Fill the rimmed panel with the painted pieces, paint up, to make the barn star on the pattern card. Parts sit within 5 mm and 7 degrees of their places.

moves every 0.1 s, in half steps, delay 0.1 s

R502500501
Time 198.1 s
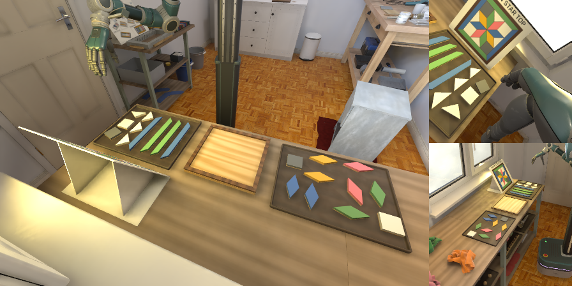C545 R392585450500600500489500401096t515488623i521606624m504606625r487607622l472604602e440562534

hold
Ri501500500r500489501l500498501
R503498499i502500500m501500500r500458494l502476507
Ri502500500m502500500r502437467l506446496
Rm502500500r503451448l507440468
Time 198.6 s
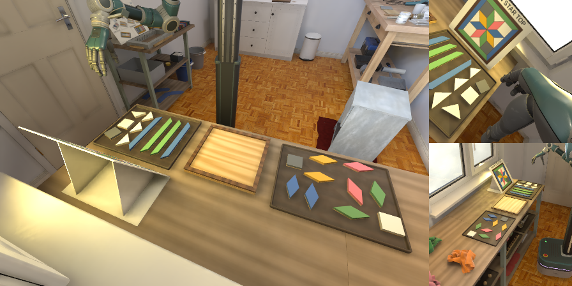C545 R392585450500600500489500401096t515488623i523605624m505606625r488561612l474575609e440562534

Rl505463455
Rl501490466
Rl500500486
Ri500498501r500500495l500501494
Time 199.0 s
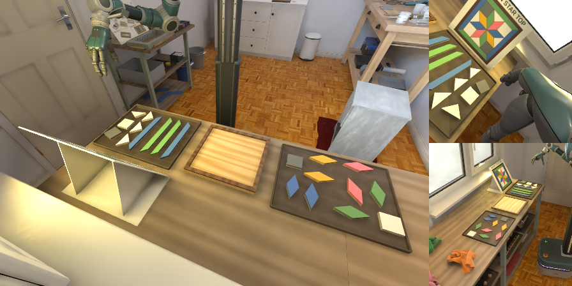C545 R392585450500600500489500401096t515488623i523606624m506606625r490540571l478538563e440562534

R501500498500496500500t500506501i500491501m500494500
R501502494500490500500t500511501i500486501m500488500
R500508485500480500500t500512501i501488500m500488500
R497514477500466500500t500513500i501490500m500488500
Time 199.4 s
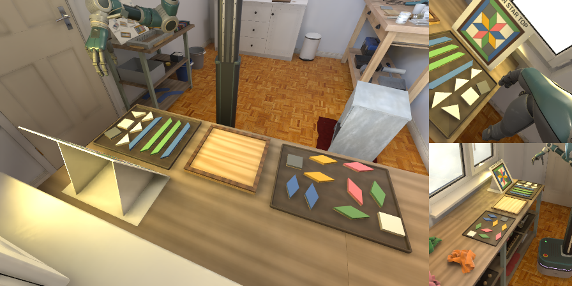C545 R391586448500600500497500400080t515498624i523592626m506595625r490540566l479539560e438561534

R494520465500450500500t500512500i500489500m500488500
R491524455500438500500t500513500i500489500m500488500
R490526448500430500500t500512500i500489500m500488500e427472438
R491528446500428500500t500511500i500488500m500488500e430472424
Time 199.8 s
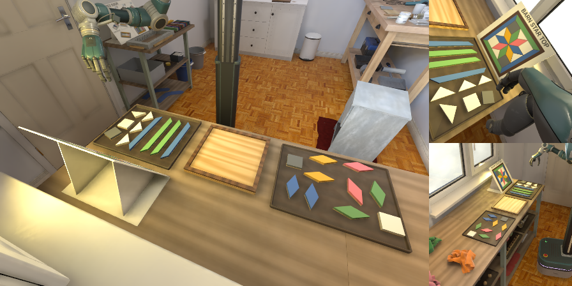C545 R389591439501600500540500408051t515513624i524578626m506580625r490540566l479539560e424556525

R492526449500428500500t500510500i500494500m500489500e436468416
R493526451499428502500t500508500i500495500m500495500
R491526450497428501500t500503500m500496500
R491528450498428499500t500499500m500499500
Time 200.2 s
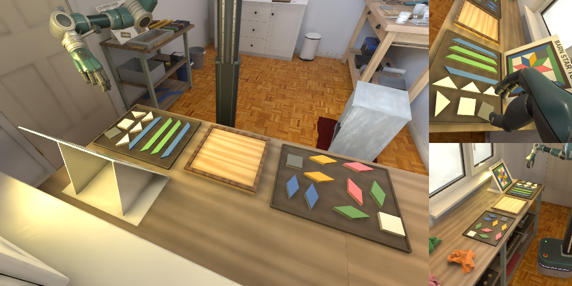C545 R387598428500600500581500442032t515523624i524570626m506571625r490540566l479539560e412548505

R493524456500436500500t500506499i499495499m500495499r500501499l500500499
R494520465499448502500t500502500i500499500m500499500r500501500
R497512477499462502500t500501500
R501506487500476500500l501500500
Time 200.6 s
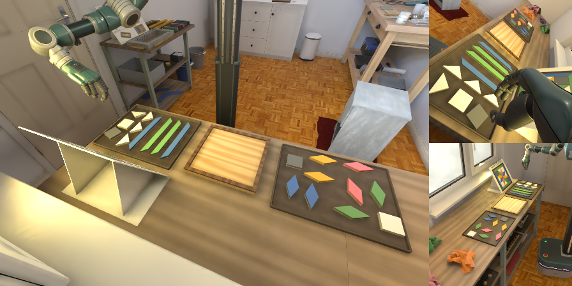C545 R385602419500600501598500478027t515526624i524568626m506568625r490541566l478539559e409542484

R502502496498488499500i500501500
R502500501
hold
hold
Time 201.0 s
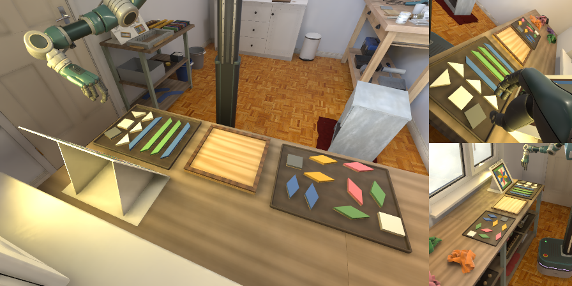C545 R385603419500600500599500483029t515525624i524569626m506569625r490541566l479539559e409540481

hold
hold
R506496502
R507494503
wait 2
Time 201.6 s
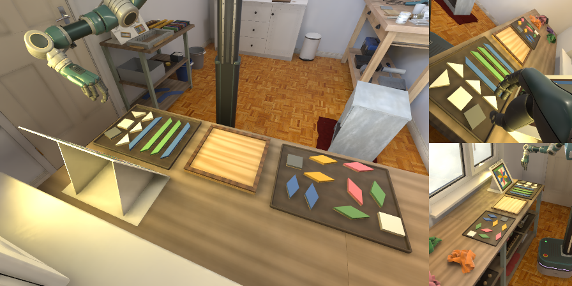C545 R385603419500600500599500483029t515525624i524569626m506569625r490541566l479539559e409541482

hold
B501502499
B504510495
B508522488
B513534481
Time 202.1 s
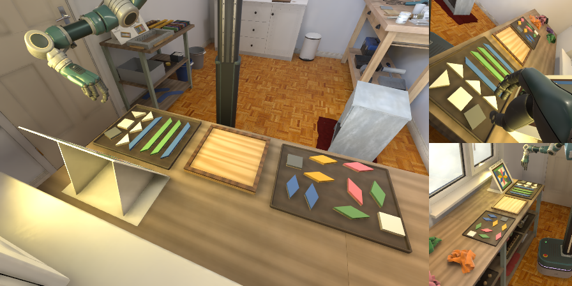C545 R386603419501600500598499482029t515525624i524569626m506569625r490541566l479539559e412541482

B517545476
B521552473
B523557470
R501500503 B524559468
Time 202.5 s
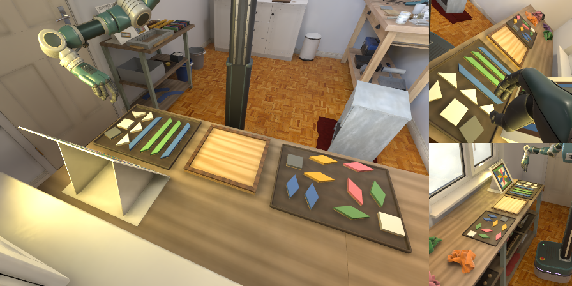C545 R399602418500600500597500475029t515525624i524569626m506569625r490541566l479539559e430541479

B523559468
B522555469
B520550472
B517542477
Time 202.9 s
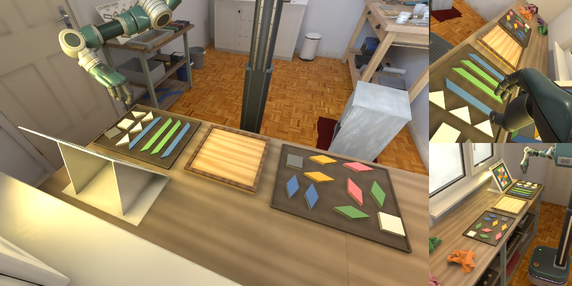C545 R414603416500600500594500466029t515525624i524569626m506569625r490541566l479539559e450541474

B513533482
B508522488
B503510494
hold
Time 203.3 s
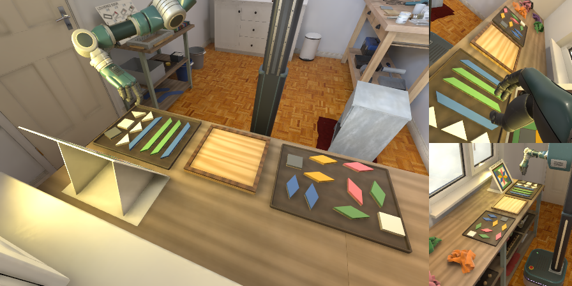C545 R421603415500600500592500461029t515525624i524569626m506569625r490541566l479539559e458541471

hold
hold
hold
hold
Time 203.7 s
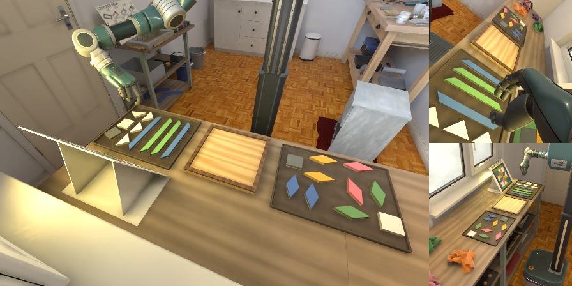C545 R420603416500600500592500461029t515525624i524569626m506569625r490541566l479539559e458541472

hold
hold
hold
hold
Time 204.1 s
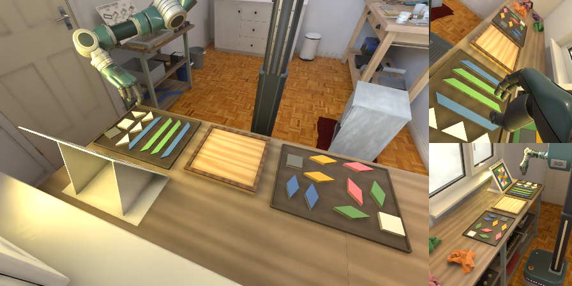C545 R421603415500600500592500461029t515525624i524569626m506569625r490541566l479539559e458541471

hold
R504504502e498504495
R504516502e498516495
R504532502e498530495
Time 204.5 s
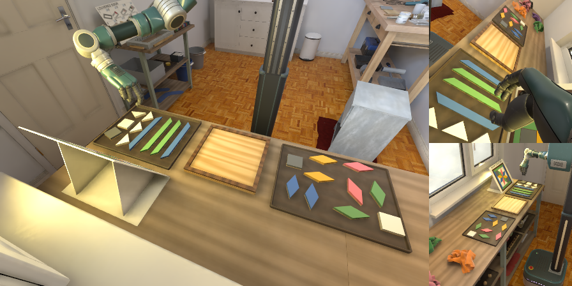C545 R421605415500600500592500461029t515525624i524569626m506569625r490541566l479539559e458543471

R504544502e499538493
R504552502e500542489
R504546502e500540491
R504542502e499538493
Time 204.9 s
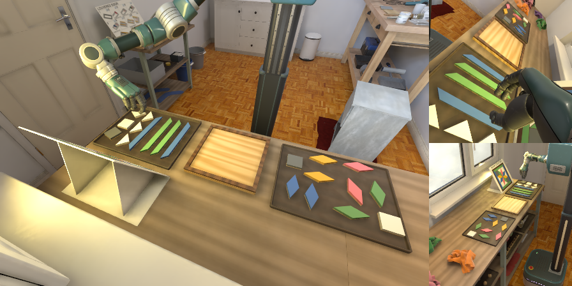C545 R421615415500600500592500461029t515525624i524569626m506569625r490541566l479539559e458552471

R504538502e498538495
R506538502e498540495
R504536502e498538495
R504538502e498538495
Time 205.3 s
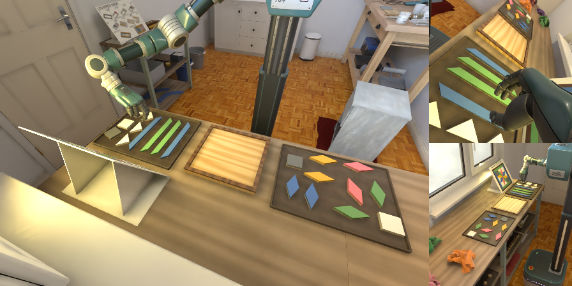C545 R421624415500600500592500461029t515525624i524569626m506569625r490541566l479539559e458561471

R504534502e497538497
R504526502e497536501
hold
hold
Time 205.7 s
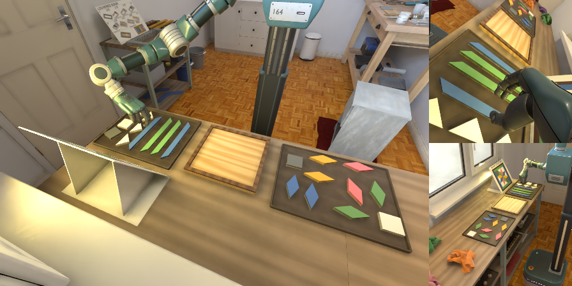C545 R421630415500600500592500461029t515525624i524569626m506569625r490541566l479539559e458568472

hold
hold
hold
R500534496
R495562491
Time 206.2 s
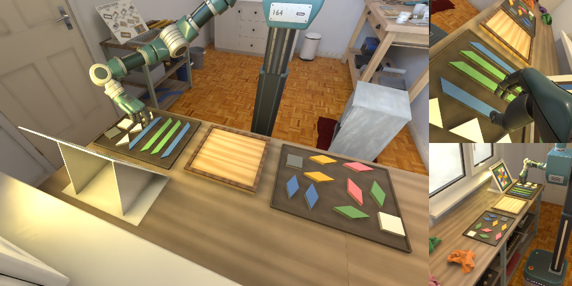C545 R420630415500600500592500461029t515525624i524569626m506569625r490541566l479539559e458568469

R498558490
R501534498
R506518502
R505508504
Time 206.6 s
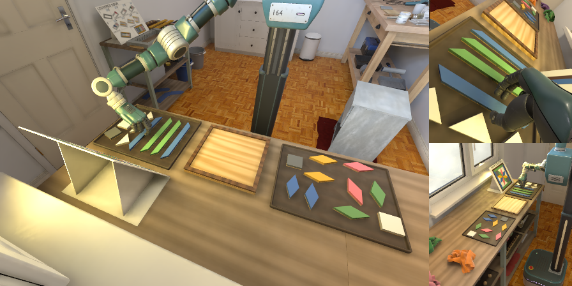C545 R419642414500600500592500461029t515525624i524569626m506569625r490541566l479539559e459566461

hold
hold
hold
Rt500505500i500494500m500495500
hold
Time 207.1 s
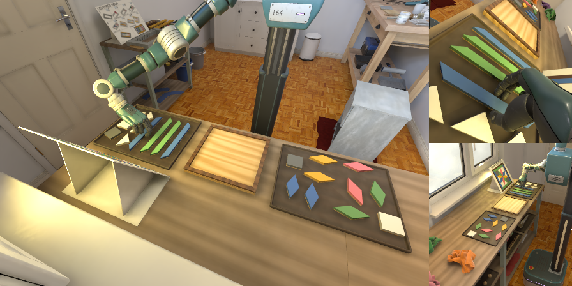C545 R419643414500600500592500461029t515525624i524569626m506568625r490541566l479539559e459566461

Rt500505500i500494500m500495500
Rt500499500i500499500m500495500
Rt500503499i500498499m500498499
Rt501508498i499496499m500497499r500500498l500500499
Rt501514497i499494499m500497498r500500497l500500497
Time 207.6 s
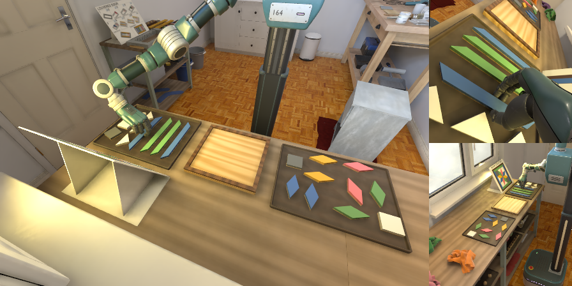C545 R419643414500600500592500461020t515528624i524563625m506563626r490541566l479539559e459566461

Rt501512497i499494498m500496498
Rt501512497i499493498m500495498r500500497l501500497
Rm500494498r500500497
Rl501501498
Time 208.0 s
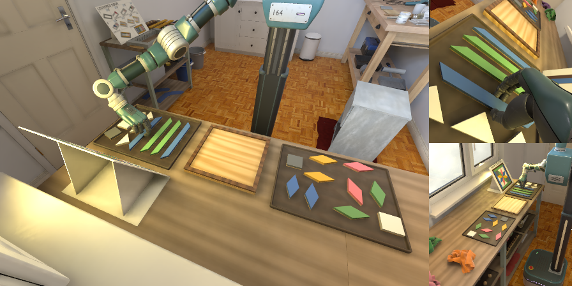C545 R419643414500600500592500461019t515529624i524563626m506563625r490540561l479539555e459566461

Rr500500497l500500498
hold
Rr500500497l500500498
hold
hold
Rr499501498l500501499
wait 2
R505486504r500502499l500501499
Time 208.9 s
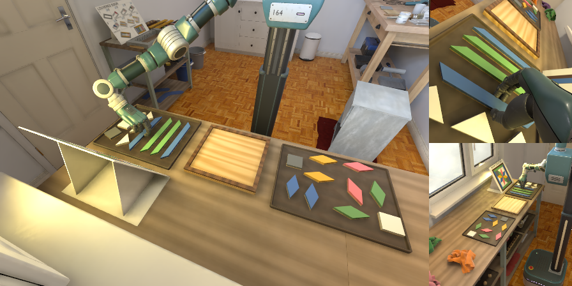C545 R419643414500600500592500461019t515529624i524563626m506563625r490541557l479540551e459566461

R506474502
R513462499
R527456494
R549458486
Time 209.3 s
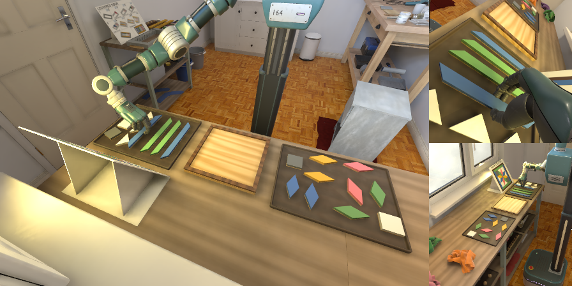C545 R421637413500600500592500461019t515529624i524563626m506563625r490543556l478541551e459569468

R571466476499498497500
R598478466498498495500
R617486457498500495500
R626494454498500495500
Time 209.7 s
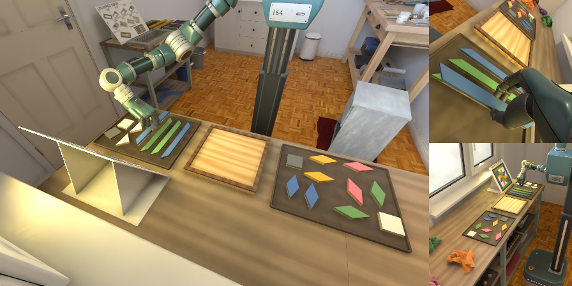C545 R438631407502600499593498462019t515529624i524563626m506563625r490543556l478541551e466577475

R626498454496500494500
R626500454497500492500
R626500454497500492500
R626500454497500492500
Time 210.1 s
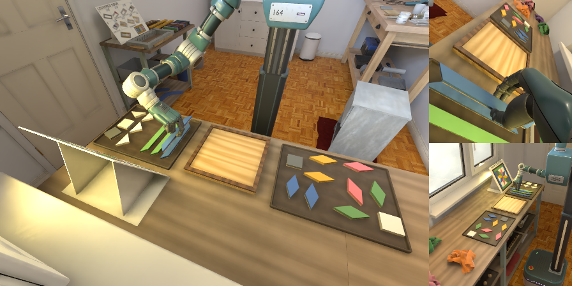C545 R466630397507600497592493462019t515529624i524563626m506563625r490543556l478541551e476586476

R625500454495500491500
R625500454495500491500
R625500454497500492500
R626498454496500494500e560528472
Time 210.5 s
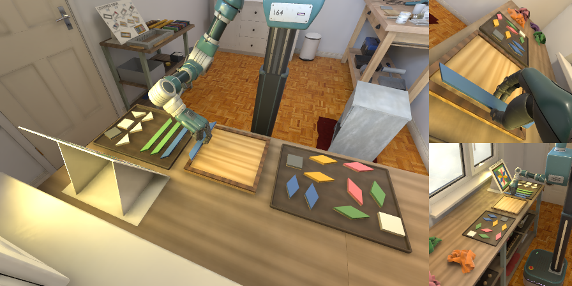C545 R493631387512599495592487463019t515529624i524563626m506563625r490543556l478541551e487592472

R626498454496500494500e564526469
R626502454498500495500e562520468
R622502455498500495500e554512467
R604504460498500495500e529504473
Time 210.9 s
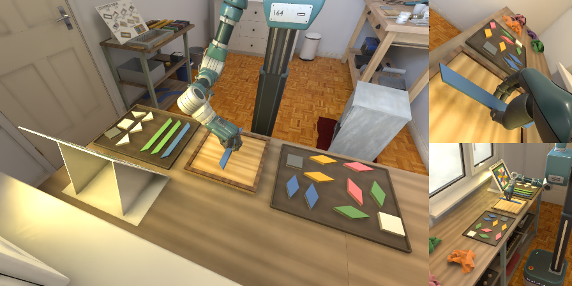C545 R520631377516598493591482463019t515529624i524563626m506563625r490543556l478541551e501596465

R583506470497500497500e502498479
R554512482e490494487
R533512490499500497500e494496493
R515508496
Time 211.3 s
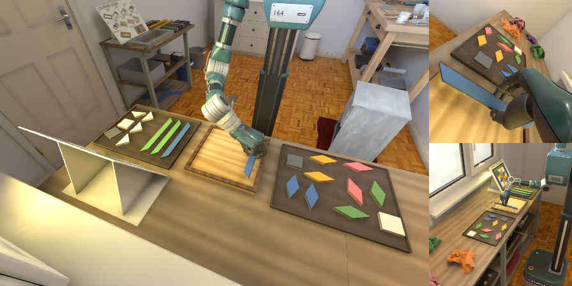C545 R536633371518598492591480463019t515529624i524563626m506563625r490543556l478541551e501596461

R507504499498500499500
R502500501
hold
hold
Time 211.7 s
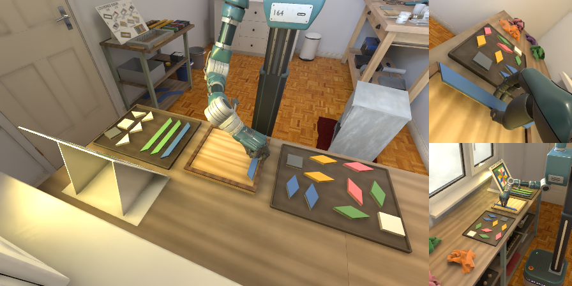C545 R537634371519598492591479463019t515529624i524563626m506563625r490543556l478541551e501596461

hold
R499500502
hold
R500502500
hold
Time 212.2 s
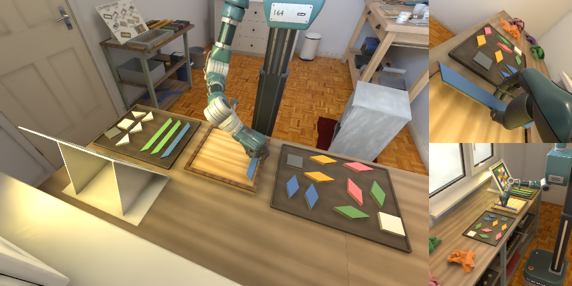C545 R536634371519598492591479463019t515529624i524563626m506563625r490543556l478541551e501596461

hold
hold
R503504499501500498500
R503510497502500496500
R503514497
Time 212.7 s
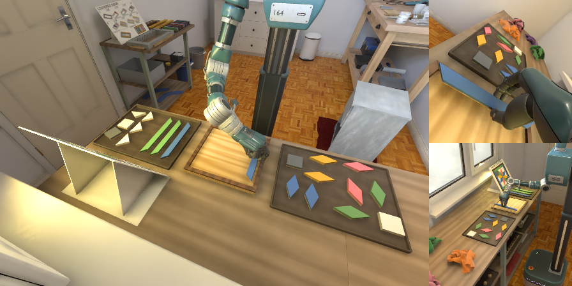C545 R536635370520598492591478463019t515529624i524563626m506563625r490543556l478541551e501596460

R503516499
R502514501
R502510501
hold
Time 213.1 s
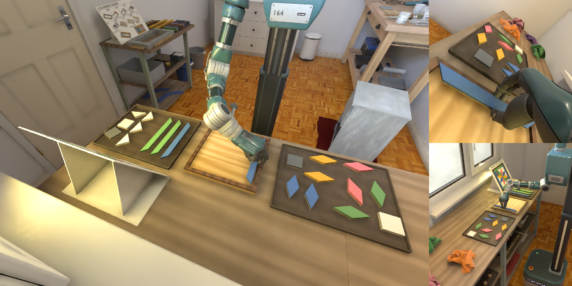C545 R537638370521598492590478463019t515529624i524563626m506563625r490543556l478541551e502596460

hold
hold
R504500502
R506502501e489496495
R506502501503498499500
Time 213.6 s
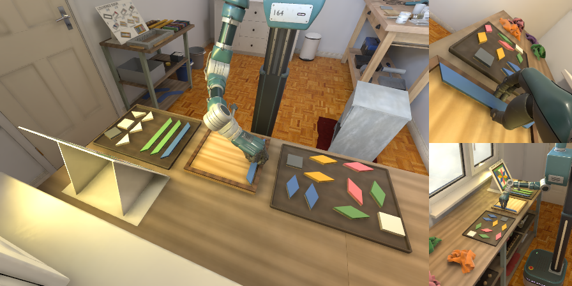C545 R537639370521597492590478463019t515529624i524563626m506563625r490543556l478541551e501595460

hold
R502498501500500500500
hold
hold
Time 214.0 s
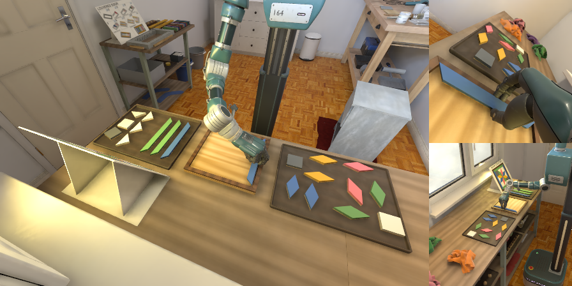C545 R537639370521598494591478464019t515529624i524563626m506563625r490543556l478541551e500595460

Rt501506499i500497499m500497499
Rt500501500i500499500m500499500
Rt500499500i500501500m500501500
Rt500499500i500502500m500502500
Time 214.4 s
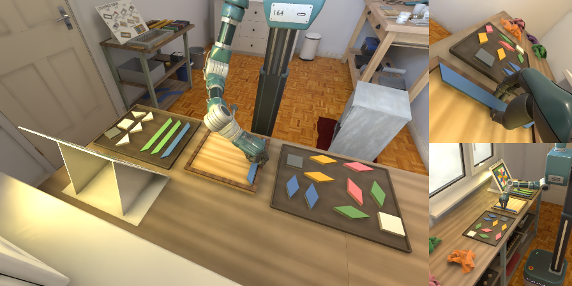C545 R537639370521598493590478464021t515528625i524563626m507564626r490543556l478541551e500595460

Rt500498500i500503500m500503500
hold
Rt500499500i500503500m500502500r500499504l500499501
hold
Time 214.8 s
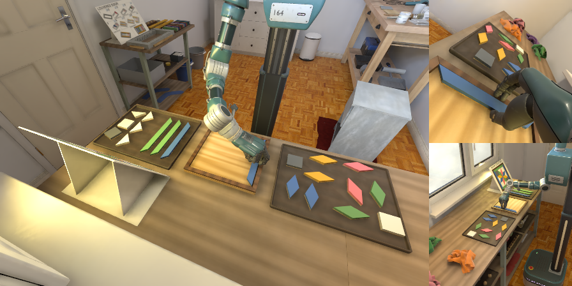C545 R537639370521598493590478464025t515526625i524566626m507567626r490543556l478541551e500595460

Rr500499504l501498503
Rr500499505l501499505
R504500500
R510498498i500499500r500498503l500500502
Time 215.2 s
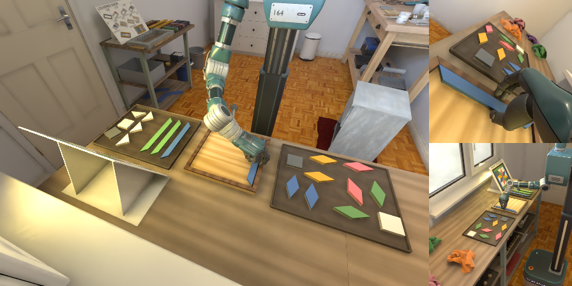C545 R537639370521598493590478464027t515526625i524568626m507567626r490541562l479539555e500595459

R510498498r500500502l500500502
Rr500500502
Rl500500502
R501498503l500500502
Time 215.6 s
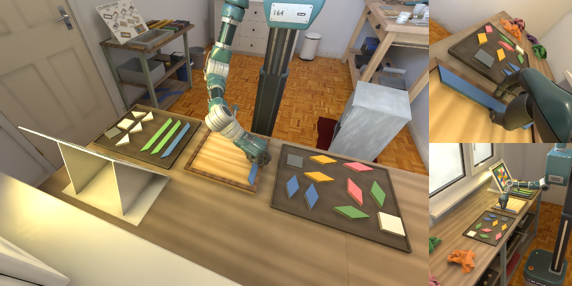C545 R538639369521598493590478464027t515526625i524567626m507567626r490540565l478539558e501595459

R497486503
R494470504
R494468504
hold
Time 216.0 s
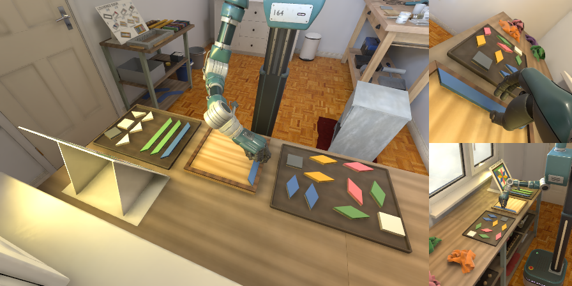C545 R537634370521597493590478464026t515526625i524567626m507567626r490540566l478539559e499595460

hold
hold
hold
R493494506t500499500i500502500m500502500
R483488510501500503500
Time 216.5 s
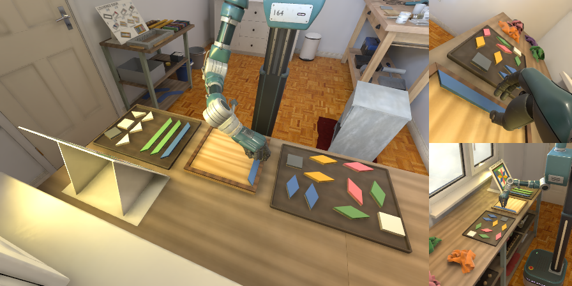C545 R536633370521598493590478464027t515526625i524567626m507568626r490540566l478539559e499595460

R463488519
R444492528502500505500
R419496537501500507500
R403496543501498507500
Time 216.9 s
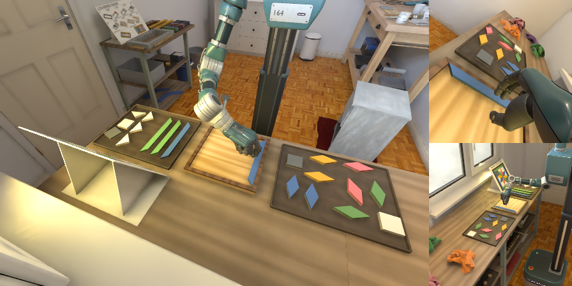C545 R524631375518598494591481463029t515525625i524569626m507569626r490540566l478539559e491593465

R396498549503498508500
R396498549502500510500
R397498547502500510500e456478536
R397498547504500511500e461476531
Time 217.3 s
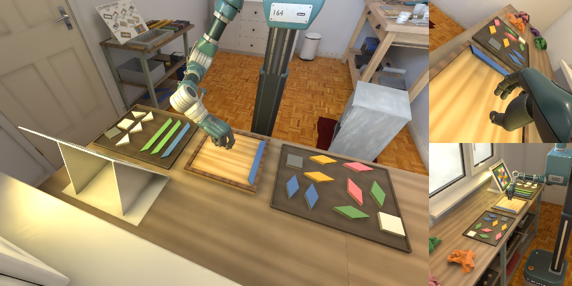C545 R500631386512599496592488464029t515525625i524569626m507569626r490540566l478539559e480588473

R396500549504500511500
R396498549502500510500
R396500549503500508500
R401500547503498508500
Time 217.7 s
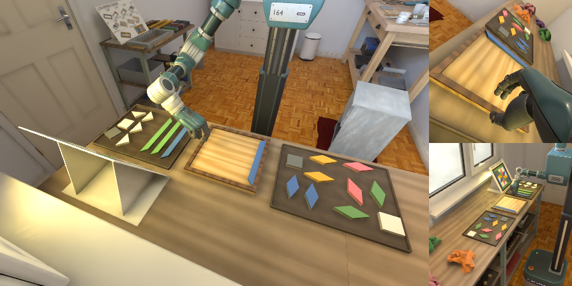C545 R477631396505600498593494463029t515525625i524569626m507569626r490540566l478539559e472582480

R415500540503498508500
R434502532503500508500
R456504520
R475506513
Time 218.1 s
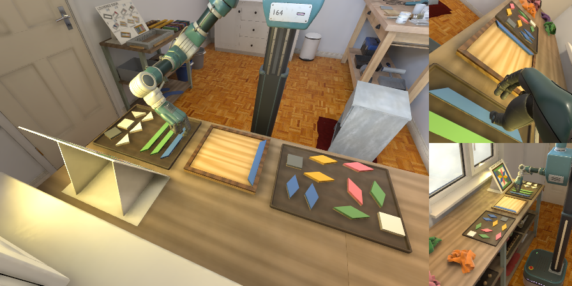C545 R461632403501600500593499464029t515525625i524569626m507569626r490540566l478539559e467578483

hold
R499500502
hold
hold
R502522501
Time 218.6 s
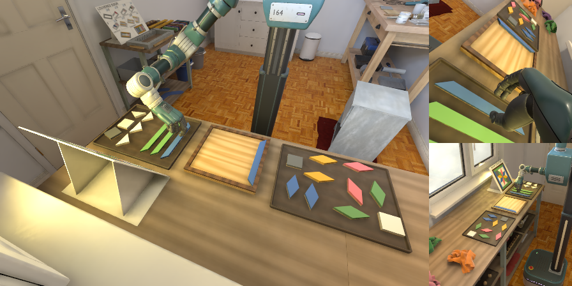C545 R459633403500600500593499464029t515525625i524569626m507569626r490540566l478539559e466577483

R501542503501500503500
R502544501
R502532501
R502518501
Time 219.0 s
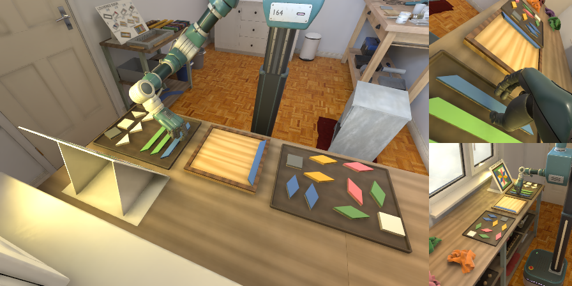C545 R459641403500600500593500464029t515525625i524569626m507569626r490540566l478539559e468579481

R504510502
hold
hold
hold
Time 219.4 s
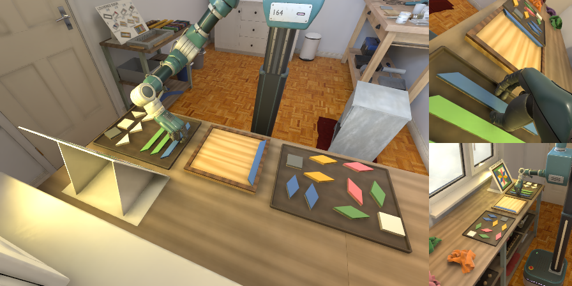C545 R459643403499600500593501464029t515525625i524569626m507569626r490540566l478539559e469579481

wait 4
Rt500507500i500494500m500494500
hold
Rt500506500i500493500m500494500
Rt500502499i500498499m500498499
Rt501507498i499496499m499497499
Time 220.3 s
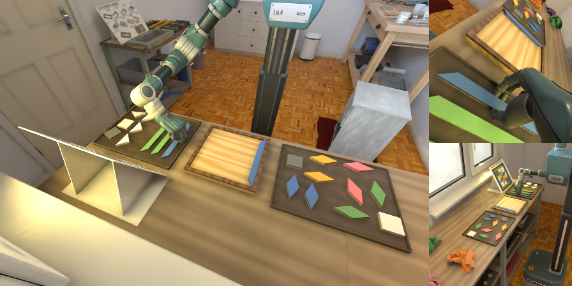C545 R459643403499600500593501464021t515528625i524564626m507564626r490540566l478539559e469579481

R502498501t501512497i499495498m499496498r500500497l501500498
Rt501514496i499494498m500494497
Rr500500497l501501497
Ri499493498m500494498r500500497
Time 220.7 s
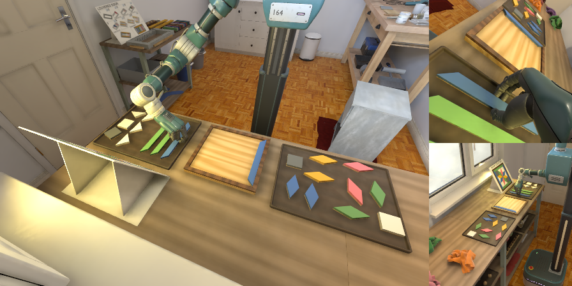C545 R459643403499600500593501464019t515530624i524564625m507564625r490540563l479540557e469579481

Rl500500498
Rr500500497l500500498
hold
Rr500501497l500501498
R504492502
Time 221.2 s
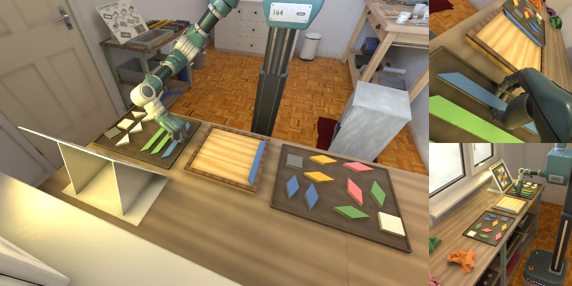C545 R459643403499600500593501464019t515530624i524564625m507564626r490540559l479540554e469579481

R504482502r500501498l500501498
R506470501
R514458497501500503500r499501498l500501498
R533454490501500507500
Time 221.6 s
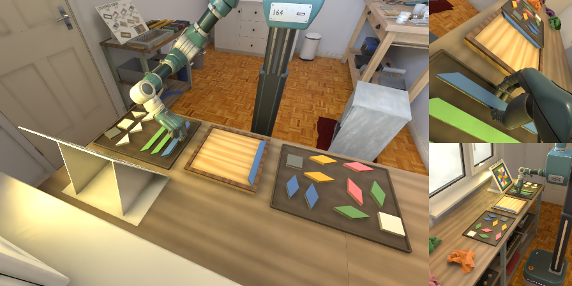C545 R460638403499600500593501464019t515530624i524564625m507564626r490542557l478541552e467578482

R552462481504502511500
R575476472505502513500
R596488463505500513500
R599498462505500513500e531528470
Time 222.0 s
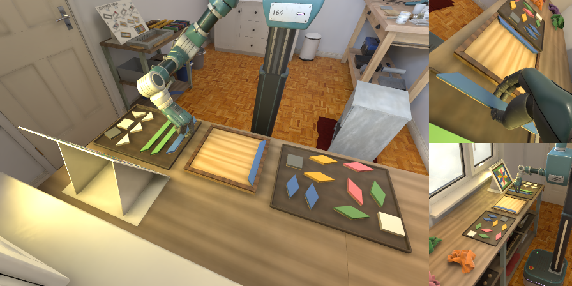C545 R472631398491600503593510463019t515530624i524564625m507564626r490542556l478542551e470580481

R584504467505502513500
R562510477504500511500
R540514487501500507500
R522512494
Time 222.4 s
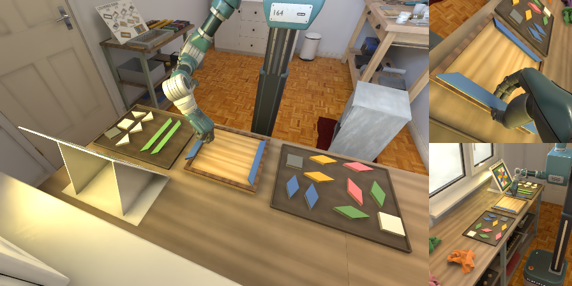C545 R488633392482598507591519464019t515530624i524564625m507564626r490542556l478542551e475585475

R509506500
hold
hold
hold
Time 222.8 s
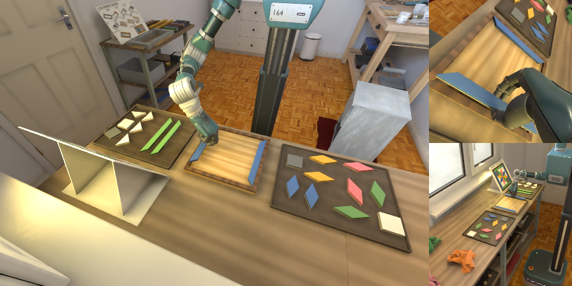C545 R490634392482598506591519463019t515530624i524564625m507564626r490542556l478542551e476585475

R502504501501500498500
R501510503502500494500
R501514503
R500516500
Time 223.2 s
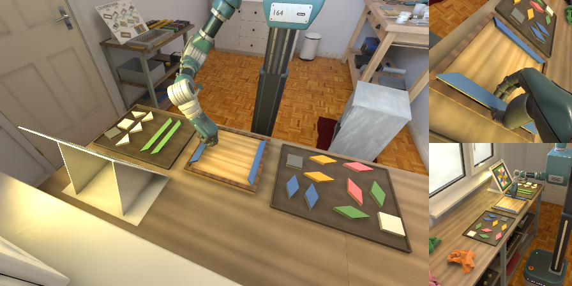C545 R489636392484598508591517463019t515530624i524564625m507564626r490542556l478542551e476585474

R502516501
R502510501
R504504502
hold
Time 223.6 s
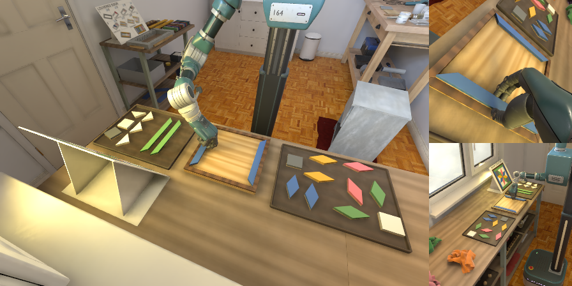C545 R489639392484598508591517464019t514530624i524564625m507564626r490542556l478542551e477586474

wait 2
Rt501506499i499497499m500497499
Rt500501500i500499500m500499500
Rt500499500i500501500m500501500
Rt500499500i500502500m500502500
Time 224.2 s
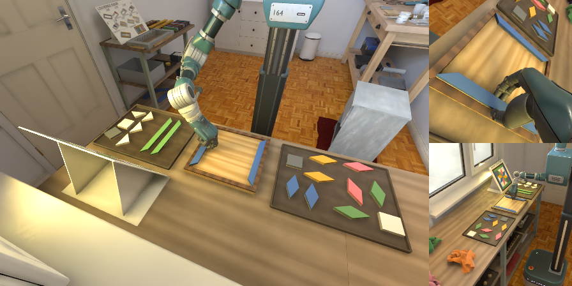C545 R490639392484598508591517464021t514529625i524564626m507565626r490542556l478542551e477586474

Rt500498500i500503500m500503500
hold
Rr500498502l500499501
Rr500498506l501498505
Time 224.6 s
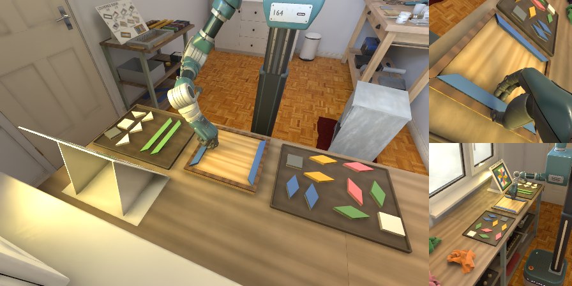C545 R490639392484598508591517464026t514527625i524567626m507568626r490542556l478542551e477586474

R499498502t501499500r500499505l500499504
R497498503r500500503l501498504
R497498503r500500502l501498503
Rr500500502l501499503
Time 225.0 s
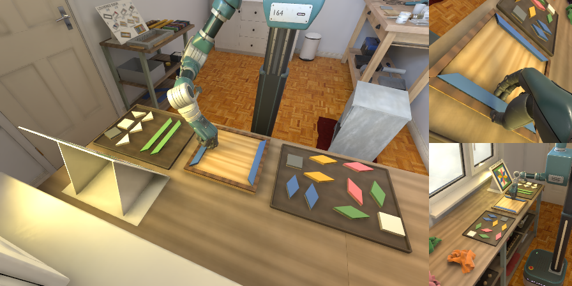C545 R489639392484598508591517464027t515526625i524568626m507568626r490540561l478539556e476586475

Rr500500502
R504496500r500500502
R506488501r500500502l500500501
R509472500r500500502l500500501
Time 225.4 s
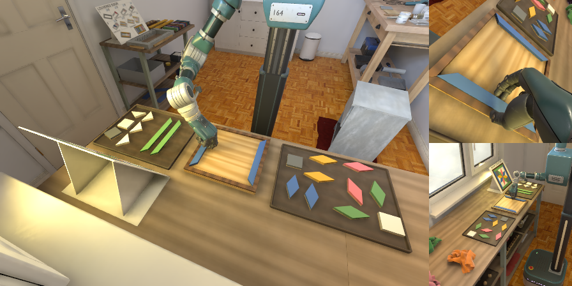C545 R489638392484598508592517464027t515526625i524568626m507568626r490540564l479539558e476585475

R507470499l500500501
hold
hold
hold
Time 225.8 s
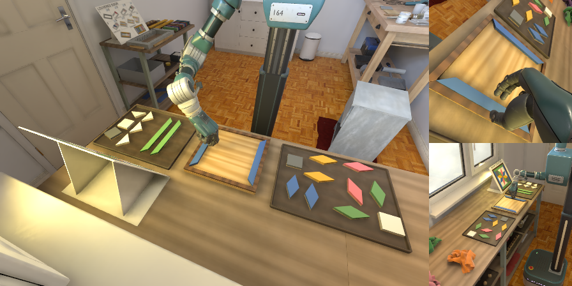C545 R490634392484598508591517464027t515526625i524568626m507568626r490540566l478539559e475585474

hold
R494492504t500499500i500501500m500501500
R481488509499500497500
R462488516498500495500
R443490526496500494500
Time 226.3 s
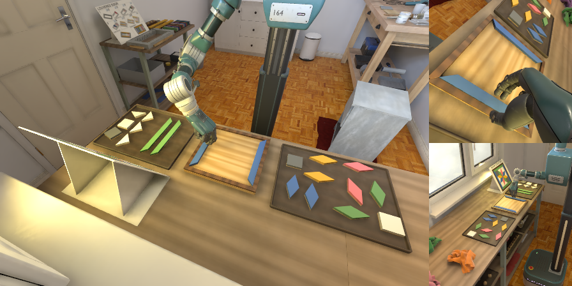C545 R485632393486599507592515464029t515525625i524569626m507569626r490540566l478539559e473583476

R420492535495500491500
R402496540496498489500
R394498544496498489500e475476522
R399500543495500491500
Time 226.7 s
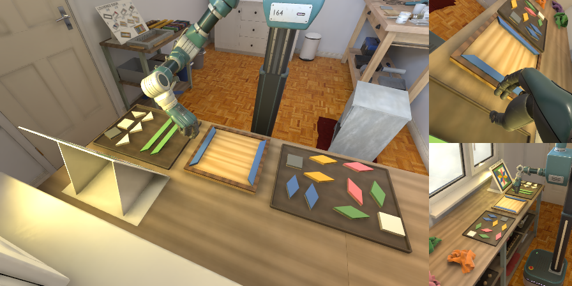C545 R465631401493600503593507464029t515525625i524569626m507569626r490540566l478539559e467578482

R416502538495500491500
R433502528496500494500
R455504518498500495500
R473504512499500497500
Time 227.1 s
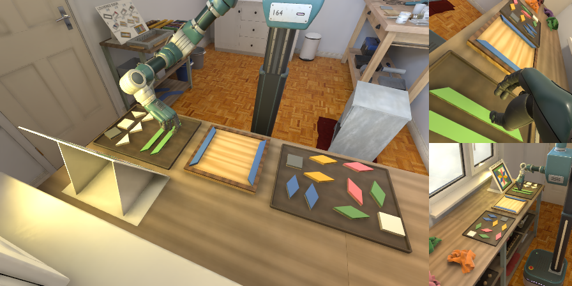C545 R450632407499600500593501463029t515525625i524569626m507569626r490540566l478539559e464575483

R491502507498500499500
hold
hold
hold
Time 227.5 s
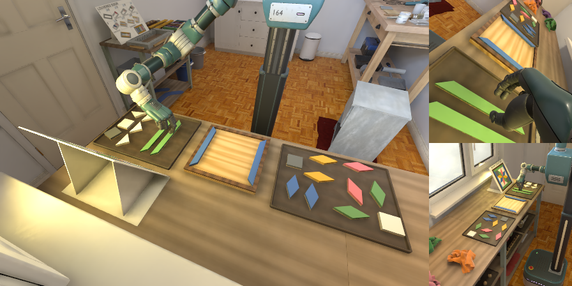C545 R448633408500600500593500463029t515525625i524569626m507569626r490540566l478539559e463574483

R502522501
R502542501
R503542499
R502530501
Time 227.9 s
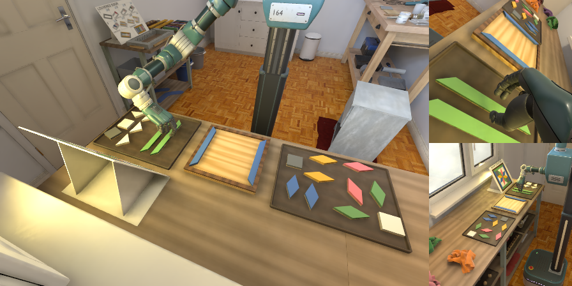C545 R448639407500600500593500463029t515525625i524569626m507569626r490540566l478539559e465576481

R504520502
R504510502
hold
R502500501
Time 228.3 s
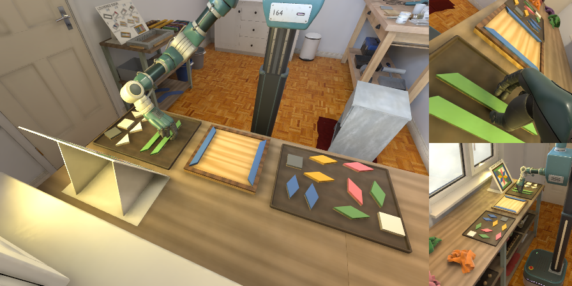C545 R448643407500600500593500463029t515525625i524569626m507569626r490540566l478539559e466577480

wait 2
Rt500504500i500496500m500496500
Rt500507500i500494500m500493500
Ri500494500
Rt500503499i500493499m500493499
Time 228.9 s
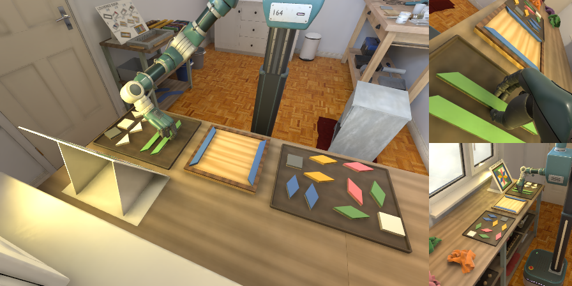C545 R448643407500600500593500463021t515529625i524564626m507564626r490540566l478539559e466577480

Rt500505498i499497499m499497498
Rt501511497i499497499m499496498r500500498l500501498
Rt502516496i499496499m499496498r500500497l501500497
Rt502514496i499495498r500500497l501501497
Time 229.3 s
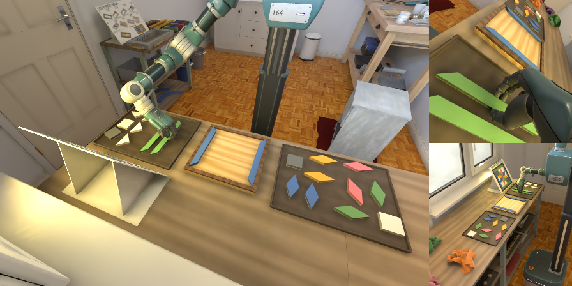C545 R448643407500600500593500463019t515529624i524564626m506563626r490540564l479539558e466577480

Rt501513497i499494498m500494498r500500497l501501498
Rt501512497m500494497r500500497l501501498
Rl500500498
R504496502r500500497l500500498
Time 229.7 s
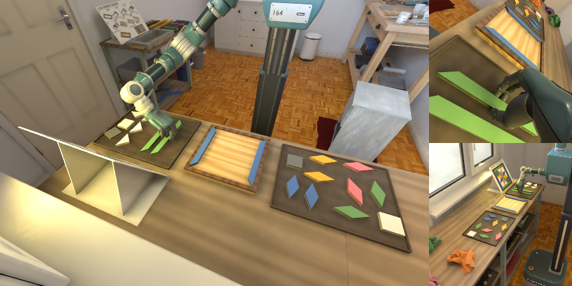C545 R448643407500600500593500463019t515530624i524564626m506564626r490540561l479540555e466577480

R504488502
R504476502r500501497l500501498
R509462500500504500500
R519452495500510500500
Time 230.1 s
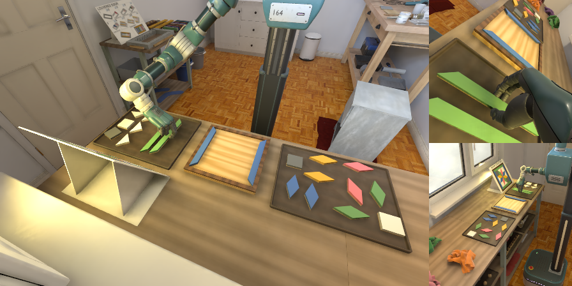C545 R449638407500600500593500462019t515530624i524564626m506564625r490541557l478541552e465576482

R540452489500520500500r500501499l500501499
R558456482500528500500
R578462475500540500500
R593466471500548500500t500512497m500494498r500501499
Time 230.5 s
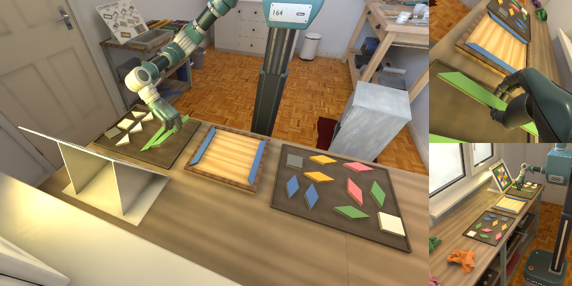C545 R460629403499600500583500444019t515530624i524564626m506564625r490542557l478542551e468578489

R603472468500552500500
R601474467500554500500
R602478466500554500500e559542510
R599478467498552499500e568546499
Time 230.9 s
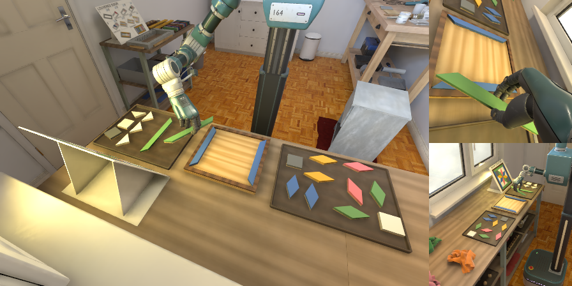C545 R482623396499600500555501417019t514530625i524564626m507564626r490542556l478542551e478585494

R586480472498544499500e563540495
R567484481500536500500
R545490487500524500500
R527492492498514499500
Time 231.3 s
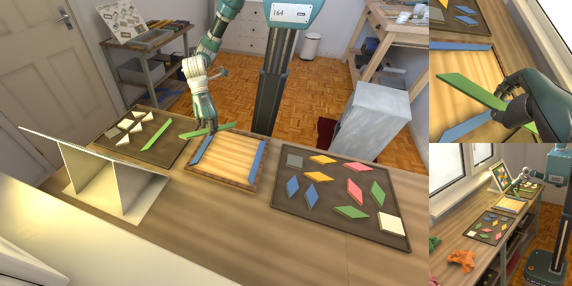C545 R497620392500600500531500405019t514530625i524564626m507564626r490542556l478542551e490592492

R512496497
R504498500500502500500
R502500501
hold
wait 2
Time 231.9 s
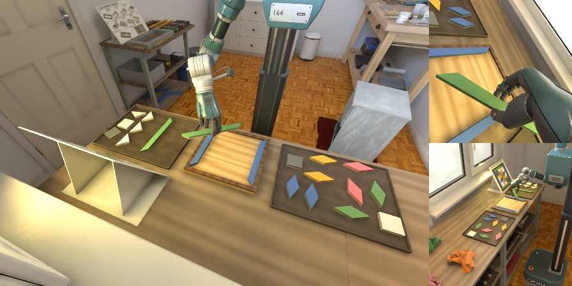C545 R498620391500600500528500404019t514530625i524564626m507564626r490542556l478542551e491593492

hold
R504500502
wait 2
R502500501
hold
Re479490504
R502498501e444470509
R502496501e421454507
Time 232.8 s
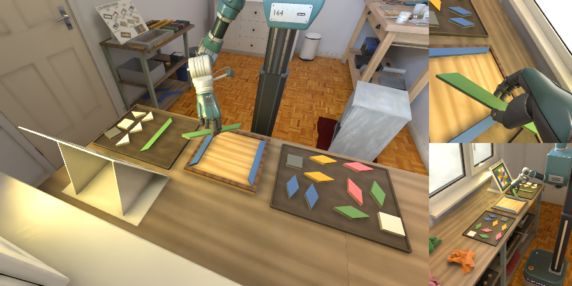C545 R498620391500600500528500404019t514530625i524564626m507564626r490542556l478542551e486590493

Re415446505
R504498500e419442500
Re426440494
Re432438490
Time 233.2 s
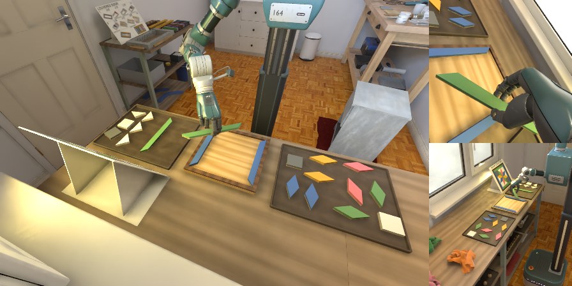C545 R498620391500600500528500404019t514530625i524564626m507564626r490542556l478542551e469579493

Re438438488
R502498501t502512497r499501500e444440484
Re451442483
Re456442481
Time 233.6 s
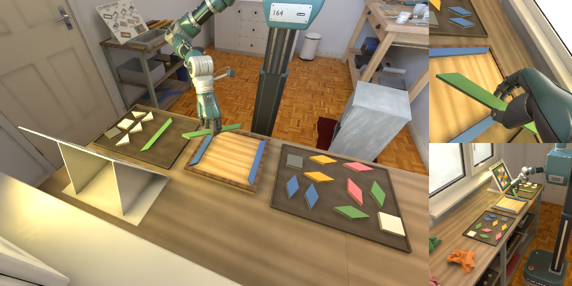C545 R498620391500600500528500404019t515530625i524564626m507564626r490543556l478542551e457566489

Re463446480
Re467450479
Re478464486
hold
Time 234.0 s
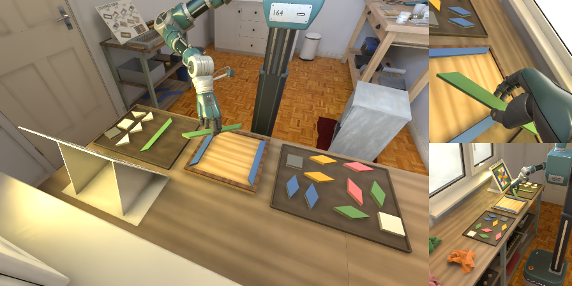C545 R498620391500600500528500404019t515530625i524564626m507564626r490543556l478542551e450557485

hold
R504498500
hold
hold
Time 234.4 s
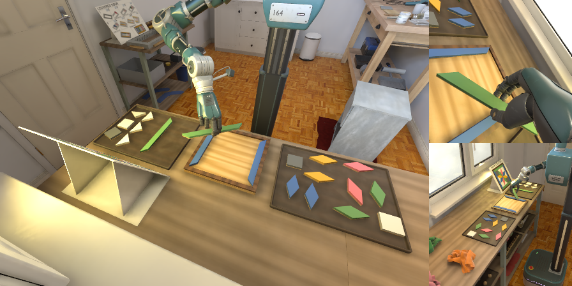C545 R498620391500600500528500404019t515530625i524564626m507564626r490543556l478542551e450556485

R508502506500504500500
R519506512500510500500
R536514522500522500500
R553522534500534500500
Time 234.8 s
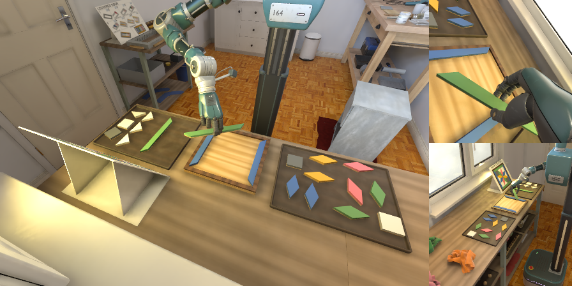C545 R502621394500600500520500402019t515530625i524564626m507564626r490543556l478542551e452560486

R574532545499546502500
R588538553499556502500
R583538551500554500500
R567534542500546500500
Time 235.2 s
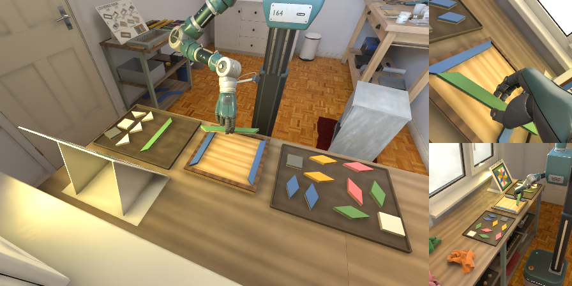C545 R518629404501600500483500401019t515530625i524564626m507564626r490543556l478542551e468578492

R544532530500532500500
R527530518502518501500
R514518508502508501500
R507506503
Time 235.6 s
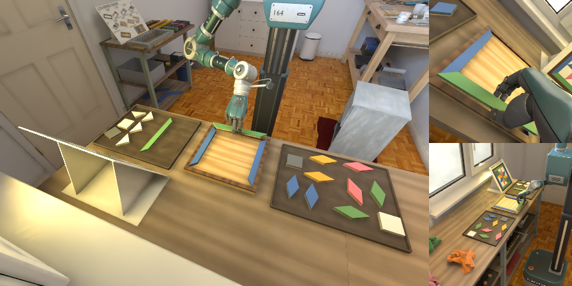C545 R525634408501600500467501406019t515530625i524564626m507564626r490543556l478542551e478585495

hold
hold
R500506500498500499500
R501512498496502498500
R500512500
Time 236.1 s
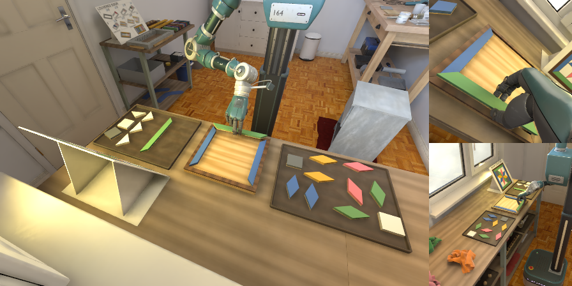C545 R524636408501600499467500406019t515530625i524564626m507564626r490543556l478542551e479585496

R503510499
R501506498
R500504496
R500504496
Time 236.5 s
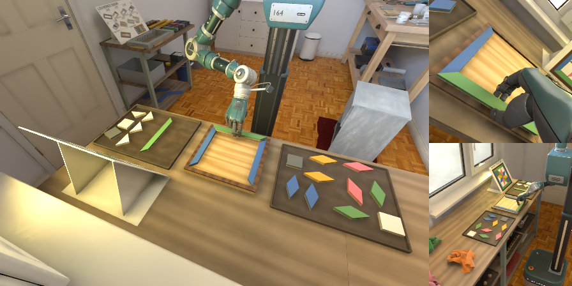C545 R524637407501600499466500406019t515530625i524564626m507564626r490543556l478542551e479586496

R503504499t500512496m499495498
R502502501
hold
hold
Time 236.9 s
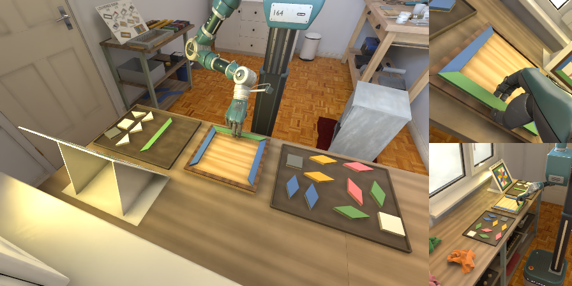C545 R524638407502600499466500406019t515530624i524564626m506564626r490543556l478542551e479586496

hold
Rt500506499i500497499m500497499
Rt500500501i500499500m500499500
Rt500499500i500501500m500501500
Rt500499500i500502500m500502500
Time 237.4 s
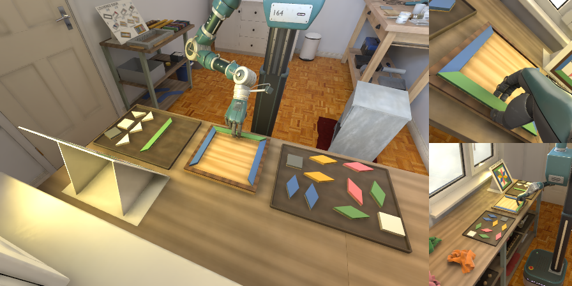C545 R524638407502600499466500406021t515528625i524565626m506564626r490543556l478542551e479586496

Rt500498499i500503500m500503500
hold
Rr500499502l500499502
Rr500497504
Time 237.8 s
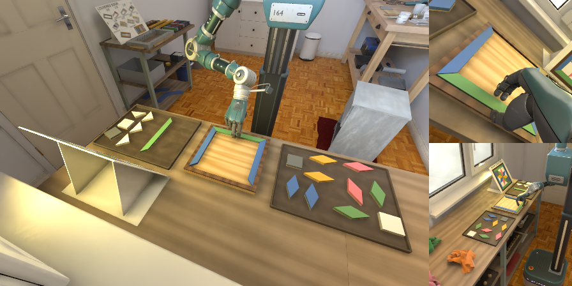C545 R524638407501600499466500406026t515526624i524567626m506567626r490543557l478542552e479586496

R502490501m500500499r500498506l501498505e493494497
R502474501r500499505l500499503e489492495
R502470501r500500504l500500503e491494496
Rl500500502
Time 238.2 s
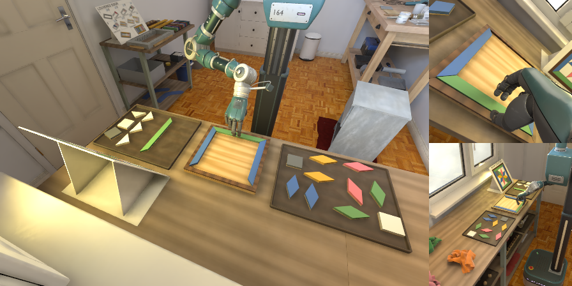C545 R524634407502600499466499406026t515526624i524567626m506567625r490540563l478540556e478585495

Rr500500502
R502500501r500500502l501500501
Rl501500501
R497496501500502500500t500498500i500501499m500502500
R488492502500508500500
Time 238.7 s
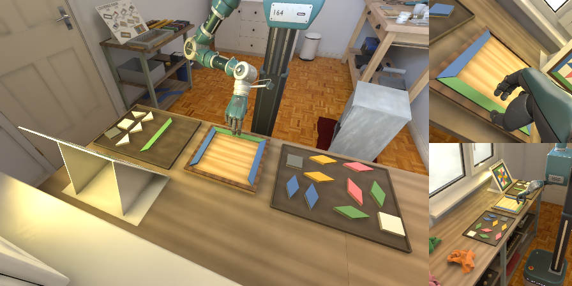C545 R524633407502600499466500406027t515526624i524568625m506568625r490540566l479540558e477585495

R469490502500518500500i500501500l500499501
R446492503500528500500
R423494506499542502500
R398494508499556502500e490488518
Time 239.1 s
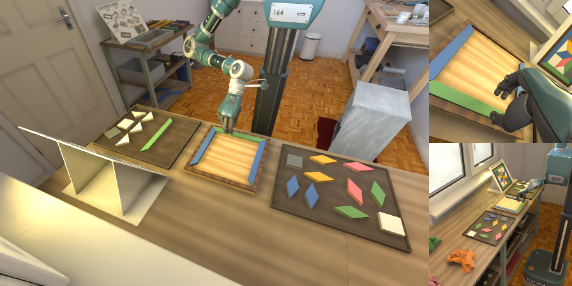C545 R512632408501600499447500415029t514524624i524569625m506569625r490540566l478539559e477583498

R385496509502562501500e488488512
R381498508502564501500e493492506
R381500508501564503500e497498501
R381500508501564503500e498502495
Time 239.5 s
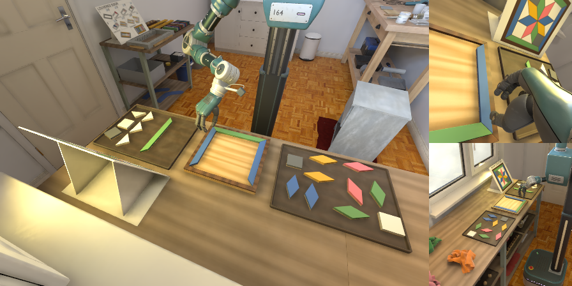C545 R486632409500600499414500448029t514524624i524569625m506569625r490540566l478539559e475582500

R381498508502566501500e499506487
R381498508502566501500e501508478
R380498509502564501500e502508470
R380498509502564501500e499508462
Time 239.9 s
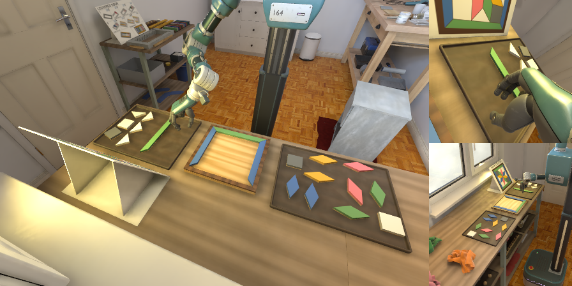C545 R460632411501600500400501495029t514524624i524569625m506569625r490540566l478539559e475583495

R394500509500558500500e499506458
R413502506499548502500e496504459
R439504504501536503500
R462504503501522503500
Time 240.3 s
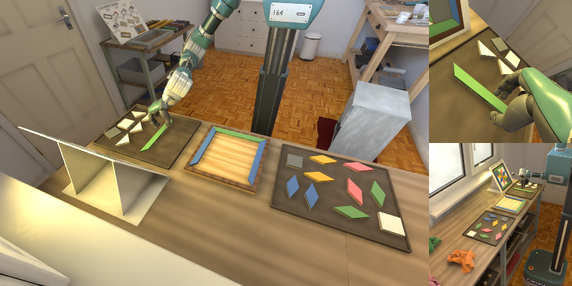C545 R440632411501600500405501531029t514524624i524569625m506569625r490540566l478539559e475584487

R481504503500512500500
R493502501
hold
R504498502
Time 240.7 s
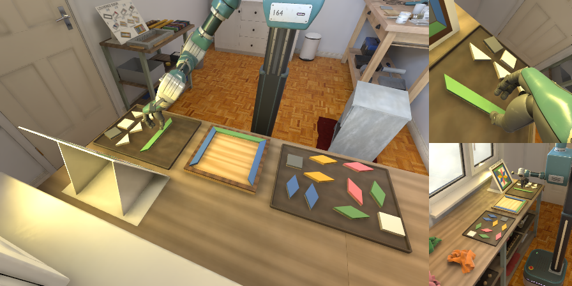C545 R437633412501600500407501536029t514524624i524569625m506569625r490540566l478539559e475585485

hold
R504496502501496503500
R506494501501490503500
R512492498500480500500
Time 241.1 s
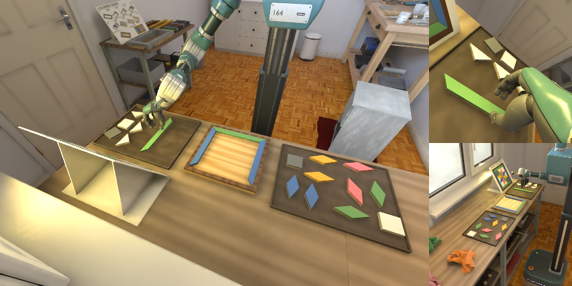C545 R437633412500600501406500533029t514524624i524569625m506569625r490540566l478539559e475584486

R518492495500468500500
R524492491500454500500
R533494490500440500500
R535496489500430500500e467458556
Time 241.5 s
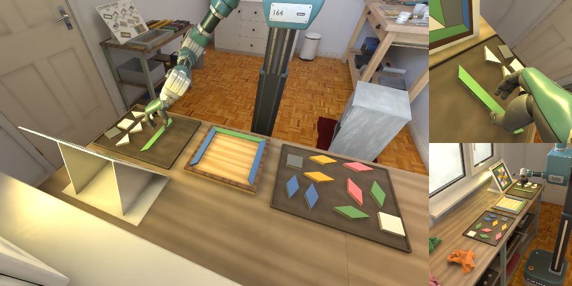C545 R442631410500600501400500501029t514524624i524569625m506569625r490540566l478539559e471581493

R537498490498428499500e463450551
R538498488498428499500
R538496488500428500500
R536496487500428500500
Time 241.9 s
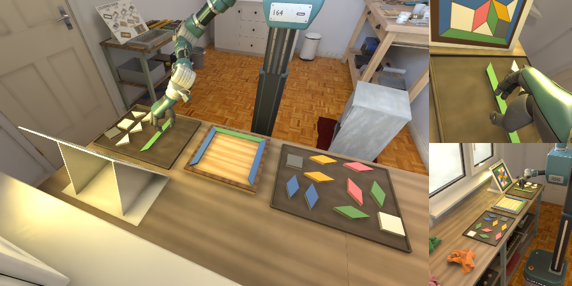C545 R450631408500600501414500449029t514524624i524569625m506569625r490540566l478539559e464570503

R536498487498428499500
R538498488498428499500
R538496488498428499500
R538498488500428500500
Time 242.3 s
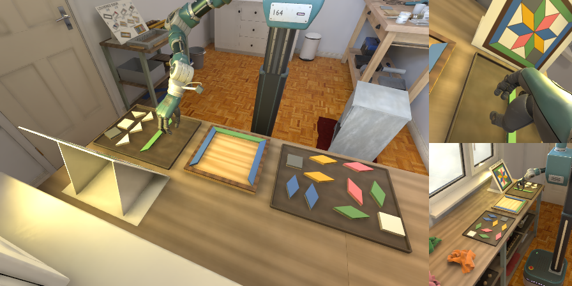C545 R458631405500600500452500412029t514524624i524569625m506569625r490540566l478539559e456558505

R536498487500426500500
R536498487501428498500
R533498488499430497500
R533498490499432497500
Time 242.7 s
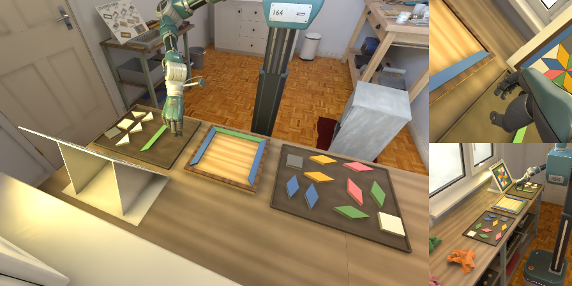C545 R465631403500600500504500400029t514524624i524569625m506569625r490540566l478539559e449548500

R530496491500436500500e479472463
R533496490500436500500
R535496489500434500500
R538498488499430497500
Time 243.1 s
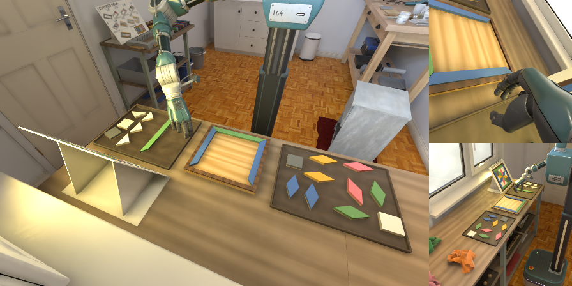C545 R471631401500600500550500413029t514524624i524569625m506569625r490540566l478539559e447546492

R540496489499426497500
R538496488498428499500
R533498490500440500500
R525498493500454500500
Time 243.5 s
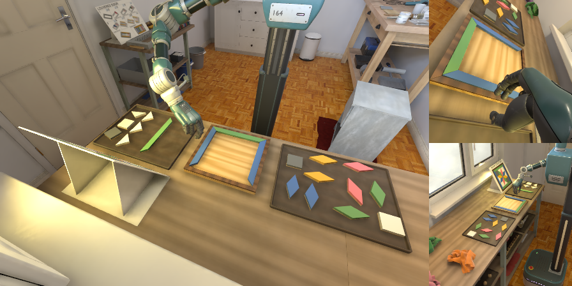C545 R479630398501600500585499448029t514524624i524569625m506569625r490540566l478539559e449553483

R517498496500470500500
R511498500500482500500
hold
R502500501500498500500
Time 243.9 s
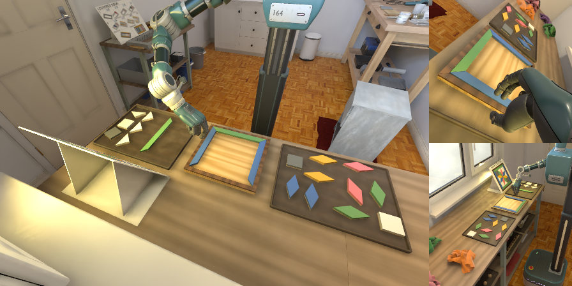C545 R481630397501600500593499462029t514524624i524569625m506569625r490540566l478539559e450555480

R502500501
hold
R504498500
R506498496501506503500
R507500488502514505500
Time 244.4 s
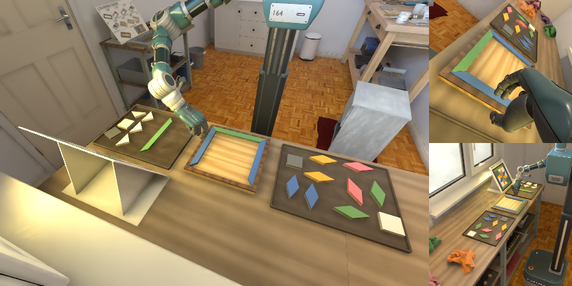C545 R481630397501600500593499462029t514524624i524569625m506569625r490540566l478539559e450555479

R513500475503524508500
R518500462504536511500
R522500449507550514500
R526500439511560516500
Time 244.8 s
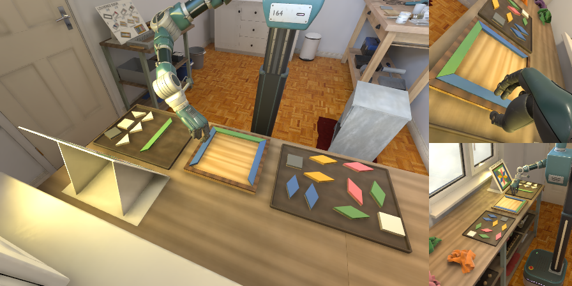C545 R483631391495600504582507443029t514524624i524569625m506569625r490540566l478539559e451557476

R529498434513564514500
R527500433514564513500
R525502432517566512500
R527502433519566511500
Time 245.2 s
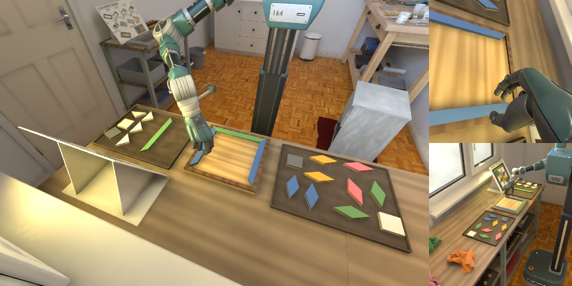C545 R489631377490598518547521414029t514524624i524569625m506569625r490540566l478539559e457564462

R526502435521564507500
R524502434520564504500
R521502435519564502500
R522504438517562501500
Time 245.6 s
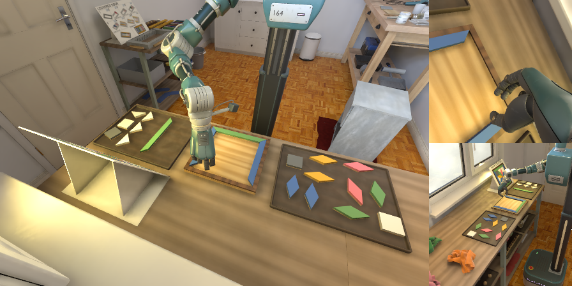C545 R494631363499593536502536407029t514524624i524569625m506569625r490540566l478539559e468569444

R520510450515552500500
R515514461512540498500
R509516474507528499500
R506516485504516500500e520494474
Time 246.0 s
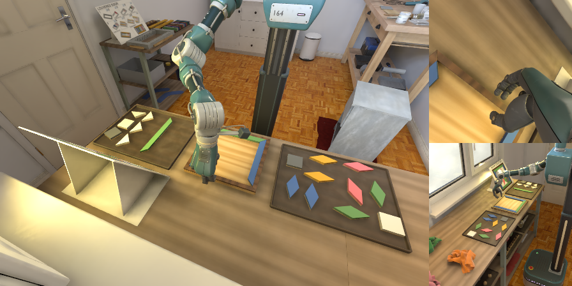C545 R498634353514589544470546417029t514524624i524569625m506569625r490540566l478539559e478570432

R504510495
R504504500500502500500
hold
hold
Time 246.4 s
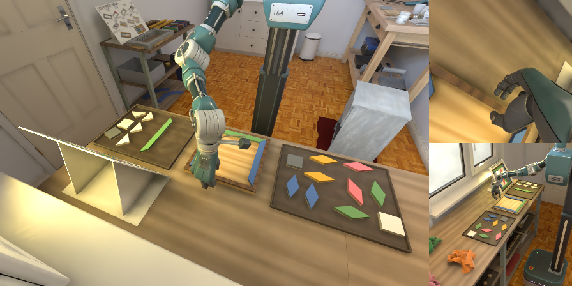C545 R498636351517588545466548419029t514524624i524569625m506569625r490540566l478539559e479569430

R508512517
R512524527
R511526524
R509520515
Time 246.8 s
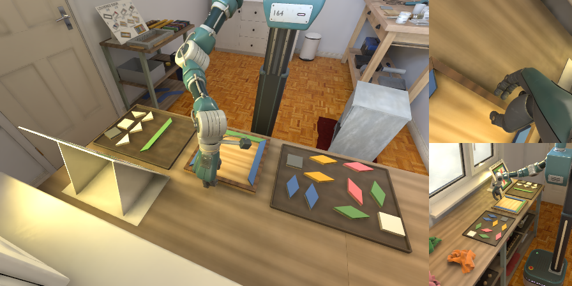C545 R500639354517588544466547419030t514524624i524570626m506570625r490540566l478539559e479571433

hold
R505506509
Rm500498500
hold
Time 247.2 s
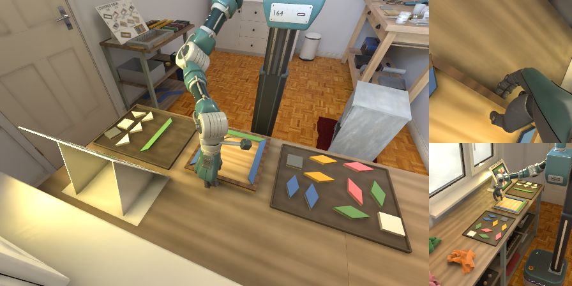C545 R500641356517588544466547419031t514524624i524570626m506570625r490540566l478539559e479572434

R503502503i499498499m501498500
hold
R504508502
R503512503i500499500
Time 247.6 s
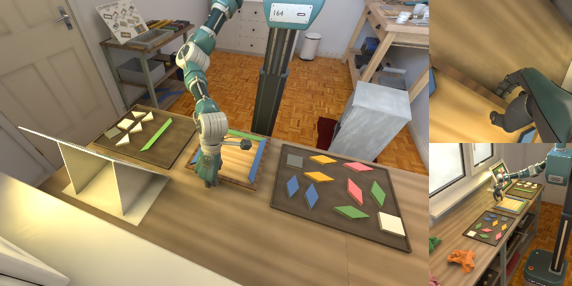C545 R500642356517588545466548419029t514524624i523569625m507569625r490540566l478539559e480572434

R503510503
R503506503
Rm499500501
Ri501502501m499501501
R503502503i501503501
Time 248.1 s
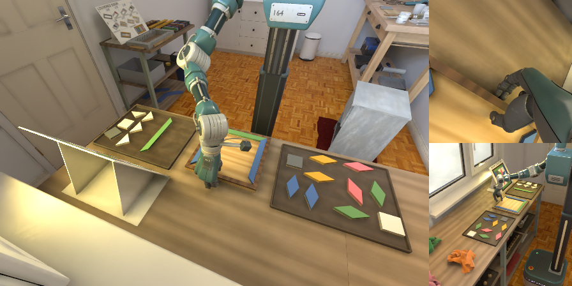C545 R500643356517588544466547419027t514524624i523566624m506567625r490540566l478539559e480572434

R503486503m500503501
R502470501500500500500i501504501
R503456499
R502454501i499500500
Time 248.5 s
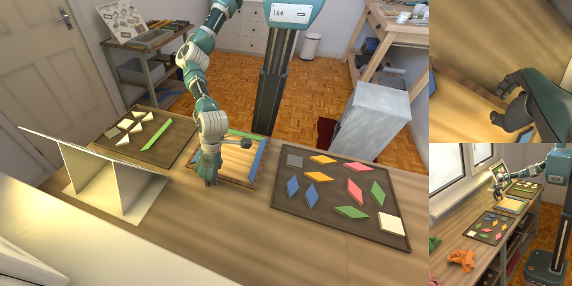C545 R500638356517588544466547419030t514525624i524570625m506569626r490540566l478539559e478571434

R502470501i500499500
R502488501i500499500
hold
hold
R494494508497504501500
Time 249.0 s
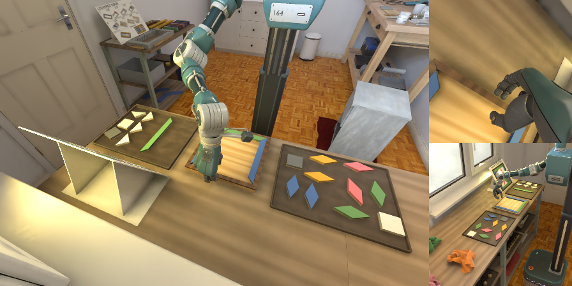C545 R500634356517588544466547419030t514524624i524569625m506569626r490540566l478539559e477570434

R484490517495512502500
R468488534492524503500
R452490547491534505500
R432494567490546509500
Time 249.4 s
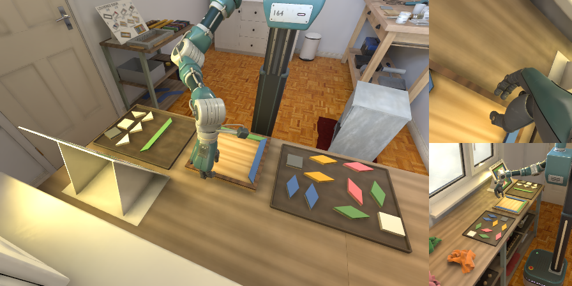C545 R495632360520590538455543422030t514524624i524569625m506569626r490540566l478539559e471571443

R420496579488558512500e450496592
R413496585487562514500
R413496585487562516500
R416498584490562518500
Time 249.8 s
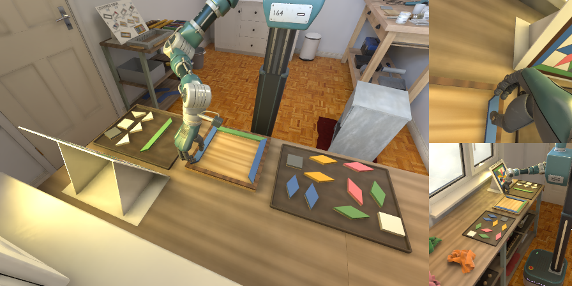C545 R477631376525595519423531444030t514524624i524569625m506569626r490540566l478539559e461570464

R418498584492562518500
R419498582493562521500
R419500582495562522500e487484551
R418500580500564520500e487484540
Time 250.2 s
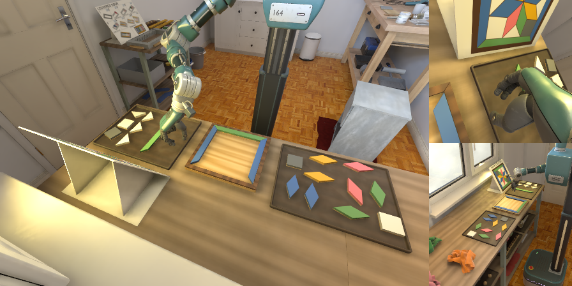C545 R458631393516599503403516484030t514524624i524569625m506569626r490540566l478539559e457567478

R418500578501562518500
R432502567502552516500
R448502554503540512500
R467504536505528509500
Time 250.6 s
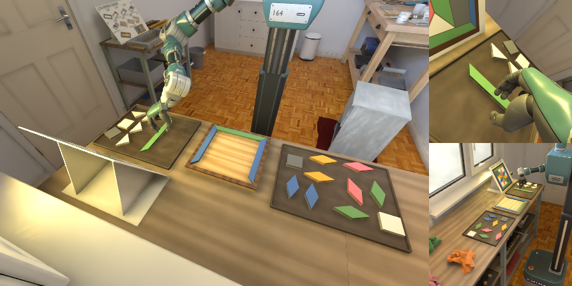C545 R441632408504600499403504525030t514524624i524569625m506569626r490540566l478539559e456566484

R480506522504516506500
R493504510501508503500
hold
hold
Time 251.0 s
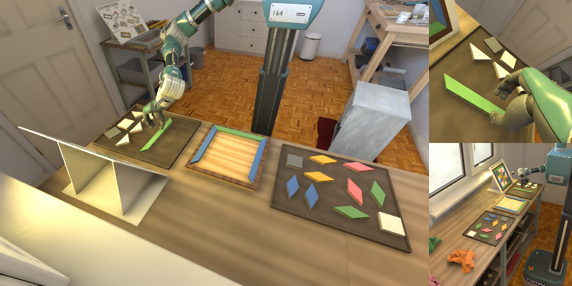C545 R437633412501600501407501536030t514524624i524569625m506569626r490540566l478539559e456566484

hold
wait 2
R501498498
hold
R502498501
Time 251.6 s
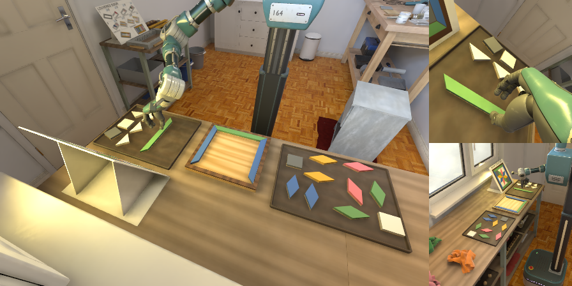C545 R437633412501600501407501536030t514524624i524569625m506569626r490540566l478539559e457566484

hold
hold
R501520503
R503540503
R504542502
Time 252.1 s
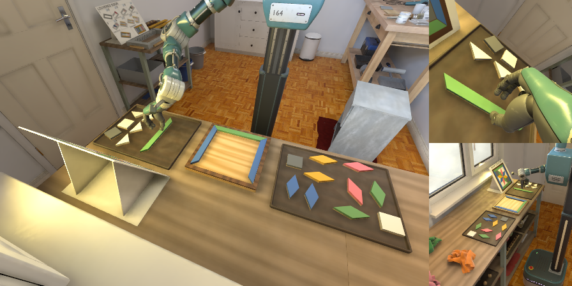C545 R437637412501600501407501536030t514524624i524569625m506569626r490540566l478539559e458568484

R502532501499500502500
R502520501
R504510502
hold
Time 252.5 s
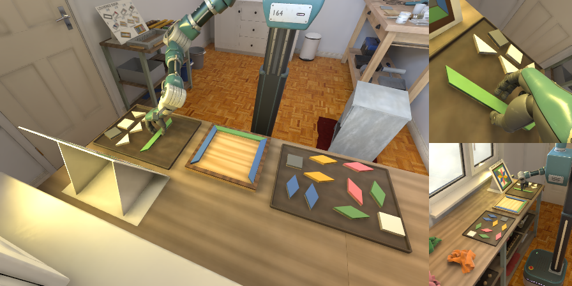C545 R437642412500600501407500536030t514524624i524569625m506569626r490540566l478539559e459570483

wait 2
Rt501504501i500495500m500494500
hold
Rt500504500i500494500m500494499
Rt500505500i500494500m500494500
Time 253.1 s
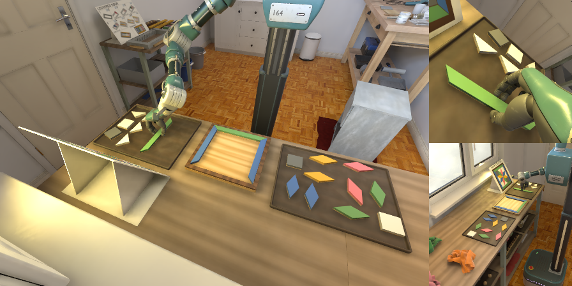C545 R437642412500600501407500536022t515527625i524565626m506564626r490540566l478539559e459570483

Rt500501500i500499500m500499500
Rt501506499i499498499m500498499
Rt501511497i499497498m500496497r500500497l501501498
Rt501513496i499494498m500494497
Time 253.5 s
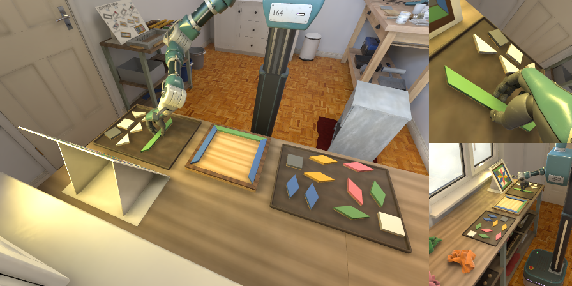C545 R437642412500600501407500536020t515528625i524563626m506563626r490540566l478539559e459570483

Rr500500497l501501497
Rt501512497m499494498r500500497
Ri499493498l500500498
Rr500500497l500500498
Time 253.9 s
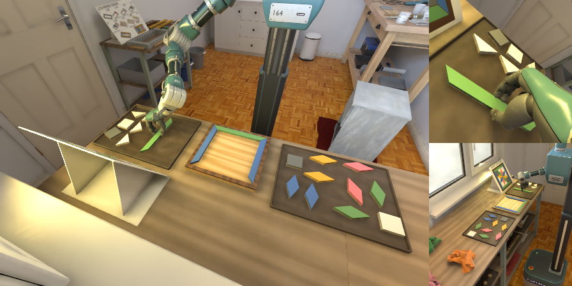C545 R437642412500600501407500536019t515529624i524563625m506563625r490540561l479540555e459570483

hold
R502492501m500494498r500501497l500501498
R502482501
R507472499500498500500i499494499r500501498l500501498e488484502
R515462491500492500500
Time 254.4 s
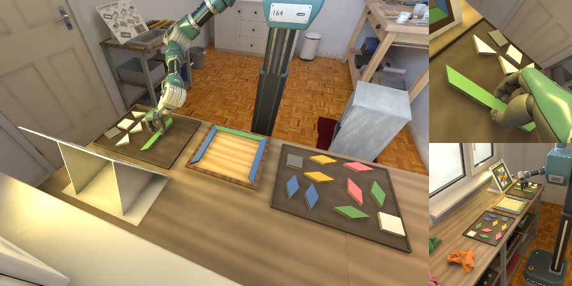C545 R437640412500600501407500536019t515529625i524562625m506562625r490541558l478541553e458568483

R527460479500482500500
R545466467500472500500i499494498r500501499l500501499
R564476452500460500500
R582484435500446500500
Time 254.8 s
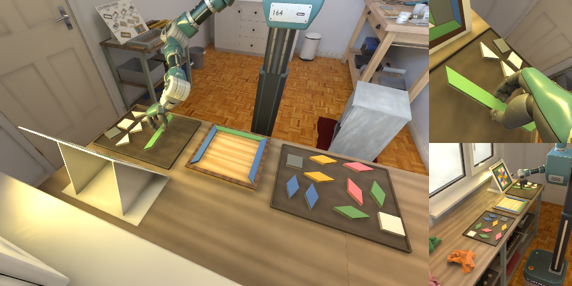C545 R444633407500600501402500521019t515529625i524562626m506562625r490542557l478542551e457567481

R593492427500438500500
R595496426500436500500e510510463
R595498426501436498500e509510458
R595498426501438498500e512510457
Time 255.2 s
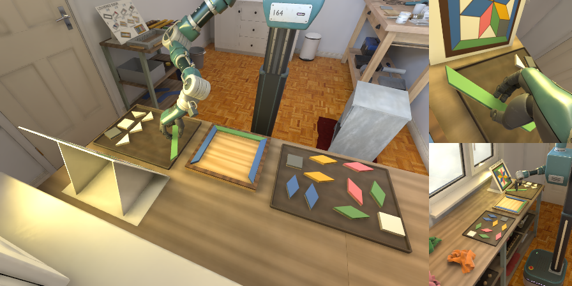C545 R464631391500600501403500475019t515529625i524562625m506562625r490542556l478542551e460570473

R595500426500438500500e515510454
R596500424500436500500e516508453
R596500424498436499500e517508451
R595500426499438497500e519504447
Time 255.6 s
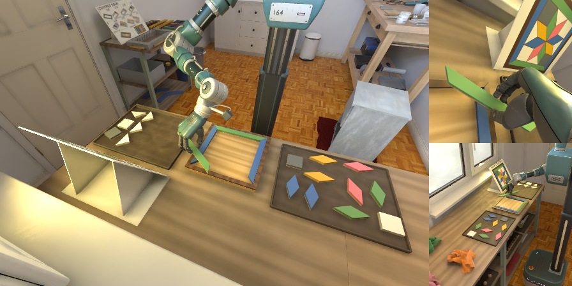C545 R484631375500600502425501433019t515529625i524562625m506562625r490542556l478542551e464573462

R586502432501444498500
R570506443500452500500
R552510459498466499500
R534514478499478497500
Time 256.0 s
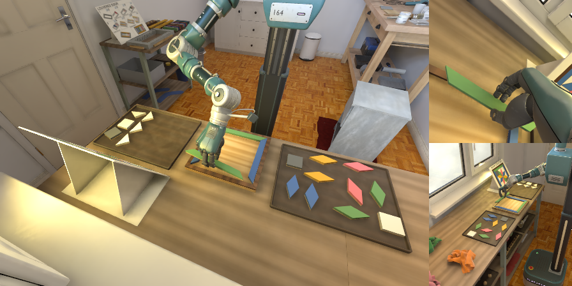C545 R501633361499600502457502410019t515529625i524562625m506562625r490542556l478542551e468574453

R518512488498488499500
Rt500513496m500495498r500501499
R504500502500500500500
hold
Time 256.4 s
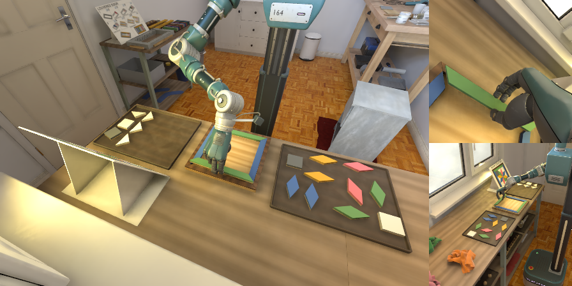C545 R504635358499600501464501407019t515529624i524562625m506562625r490543556l478542551e469574451

hold
R502500501
hold
R504504502498502499500
R502508501498504499500
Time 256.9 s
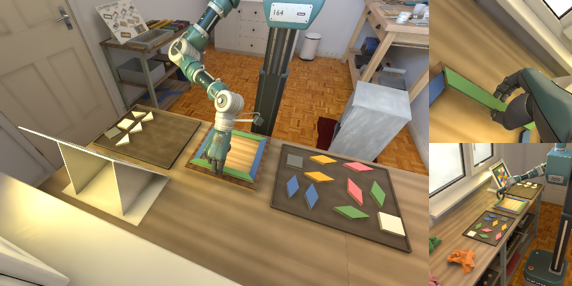C545 R504635359500600502464501407019t514529624i524562625m506563625r490543556l478542551e470574452

R502510501
R502510501
R503506503
R504502506
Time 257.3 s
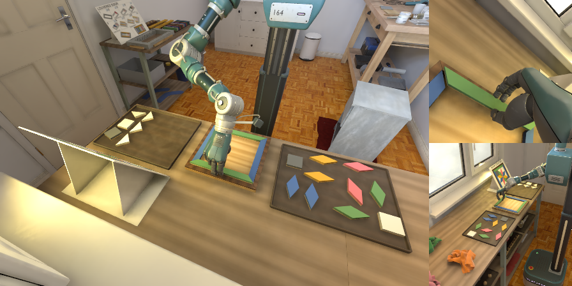C545 R504637359500600501462501408019t514529624i524562625m506563625r490543556l478542551e470575452

R503502503
R504506502
hold
hold
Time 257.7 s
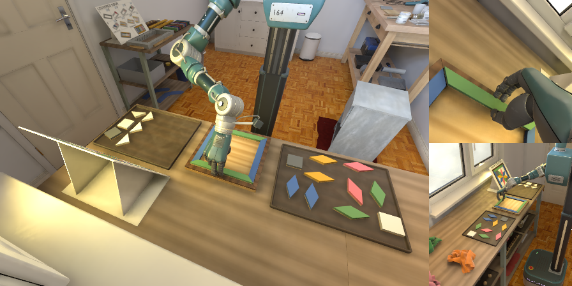C545 R505638359500600501462501407019t514529624i524562625m506563625r490543556l478542551e471576452

hold
Rt501506499i500497499m500497499
Rt500499500i500499500m500499500
Ri500501500m500501500
Rt500499500i500502500m500502500
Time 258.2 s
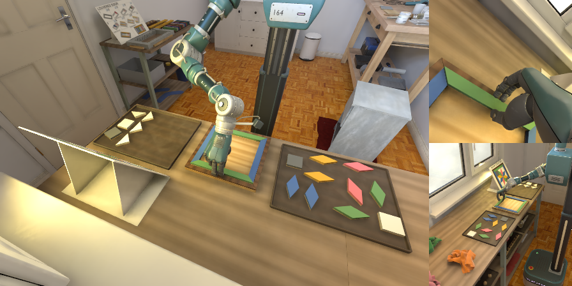C545 R505638359500600501462501407021t514527625i524563626m506563626r490543556l478542551e471576452

Rt500499500i500503500m500503500
Ri500504500m500504500r500499504l501498502
Rl500499502
Rt501500500r500498507l500499504
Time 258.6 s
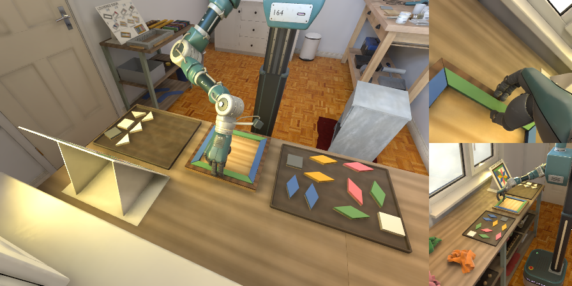C545 R505638359500600501462501407026t514526625i524566626m506567626r490542558l478541552e471576452

R502490501l500499503
R502474501r500501503l501498504
R502472501r500500502l501499504
R502484501r500500502l501499503
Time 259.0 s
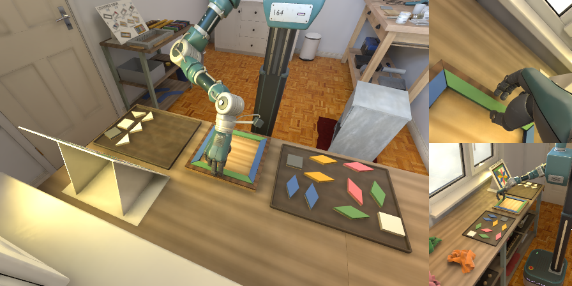C545 R505635359500600501462501407026t515526624i524567626m506568626r490541563l478539557e470575452

Rr500499502
R502498501l500500501
hold
R498496506500502500500t500495500i500505500m500505500e491494500
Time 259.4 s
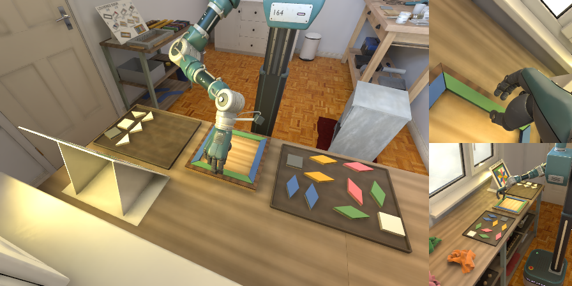C545 R505634359500600501462501407026t515526624i524567626m506568626r490541566l479539559e470574452

R489490510500506500500t500489500i500511500m500511500
R472488519500512500500t500485500i500515500m500515500
R455490533500518500500t500487500i500512500m500512500
R434492548500528500500
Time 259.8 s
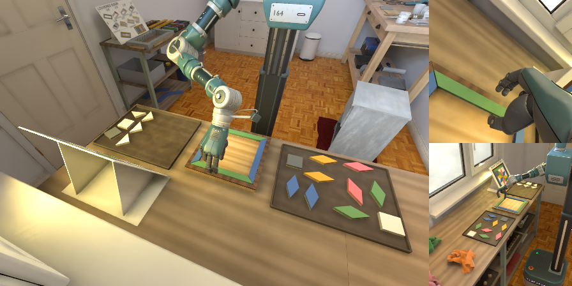C545 R498632363500600501454501411055t515512625i524582626m506582626r490541566l479539559e466573456

R413494560499538502500e466482557
R401496568499542502500i500501500e465476561
R397498571500542500500e467474562
R397500571500542500500e470472559
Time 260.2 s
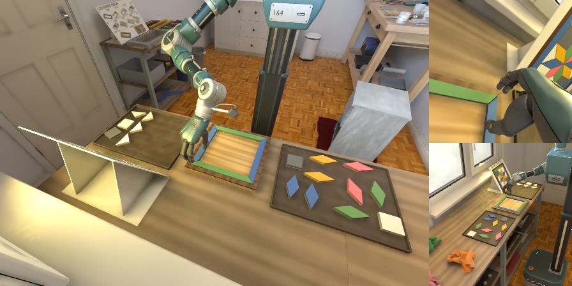C545 R478631377501600501430501428061t515508625i524585626m506585626r490541566l479539559e459568469

R398498569500544500500e472470555
R398498569502544501500e476468551
R398498569501542503500e478466547
R398498569501542503500
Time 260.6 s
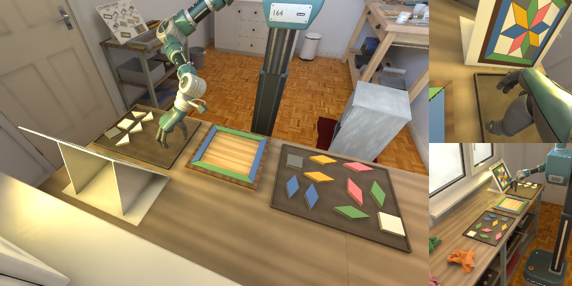C545 R455631391501600501411501454061t515508625i524585626m506585626r490541566l479539559e453561480

R398498569500542500500
R398498569500544500500
R397500571501544503500
R400498570501542503500
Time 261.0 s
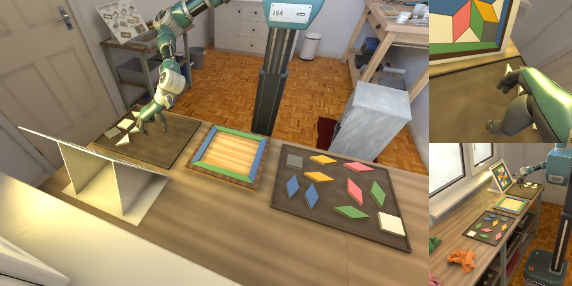C545 R432632406500600501401501485061t515508625i524585626m506585626r490541566l479539560e450555488

R398498569500542500500e488468519
R398498569500542500500e489470515
R398498569500542500500e492480508
R409500565502540501500
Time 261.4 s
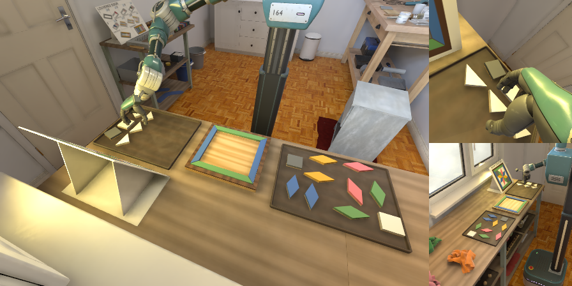C545 R409632421501600500401501517061t515508625i524585626m506585626r490541566l479539560e448549492

R424500554501532503500
R448504539499524502500
R467504525500516500500
R484504513
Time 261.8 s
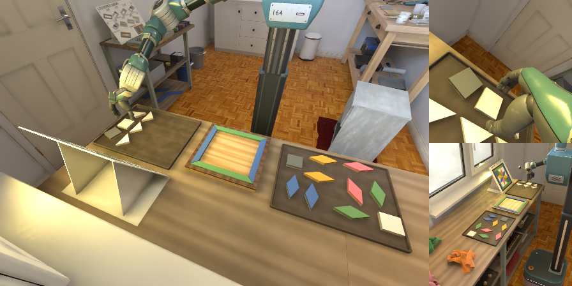C545 R396633430501600500407501536061t515508625i524585626m506585626r490541566l479539560e448549492

R496500505501502503500
hold
hold
hold
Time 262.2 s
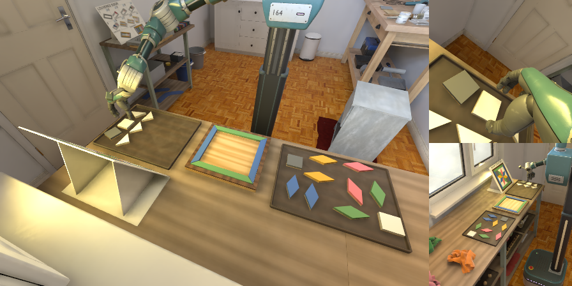C545 R395633430500600501407500537061t515508625i524585626m506585626r490541566l479539560e448549491

R501520503
R499540502
R499542502
R501530503500500500500
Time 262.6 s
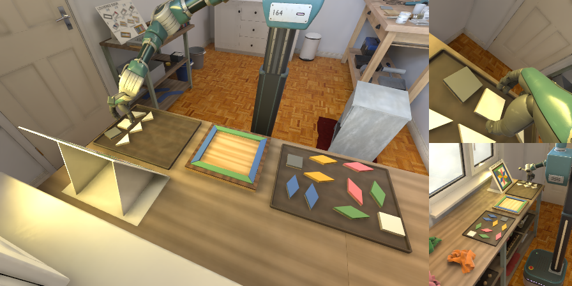C545 R394640430500600501407500536061t515508625i524585626m506585626r490541566l479539560e449553489

R503518503
R504508502
R503502499
hold
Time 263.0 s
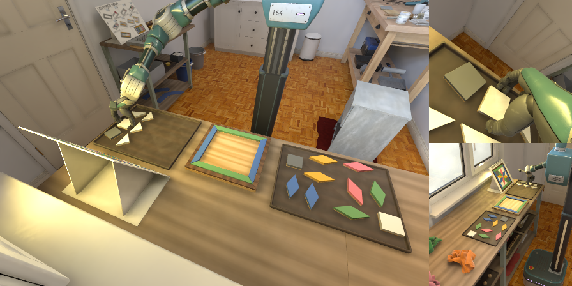C545 R395643430500600501407500536061t515508625i524585626m506585626r490541566l479539560e450555488

R502498501
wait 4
R503496503
hold
hold
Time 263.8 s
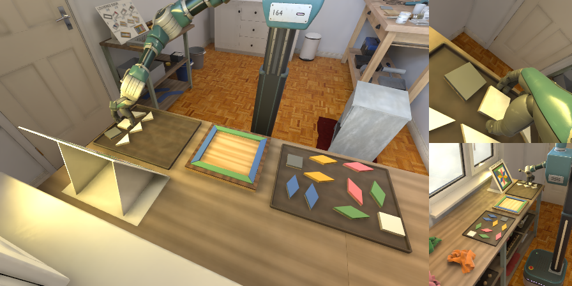C545 R395642431500600501407500536061t515508625i524585626m506585626r490541566l479539560e450555489

hold
Rt500505500i500496500m500495500
hold
Ri500496500m500495500
Rt500504500i500495500m500494500
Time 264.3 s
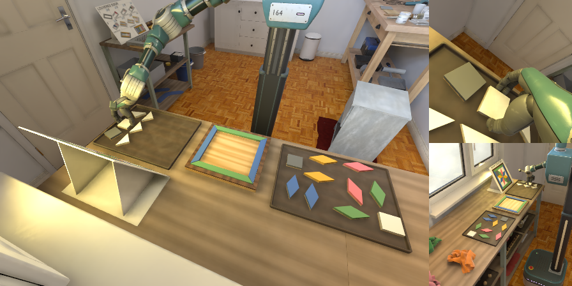C545 R395642431500600501407500536054t515512625i524581626m506580626r490541566l479539560e450555489

Rt500499500i500495500m500499500
Rt500500499i500499500m500499500
Rt500506500i500499500m500498499l500500499
Rt501512499i499497499m500495498r500500497l501500497
Rt501513499i499495499m500494498
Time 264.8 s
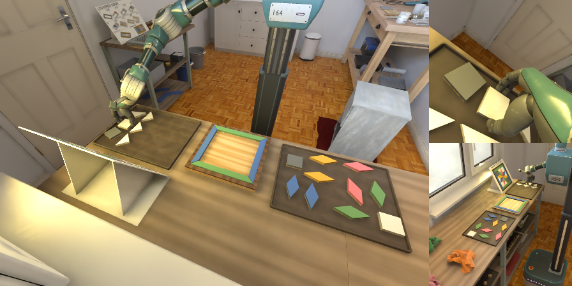C545 R395642431500600501407500536052t515512624i524579626m506579626r490541566l478539559e450555489

Rr500500497l501501497
Rt501512499i500494500m500493499r500500497l501500498
Rl500500498
Rt500512499r500500497l500500498
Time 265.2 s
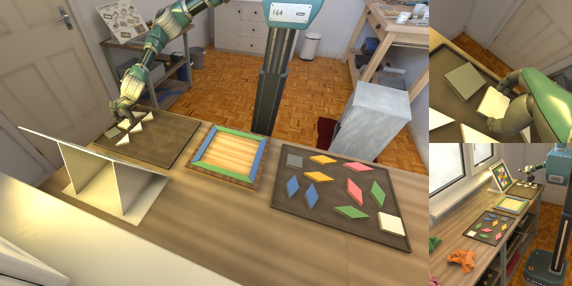C545 R395642431500600501407500536051t515513624i524579626m507578625r490540561l479539555e450555489

hold
Rr500501497l500501498
R502492501
R502482501
R507472499500498500500t501512499r499501498l500501499
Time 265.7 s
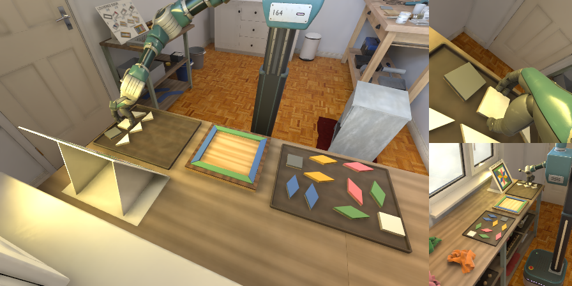C545 R394641431500600501407500536046t515515624i524577626m507577625r491541558l479540552e450554489

R518464495500494500500t501510499i499494499m500493499
R532460486501488503500t501511499i499493499r499501499l500501499
R550466474501478503500t501512498r500501499
R571476461501468503500t501513498
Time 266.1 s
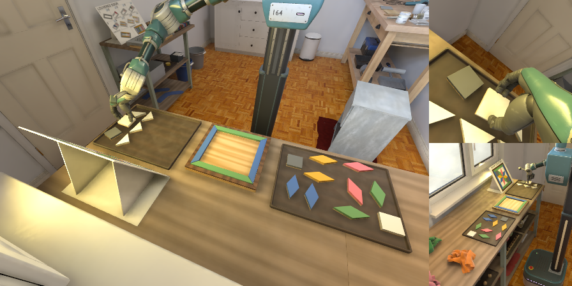C545 R399634428499600501405499530043t515516625i523574625m507574625r490542556l478542551e448550493

R592484448500458504500e498492506
R604490440500454504500e500500500
R609496440500452504500e502508494
R609500440498450504500
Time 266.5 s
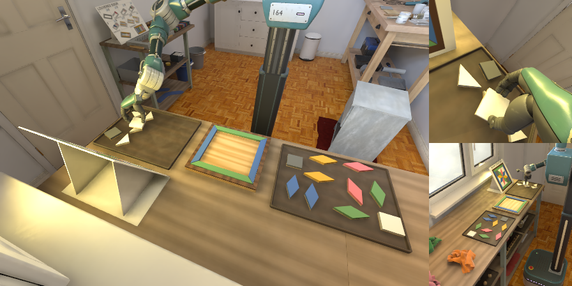C545 R419631417496600501400496499043t515516625i523574625m507574625r490543556l478542551e448550493

R608500442498450504500
R608500442498452504500
R608500442498452506500
R608500442498452506500
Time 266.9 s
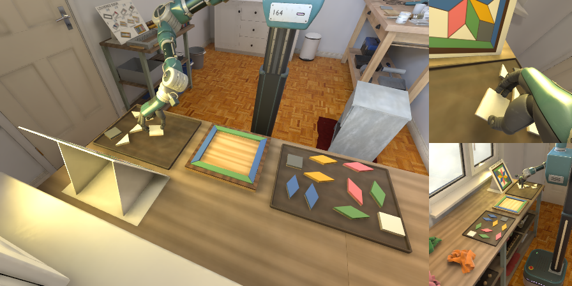C545 R442631404493600498407493463043t515516625i523574625m507574625r490543556l478542551e451556490

R606498441496452505500
R606498441496452505500e512526472
R605500443497452503500e512524468
R605500443497450503500e515526465
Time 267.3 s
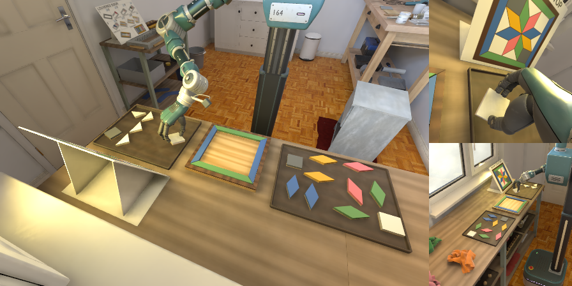C545 R464631391490599493427488433043t515516625i523574625m507574625r490543556l478542551e454563483

R607502444497450503500e518528464
R597502448497456503500e518524462
R580504456497464501500e514520467
R557506468498474499500e510514476
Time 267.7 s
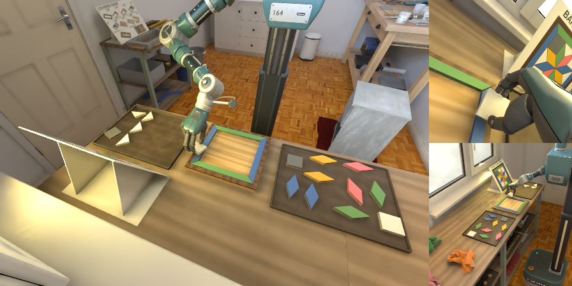C545 R486632379492599487454485412043t515516625i523574625m507574625r490543556l478542551e458568475

R538510482498484499500e508510486
R521508492498490499500
hold
hold
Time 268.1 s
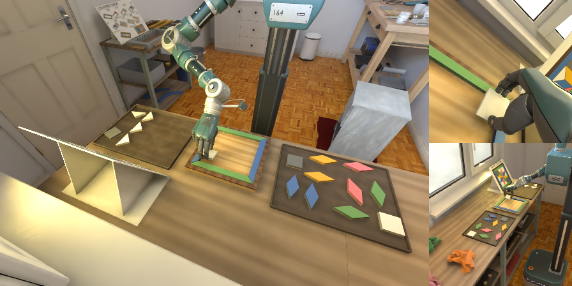C545 R493634375494599486465484408043t515516625i523574625m507574625r490543556l478542551e459570473

hold
hold
hold
R502500501
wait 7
Ri500496500m499494499
R501500498505502498500
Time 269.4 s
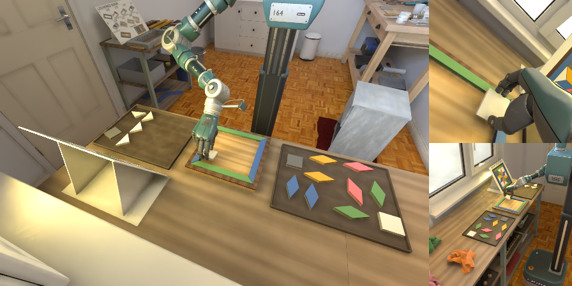C545 R493634375494599486464484408043t515516625i523574625m507574625r490543556l478542551e459570473

R501500494515502491500
R501498492518502488500
R501498494512500492500
R503504499
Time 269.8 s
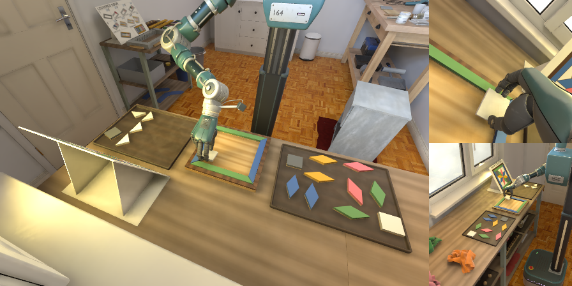C545 R493634374500600495463496407043t515517625i524575626m506574625r490543556l478542551e459568469

R503514503
R503518503
R502514501
R501508498
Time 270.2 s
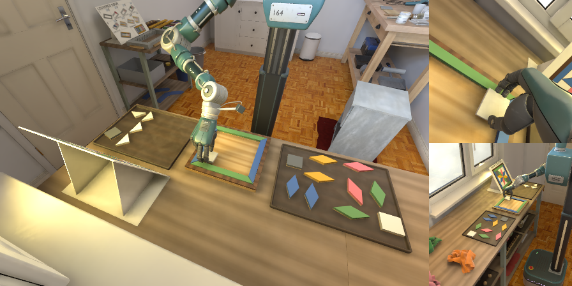C545 R493637375500600496463496407043t515517625i524575626m506574625r490543556l478542551e460570469

R498502499
R496500500
hold
R500500500
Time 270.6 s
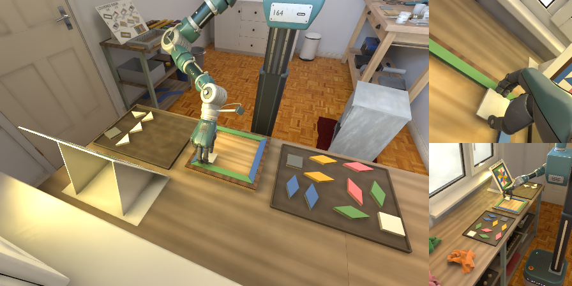C545 R492638374500600496463497407043t515517625i524574626m506574625r490543556l478542551e460570469

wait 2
Rt500507499i500497499m500497499
Rt500501500i500499500m500499500
Rt500499500i500501500m500501500
Rt500498500i500502500m500502500
Rt500498500i500503500m500503500
Rt500497500i500503500m500503500
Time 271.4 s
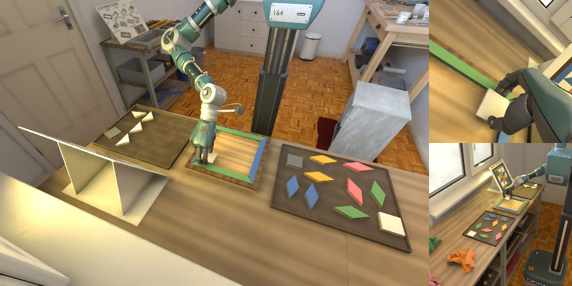C545 R492638374500600496463496407046t515515625i524576626m506576625r490543556l478542551e460570469

Rt500496500i500503500m500503500
Rt500495500
R504494502
R504480502t500497500
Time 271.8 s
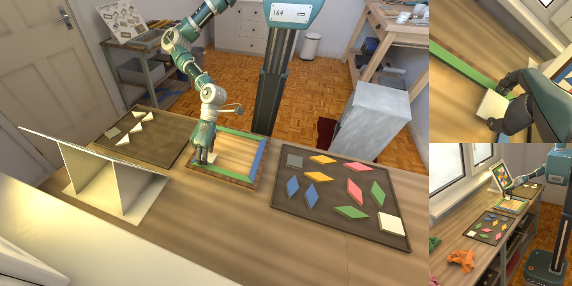C545 R492638374500600496463497407053t515511625i524579626m506579625r490543556l478542551e460570469

R502474501t500502500i500501500r500498502l500499501
Rt500503500r500498506l500499503
R504496502t500504500r500500505l500499503
Rr500500503l501498506
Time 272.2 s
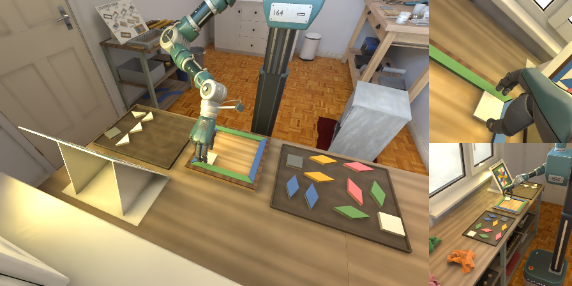C545 R492634374500600496463496407052t515512625i524580626m506579625r490541560l478541553e459568469

Rr500500502
Ri500499500r500500502l501499504
R501498503t500498500i500502500m500503500r500500502
R495484511t500495500i500505500m500506500r500500502
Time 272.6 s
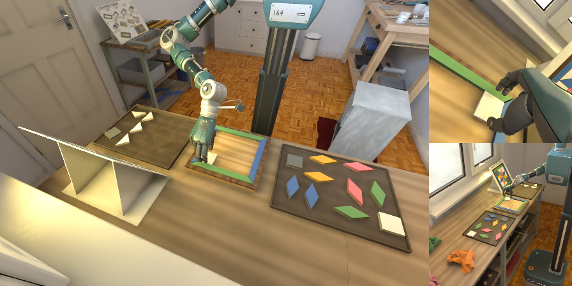C545 R492634374500600496463496407051t515514625i524580626m506579625r490541563l479539559e459568469

R483466523500502500500r500500502l500500501
R462446547e459446543
R444430569500504500500r500499501e447420567
R422416590500504500500r500499501e443390591
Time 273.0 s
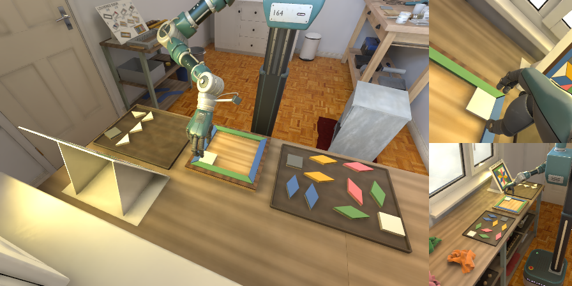C545 R486626381500600496462496408060t515509625i524585626m506585625r490541565l479539560e451558478

R406408606502504501500e450358607
R400412605502506501500
R401422599502506501500
R404436587502506501500
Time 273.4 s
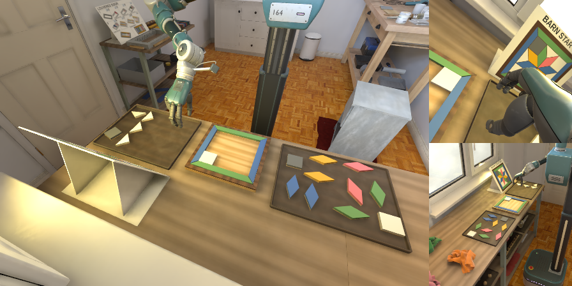C545 R465608403500600496458497409061t515509625i524585626m506585625r490540566l479539560e443526500

R404446576502506501500
R403460567503508499500
R405472559503508499500
R407484549502508501500
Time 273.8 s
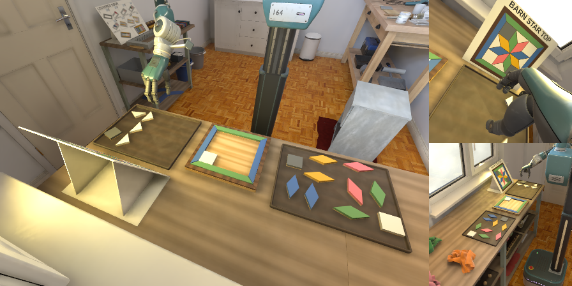C545 R443597419500600498453498412061t515509625i524585626m506585625r490540566l479539560e448501511

R408496541502508501500
R409508530502508501500
R411518520502508501500
R413532510500508500500
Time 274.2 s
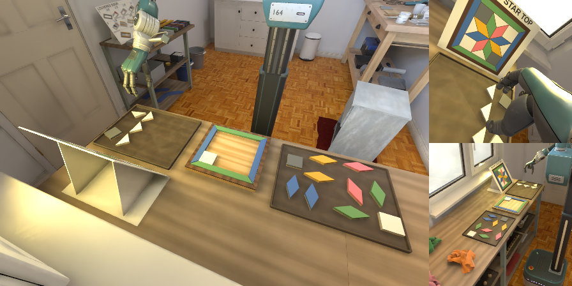C545 R423597427500600499448499415061t515509625i524585626m506585625r490540566l479539560e448497510

R417542501500508500500
R417554490502510501500
R418564484501510503500
R419578476501510503500
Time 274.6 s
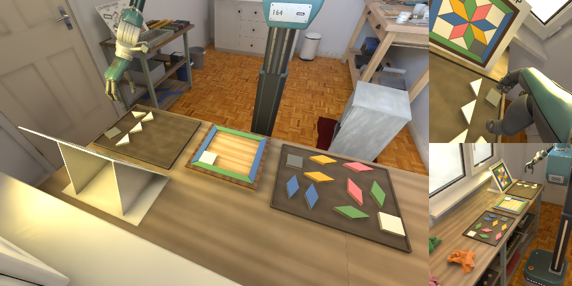C545 R404608426500600500442500418061t515509625i524585626m506585625r490540566l479539560e444511505

R420588468502510501500
R437586464500508500500e510652452
R454576465500506500500e514618438
R471556470501504503500
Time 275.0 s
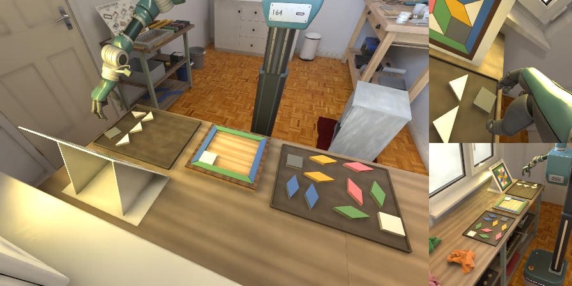C545 R388626419500600500437500422061t515509625i524585626m506585625r490540566l479539560e446541496

R486540481
R495518491499502502500
hold
R503496499
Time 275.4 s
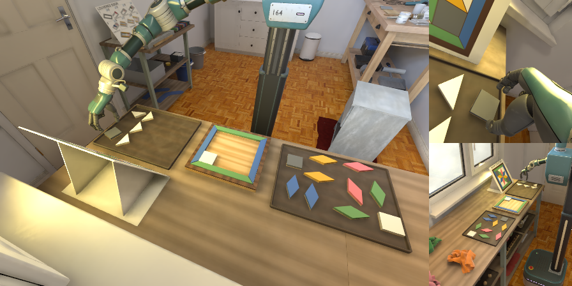C545 R384633415500600500436500423061t515509625i524585626m506585625r490540566l479539560e447548491

hold
R504500500
R504516500
R504534500
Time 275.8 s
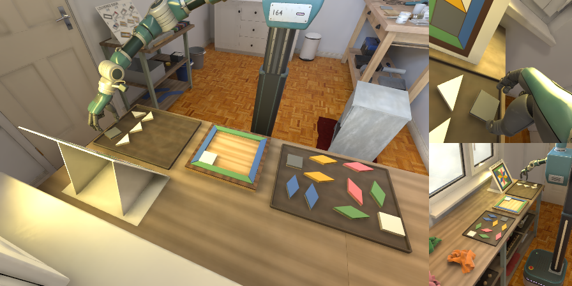C545 R384634415500600500436500423061t515509625i524585626m506585625r490540566l479539560e448549490

R504538500
R504532500
R504520502
R504510502
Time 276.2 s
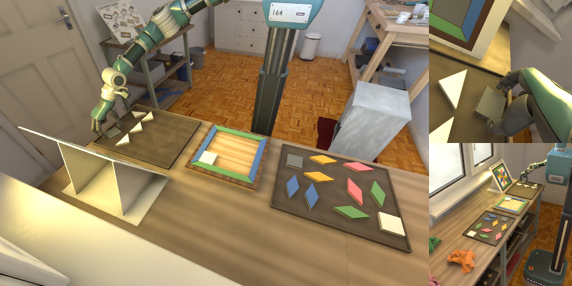C545 R384642415500600500436500423061t515509625i524585626m506585625r490540566l479539560e450555487

hold
hold
hold
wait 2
R506494501
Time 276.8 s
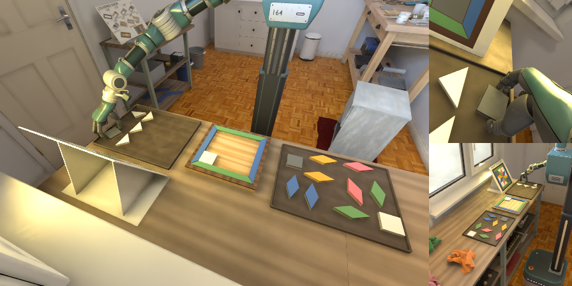C545 R384643415499600500436500423061t515509625i524585626m506585625r490540566l479539560e450555486

hold
hold
hold
R506498501
hold
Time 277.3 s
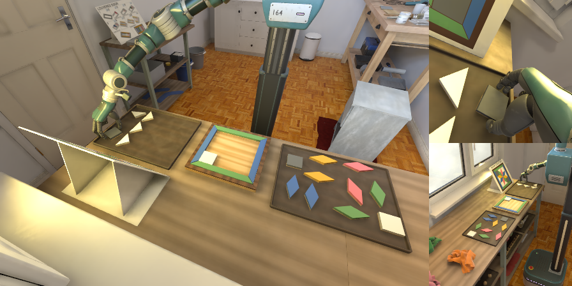C545 R384642415499600500436500423061t515509625i524585626m506585625r490540566l479539560e450555487

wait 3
Rt500505500i500496500m500495500
hold
Ri500496500m500495500
Rt500499500i500495500m500495500
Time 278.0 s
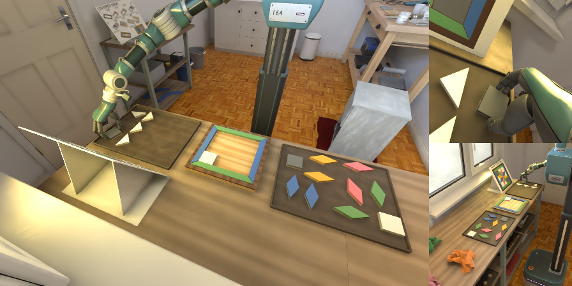C545 R384643415499600500436500423054t515512625i524581626m506581625r490540566l479539560e450555487

Ri500495500m500500499
Rt500502500i500500499m500499500
Rt500508499i499500499m500498499r500500499l500500499
Rt501513499i499498500m500495500r500500497l501500497
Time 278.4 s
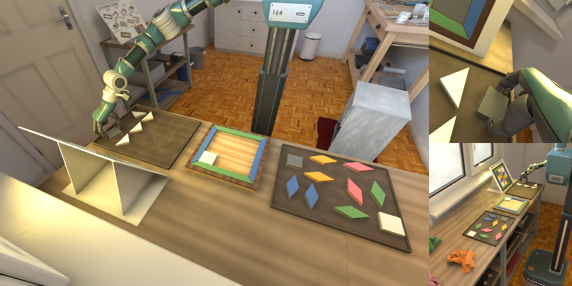C545 R384643415499600500436500423054t515511625i524579625m506580625r490540566l479539560e450555487

Rt501512499i499495500m500494499
Rt500512499i500493500m500493499r500500497l501501497
Rm500492498r500500497l501500497
Rr500500497l500500498
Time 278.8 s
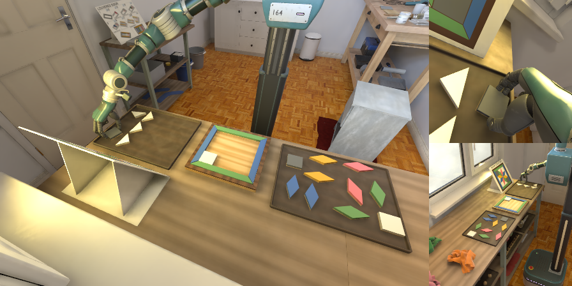C545 R384643415499600500436500423051t515513624i524579626m506579625r490540562l479539556e450555487

Rr500500497l500500498
R504492502
R504482502r500501497l500501498
R509468500502496501500
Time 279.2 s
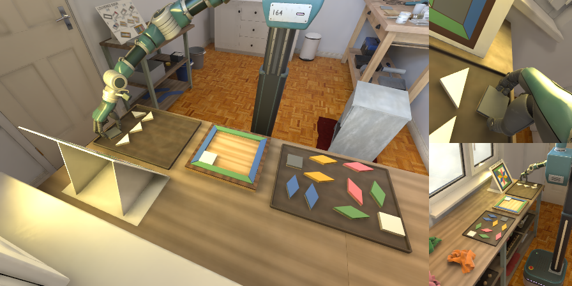C545 R384642415499600500436500423051t515513624i524579626m506579625r490540559l479539554e449554487

R520458500502492501500
R540458498500484500500r499501499l500501499
R563464495501474498500
R591474491503462499500
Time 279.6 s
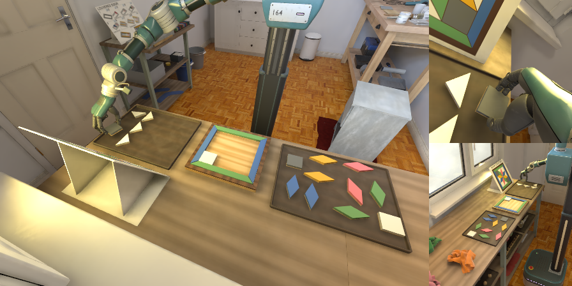C545 R389634415499600501443500418051t515513624i524579626m506579625r490541557l478541552e447546494

R616482489503450499500t501512499r500502499l500501499
R632490487503444497500
R634494486503442497500
R634498486505440498500
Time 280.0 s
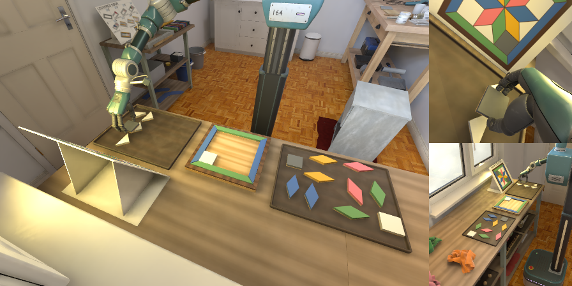C545 R414631413500600503476503403051t515513624i524579626m506579625r490543556l478542551e446539500

R634500486505440498500e498496499
R636500487504440500500e500504496
R636498487504440500500
R636498487506442501500
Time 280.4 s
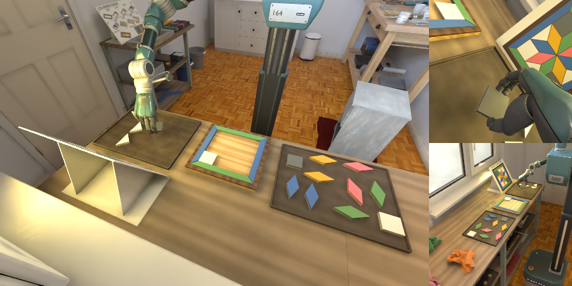C545 R442631410497600506521507402051t515513624i524579626m506579625r490543556l478542551e446540500

R634500486506442501500
R634500488504442502500
R634500488504442502500
R634498488504442502500
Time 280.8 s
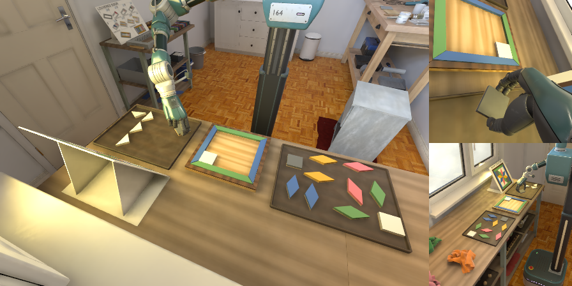C545 R471631408493599508560511421051t515513624i524579626m506579625r490543556l478542551e448549494

R634500488504442502500
R621502491504446502500
R601504493501456503500
R572508494501468503500
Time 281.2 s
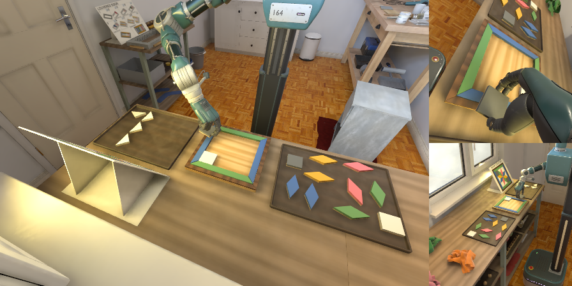C545 R497632405488599506587514452051t515513624i524579626m506579625r490543556l478542551e453561483

R547510496502480501500
R527508499500490500500
hold
hold
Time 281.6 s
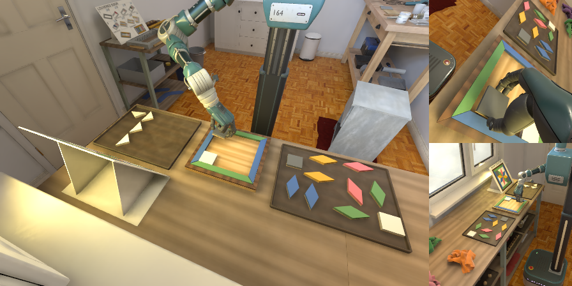C545 R506634404486599505592515464051t515513624i524579626m506579625r490543556l478542551e455565480

hold
hold
hold
R500502500
hold
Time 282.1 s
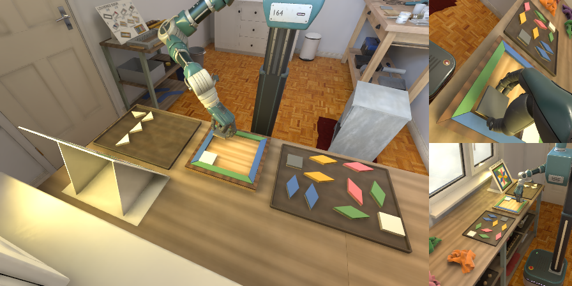C545 R506634404486599505592514464051t515513624i524579626m506579625r490543556l478542551e455565480

hold
hold
R504504502503500499500
R504510502503500497500
R504516502
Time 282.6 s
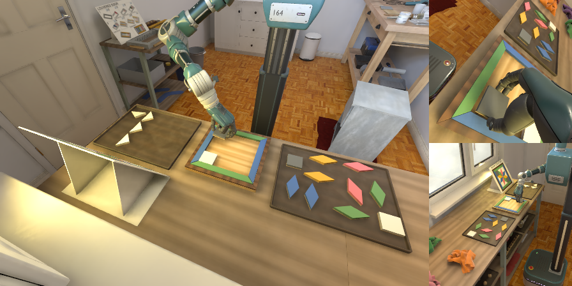C545 R506635405488599506592514464051t515513624i524579626m506579625r490543556l478542551e456565479

R504520502
R502516501
R501510503
R502504505
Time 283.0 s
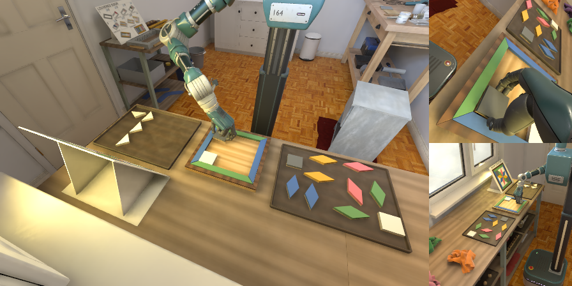C545 R506638405488599506592514464051t515513624i524579626m506579625r490543556l478542551e457567479

R501502507
hold
R501498503
hold
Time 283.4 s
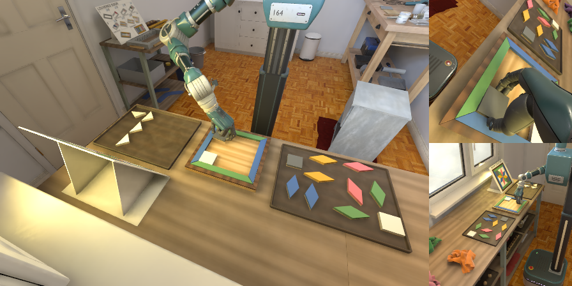C545 R506639405488599506592514464051t515513624i524579626m506579625r490543556l478542551e456566480

hold
Rt500510499i500496499m500495499
Rt500503500i500499500m500498500
Rt500499500i500501500m500501500
Rt500499500i500501500m500501500
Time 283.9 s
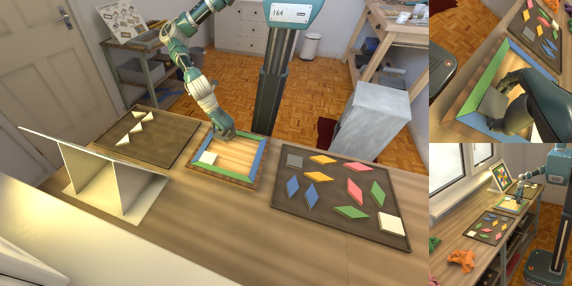C545 R506639405488599506592514464052t515512625i524580626m506579625r490543556l478542551e456566480

Rt500498500i500502500m500502500
Rt500498500i500502500m500502500
Rt500498500i500503500m500502500
Rt500499500m500502500r500500503l500500503
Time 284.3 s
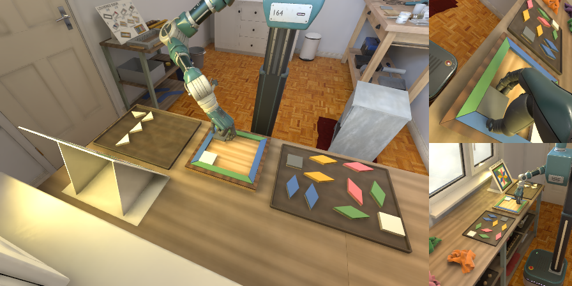C545 R506639406488599506592514464057t515510625i524582626m506582625r490543556l478542551e456566480

Rr500499504l501498505
R499498502t500501500r500498507l501497504
R494498504r500499504l501498504
Rr500500503l500500503
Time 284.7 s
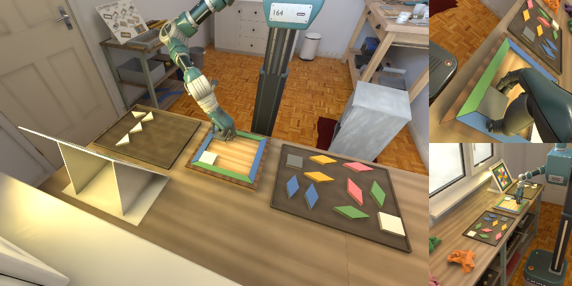C545 R505639406488599506592514464059t515510625i524583626m506583625r490541562l479539556e456566480

Rr500500502l500500503
R504498502
R504494500r500499501
R507482499r500499501
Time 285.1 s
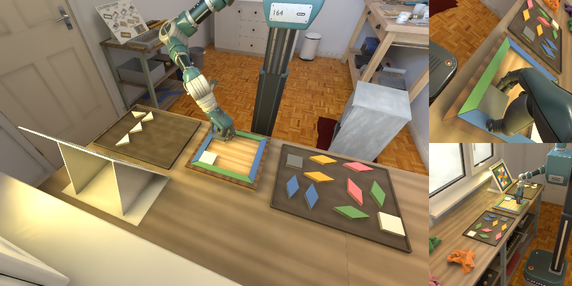C545 R505638406488599506592514464059t515510625i524584626m507584625r490541564l478539559e456566480

R507470499r500499501
R504478500
Rr500500501
hold
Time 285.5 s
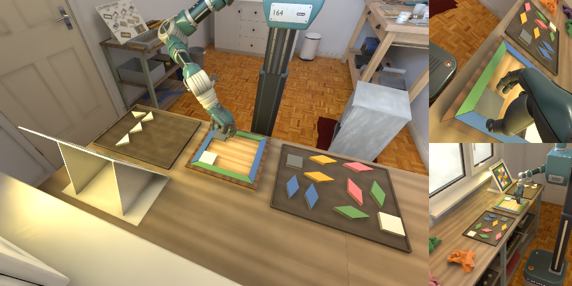C545 R505634405488599506592514464059t515510625i524584626m507583625r490540566l478539559e455564480

hold
R493492506t500505500i500494500m500495500
R480488511t500510500i500490500
R458488521498500499500t500504500i500495500m500495500
R436490531499500497500t500504500i500495500m500495500
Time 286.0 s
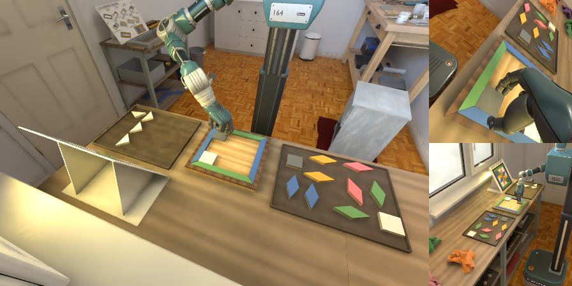C545 R500632408488599506592513464045t515517625i524576626m506579625r490540566l478539559e453561483

R407492543497500497500t500503500m500495500
R389496550498500495500t500504499m500499499
R381498553498500495500t500501500m500498500
R381498553497500497500t500502500i499498500
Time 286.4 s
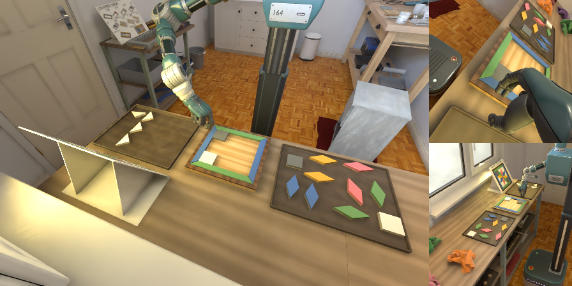C545 R477632417492600504593509463039t515520624i524573626m506575625r490540566l478539559e448548494

R380498555497500497500t500506499i499496499m500496499r500500498l500500499
R382498556498500495500t499500500i500501500m500499500r499500500l500500501
R383500554498498495500t500498500i500502500m500501500r500500501
R381500553498498495500r500500501
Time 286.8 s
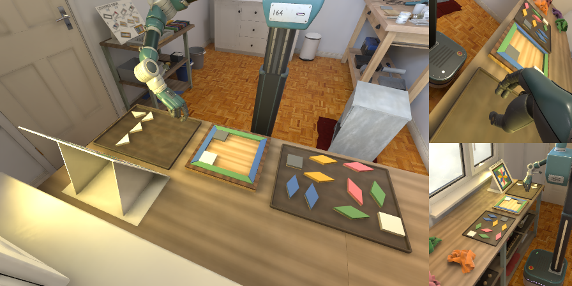C545 R451632429496600502593505463037t515521624i524573625m506573625r490540566l478539560e446539500

R381500553497500497500e499498497
R386500553497500497500e499510487
R402500545499500497500
R425504537
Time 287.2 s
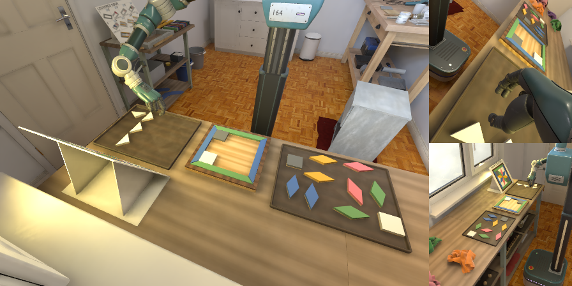C545 R426632439499600500593501463039t515520624i523573625m506574625r490540566l478539560e446540498

R450506524500500500500
R472506514
R491502507
R500500504
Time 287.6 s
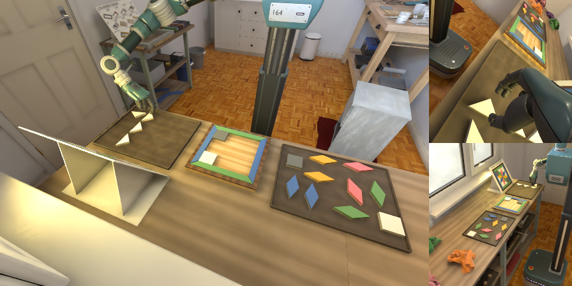C545 R418633443500600500593500463039t515520624i523573625m506574625r490540566l478539560e446544495

hold
R502498501500500500500
hold
hold
R504498502
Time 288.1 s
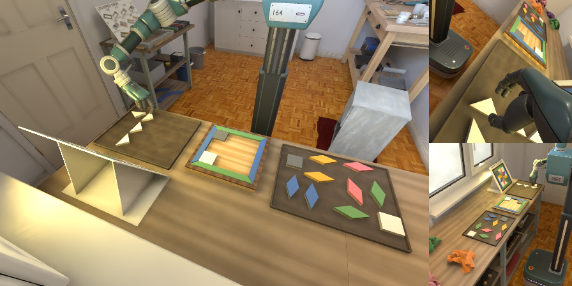C545 R418633443500600500593500463039t515520624i523573625m506574625r490540566l478539560e447544495

hold
hold
R506496502
hold
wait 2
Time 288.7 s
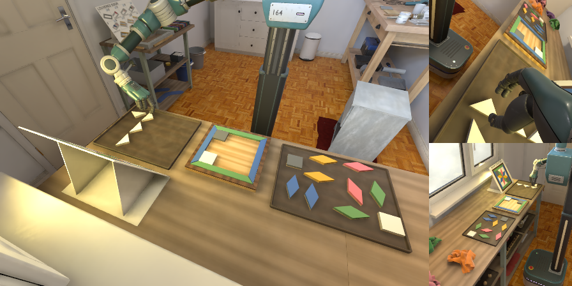C545 R418633443500600500593500463039t515520624i523573625m506574625r490540566l478539560e446544495

R506522502
R505544504
R505544504
R504530502
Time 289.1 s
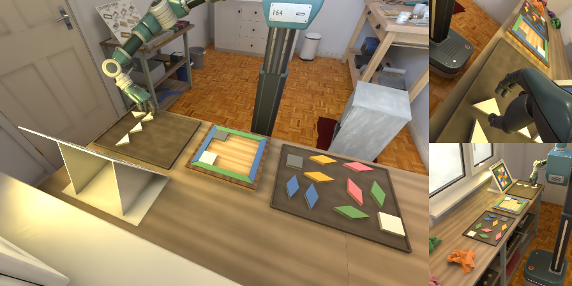C545 R419639443500600500593500463039t515520624i523573625m506574625r490540566l478539560e448549492

R504518502
R504510502
hold
hold
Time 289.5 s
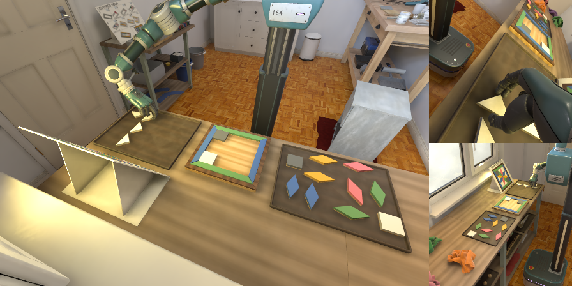C545 R419643443500600500593500463039t515520624i523573625m506574625r490540566l478539560e449552491

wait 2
Rt500503500i500497500m500498500
Rt500505500i500495500m500496500
Rm500496500
Rt500504500i500495500m500496500
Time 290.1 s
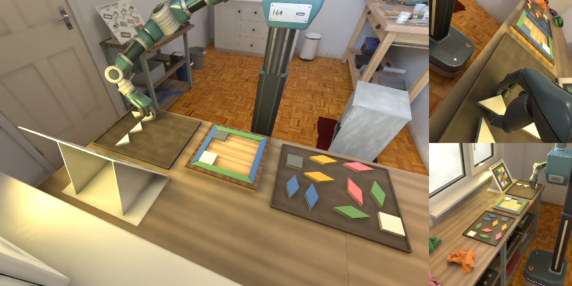C545 R419643443500600500593500463032t515523624i523570625m506571625r490540566l478539560e449551491

Rt500499500i500495500m500496500
Rt500502500i500499500m500499500l501500499
Rt500507498i500499499m500499499r500500498l501500498
Rt501513498i500498499m500498499r500500497l501500497
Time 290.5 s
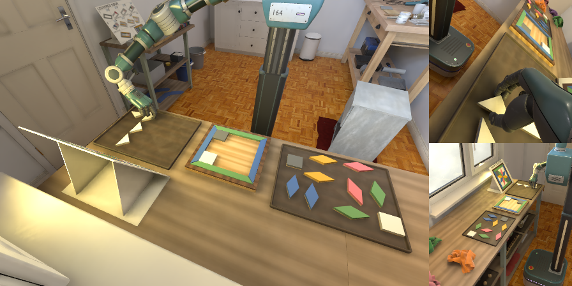C545 R419643443500600500593500463031t515523625i524568626m506569625r490540566l479539560e449551491

Rt501512498i499496499m500496499r500500497
Ri499494499m500494499r500500497l501500497
Ri499492499m500493498r500500497
Rr500500497l500500498
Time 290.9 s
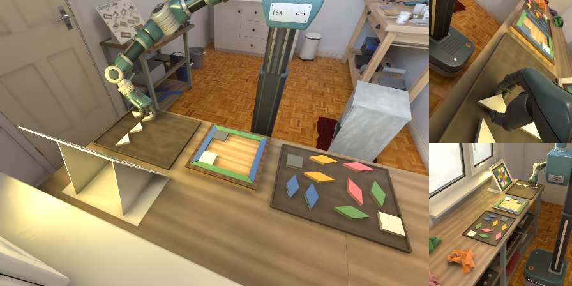C545 R419643443500600500593500463028t515526624i524568625m506569625r490540562l479539556e449551491

Rt501511497i499494498r500500497l500500498
hold
R504488502r500501497l500501498
R504476500
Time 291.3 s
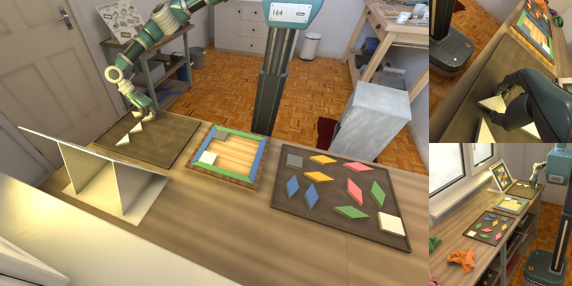C545 R419643443500600500593500463028t515525624i524567625m506569625r490540559l479539554e449551491

R511464496499496502500
R522460485499490502500r500501499l500501499
R537462470501482503500
R554470456501474503500
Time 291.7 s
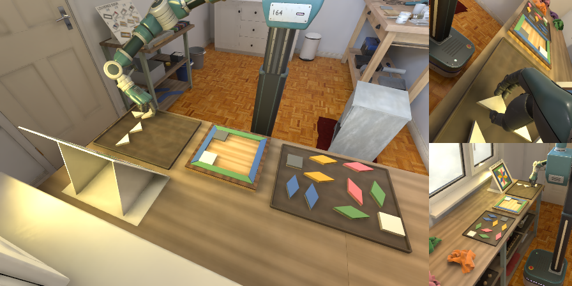C545 R421636441499600500595501468028t515525624i524567625m506569625r490541557l478541552e447545495

R575480437501464503500r499501499l500501499
R592486424502456505500e501518463
R598494418501452507500e503526449
R598496418499452506500
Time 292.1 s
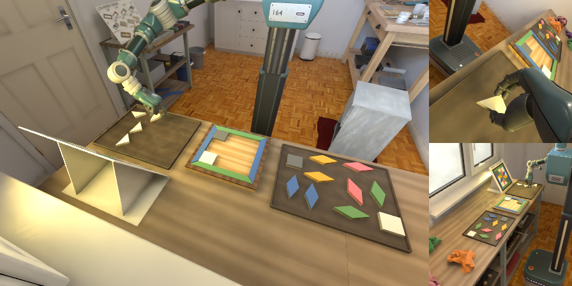C545 R438632427495600500600505496028t515525624i524567625m506569625r490542556l478542551e447548488

R598498420498452506500
R598498420498452506500
R598500420499452506500
R597500418497452507500
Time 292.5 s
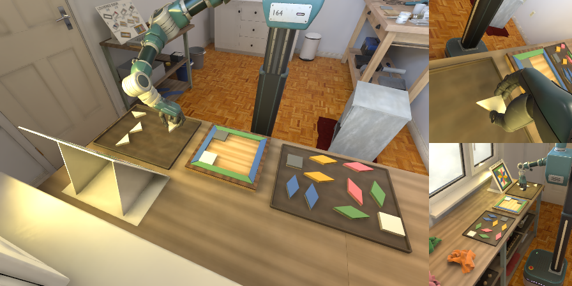C545 R459632409491600497594509532028t515525624i524567625m506569625r490542556l478542551e451557472

R597498418495452507500
R598498420495452507500
R597500422495452507500
R595500421496452505500
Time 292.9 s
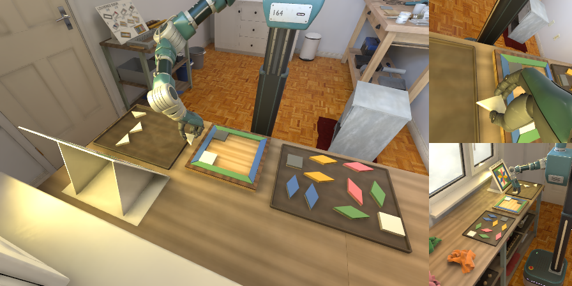C545 R479632391489599490576515563028t515525624i524567625m506569625r490542556l478542551e460564452

R596500419496452505500
R595500421496454505500
R581502435497460503500e560494417
R563506449497468501500
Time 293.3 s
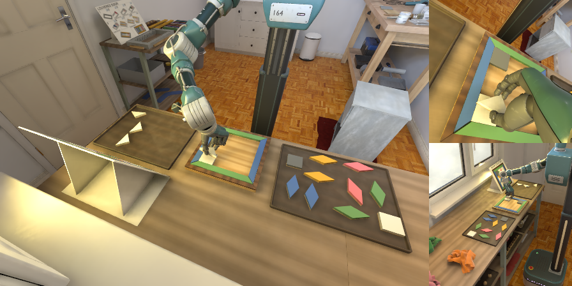C545 R499632373490598483549519585028t515525624i524567625m506569625r490542556l478542551e474565432

R542508468497480501500
R528510481497488501500
R512506492
R504502500498498499500
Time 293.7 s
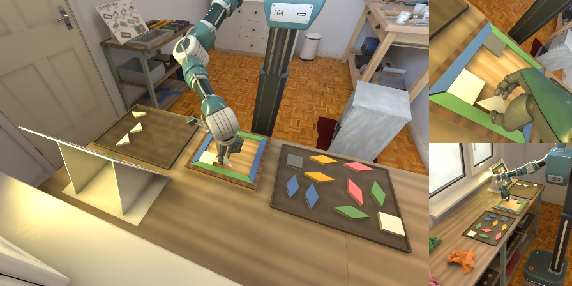C545 R507634367492598481537521591028t515525624i524567625m506569625r490542556l478542551e480565426

hold
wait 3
R502500501
hold
R502500501
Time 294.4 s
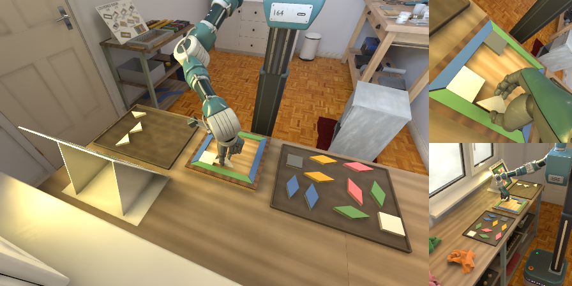C545 R507634367493598480537521591028t515525624i524567625m506569625r490542556l478542551e480565426

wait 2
R504500502507500503500
R504500500514500504500
R505502498510502502500
R504508502
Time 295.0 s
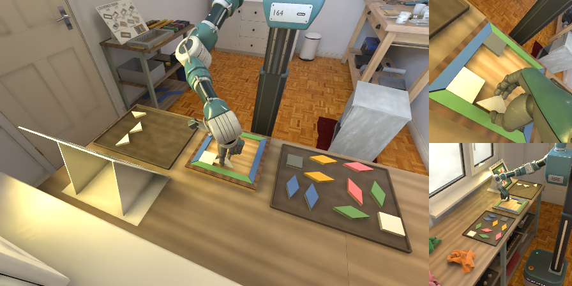C545 R507635367491599486536516592028t515525624i524567625m506569625r490542556l478542551e483564423

R501512503
R501514503
R502512501
R504510502
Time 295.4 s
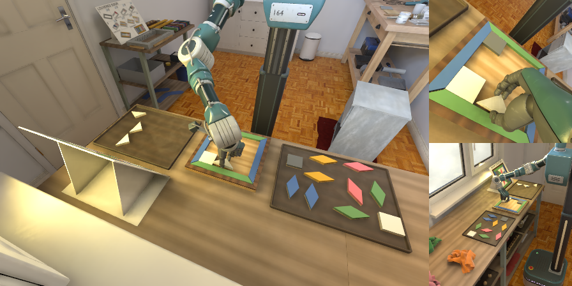C545 R507638367491599487537516592028t515525624i524567625m506569625r490542556l478542551e484565423

hold
hold
hold
Rt501509498i499496499m500496498r500501500
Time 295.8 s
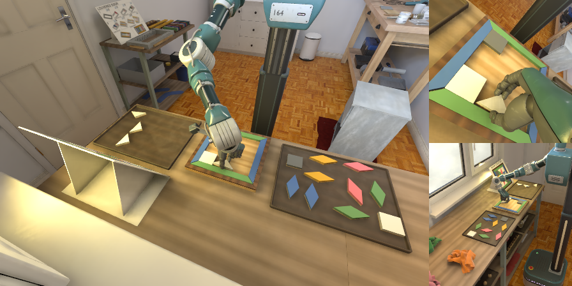C545 R508638367491599486537516592028t515525624i524567625m506569625r490542556l478542551e485565423

Rt500503500i500499500m500499500
Rt500499500i500501500m500501500r500499500
Rt500499500i500501500m500501500r500499500
Rt500498500i500502500m500502500
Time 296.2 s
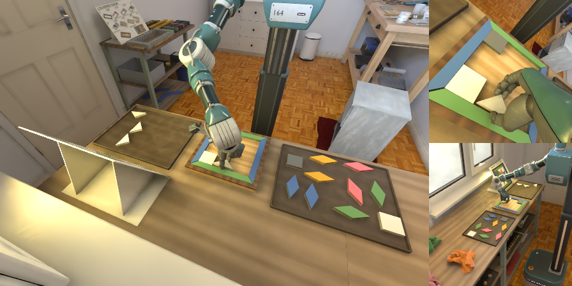C545 R508638367491599486537516592031t515524624i524569625m506570625r490542556l478542551e484565423

hold
hold
R500498496
R498498490
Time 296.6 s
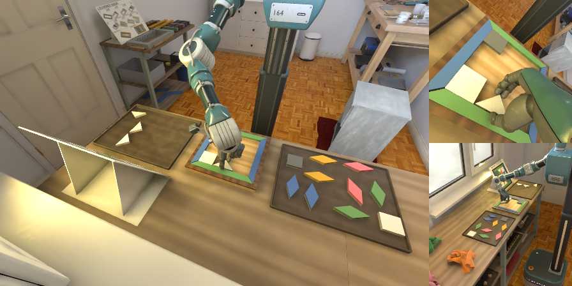C545 R507638366491599487537516592033t515523624i524570625m506572625r490542556l478542551e485565423

R499498493r500500501l500499501
Ri500501500r500498503
R501496503l500499501
R503494503r500500502l500500501
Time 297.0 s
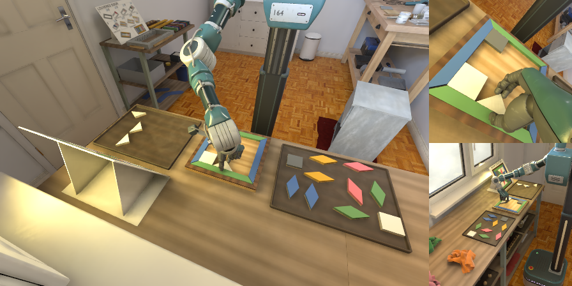C545 R507638365491599486537516592034t515522624i524571625m506572625r490540558l478541552e485565422

R504482506r500500501l501500501
R506472507r500501501l501500501
R505478504r500501503l500500503
Rt500499500r500500504l501499505
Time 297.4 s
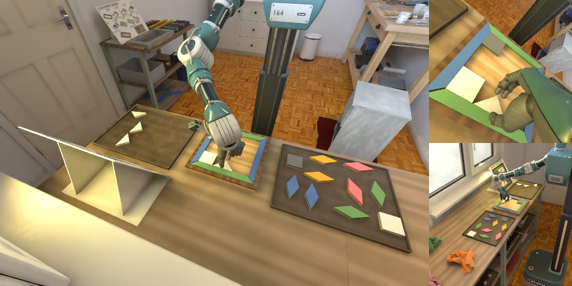C545 R508634366491599486537516591034t515522624i524571625m506572625r490541560l478541554e483564423

Rr500499504
Rr500499503l500500502
R501498503t500498500i499502500m500502500r500500502l500500502
R494494508500504500500r500500502
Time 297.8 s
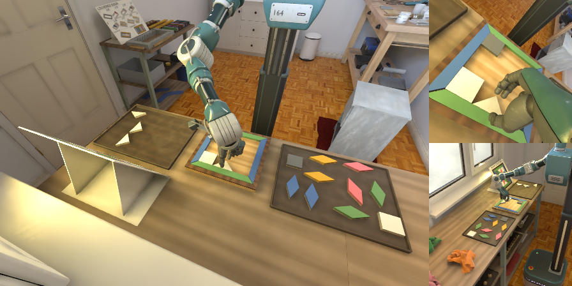C545 R507634366491599486537516592036t515521624i524572625m506572625r490540565l478540558e483564423

R485488515500512500500
R468488530503524499500l500499501
R453490543503534499500
R433494558503548497500
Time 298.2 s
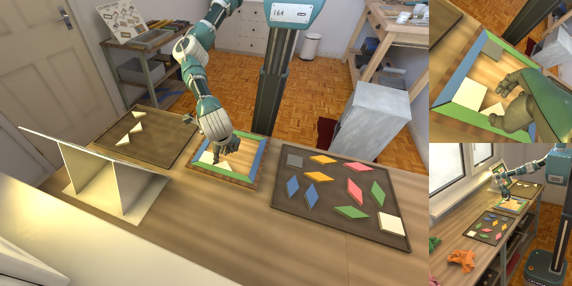C545 R501632372489599489551515584038t515520624i523573625m506574625r490540566l478539560e476565430

R420496570502560496500
R413498576502564496500
R412498577502564494500e436488603
R413498576502564494500
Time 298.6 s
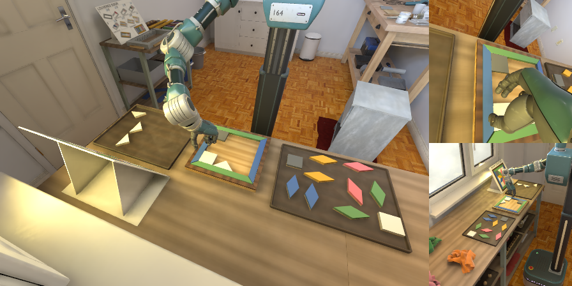C545 R482632388489599496584511553039t515520624i523573625m506574625r490540566l478539560e461565451

R411498575501562494500
R413500576499562493500
R412500577499564493500
R412498577499564493500
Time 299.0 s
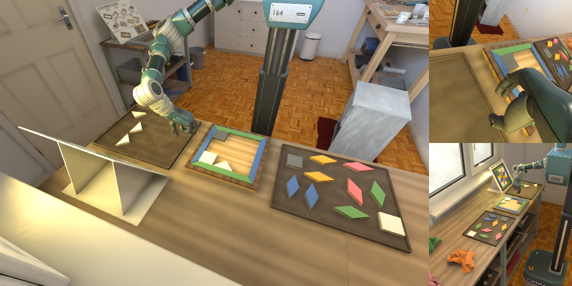C545 R462632404494600501600506508039t515520624i523573625m506574625r490540566l478539560e452559475

R412498577498562495500
R413498576497562497500
R415498575497562497500e485446574
R427498564497554497500e489450556
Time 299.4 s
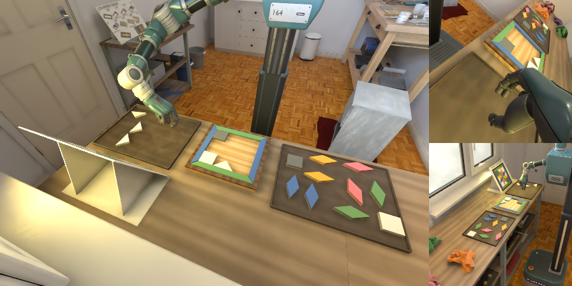C545 R443632420498600501592502461039t515520624i523573625m506574625r490540566l478539560e448548494

R444500550499542497500
R464500532498526499500
R481498520498516499500
R492498509
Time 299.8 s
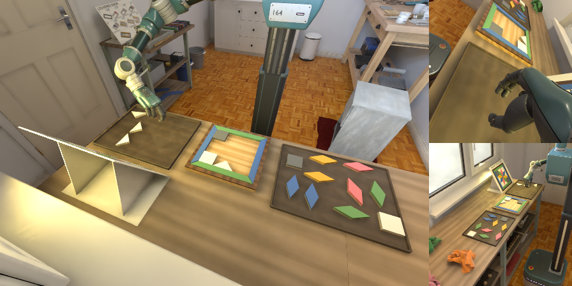C545 R433632428500600500581500441039t515520624i523573625m506574625r490540566l478539560e447542500

hold
R504500502
hold
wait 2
B499498502
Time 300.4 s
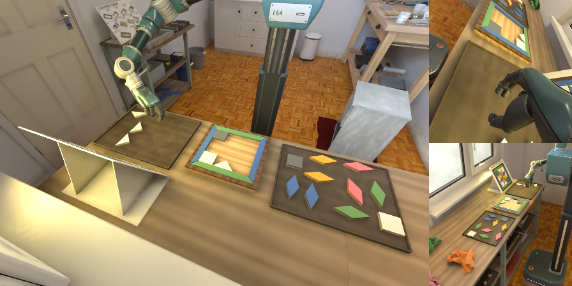C545 R433632428500600500580500440039t515520624i523573625m506574625r490540566l478539560e447542500

B497492506
B494484513
B491475520
B488468527
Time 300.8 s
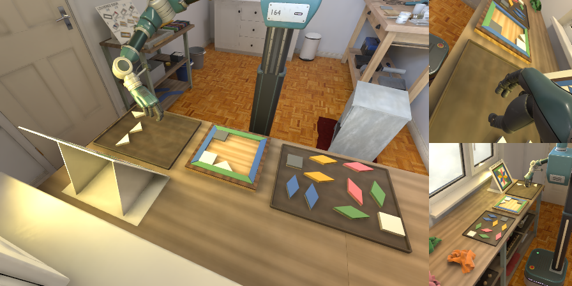C545 R430632428500600500582500443039t515520624i523573625m506574625r490540566l478539560e441542500

B486462531
B485459534
B485457535
B485457536
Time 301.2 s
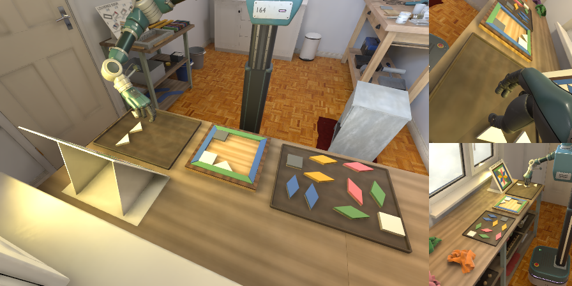C545 R421632426500600500588500452039t515520624i523573625m506574625r490540566l478539560e426542499

B485459535
B486462532
B488467527
B490473522
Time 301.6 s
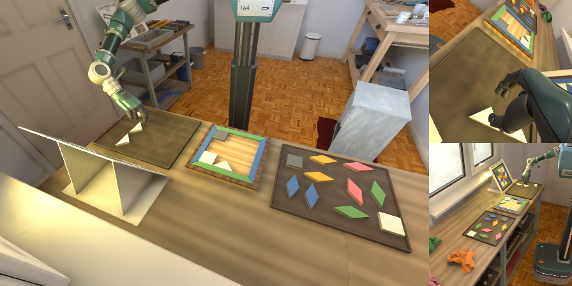C545 R413632423500600500592500461039t515520624i523573625m506574625r490540566l478539560e410542496

B493481516
B496489510
hold
hold
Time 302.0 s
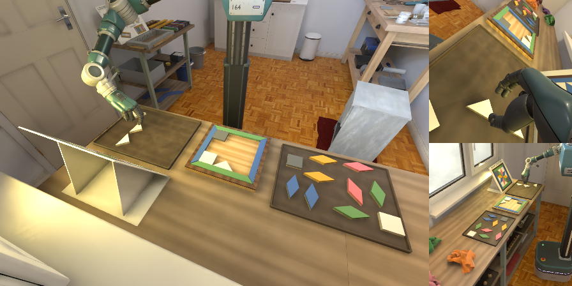C545 R411632421500600500593500464039t515520624i523573625m506574625r490540566l478539560e405542494

hold
hold
hold
hold
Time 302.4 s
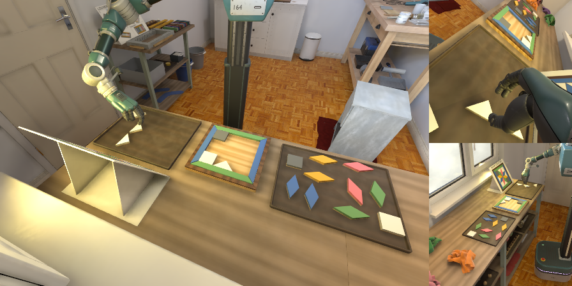C545 R411632421500600500593500464039t515520624i523573625m506574625r490540566l478539560e406542494

hold
hold
R500526509
R498552514499502502500
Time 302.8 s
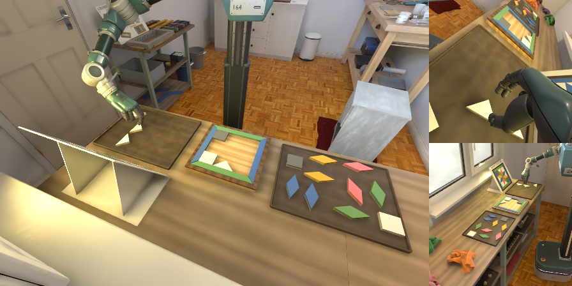C545 R411634422500600500593500464039t515520624i523573625m506574625r490540566l478539560e406544494

R500552511
R500534504
R502518501500500500500
R501508503
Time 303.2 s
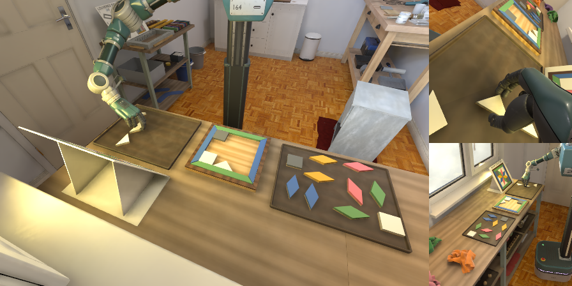C545 R410642423500600500593500463039t515520624i523573625m506574625r490540566l478539560e408550493

hold
R501500503
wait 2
R504498502
hold
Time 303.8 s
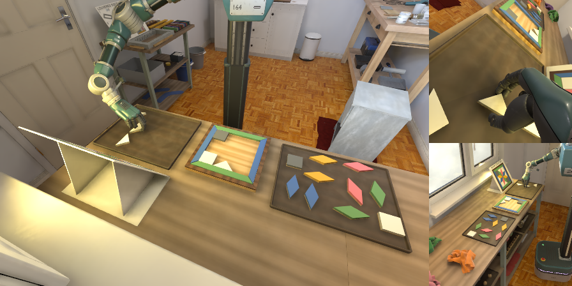C545 R410643423500600500593500463039t515520624i523573625m506574625r490540566l478539560e409550493

Rt500505500i500495500m500495500
hold
Rt500505500i500495500m500495500
Rt500499500i500495500m500495500
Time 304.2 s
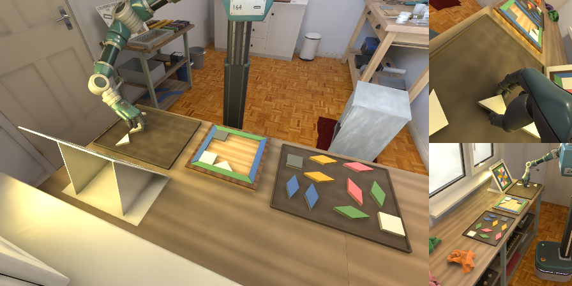C545 R410643423500600500593500463031t515523624i523569625m506570625r490540566l478539560e409550493

Rt500503499i500499499m500499499
Rt500508498i500498499m500498499r500501498l501500498
Rt501514497i500497499m500497498r500500497
Rr500500497l501501497
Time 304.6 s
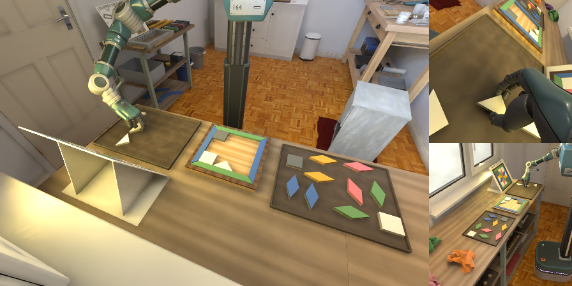C545 R410643423500600500593500463029t515525624i524568625m506569625r490540565l479539559e409550493

Rt501510498i499494499m500495498r500500497
Rr500500497l501500498
Rr500500497l500500498
Rr500500497l500500498
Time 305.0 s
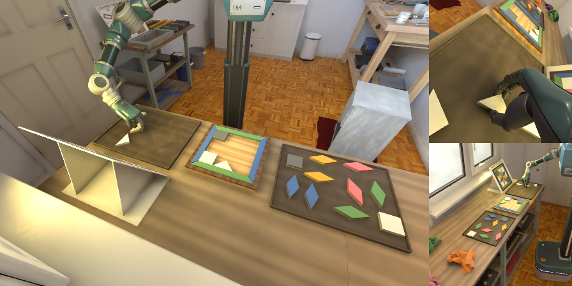C545 R410643423500600500593500463028t515526624i524568625m506569625r490540561l479540556e409550493

hold
Rm500495499r500501497l500501498
hold
hold
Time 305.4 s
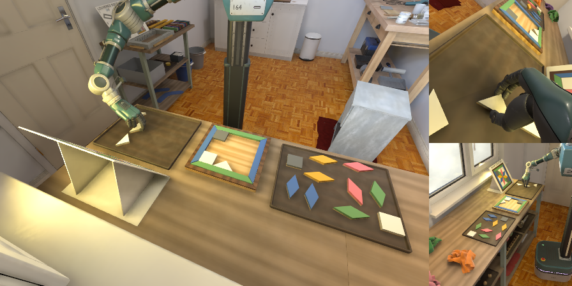C545 R410643423500600500593500463028t515526624i524568625m506569625r490541558l479541553e409550493

Rr500501499l500501498
R504496502
hold
R502498501r499501499
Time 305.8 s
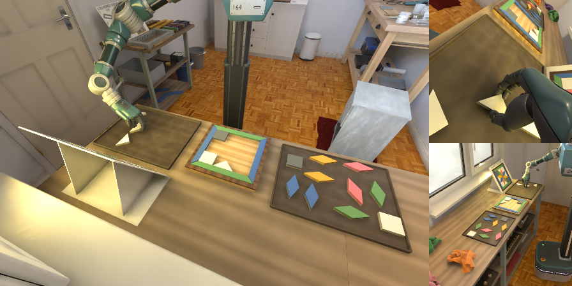C545 R410643423500600500593500463028t515526624i524568625m506569625r490542557l478542551e408550493

R502498501
R504488502
R504476502
R512466498
R525460493501500503500
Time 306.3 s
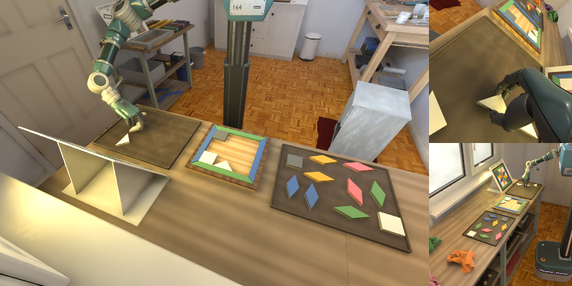C545 R411640423499600500593500463028t515526624i524568625m506569625r490542556l478542551e407547494

R548462486
R569468477502500505500
R595480467504500506500
R613486460504500506500
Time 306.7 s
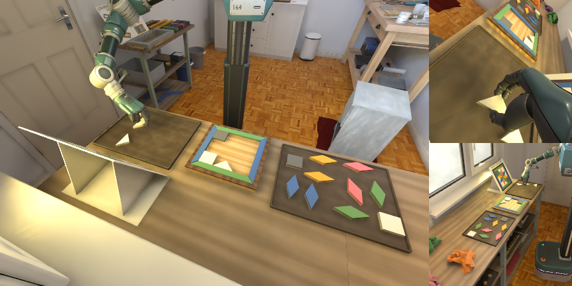C545 R422633419496600501593504463028t515526624i524568625m506569625r490542556l478542551e406544494

R624494455501502507500e512532466
R624498455501502507500
R624498455503500508500
R623498457503500508500
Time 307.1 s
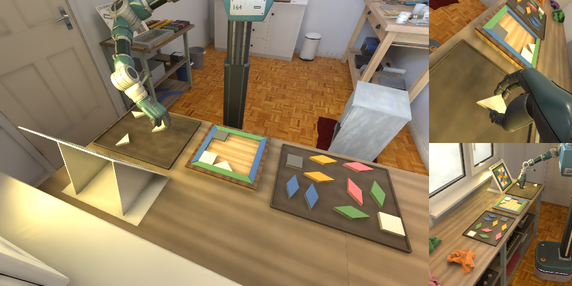C545 R448632409491600504592509463028t515526624i524568625m506569625r490542556l478542551e410553485

R623498457503502508500
R623500457503502508500
R624500455503500508500
R620502458503500508500
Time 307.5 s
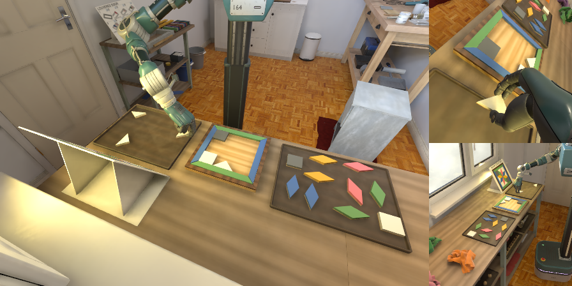C545 R474632400485599506591516463028t515526624i524568625m506569625r490542556l478542551e421565470

R602504466
R581506474500502504500
R553508484
R533508490501500503500
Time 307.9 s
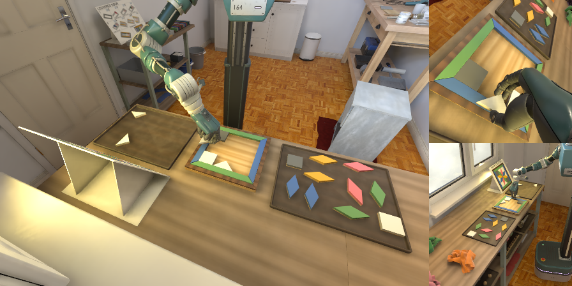C545 R494633393481598508591521463028t515526624i524568625m506569625r490542556l478542551e433572460

R517506496
R506502501
hold
Rt502509498i498493498r500501500
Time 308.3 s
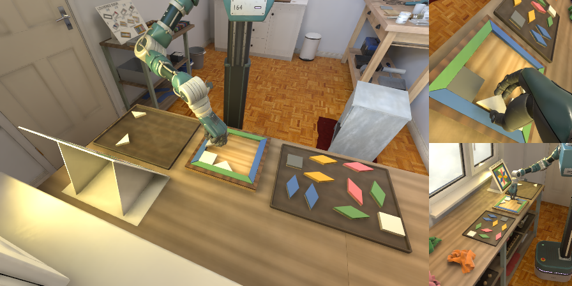C545 R497634392480598509590522463028t515526624i524568625m506569625r490542556l478542551e434573458

hold
R504506502499500497500
R504512502497500497500
R504516502
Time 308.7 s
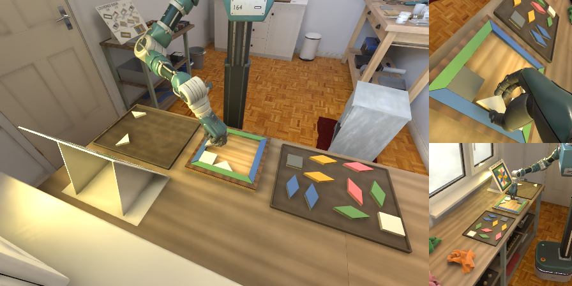C545 R497635392481598508591520463028t516525624i523568625m506568625r490543556l478542551e434573459

R502516501
R501514503t500510498i499494499
R501510503
hold
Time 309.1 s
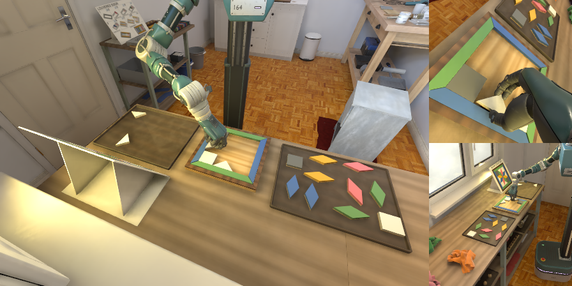C545 R497638392482598507591520463028t516525624i524568625m506568625r490543556l478542551e435574460

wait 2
Rt500505499i499497499m500498499
R502500501t501500500i499500500m500499500
Rt500499500i500501500m500501500
Rt500499500i500502500m500502500
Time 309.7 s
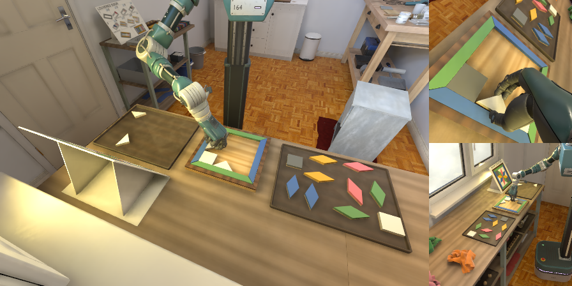C545 R497639392482598507591520463029t516524624i523569625m506568625r490543556l478542551e435574460

Rt500498500i500502500m500503500
Rt500499500
R501498503
R496496505i500501500r500498503l500499503
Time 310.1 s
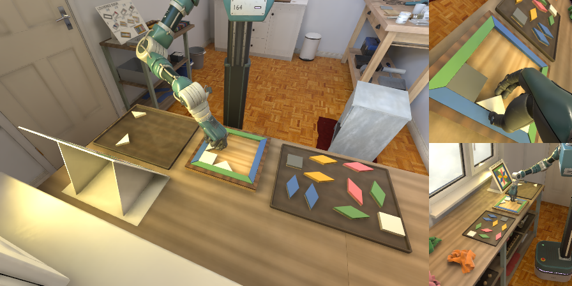C545 R497639392482598507591520463034t516523624i523571625m506571625r490543556l478542551e435574460

R493496506t499499500r500499503
Rr500498506l501498506
Rr500499505
R504498500m501500500r500499504
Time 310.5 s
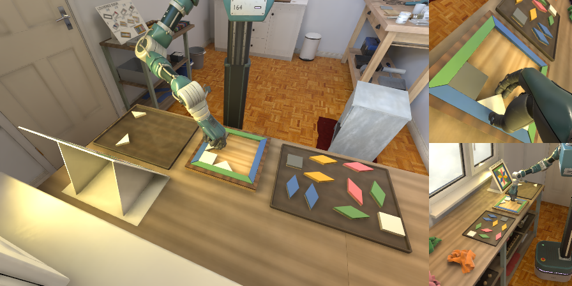C545 R496638392482598507591520463035t515522624i524572626m506572625r490541561l478540556e434574460

R506490501
R509478500
R507476499r500500501l500500501
R504486500
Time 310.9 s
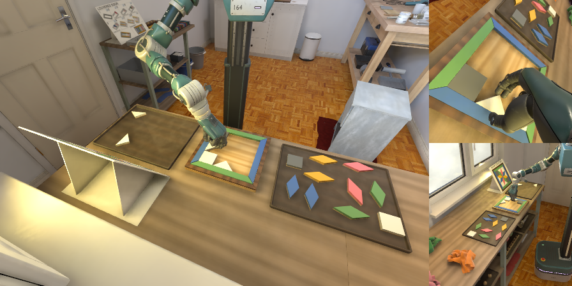C545 R497635392482598507591520463035t515522624i523572626m507572625r490540564l479539558e434573459

Rr500500502l500500501
R501498503l500500501
hold
R497496503t500498500i500501500m500501500
R486490503
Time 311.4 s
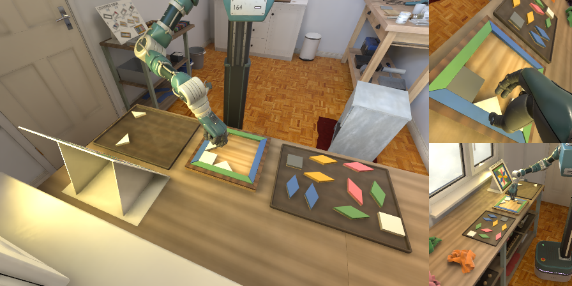C545 R497634392482598507591520463035t515522624i523572626m507572625r490540566l478539559e434573459

R465488506499500497500
R441488510i500501500
R414490513498500495500
R389494515498500495500
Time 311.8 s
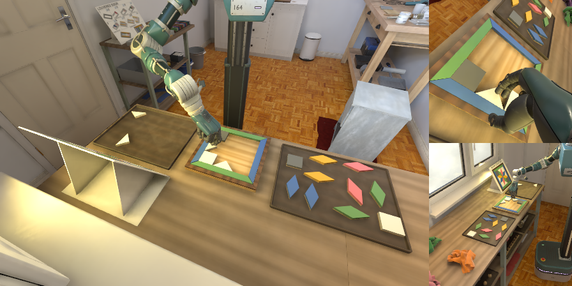C545 R487632393483598507591518463038t515520624i524573626m507573625r490540566l478539559e426569465

R372498519498500495500
R368498519497500492500
R368498517497500492500
R370498518497498492500
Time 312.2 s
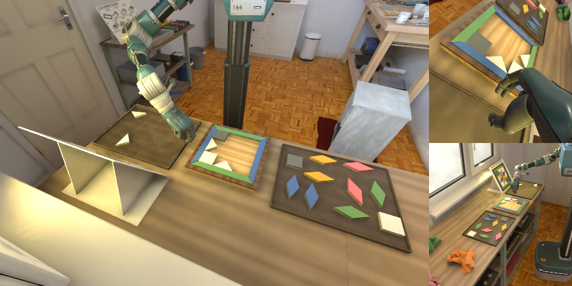C545 R459632396489599505592512462038t515520624i524574626m507573625r490540566l478539559e416560476

R370498518496498494500
R368498517496500494500
R369500520497500492500e489482506
R369500520498500495500
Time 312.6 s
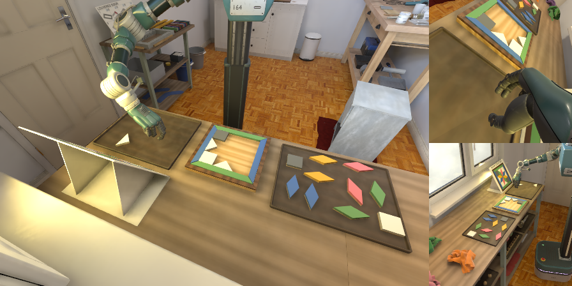C545 R431632399495600502592506462038t515520624i524574626m507573625r490540566l478539559e412555481

R382500516497500497500
R405502513497498497500
R432504510499498497500
R457506508499500497500
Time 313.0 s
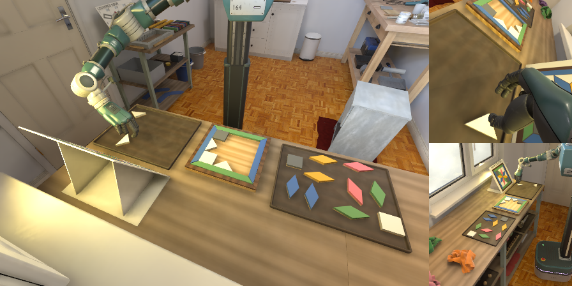C545 R407632402499600500593501463038t515520624i524574626m507573625r490540566l478539559e413555477

R478504506
hold
R501498503
hold
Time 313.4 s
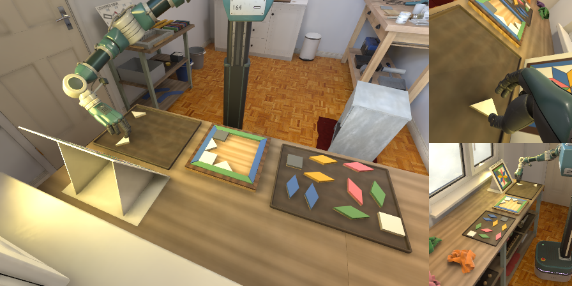C545 R402633402500600500593500462038t515520624i524574626m507573625r490540566l478539559e414556475

hold
R504520502
R504542502500498500500
R506544502
R504532502
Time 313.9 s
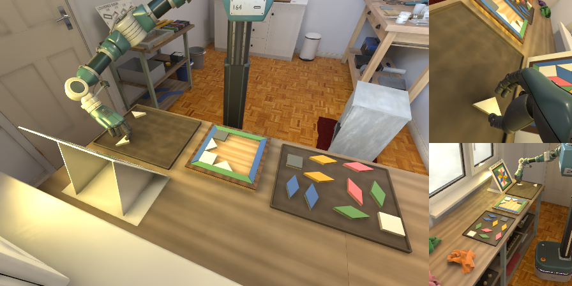C545 R402639402500600500593500463038t515520624i524574626m507573625r490540566l478539559e417559471

R503518503
R503508503
R503502503
hold
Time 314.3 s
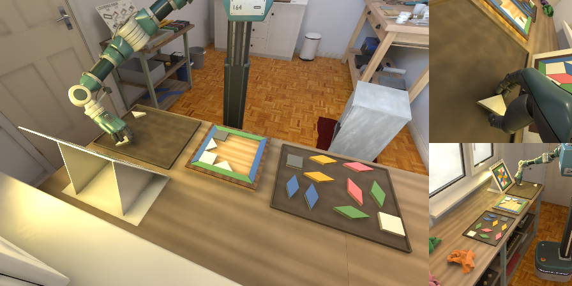C545 R402643402500600500593500463038t515520624i524574626m507573625r490540566l478539559e418560469

hold
Rt500503500i500497500m500497500
Rt500505500i500495500m500495500
Ri500494500
Rt500504500i500494500m500495500
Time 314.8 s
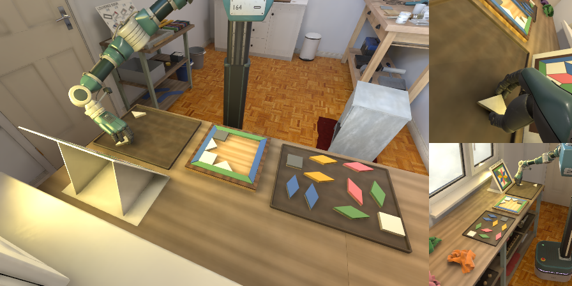C545 R402643402500600500593500463031t515523624i524570626m507569625r490540566l478539559e418560469

Rt500499500i500499500m499500500
Rt500504499i500498499m499498499r500500499
Rt500510498i499497499m500497499r500500497l501500498
Rt501512497i499495498m500495498
Rt501511498i499495499r500500497l501501497
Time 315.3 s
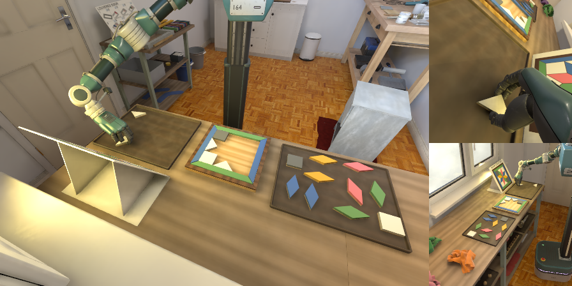C545 R402643402500600500593500463029t515525624i524568625m506568625r490540564l479539558e418560469

Ri499494499m500494498r500500497
Rl501501498
Rr500500497l500500498
Rt501511498l500500498
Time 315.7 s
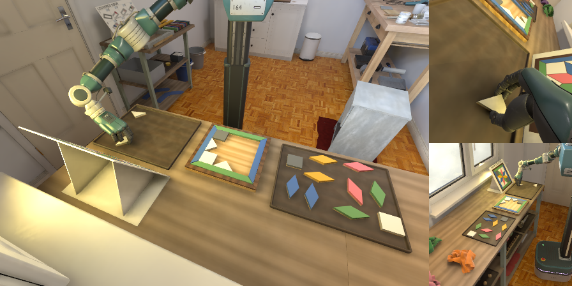C545 R402643402500600500593500463028t515525624i523568625m506568625r490540560l479540554e418560469

R503496503
R504486502r500501497l500501498
R504476502
R512462498501502503500
R525454491501504503500r500501499l500501498
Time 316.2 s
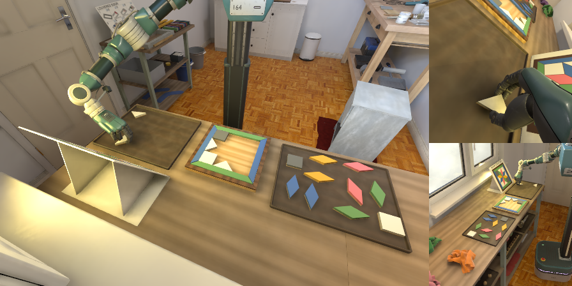C545 R402640402499600500593501463028t515525624i524568625m506568625r490541557l478541552e416559473

R547454483501506503500e481478524
R569460477501510503500
R596468470501518503500r499501499
R615474465503524503500
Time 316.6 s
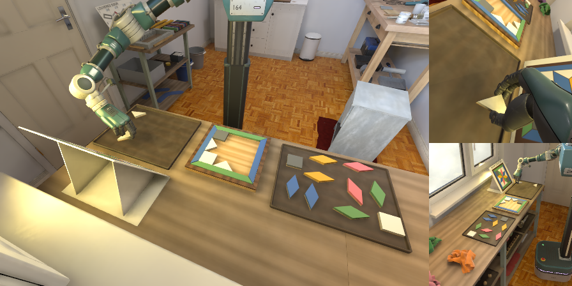C545 R414631398497600501590503457028t515525624i524568625m506568625r490542556l478542551e412554479

R625482469502528505500
R627490474502532505500
R626494480505536504500
R628494486505540504500
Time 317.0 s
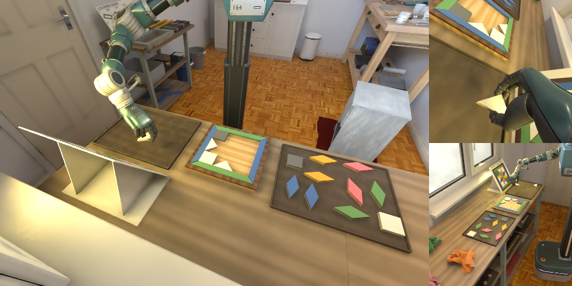C545 R440628392494600505579508439028t515525624i524568625m506568625r490543556l478542550e413555479

R630496491505546504500
R630498497505550504500
R631502504507554503500
R631504509507556503500
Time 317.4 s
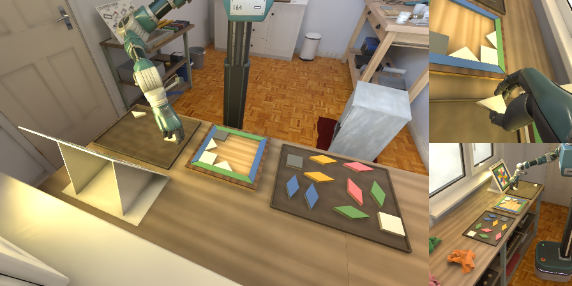C545 R468628390493599511554513417028t515525624i524568625m506568625r489543556l478542550e419564474

R632504513506560502500
R631506520506566502500
R632510527506570501500
R630514532504570500500
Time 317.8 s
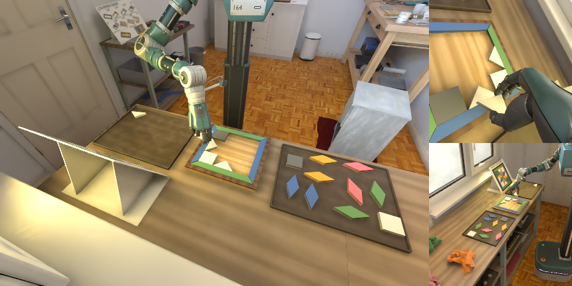C545 R496629394499598519512519403028t515525624i524568625m506568625r489543556l478542550e439582469

R612516533504562502500
R588516527504552502500
R559518519503536499500
R536518513503520499500
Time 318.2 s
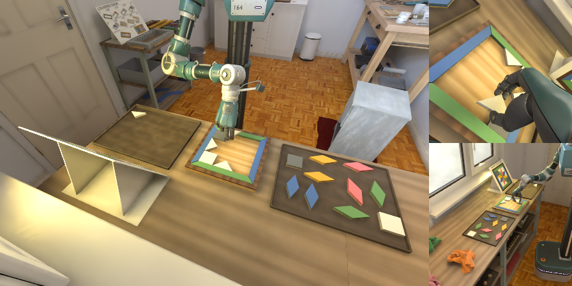C545 R519632401507598520471522407028t515525624i524568625m506568625r489543556l478542550e461593468

R516512509500510500500
hold
hold
R502498501
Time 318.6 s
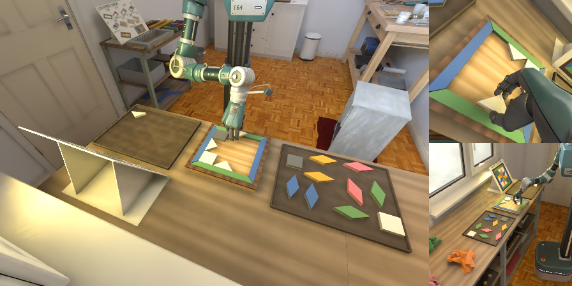C545 R522634402509598520465522409028t515525624i524568625m506568625r489543556l478542550e463594469

R502500501
R502504501
R502510501e494496498
R502514501
R502516501
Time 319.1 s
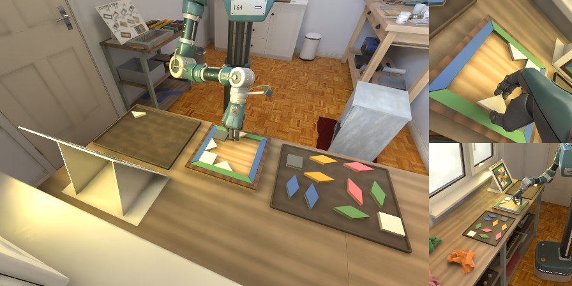C545 R522636402509598520465522409028t515525624i524568625m506568625r489543556l478542550e463594469

R503514503
R503508503
R502504501m500496499
hold
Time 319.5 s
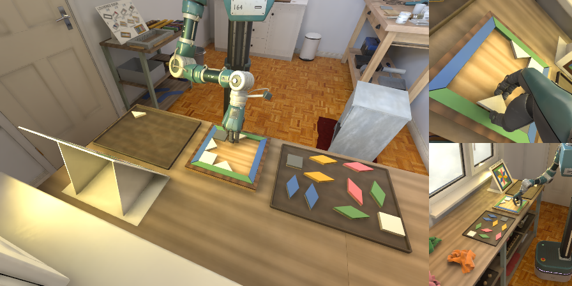C545 R522638402509598520465522409028t515525624i524568625m506568625r489543556l478542550e463594469

hold
hold
Rt500505499i500497499m500497499
Rt500499500i500499500m500499500
R501500503i500501500m500501500
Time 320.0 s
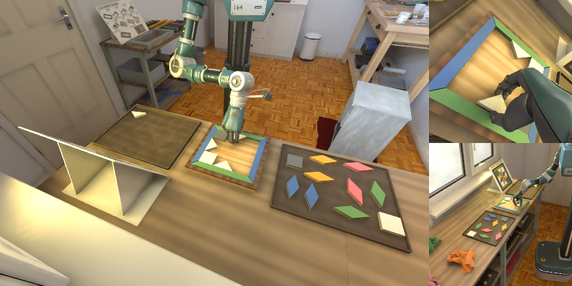C545 R522638402509598520465522409029t515524624i524568625m506568625r489543556l478542550e463594469

Rt500499500i500502500m500502500
Rt500499500i500503500m500503500
Rt500498500
hold
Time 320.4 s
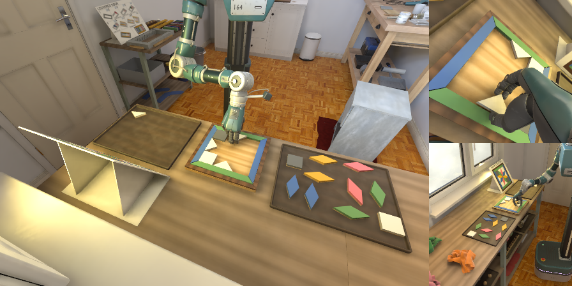C545 R522639402509598520465522409033t515523624i524571626m506571625r489543556l478542550e463594470

Rt500499500i500501500m500501500r500498503l500499501
R503498503r500498506l501498505
R505498509r500499505l500498504
R507498509r500500503l501499505
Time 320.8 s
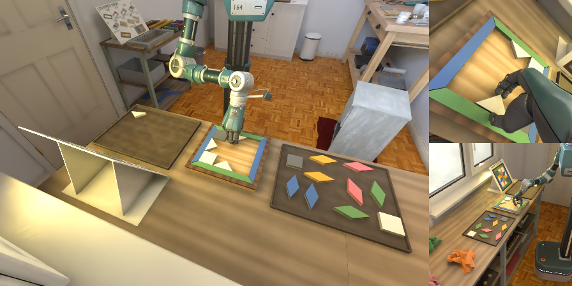C545 R522638402509598520465522409036t515521624i524572626m506572625r490541560l478540554e463594470

Rr500500502l501499504
Rr500500502l501499504
R500498500r500500502l500500502
R499488497r500500502l500500501
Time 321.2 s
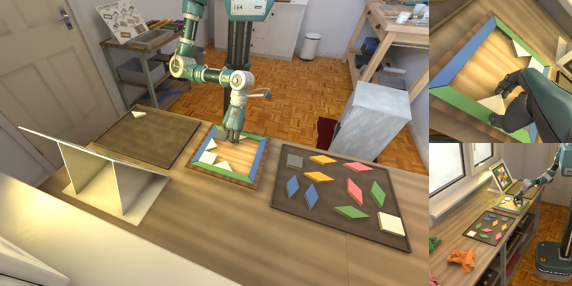C545 R523638403509598520465522409036t515521624i524572626m506572625r490541563l479539558e463594470

R498476495r500500502
R500476496
hold
R502496501r500500501
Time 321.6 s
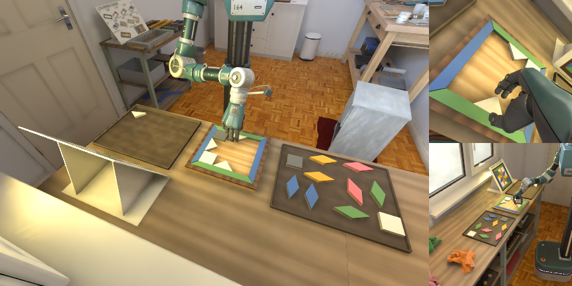C545 R522634402509598520465522409036t515521624i524572626m506572625r490541565l478539559e463594469

hold
hold
R493494506t500499500i500501500m500502500
R480488511
R459488519497498501500i500501500m500501500
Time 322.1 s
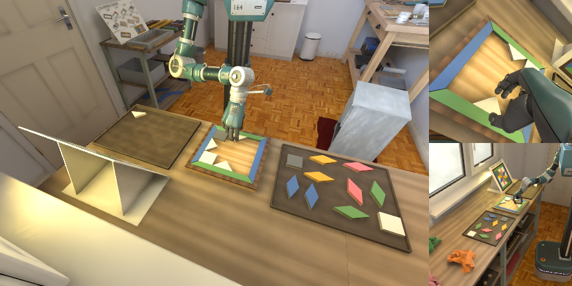C545 R521633402509598520465522409037t515521624i524573626m506573625r490541566l478539559e461593470

R438490528497496501500
R414494537497494501500e415476546
R398496545497494503500e398462559
R390498548497494503500e394448570
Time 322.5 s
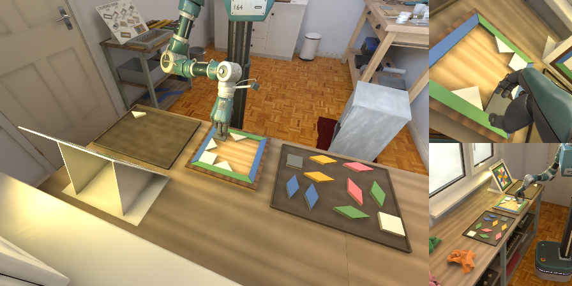C545 R505632408508598518467520407038t515521624i524573626m506574625r490541566l478539559e444588480

R388498547495494502500e397436573
R388498547494494504500e398422574
R390498548494496504500e404406570
R390498548494496504500
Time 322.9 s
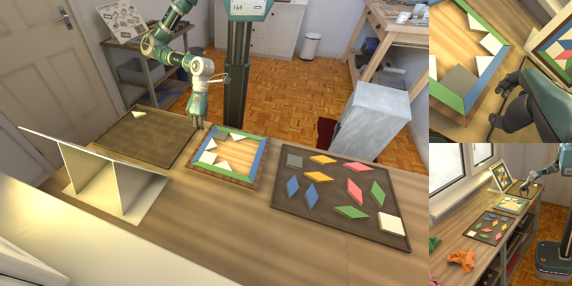C545 R480632418505599515471515406038t515521624i524573626m506574625r490541566l478539559e422572495

R390500548494494504500
R390498548493494501500
R388498547493494501500
R389498546494494504500
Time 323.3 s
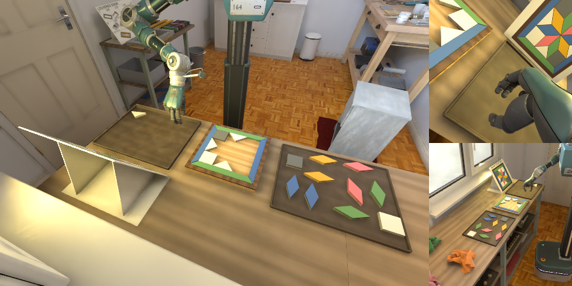C545 R455632428503599510474510404038t515521624i524573626m506574625r490541566l478539559e407544504

R389500546494494504500
R391500545495494502500
R391500545495494502500
R390500544495494502500
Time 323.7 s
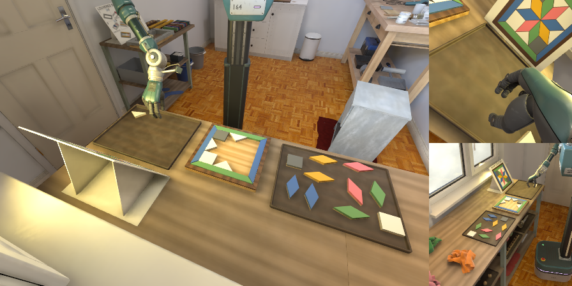C545 R431632438501600506479506402038t515521624i524573626m506574625r490541566l478539559e402514495

R391498546496494500500
R406500542496496500500
R428502534497498501500
R454504521497498501500
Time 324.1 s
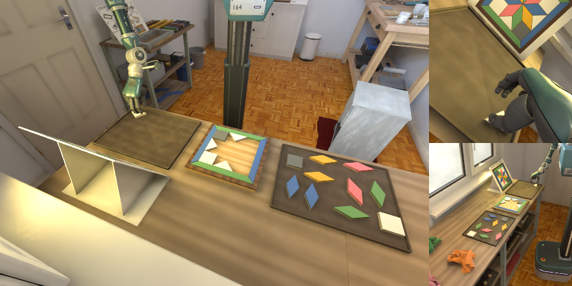C545 R408632447500600503482503402038t515521624i524573626m506574625r490541566l478539559e402505494

R474504510
R489504504
hold
hold
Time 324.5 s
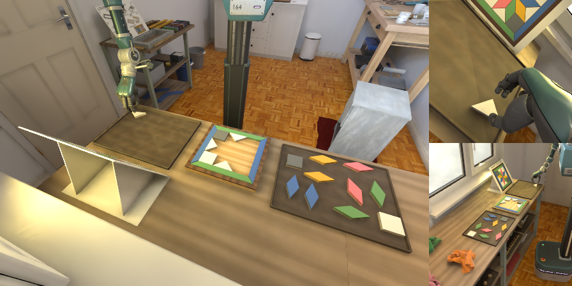C545 R402633449500600502483502401038t515521624i524573626m506574625r490541566l478539559e402506495

hold
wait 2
R505500498
hold
hold
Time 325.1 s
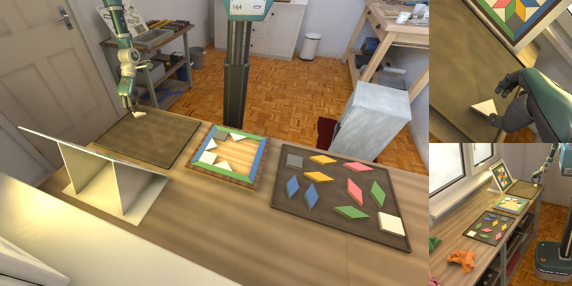C545 R403633449500600502483502401038t515521624i524573626m506574625r490541566l478539559e402506495

hold
R501520503
R500540504
R501542503
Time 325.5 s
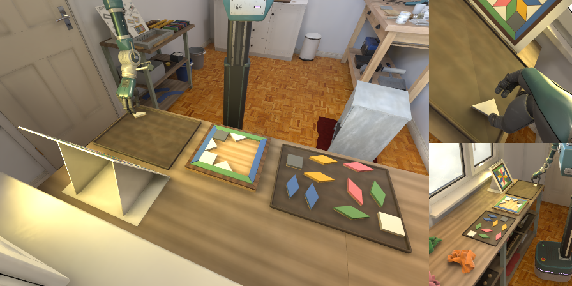C545 R402638450500600502483502401038t515521624i524573626m506574625r490541566l478539559e402511497

R502532501
R504520502
R504510502
hold
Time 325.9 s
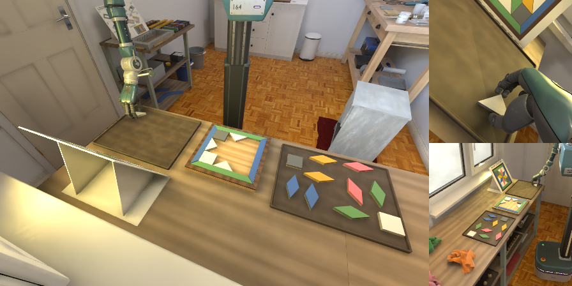C545 R402643450500600502483502401038t515521624i524573626m506574625r490541566l478539559e402516499

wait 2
Rt500505500i500494500m500495500
hold
Rt500505500i500494500m500495500
Rt500499500i500496500
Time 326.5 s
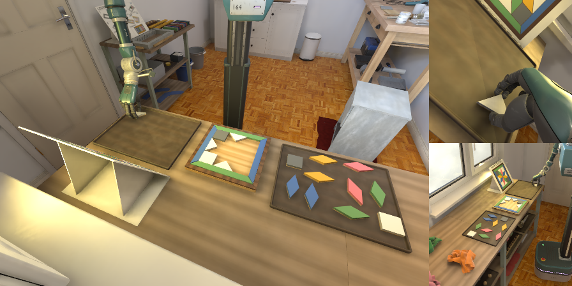C545 R402643450500600502483502401031t515524625i524569626m506570626r490541566l478539559e402516499

Rt500504499i499497499m500498499
Rt501510498i499496499m500497499r500500497l501501498
Rt501514497i499496498m500496498
Rt501512497r500500497l501500497
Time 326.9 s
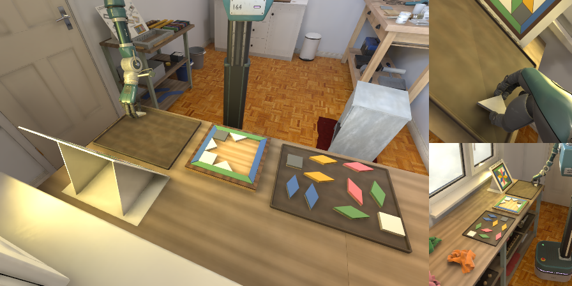C545 R402643450500600502483502401028t515525624i524567626m506569625r490541564l479540557e402516499

Rt501512497i499493498m500494498r500500497l500500498
Rt501511498l500500498
Ri499493499r500500497l500500498
hold
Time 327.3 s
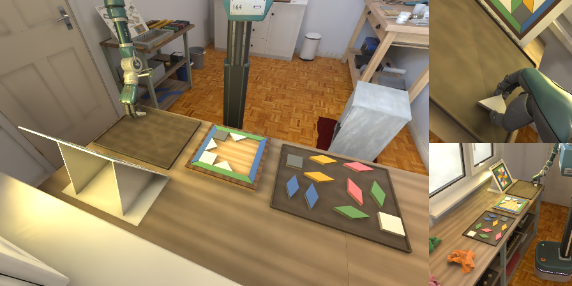C545 R402643450500600502483502401028t515525624i524567625m506568625r490540561l479540555e402516499

Rr500501497l501501498
R503494499
R503484499r500501497l500501498
R504470500500504500500
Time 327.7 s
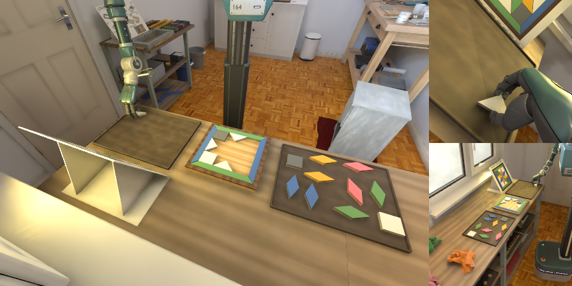C545 R402642450500600502483502401028t515525624i524567626m506568625r490541558l479541552e402515498

R505462498500508500500
R503460493502518501500r500501499l500501499
R502466490504532500500
R502474486505546498500
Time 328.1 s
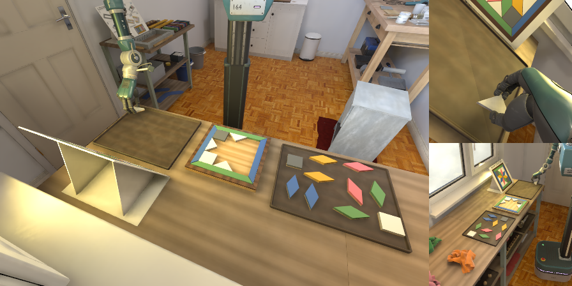C545 R402634448500600503469503405028t515525624i524567626m506568625r490542556l478542551e402507495

R503484482506558496500e501494483
R503492482507568494500e499506487
R503498484507570494500e498520495
R503498482505570493500
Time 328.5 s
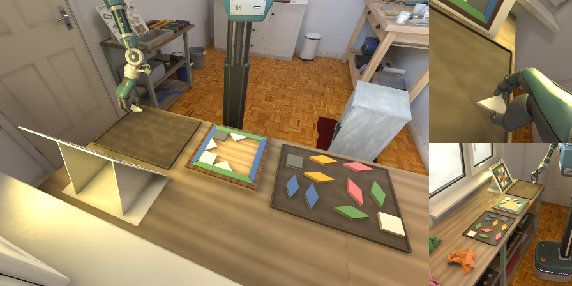C545 R403632444506600506430509429028t515525624i524567626m506568625r490542556l478542551e402507492

R503500484506570492500
R503500484504572491500
R502498486503572493500
R505498485501570492500e507586540
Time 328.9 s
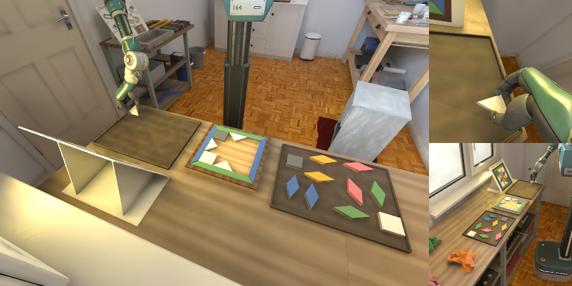C545 R403632440515599504404515475028t515525624i524567626m506568625r490542556l478542551e402519498

R506498485501570492500e513596540
R506500487501564492500
R505500489501552494500
R506500492500536496500
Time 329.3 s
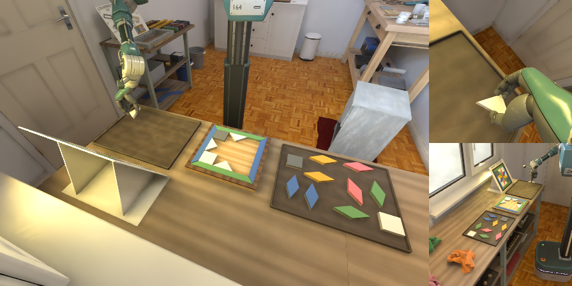C545 R405632436521598496404521521028t515525624i524567626m506568625r490542556l478542551e405538503

R504500495499524497500
R503498499498514499500
hold
hold
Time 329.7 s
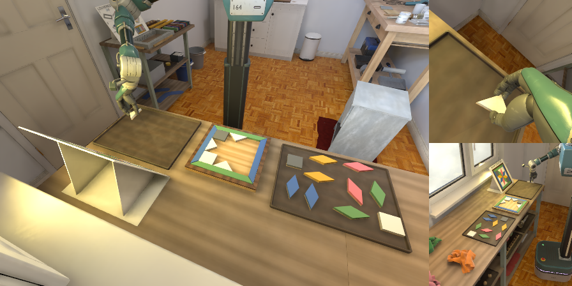C545 R405632435521597493408523532028t515525624i524567626m506568625r490542556l478542551e406541503

hold
R502500501
B500501500
B502504500
B504510499
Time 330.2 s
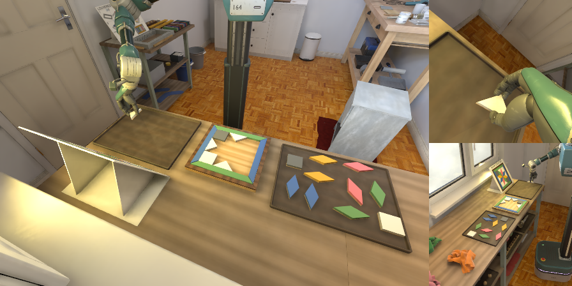C545 R405632435521597493408523532028t515525624i524567626m506568625r490542556l478542551e406541503

B507517499
B509525499
B512532499
B514538498
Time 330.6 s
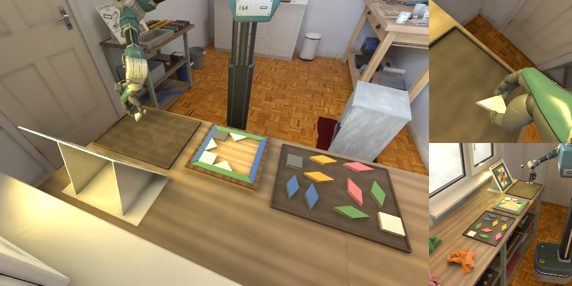C545 R415632431521597493408523532028t515525624i524567626m506568625r490542556l478542551e416541499

B516544498
B518549498
B520553498
B522557497
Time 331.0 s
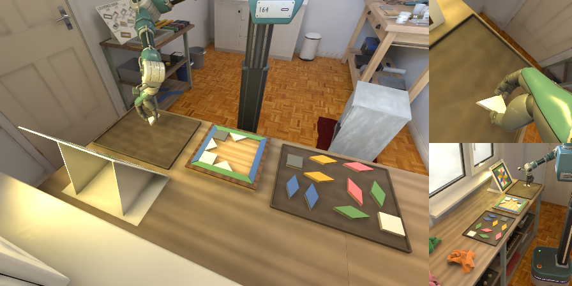C545 R434632422521597493408522532028t515525624i524567626m506568625r490542556l478542551e436541490

Rt500512497m500496499r500501500 B523561497
B524564497
B524566497
B525567496
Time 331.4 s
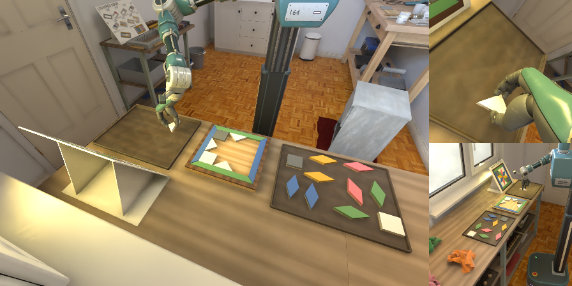C545 R460632410521597493408522533028t514525624i524567626m506569625r490543556l478542551e462541479

B525567496
B526567497
B525566497
B524564497
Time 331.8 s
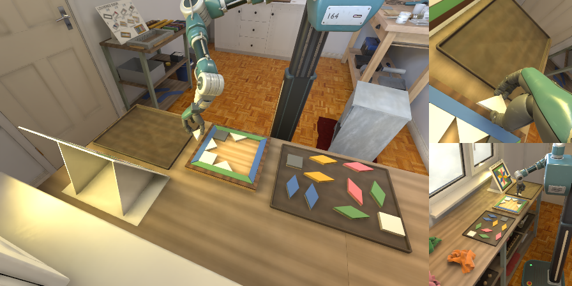C545 R487632398521597493409522534028t514525624i524567626m506569625r490543556l478542551e490541466

B523561497
B522558497
Rt502511497m500494498 B520554497
B518549498
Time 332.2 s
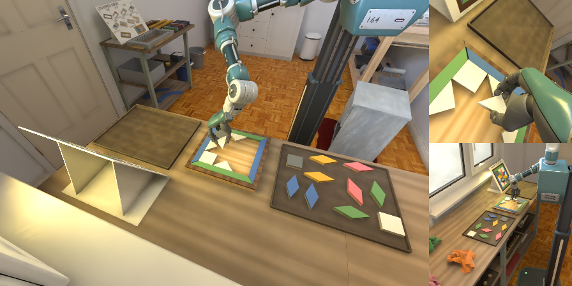C545 R511632387521597492409522535028t514525624i524567626m506569625r490543556l478542551e514541455

B517544498
B515539498
B512532498
B509525499
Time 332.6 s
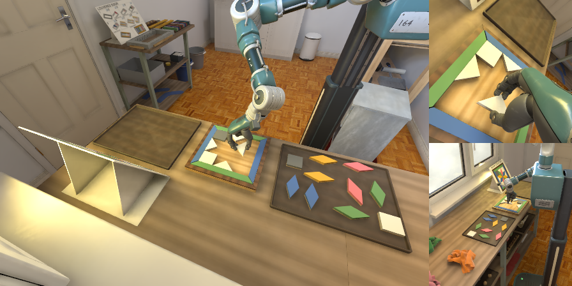C545 R527632379521597492409522536028t515525624i524567626m506568625r490543556l478542551e530541447

B507519499
B504512499
hold
hold
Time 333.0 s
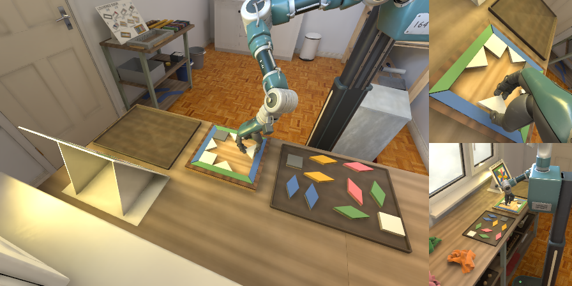C545 R532632376521597492409522536028t515525624i524567626m506568625r490543556l478542551e535541445

hold
R504510506500502500500 B500501500
R508520508
R506518507502502501500
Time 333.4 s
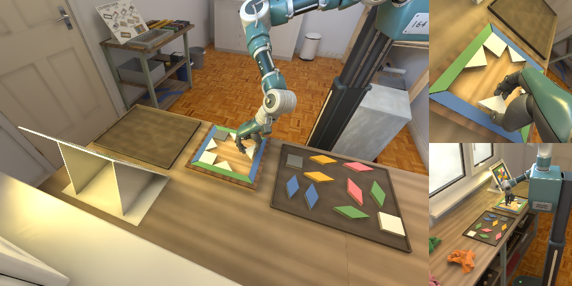C545 R532634378521597492410523537028t515525624i524567626m506568625r490543556l478542551e536543445

R503512503
R501514503
R502516501
R502514501
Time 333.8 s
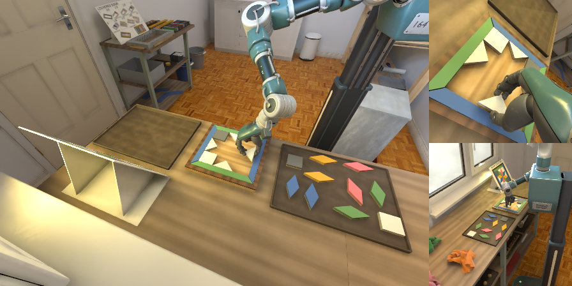C545 R532638378521598493410522537028t515525624i524567626m506569625r490543556l478542551e537546445

R502510501
hold
hold
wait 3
R498498504
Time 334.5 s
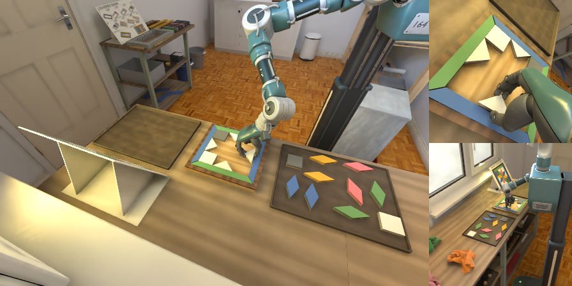C545 R532639378521598493410522537028t515525624i524567626m506568625r490543556l478542551e538548445

hold
hold
hold
Rt501506499i499497499m500497499
Rt499500500i500499500m500499500
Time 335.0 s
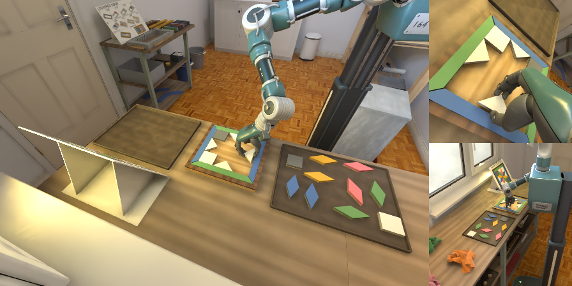C545 R532639378521598493410522537028t515525624i524567626m506569625r490543556l478542551e538547445

Rt500499500i500501500m500501500
Rt500499500i500502500m500502500
Rt500499500i500503500m500503500
Rt500499500
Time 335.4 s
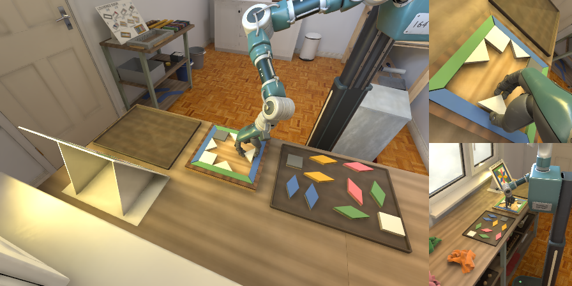C545 R532639378521598493410522537032t515523624i524570626m506571625r490543556l478542551e538547445

hold
Ri500502500r500500503l500499501
R504498500r500500504l501498505
R509498500r500496504l500498504
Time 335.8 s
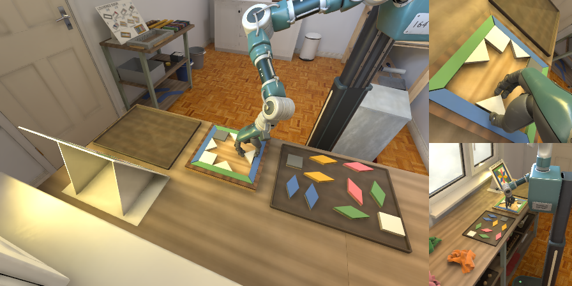C545 R532639378521598493410522537035t515522624i524572626m506572625r490543559l478541553e538547445

R512496498r500499504l501498504
Rr499500503l501498503
R502498501r500501504
R498498504r500500502l500500502
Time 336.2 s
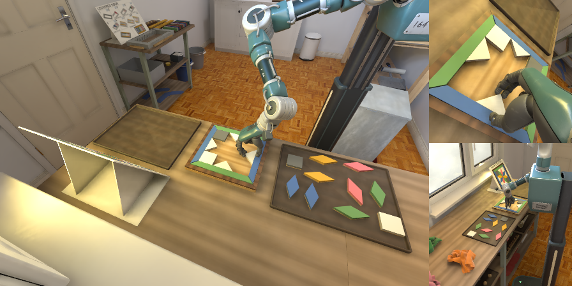C545 R533639377521598493410522537035t515522624i524572626m506572625r490541563l479538557e538548445

R497488503r500500502
R497476503r500499501
R497474503l500501501
Rr500499501
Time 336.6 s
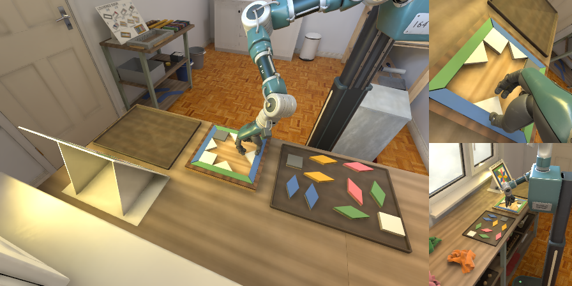C545 R532635378521598493410522537035t515522624i524572626m506572625r490541565l479539559e537544445

hold
hold
hold
R511492496499496502500t500494500i500505500m500505500
R523486488499490502500t500488500i500511500m500511500
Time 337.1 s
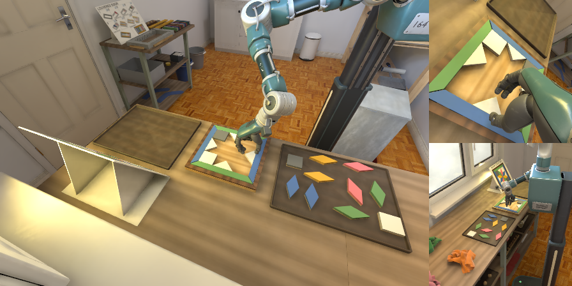C545 R532635378521598493410522537035t515522624i524572626m506572625r490540566l479539559e536543445

R541486476501482503500t500488500i500511500m500512500
R558490462501474503500
R579494447500462504500
R595496436502454505500
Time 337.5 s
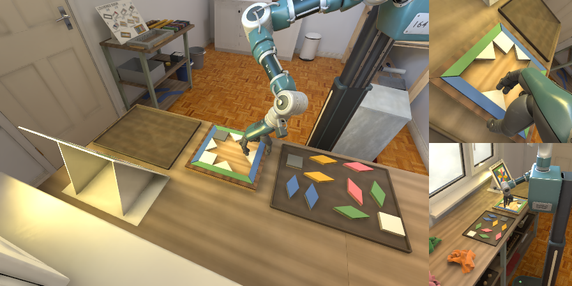C545 R541632371520598496405520522060t514510624i524584626m506585625r490540566l479539559e539551442

R604498431501452507500
R606500430499452506500
R606500432498450506500
R604500431497450507500e535548443
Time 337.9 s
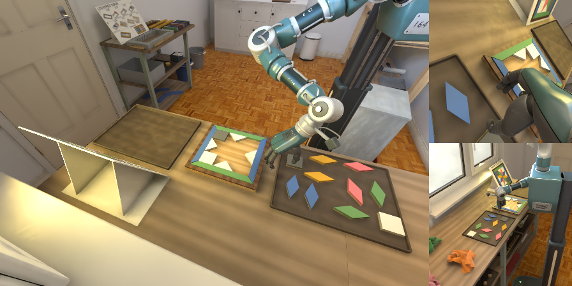C545 R563632357515599503402516486060t514509624i524584626m506585625r490540566l479539559e547566431

R604500431497452507500e537542440
R604500431497452507500e540538439
R605500434495450507500
R605498434495450507500
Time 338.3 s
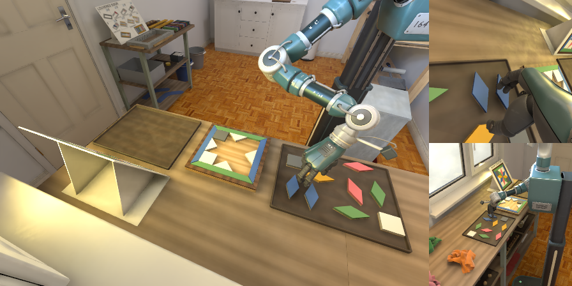C545 R585632342508600506413510451061t514509624i524584626m506585625r490540566l479539559e556575418

R605498434494452504500
R603500433494452504500
R603500433494450504500e540510439
R600500434495452502500e540504439
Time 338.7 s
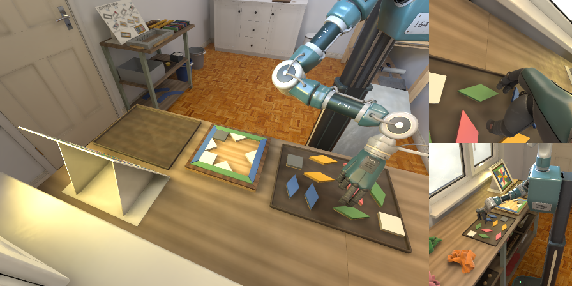C545 R608632327502600504437504423061t514509624i524584626m506585625r490540566l479539559e566579404

R587502446496460500500e537504450
R568504459496468500500e529502463
R546504474496478500500
R529504484498488499500
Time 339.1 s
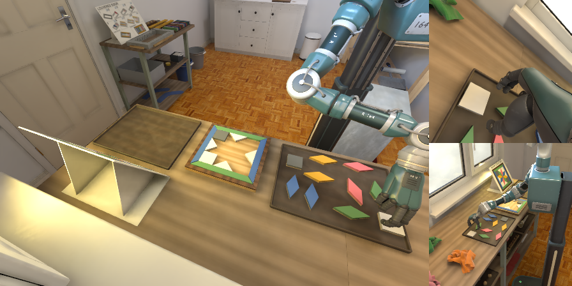C545 R624633316500600501461501408061t514509624i524584626m506585625r490540566l479539559e573580396

R513504495500494500500
hold
hold
hold
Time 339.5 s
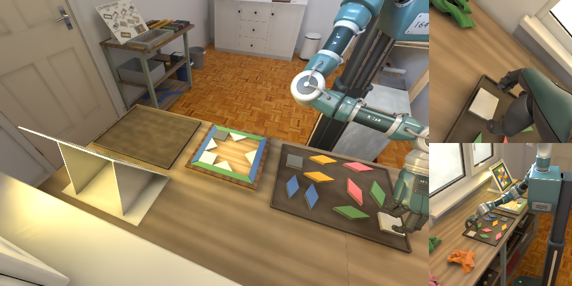C545 R627633315500600501465501406061t514509624i524584626m506585625r490540566l479539559e574580395

R503522497
R507542494498502499500
R508542497
R504530502
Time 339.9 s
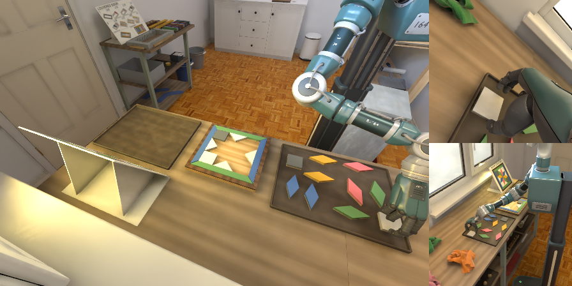C545 R627640313500600500464500407061t514509624i524584626m506585625r490540566l479539559e577582395

R501520503
R502512501
hold
hold
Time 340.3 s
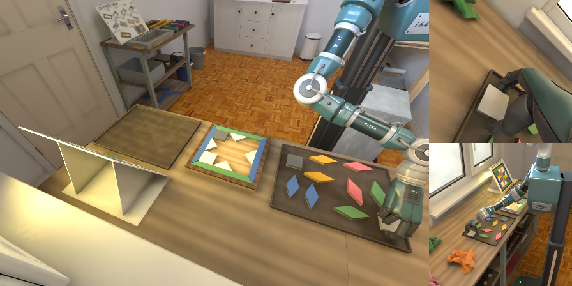C545 R628643314500600500464500407060t514509624i524584626m506585625r490540566l479539559e577583396

hold
Rt501506500i500496500m500495500
hold
Rt500506500i500496500m500495500
Rt500499500i500495500m500499500
Rt500503500i499498500m500498500
Rt501509499i499497499m500496499r500500498l500500498
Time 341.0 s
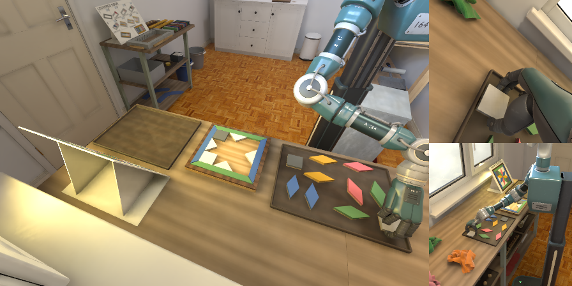C545 R628643314500600500464500407054t515512624i524580626m506581626r490540566l479539559e577583396

Rt501514499i499496499m500495499r500500497l501500497
Rt501512499r500500497
Rt500512499i500494500m500494499r500500497l501501497
Rr500500497
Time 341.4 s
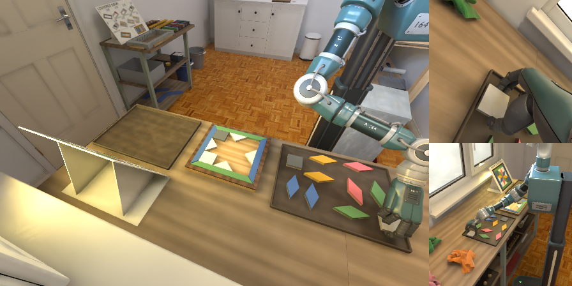C545 R628643314500600500464500407051t515514624i524581625m506580625r490540563l479539557e577583396

Rr500500497l500500498
Rr500500497l500500498
hold
R501494503r500501497l500501498
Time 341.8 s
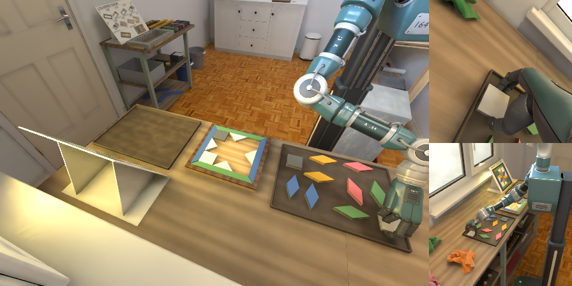C545 R627643314500600500464500407051t515514624i524580626m506580625r490540559l479540554e577583396

R501484503
R497468503500498500500
R491452507502496501500r499501499l500501499e474482495
R478442515503494499500e458472501
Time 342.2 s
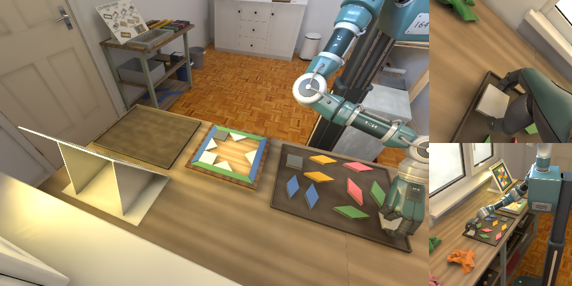C545 R627638314500600500465500406051t515514624i524580626m506580625r490541557l478541552e574581396

R462436523504490500500
R444432535507484499500r500502499
R426428544508478497500
R416426549508476497500
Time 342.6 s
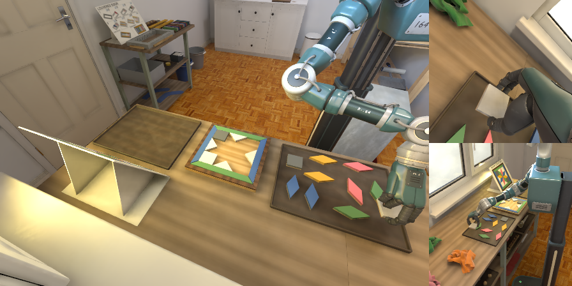C545 R617625320501600504474504404051t515514624i524580626m506580625r490543556l478542551e559571401

R414428552509476500500
R424436545509478500500
R438448537507482499500e442426544
R456464527507488499500e457440534
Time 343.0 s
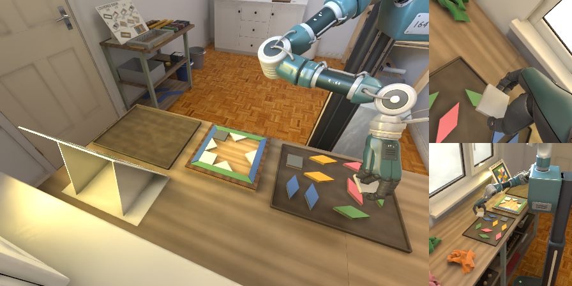C545 R599610330501599510490510401051t515514624i524580626m506580625r490543556l478542551e543555412

R472476519504492500500
R486486512
R496494505502498501500
hold
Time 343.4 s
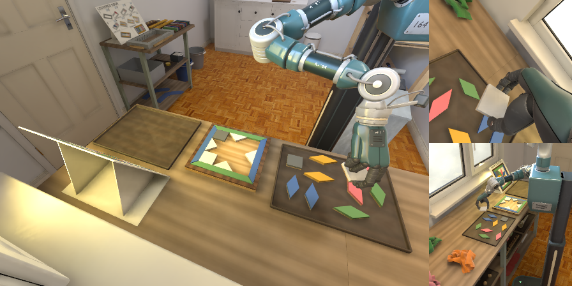C545 R593606333501599513496513401051t515514624i524580626m506580625r490543556l478542551e540550415

hold
hold
hold
hold
Re507520509
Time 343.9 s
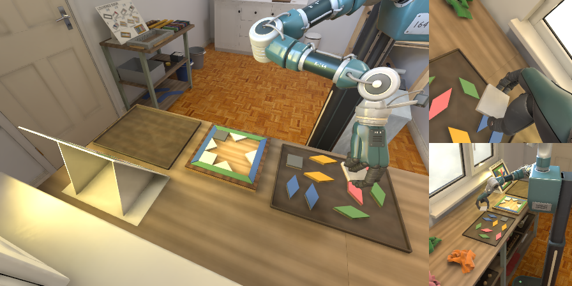C545 R593606333501599513496513401051t515514624i524580626m506580625r490543556l478542551e540550415

Re516542518
Re524554521
R501500503e529558519
Re535560520
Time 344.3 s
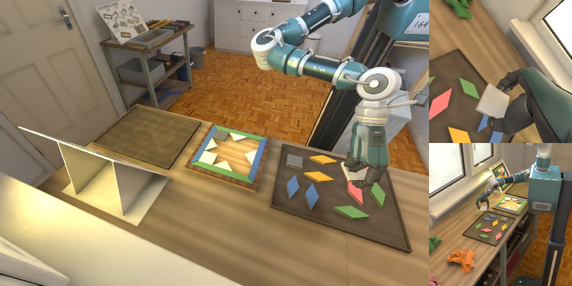C545 R593606333501599513496513401051t515514624i524580626m506580625r490543556l478542551e545561418

Re540562517
Re547564516
Re555566515
R501500503e561564511
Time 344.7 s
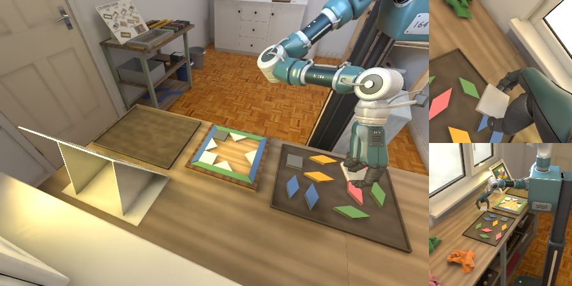C545 R593606333501599513496513401051t515514624i524580626m506580625r490543556l478542551e555575422

Re566562509
Rt502512499e572560505
Re578556501
R503500503e573546497
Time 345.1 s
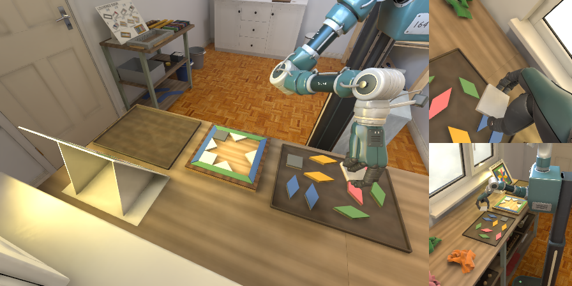C545 R593606333501599513496513401051t516514624i524580626m506580625r490543556l478542551e571588423

Re545526498
hold
hold
R494500508500502500500
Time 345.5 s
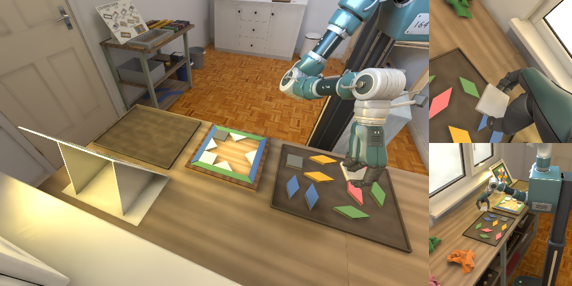C545 R593606333500599513496513401051t516514624i524580626m506580625r490543556l478542551e576591423

R486502518502504501500
R469506532502506501500t500512498
R453510547500508500500
R435518565500510500500
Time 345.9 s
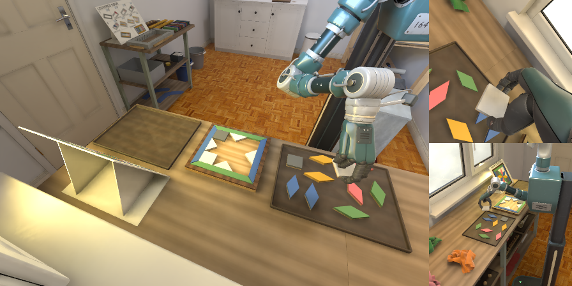C545 R586608339501599513492514401051t516514624i524580626m506580625r490543556l478542551e574590431

R422524580502512501500
R417526586503514499500
R419528587503514499500
R421532586502514501500
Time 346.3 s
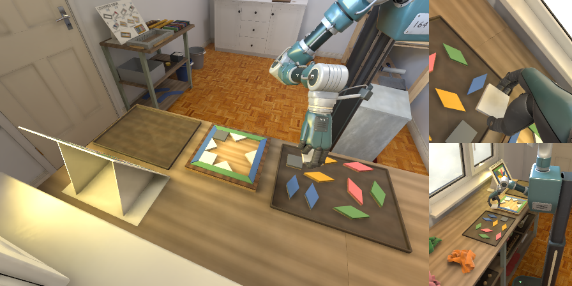C545 R568613357504599515482515403051t516514624i524580626m506580625r490543556l478542551e571586452

R421534586502514501500
R423538587503514499500e523478578
R423540587503514499500e527480568
R425544588502514501500
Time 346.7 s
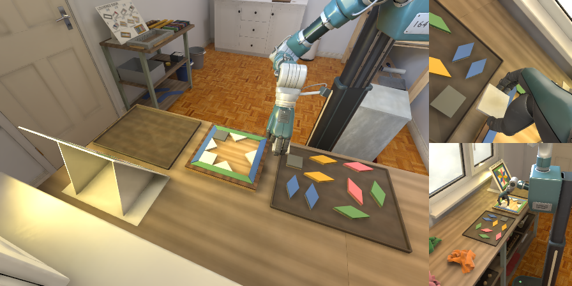C545 R551622375506599515472516405051t516514624i524580626m506580625r490543556l478542551e575581469

R429546585502512501500
R440542572502510501500
R456538557502510501500t499512499
R471532537502508501500
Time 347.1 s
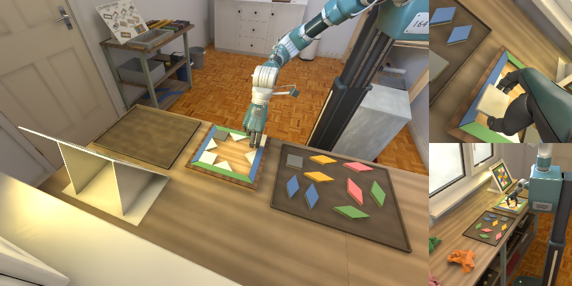C545 R537631391507599516464517408051t515514624i524580626m506580625r490543556l478542551e579577478

R484524521
R493512510
hold
hold
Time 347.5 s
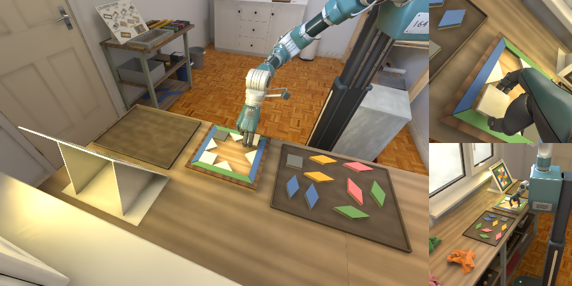C545 R534634394507598516463518409051t514514624i524580626m506580625r490543556l478542551e580577479

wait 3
R503500497
hold
Rt502512498
R501500498
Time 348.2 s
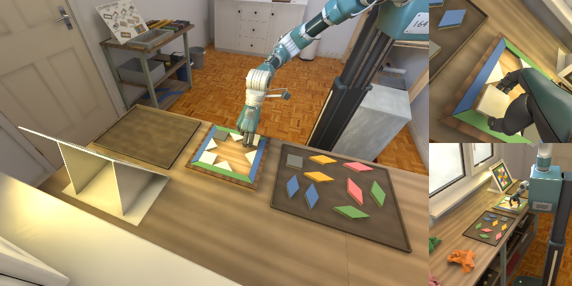C545 R535634394507598516463518409051t514514624i524580626m506580625r490543556l478542551e580577479

hold
R503500499
R503504499500502500500
R503510497497504501500
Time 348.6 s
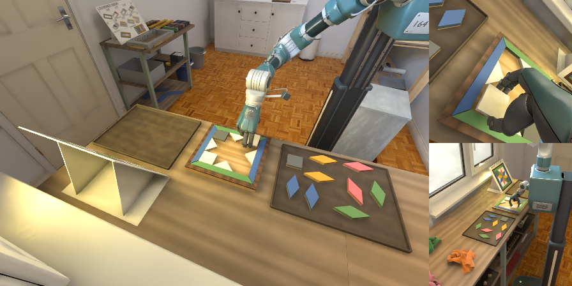C545 R535635394508598516462518409051t515514624i524580626m506580625r490543556l478542551e580578479

R502512496
R501510498
R501508498
R503508497
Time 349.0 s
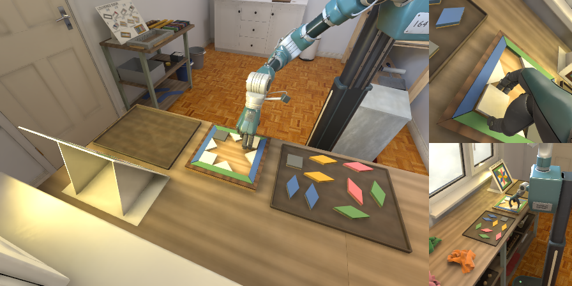C545 R535637393507599515461516409051t515514624i524580626m506580625r490543556l478542551e581579478

R503508499
R503510499
R504506500
R508502501
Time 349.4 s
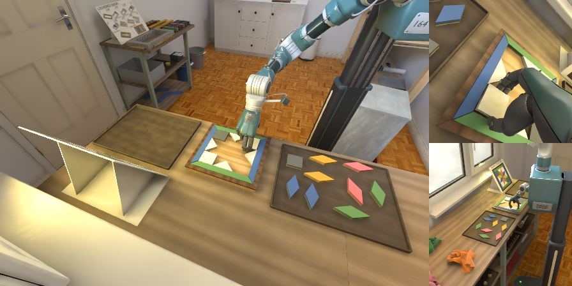C545 R535639393507599515461516409051t515514624i524580626m506580625r490543556l478542551e582579478

hold
hold
hold
hold
Rt500509499i500496499m500495499
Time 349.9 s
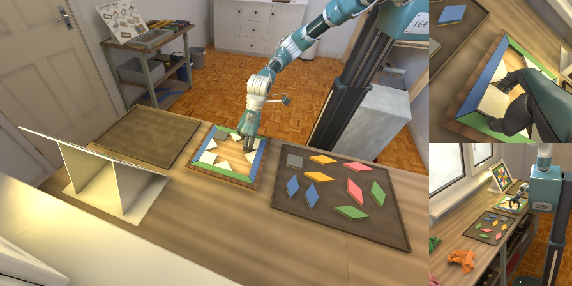C545 R536639393507599514461516409051t515514624i524580626m506580625r490543556l478542551e582579478

Rt500503500i500499500m500498500
Rt500499500i500501500m500501500
Rt500499500i500501500
Rt500499500i500502500m500502500
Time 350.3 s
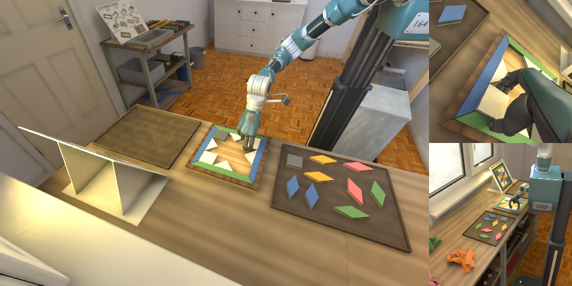C545 R536639393507599514461516409054t515512624i524581626m506581625r490543556l478542551e582579478

Rt500498500i500503500m500503500
Ri500503500
Ri500503500m500503500
Ri500503500
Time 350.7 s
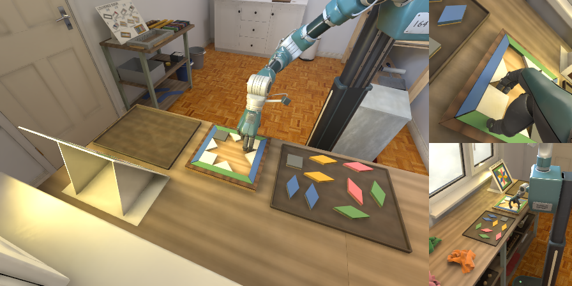C545 R536639393507599514461516409058t515511624i524583625m506584625r490543556l478542551e582579479

R504500502
R505498504
hold
Ri500499500
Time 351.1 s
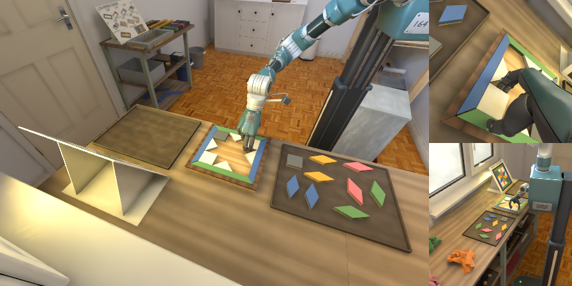C545 R536639394507599515461516409060t515511624i524585625m506585625r490543556l478542551e583579479

R501498498m500499500
R500494496
R501482494
R501472494i500499500m500499500r500498503l501498502
R500478496m500499500r500497504l501497503
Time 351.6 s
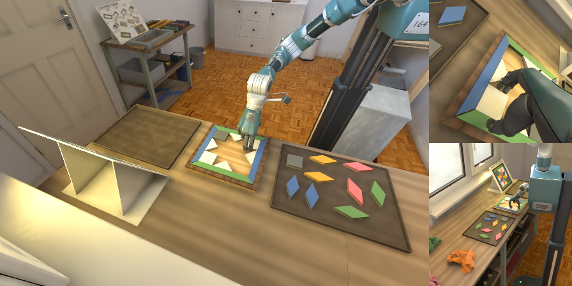C545 R536637393507599515461516409059t515510624i524584625m506585625r490543556l478542551e582578479

Rr500498507l500498505
hold
Rr500499503l501500503
R503498499t500503500i500497500m500497500r500500504l501500504
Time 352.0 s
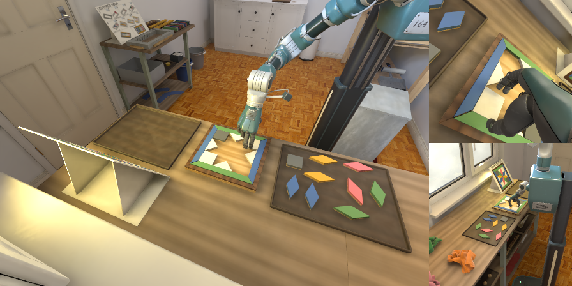C545 R535635393507599515461516409058t515510624i524584625m506584625r490540563l478539556e581578479

R508492492500496500500t500506500i500495500m500495500r500500503
R514488482497488501500i500495500m500495500
R527488464497478501500t500501500i500499500m500499500
R541490446497468501500t500505500i500497500m500497500r500500499l500500499
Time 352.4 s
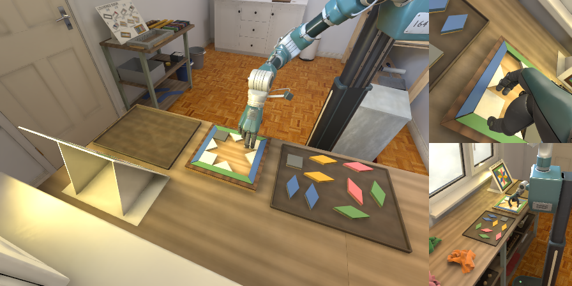C545 R537633390506599514467515407048t515516624i524579625m506579625r490540566l479539560e579578478

R557494424495456502500t500501500i500498500r500500499l500500499
R567496411493446501500t500502500
R572498405491442500500t500499500r500500501e454508439
R572498405492442499500l500500501e457510429
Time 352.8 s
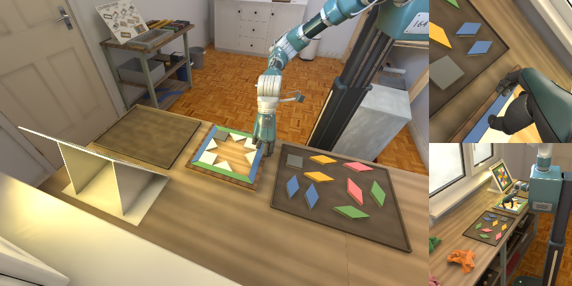C545 R549632374500599511500511401045t515517624i524577625m506577625r490540565l479539559e570578468

R572500405492442499500e459510419
R572498405492442499500e465508411
R572500405491442496500e473510401
R569500406493444495500e482512394
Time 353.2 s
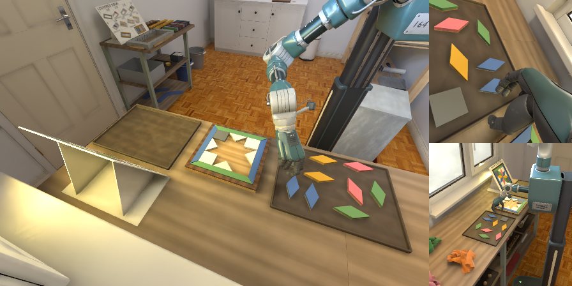C545 R565632353497600505542506410045t515517624i524577625m506577625r490540566l478539560e563580449

R560502421493452495500
R548502438493462495500
R533504460494474498500
R521504476496484498500
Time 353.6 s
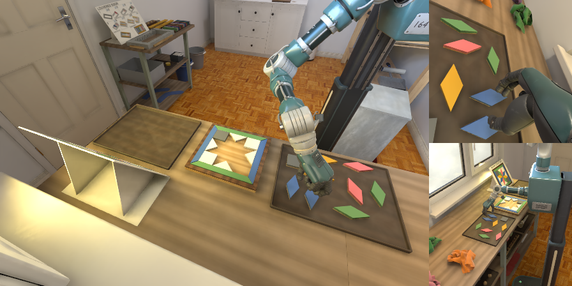C545 R576633337500600501570501428045t515517624i524577625m506577625r490540566l478539560e563582432

R510502491
R504500500500498500500
R502498501
hold
hold
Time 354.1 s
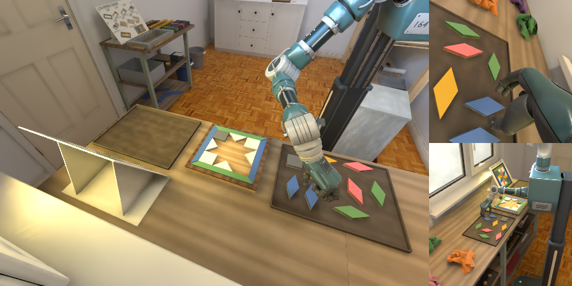C545 R578633335500600500573500432045t515517624i524577625m506577625r490540566l478539560e563583430

hold
R501498503
hold
hold
R501500503
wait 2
R504520502
R504540502
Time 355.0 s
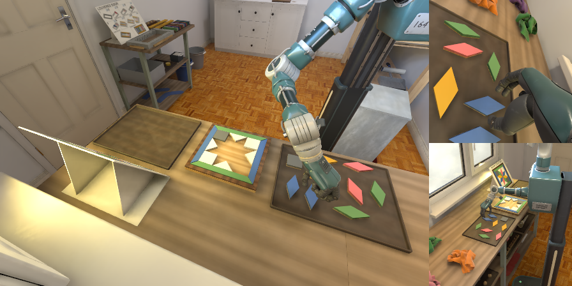C545 R577634335500600500573500432045t515517624i524577625m506577625r490540566l478539560e563583430

R504542502
R504530502
R504520502
R502512501
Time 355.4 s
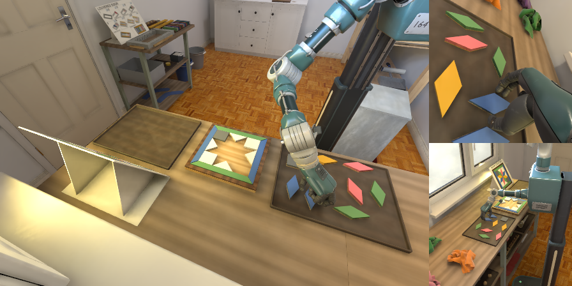C545 R578642335500600500573500432045t515517624i524577625m506577625r490540566l478539560e566585430

hold
hold
hold
Rt500505500i500495500m500495500
hold
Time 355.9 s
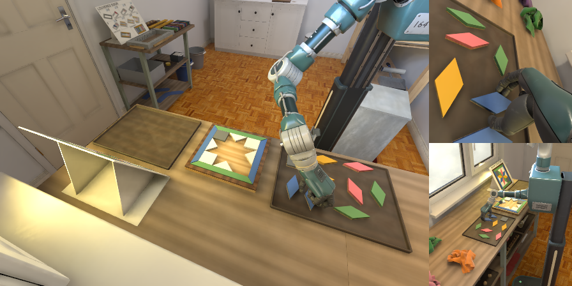C545 R578643335500600500573500432043t515518624i524576625m506575625r490540566l478539560e566585430

Ri500495500m500495500
Rt500504500i500495500m500495500
Rt500499500i500494500m501500500
Rt500503499i499498499m500499499r500500499l501500499
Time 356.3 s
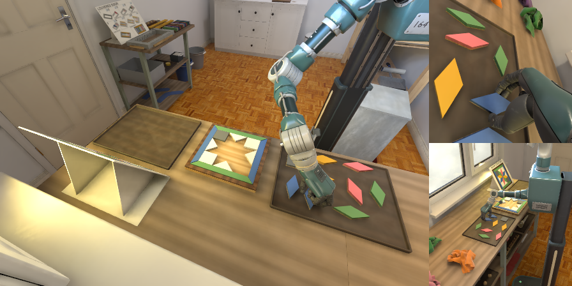C545 R578643335500600500573500432037t515519624i524571626m506571626r490540566l478539560e566585430

Rt501509499i499498499m500497499r500500497l501501498
Rt501514498i499497499m500495498l501500497
Rt501512498r500500497l501500497
Ri500494499m500494498r500500497
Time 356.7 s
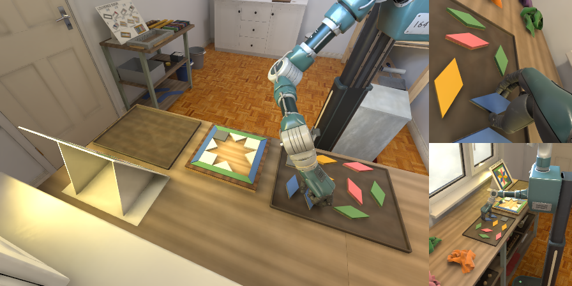C545 R578643335500600500573500432035t515521624i524571625m507571625r490540563l479539557e566585430

Rr500500497l500500498
Rr500500497l500500498
hold
R503494503i499494499r500501497l500501498
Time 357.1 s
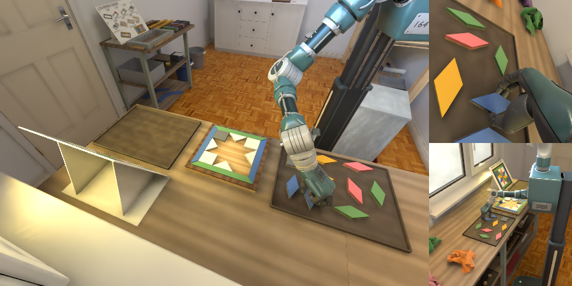C545 R578643335500600500573500432035t515521624i524571625m507571625r490540560l479539554e566585430

R503482503
R496470505498502499500
R487462510498506499500t501511498r500501498l500501498
R473462521498514499500
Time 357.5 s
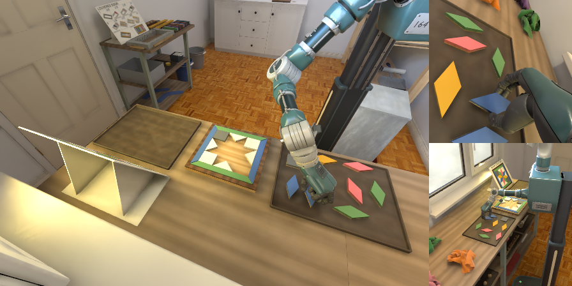C545 R577638336500600499572499430035t515521624i524571625m507571625r490541558l479540552e564583432

R454466535497522497500
R431474549495532496500r499501499l500501499
R410484561495540496500e498486580
R400492570494546498500
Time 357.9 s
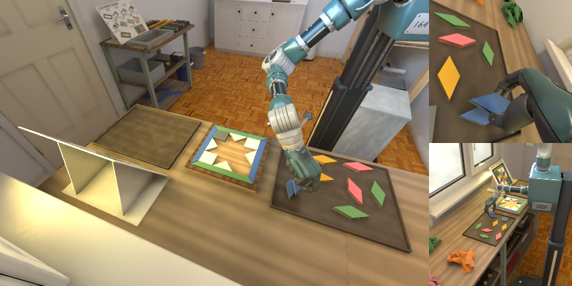C545 R562632345503600496554495416035t515521624i524571625m507571625r490542556l478542551e561580446

R397496573493548497500
R397498573493548497500
R397500573492548499500
R397500573491548500500
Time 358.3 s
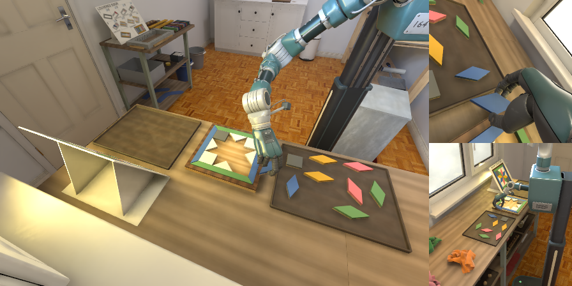C545 R539632360503599489521489403035t515521624i524571625m507571625r490542556l478542551e565578462

R397500573491548500500
R397500571491548500500
R397502571493548501500
R407504564495544502500
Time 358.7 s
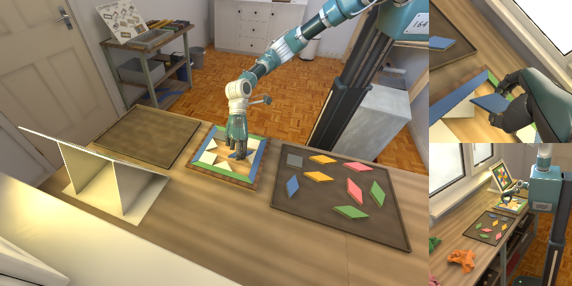C545 R516632376498598483485482403035t515521624i524571625m507571625r490542556l478542551e571578469

R425506553495536502500
R447508538497526503500
R468512523498518504500
R484510511499510502500
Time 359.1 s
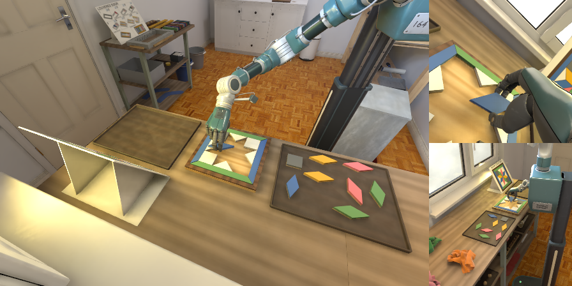C545 R502634385493598480465479409035t515521624i524571625m507571625r490542556l478542551e573579470

hold
R500500500
hold
hold
hold
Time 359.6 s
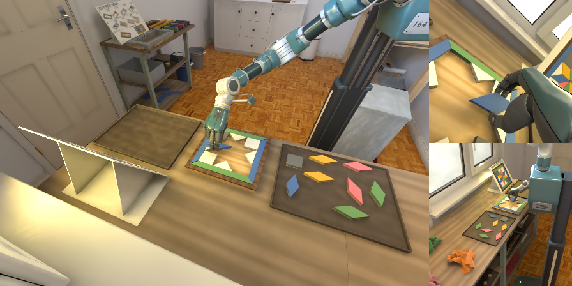C545 R501635385492598481464479409035t515521624i524571625m507571625r490542556l478542551e573579470

hold
R503498497
hold
R502498496
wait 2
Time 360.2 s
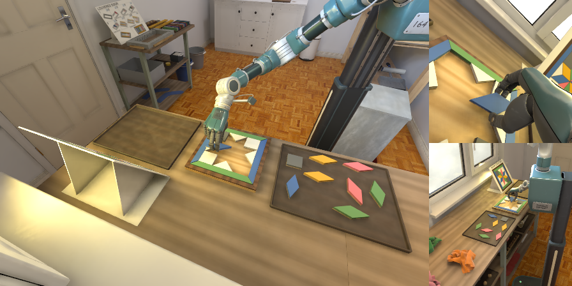C545 R501635385492598481464479409035t515521624i524571625m507571625r490542556l478542551e573579470

R503504499499500502500
R503508497498502504500
R503514497
R503516499
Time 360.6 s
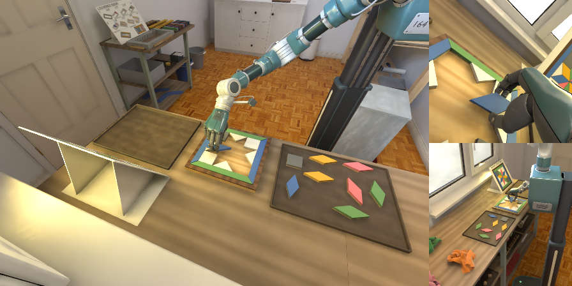C545 R501636384490598480464478410035t515521624i524571625m507571625r490542556l478542551e574580469

R502514501
R500508500
R498504499
R498500499
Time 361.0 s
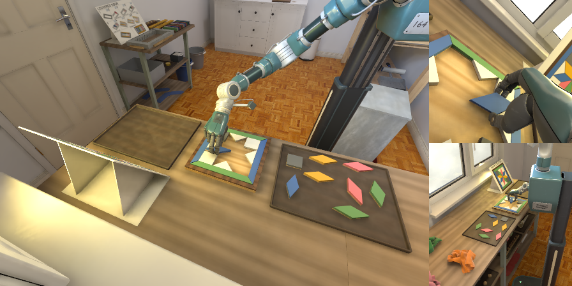C545 R501639384491598480463478410035t515521624i524571625m507571625r490542556l478542551e574581468

R499498497
R501498498
hold
hold
Rt500506499i500497499m500497499
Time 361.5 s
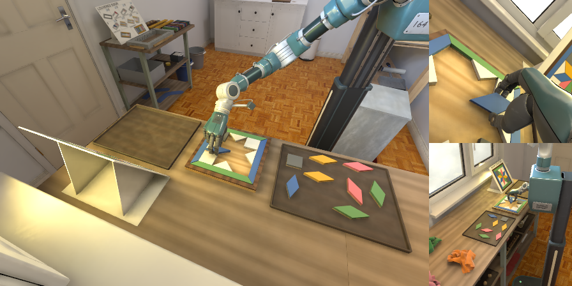C545 R501639384491598480463478410035t515521624i524571625m507571625r490542556l478542551e574581468

Rt500499500i500499500m500499500
Ri500501500m500501500
Rt500499500i500502500m500502500
Rt500499500i500503500m500503500
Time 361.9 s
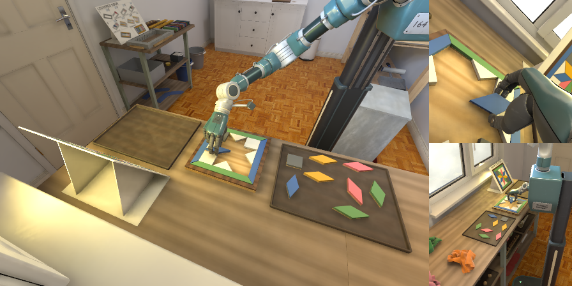C545 R501639384491598480463478410038t515519624i524572625m507572625r490542556l478542551e574581468

hold
Rt500499500
hold
R503498499
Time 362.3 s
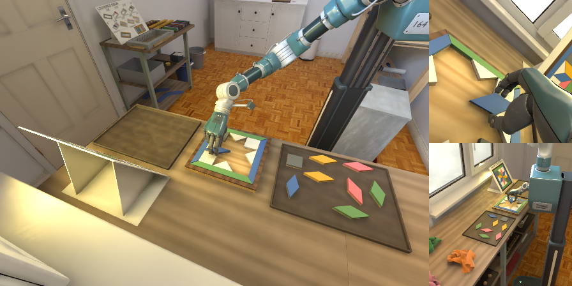C545 R501639384491598480463478410041t515518624i524574625m507574625r490542556l478542551e574581468

R506498496
R507498494i500501500r500499502l500499501
Rr500500503l500498504
Rm500501500r500499503l500499503
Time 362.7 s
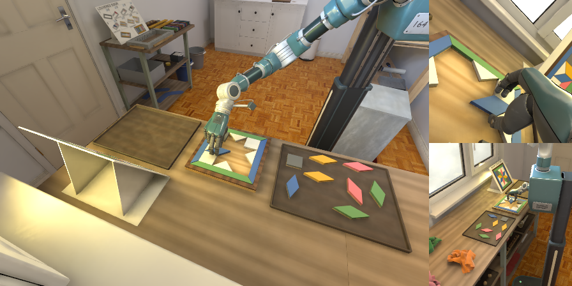C545 R501639383490598480463478410042t515518624i524575625m507574625r490542558l478541552e574581468

hold
Rr500500502l501500502
R504496502r500500502
R505488504
R506474507r500500502l500500501
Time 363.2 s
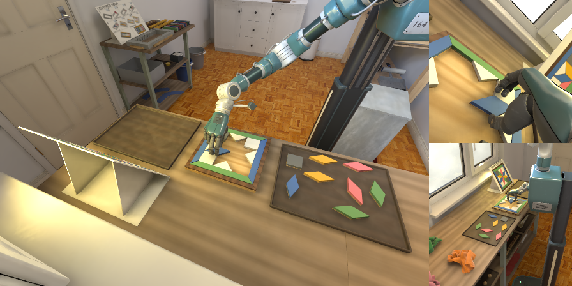C545 R502638383491598480463478410042t515518624i524575625m507575625r490541561l478540555e574581468

R504474506r500500502l500499502
R503486503r500500502l501499503
Rr500500502
Rr500500502
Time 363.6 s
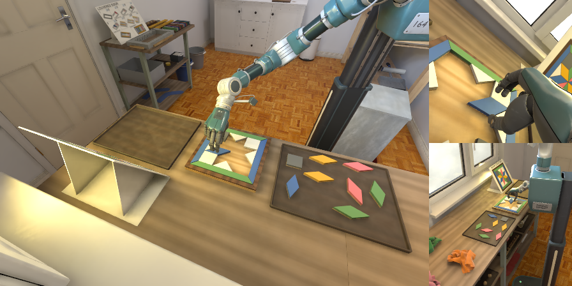C545 R502635385490597480463478410042t515518624i524575625m507575625r490541564l479539558e574580470

Rl500500501
R506494496500498500500t500499500i500502500m499502500r500499501
R515490491500494500500r500499501
R530488480503484499500m500501500
R548488469505474498500
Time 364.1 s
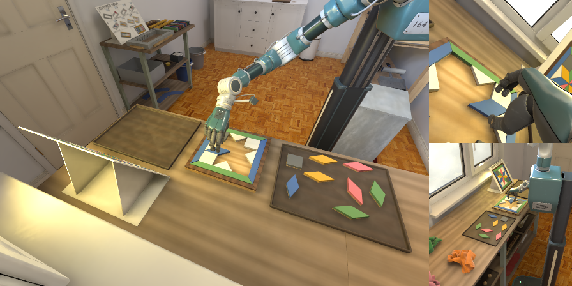C545 R504633383491598480466478408044t515517624i524577625m506577625r490540565l478539559e573579470

R567488455507464499500
R588494442510456498500
R601496433510450498500
R604498430509446500500
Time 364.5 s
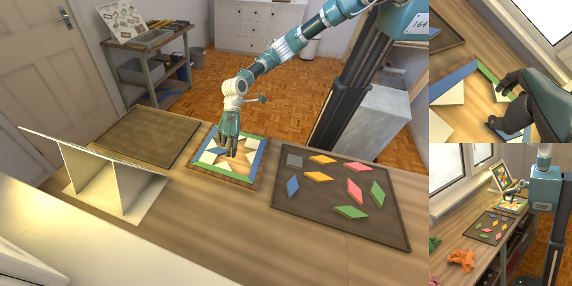C545 R520632373498599484494484401045t515517624i524577625m507577625r490540566l478539559e568577468

R603498429511446500500
R604498431511446500500e466500442
R604498431510446502500e470504433
R606500430508446501500
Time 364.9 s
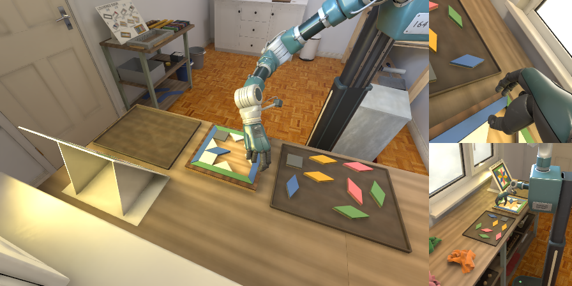C545 R542632359502600492533492406045t515517624i524577625m507577625r490540566l478539559e562577457

R595500436507452503500
R579502449507460503500
R557502464506470502500
R538504477502482501500
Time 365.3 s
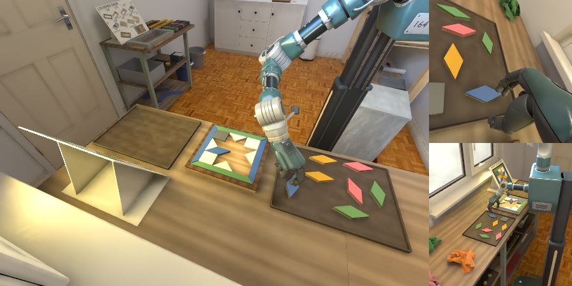C545 R561632346501600499563499422045t515517624i524577625m507577625r490540566l478539559e558578442

R522504490500490500500
R510502498
hold
hold
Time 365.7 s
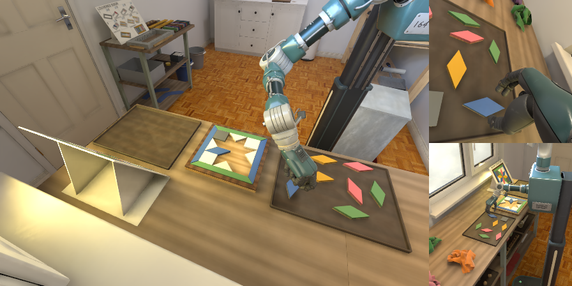C545 R565633344501600500568500427045t515517624i524577625m507577625r490540566l478539559e558578440

hold
hold
R503498503
hold
hold
R501500503
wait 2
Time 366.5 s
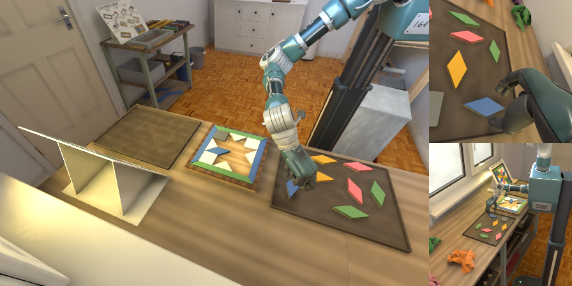C545 R565633344501600500568499426045t515517624i524577625m507577625r490540566l478539559e558578440

R503520503
R503542503
R502544501
R500530500
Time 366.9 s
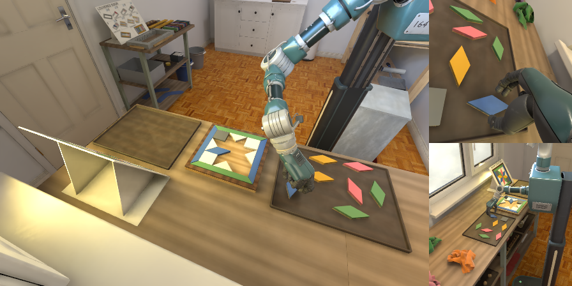C545 R565640345501600500568499426045t515517624i524577625m507577625r490540566l478539559e560580439

R504518502
R504510502
hold
hold
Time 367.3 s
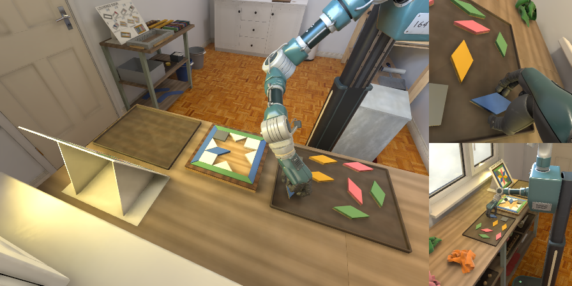C545 R565643345501600500568499427045t515517624i524577625m507577625r490540566l478539559e561581439

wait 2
Rt500503500i500497500m500497500
Rt500505500i500495500m500495500
Rt500505500i500495500m500495500
Rt500504500i500495500m500495500
Rt500499500i500499500m499500500
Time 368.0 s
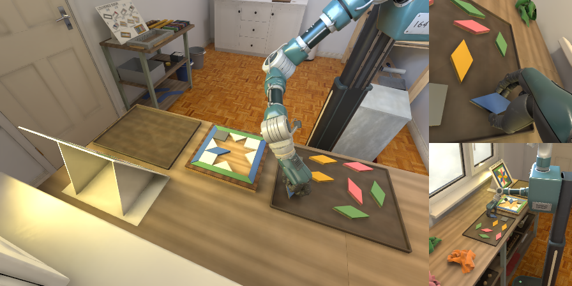C545 R565643345501600500568499426037t515520625i524572626m506572625r490540566l478539559e561581439

Rt500505499i499498499m500499499
R501500503t501510498i499497499m500497499r500500498l500500498
Rt501513498i499495499m500495499r500500497l501500497
Rt501511498r500500497
R502498501i499494499m500494498r500500497l501501497
Rr500500497
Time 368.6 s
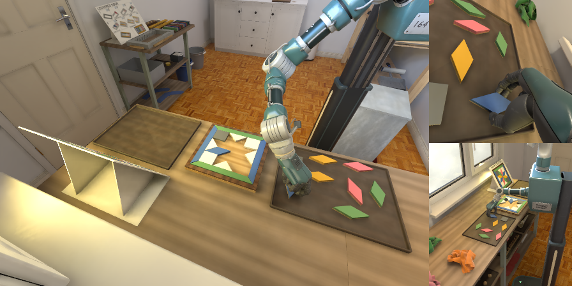C545 R565643345501600500568499426035t515522624i524572625m506572625r490540563l479539556e561581439

Rl500500498
Ri500494499r500501497l500500498
R502496501
R502488501t500511498r500501497l500501498
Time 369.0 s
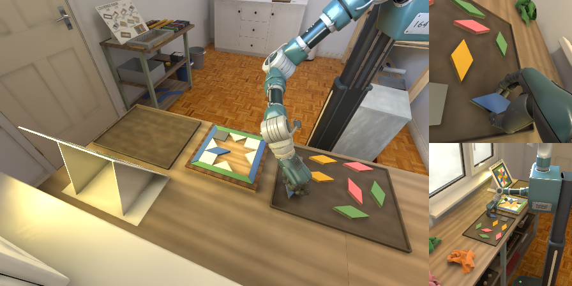C545 R565643345501600500568499427035t515522624i524572625m507572625r490541559l479540553e561581439

R501476503499502502500
R496466509501506503500
R488460517502512501500r500501499l500501499
R474464530504524502500
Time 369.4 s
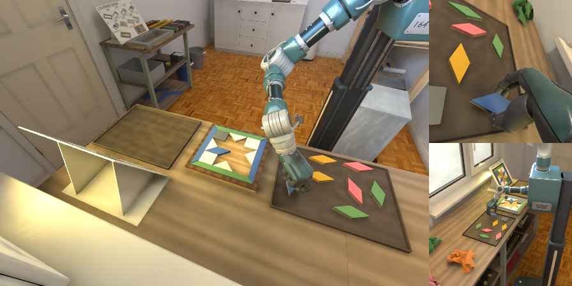C545 R563637346500600500564500423035t515522624i524572625m507572625r490541557l478541552e559579442

R461470544507536505500
R445480561508548506500r499501499e504486567
R432486573509558504500
R425494579512564503500
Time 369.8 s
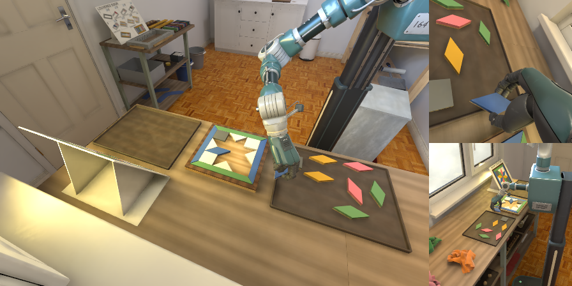C545 R551632358498600506535507406035t515522624i524572625m507572625r490542556l478542551e559575456

R425498579512566503500
R425502579513566501500
R425502577513562499500
R435504565512554498500
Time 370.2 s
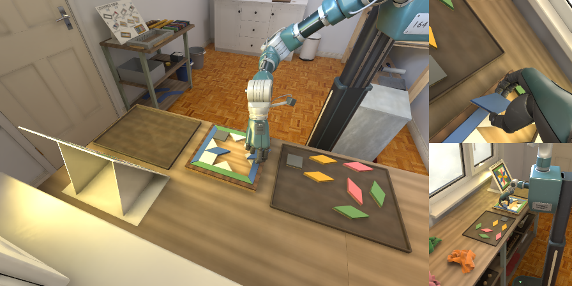C545 R534632375503599515487516402035t515522624i524571625m507572625r490543556l478542551e564574467

R450508550509544500500
R468512534507528499500
R482514521504516500500
R493508510503508499500
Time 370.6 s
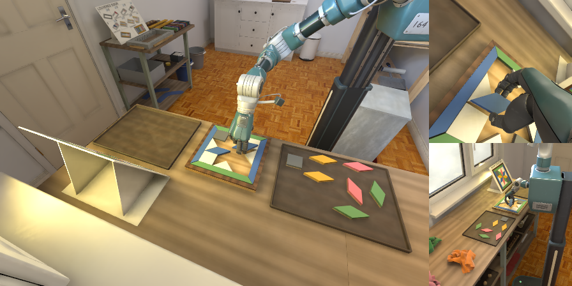C545 R526634384508598519465521409035t515522624i524571625m507572625r490543556l478542551e567575470

hold
hold
R503500499
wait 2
R501498498
hold
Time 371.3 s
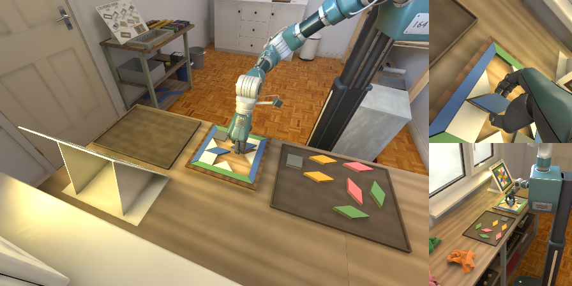C545 R526635384509598519464521409035t515522624i524571625m507572625r490543556l478542551e567575470

R503500499
R503500499
hold
hold
R503504499502502501500
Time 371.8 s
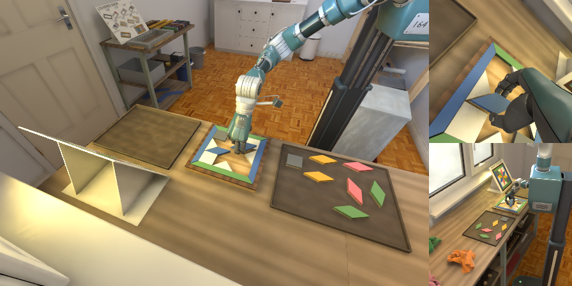C545 R526635384509598519464521409035t515522624i524571625m507572625r490543556l478542551e567575469

R503512499
R503516499500502500500
R502516501
R502514501
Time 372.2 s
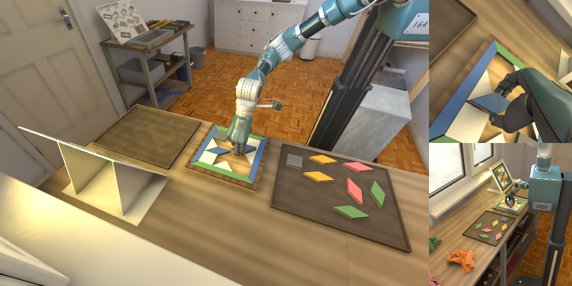C545 R526638383509598520463522410035t515522624i524571625m507572625r490543556l478542551e567576468

R504510502
Rt502511498m499495499r500501500
R506500501
hold
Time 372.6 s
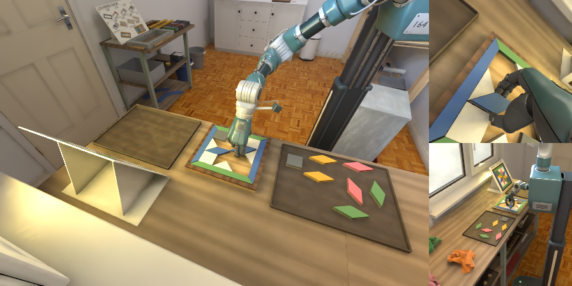C545 R526639384509598520463522410035t515522624i524572625m506572625r490543556l478542551e568576468

hold
hold
Rt500506499i500497499m500497499
Rt499500500i500499500m500499500
Rt500499500i500501500m500501500
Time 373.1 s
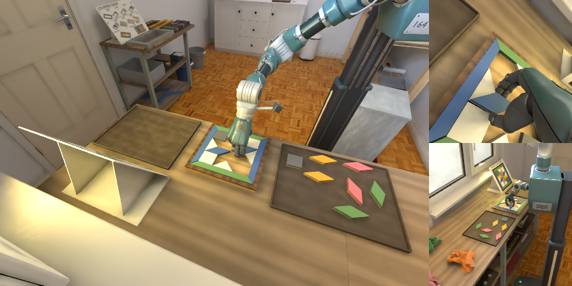C545 R526639384509598520463522410036t515521624i524572625m506572625r490543556l478542551e568576469

Rt500499500i500502500m500502500
Rt500499500i500503500m500503500
Rm500502500
R501498503t500499500i500501500r500499501l500500501
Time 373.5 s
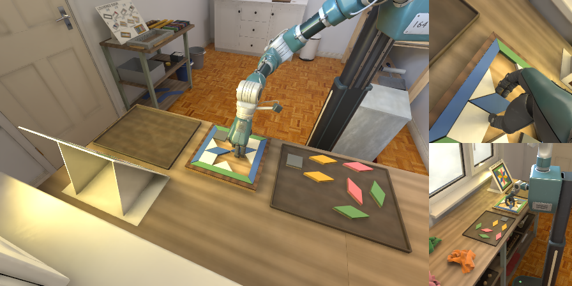C545 R526639384509598520463522410040t515520624i524574625m506575625r490543556l478542551e568576469

R500498504
R502498505r500499502l501498502
R504498506l500499503
Rr500499506l501498505
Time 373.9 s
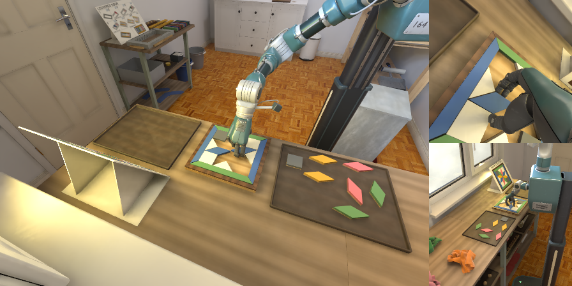C545 R526639385509598520463522410041t515519624i524575625m506575625r490542558l478540553e568576469

Rr500499505
Rr500499504
R501498498r500500502l500500502
R500488496r500500502
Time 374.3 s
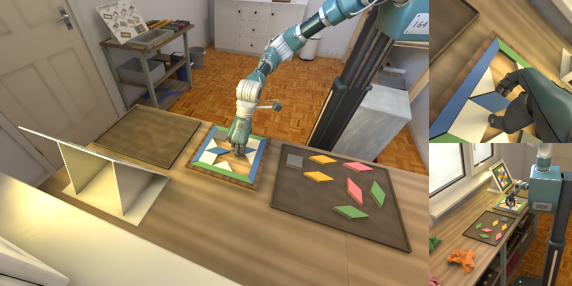C545 R526639385509598520463522410041t515519624i524575625m506575625r490541563l478539558e568576469

R498474495
R500472496
Rr500499501l501500501
hold
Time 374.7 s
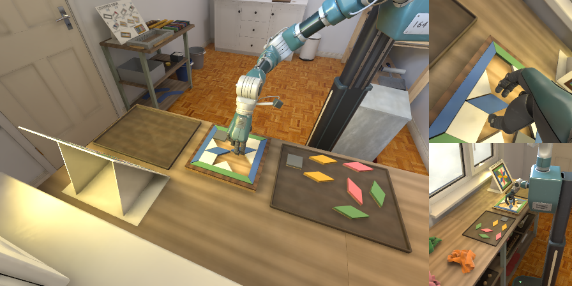C545 R526635384509598520463522410041t515519624i524575625m506575625r490541565l478539559e567575469

hold
R512492497499500502500t500494500i500505500m500506500
R527486494497500503500t500490500i500510500m500510500
R550484491494500504500t500491500
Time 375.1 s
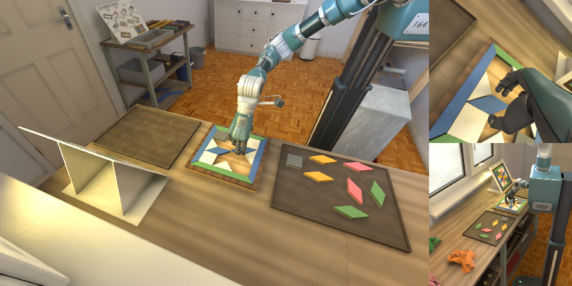C545 R528633383508598519463520409051t515514624i524580625m506581625r490540566l479539559e568575470

R572488485491498505500e541520516
R598494479489498504500
R618496475487498505500
R629500473487498505500
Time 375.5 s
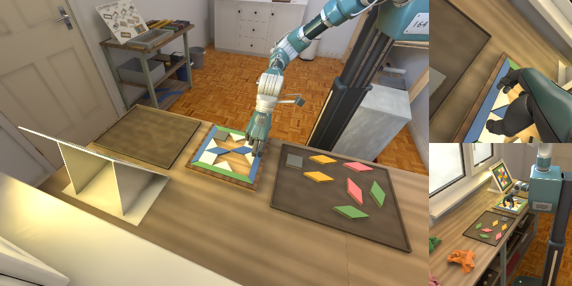C545 R548631379505599511463512408061t515509624i524585625m506585625r490540566l479539559e580581474

R627502472487498505500
R607502474489498504500
R582504481489500504500
R556506487492500503500
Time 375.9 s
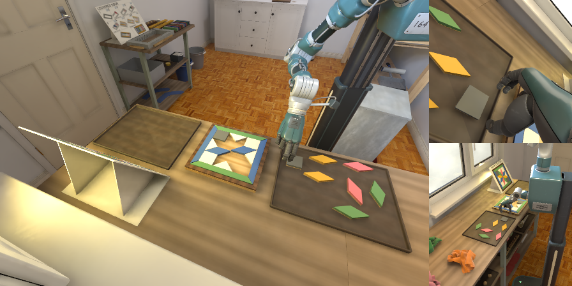C545 R571632373501600502464502407061t515509624i524585625m506585625r490540566l479539559e596587476

R535508494495498502500
R517504496
hold
hold
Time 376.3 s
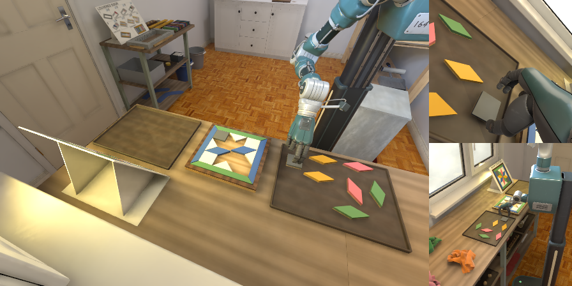C545 R575633372500600500465500406061t515509624i524585625m506585625r490540566l479539559e600587476

R502500501
hold
hold
hold
R502502501
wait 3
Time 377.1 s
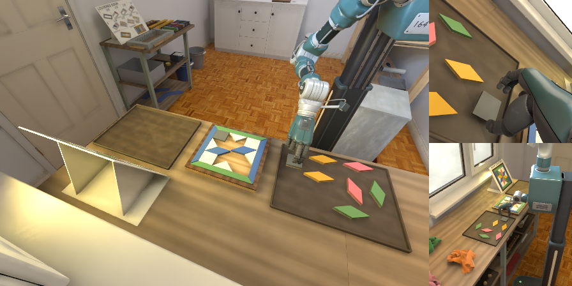C545 R575633373500600500465500406061t515509624i524585625m506585625r490540566l479539559e600587476

R502522501
R502544501
R503544499
R503532499
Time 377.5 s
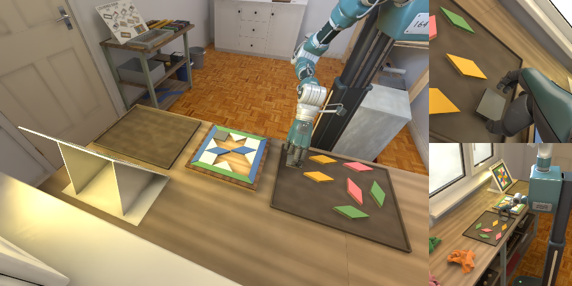C545 R575640373500600500465500406061t515509624i524585625m506585625r490540566l479539559e601588476

R503520499
R502512501
hold
hold
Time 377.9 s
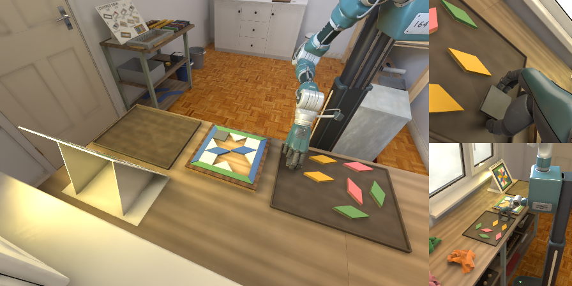C545 R576643373500600500465500406061t515509624i524585625m506585625r490540566l479539559e602588476

hold
R501500498t500506500i500494500m500495500
hold
Ri500495500m500495500
Rt500499500i499500500m500495500
Rt500502500i499499500m500499500
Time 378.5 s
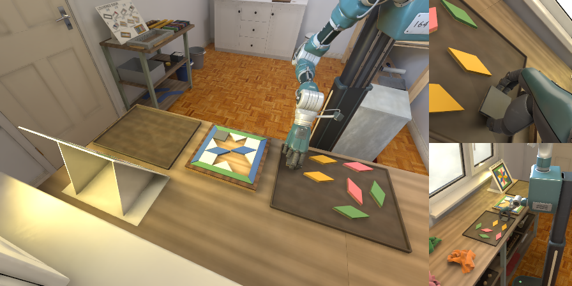C545 R575643373500600500465500406054t515511624i524580625m506580625r490540566l479539559e602588476

Rt500507500i499497500m500498500r500500499l500500499
Rt501513499i500495500m500497499r500500497l500500497
Ri500494500m500496499l501500497
Rt501512499i500493500m500494499r500500497
Rr500500497l501501498
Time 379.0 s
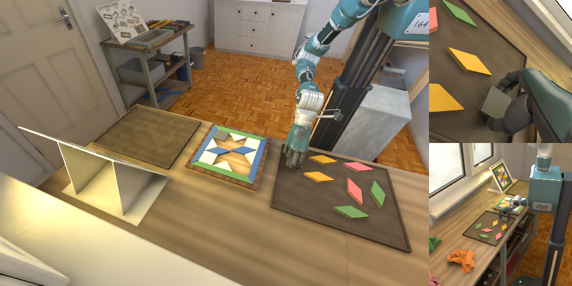C545 R575643373500600500465500406051t515514625i524580626m506580625r490540563l479539557e602588476

Ri499493499l500500498
Rt500512499r500500497l500500498
Rl500500498
R502494501r500501497l500501498
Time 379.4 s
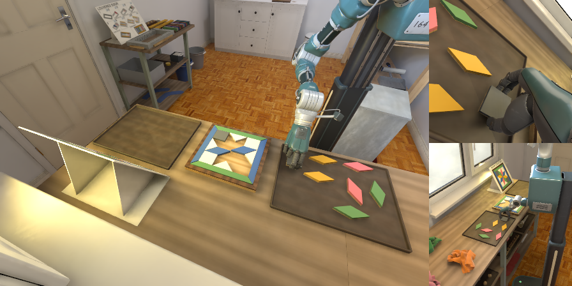C545 R575643373500600500465500406051t515513625i523579625m506580625r490540559l479540554e602588476

R502484501
R496472498
R490462498r500501499l500501498
R475460493497502501500
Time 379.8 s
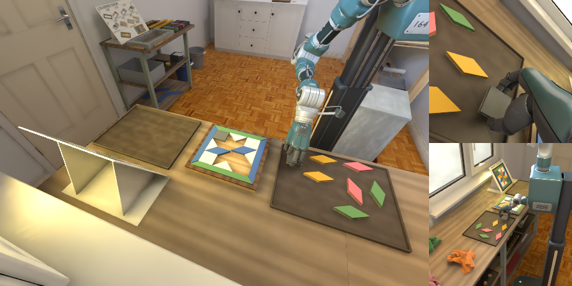C545 R574638372500600500465500406051t515513625i523579625m506580625r490541557l478541552e600587476

R454466491495502502500
R434476487493500501500r499501499l500501500
R413484484493500501500
R399490481492502503500
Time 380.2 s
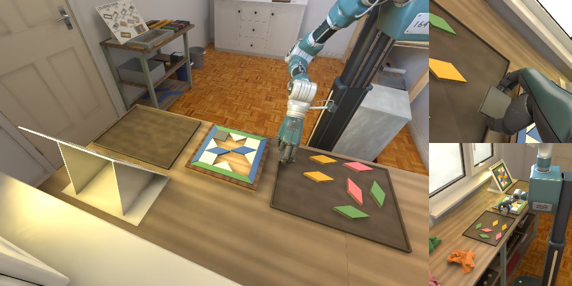C545 R560632370499600495464495407051t515513625i523579625m506580625r490542556l478542551e590585475

R398496480491502505500
R399500481491502505500t502513499r500501499
R399500482492502503500
R407500484492502503500e452486475
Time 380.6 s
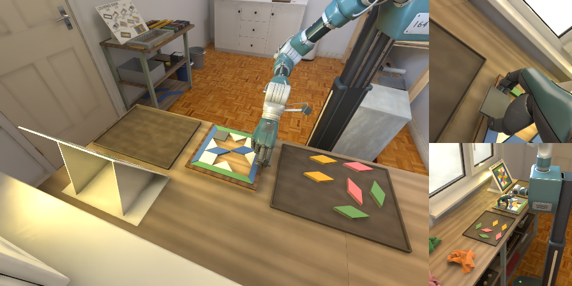C545 R537632365496599489463489408051t515513625i523579625m506579625r490543556l478542551e576582470

R425504487494502504500
R448506490494502504500
R467508495
R484508497
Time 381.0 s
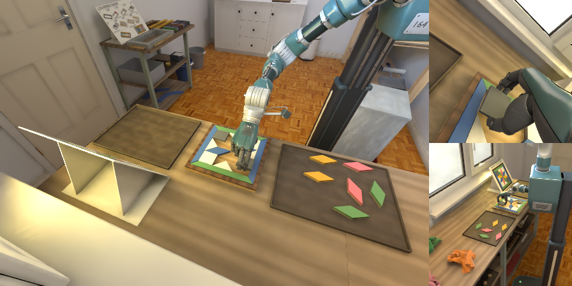C545 R524634363495599486462485409051t516513625i523579625m506579625r490543556l478542551e571580466

hold
Rt500513498
hold
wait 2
R502504501498498499500
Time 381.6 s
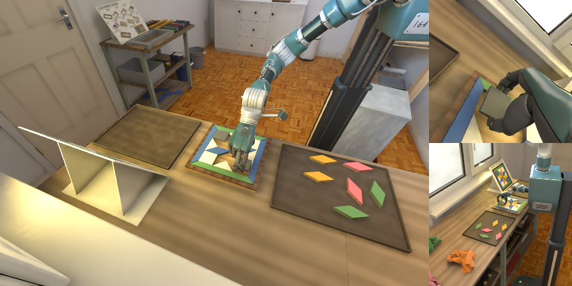C545 R524634362494599486462484409051t515514624i523579625m506580625r490543556l478542551e570580465

R502510501
R502512501
R504510500
R504508500
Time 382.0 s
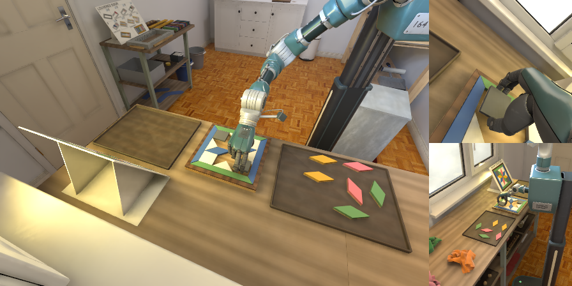C545 R523637363495599485463484409051t515514624i523579625m506580625r490543556l478542551e570580465

R504506500
R504508500
R504508500
R503506497
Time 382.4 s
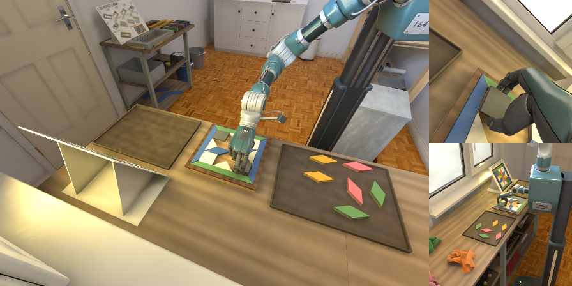C545 R524638362495599485463484409051t515514624i523579625m506580625r490543556l478542551e571581465

R504500495
hold
hold
hold
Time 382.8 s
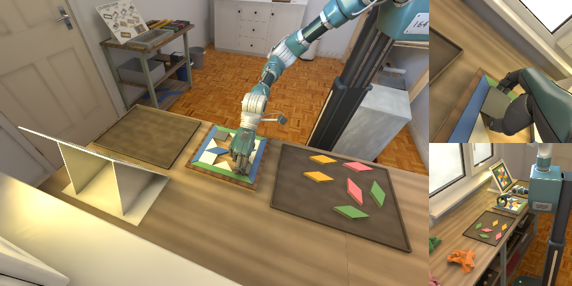C545 R524639362495599485463484409051t515513624i523579625m506579625r490543556l478542551e571581464

R503500499t500506500i500497500m500497500
Rt500499500i500499500m500499500
Ri500501500m500501500
Rt500499500i500502500m500502500
Rt500499500i500503500m500503500
Rt500498500i500503500m500503500
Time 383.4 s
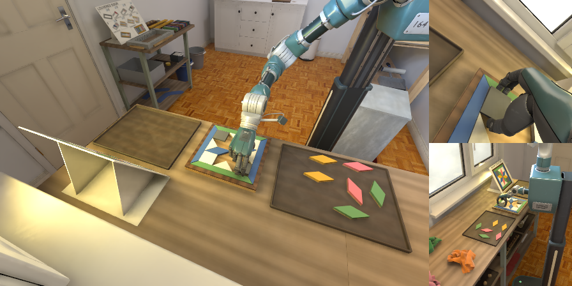C545 R524639362495599485463484409055t515511625i523581625m506581625r490543556l478542551e571581464

Rm500503500
hold
R501498498
R498498495
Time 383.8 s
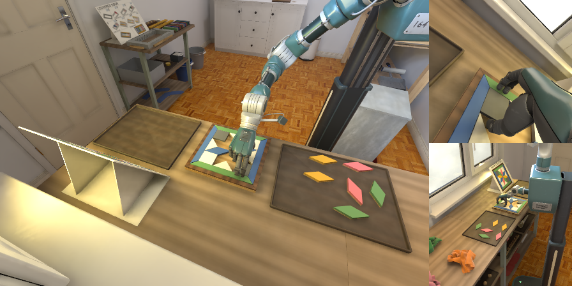C545 R524639361495599485463484409059t515509625i523583625m506584625r490543556l478542551e571581464

R498498495r500499501l500499501
Rr500499502l500500502
R504496502t500501500l500500502
Rr500500502l500500501
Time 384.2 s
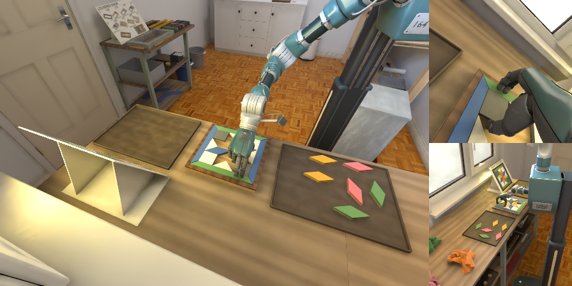C545 R524639361495599485463484409060t515509625i523583625m506584625r490542558l478542553e570581463

R505488504l500500501
R504476506r500500502
R504474506r500498503l500500501
R504484502r500498503l501498503
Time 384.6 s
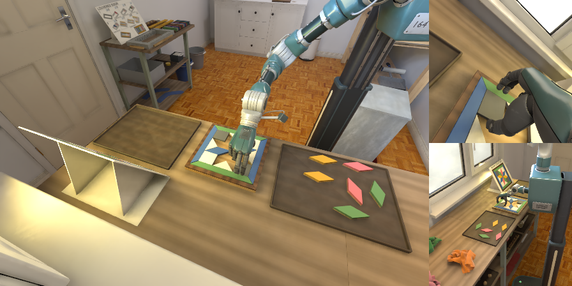C545 R524635362495599485463484409059t515509625i523583625m506584625r490541560l477542554e570580465

Rr500498503l501499503
Rr500500502
Rr500500502l500500502
Rr500500502
Rr500500502
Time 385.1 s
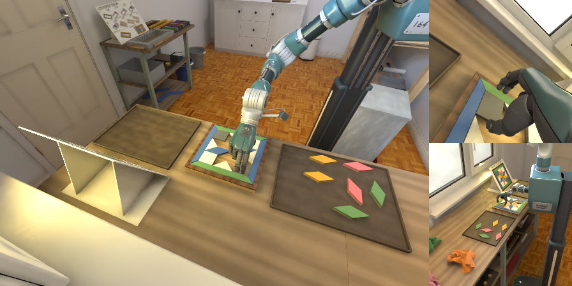C545 R524634362495599485463484409059t515510625i523583625m506584625r490540565l478540558e570580465

R502498501l501500501
Rr500501501
Rl501499501
Rr500500501
hold
R503498499t500502500i500497500m500497500
R510492498500494500500t500505500i500495500m500495500
R521488496500486500500m500495500
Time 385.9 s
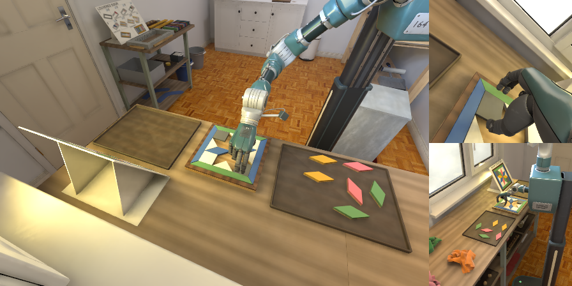C545 R525634362495599485464484408055t515511625i523581625m506581625r490540566l479539559e570579465

R538488492503474499500t500504500i500496500m500496500
R556490487503460499500t500501500i500499500m500499500
R574492480503446499500t500505500i500497500m500497500r500501499
R591494476504434500500t500500499i500499500m500499500r500501500e443452482
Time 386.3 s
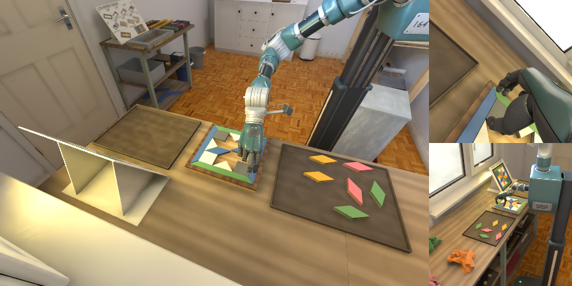C545 R536632359500599486491486401047t515515625i523577625m506578625r490540566l479539559e561571466

R599496477504428500500t500505500i500497500m500497500r500500499e451464468
R600498476504426502500t499500500i500501500m501500500r500500501e460480457
R600498476504428502500t500500501m500501500
R600498476506428502500t500499500m500501500
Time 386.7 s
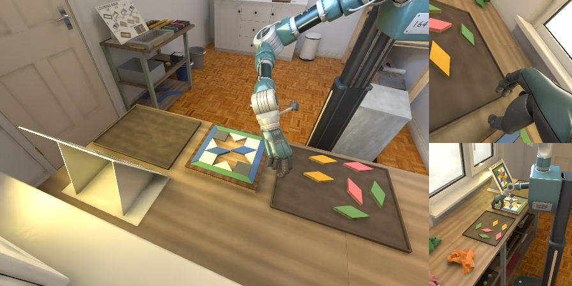C545 R557632355505599491543489410044t515517625i523577625m506576625r490540566l479539559e552566458

R600498476506426502500
R600498476504426502500
R602498476503428503500
R602498476503428503500
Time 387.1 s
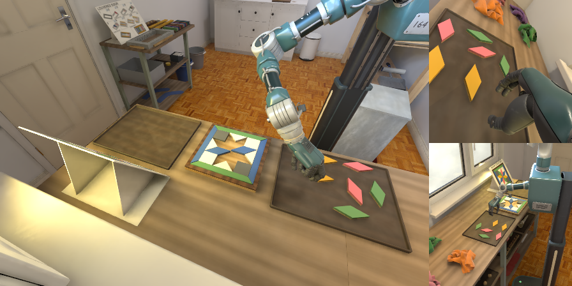C545 R578632350505600497583494445045t515517624i523577625m506577625r490540566l479539559e550569442

R602498476502428505500
R602498476500428504500
R601500478500428504500
R596500478500432504500
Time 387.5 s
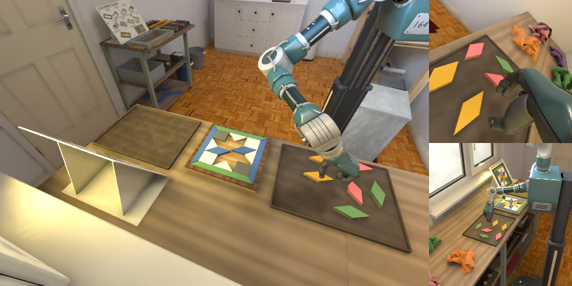C545 R600632345502600499600498496045t515517624i523577625m506577625r490540566l479539559e556576421

R584500482501442503500
R566502487499454502500
R544504493499468502500
R526506496499482502500
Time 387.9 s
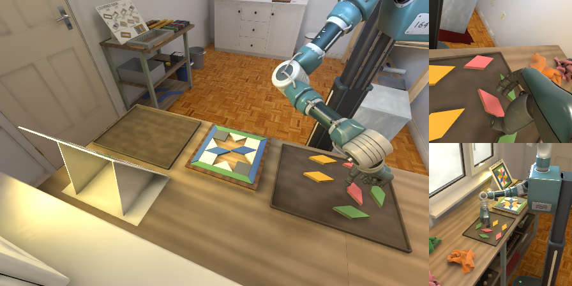C545 R614632342500600500595500532045t515517624i523577625m506577625r490540566l479539559e564579406

R513504499500492500500
hold
hold
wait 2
R501520503
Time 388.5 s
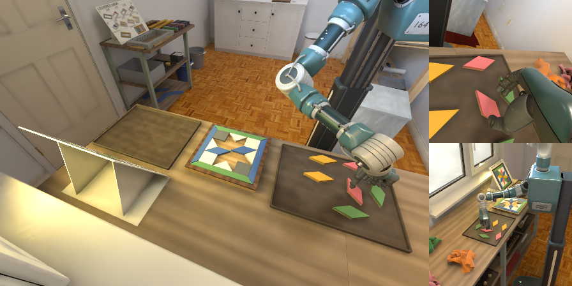C545 R615633341500600500594500535045t515517624i523577625m506577625r490540566l479539559e566579405

R501542503
R503544503
R504530502
R502518501
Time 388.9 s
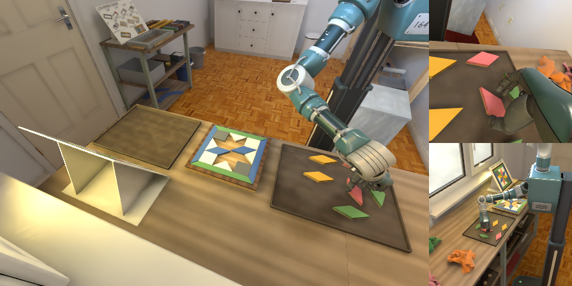C545 R616641342501600500594500535045t515517624i523577625m506577625r490540566l479539559e568581405

R501510503
R501504503
hold
R502500501
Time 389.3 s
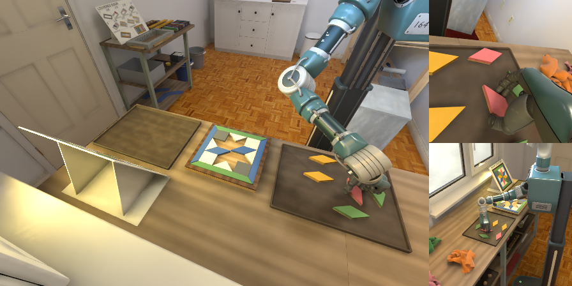C545 R615643342500600500594500535045t515517624i523577625m506577625r490540566l479539559e568581405

hold
Rt500503500i500497500m500497500
Rt500505500i500495500m500495500
Rt500505500i500495500m500495500
Rt500505500i500495500m500495500
Rt500499500i500495500m501500500
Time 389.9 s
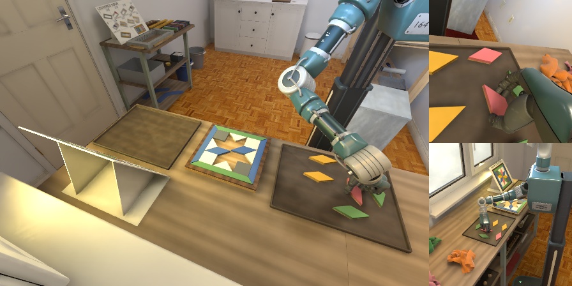C545 R615643342500600500594500535037t515521625i523573626m506573625r490540566l479539559e568581405

Rt500504499i500498499m500499499r500500499
Rt501509498i500498499m500497499r500500497l500500498
Rt501514497i500496499m499495498
Rt501512498r500500497l501500497
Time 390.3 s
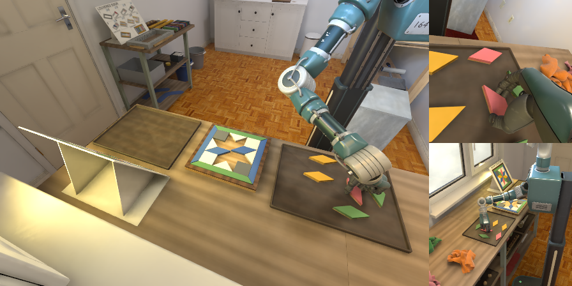C545 R615643342500600500594500535035t515522624i524572625m506572625r490540565l479539558e568581405

Ri499494499m500494498r500500497
Rm500494499r500500497l501501498
Rr500500497l500500498
hold
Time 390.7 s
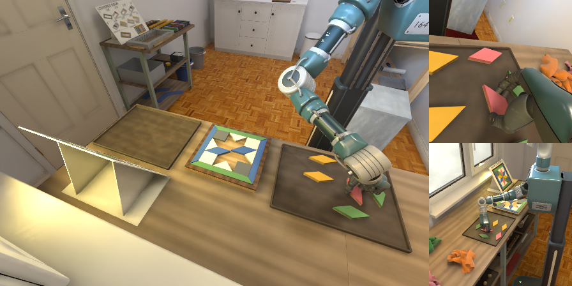C545 R615643342500600500594500535035t515522624i523572625m506572625r490540561l479540555e568581405

R502496501r500500497l500500498
R502488501
R501478503
R493466506500502500500r500501498l500501498
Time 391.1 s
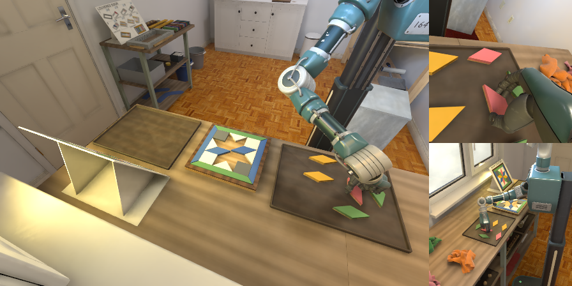C545 R615641341500600500594500535035t515522624i523572625m506572625r490540558l479540553e568581405

R481460509500504500500
R459464515499508502500
R438472521498514504500r499502499l500501499
R413482530498520506500
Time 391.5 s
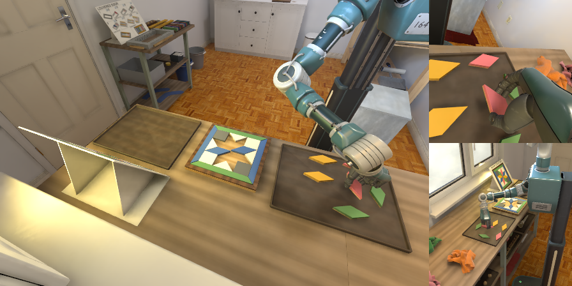C545 R609634344500600499595501531035t515522624i523572625m506572625r490541557l478541551e560577411

R395488537499522506500
R387494540499524506500
R387498539499524506500
R388498537499524508500
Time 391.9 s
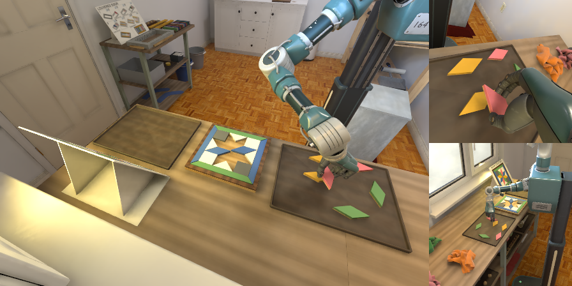C545 R585632351495600499599505514035t515522624i523572625m506572625r490542556l478542551e549568424

R388498537499526508500
R387498539500526509500
R387500539500524509500
R387500539500524509500
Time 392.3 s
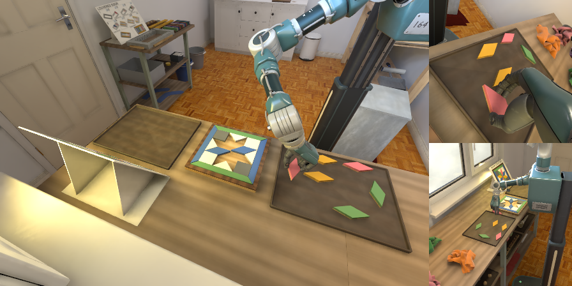C545 R560632359489599500599511495035t515522624i523572625m506572625r490542556l478542551e542558435

R389498539500524509500
R388498537501524507500
R388498537501524507500
R387500539503524508500
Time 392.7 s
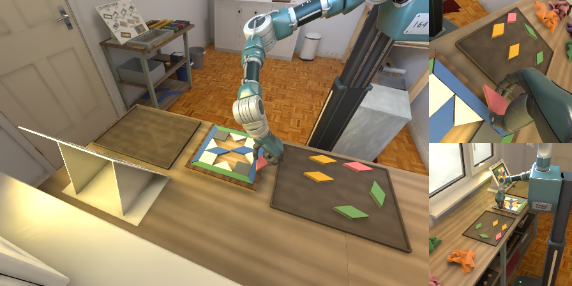C545 R535632366485599503596516477035t515522624i523572625m506572625r490542556l478542551e539551440

R390500538503524508500
R408504532502520505500
R428504526500516504500
R453508517500512504500
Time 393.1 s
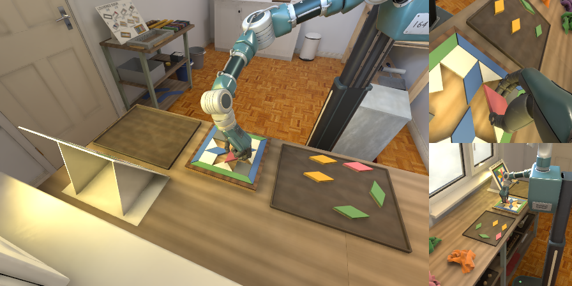C545 R512633374482598507590520462035t515522624i523572625m506572625r490542556l478542551e538550439

R474508510
R491506507501502503500
hold
hold
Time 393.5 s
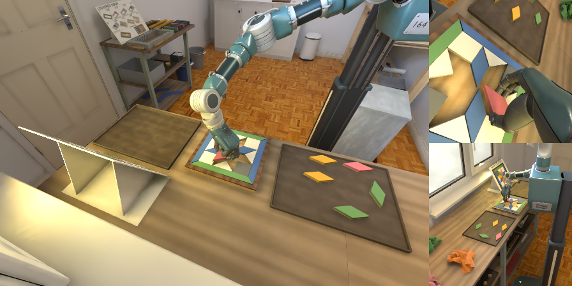C545 R507634375480598509588522458035t515522624i523572625m506572625r490542556l478542551e539551438

hold
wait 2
Rt499511498m500494498
R505496504
hold
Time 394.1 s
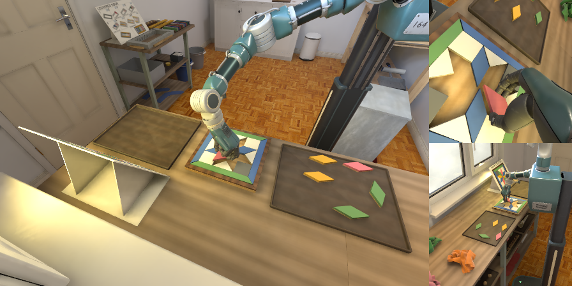C545 R507634375480598509588522458035t514522624i523571625m506572625r490542556l478542551e539551438

hold
hold
R504504502497502497500
R504512502495502496500t502511498
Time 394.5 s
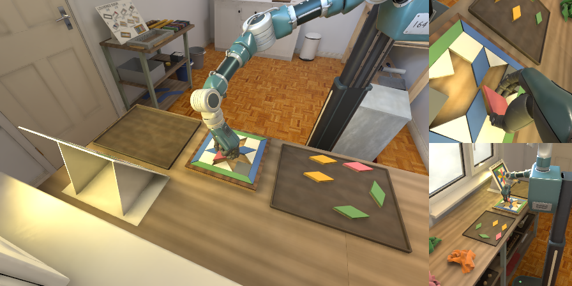C545 R507635376481598508588521457035t514522624i523571625m506572625r490542556l478542551e539551438

R503512503
R503508503
R503506503500498500500
R504506502500494500500
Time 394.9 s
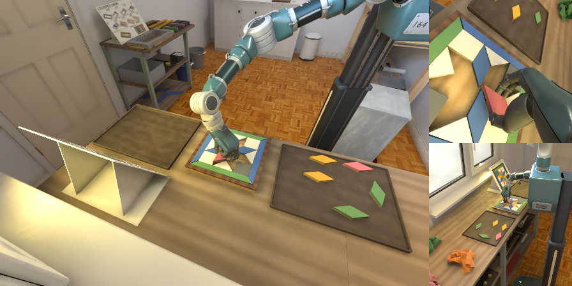C545 R507637376482598507588519457035t515522624i523571625m506571625r490542556l478542551e540553437

R504508502
R502508501
R499504502502500501500
R499500502
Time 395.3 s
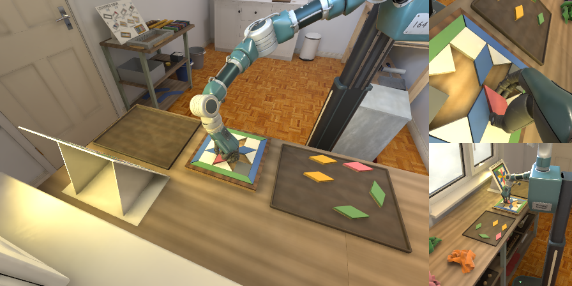C545 R507639376482598507589519459035t515522624i523571625m506571625r490542556l478542551e540555436

hold
R501498503
hold
hold
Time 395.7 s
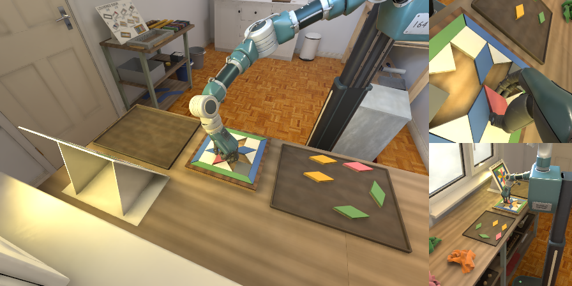C545 R506639376482598507589520460035t515522624i523571625m506571625r490542556l478542551e540555435

Rt500508499i500496500m500496499
Rt500503500i500499500m500499500
Rt500499500i500501500m500501500
Rt500499500m500501500
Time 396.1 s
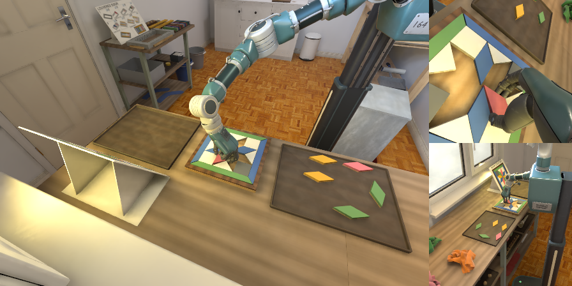C545 R506639376482598507589520460037t515521625i524572626m506572625r490542556l478542551e540555435

Rt500498500i500502500m500502500
Ri500502500
hold
Rm500501500r500499502l500499502
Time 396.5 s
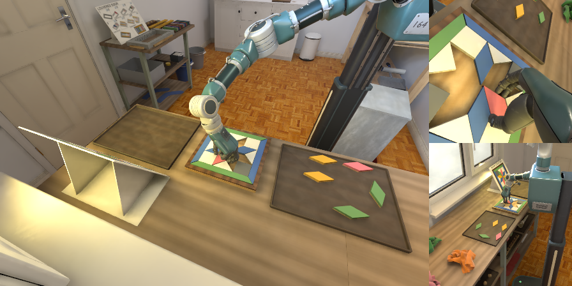C545 R506639376482598507589520460040t515519625i524574626m507574625r490542556l478542551e540555435

Rr500499504l500499503
R502496505r500497505l501498506
R501496507r500499506l500499504
R497496507l500500502
R498498506r500501503l500500502
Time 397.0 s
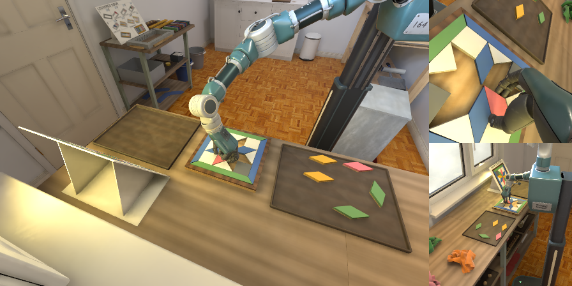C545 R506639376482598507589520460041t515519625i524575626m507575625r490540563l478540556e540555435

Rr500500502
Rr500500502
R504496502l501500501
R506492501l501500501
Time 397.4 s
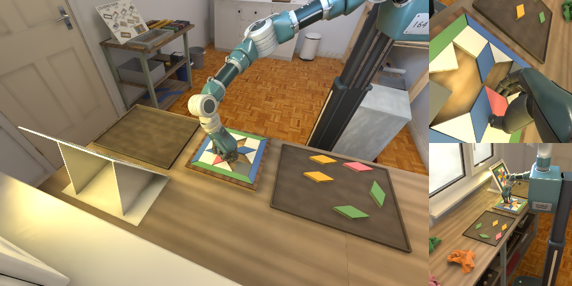C545 R505639376482598507589520460041t515519625i524575626m507575625r490540566l478540558e540555435

R508480501
R508470501l500499501
R506476501
hold
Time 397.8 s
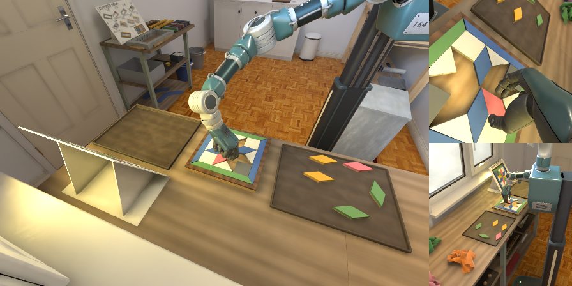C545 R506635376482598507589520460041t515519625i524575626m507575625r490540566l478539559e539552438

hold
hold
R512492497500502500500t500498500i500502500m500502500
R524484491498506499500
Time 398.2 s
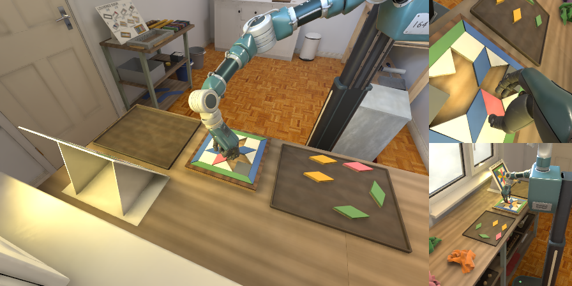C545 R507634376482598508589519459042t515518625i524575626m507575625r490540566l478539559e539552438

R541482481499512497500
R558486471499518497500
R582492457497524497500
R599494447497530497500e503502514
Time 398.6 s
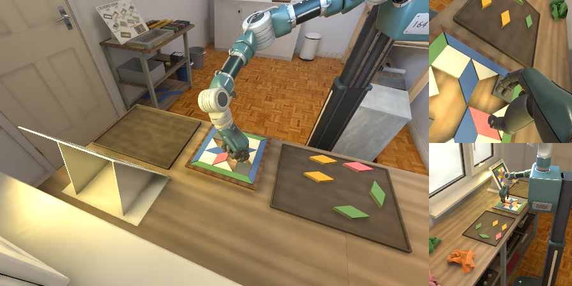C545 R519632369485598509583517448045t515517625i524577626m507577625r490540566l478539559e539550442

R607496444498532495500e505506509
R607498444496532494500e507514503
R606500441493532495500
R606498441493534495500
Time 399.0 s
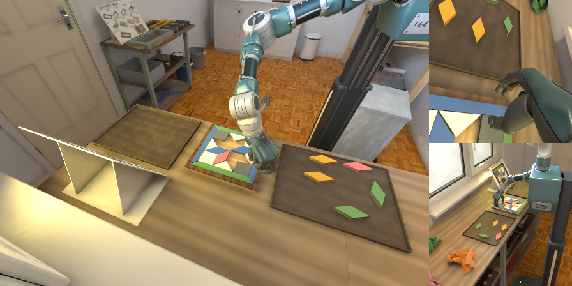C545 R542632356490599509569513429045t515517625i524577626m507577625r490540566l478539559e540553443

R607498444493534495500
R607498444493534495500
R606500446493534495500
R607500444493534495500
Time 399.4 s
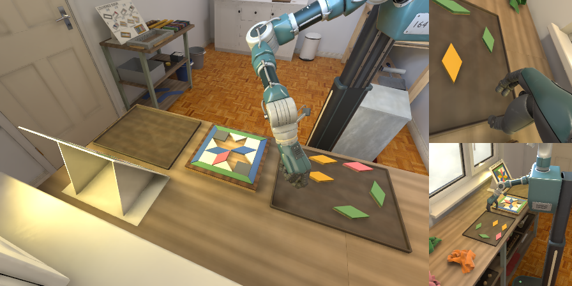C545 R565631344496600507550508414045t515517625i524577626m507577625r490540566l478539559e544561439

R605500443493532497500e553576473
R604498445493532497500
R604500445494534498500
R602500446494534499500
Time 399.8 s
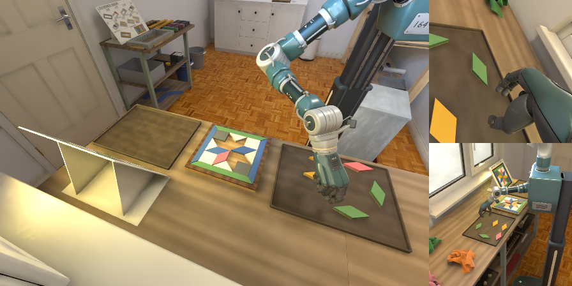C545 R588632332500600503528503404045t515517625i524577626m507577625r490540566l478539559e558578432

R588502453494528499500
R570504465496522500500
R545506476497514501500
R529506489497508501500
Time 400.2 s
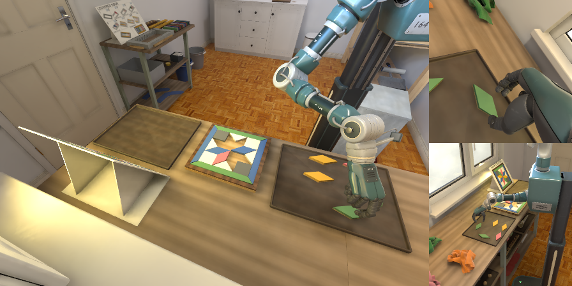C545 R604632323500600500512500401045t515517625i524577626m507577625r490540566l478539559e572589425

R513502495
hold
R502500501500500500500
hold
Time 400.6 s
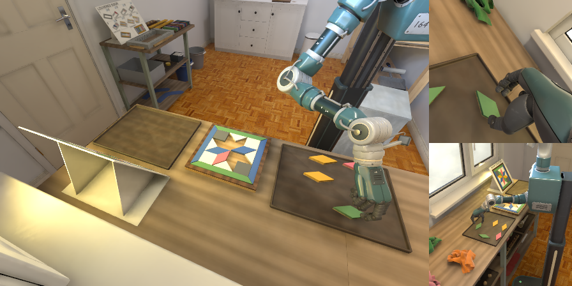C545 R605633322500600499510499401045t515517625i524577626m507577625r490540566l478539559e574590424

hold
hold
hold
R499500502
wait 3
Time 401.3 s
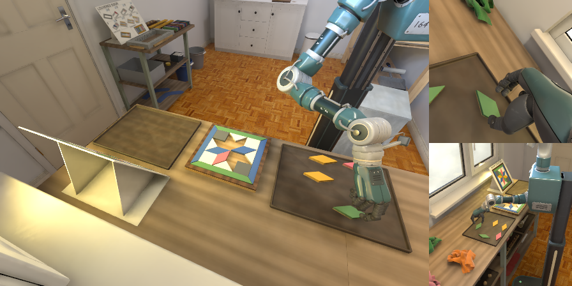C545 R605633322500600499510499401045t515517625i524577626m507577625r490540566l478539559e574590424

R502522501
R502542501
R504544502
R504532502
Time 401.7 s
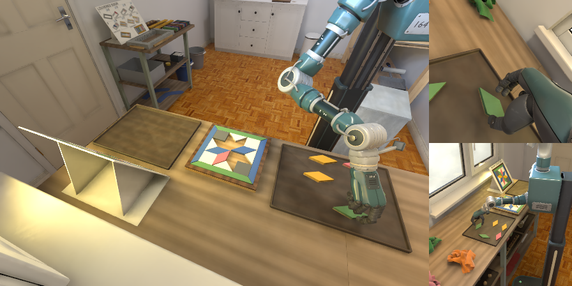C545 R605640322500600499510499401045t515517625i524577626m507577625r490540566l478539559e576591425

R503520503
R501510503
R502504501
hold
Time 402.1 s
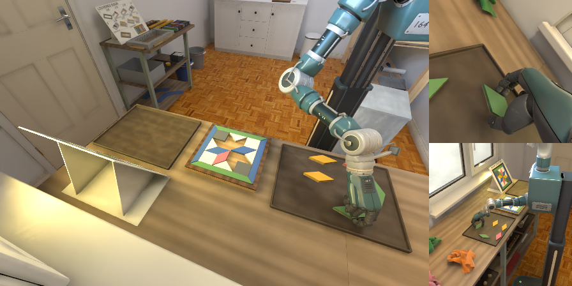C545 R605643322500600499510499401045t515517625i524577626m507577625r490540566l478539559e576591425

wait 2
Rt500506500i500494500m500495500
hold
Rt500506500i500494500m500495500
Rt501500500i500499500m500494500
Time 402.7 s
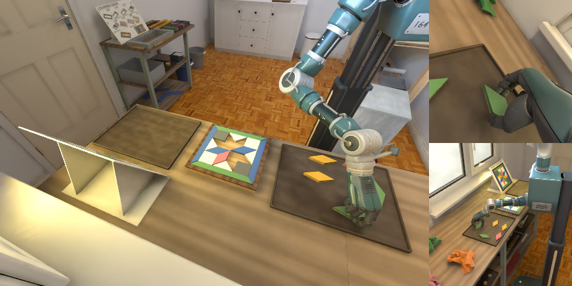C545 R605643322500600499510499401037t515521625i524572626m507573626r490540566l478539559e577591425

Rt501503499i500498499m500498499
Rt501508499i500496499m500498499r500500499l501501499
Rt500513497i499494499m500497498r500500497l501501497
Rt500513497m499496498
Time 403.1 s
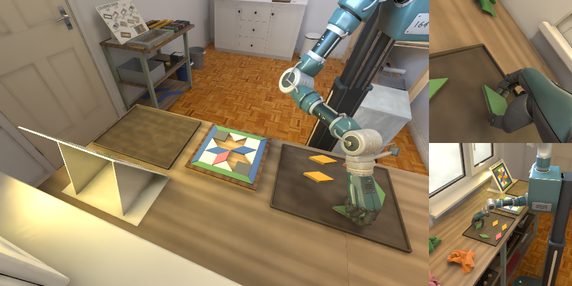C545 R605643322500600499510499401036t515521625i524571625m507572625r490540565l479539559e577591425

Ri499493499m499494499r500500497l501500497
Rt501511498r500500497
Rl500500498
Rm500494498r500500497l500500498
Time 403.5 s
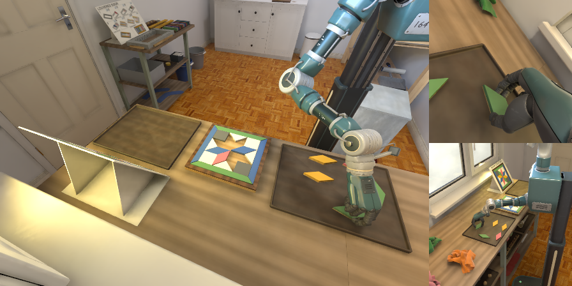C545 R605643322500600499510499401035t514522624i523571626m506572626r490540561l479540555e577591425

hold
R501494503t501512498m500495498r500501497l500501498
R501484503
R496472505500502500500
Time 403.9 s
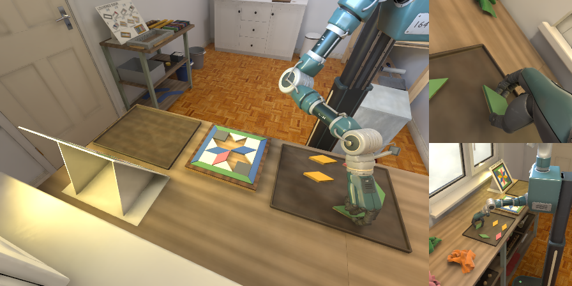C545 R605642322500600499510499401035t514522624i524571626m506571625r490541558l479541552e576591425

R490462509500506500500r500501498l500501499
R473462517498514499500
R453466528496520500500
R430474542495530502500r500501499
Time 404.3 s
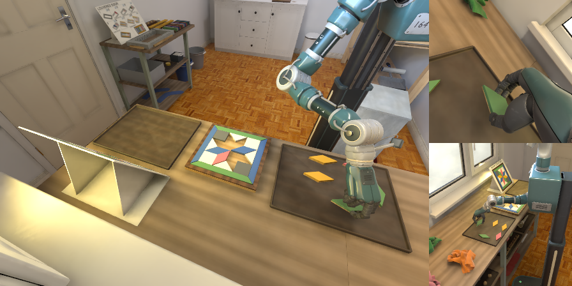C545 R599634325500600498501498400035t514522624i524571626m506571625r490542556l478541551e573590430

R412484553495538502500
R398492560493544501500
R395496561493546501500
R395498561492546503500
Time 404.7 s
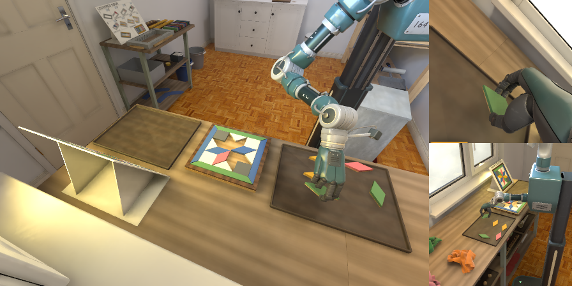C545 R577632337499600493470493405035t514522624i524571626m506571625r490543556l478541551e572588446

R396500560492544503500
R397500562493544506500
R397500562493546506500
R395500561495546507500
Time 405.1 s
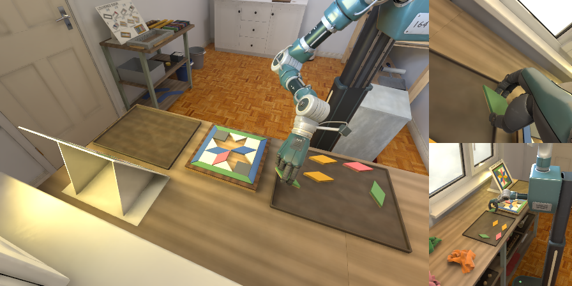C545 R554632350493599489441487421035t514522624i524571626m506571625r490543556l478541551e576587458

R396500560495546507500
R396500560495546507500
R398502560497546507500
R407504554497542507500e513508495
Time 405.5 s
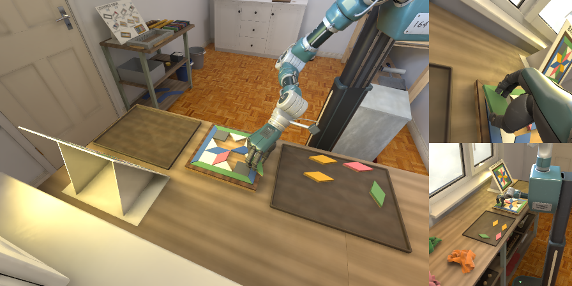C545 R530632362485598489418482445035t514522624i524571626m506571625r490543556l478541551e582588461

R423506543498536506500
R445508531498526504500
R467512521499516502500
R482510512501508503500
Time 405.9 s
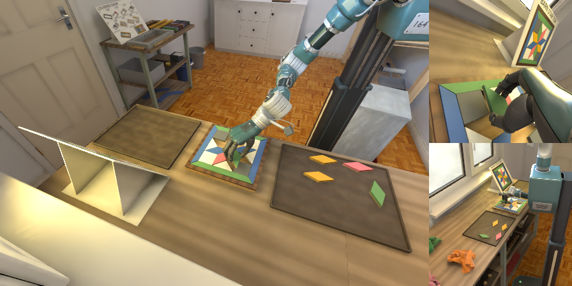C545 R517634370481598491409479463035t514522624i524571626m506571625r490543556l478541551e583590460

hold
hold
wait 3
R503498499
hold
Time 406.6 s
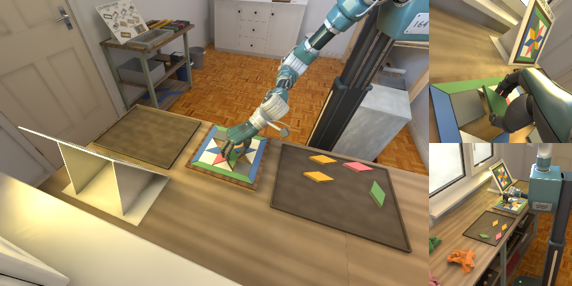C545 R516635370480598492409479464035t514522624i524571626m506571625r490543556l478541551e583590459

R503498499
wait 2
R502504501499502502500
R502508501498504504500
R503510499
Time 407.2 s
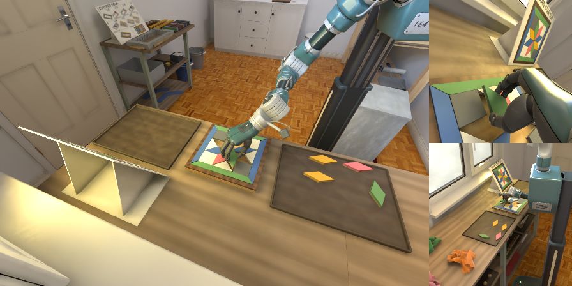C545 R516635370479597491409477465035t514522624i524571626m506571625r490543556l478541551e585591458

R500508500
R502508501500498500500
R504508502500496500500
R503508503
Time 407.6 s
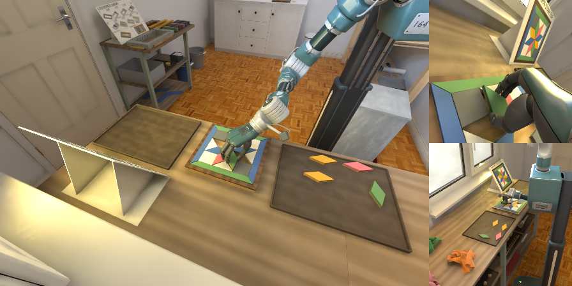C545 R516638370479597491409477464035t514522624i524571626m506571625r490543556l478541551e585591458

R502508501
R501506498
R500502496
hold
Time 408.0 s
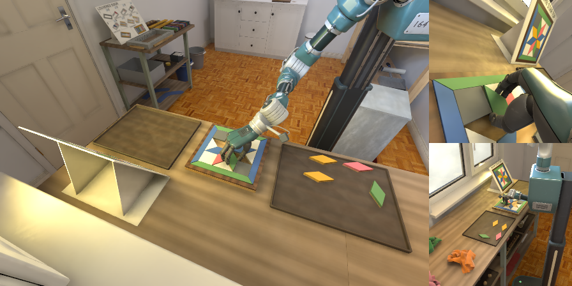C545 R516639369479597491410477464035t514522624i524571626m506571625r490543556l478541551e585591458

hold
hold
Rt500506499i500497499m500498499
Rt499500500i500499500m500499500
Rt500499500i500501500m500501500
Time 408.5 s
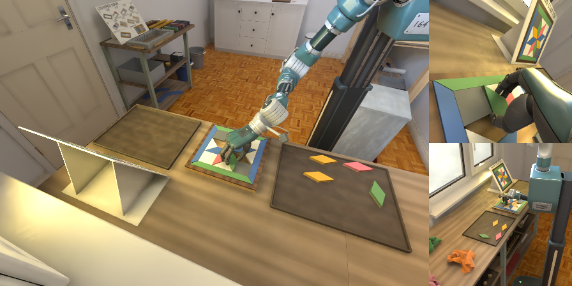C545 R516639369479597491410477464036t514521624i524571625m506572625r490543556l478541551e585591458

Rt500498500i500502500m500502500
Rt500498500i500502500m500502500
Rt500498500i500502500m500502500
Rt501497500
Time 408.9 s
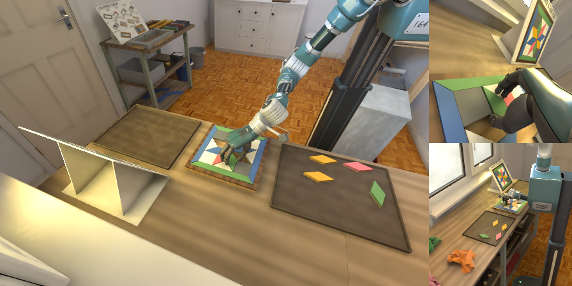C545 R516639369479597491410477464039t514520624i524574626m506574625r490543556l478541551e585591458

hold
R502498501
R498498504t500498500
R496498505
R497498503t500501500i500501500r500499501l500499501
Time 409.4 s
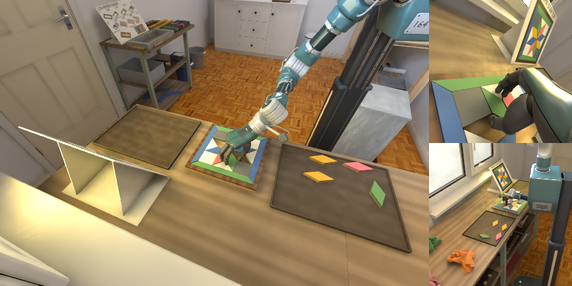C545 R515639370479597491410477464043t515517624i524574626m506575625r490543556l478541551e585591458

R498498499r500499502
Rr500499504l500499502
R502498501l501498503
R506498502
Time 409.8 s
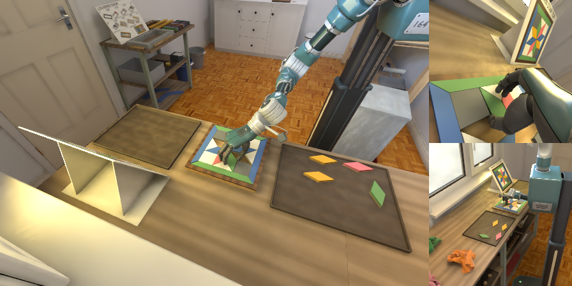C545 R515639369479597491410477464043t515518624i524575626m506575625r490541560l478540554e584591458

R507488503r500500502l501500502
R509474504r500499503l500500502
R507474503
R504486500r500499503l500500502
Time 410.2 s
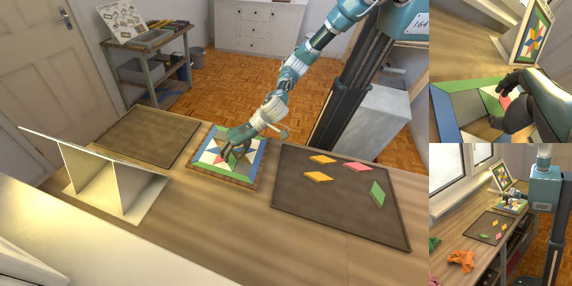C545 R516635370479597491410477464042t515518624i524575626m506575625r490540563l478539556e585591459

R503496499
Rr500500502l501500502
Rr500500502
R509496500t500499500i500501500m500502500l500500502
R516488498501498498500l500500501e492494508
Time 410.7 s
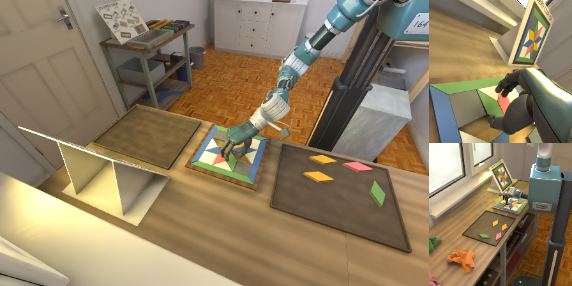C545 R516634370479597491410477464042t515518624i524575626m506575625r490540566l479539559e585591459

R535486494502492496500i500501500
R557488490502488494500
R583492484502484494500
R605494478503480493500e518502514
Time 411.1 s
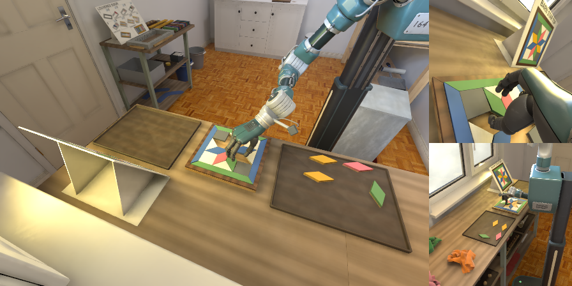C545 R525632368482598491411480458044t515517624i524576626m506577625r490540566l479539560e586590462

R618496475506478492500e518502510
R622500474507476490500e518504503
R623500473507476490500e520508500
R625500473507476490500e520510493
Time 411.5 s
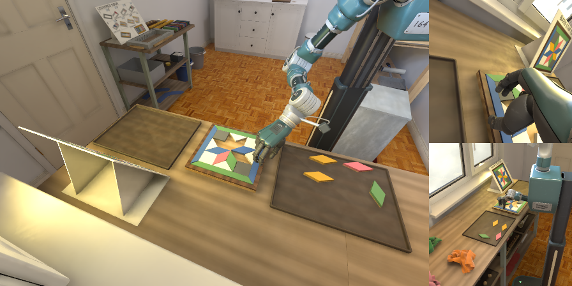C545 R551631363490599493419487443044t515517624i524576626m506577625r490540566l479539560e591591463

R623500473507476490500e521512487
R622502474508476492500e523514482
R612502477508478492500
R594502480505482493500
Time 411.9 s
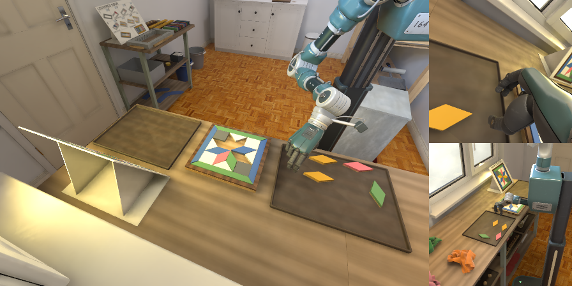C545 R578632358496600497430495429044t515517624i524576626m506577625r490540566l479539560e596595459

R567506485504486495500
R543508490503490497500
R524506495
R509502500501498498500
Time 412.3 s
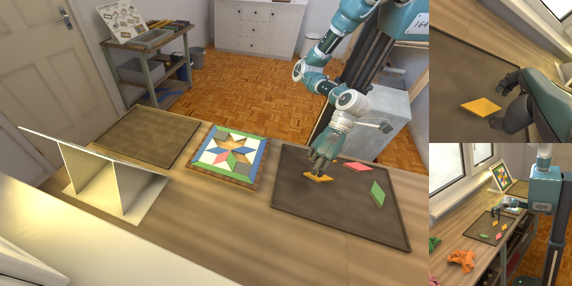C545 R591633355499600500436499423044t515517624i524576626m506577625r490540566l479539560e600596457

hold
hold
hold
hold
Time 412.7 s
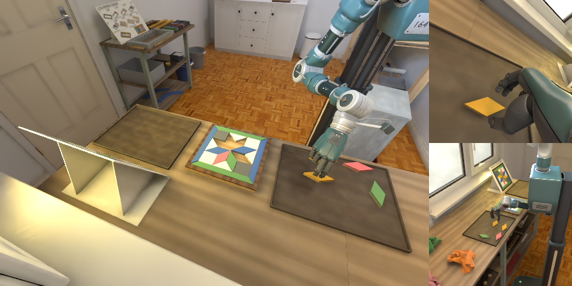C545 R591633355500600500437500423044t515517624i524576626m506577625r490540566l479539560e599596457

R502522501
R502542501
R502544501
R502532501
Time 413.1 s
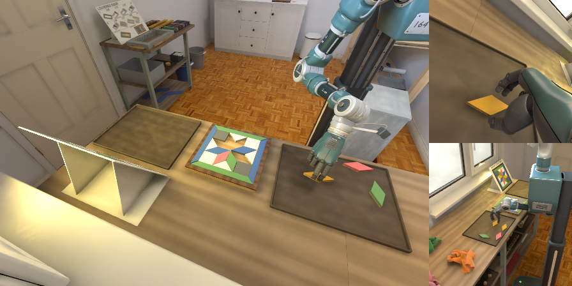C545 R591639355500600500437500423044t515517624i524576626m506577625r490540566l479539560e600596458

R502520501
R502512501
hold
hold
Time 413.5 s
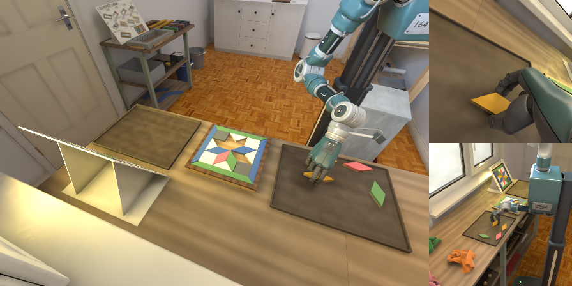C545 R591643355500600500437500423044t515517624i524576626m506577625r490540566l479539560e601596458

hold
Rt500505500i500494500m500495500
hold
Rt500505500i500494500m500495500
Rt500499500i500499500m500495500
Rt501501500i500498500m500499500
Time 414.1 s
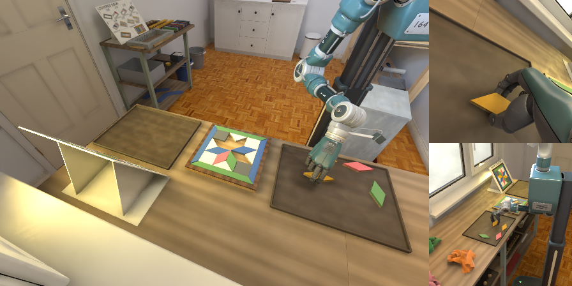C545 R591643355500600500437500423037t514519624i524572626m506571626r490540566l479539560e601596458

Rt501506499i499496499m500498499r500500499l500500499
Rt501512498i499494499m500497499r500500497l500500497
Rt501513497i499494498m500496498l501500497
Rt501512498r500500497
Rt501512498i500493498m500495498r500500497l501501497
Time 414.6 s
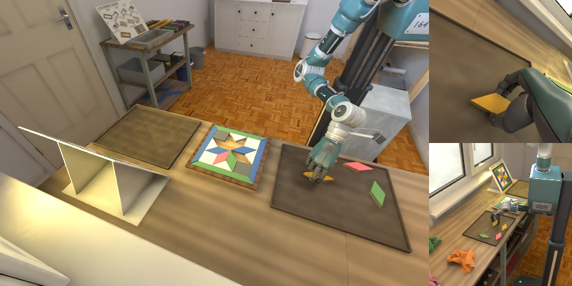C545 R591643355500600500437500423035t515521624i524571625m506571625r491540563l479539557e601596458

hold
Rr500500497l500500498
Ri499493499r499500497l500500498
R502494501
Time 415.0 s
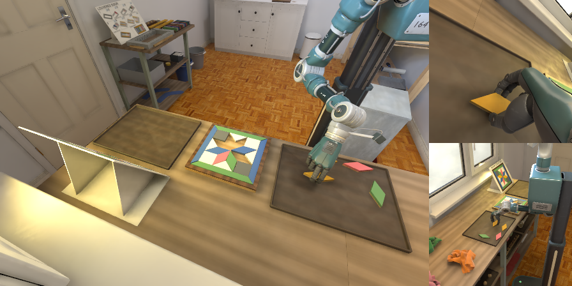C545 R591643355500600500437500423035t515521624i524571625m507571625r490540559l479540554e601596458

R502484501e492498499
R497472503500502500500r500501498l500501499e488498502
R488464508499504502500e487496505
R469464517497506501500
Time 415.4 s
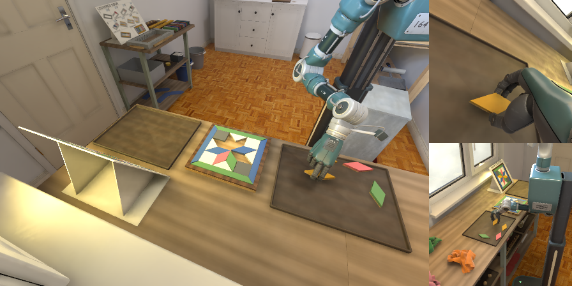C545 R590637356500600500436500423035t515521624i524571625m507571625r490540557l479541552e599596458

R448468525497508503500r500502499l500501499
R425476537496512505500
R402484549496516505500
R388492556496518505500
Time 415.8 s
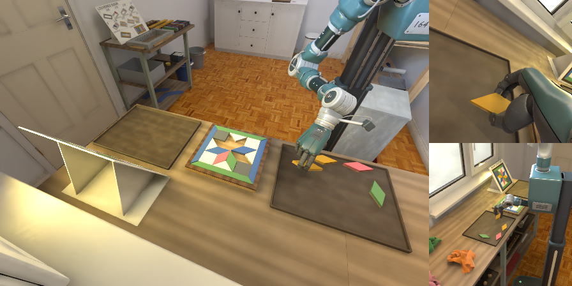C545 R574632363498600497429496430035t515521624i524571625m507571625r490542556l478542551e594591466

R384496557495518507500e466466548
R384498557494520508500e470466544
R384498557494520508500
R387498556494520508500
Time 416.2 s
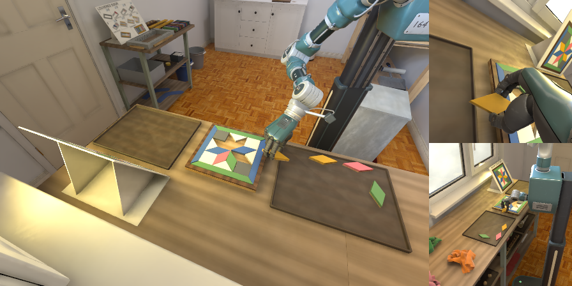C545 R547632375492599493420490441035t515521624i524571625m507571625r490542556l478542551e588584475

R387498556494518508500
R385500555496518509500e475476518
R385500555497520507500
R395502551497518507500
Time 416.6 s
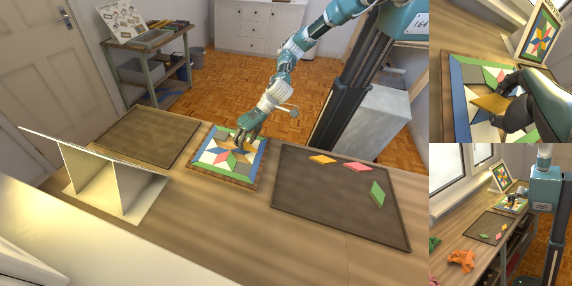C545 R522632387486599492413484453035t515521624i524571625m507571625r490542556l478542551e583579479

R415504542497514507500
R439506530499510506500
R462508518500508504500
R481508509
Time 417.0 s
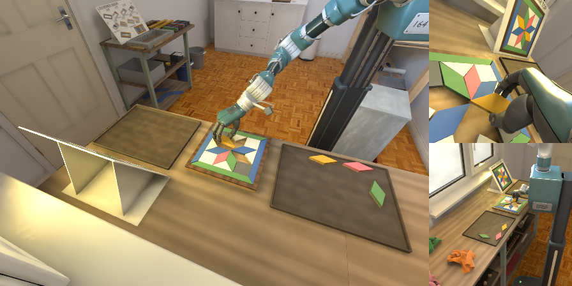C545 R507634394482598492410480460035t515521624i524571625m507571625r490542556l478542551e581579478

hold
hold
hold
hold
R503506499499504502500
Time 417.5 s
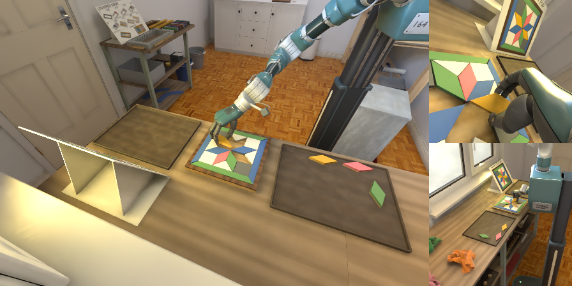C545 R506634394481598492410480461035t515521624i524571625m507571625r490542556l478542551e581579478

R503512497497506503500
R505516498
R503516499e500504496
R500514500e495500496
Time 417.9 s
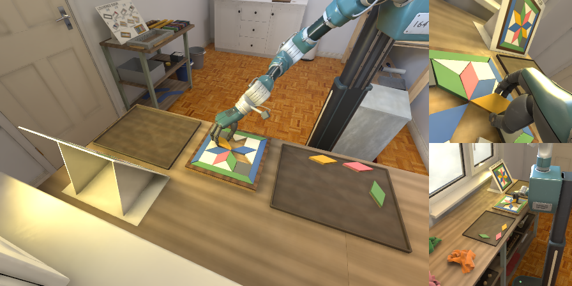C545 R506638394480598491409478464035t515521624i524571625m507571625r490542556l478542551e584582476

R500510500e497500497
hold
R500502500
hold
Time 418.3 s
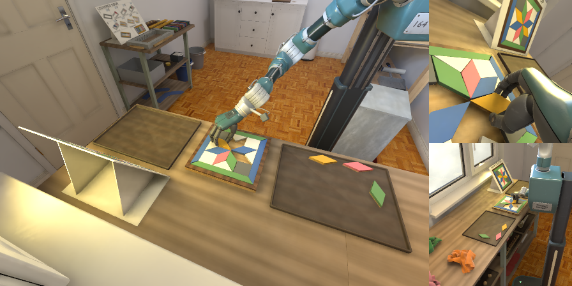C545 R506639394480598491409478464035t515521624i524571625m507571625r490542556l478542551e584582476

hold
hold
Rt500506499i500497500m500498500
Rt499500500i500499500m500499500
Rt500499500i500501500m500501500
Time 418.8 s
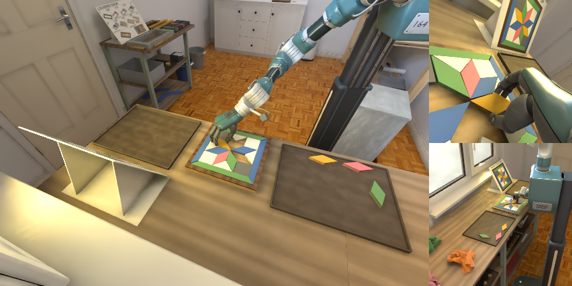C545 R506639394480598491410478464036t514520624i524571626m507572625r490542556l478542551e583582476

Rt500499500i500502500m500502500
Rt500498500i500503500m500503500
hold
Rm500501500
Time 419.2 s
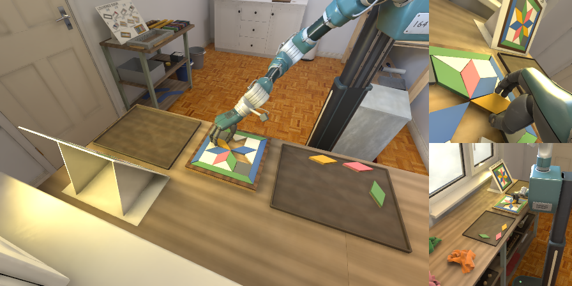C545 R506639394480598491409478464040t514519624i524574626m507575625r490542556l478542551e583582476

Rt501498500
R501500498m500499500
R502498494t501497500
R501498492
R499498493t500499500
Rt500501500i500501500m500501500r500499502l500499502
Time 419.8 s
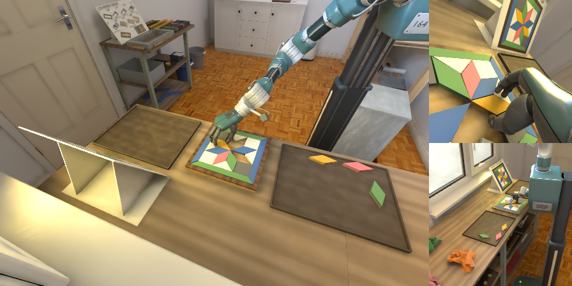C545 R506639393480598491409478464042t515517624i524574626m507574625r490542556l478542551e583582475

Rl500498504
Rr500498503l500499503
R504496500t500501500r500498503l500500503
R506488501r500500502l501500502
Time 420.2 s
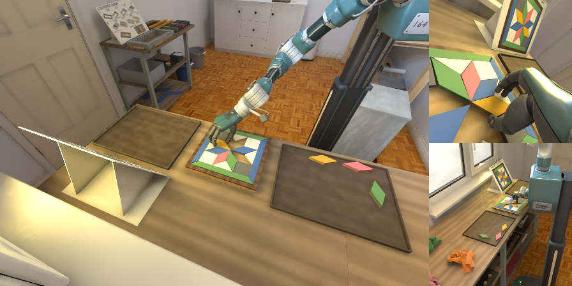C545 R505639393480598491409478464042t515518624i524575626m507575625r490540559l478540554e583582475

R507476503r500500502
R507474503r500500502l500500502
Rr500500502l500500502
Rr500500502
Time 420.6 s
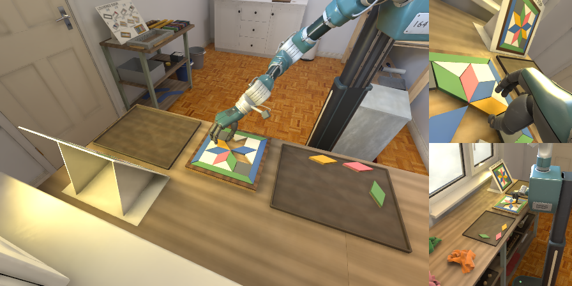C545 R506635393480598491410478464042t515518624i524575626m507575625r490540562l478540557e583581477

Rr500500502l500500501
Rr500500502l500500501
R508494497500498500500t500499500i499502499m500502500r500500502
R517488492500494500500l501499501
R535486485501484498500i500501500
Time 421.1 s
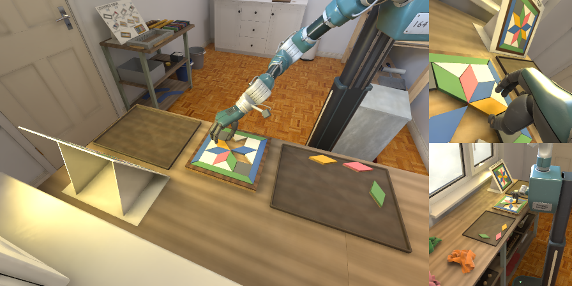C545 R507634393480598490410478463043t515518624i524576625m507576625r490540565l478540559e583580477

R556488476501474498500
R580492465503462499500e483468530
R603494453503452497500
R617496446504446495500
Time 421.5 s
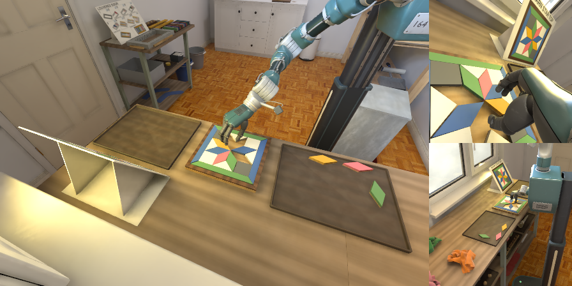C545 R521632387484598488420480443044t515517624i524577625m507577625r490540566l479539559e580574483

R622498444504442495500
R623500442504442495500e441460494
R623502442504442495500
R623502442506442496500
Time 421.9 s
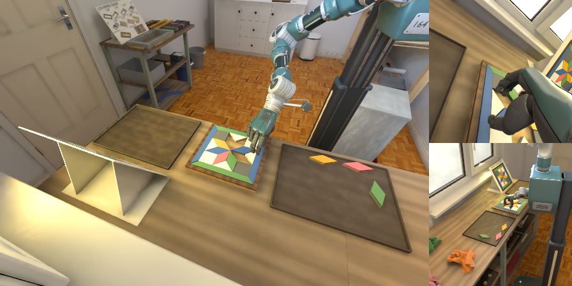C545 R547631375492599486450484415044t515517624i524577625m507577625r490540566l479539559e570567482

R623500442508442497500
R622498439508442497500
R624498440508442497500
R623500442507442499500
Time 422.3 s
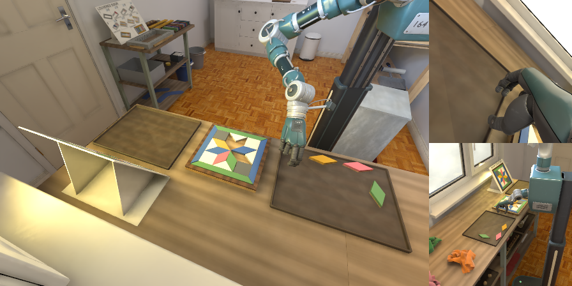C545 R574631363499599490490489401044t515517624i524577625m507577625r490540566l479539559e556565468

R622500444506442501500
R620500443506442501500
R621500441506444501500
R623498442506444502500
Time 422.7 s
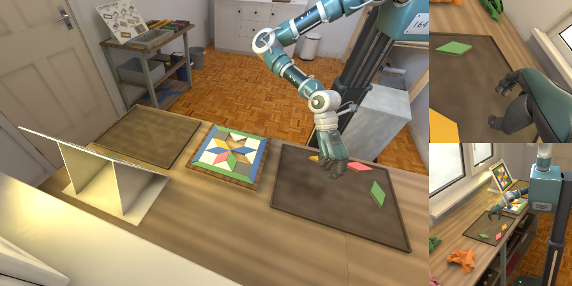C545 R600632352502600495532495405044t515517624i524577625m507577625r490540566l479539559e551570444

R625498443506442502500
R614500449504446502500
R595502456502456501500
R570502469502468501500
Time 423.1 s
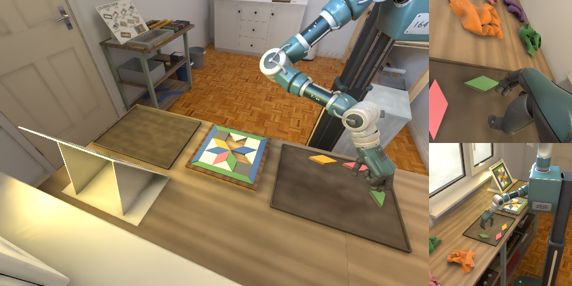C545 R625632341501600499566499425044t515517624i524577625m507577625r490540566l479539559e559578421

R543504481502480501500
R524504491500490500500
hold
hold
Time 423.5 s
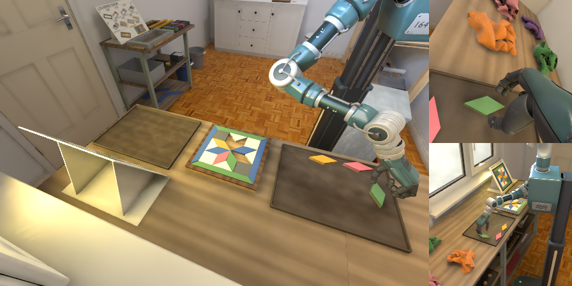C545 R633633337500600500576500435044t515517624i524577625m507577625r490540566l479539559e562580415

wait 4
R501500503
hold
hold
hold
R504522502
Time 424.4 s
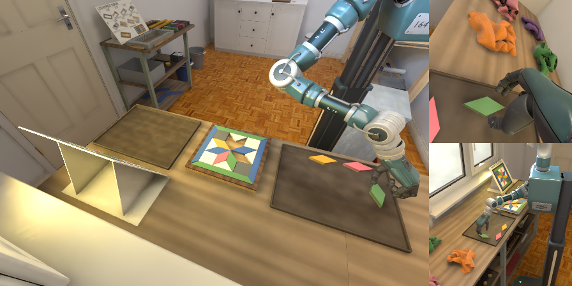C545 R633633337501600500576500434044t515517624i524577625m507577625r490540566l479539559e562580415

R504542502
R503544503
R501532503
R502520501
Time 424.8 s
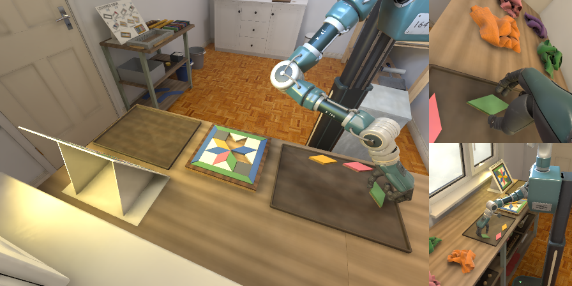C545 R633641338501600500576500435044t515517624i524577625m507577625r490540566l479539559e564582416

R502510501
hold
hold
hold
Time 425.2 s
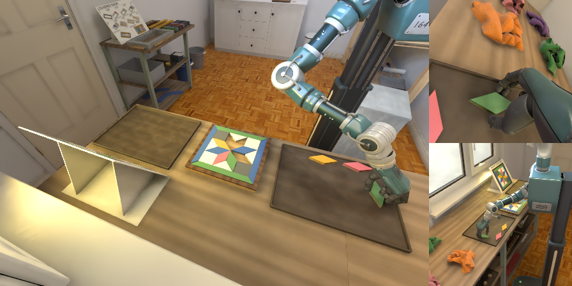C545 R633643337501600500576500434044t515517624i524577625m507577625r490540566l479539559e564582416

Rt500505500i500495500m499495500
hold
Ri500495500m500495500
Rt500499500i500494500m500495500
Rt500503500i499498500m500499500
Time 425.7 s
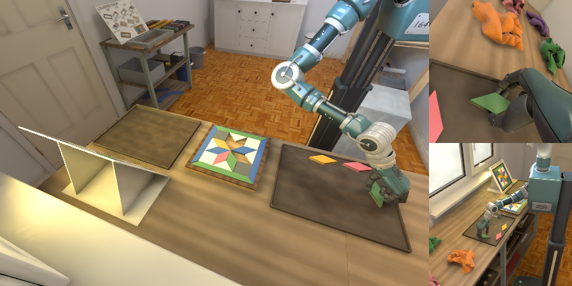C545 R633643337501600500576500434037t515520624i524571626m506572625r490540566l479539559e564582416

Rt500509499i499498499m500498499r500501498l500500498
Rt501514498i499497499m500497499r500500497
Rt501512498l501500497
R504500502t501512498i500493499m500494499r500500497
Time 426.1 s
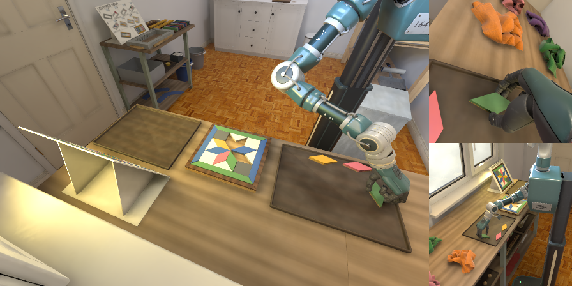C545 R633643337500600500576500434035t515522624i524572626m506572625r491540563l479539557e564582416

Rm500493498r500500497l501501498
Rr500500497l500500498
Rr500500497l500500498
hold
R501494503r499501498l500501498
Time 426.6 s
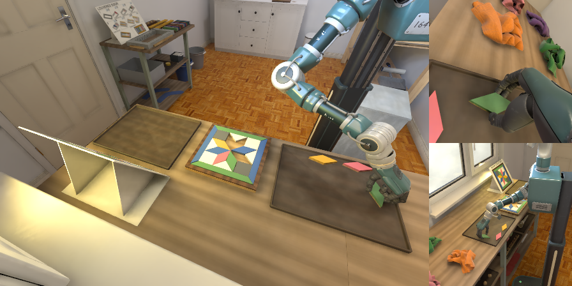C545 R633643337500600500576500434035t515522624i524571626m507571625r491540559l479539554e564582416

R501484503
R497472503500502500500
R489462506498508499500r500501498l500501498
R473462517498520499500
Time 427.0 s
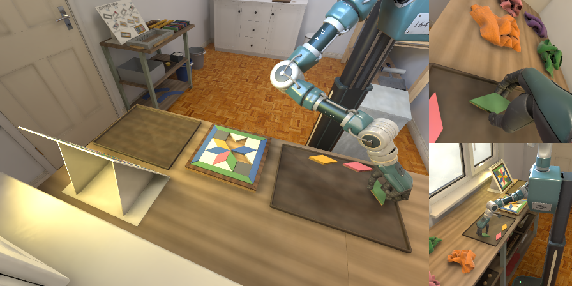C545 R632638338501600500574499433035t515522624i524571626m507571625r490541557l478541552e562581417

R456468527498532499500
R434478537498546499500r500502499l500501500e478488582
R414486548496560498500
R405492555496568498500
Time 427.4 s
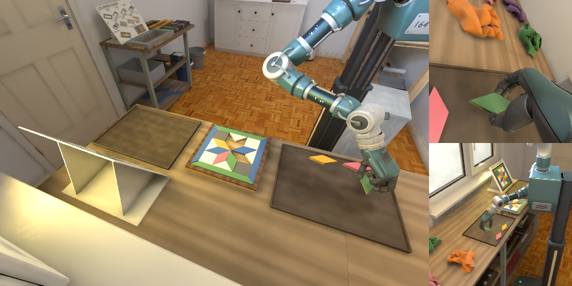C545 R618632345502600498548497412035t515522624i524571626m507571625r490543556l478542551e557578434

R400496555496570500500
R400500555496572500500
R400502555495572502500
R400502555495572502500
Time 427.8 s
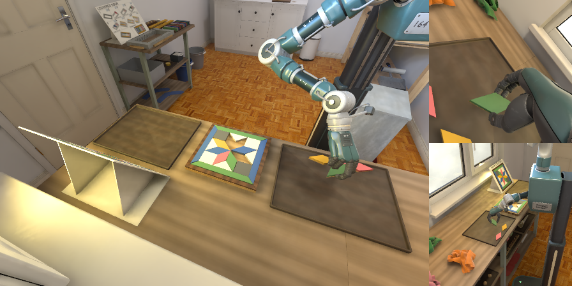C545 R596632356501600494497494400035t515522624i524571626m507571625r490543556l478542551e561575458

R399500557494572504500
R399500557494572504500
R399502557496572505500
R399504557496572505500
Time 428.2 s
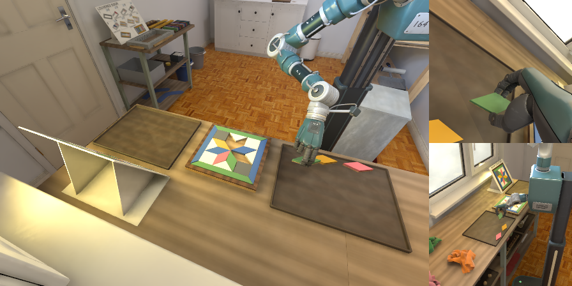C545 R574632368495599490447489416035t515522624i524571626m507571625r490543556l478542551e576578475

R400504555498572506500
R400502555498572506500e568532503
R403502554497572507500e558534488
R403502554499572506500t502512498e548536470
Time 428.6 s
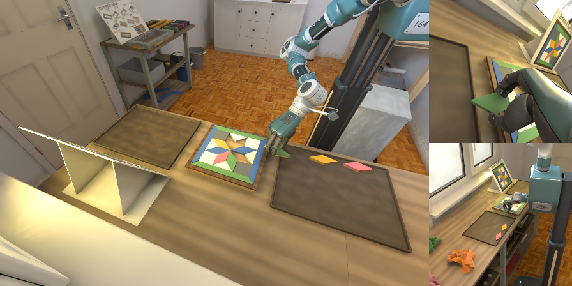C545 R551632379487599492413485454035t515522624i524571626m507571625r490543556l478542551e590584478

R401502553499572506500e535538454
R402504551500572504500e521538441
R402506551500574504500e506538431
R413506545501566503500e493532430
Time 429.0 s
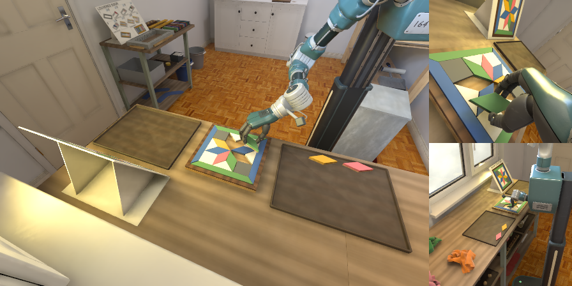C545 R529632391481598500402481505035t516522625i524571626m507571625r490543556l478542551e595591467

R430508537503554503500e488522436
R450510526504540502500e487514449
R469512517502526501500
R485510509500514500500
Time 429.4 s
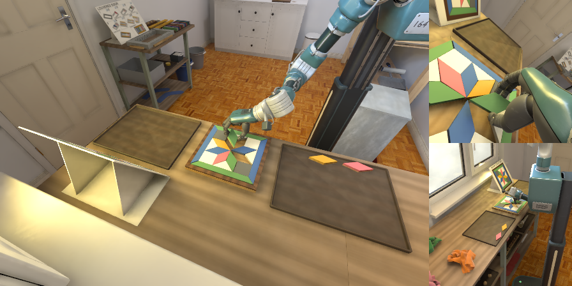C545 R516634397481598507408480534035t516522625i524571626m507571625r490543556l478542551e593594457

hold
R502502501
hold
hold
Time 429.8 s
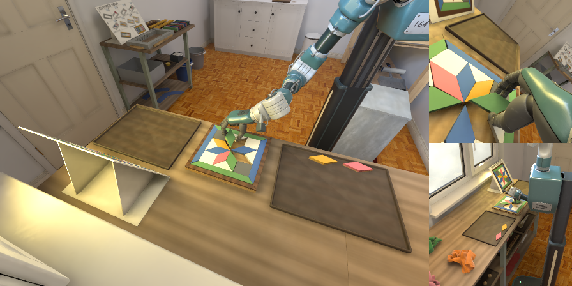C545 R515635398481598508409480536035t516522625i524571626m507571625r490543556l478542551e593595456

R503504499504500502500
R503508497506500502500
R503510499
R503508499
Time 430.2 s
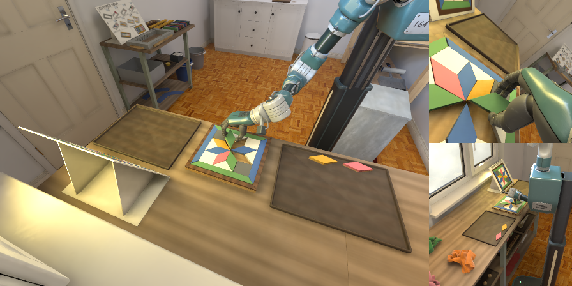C545 R516636397480598510409478536035t516522625i524571626m507571625r490543556l478542551e593595455

R503508499
R502508496500502500500
R502510496
R503508499
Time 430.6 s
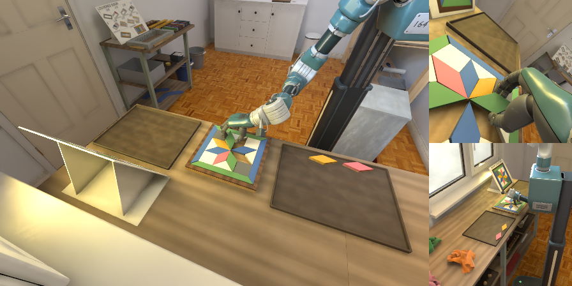C545 R516638397481598510410478537035t516522625i524571626m507571625r490543556l478542551e593595454

R502506501
R499502502500498500500
hold
hold
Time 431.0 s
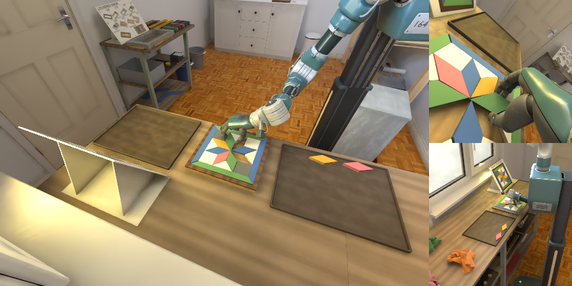C545 R515639397481598510409478536035t516522625i524571626m507571625r490543556l478542551e593595454

hold
hold
Rt500508498i499496499m500497499
Rt500502500i500499500m500499500
Rt500499500i500501500m500501500
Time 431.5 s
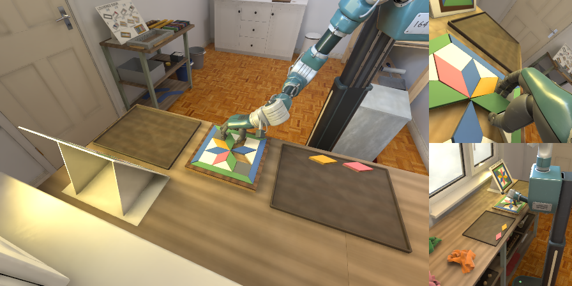C545 R515639397480598510409478536035t516521624i524572626m507572625r490543556l478542551e593595454

Rt500498500i500501500m500501500
Rt500498500i500502500m500502500
Rt500497500i500502500m500502500
Rt500496500i500502500m500502500
Rt500496500
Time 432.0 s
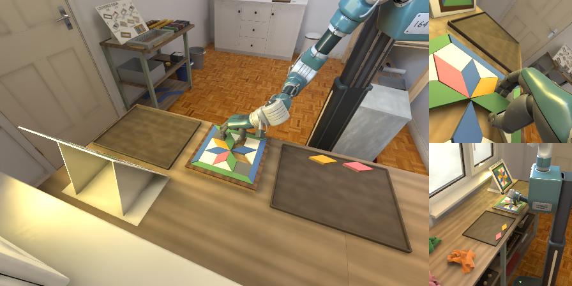C545 R515639397481598510409478536040t516520624i524575626m507575625r490543556l478542551e593595454

Rt500496501
R499500497t500495501
R497498497
R496500498
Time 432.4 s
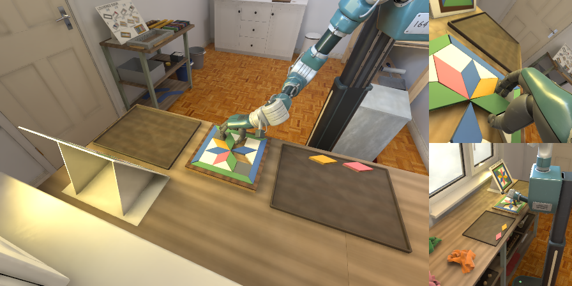C545 R515639396481598510409478536043t515517625i524575626m507575625r490543556l478542551e593595453

Rt501497500
R500502500
R500500500
R503500499t502499500
R505494498
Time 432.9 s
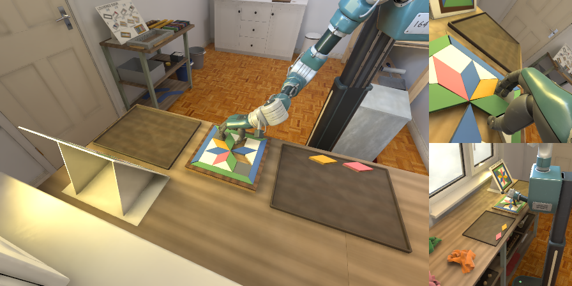C545 R514639396481598510409478536045t515515625i524575626m507575625r490543556l478542551e592595453

R508480497t502500500
R508472497t500502500i500501500r500498502l500499502
R507480499t499503500r500499504l500499503
R504492502t498503500i499500500r500497505l501498505
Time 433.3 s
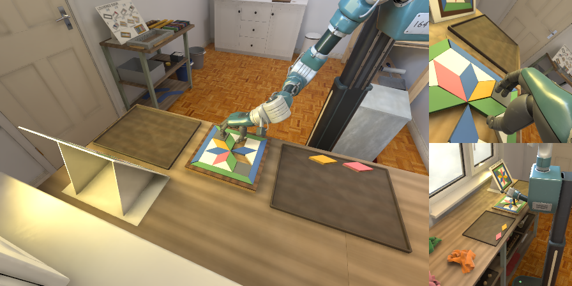C545 R515635396481598510409478536044t517517625i524576626m507575625r490541558l478541553e592595453

Rr500499506l501499503
Rl500500502
R504498500500498500500t500499500i500501500m500502500r500501503l500500502
R514492497500494500500r500500502
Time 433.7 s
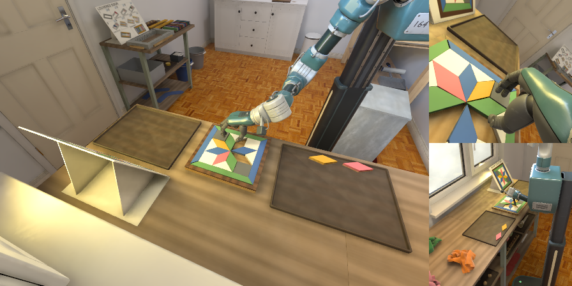C545 R515634396481598510409478535042t515518625i523576626m507576625r490540564l478540557e593595453

R529486493498488499500r500500502l500500502e504496521
R550486489497480497500l500500501e511492535
R573490483498468495500
R596494478499456493500l501499501
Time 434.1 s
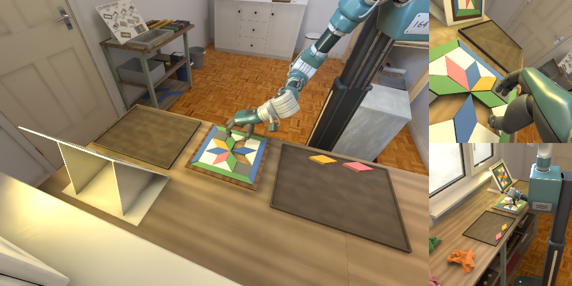C545 R526632393482598506404481521044t515517625i523576626m507577626r490540565l478540558e596594461

R614496473499450493500e529480565
R621498472500448491500e521474563
R622500470500446491500e512474558
R620502469500446489500e505474548
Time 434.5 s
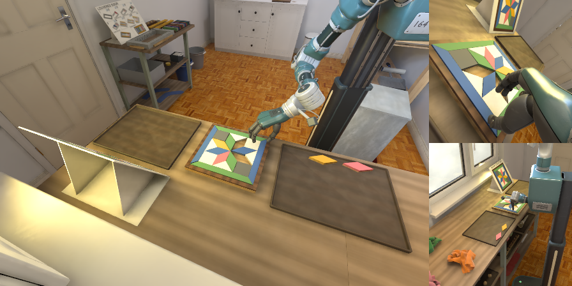C545 R551631387486599499402486484044t515517625i523576626m507577626r490540566l479539559e601589474

R620502469500446489500e499476539
R621500467502446490500e490480528
R621500467504446491500e484486517
R621502467504446491500e481492505
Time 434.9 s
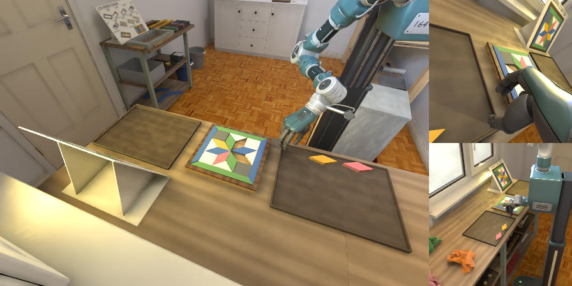C545 R577631381494600497416493447044t515517625i523576626m507577626r490540566l479539559e600585480

R616504469504448491500
R596504474505456493500
R575506478504466495500
R548506484502478496500
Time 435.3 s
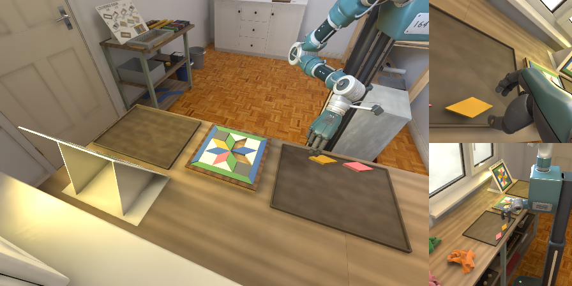C545 R599632376499600499437499422044t515517625i523576626m507577626r490540566l479539559e598586478

R528506490501486498500
R512504497501494498500
hold
hold
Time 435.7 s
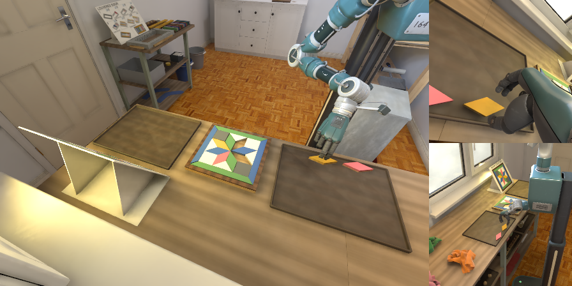C545 R602633375500600500442500418044t515517625i523576626m507577626r490540566l479539559e597586477

R502524496
R501544494e496502494
R500542496
R501528498
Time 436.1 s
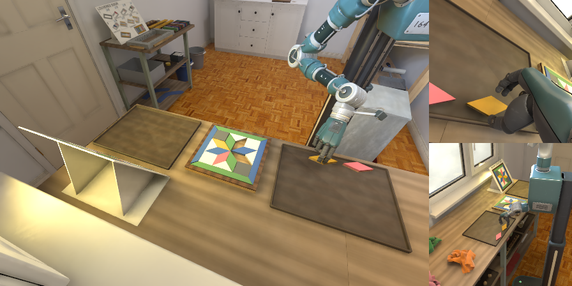C545 R602640374501600500442500418044t515517625i523576626m507577626r490540566l479539559e597587476

R502514501
R501504498500500500500
R498500495
R495500491t500499500
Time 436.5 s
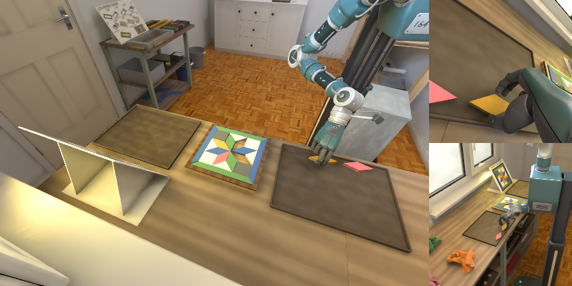C545 R602641374501600500442500419044t515517625i523576626m507577626r490540566l479539559e597587475

R497500492
hold
R504506502
R505510504
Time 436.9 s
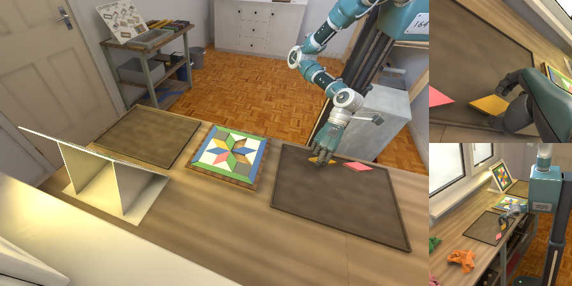C545 R601642373501600500442500419045t515517625i523576626m507577626r490540566l479539559e597587475

hold
R502502501
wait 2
Rt500506500i500494500m500495500
hold
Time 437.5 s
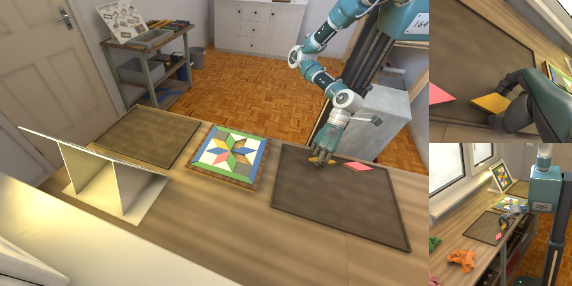C545 R602643373501600500442500419043t515518625i523575626m507576625r490540566l479539559e597587475

Ri500494500m500495500
Rt500500499i500498500m500494500
Rt500504499i500497499m500498499
Rt500509499i500496499m499498499r500500499l500500499
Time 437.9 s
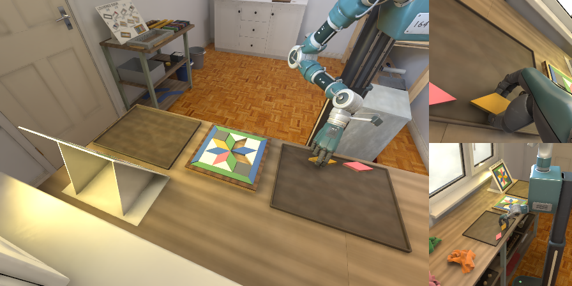C545 R602643373501600500442500419037t515519624i524571626m507571626r490540566l479539559e597587475

Rt501514498i500495499m499497499r500500497l500500497
Ri499494499m500496499
Rt501513497i499493498m500494498r500500497l501501497
Rr500500497
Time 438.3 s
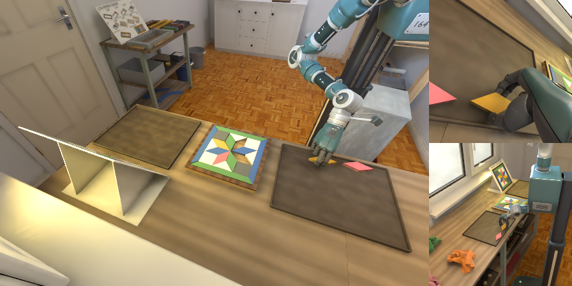C545 R602643373501600500442500419035t515522624i524571625m506572625r490540562l479540556e597587475

Rl501501498
Ri499493499r500500497l500500498
hold
R502494501r500501497l500500498
R502484501
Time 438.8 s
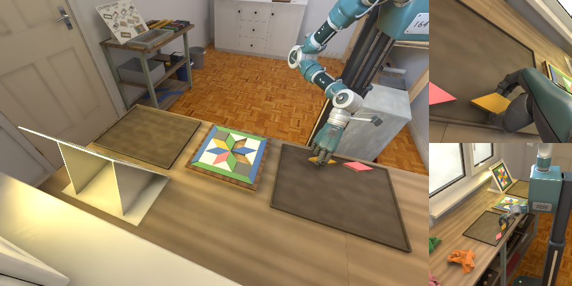C545 R602643373501600500442500419035t515522624i523571625m506572625r491540559l479540553e597587475

R496474500
R485464500502504501500r499501499l500501499
R468462499502508501500
R445468500501512503500
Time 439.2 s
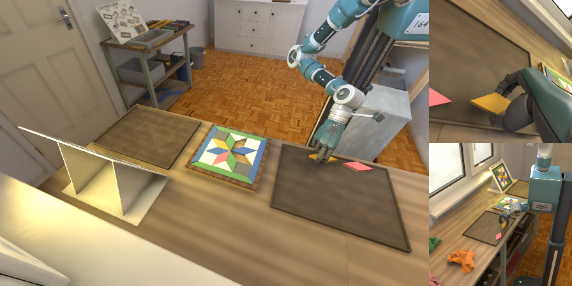C545 R599637374500600500440501420035t515522624i523571626m506572625r490542557l479541552e595587475

R419476502500518504500r500501499e468490499
R394484504500524504500e460490496
R378492504503528503500e463492490
R375496503502528505500e465494485
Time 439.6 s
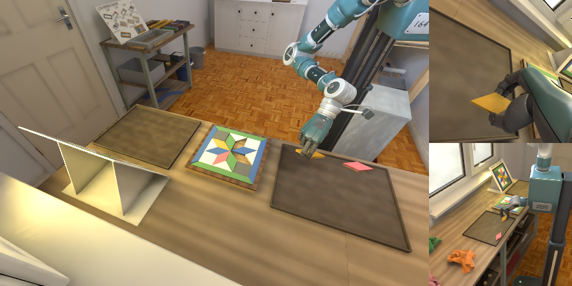C545 R579632374498600501429500429035t515522624i523571626m506572625r490542556l478541551e588585474

R375498503502528505500e465496480
R375500503502528505500e466498477
R375498503502528505500e464500472
R374500504502528505500e464500467
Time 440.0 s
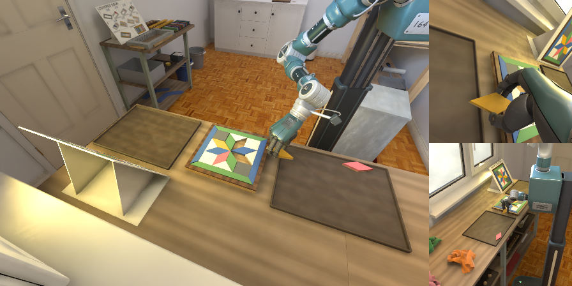C545 R551632374496600504416498446035t515522624i523571626m506572625r490543556l478541551e581584469

R385500503503526503500e468500464
R408502502503520503500e473498467
R434506502503514503500e481500474
R460508502501510503500e488502482
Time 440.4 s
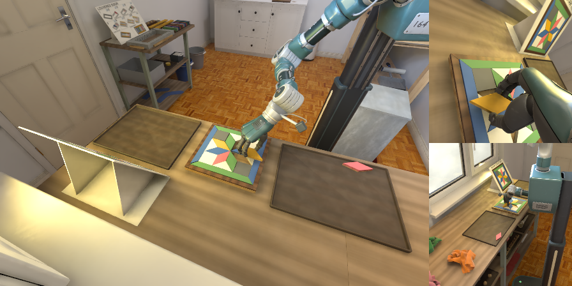C545 R528633375495600507408498461035t515522624i523571626m506572625r490543556l478541551e575584462

R480506502501506503500
R493502501
hold
hold
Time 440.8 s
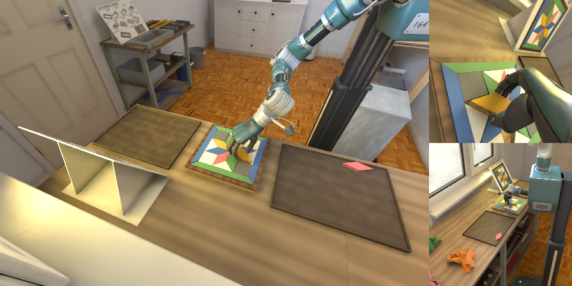C545 R524634375494600508407497464035t515522624i523571626m506572625r490543556l478541551e574585461

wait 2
R503504499
R503510499499500502500
R503510499
R502510501
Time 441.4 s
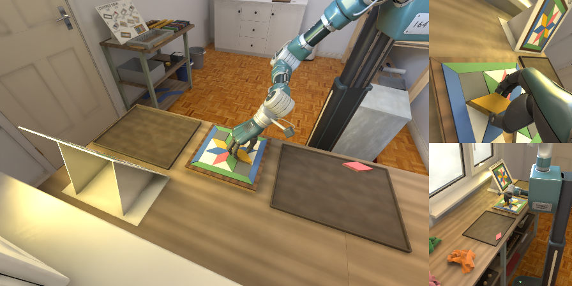C545 R524636375493600507407496464035t515522624i523571626m506572625r490543556l478541551e575585460

R503506499
R504504500
R504504500
hold
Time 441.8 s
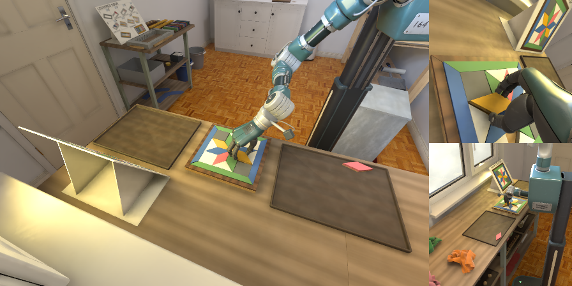C545 R524637375493600507407496464035t515522624i523571626m506572625r490543556l478541551e575586460

R502502501
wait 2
Rt500506499i500496499m500497499
Rt500501500i500500501m500499500
Rt500499500i500501500m500501500
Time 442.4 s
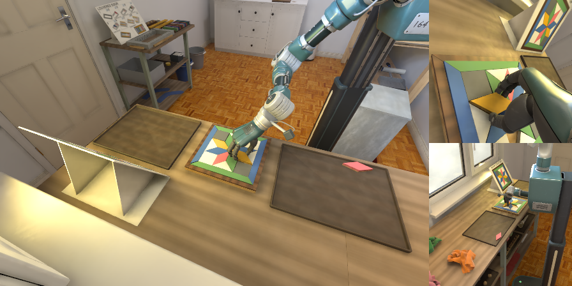C545 R524637374493600507407496464035t515521624i524571626m506572625r490543556l478541551e575586460

Rt500498500i500502500m500502500
Rt500497500i500502499m500502500
hold
Rt500497500
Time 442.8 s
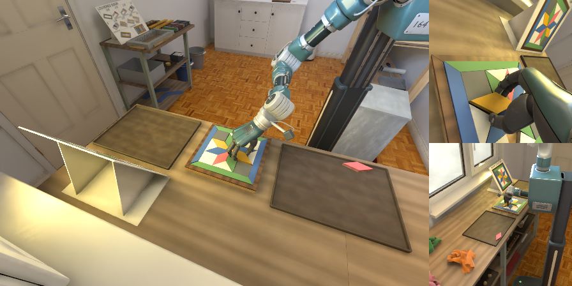C545 R524637374493600507407496464039t515520624i524574625m506575625r490543556l478541551e575586460

Rt500497500
R504496500
R504484500
R504480500t500499500i500501500r500499502l500499502
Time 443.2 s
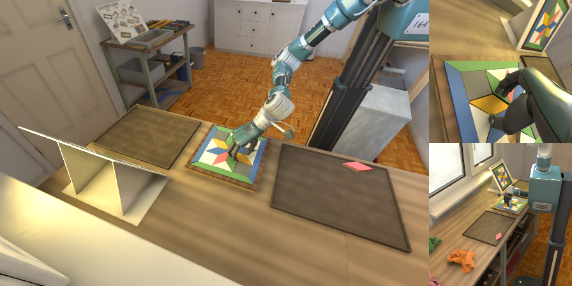C545 R524637374493600507407496464042t515518624i524574625m506575625r490543556l478541551e575586460

R502486501t500501500
Rr500498506l500498505
Rr500499504l500499503
hold
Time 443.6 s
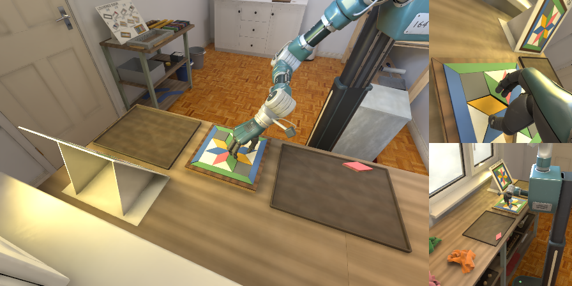C545 R524635374493600507407496464042t515518624i524575625m506575625r490540561l478539555e575585460

Rr500500502l501500502
R504498500t500498500i500502500m500502500
R513492499500496500500r500500502
R527486499498490499500r500500502l500500502
R549486497498484499500r500500502
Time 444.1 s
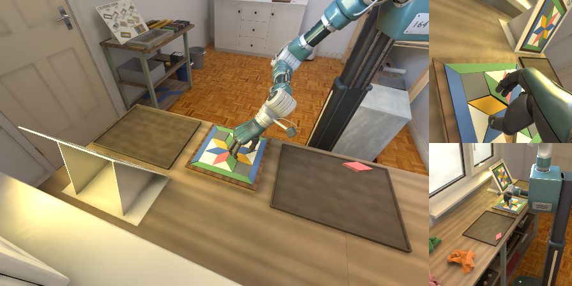C545 R526634374493600507408496462045t515517624i524577625m506576625r490540564l479539558e575585462

R574488495498476499500r500500502e507490529
R603492492499464497500e508486536
R624496490499456497500e511486540
R633500490499454497500e512488533
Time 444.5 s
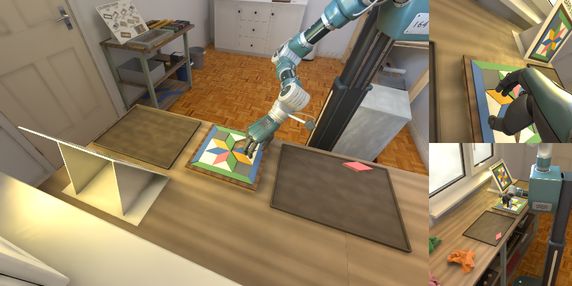C545 R544631373493600504418497443045t515517624i524577625m506577625r490540566l478539559e578583469

R633500490499454497500e508488527
R634500488500454496500e505490519
R634500488500454496500e502494510
R634502488500454496500
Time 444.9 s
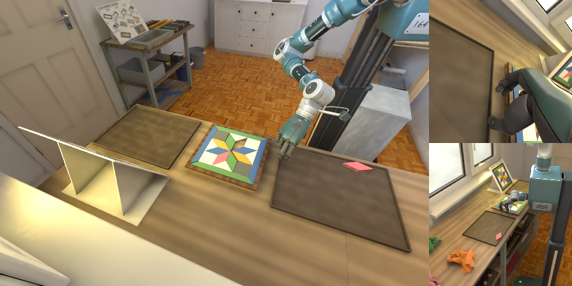C545 R573631371494600501442498419045t515517624i524577625m506577625r490540566l478539559e580581473

R632502487498454495500
R632502487501454494500
R634502488501454494500
R634502488500454496500
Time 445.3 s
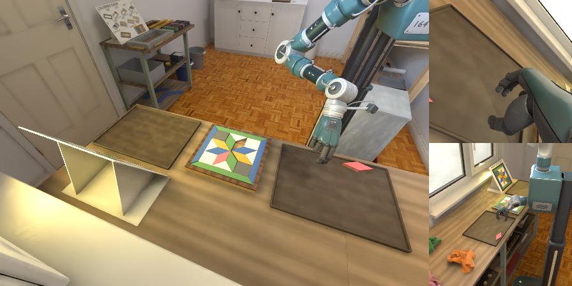C545 R601631369497600500472499404045t515517624i524577625m506577625r490540566l478539559e582584470

R629502488502454496500e505524459
R611502489502460496500e504524456
R587504490502470496500e507520464
R560508493502480496500
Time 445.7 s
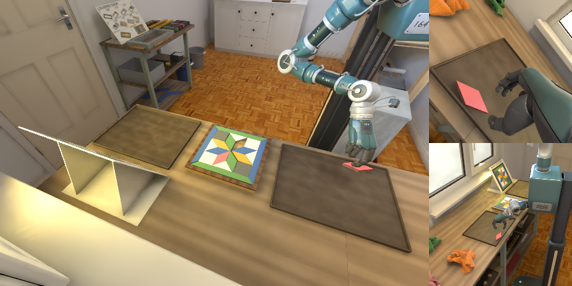C545 R627632367499600499503499400045t515517624i524577625m506577625r490540566l478539559e584590462

R536508498501488498500
R515504500
R504502500500498500500
hold
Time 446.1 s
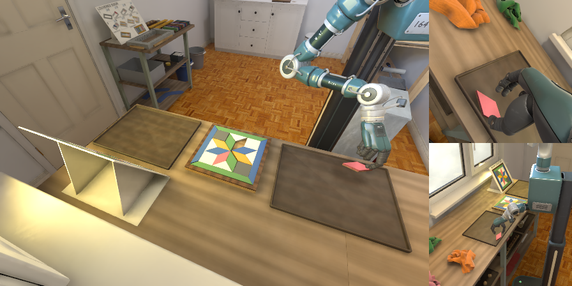C545 R633633366500600500511500401045t515517624i524577625m506577625r490540566l478539559e585591460

R503500499
R503502499
R503522493
R503540488
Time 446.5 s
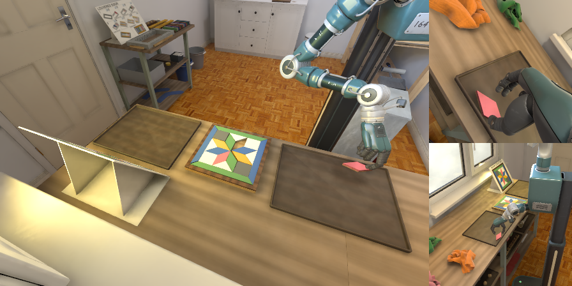C545 R633635365500600500511500401045t515517624i524577625m506577625r490540566l478539559e586591459

R502538490
R502526496
R502512501
R502504501
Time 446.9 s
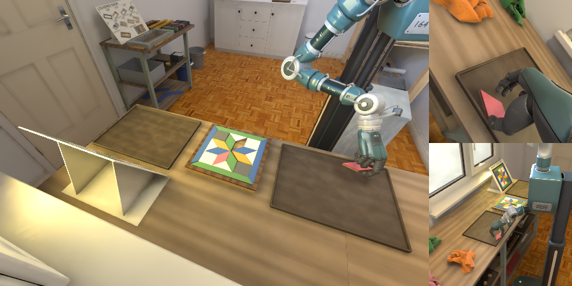C545 R633641364500600500511500401045t515517624i524577625m506577625r490540566l478539559e587591459

R503500493
R503500484t501500501
R504500486
R502502494t501501501
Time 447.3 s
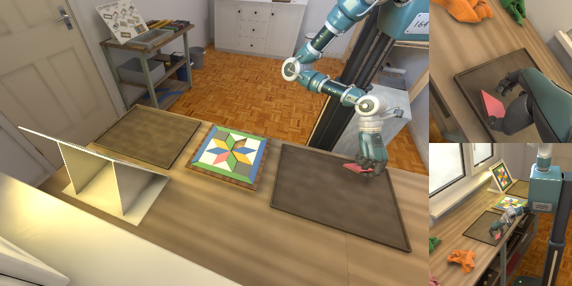C545 R634641362500600500511500401046t515516625i524577625m506577625r490540566l478539559e587592457

R503508503
R501514507t500502500
R501514507
Rt501501500
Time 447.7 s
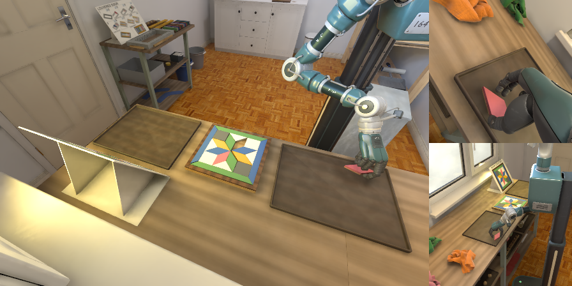C545 R634642362500600500511500401043t514519625i524577625m506577625r490540566l478539559e587592457

hold
hold
Rt501503500i500497500m500497500
Rt501505500i500495500m500495500
Rm500495500
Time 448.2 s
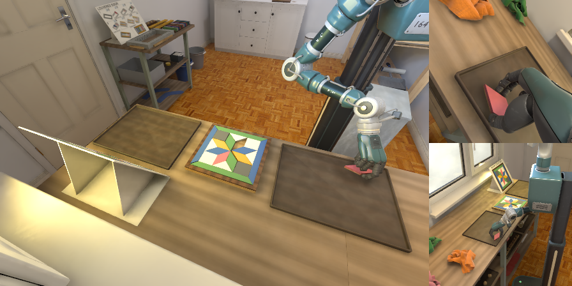C545 R634643363500600500511500401038t515521625i524574625m506574625r490540566l478539559e587592458

Rt500500499i500495500m500495500
Rt500504499i500499500m500498499
Rt501509498i500498499m500498498r500500498l500500499
Rt501515497i499497499m500497498r500500497l501500497
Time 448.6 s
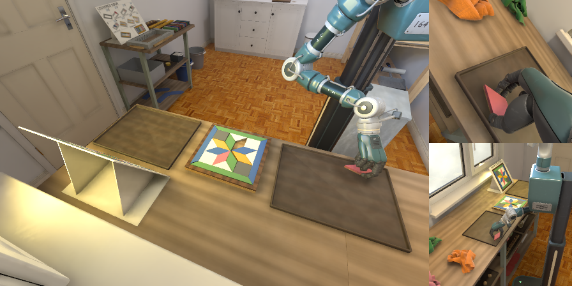C545 R634643363500600500511500401036t515522624i524573625m507572625r490540566l478539559e587592458

Rt501512498i499495499m500495499
Rr500500497l501501497
Rr500500497
Rr500500497l500500498
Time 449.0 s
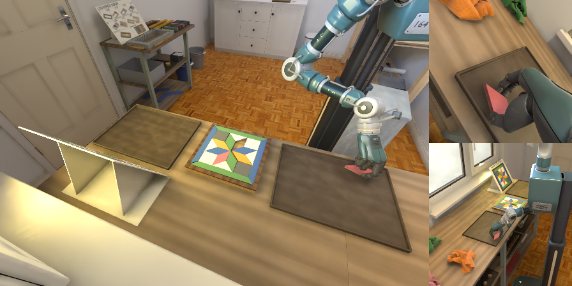C545 R634643363500600500511500401035t515523624i523573625m507573625r490540561l479540555e587592458

Rr500500497l500500498
hold
R502498501r500501497l500501498
R502488501
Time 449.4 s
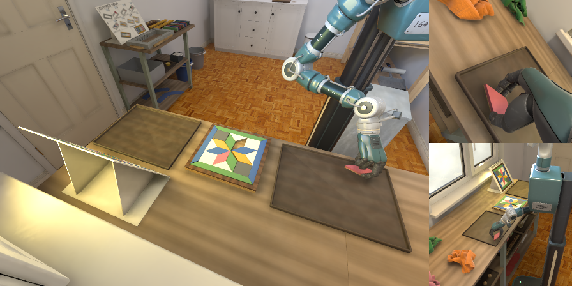C545 R634642363500600500511500401035t515523624i523573625m507573625r490541558l479540553e587592458

R500478500500498500500
R493466495500496500500r499501499l500501499
R482456486501492498500
R465454476499484497500
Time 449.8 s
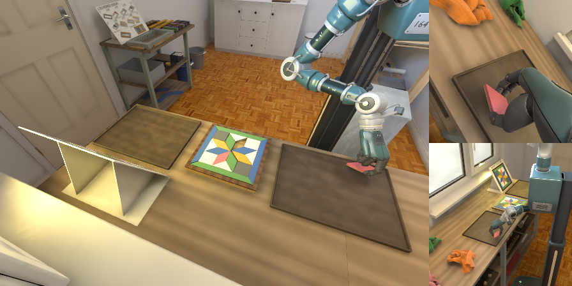C545 R632636361501600500515500401035t515523624i523573625m507573625r490542557l478542551e583591456

R446458468498476499500r500501499
R426462464500468500500
R410468461501462498500
R401474466502462496500
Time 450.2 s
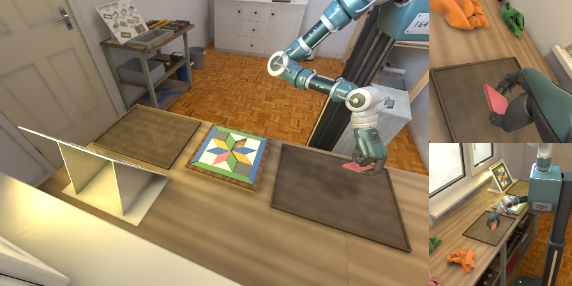C545 R616628354501600500536499407035t515523624i523573625m507573625r490542556l478542551e561580445

R401480477502462496500
R402484490500464496500
R400486500500466496500
R399490511502468496500
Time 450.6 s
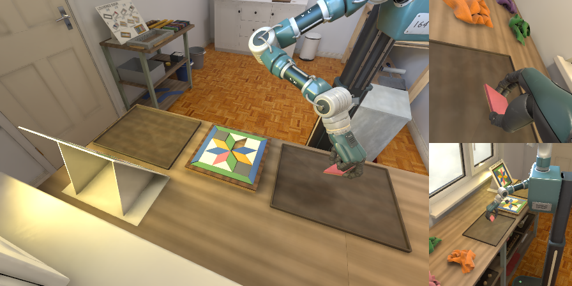C545 R594625351504600501560499420035t515523624i523573625m507573625r490542556l478542551e542557440

R397494521502468496500
R399498533502468496500
R399500541502470496500
R399504552500472496500e493470521
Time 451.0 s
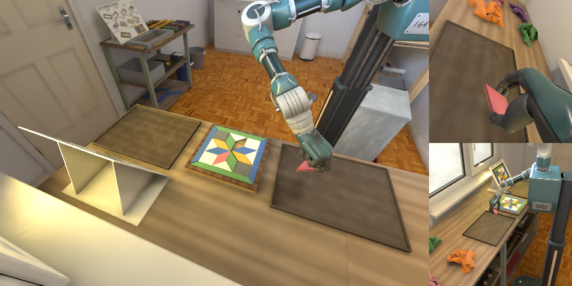C545 R571624356505600503576498435035t515523624i523573625m507573625r490542556l478542551e535542441

R398506560500474496500
R397510573501474498500
R397514582503476499500
R394520594503478499500
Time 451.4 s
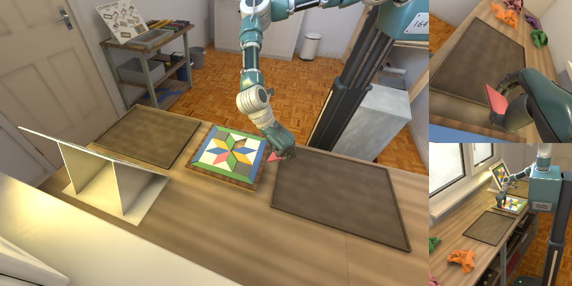C545 R547627371507600505586496450035t515523624i523573625m507573625r490542556l478542551e534536445

R395522601501478498500
R413524595501482498500
R433524580503488499500e505516504
R456522557504492502500e504518500
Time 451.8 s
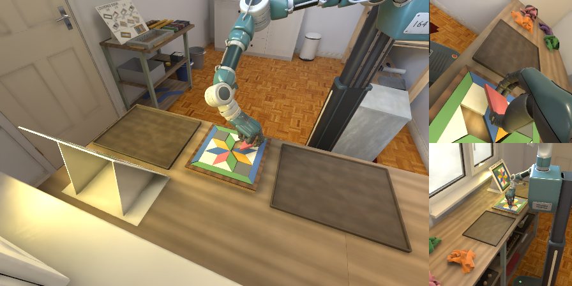C545 R527632390508600506592495461035t515523624i523573625m507573625r490542556l478542551e535537448

R476516535502494501500
R492510518
hold
hold
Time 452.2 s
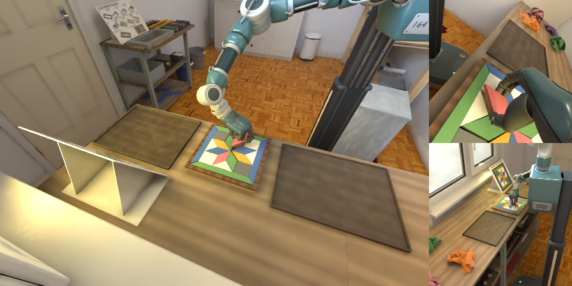C545 R523634395508599507593495463035t515523624i523573625m507573625r490542556l478542551e536540448

hold
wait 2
R504496502
hold
hold
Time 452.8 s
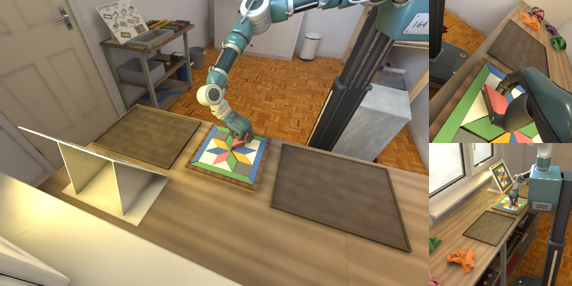C545 R524634395507599507593495463035t515523624i523573625m507573625r490542556l478542551e536539448

hold
R504502502
R506506502
R506510502
R502508501
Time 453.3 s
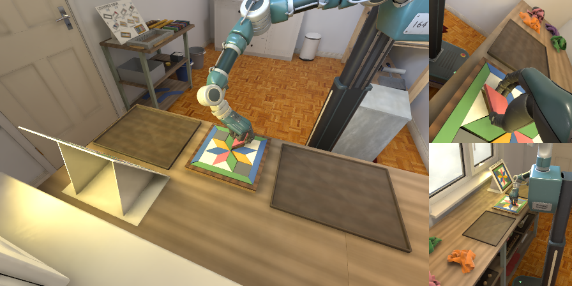C545 R524635395507599507593496463035t515523624i523573625m507573625r490542556l478542551e536541448

R499506497
R498502495
R499502497
R502502501
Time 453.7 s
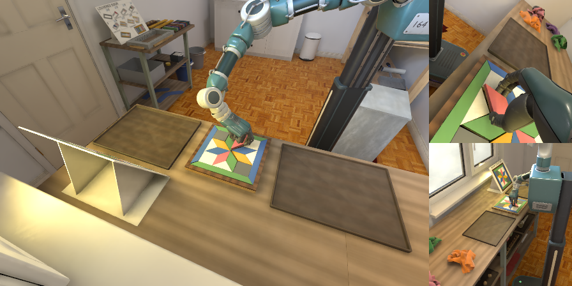C545 R523637394507599507593495463035t515523624i523573625m507573625r490542556l478542551e537543447

hold
hold
hold
Rt500505499i500497500m500497499
Rt499500500i500499500m500499500
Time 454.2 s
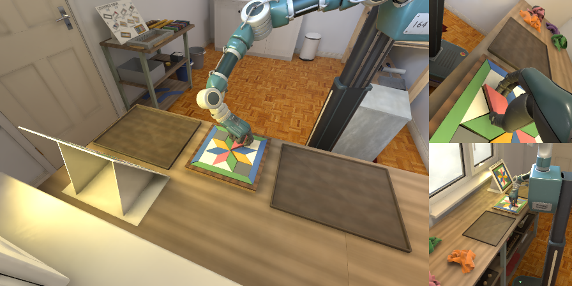C545 R523637394508599507593495463035t515523624i523573625m507573625r490542556l478542551e537544447

Rt500499500i500501500m500501500
Rt500499500i500502500m500502500
Rt500499500i500502500m500502500
hold
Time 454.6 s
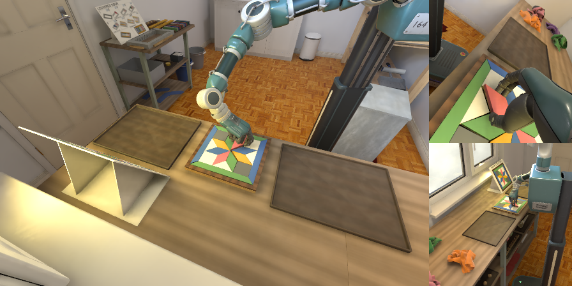C545 R523637394507599507593496463039t515521624i524575625m507575625r490542556l478542551e537544447

R502492501
R502482501i500499500
R503480499t500498500r500500503l500498502
R502488501r500499504l501498503
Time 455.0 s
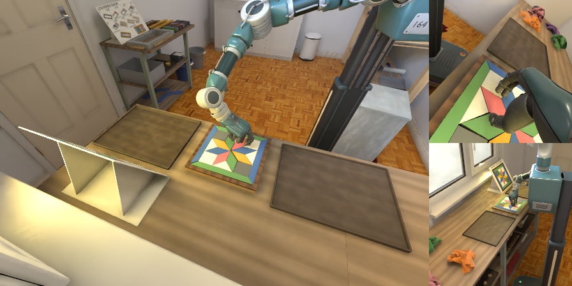C545 R523635394507599507593496463040t515521624i524575625m507575626r490542556l478542551e536542448

Rr500497504l501498506
Rr500499505
R504498502r500499505
R504488502t500494500i500505500m500505500r500500504l500500502
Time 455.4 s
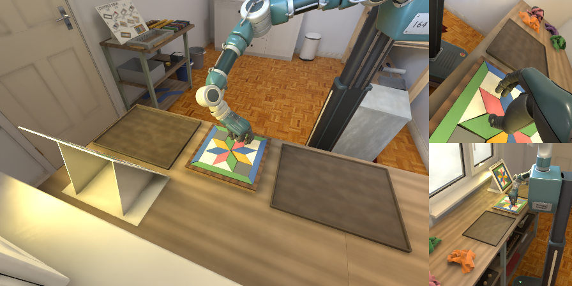C545 R523635394507599507593495463041t515519624i524575625m507575626r490540562l479539557e536541448

R502472501t500489500i500511500m500511500l500500502
R500452500t501489500i500511500m500510500
R498434499r500500501e488448503
R495420496t500497500e497464518
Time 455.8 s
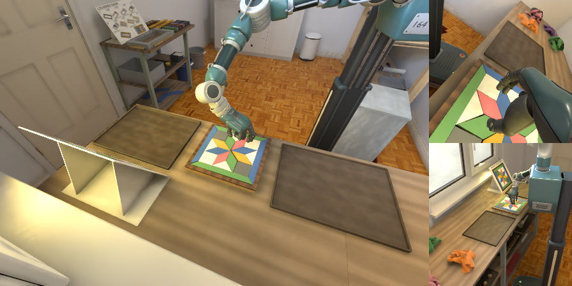C545 R522627393507600507593496463062t515509624i524585625m507585626r490540565l479539559e534532448

R485402489e504486526
R471386485e504502517
R463390480e498496495
R462406477e490480474
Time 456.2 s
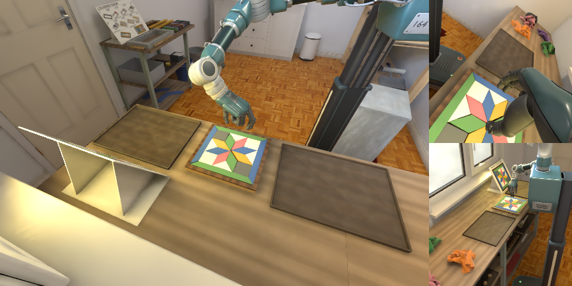C545 R517606390507600506593495463065t515507624i524587625m507586626r490540566l479539559e535531452

R468430478
R477454483
R487472490
R494482498
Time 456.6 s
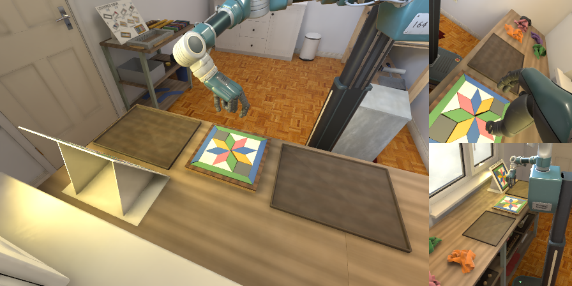C545 R510593385508599506593495463065t515507624i524587625m507586626r490540566l479539559e533526447

R499492502
hold
hold
hold
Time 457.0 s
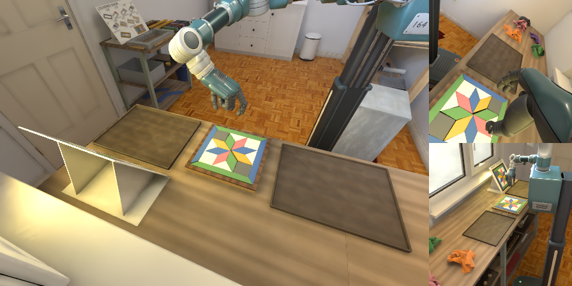C545 R509592385508599507593495463065t515507624i524587625m507586626r490540566l479539559e533526446

hold
hold
R507498505
hold
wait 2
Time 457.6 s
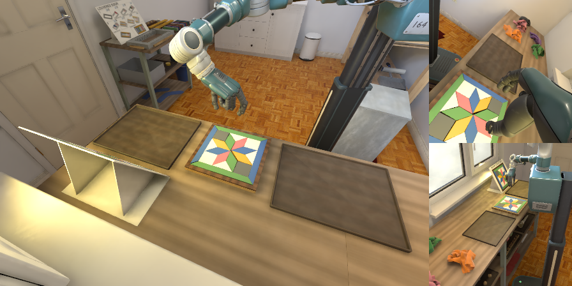C545 R509592385508599507593495463065t515507624i524587625m507586626r490540566l479539559e533526447

hold
hold
hold
hold
R506496502
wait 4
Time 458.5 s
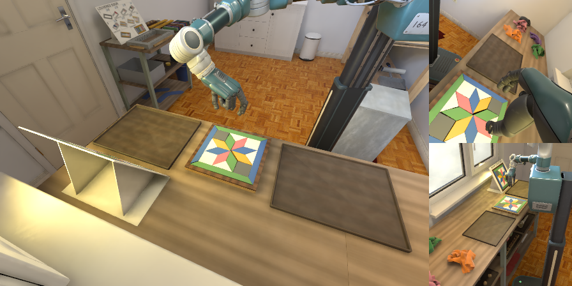C545 R509592385508599507593495463065t515507624i524587625m507586626r490540566l479539559e533526447

hold
hold
hold
hold
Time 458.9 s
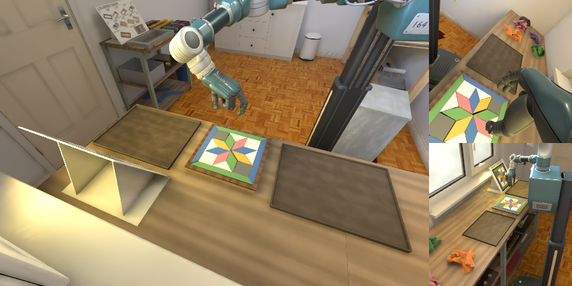C545 R509592385508599507593495463065t515507624i524587625m507586626r490540566l479539559e533526447

done
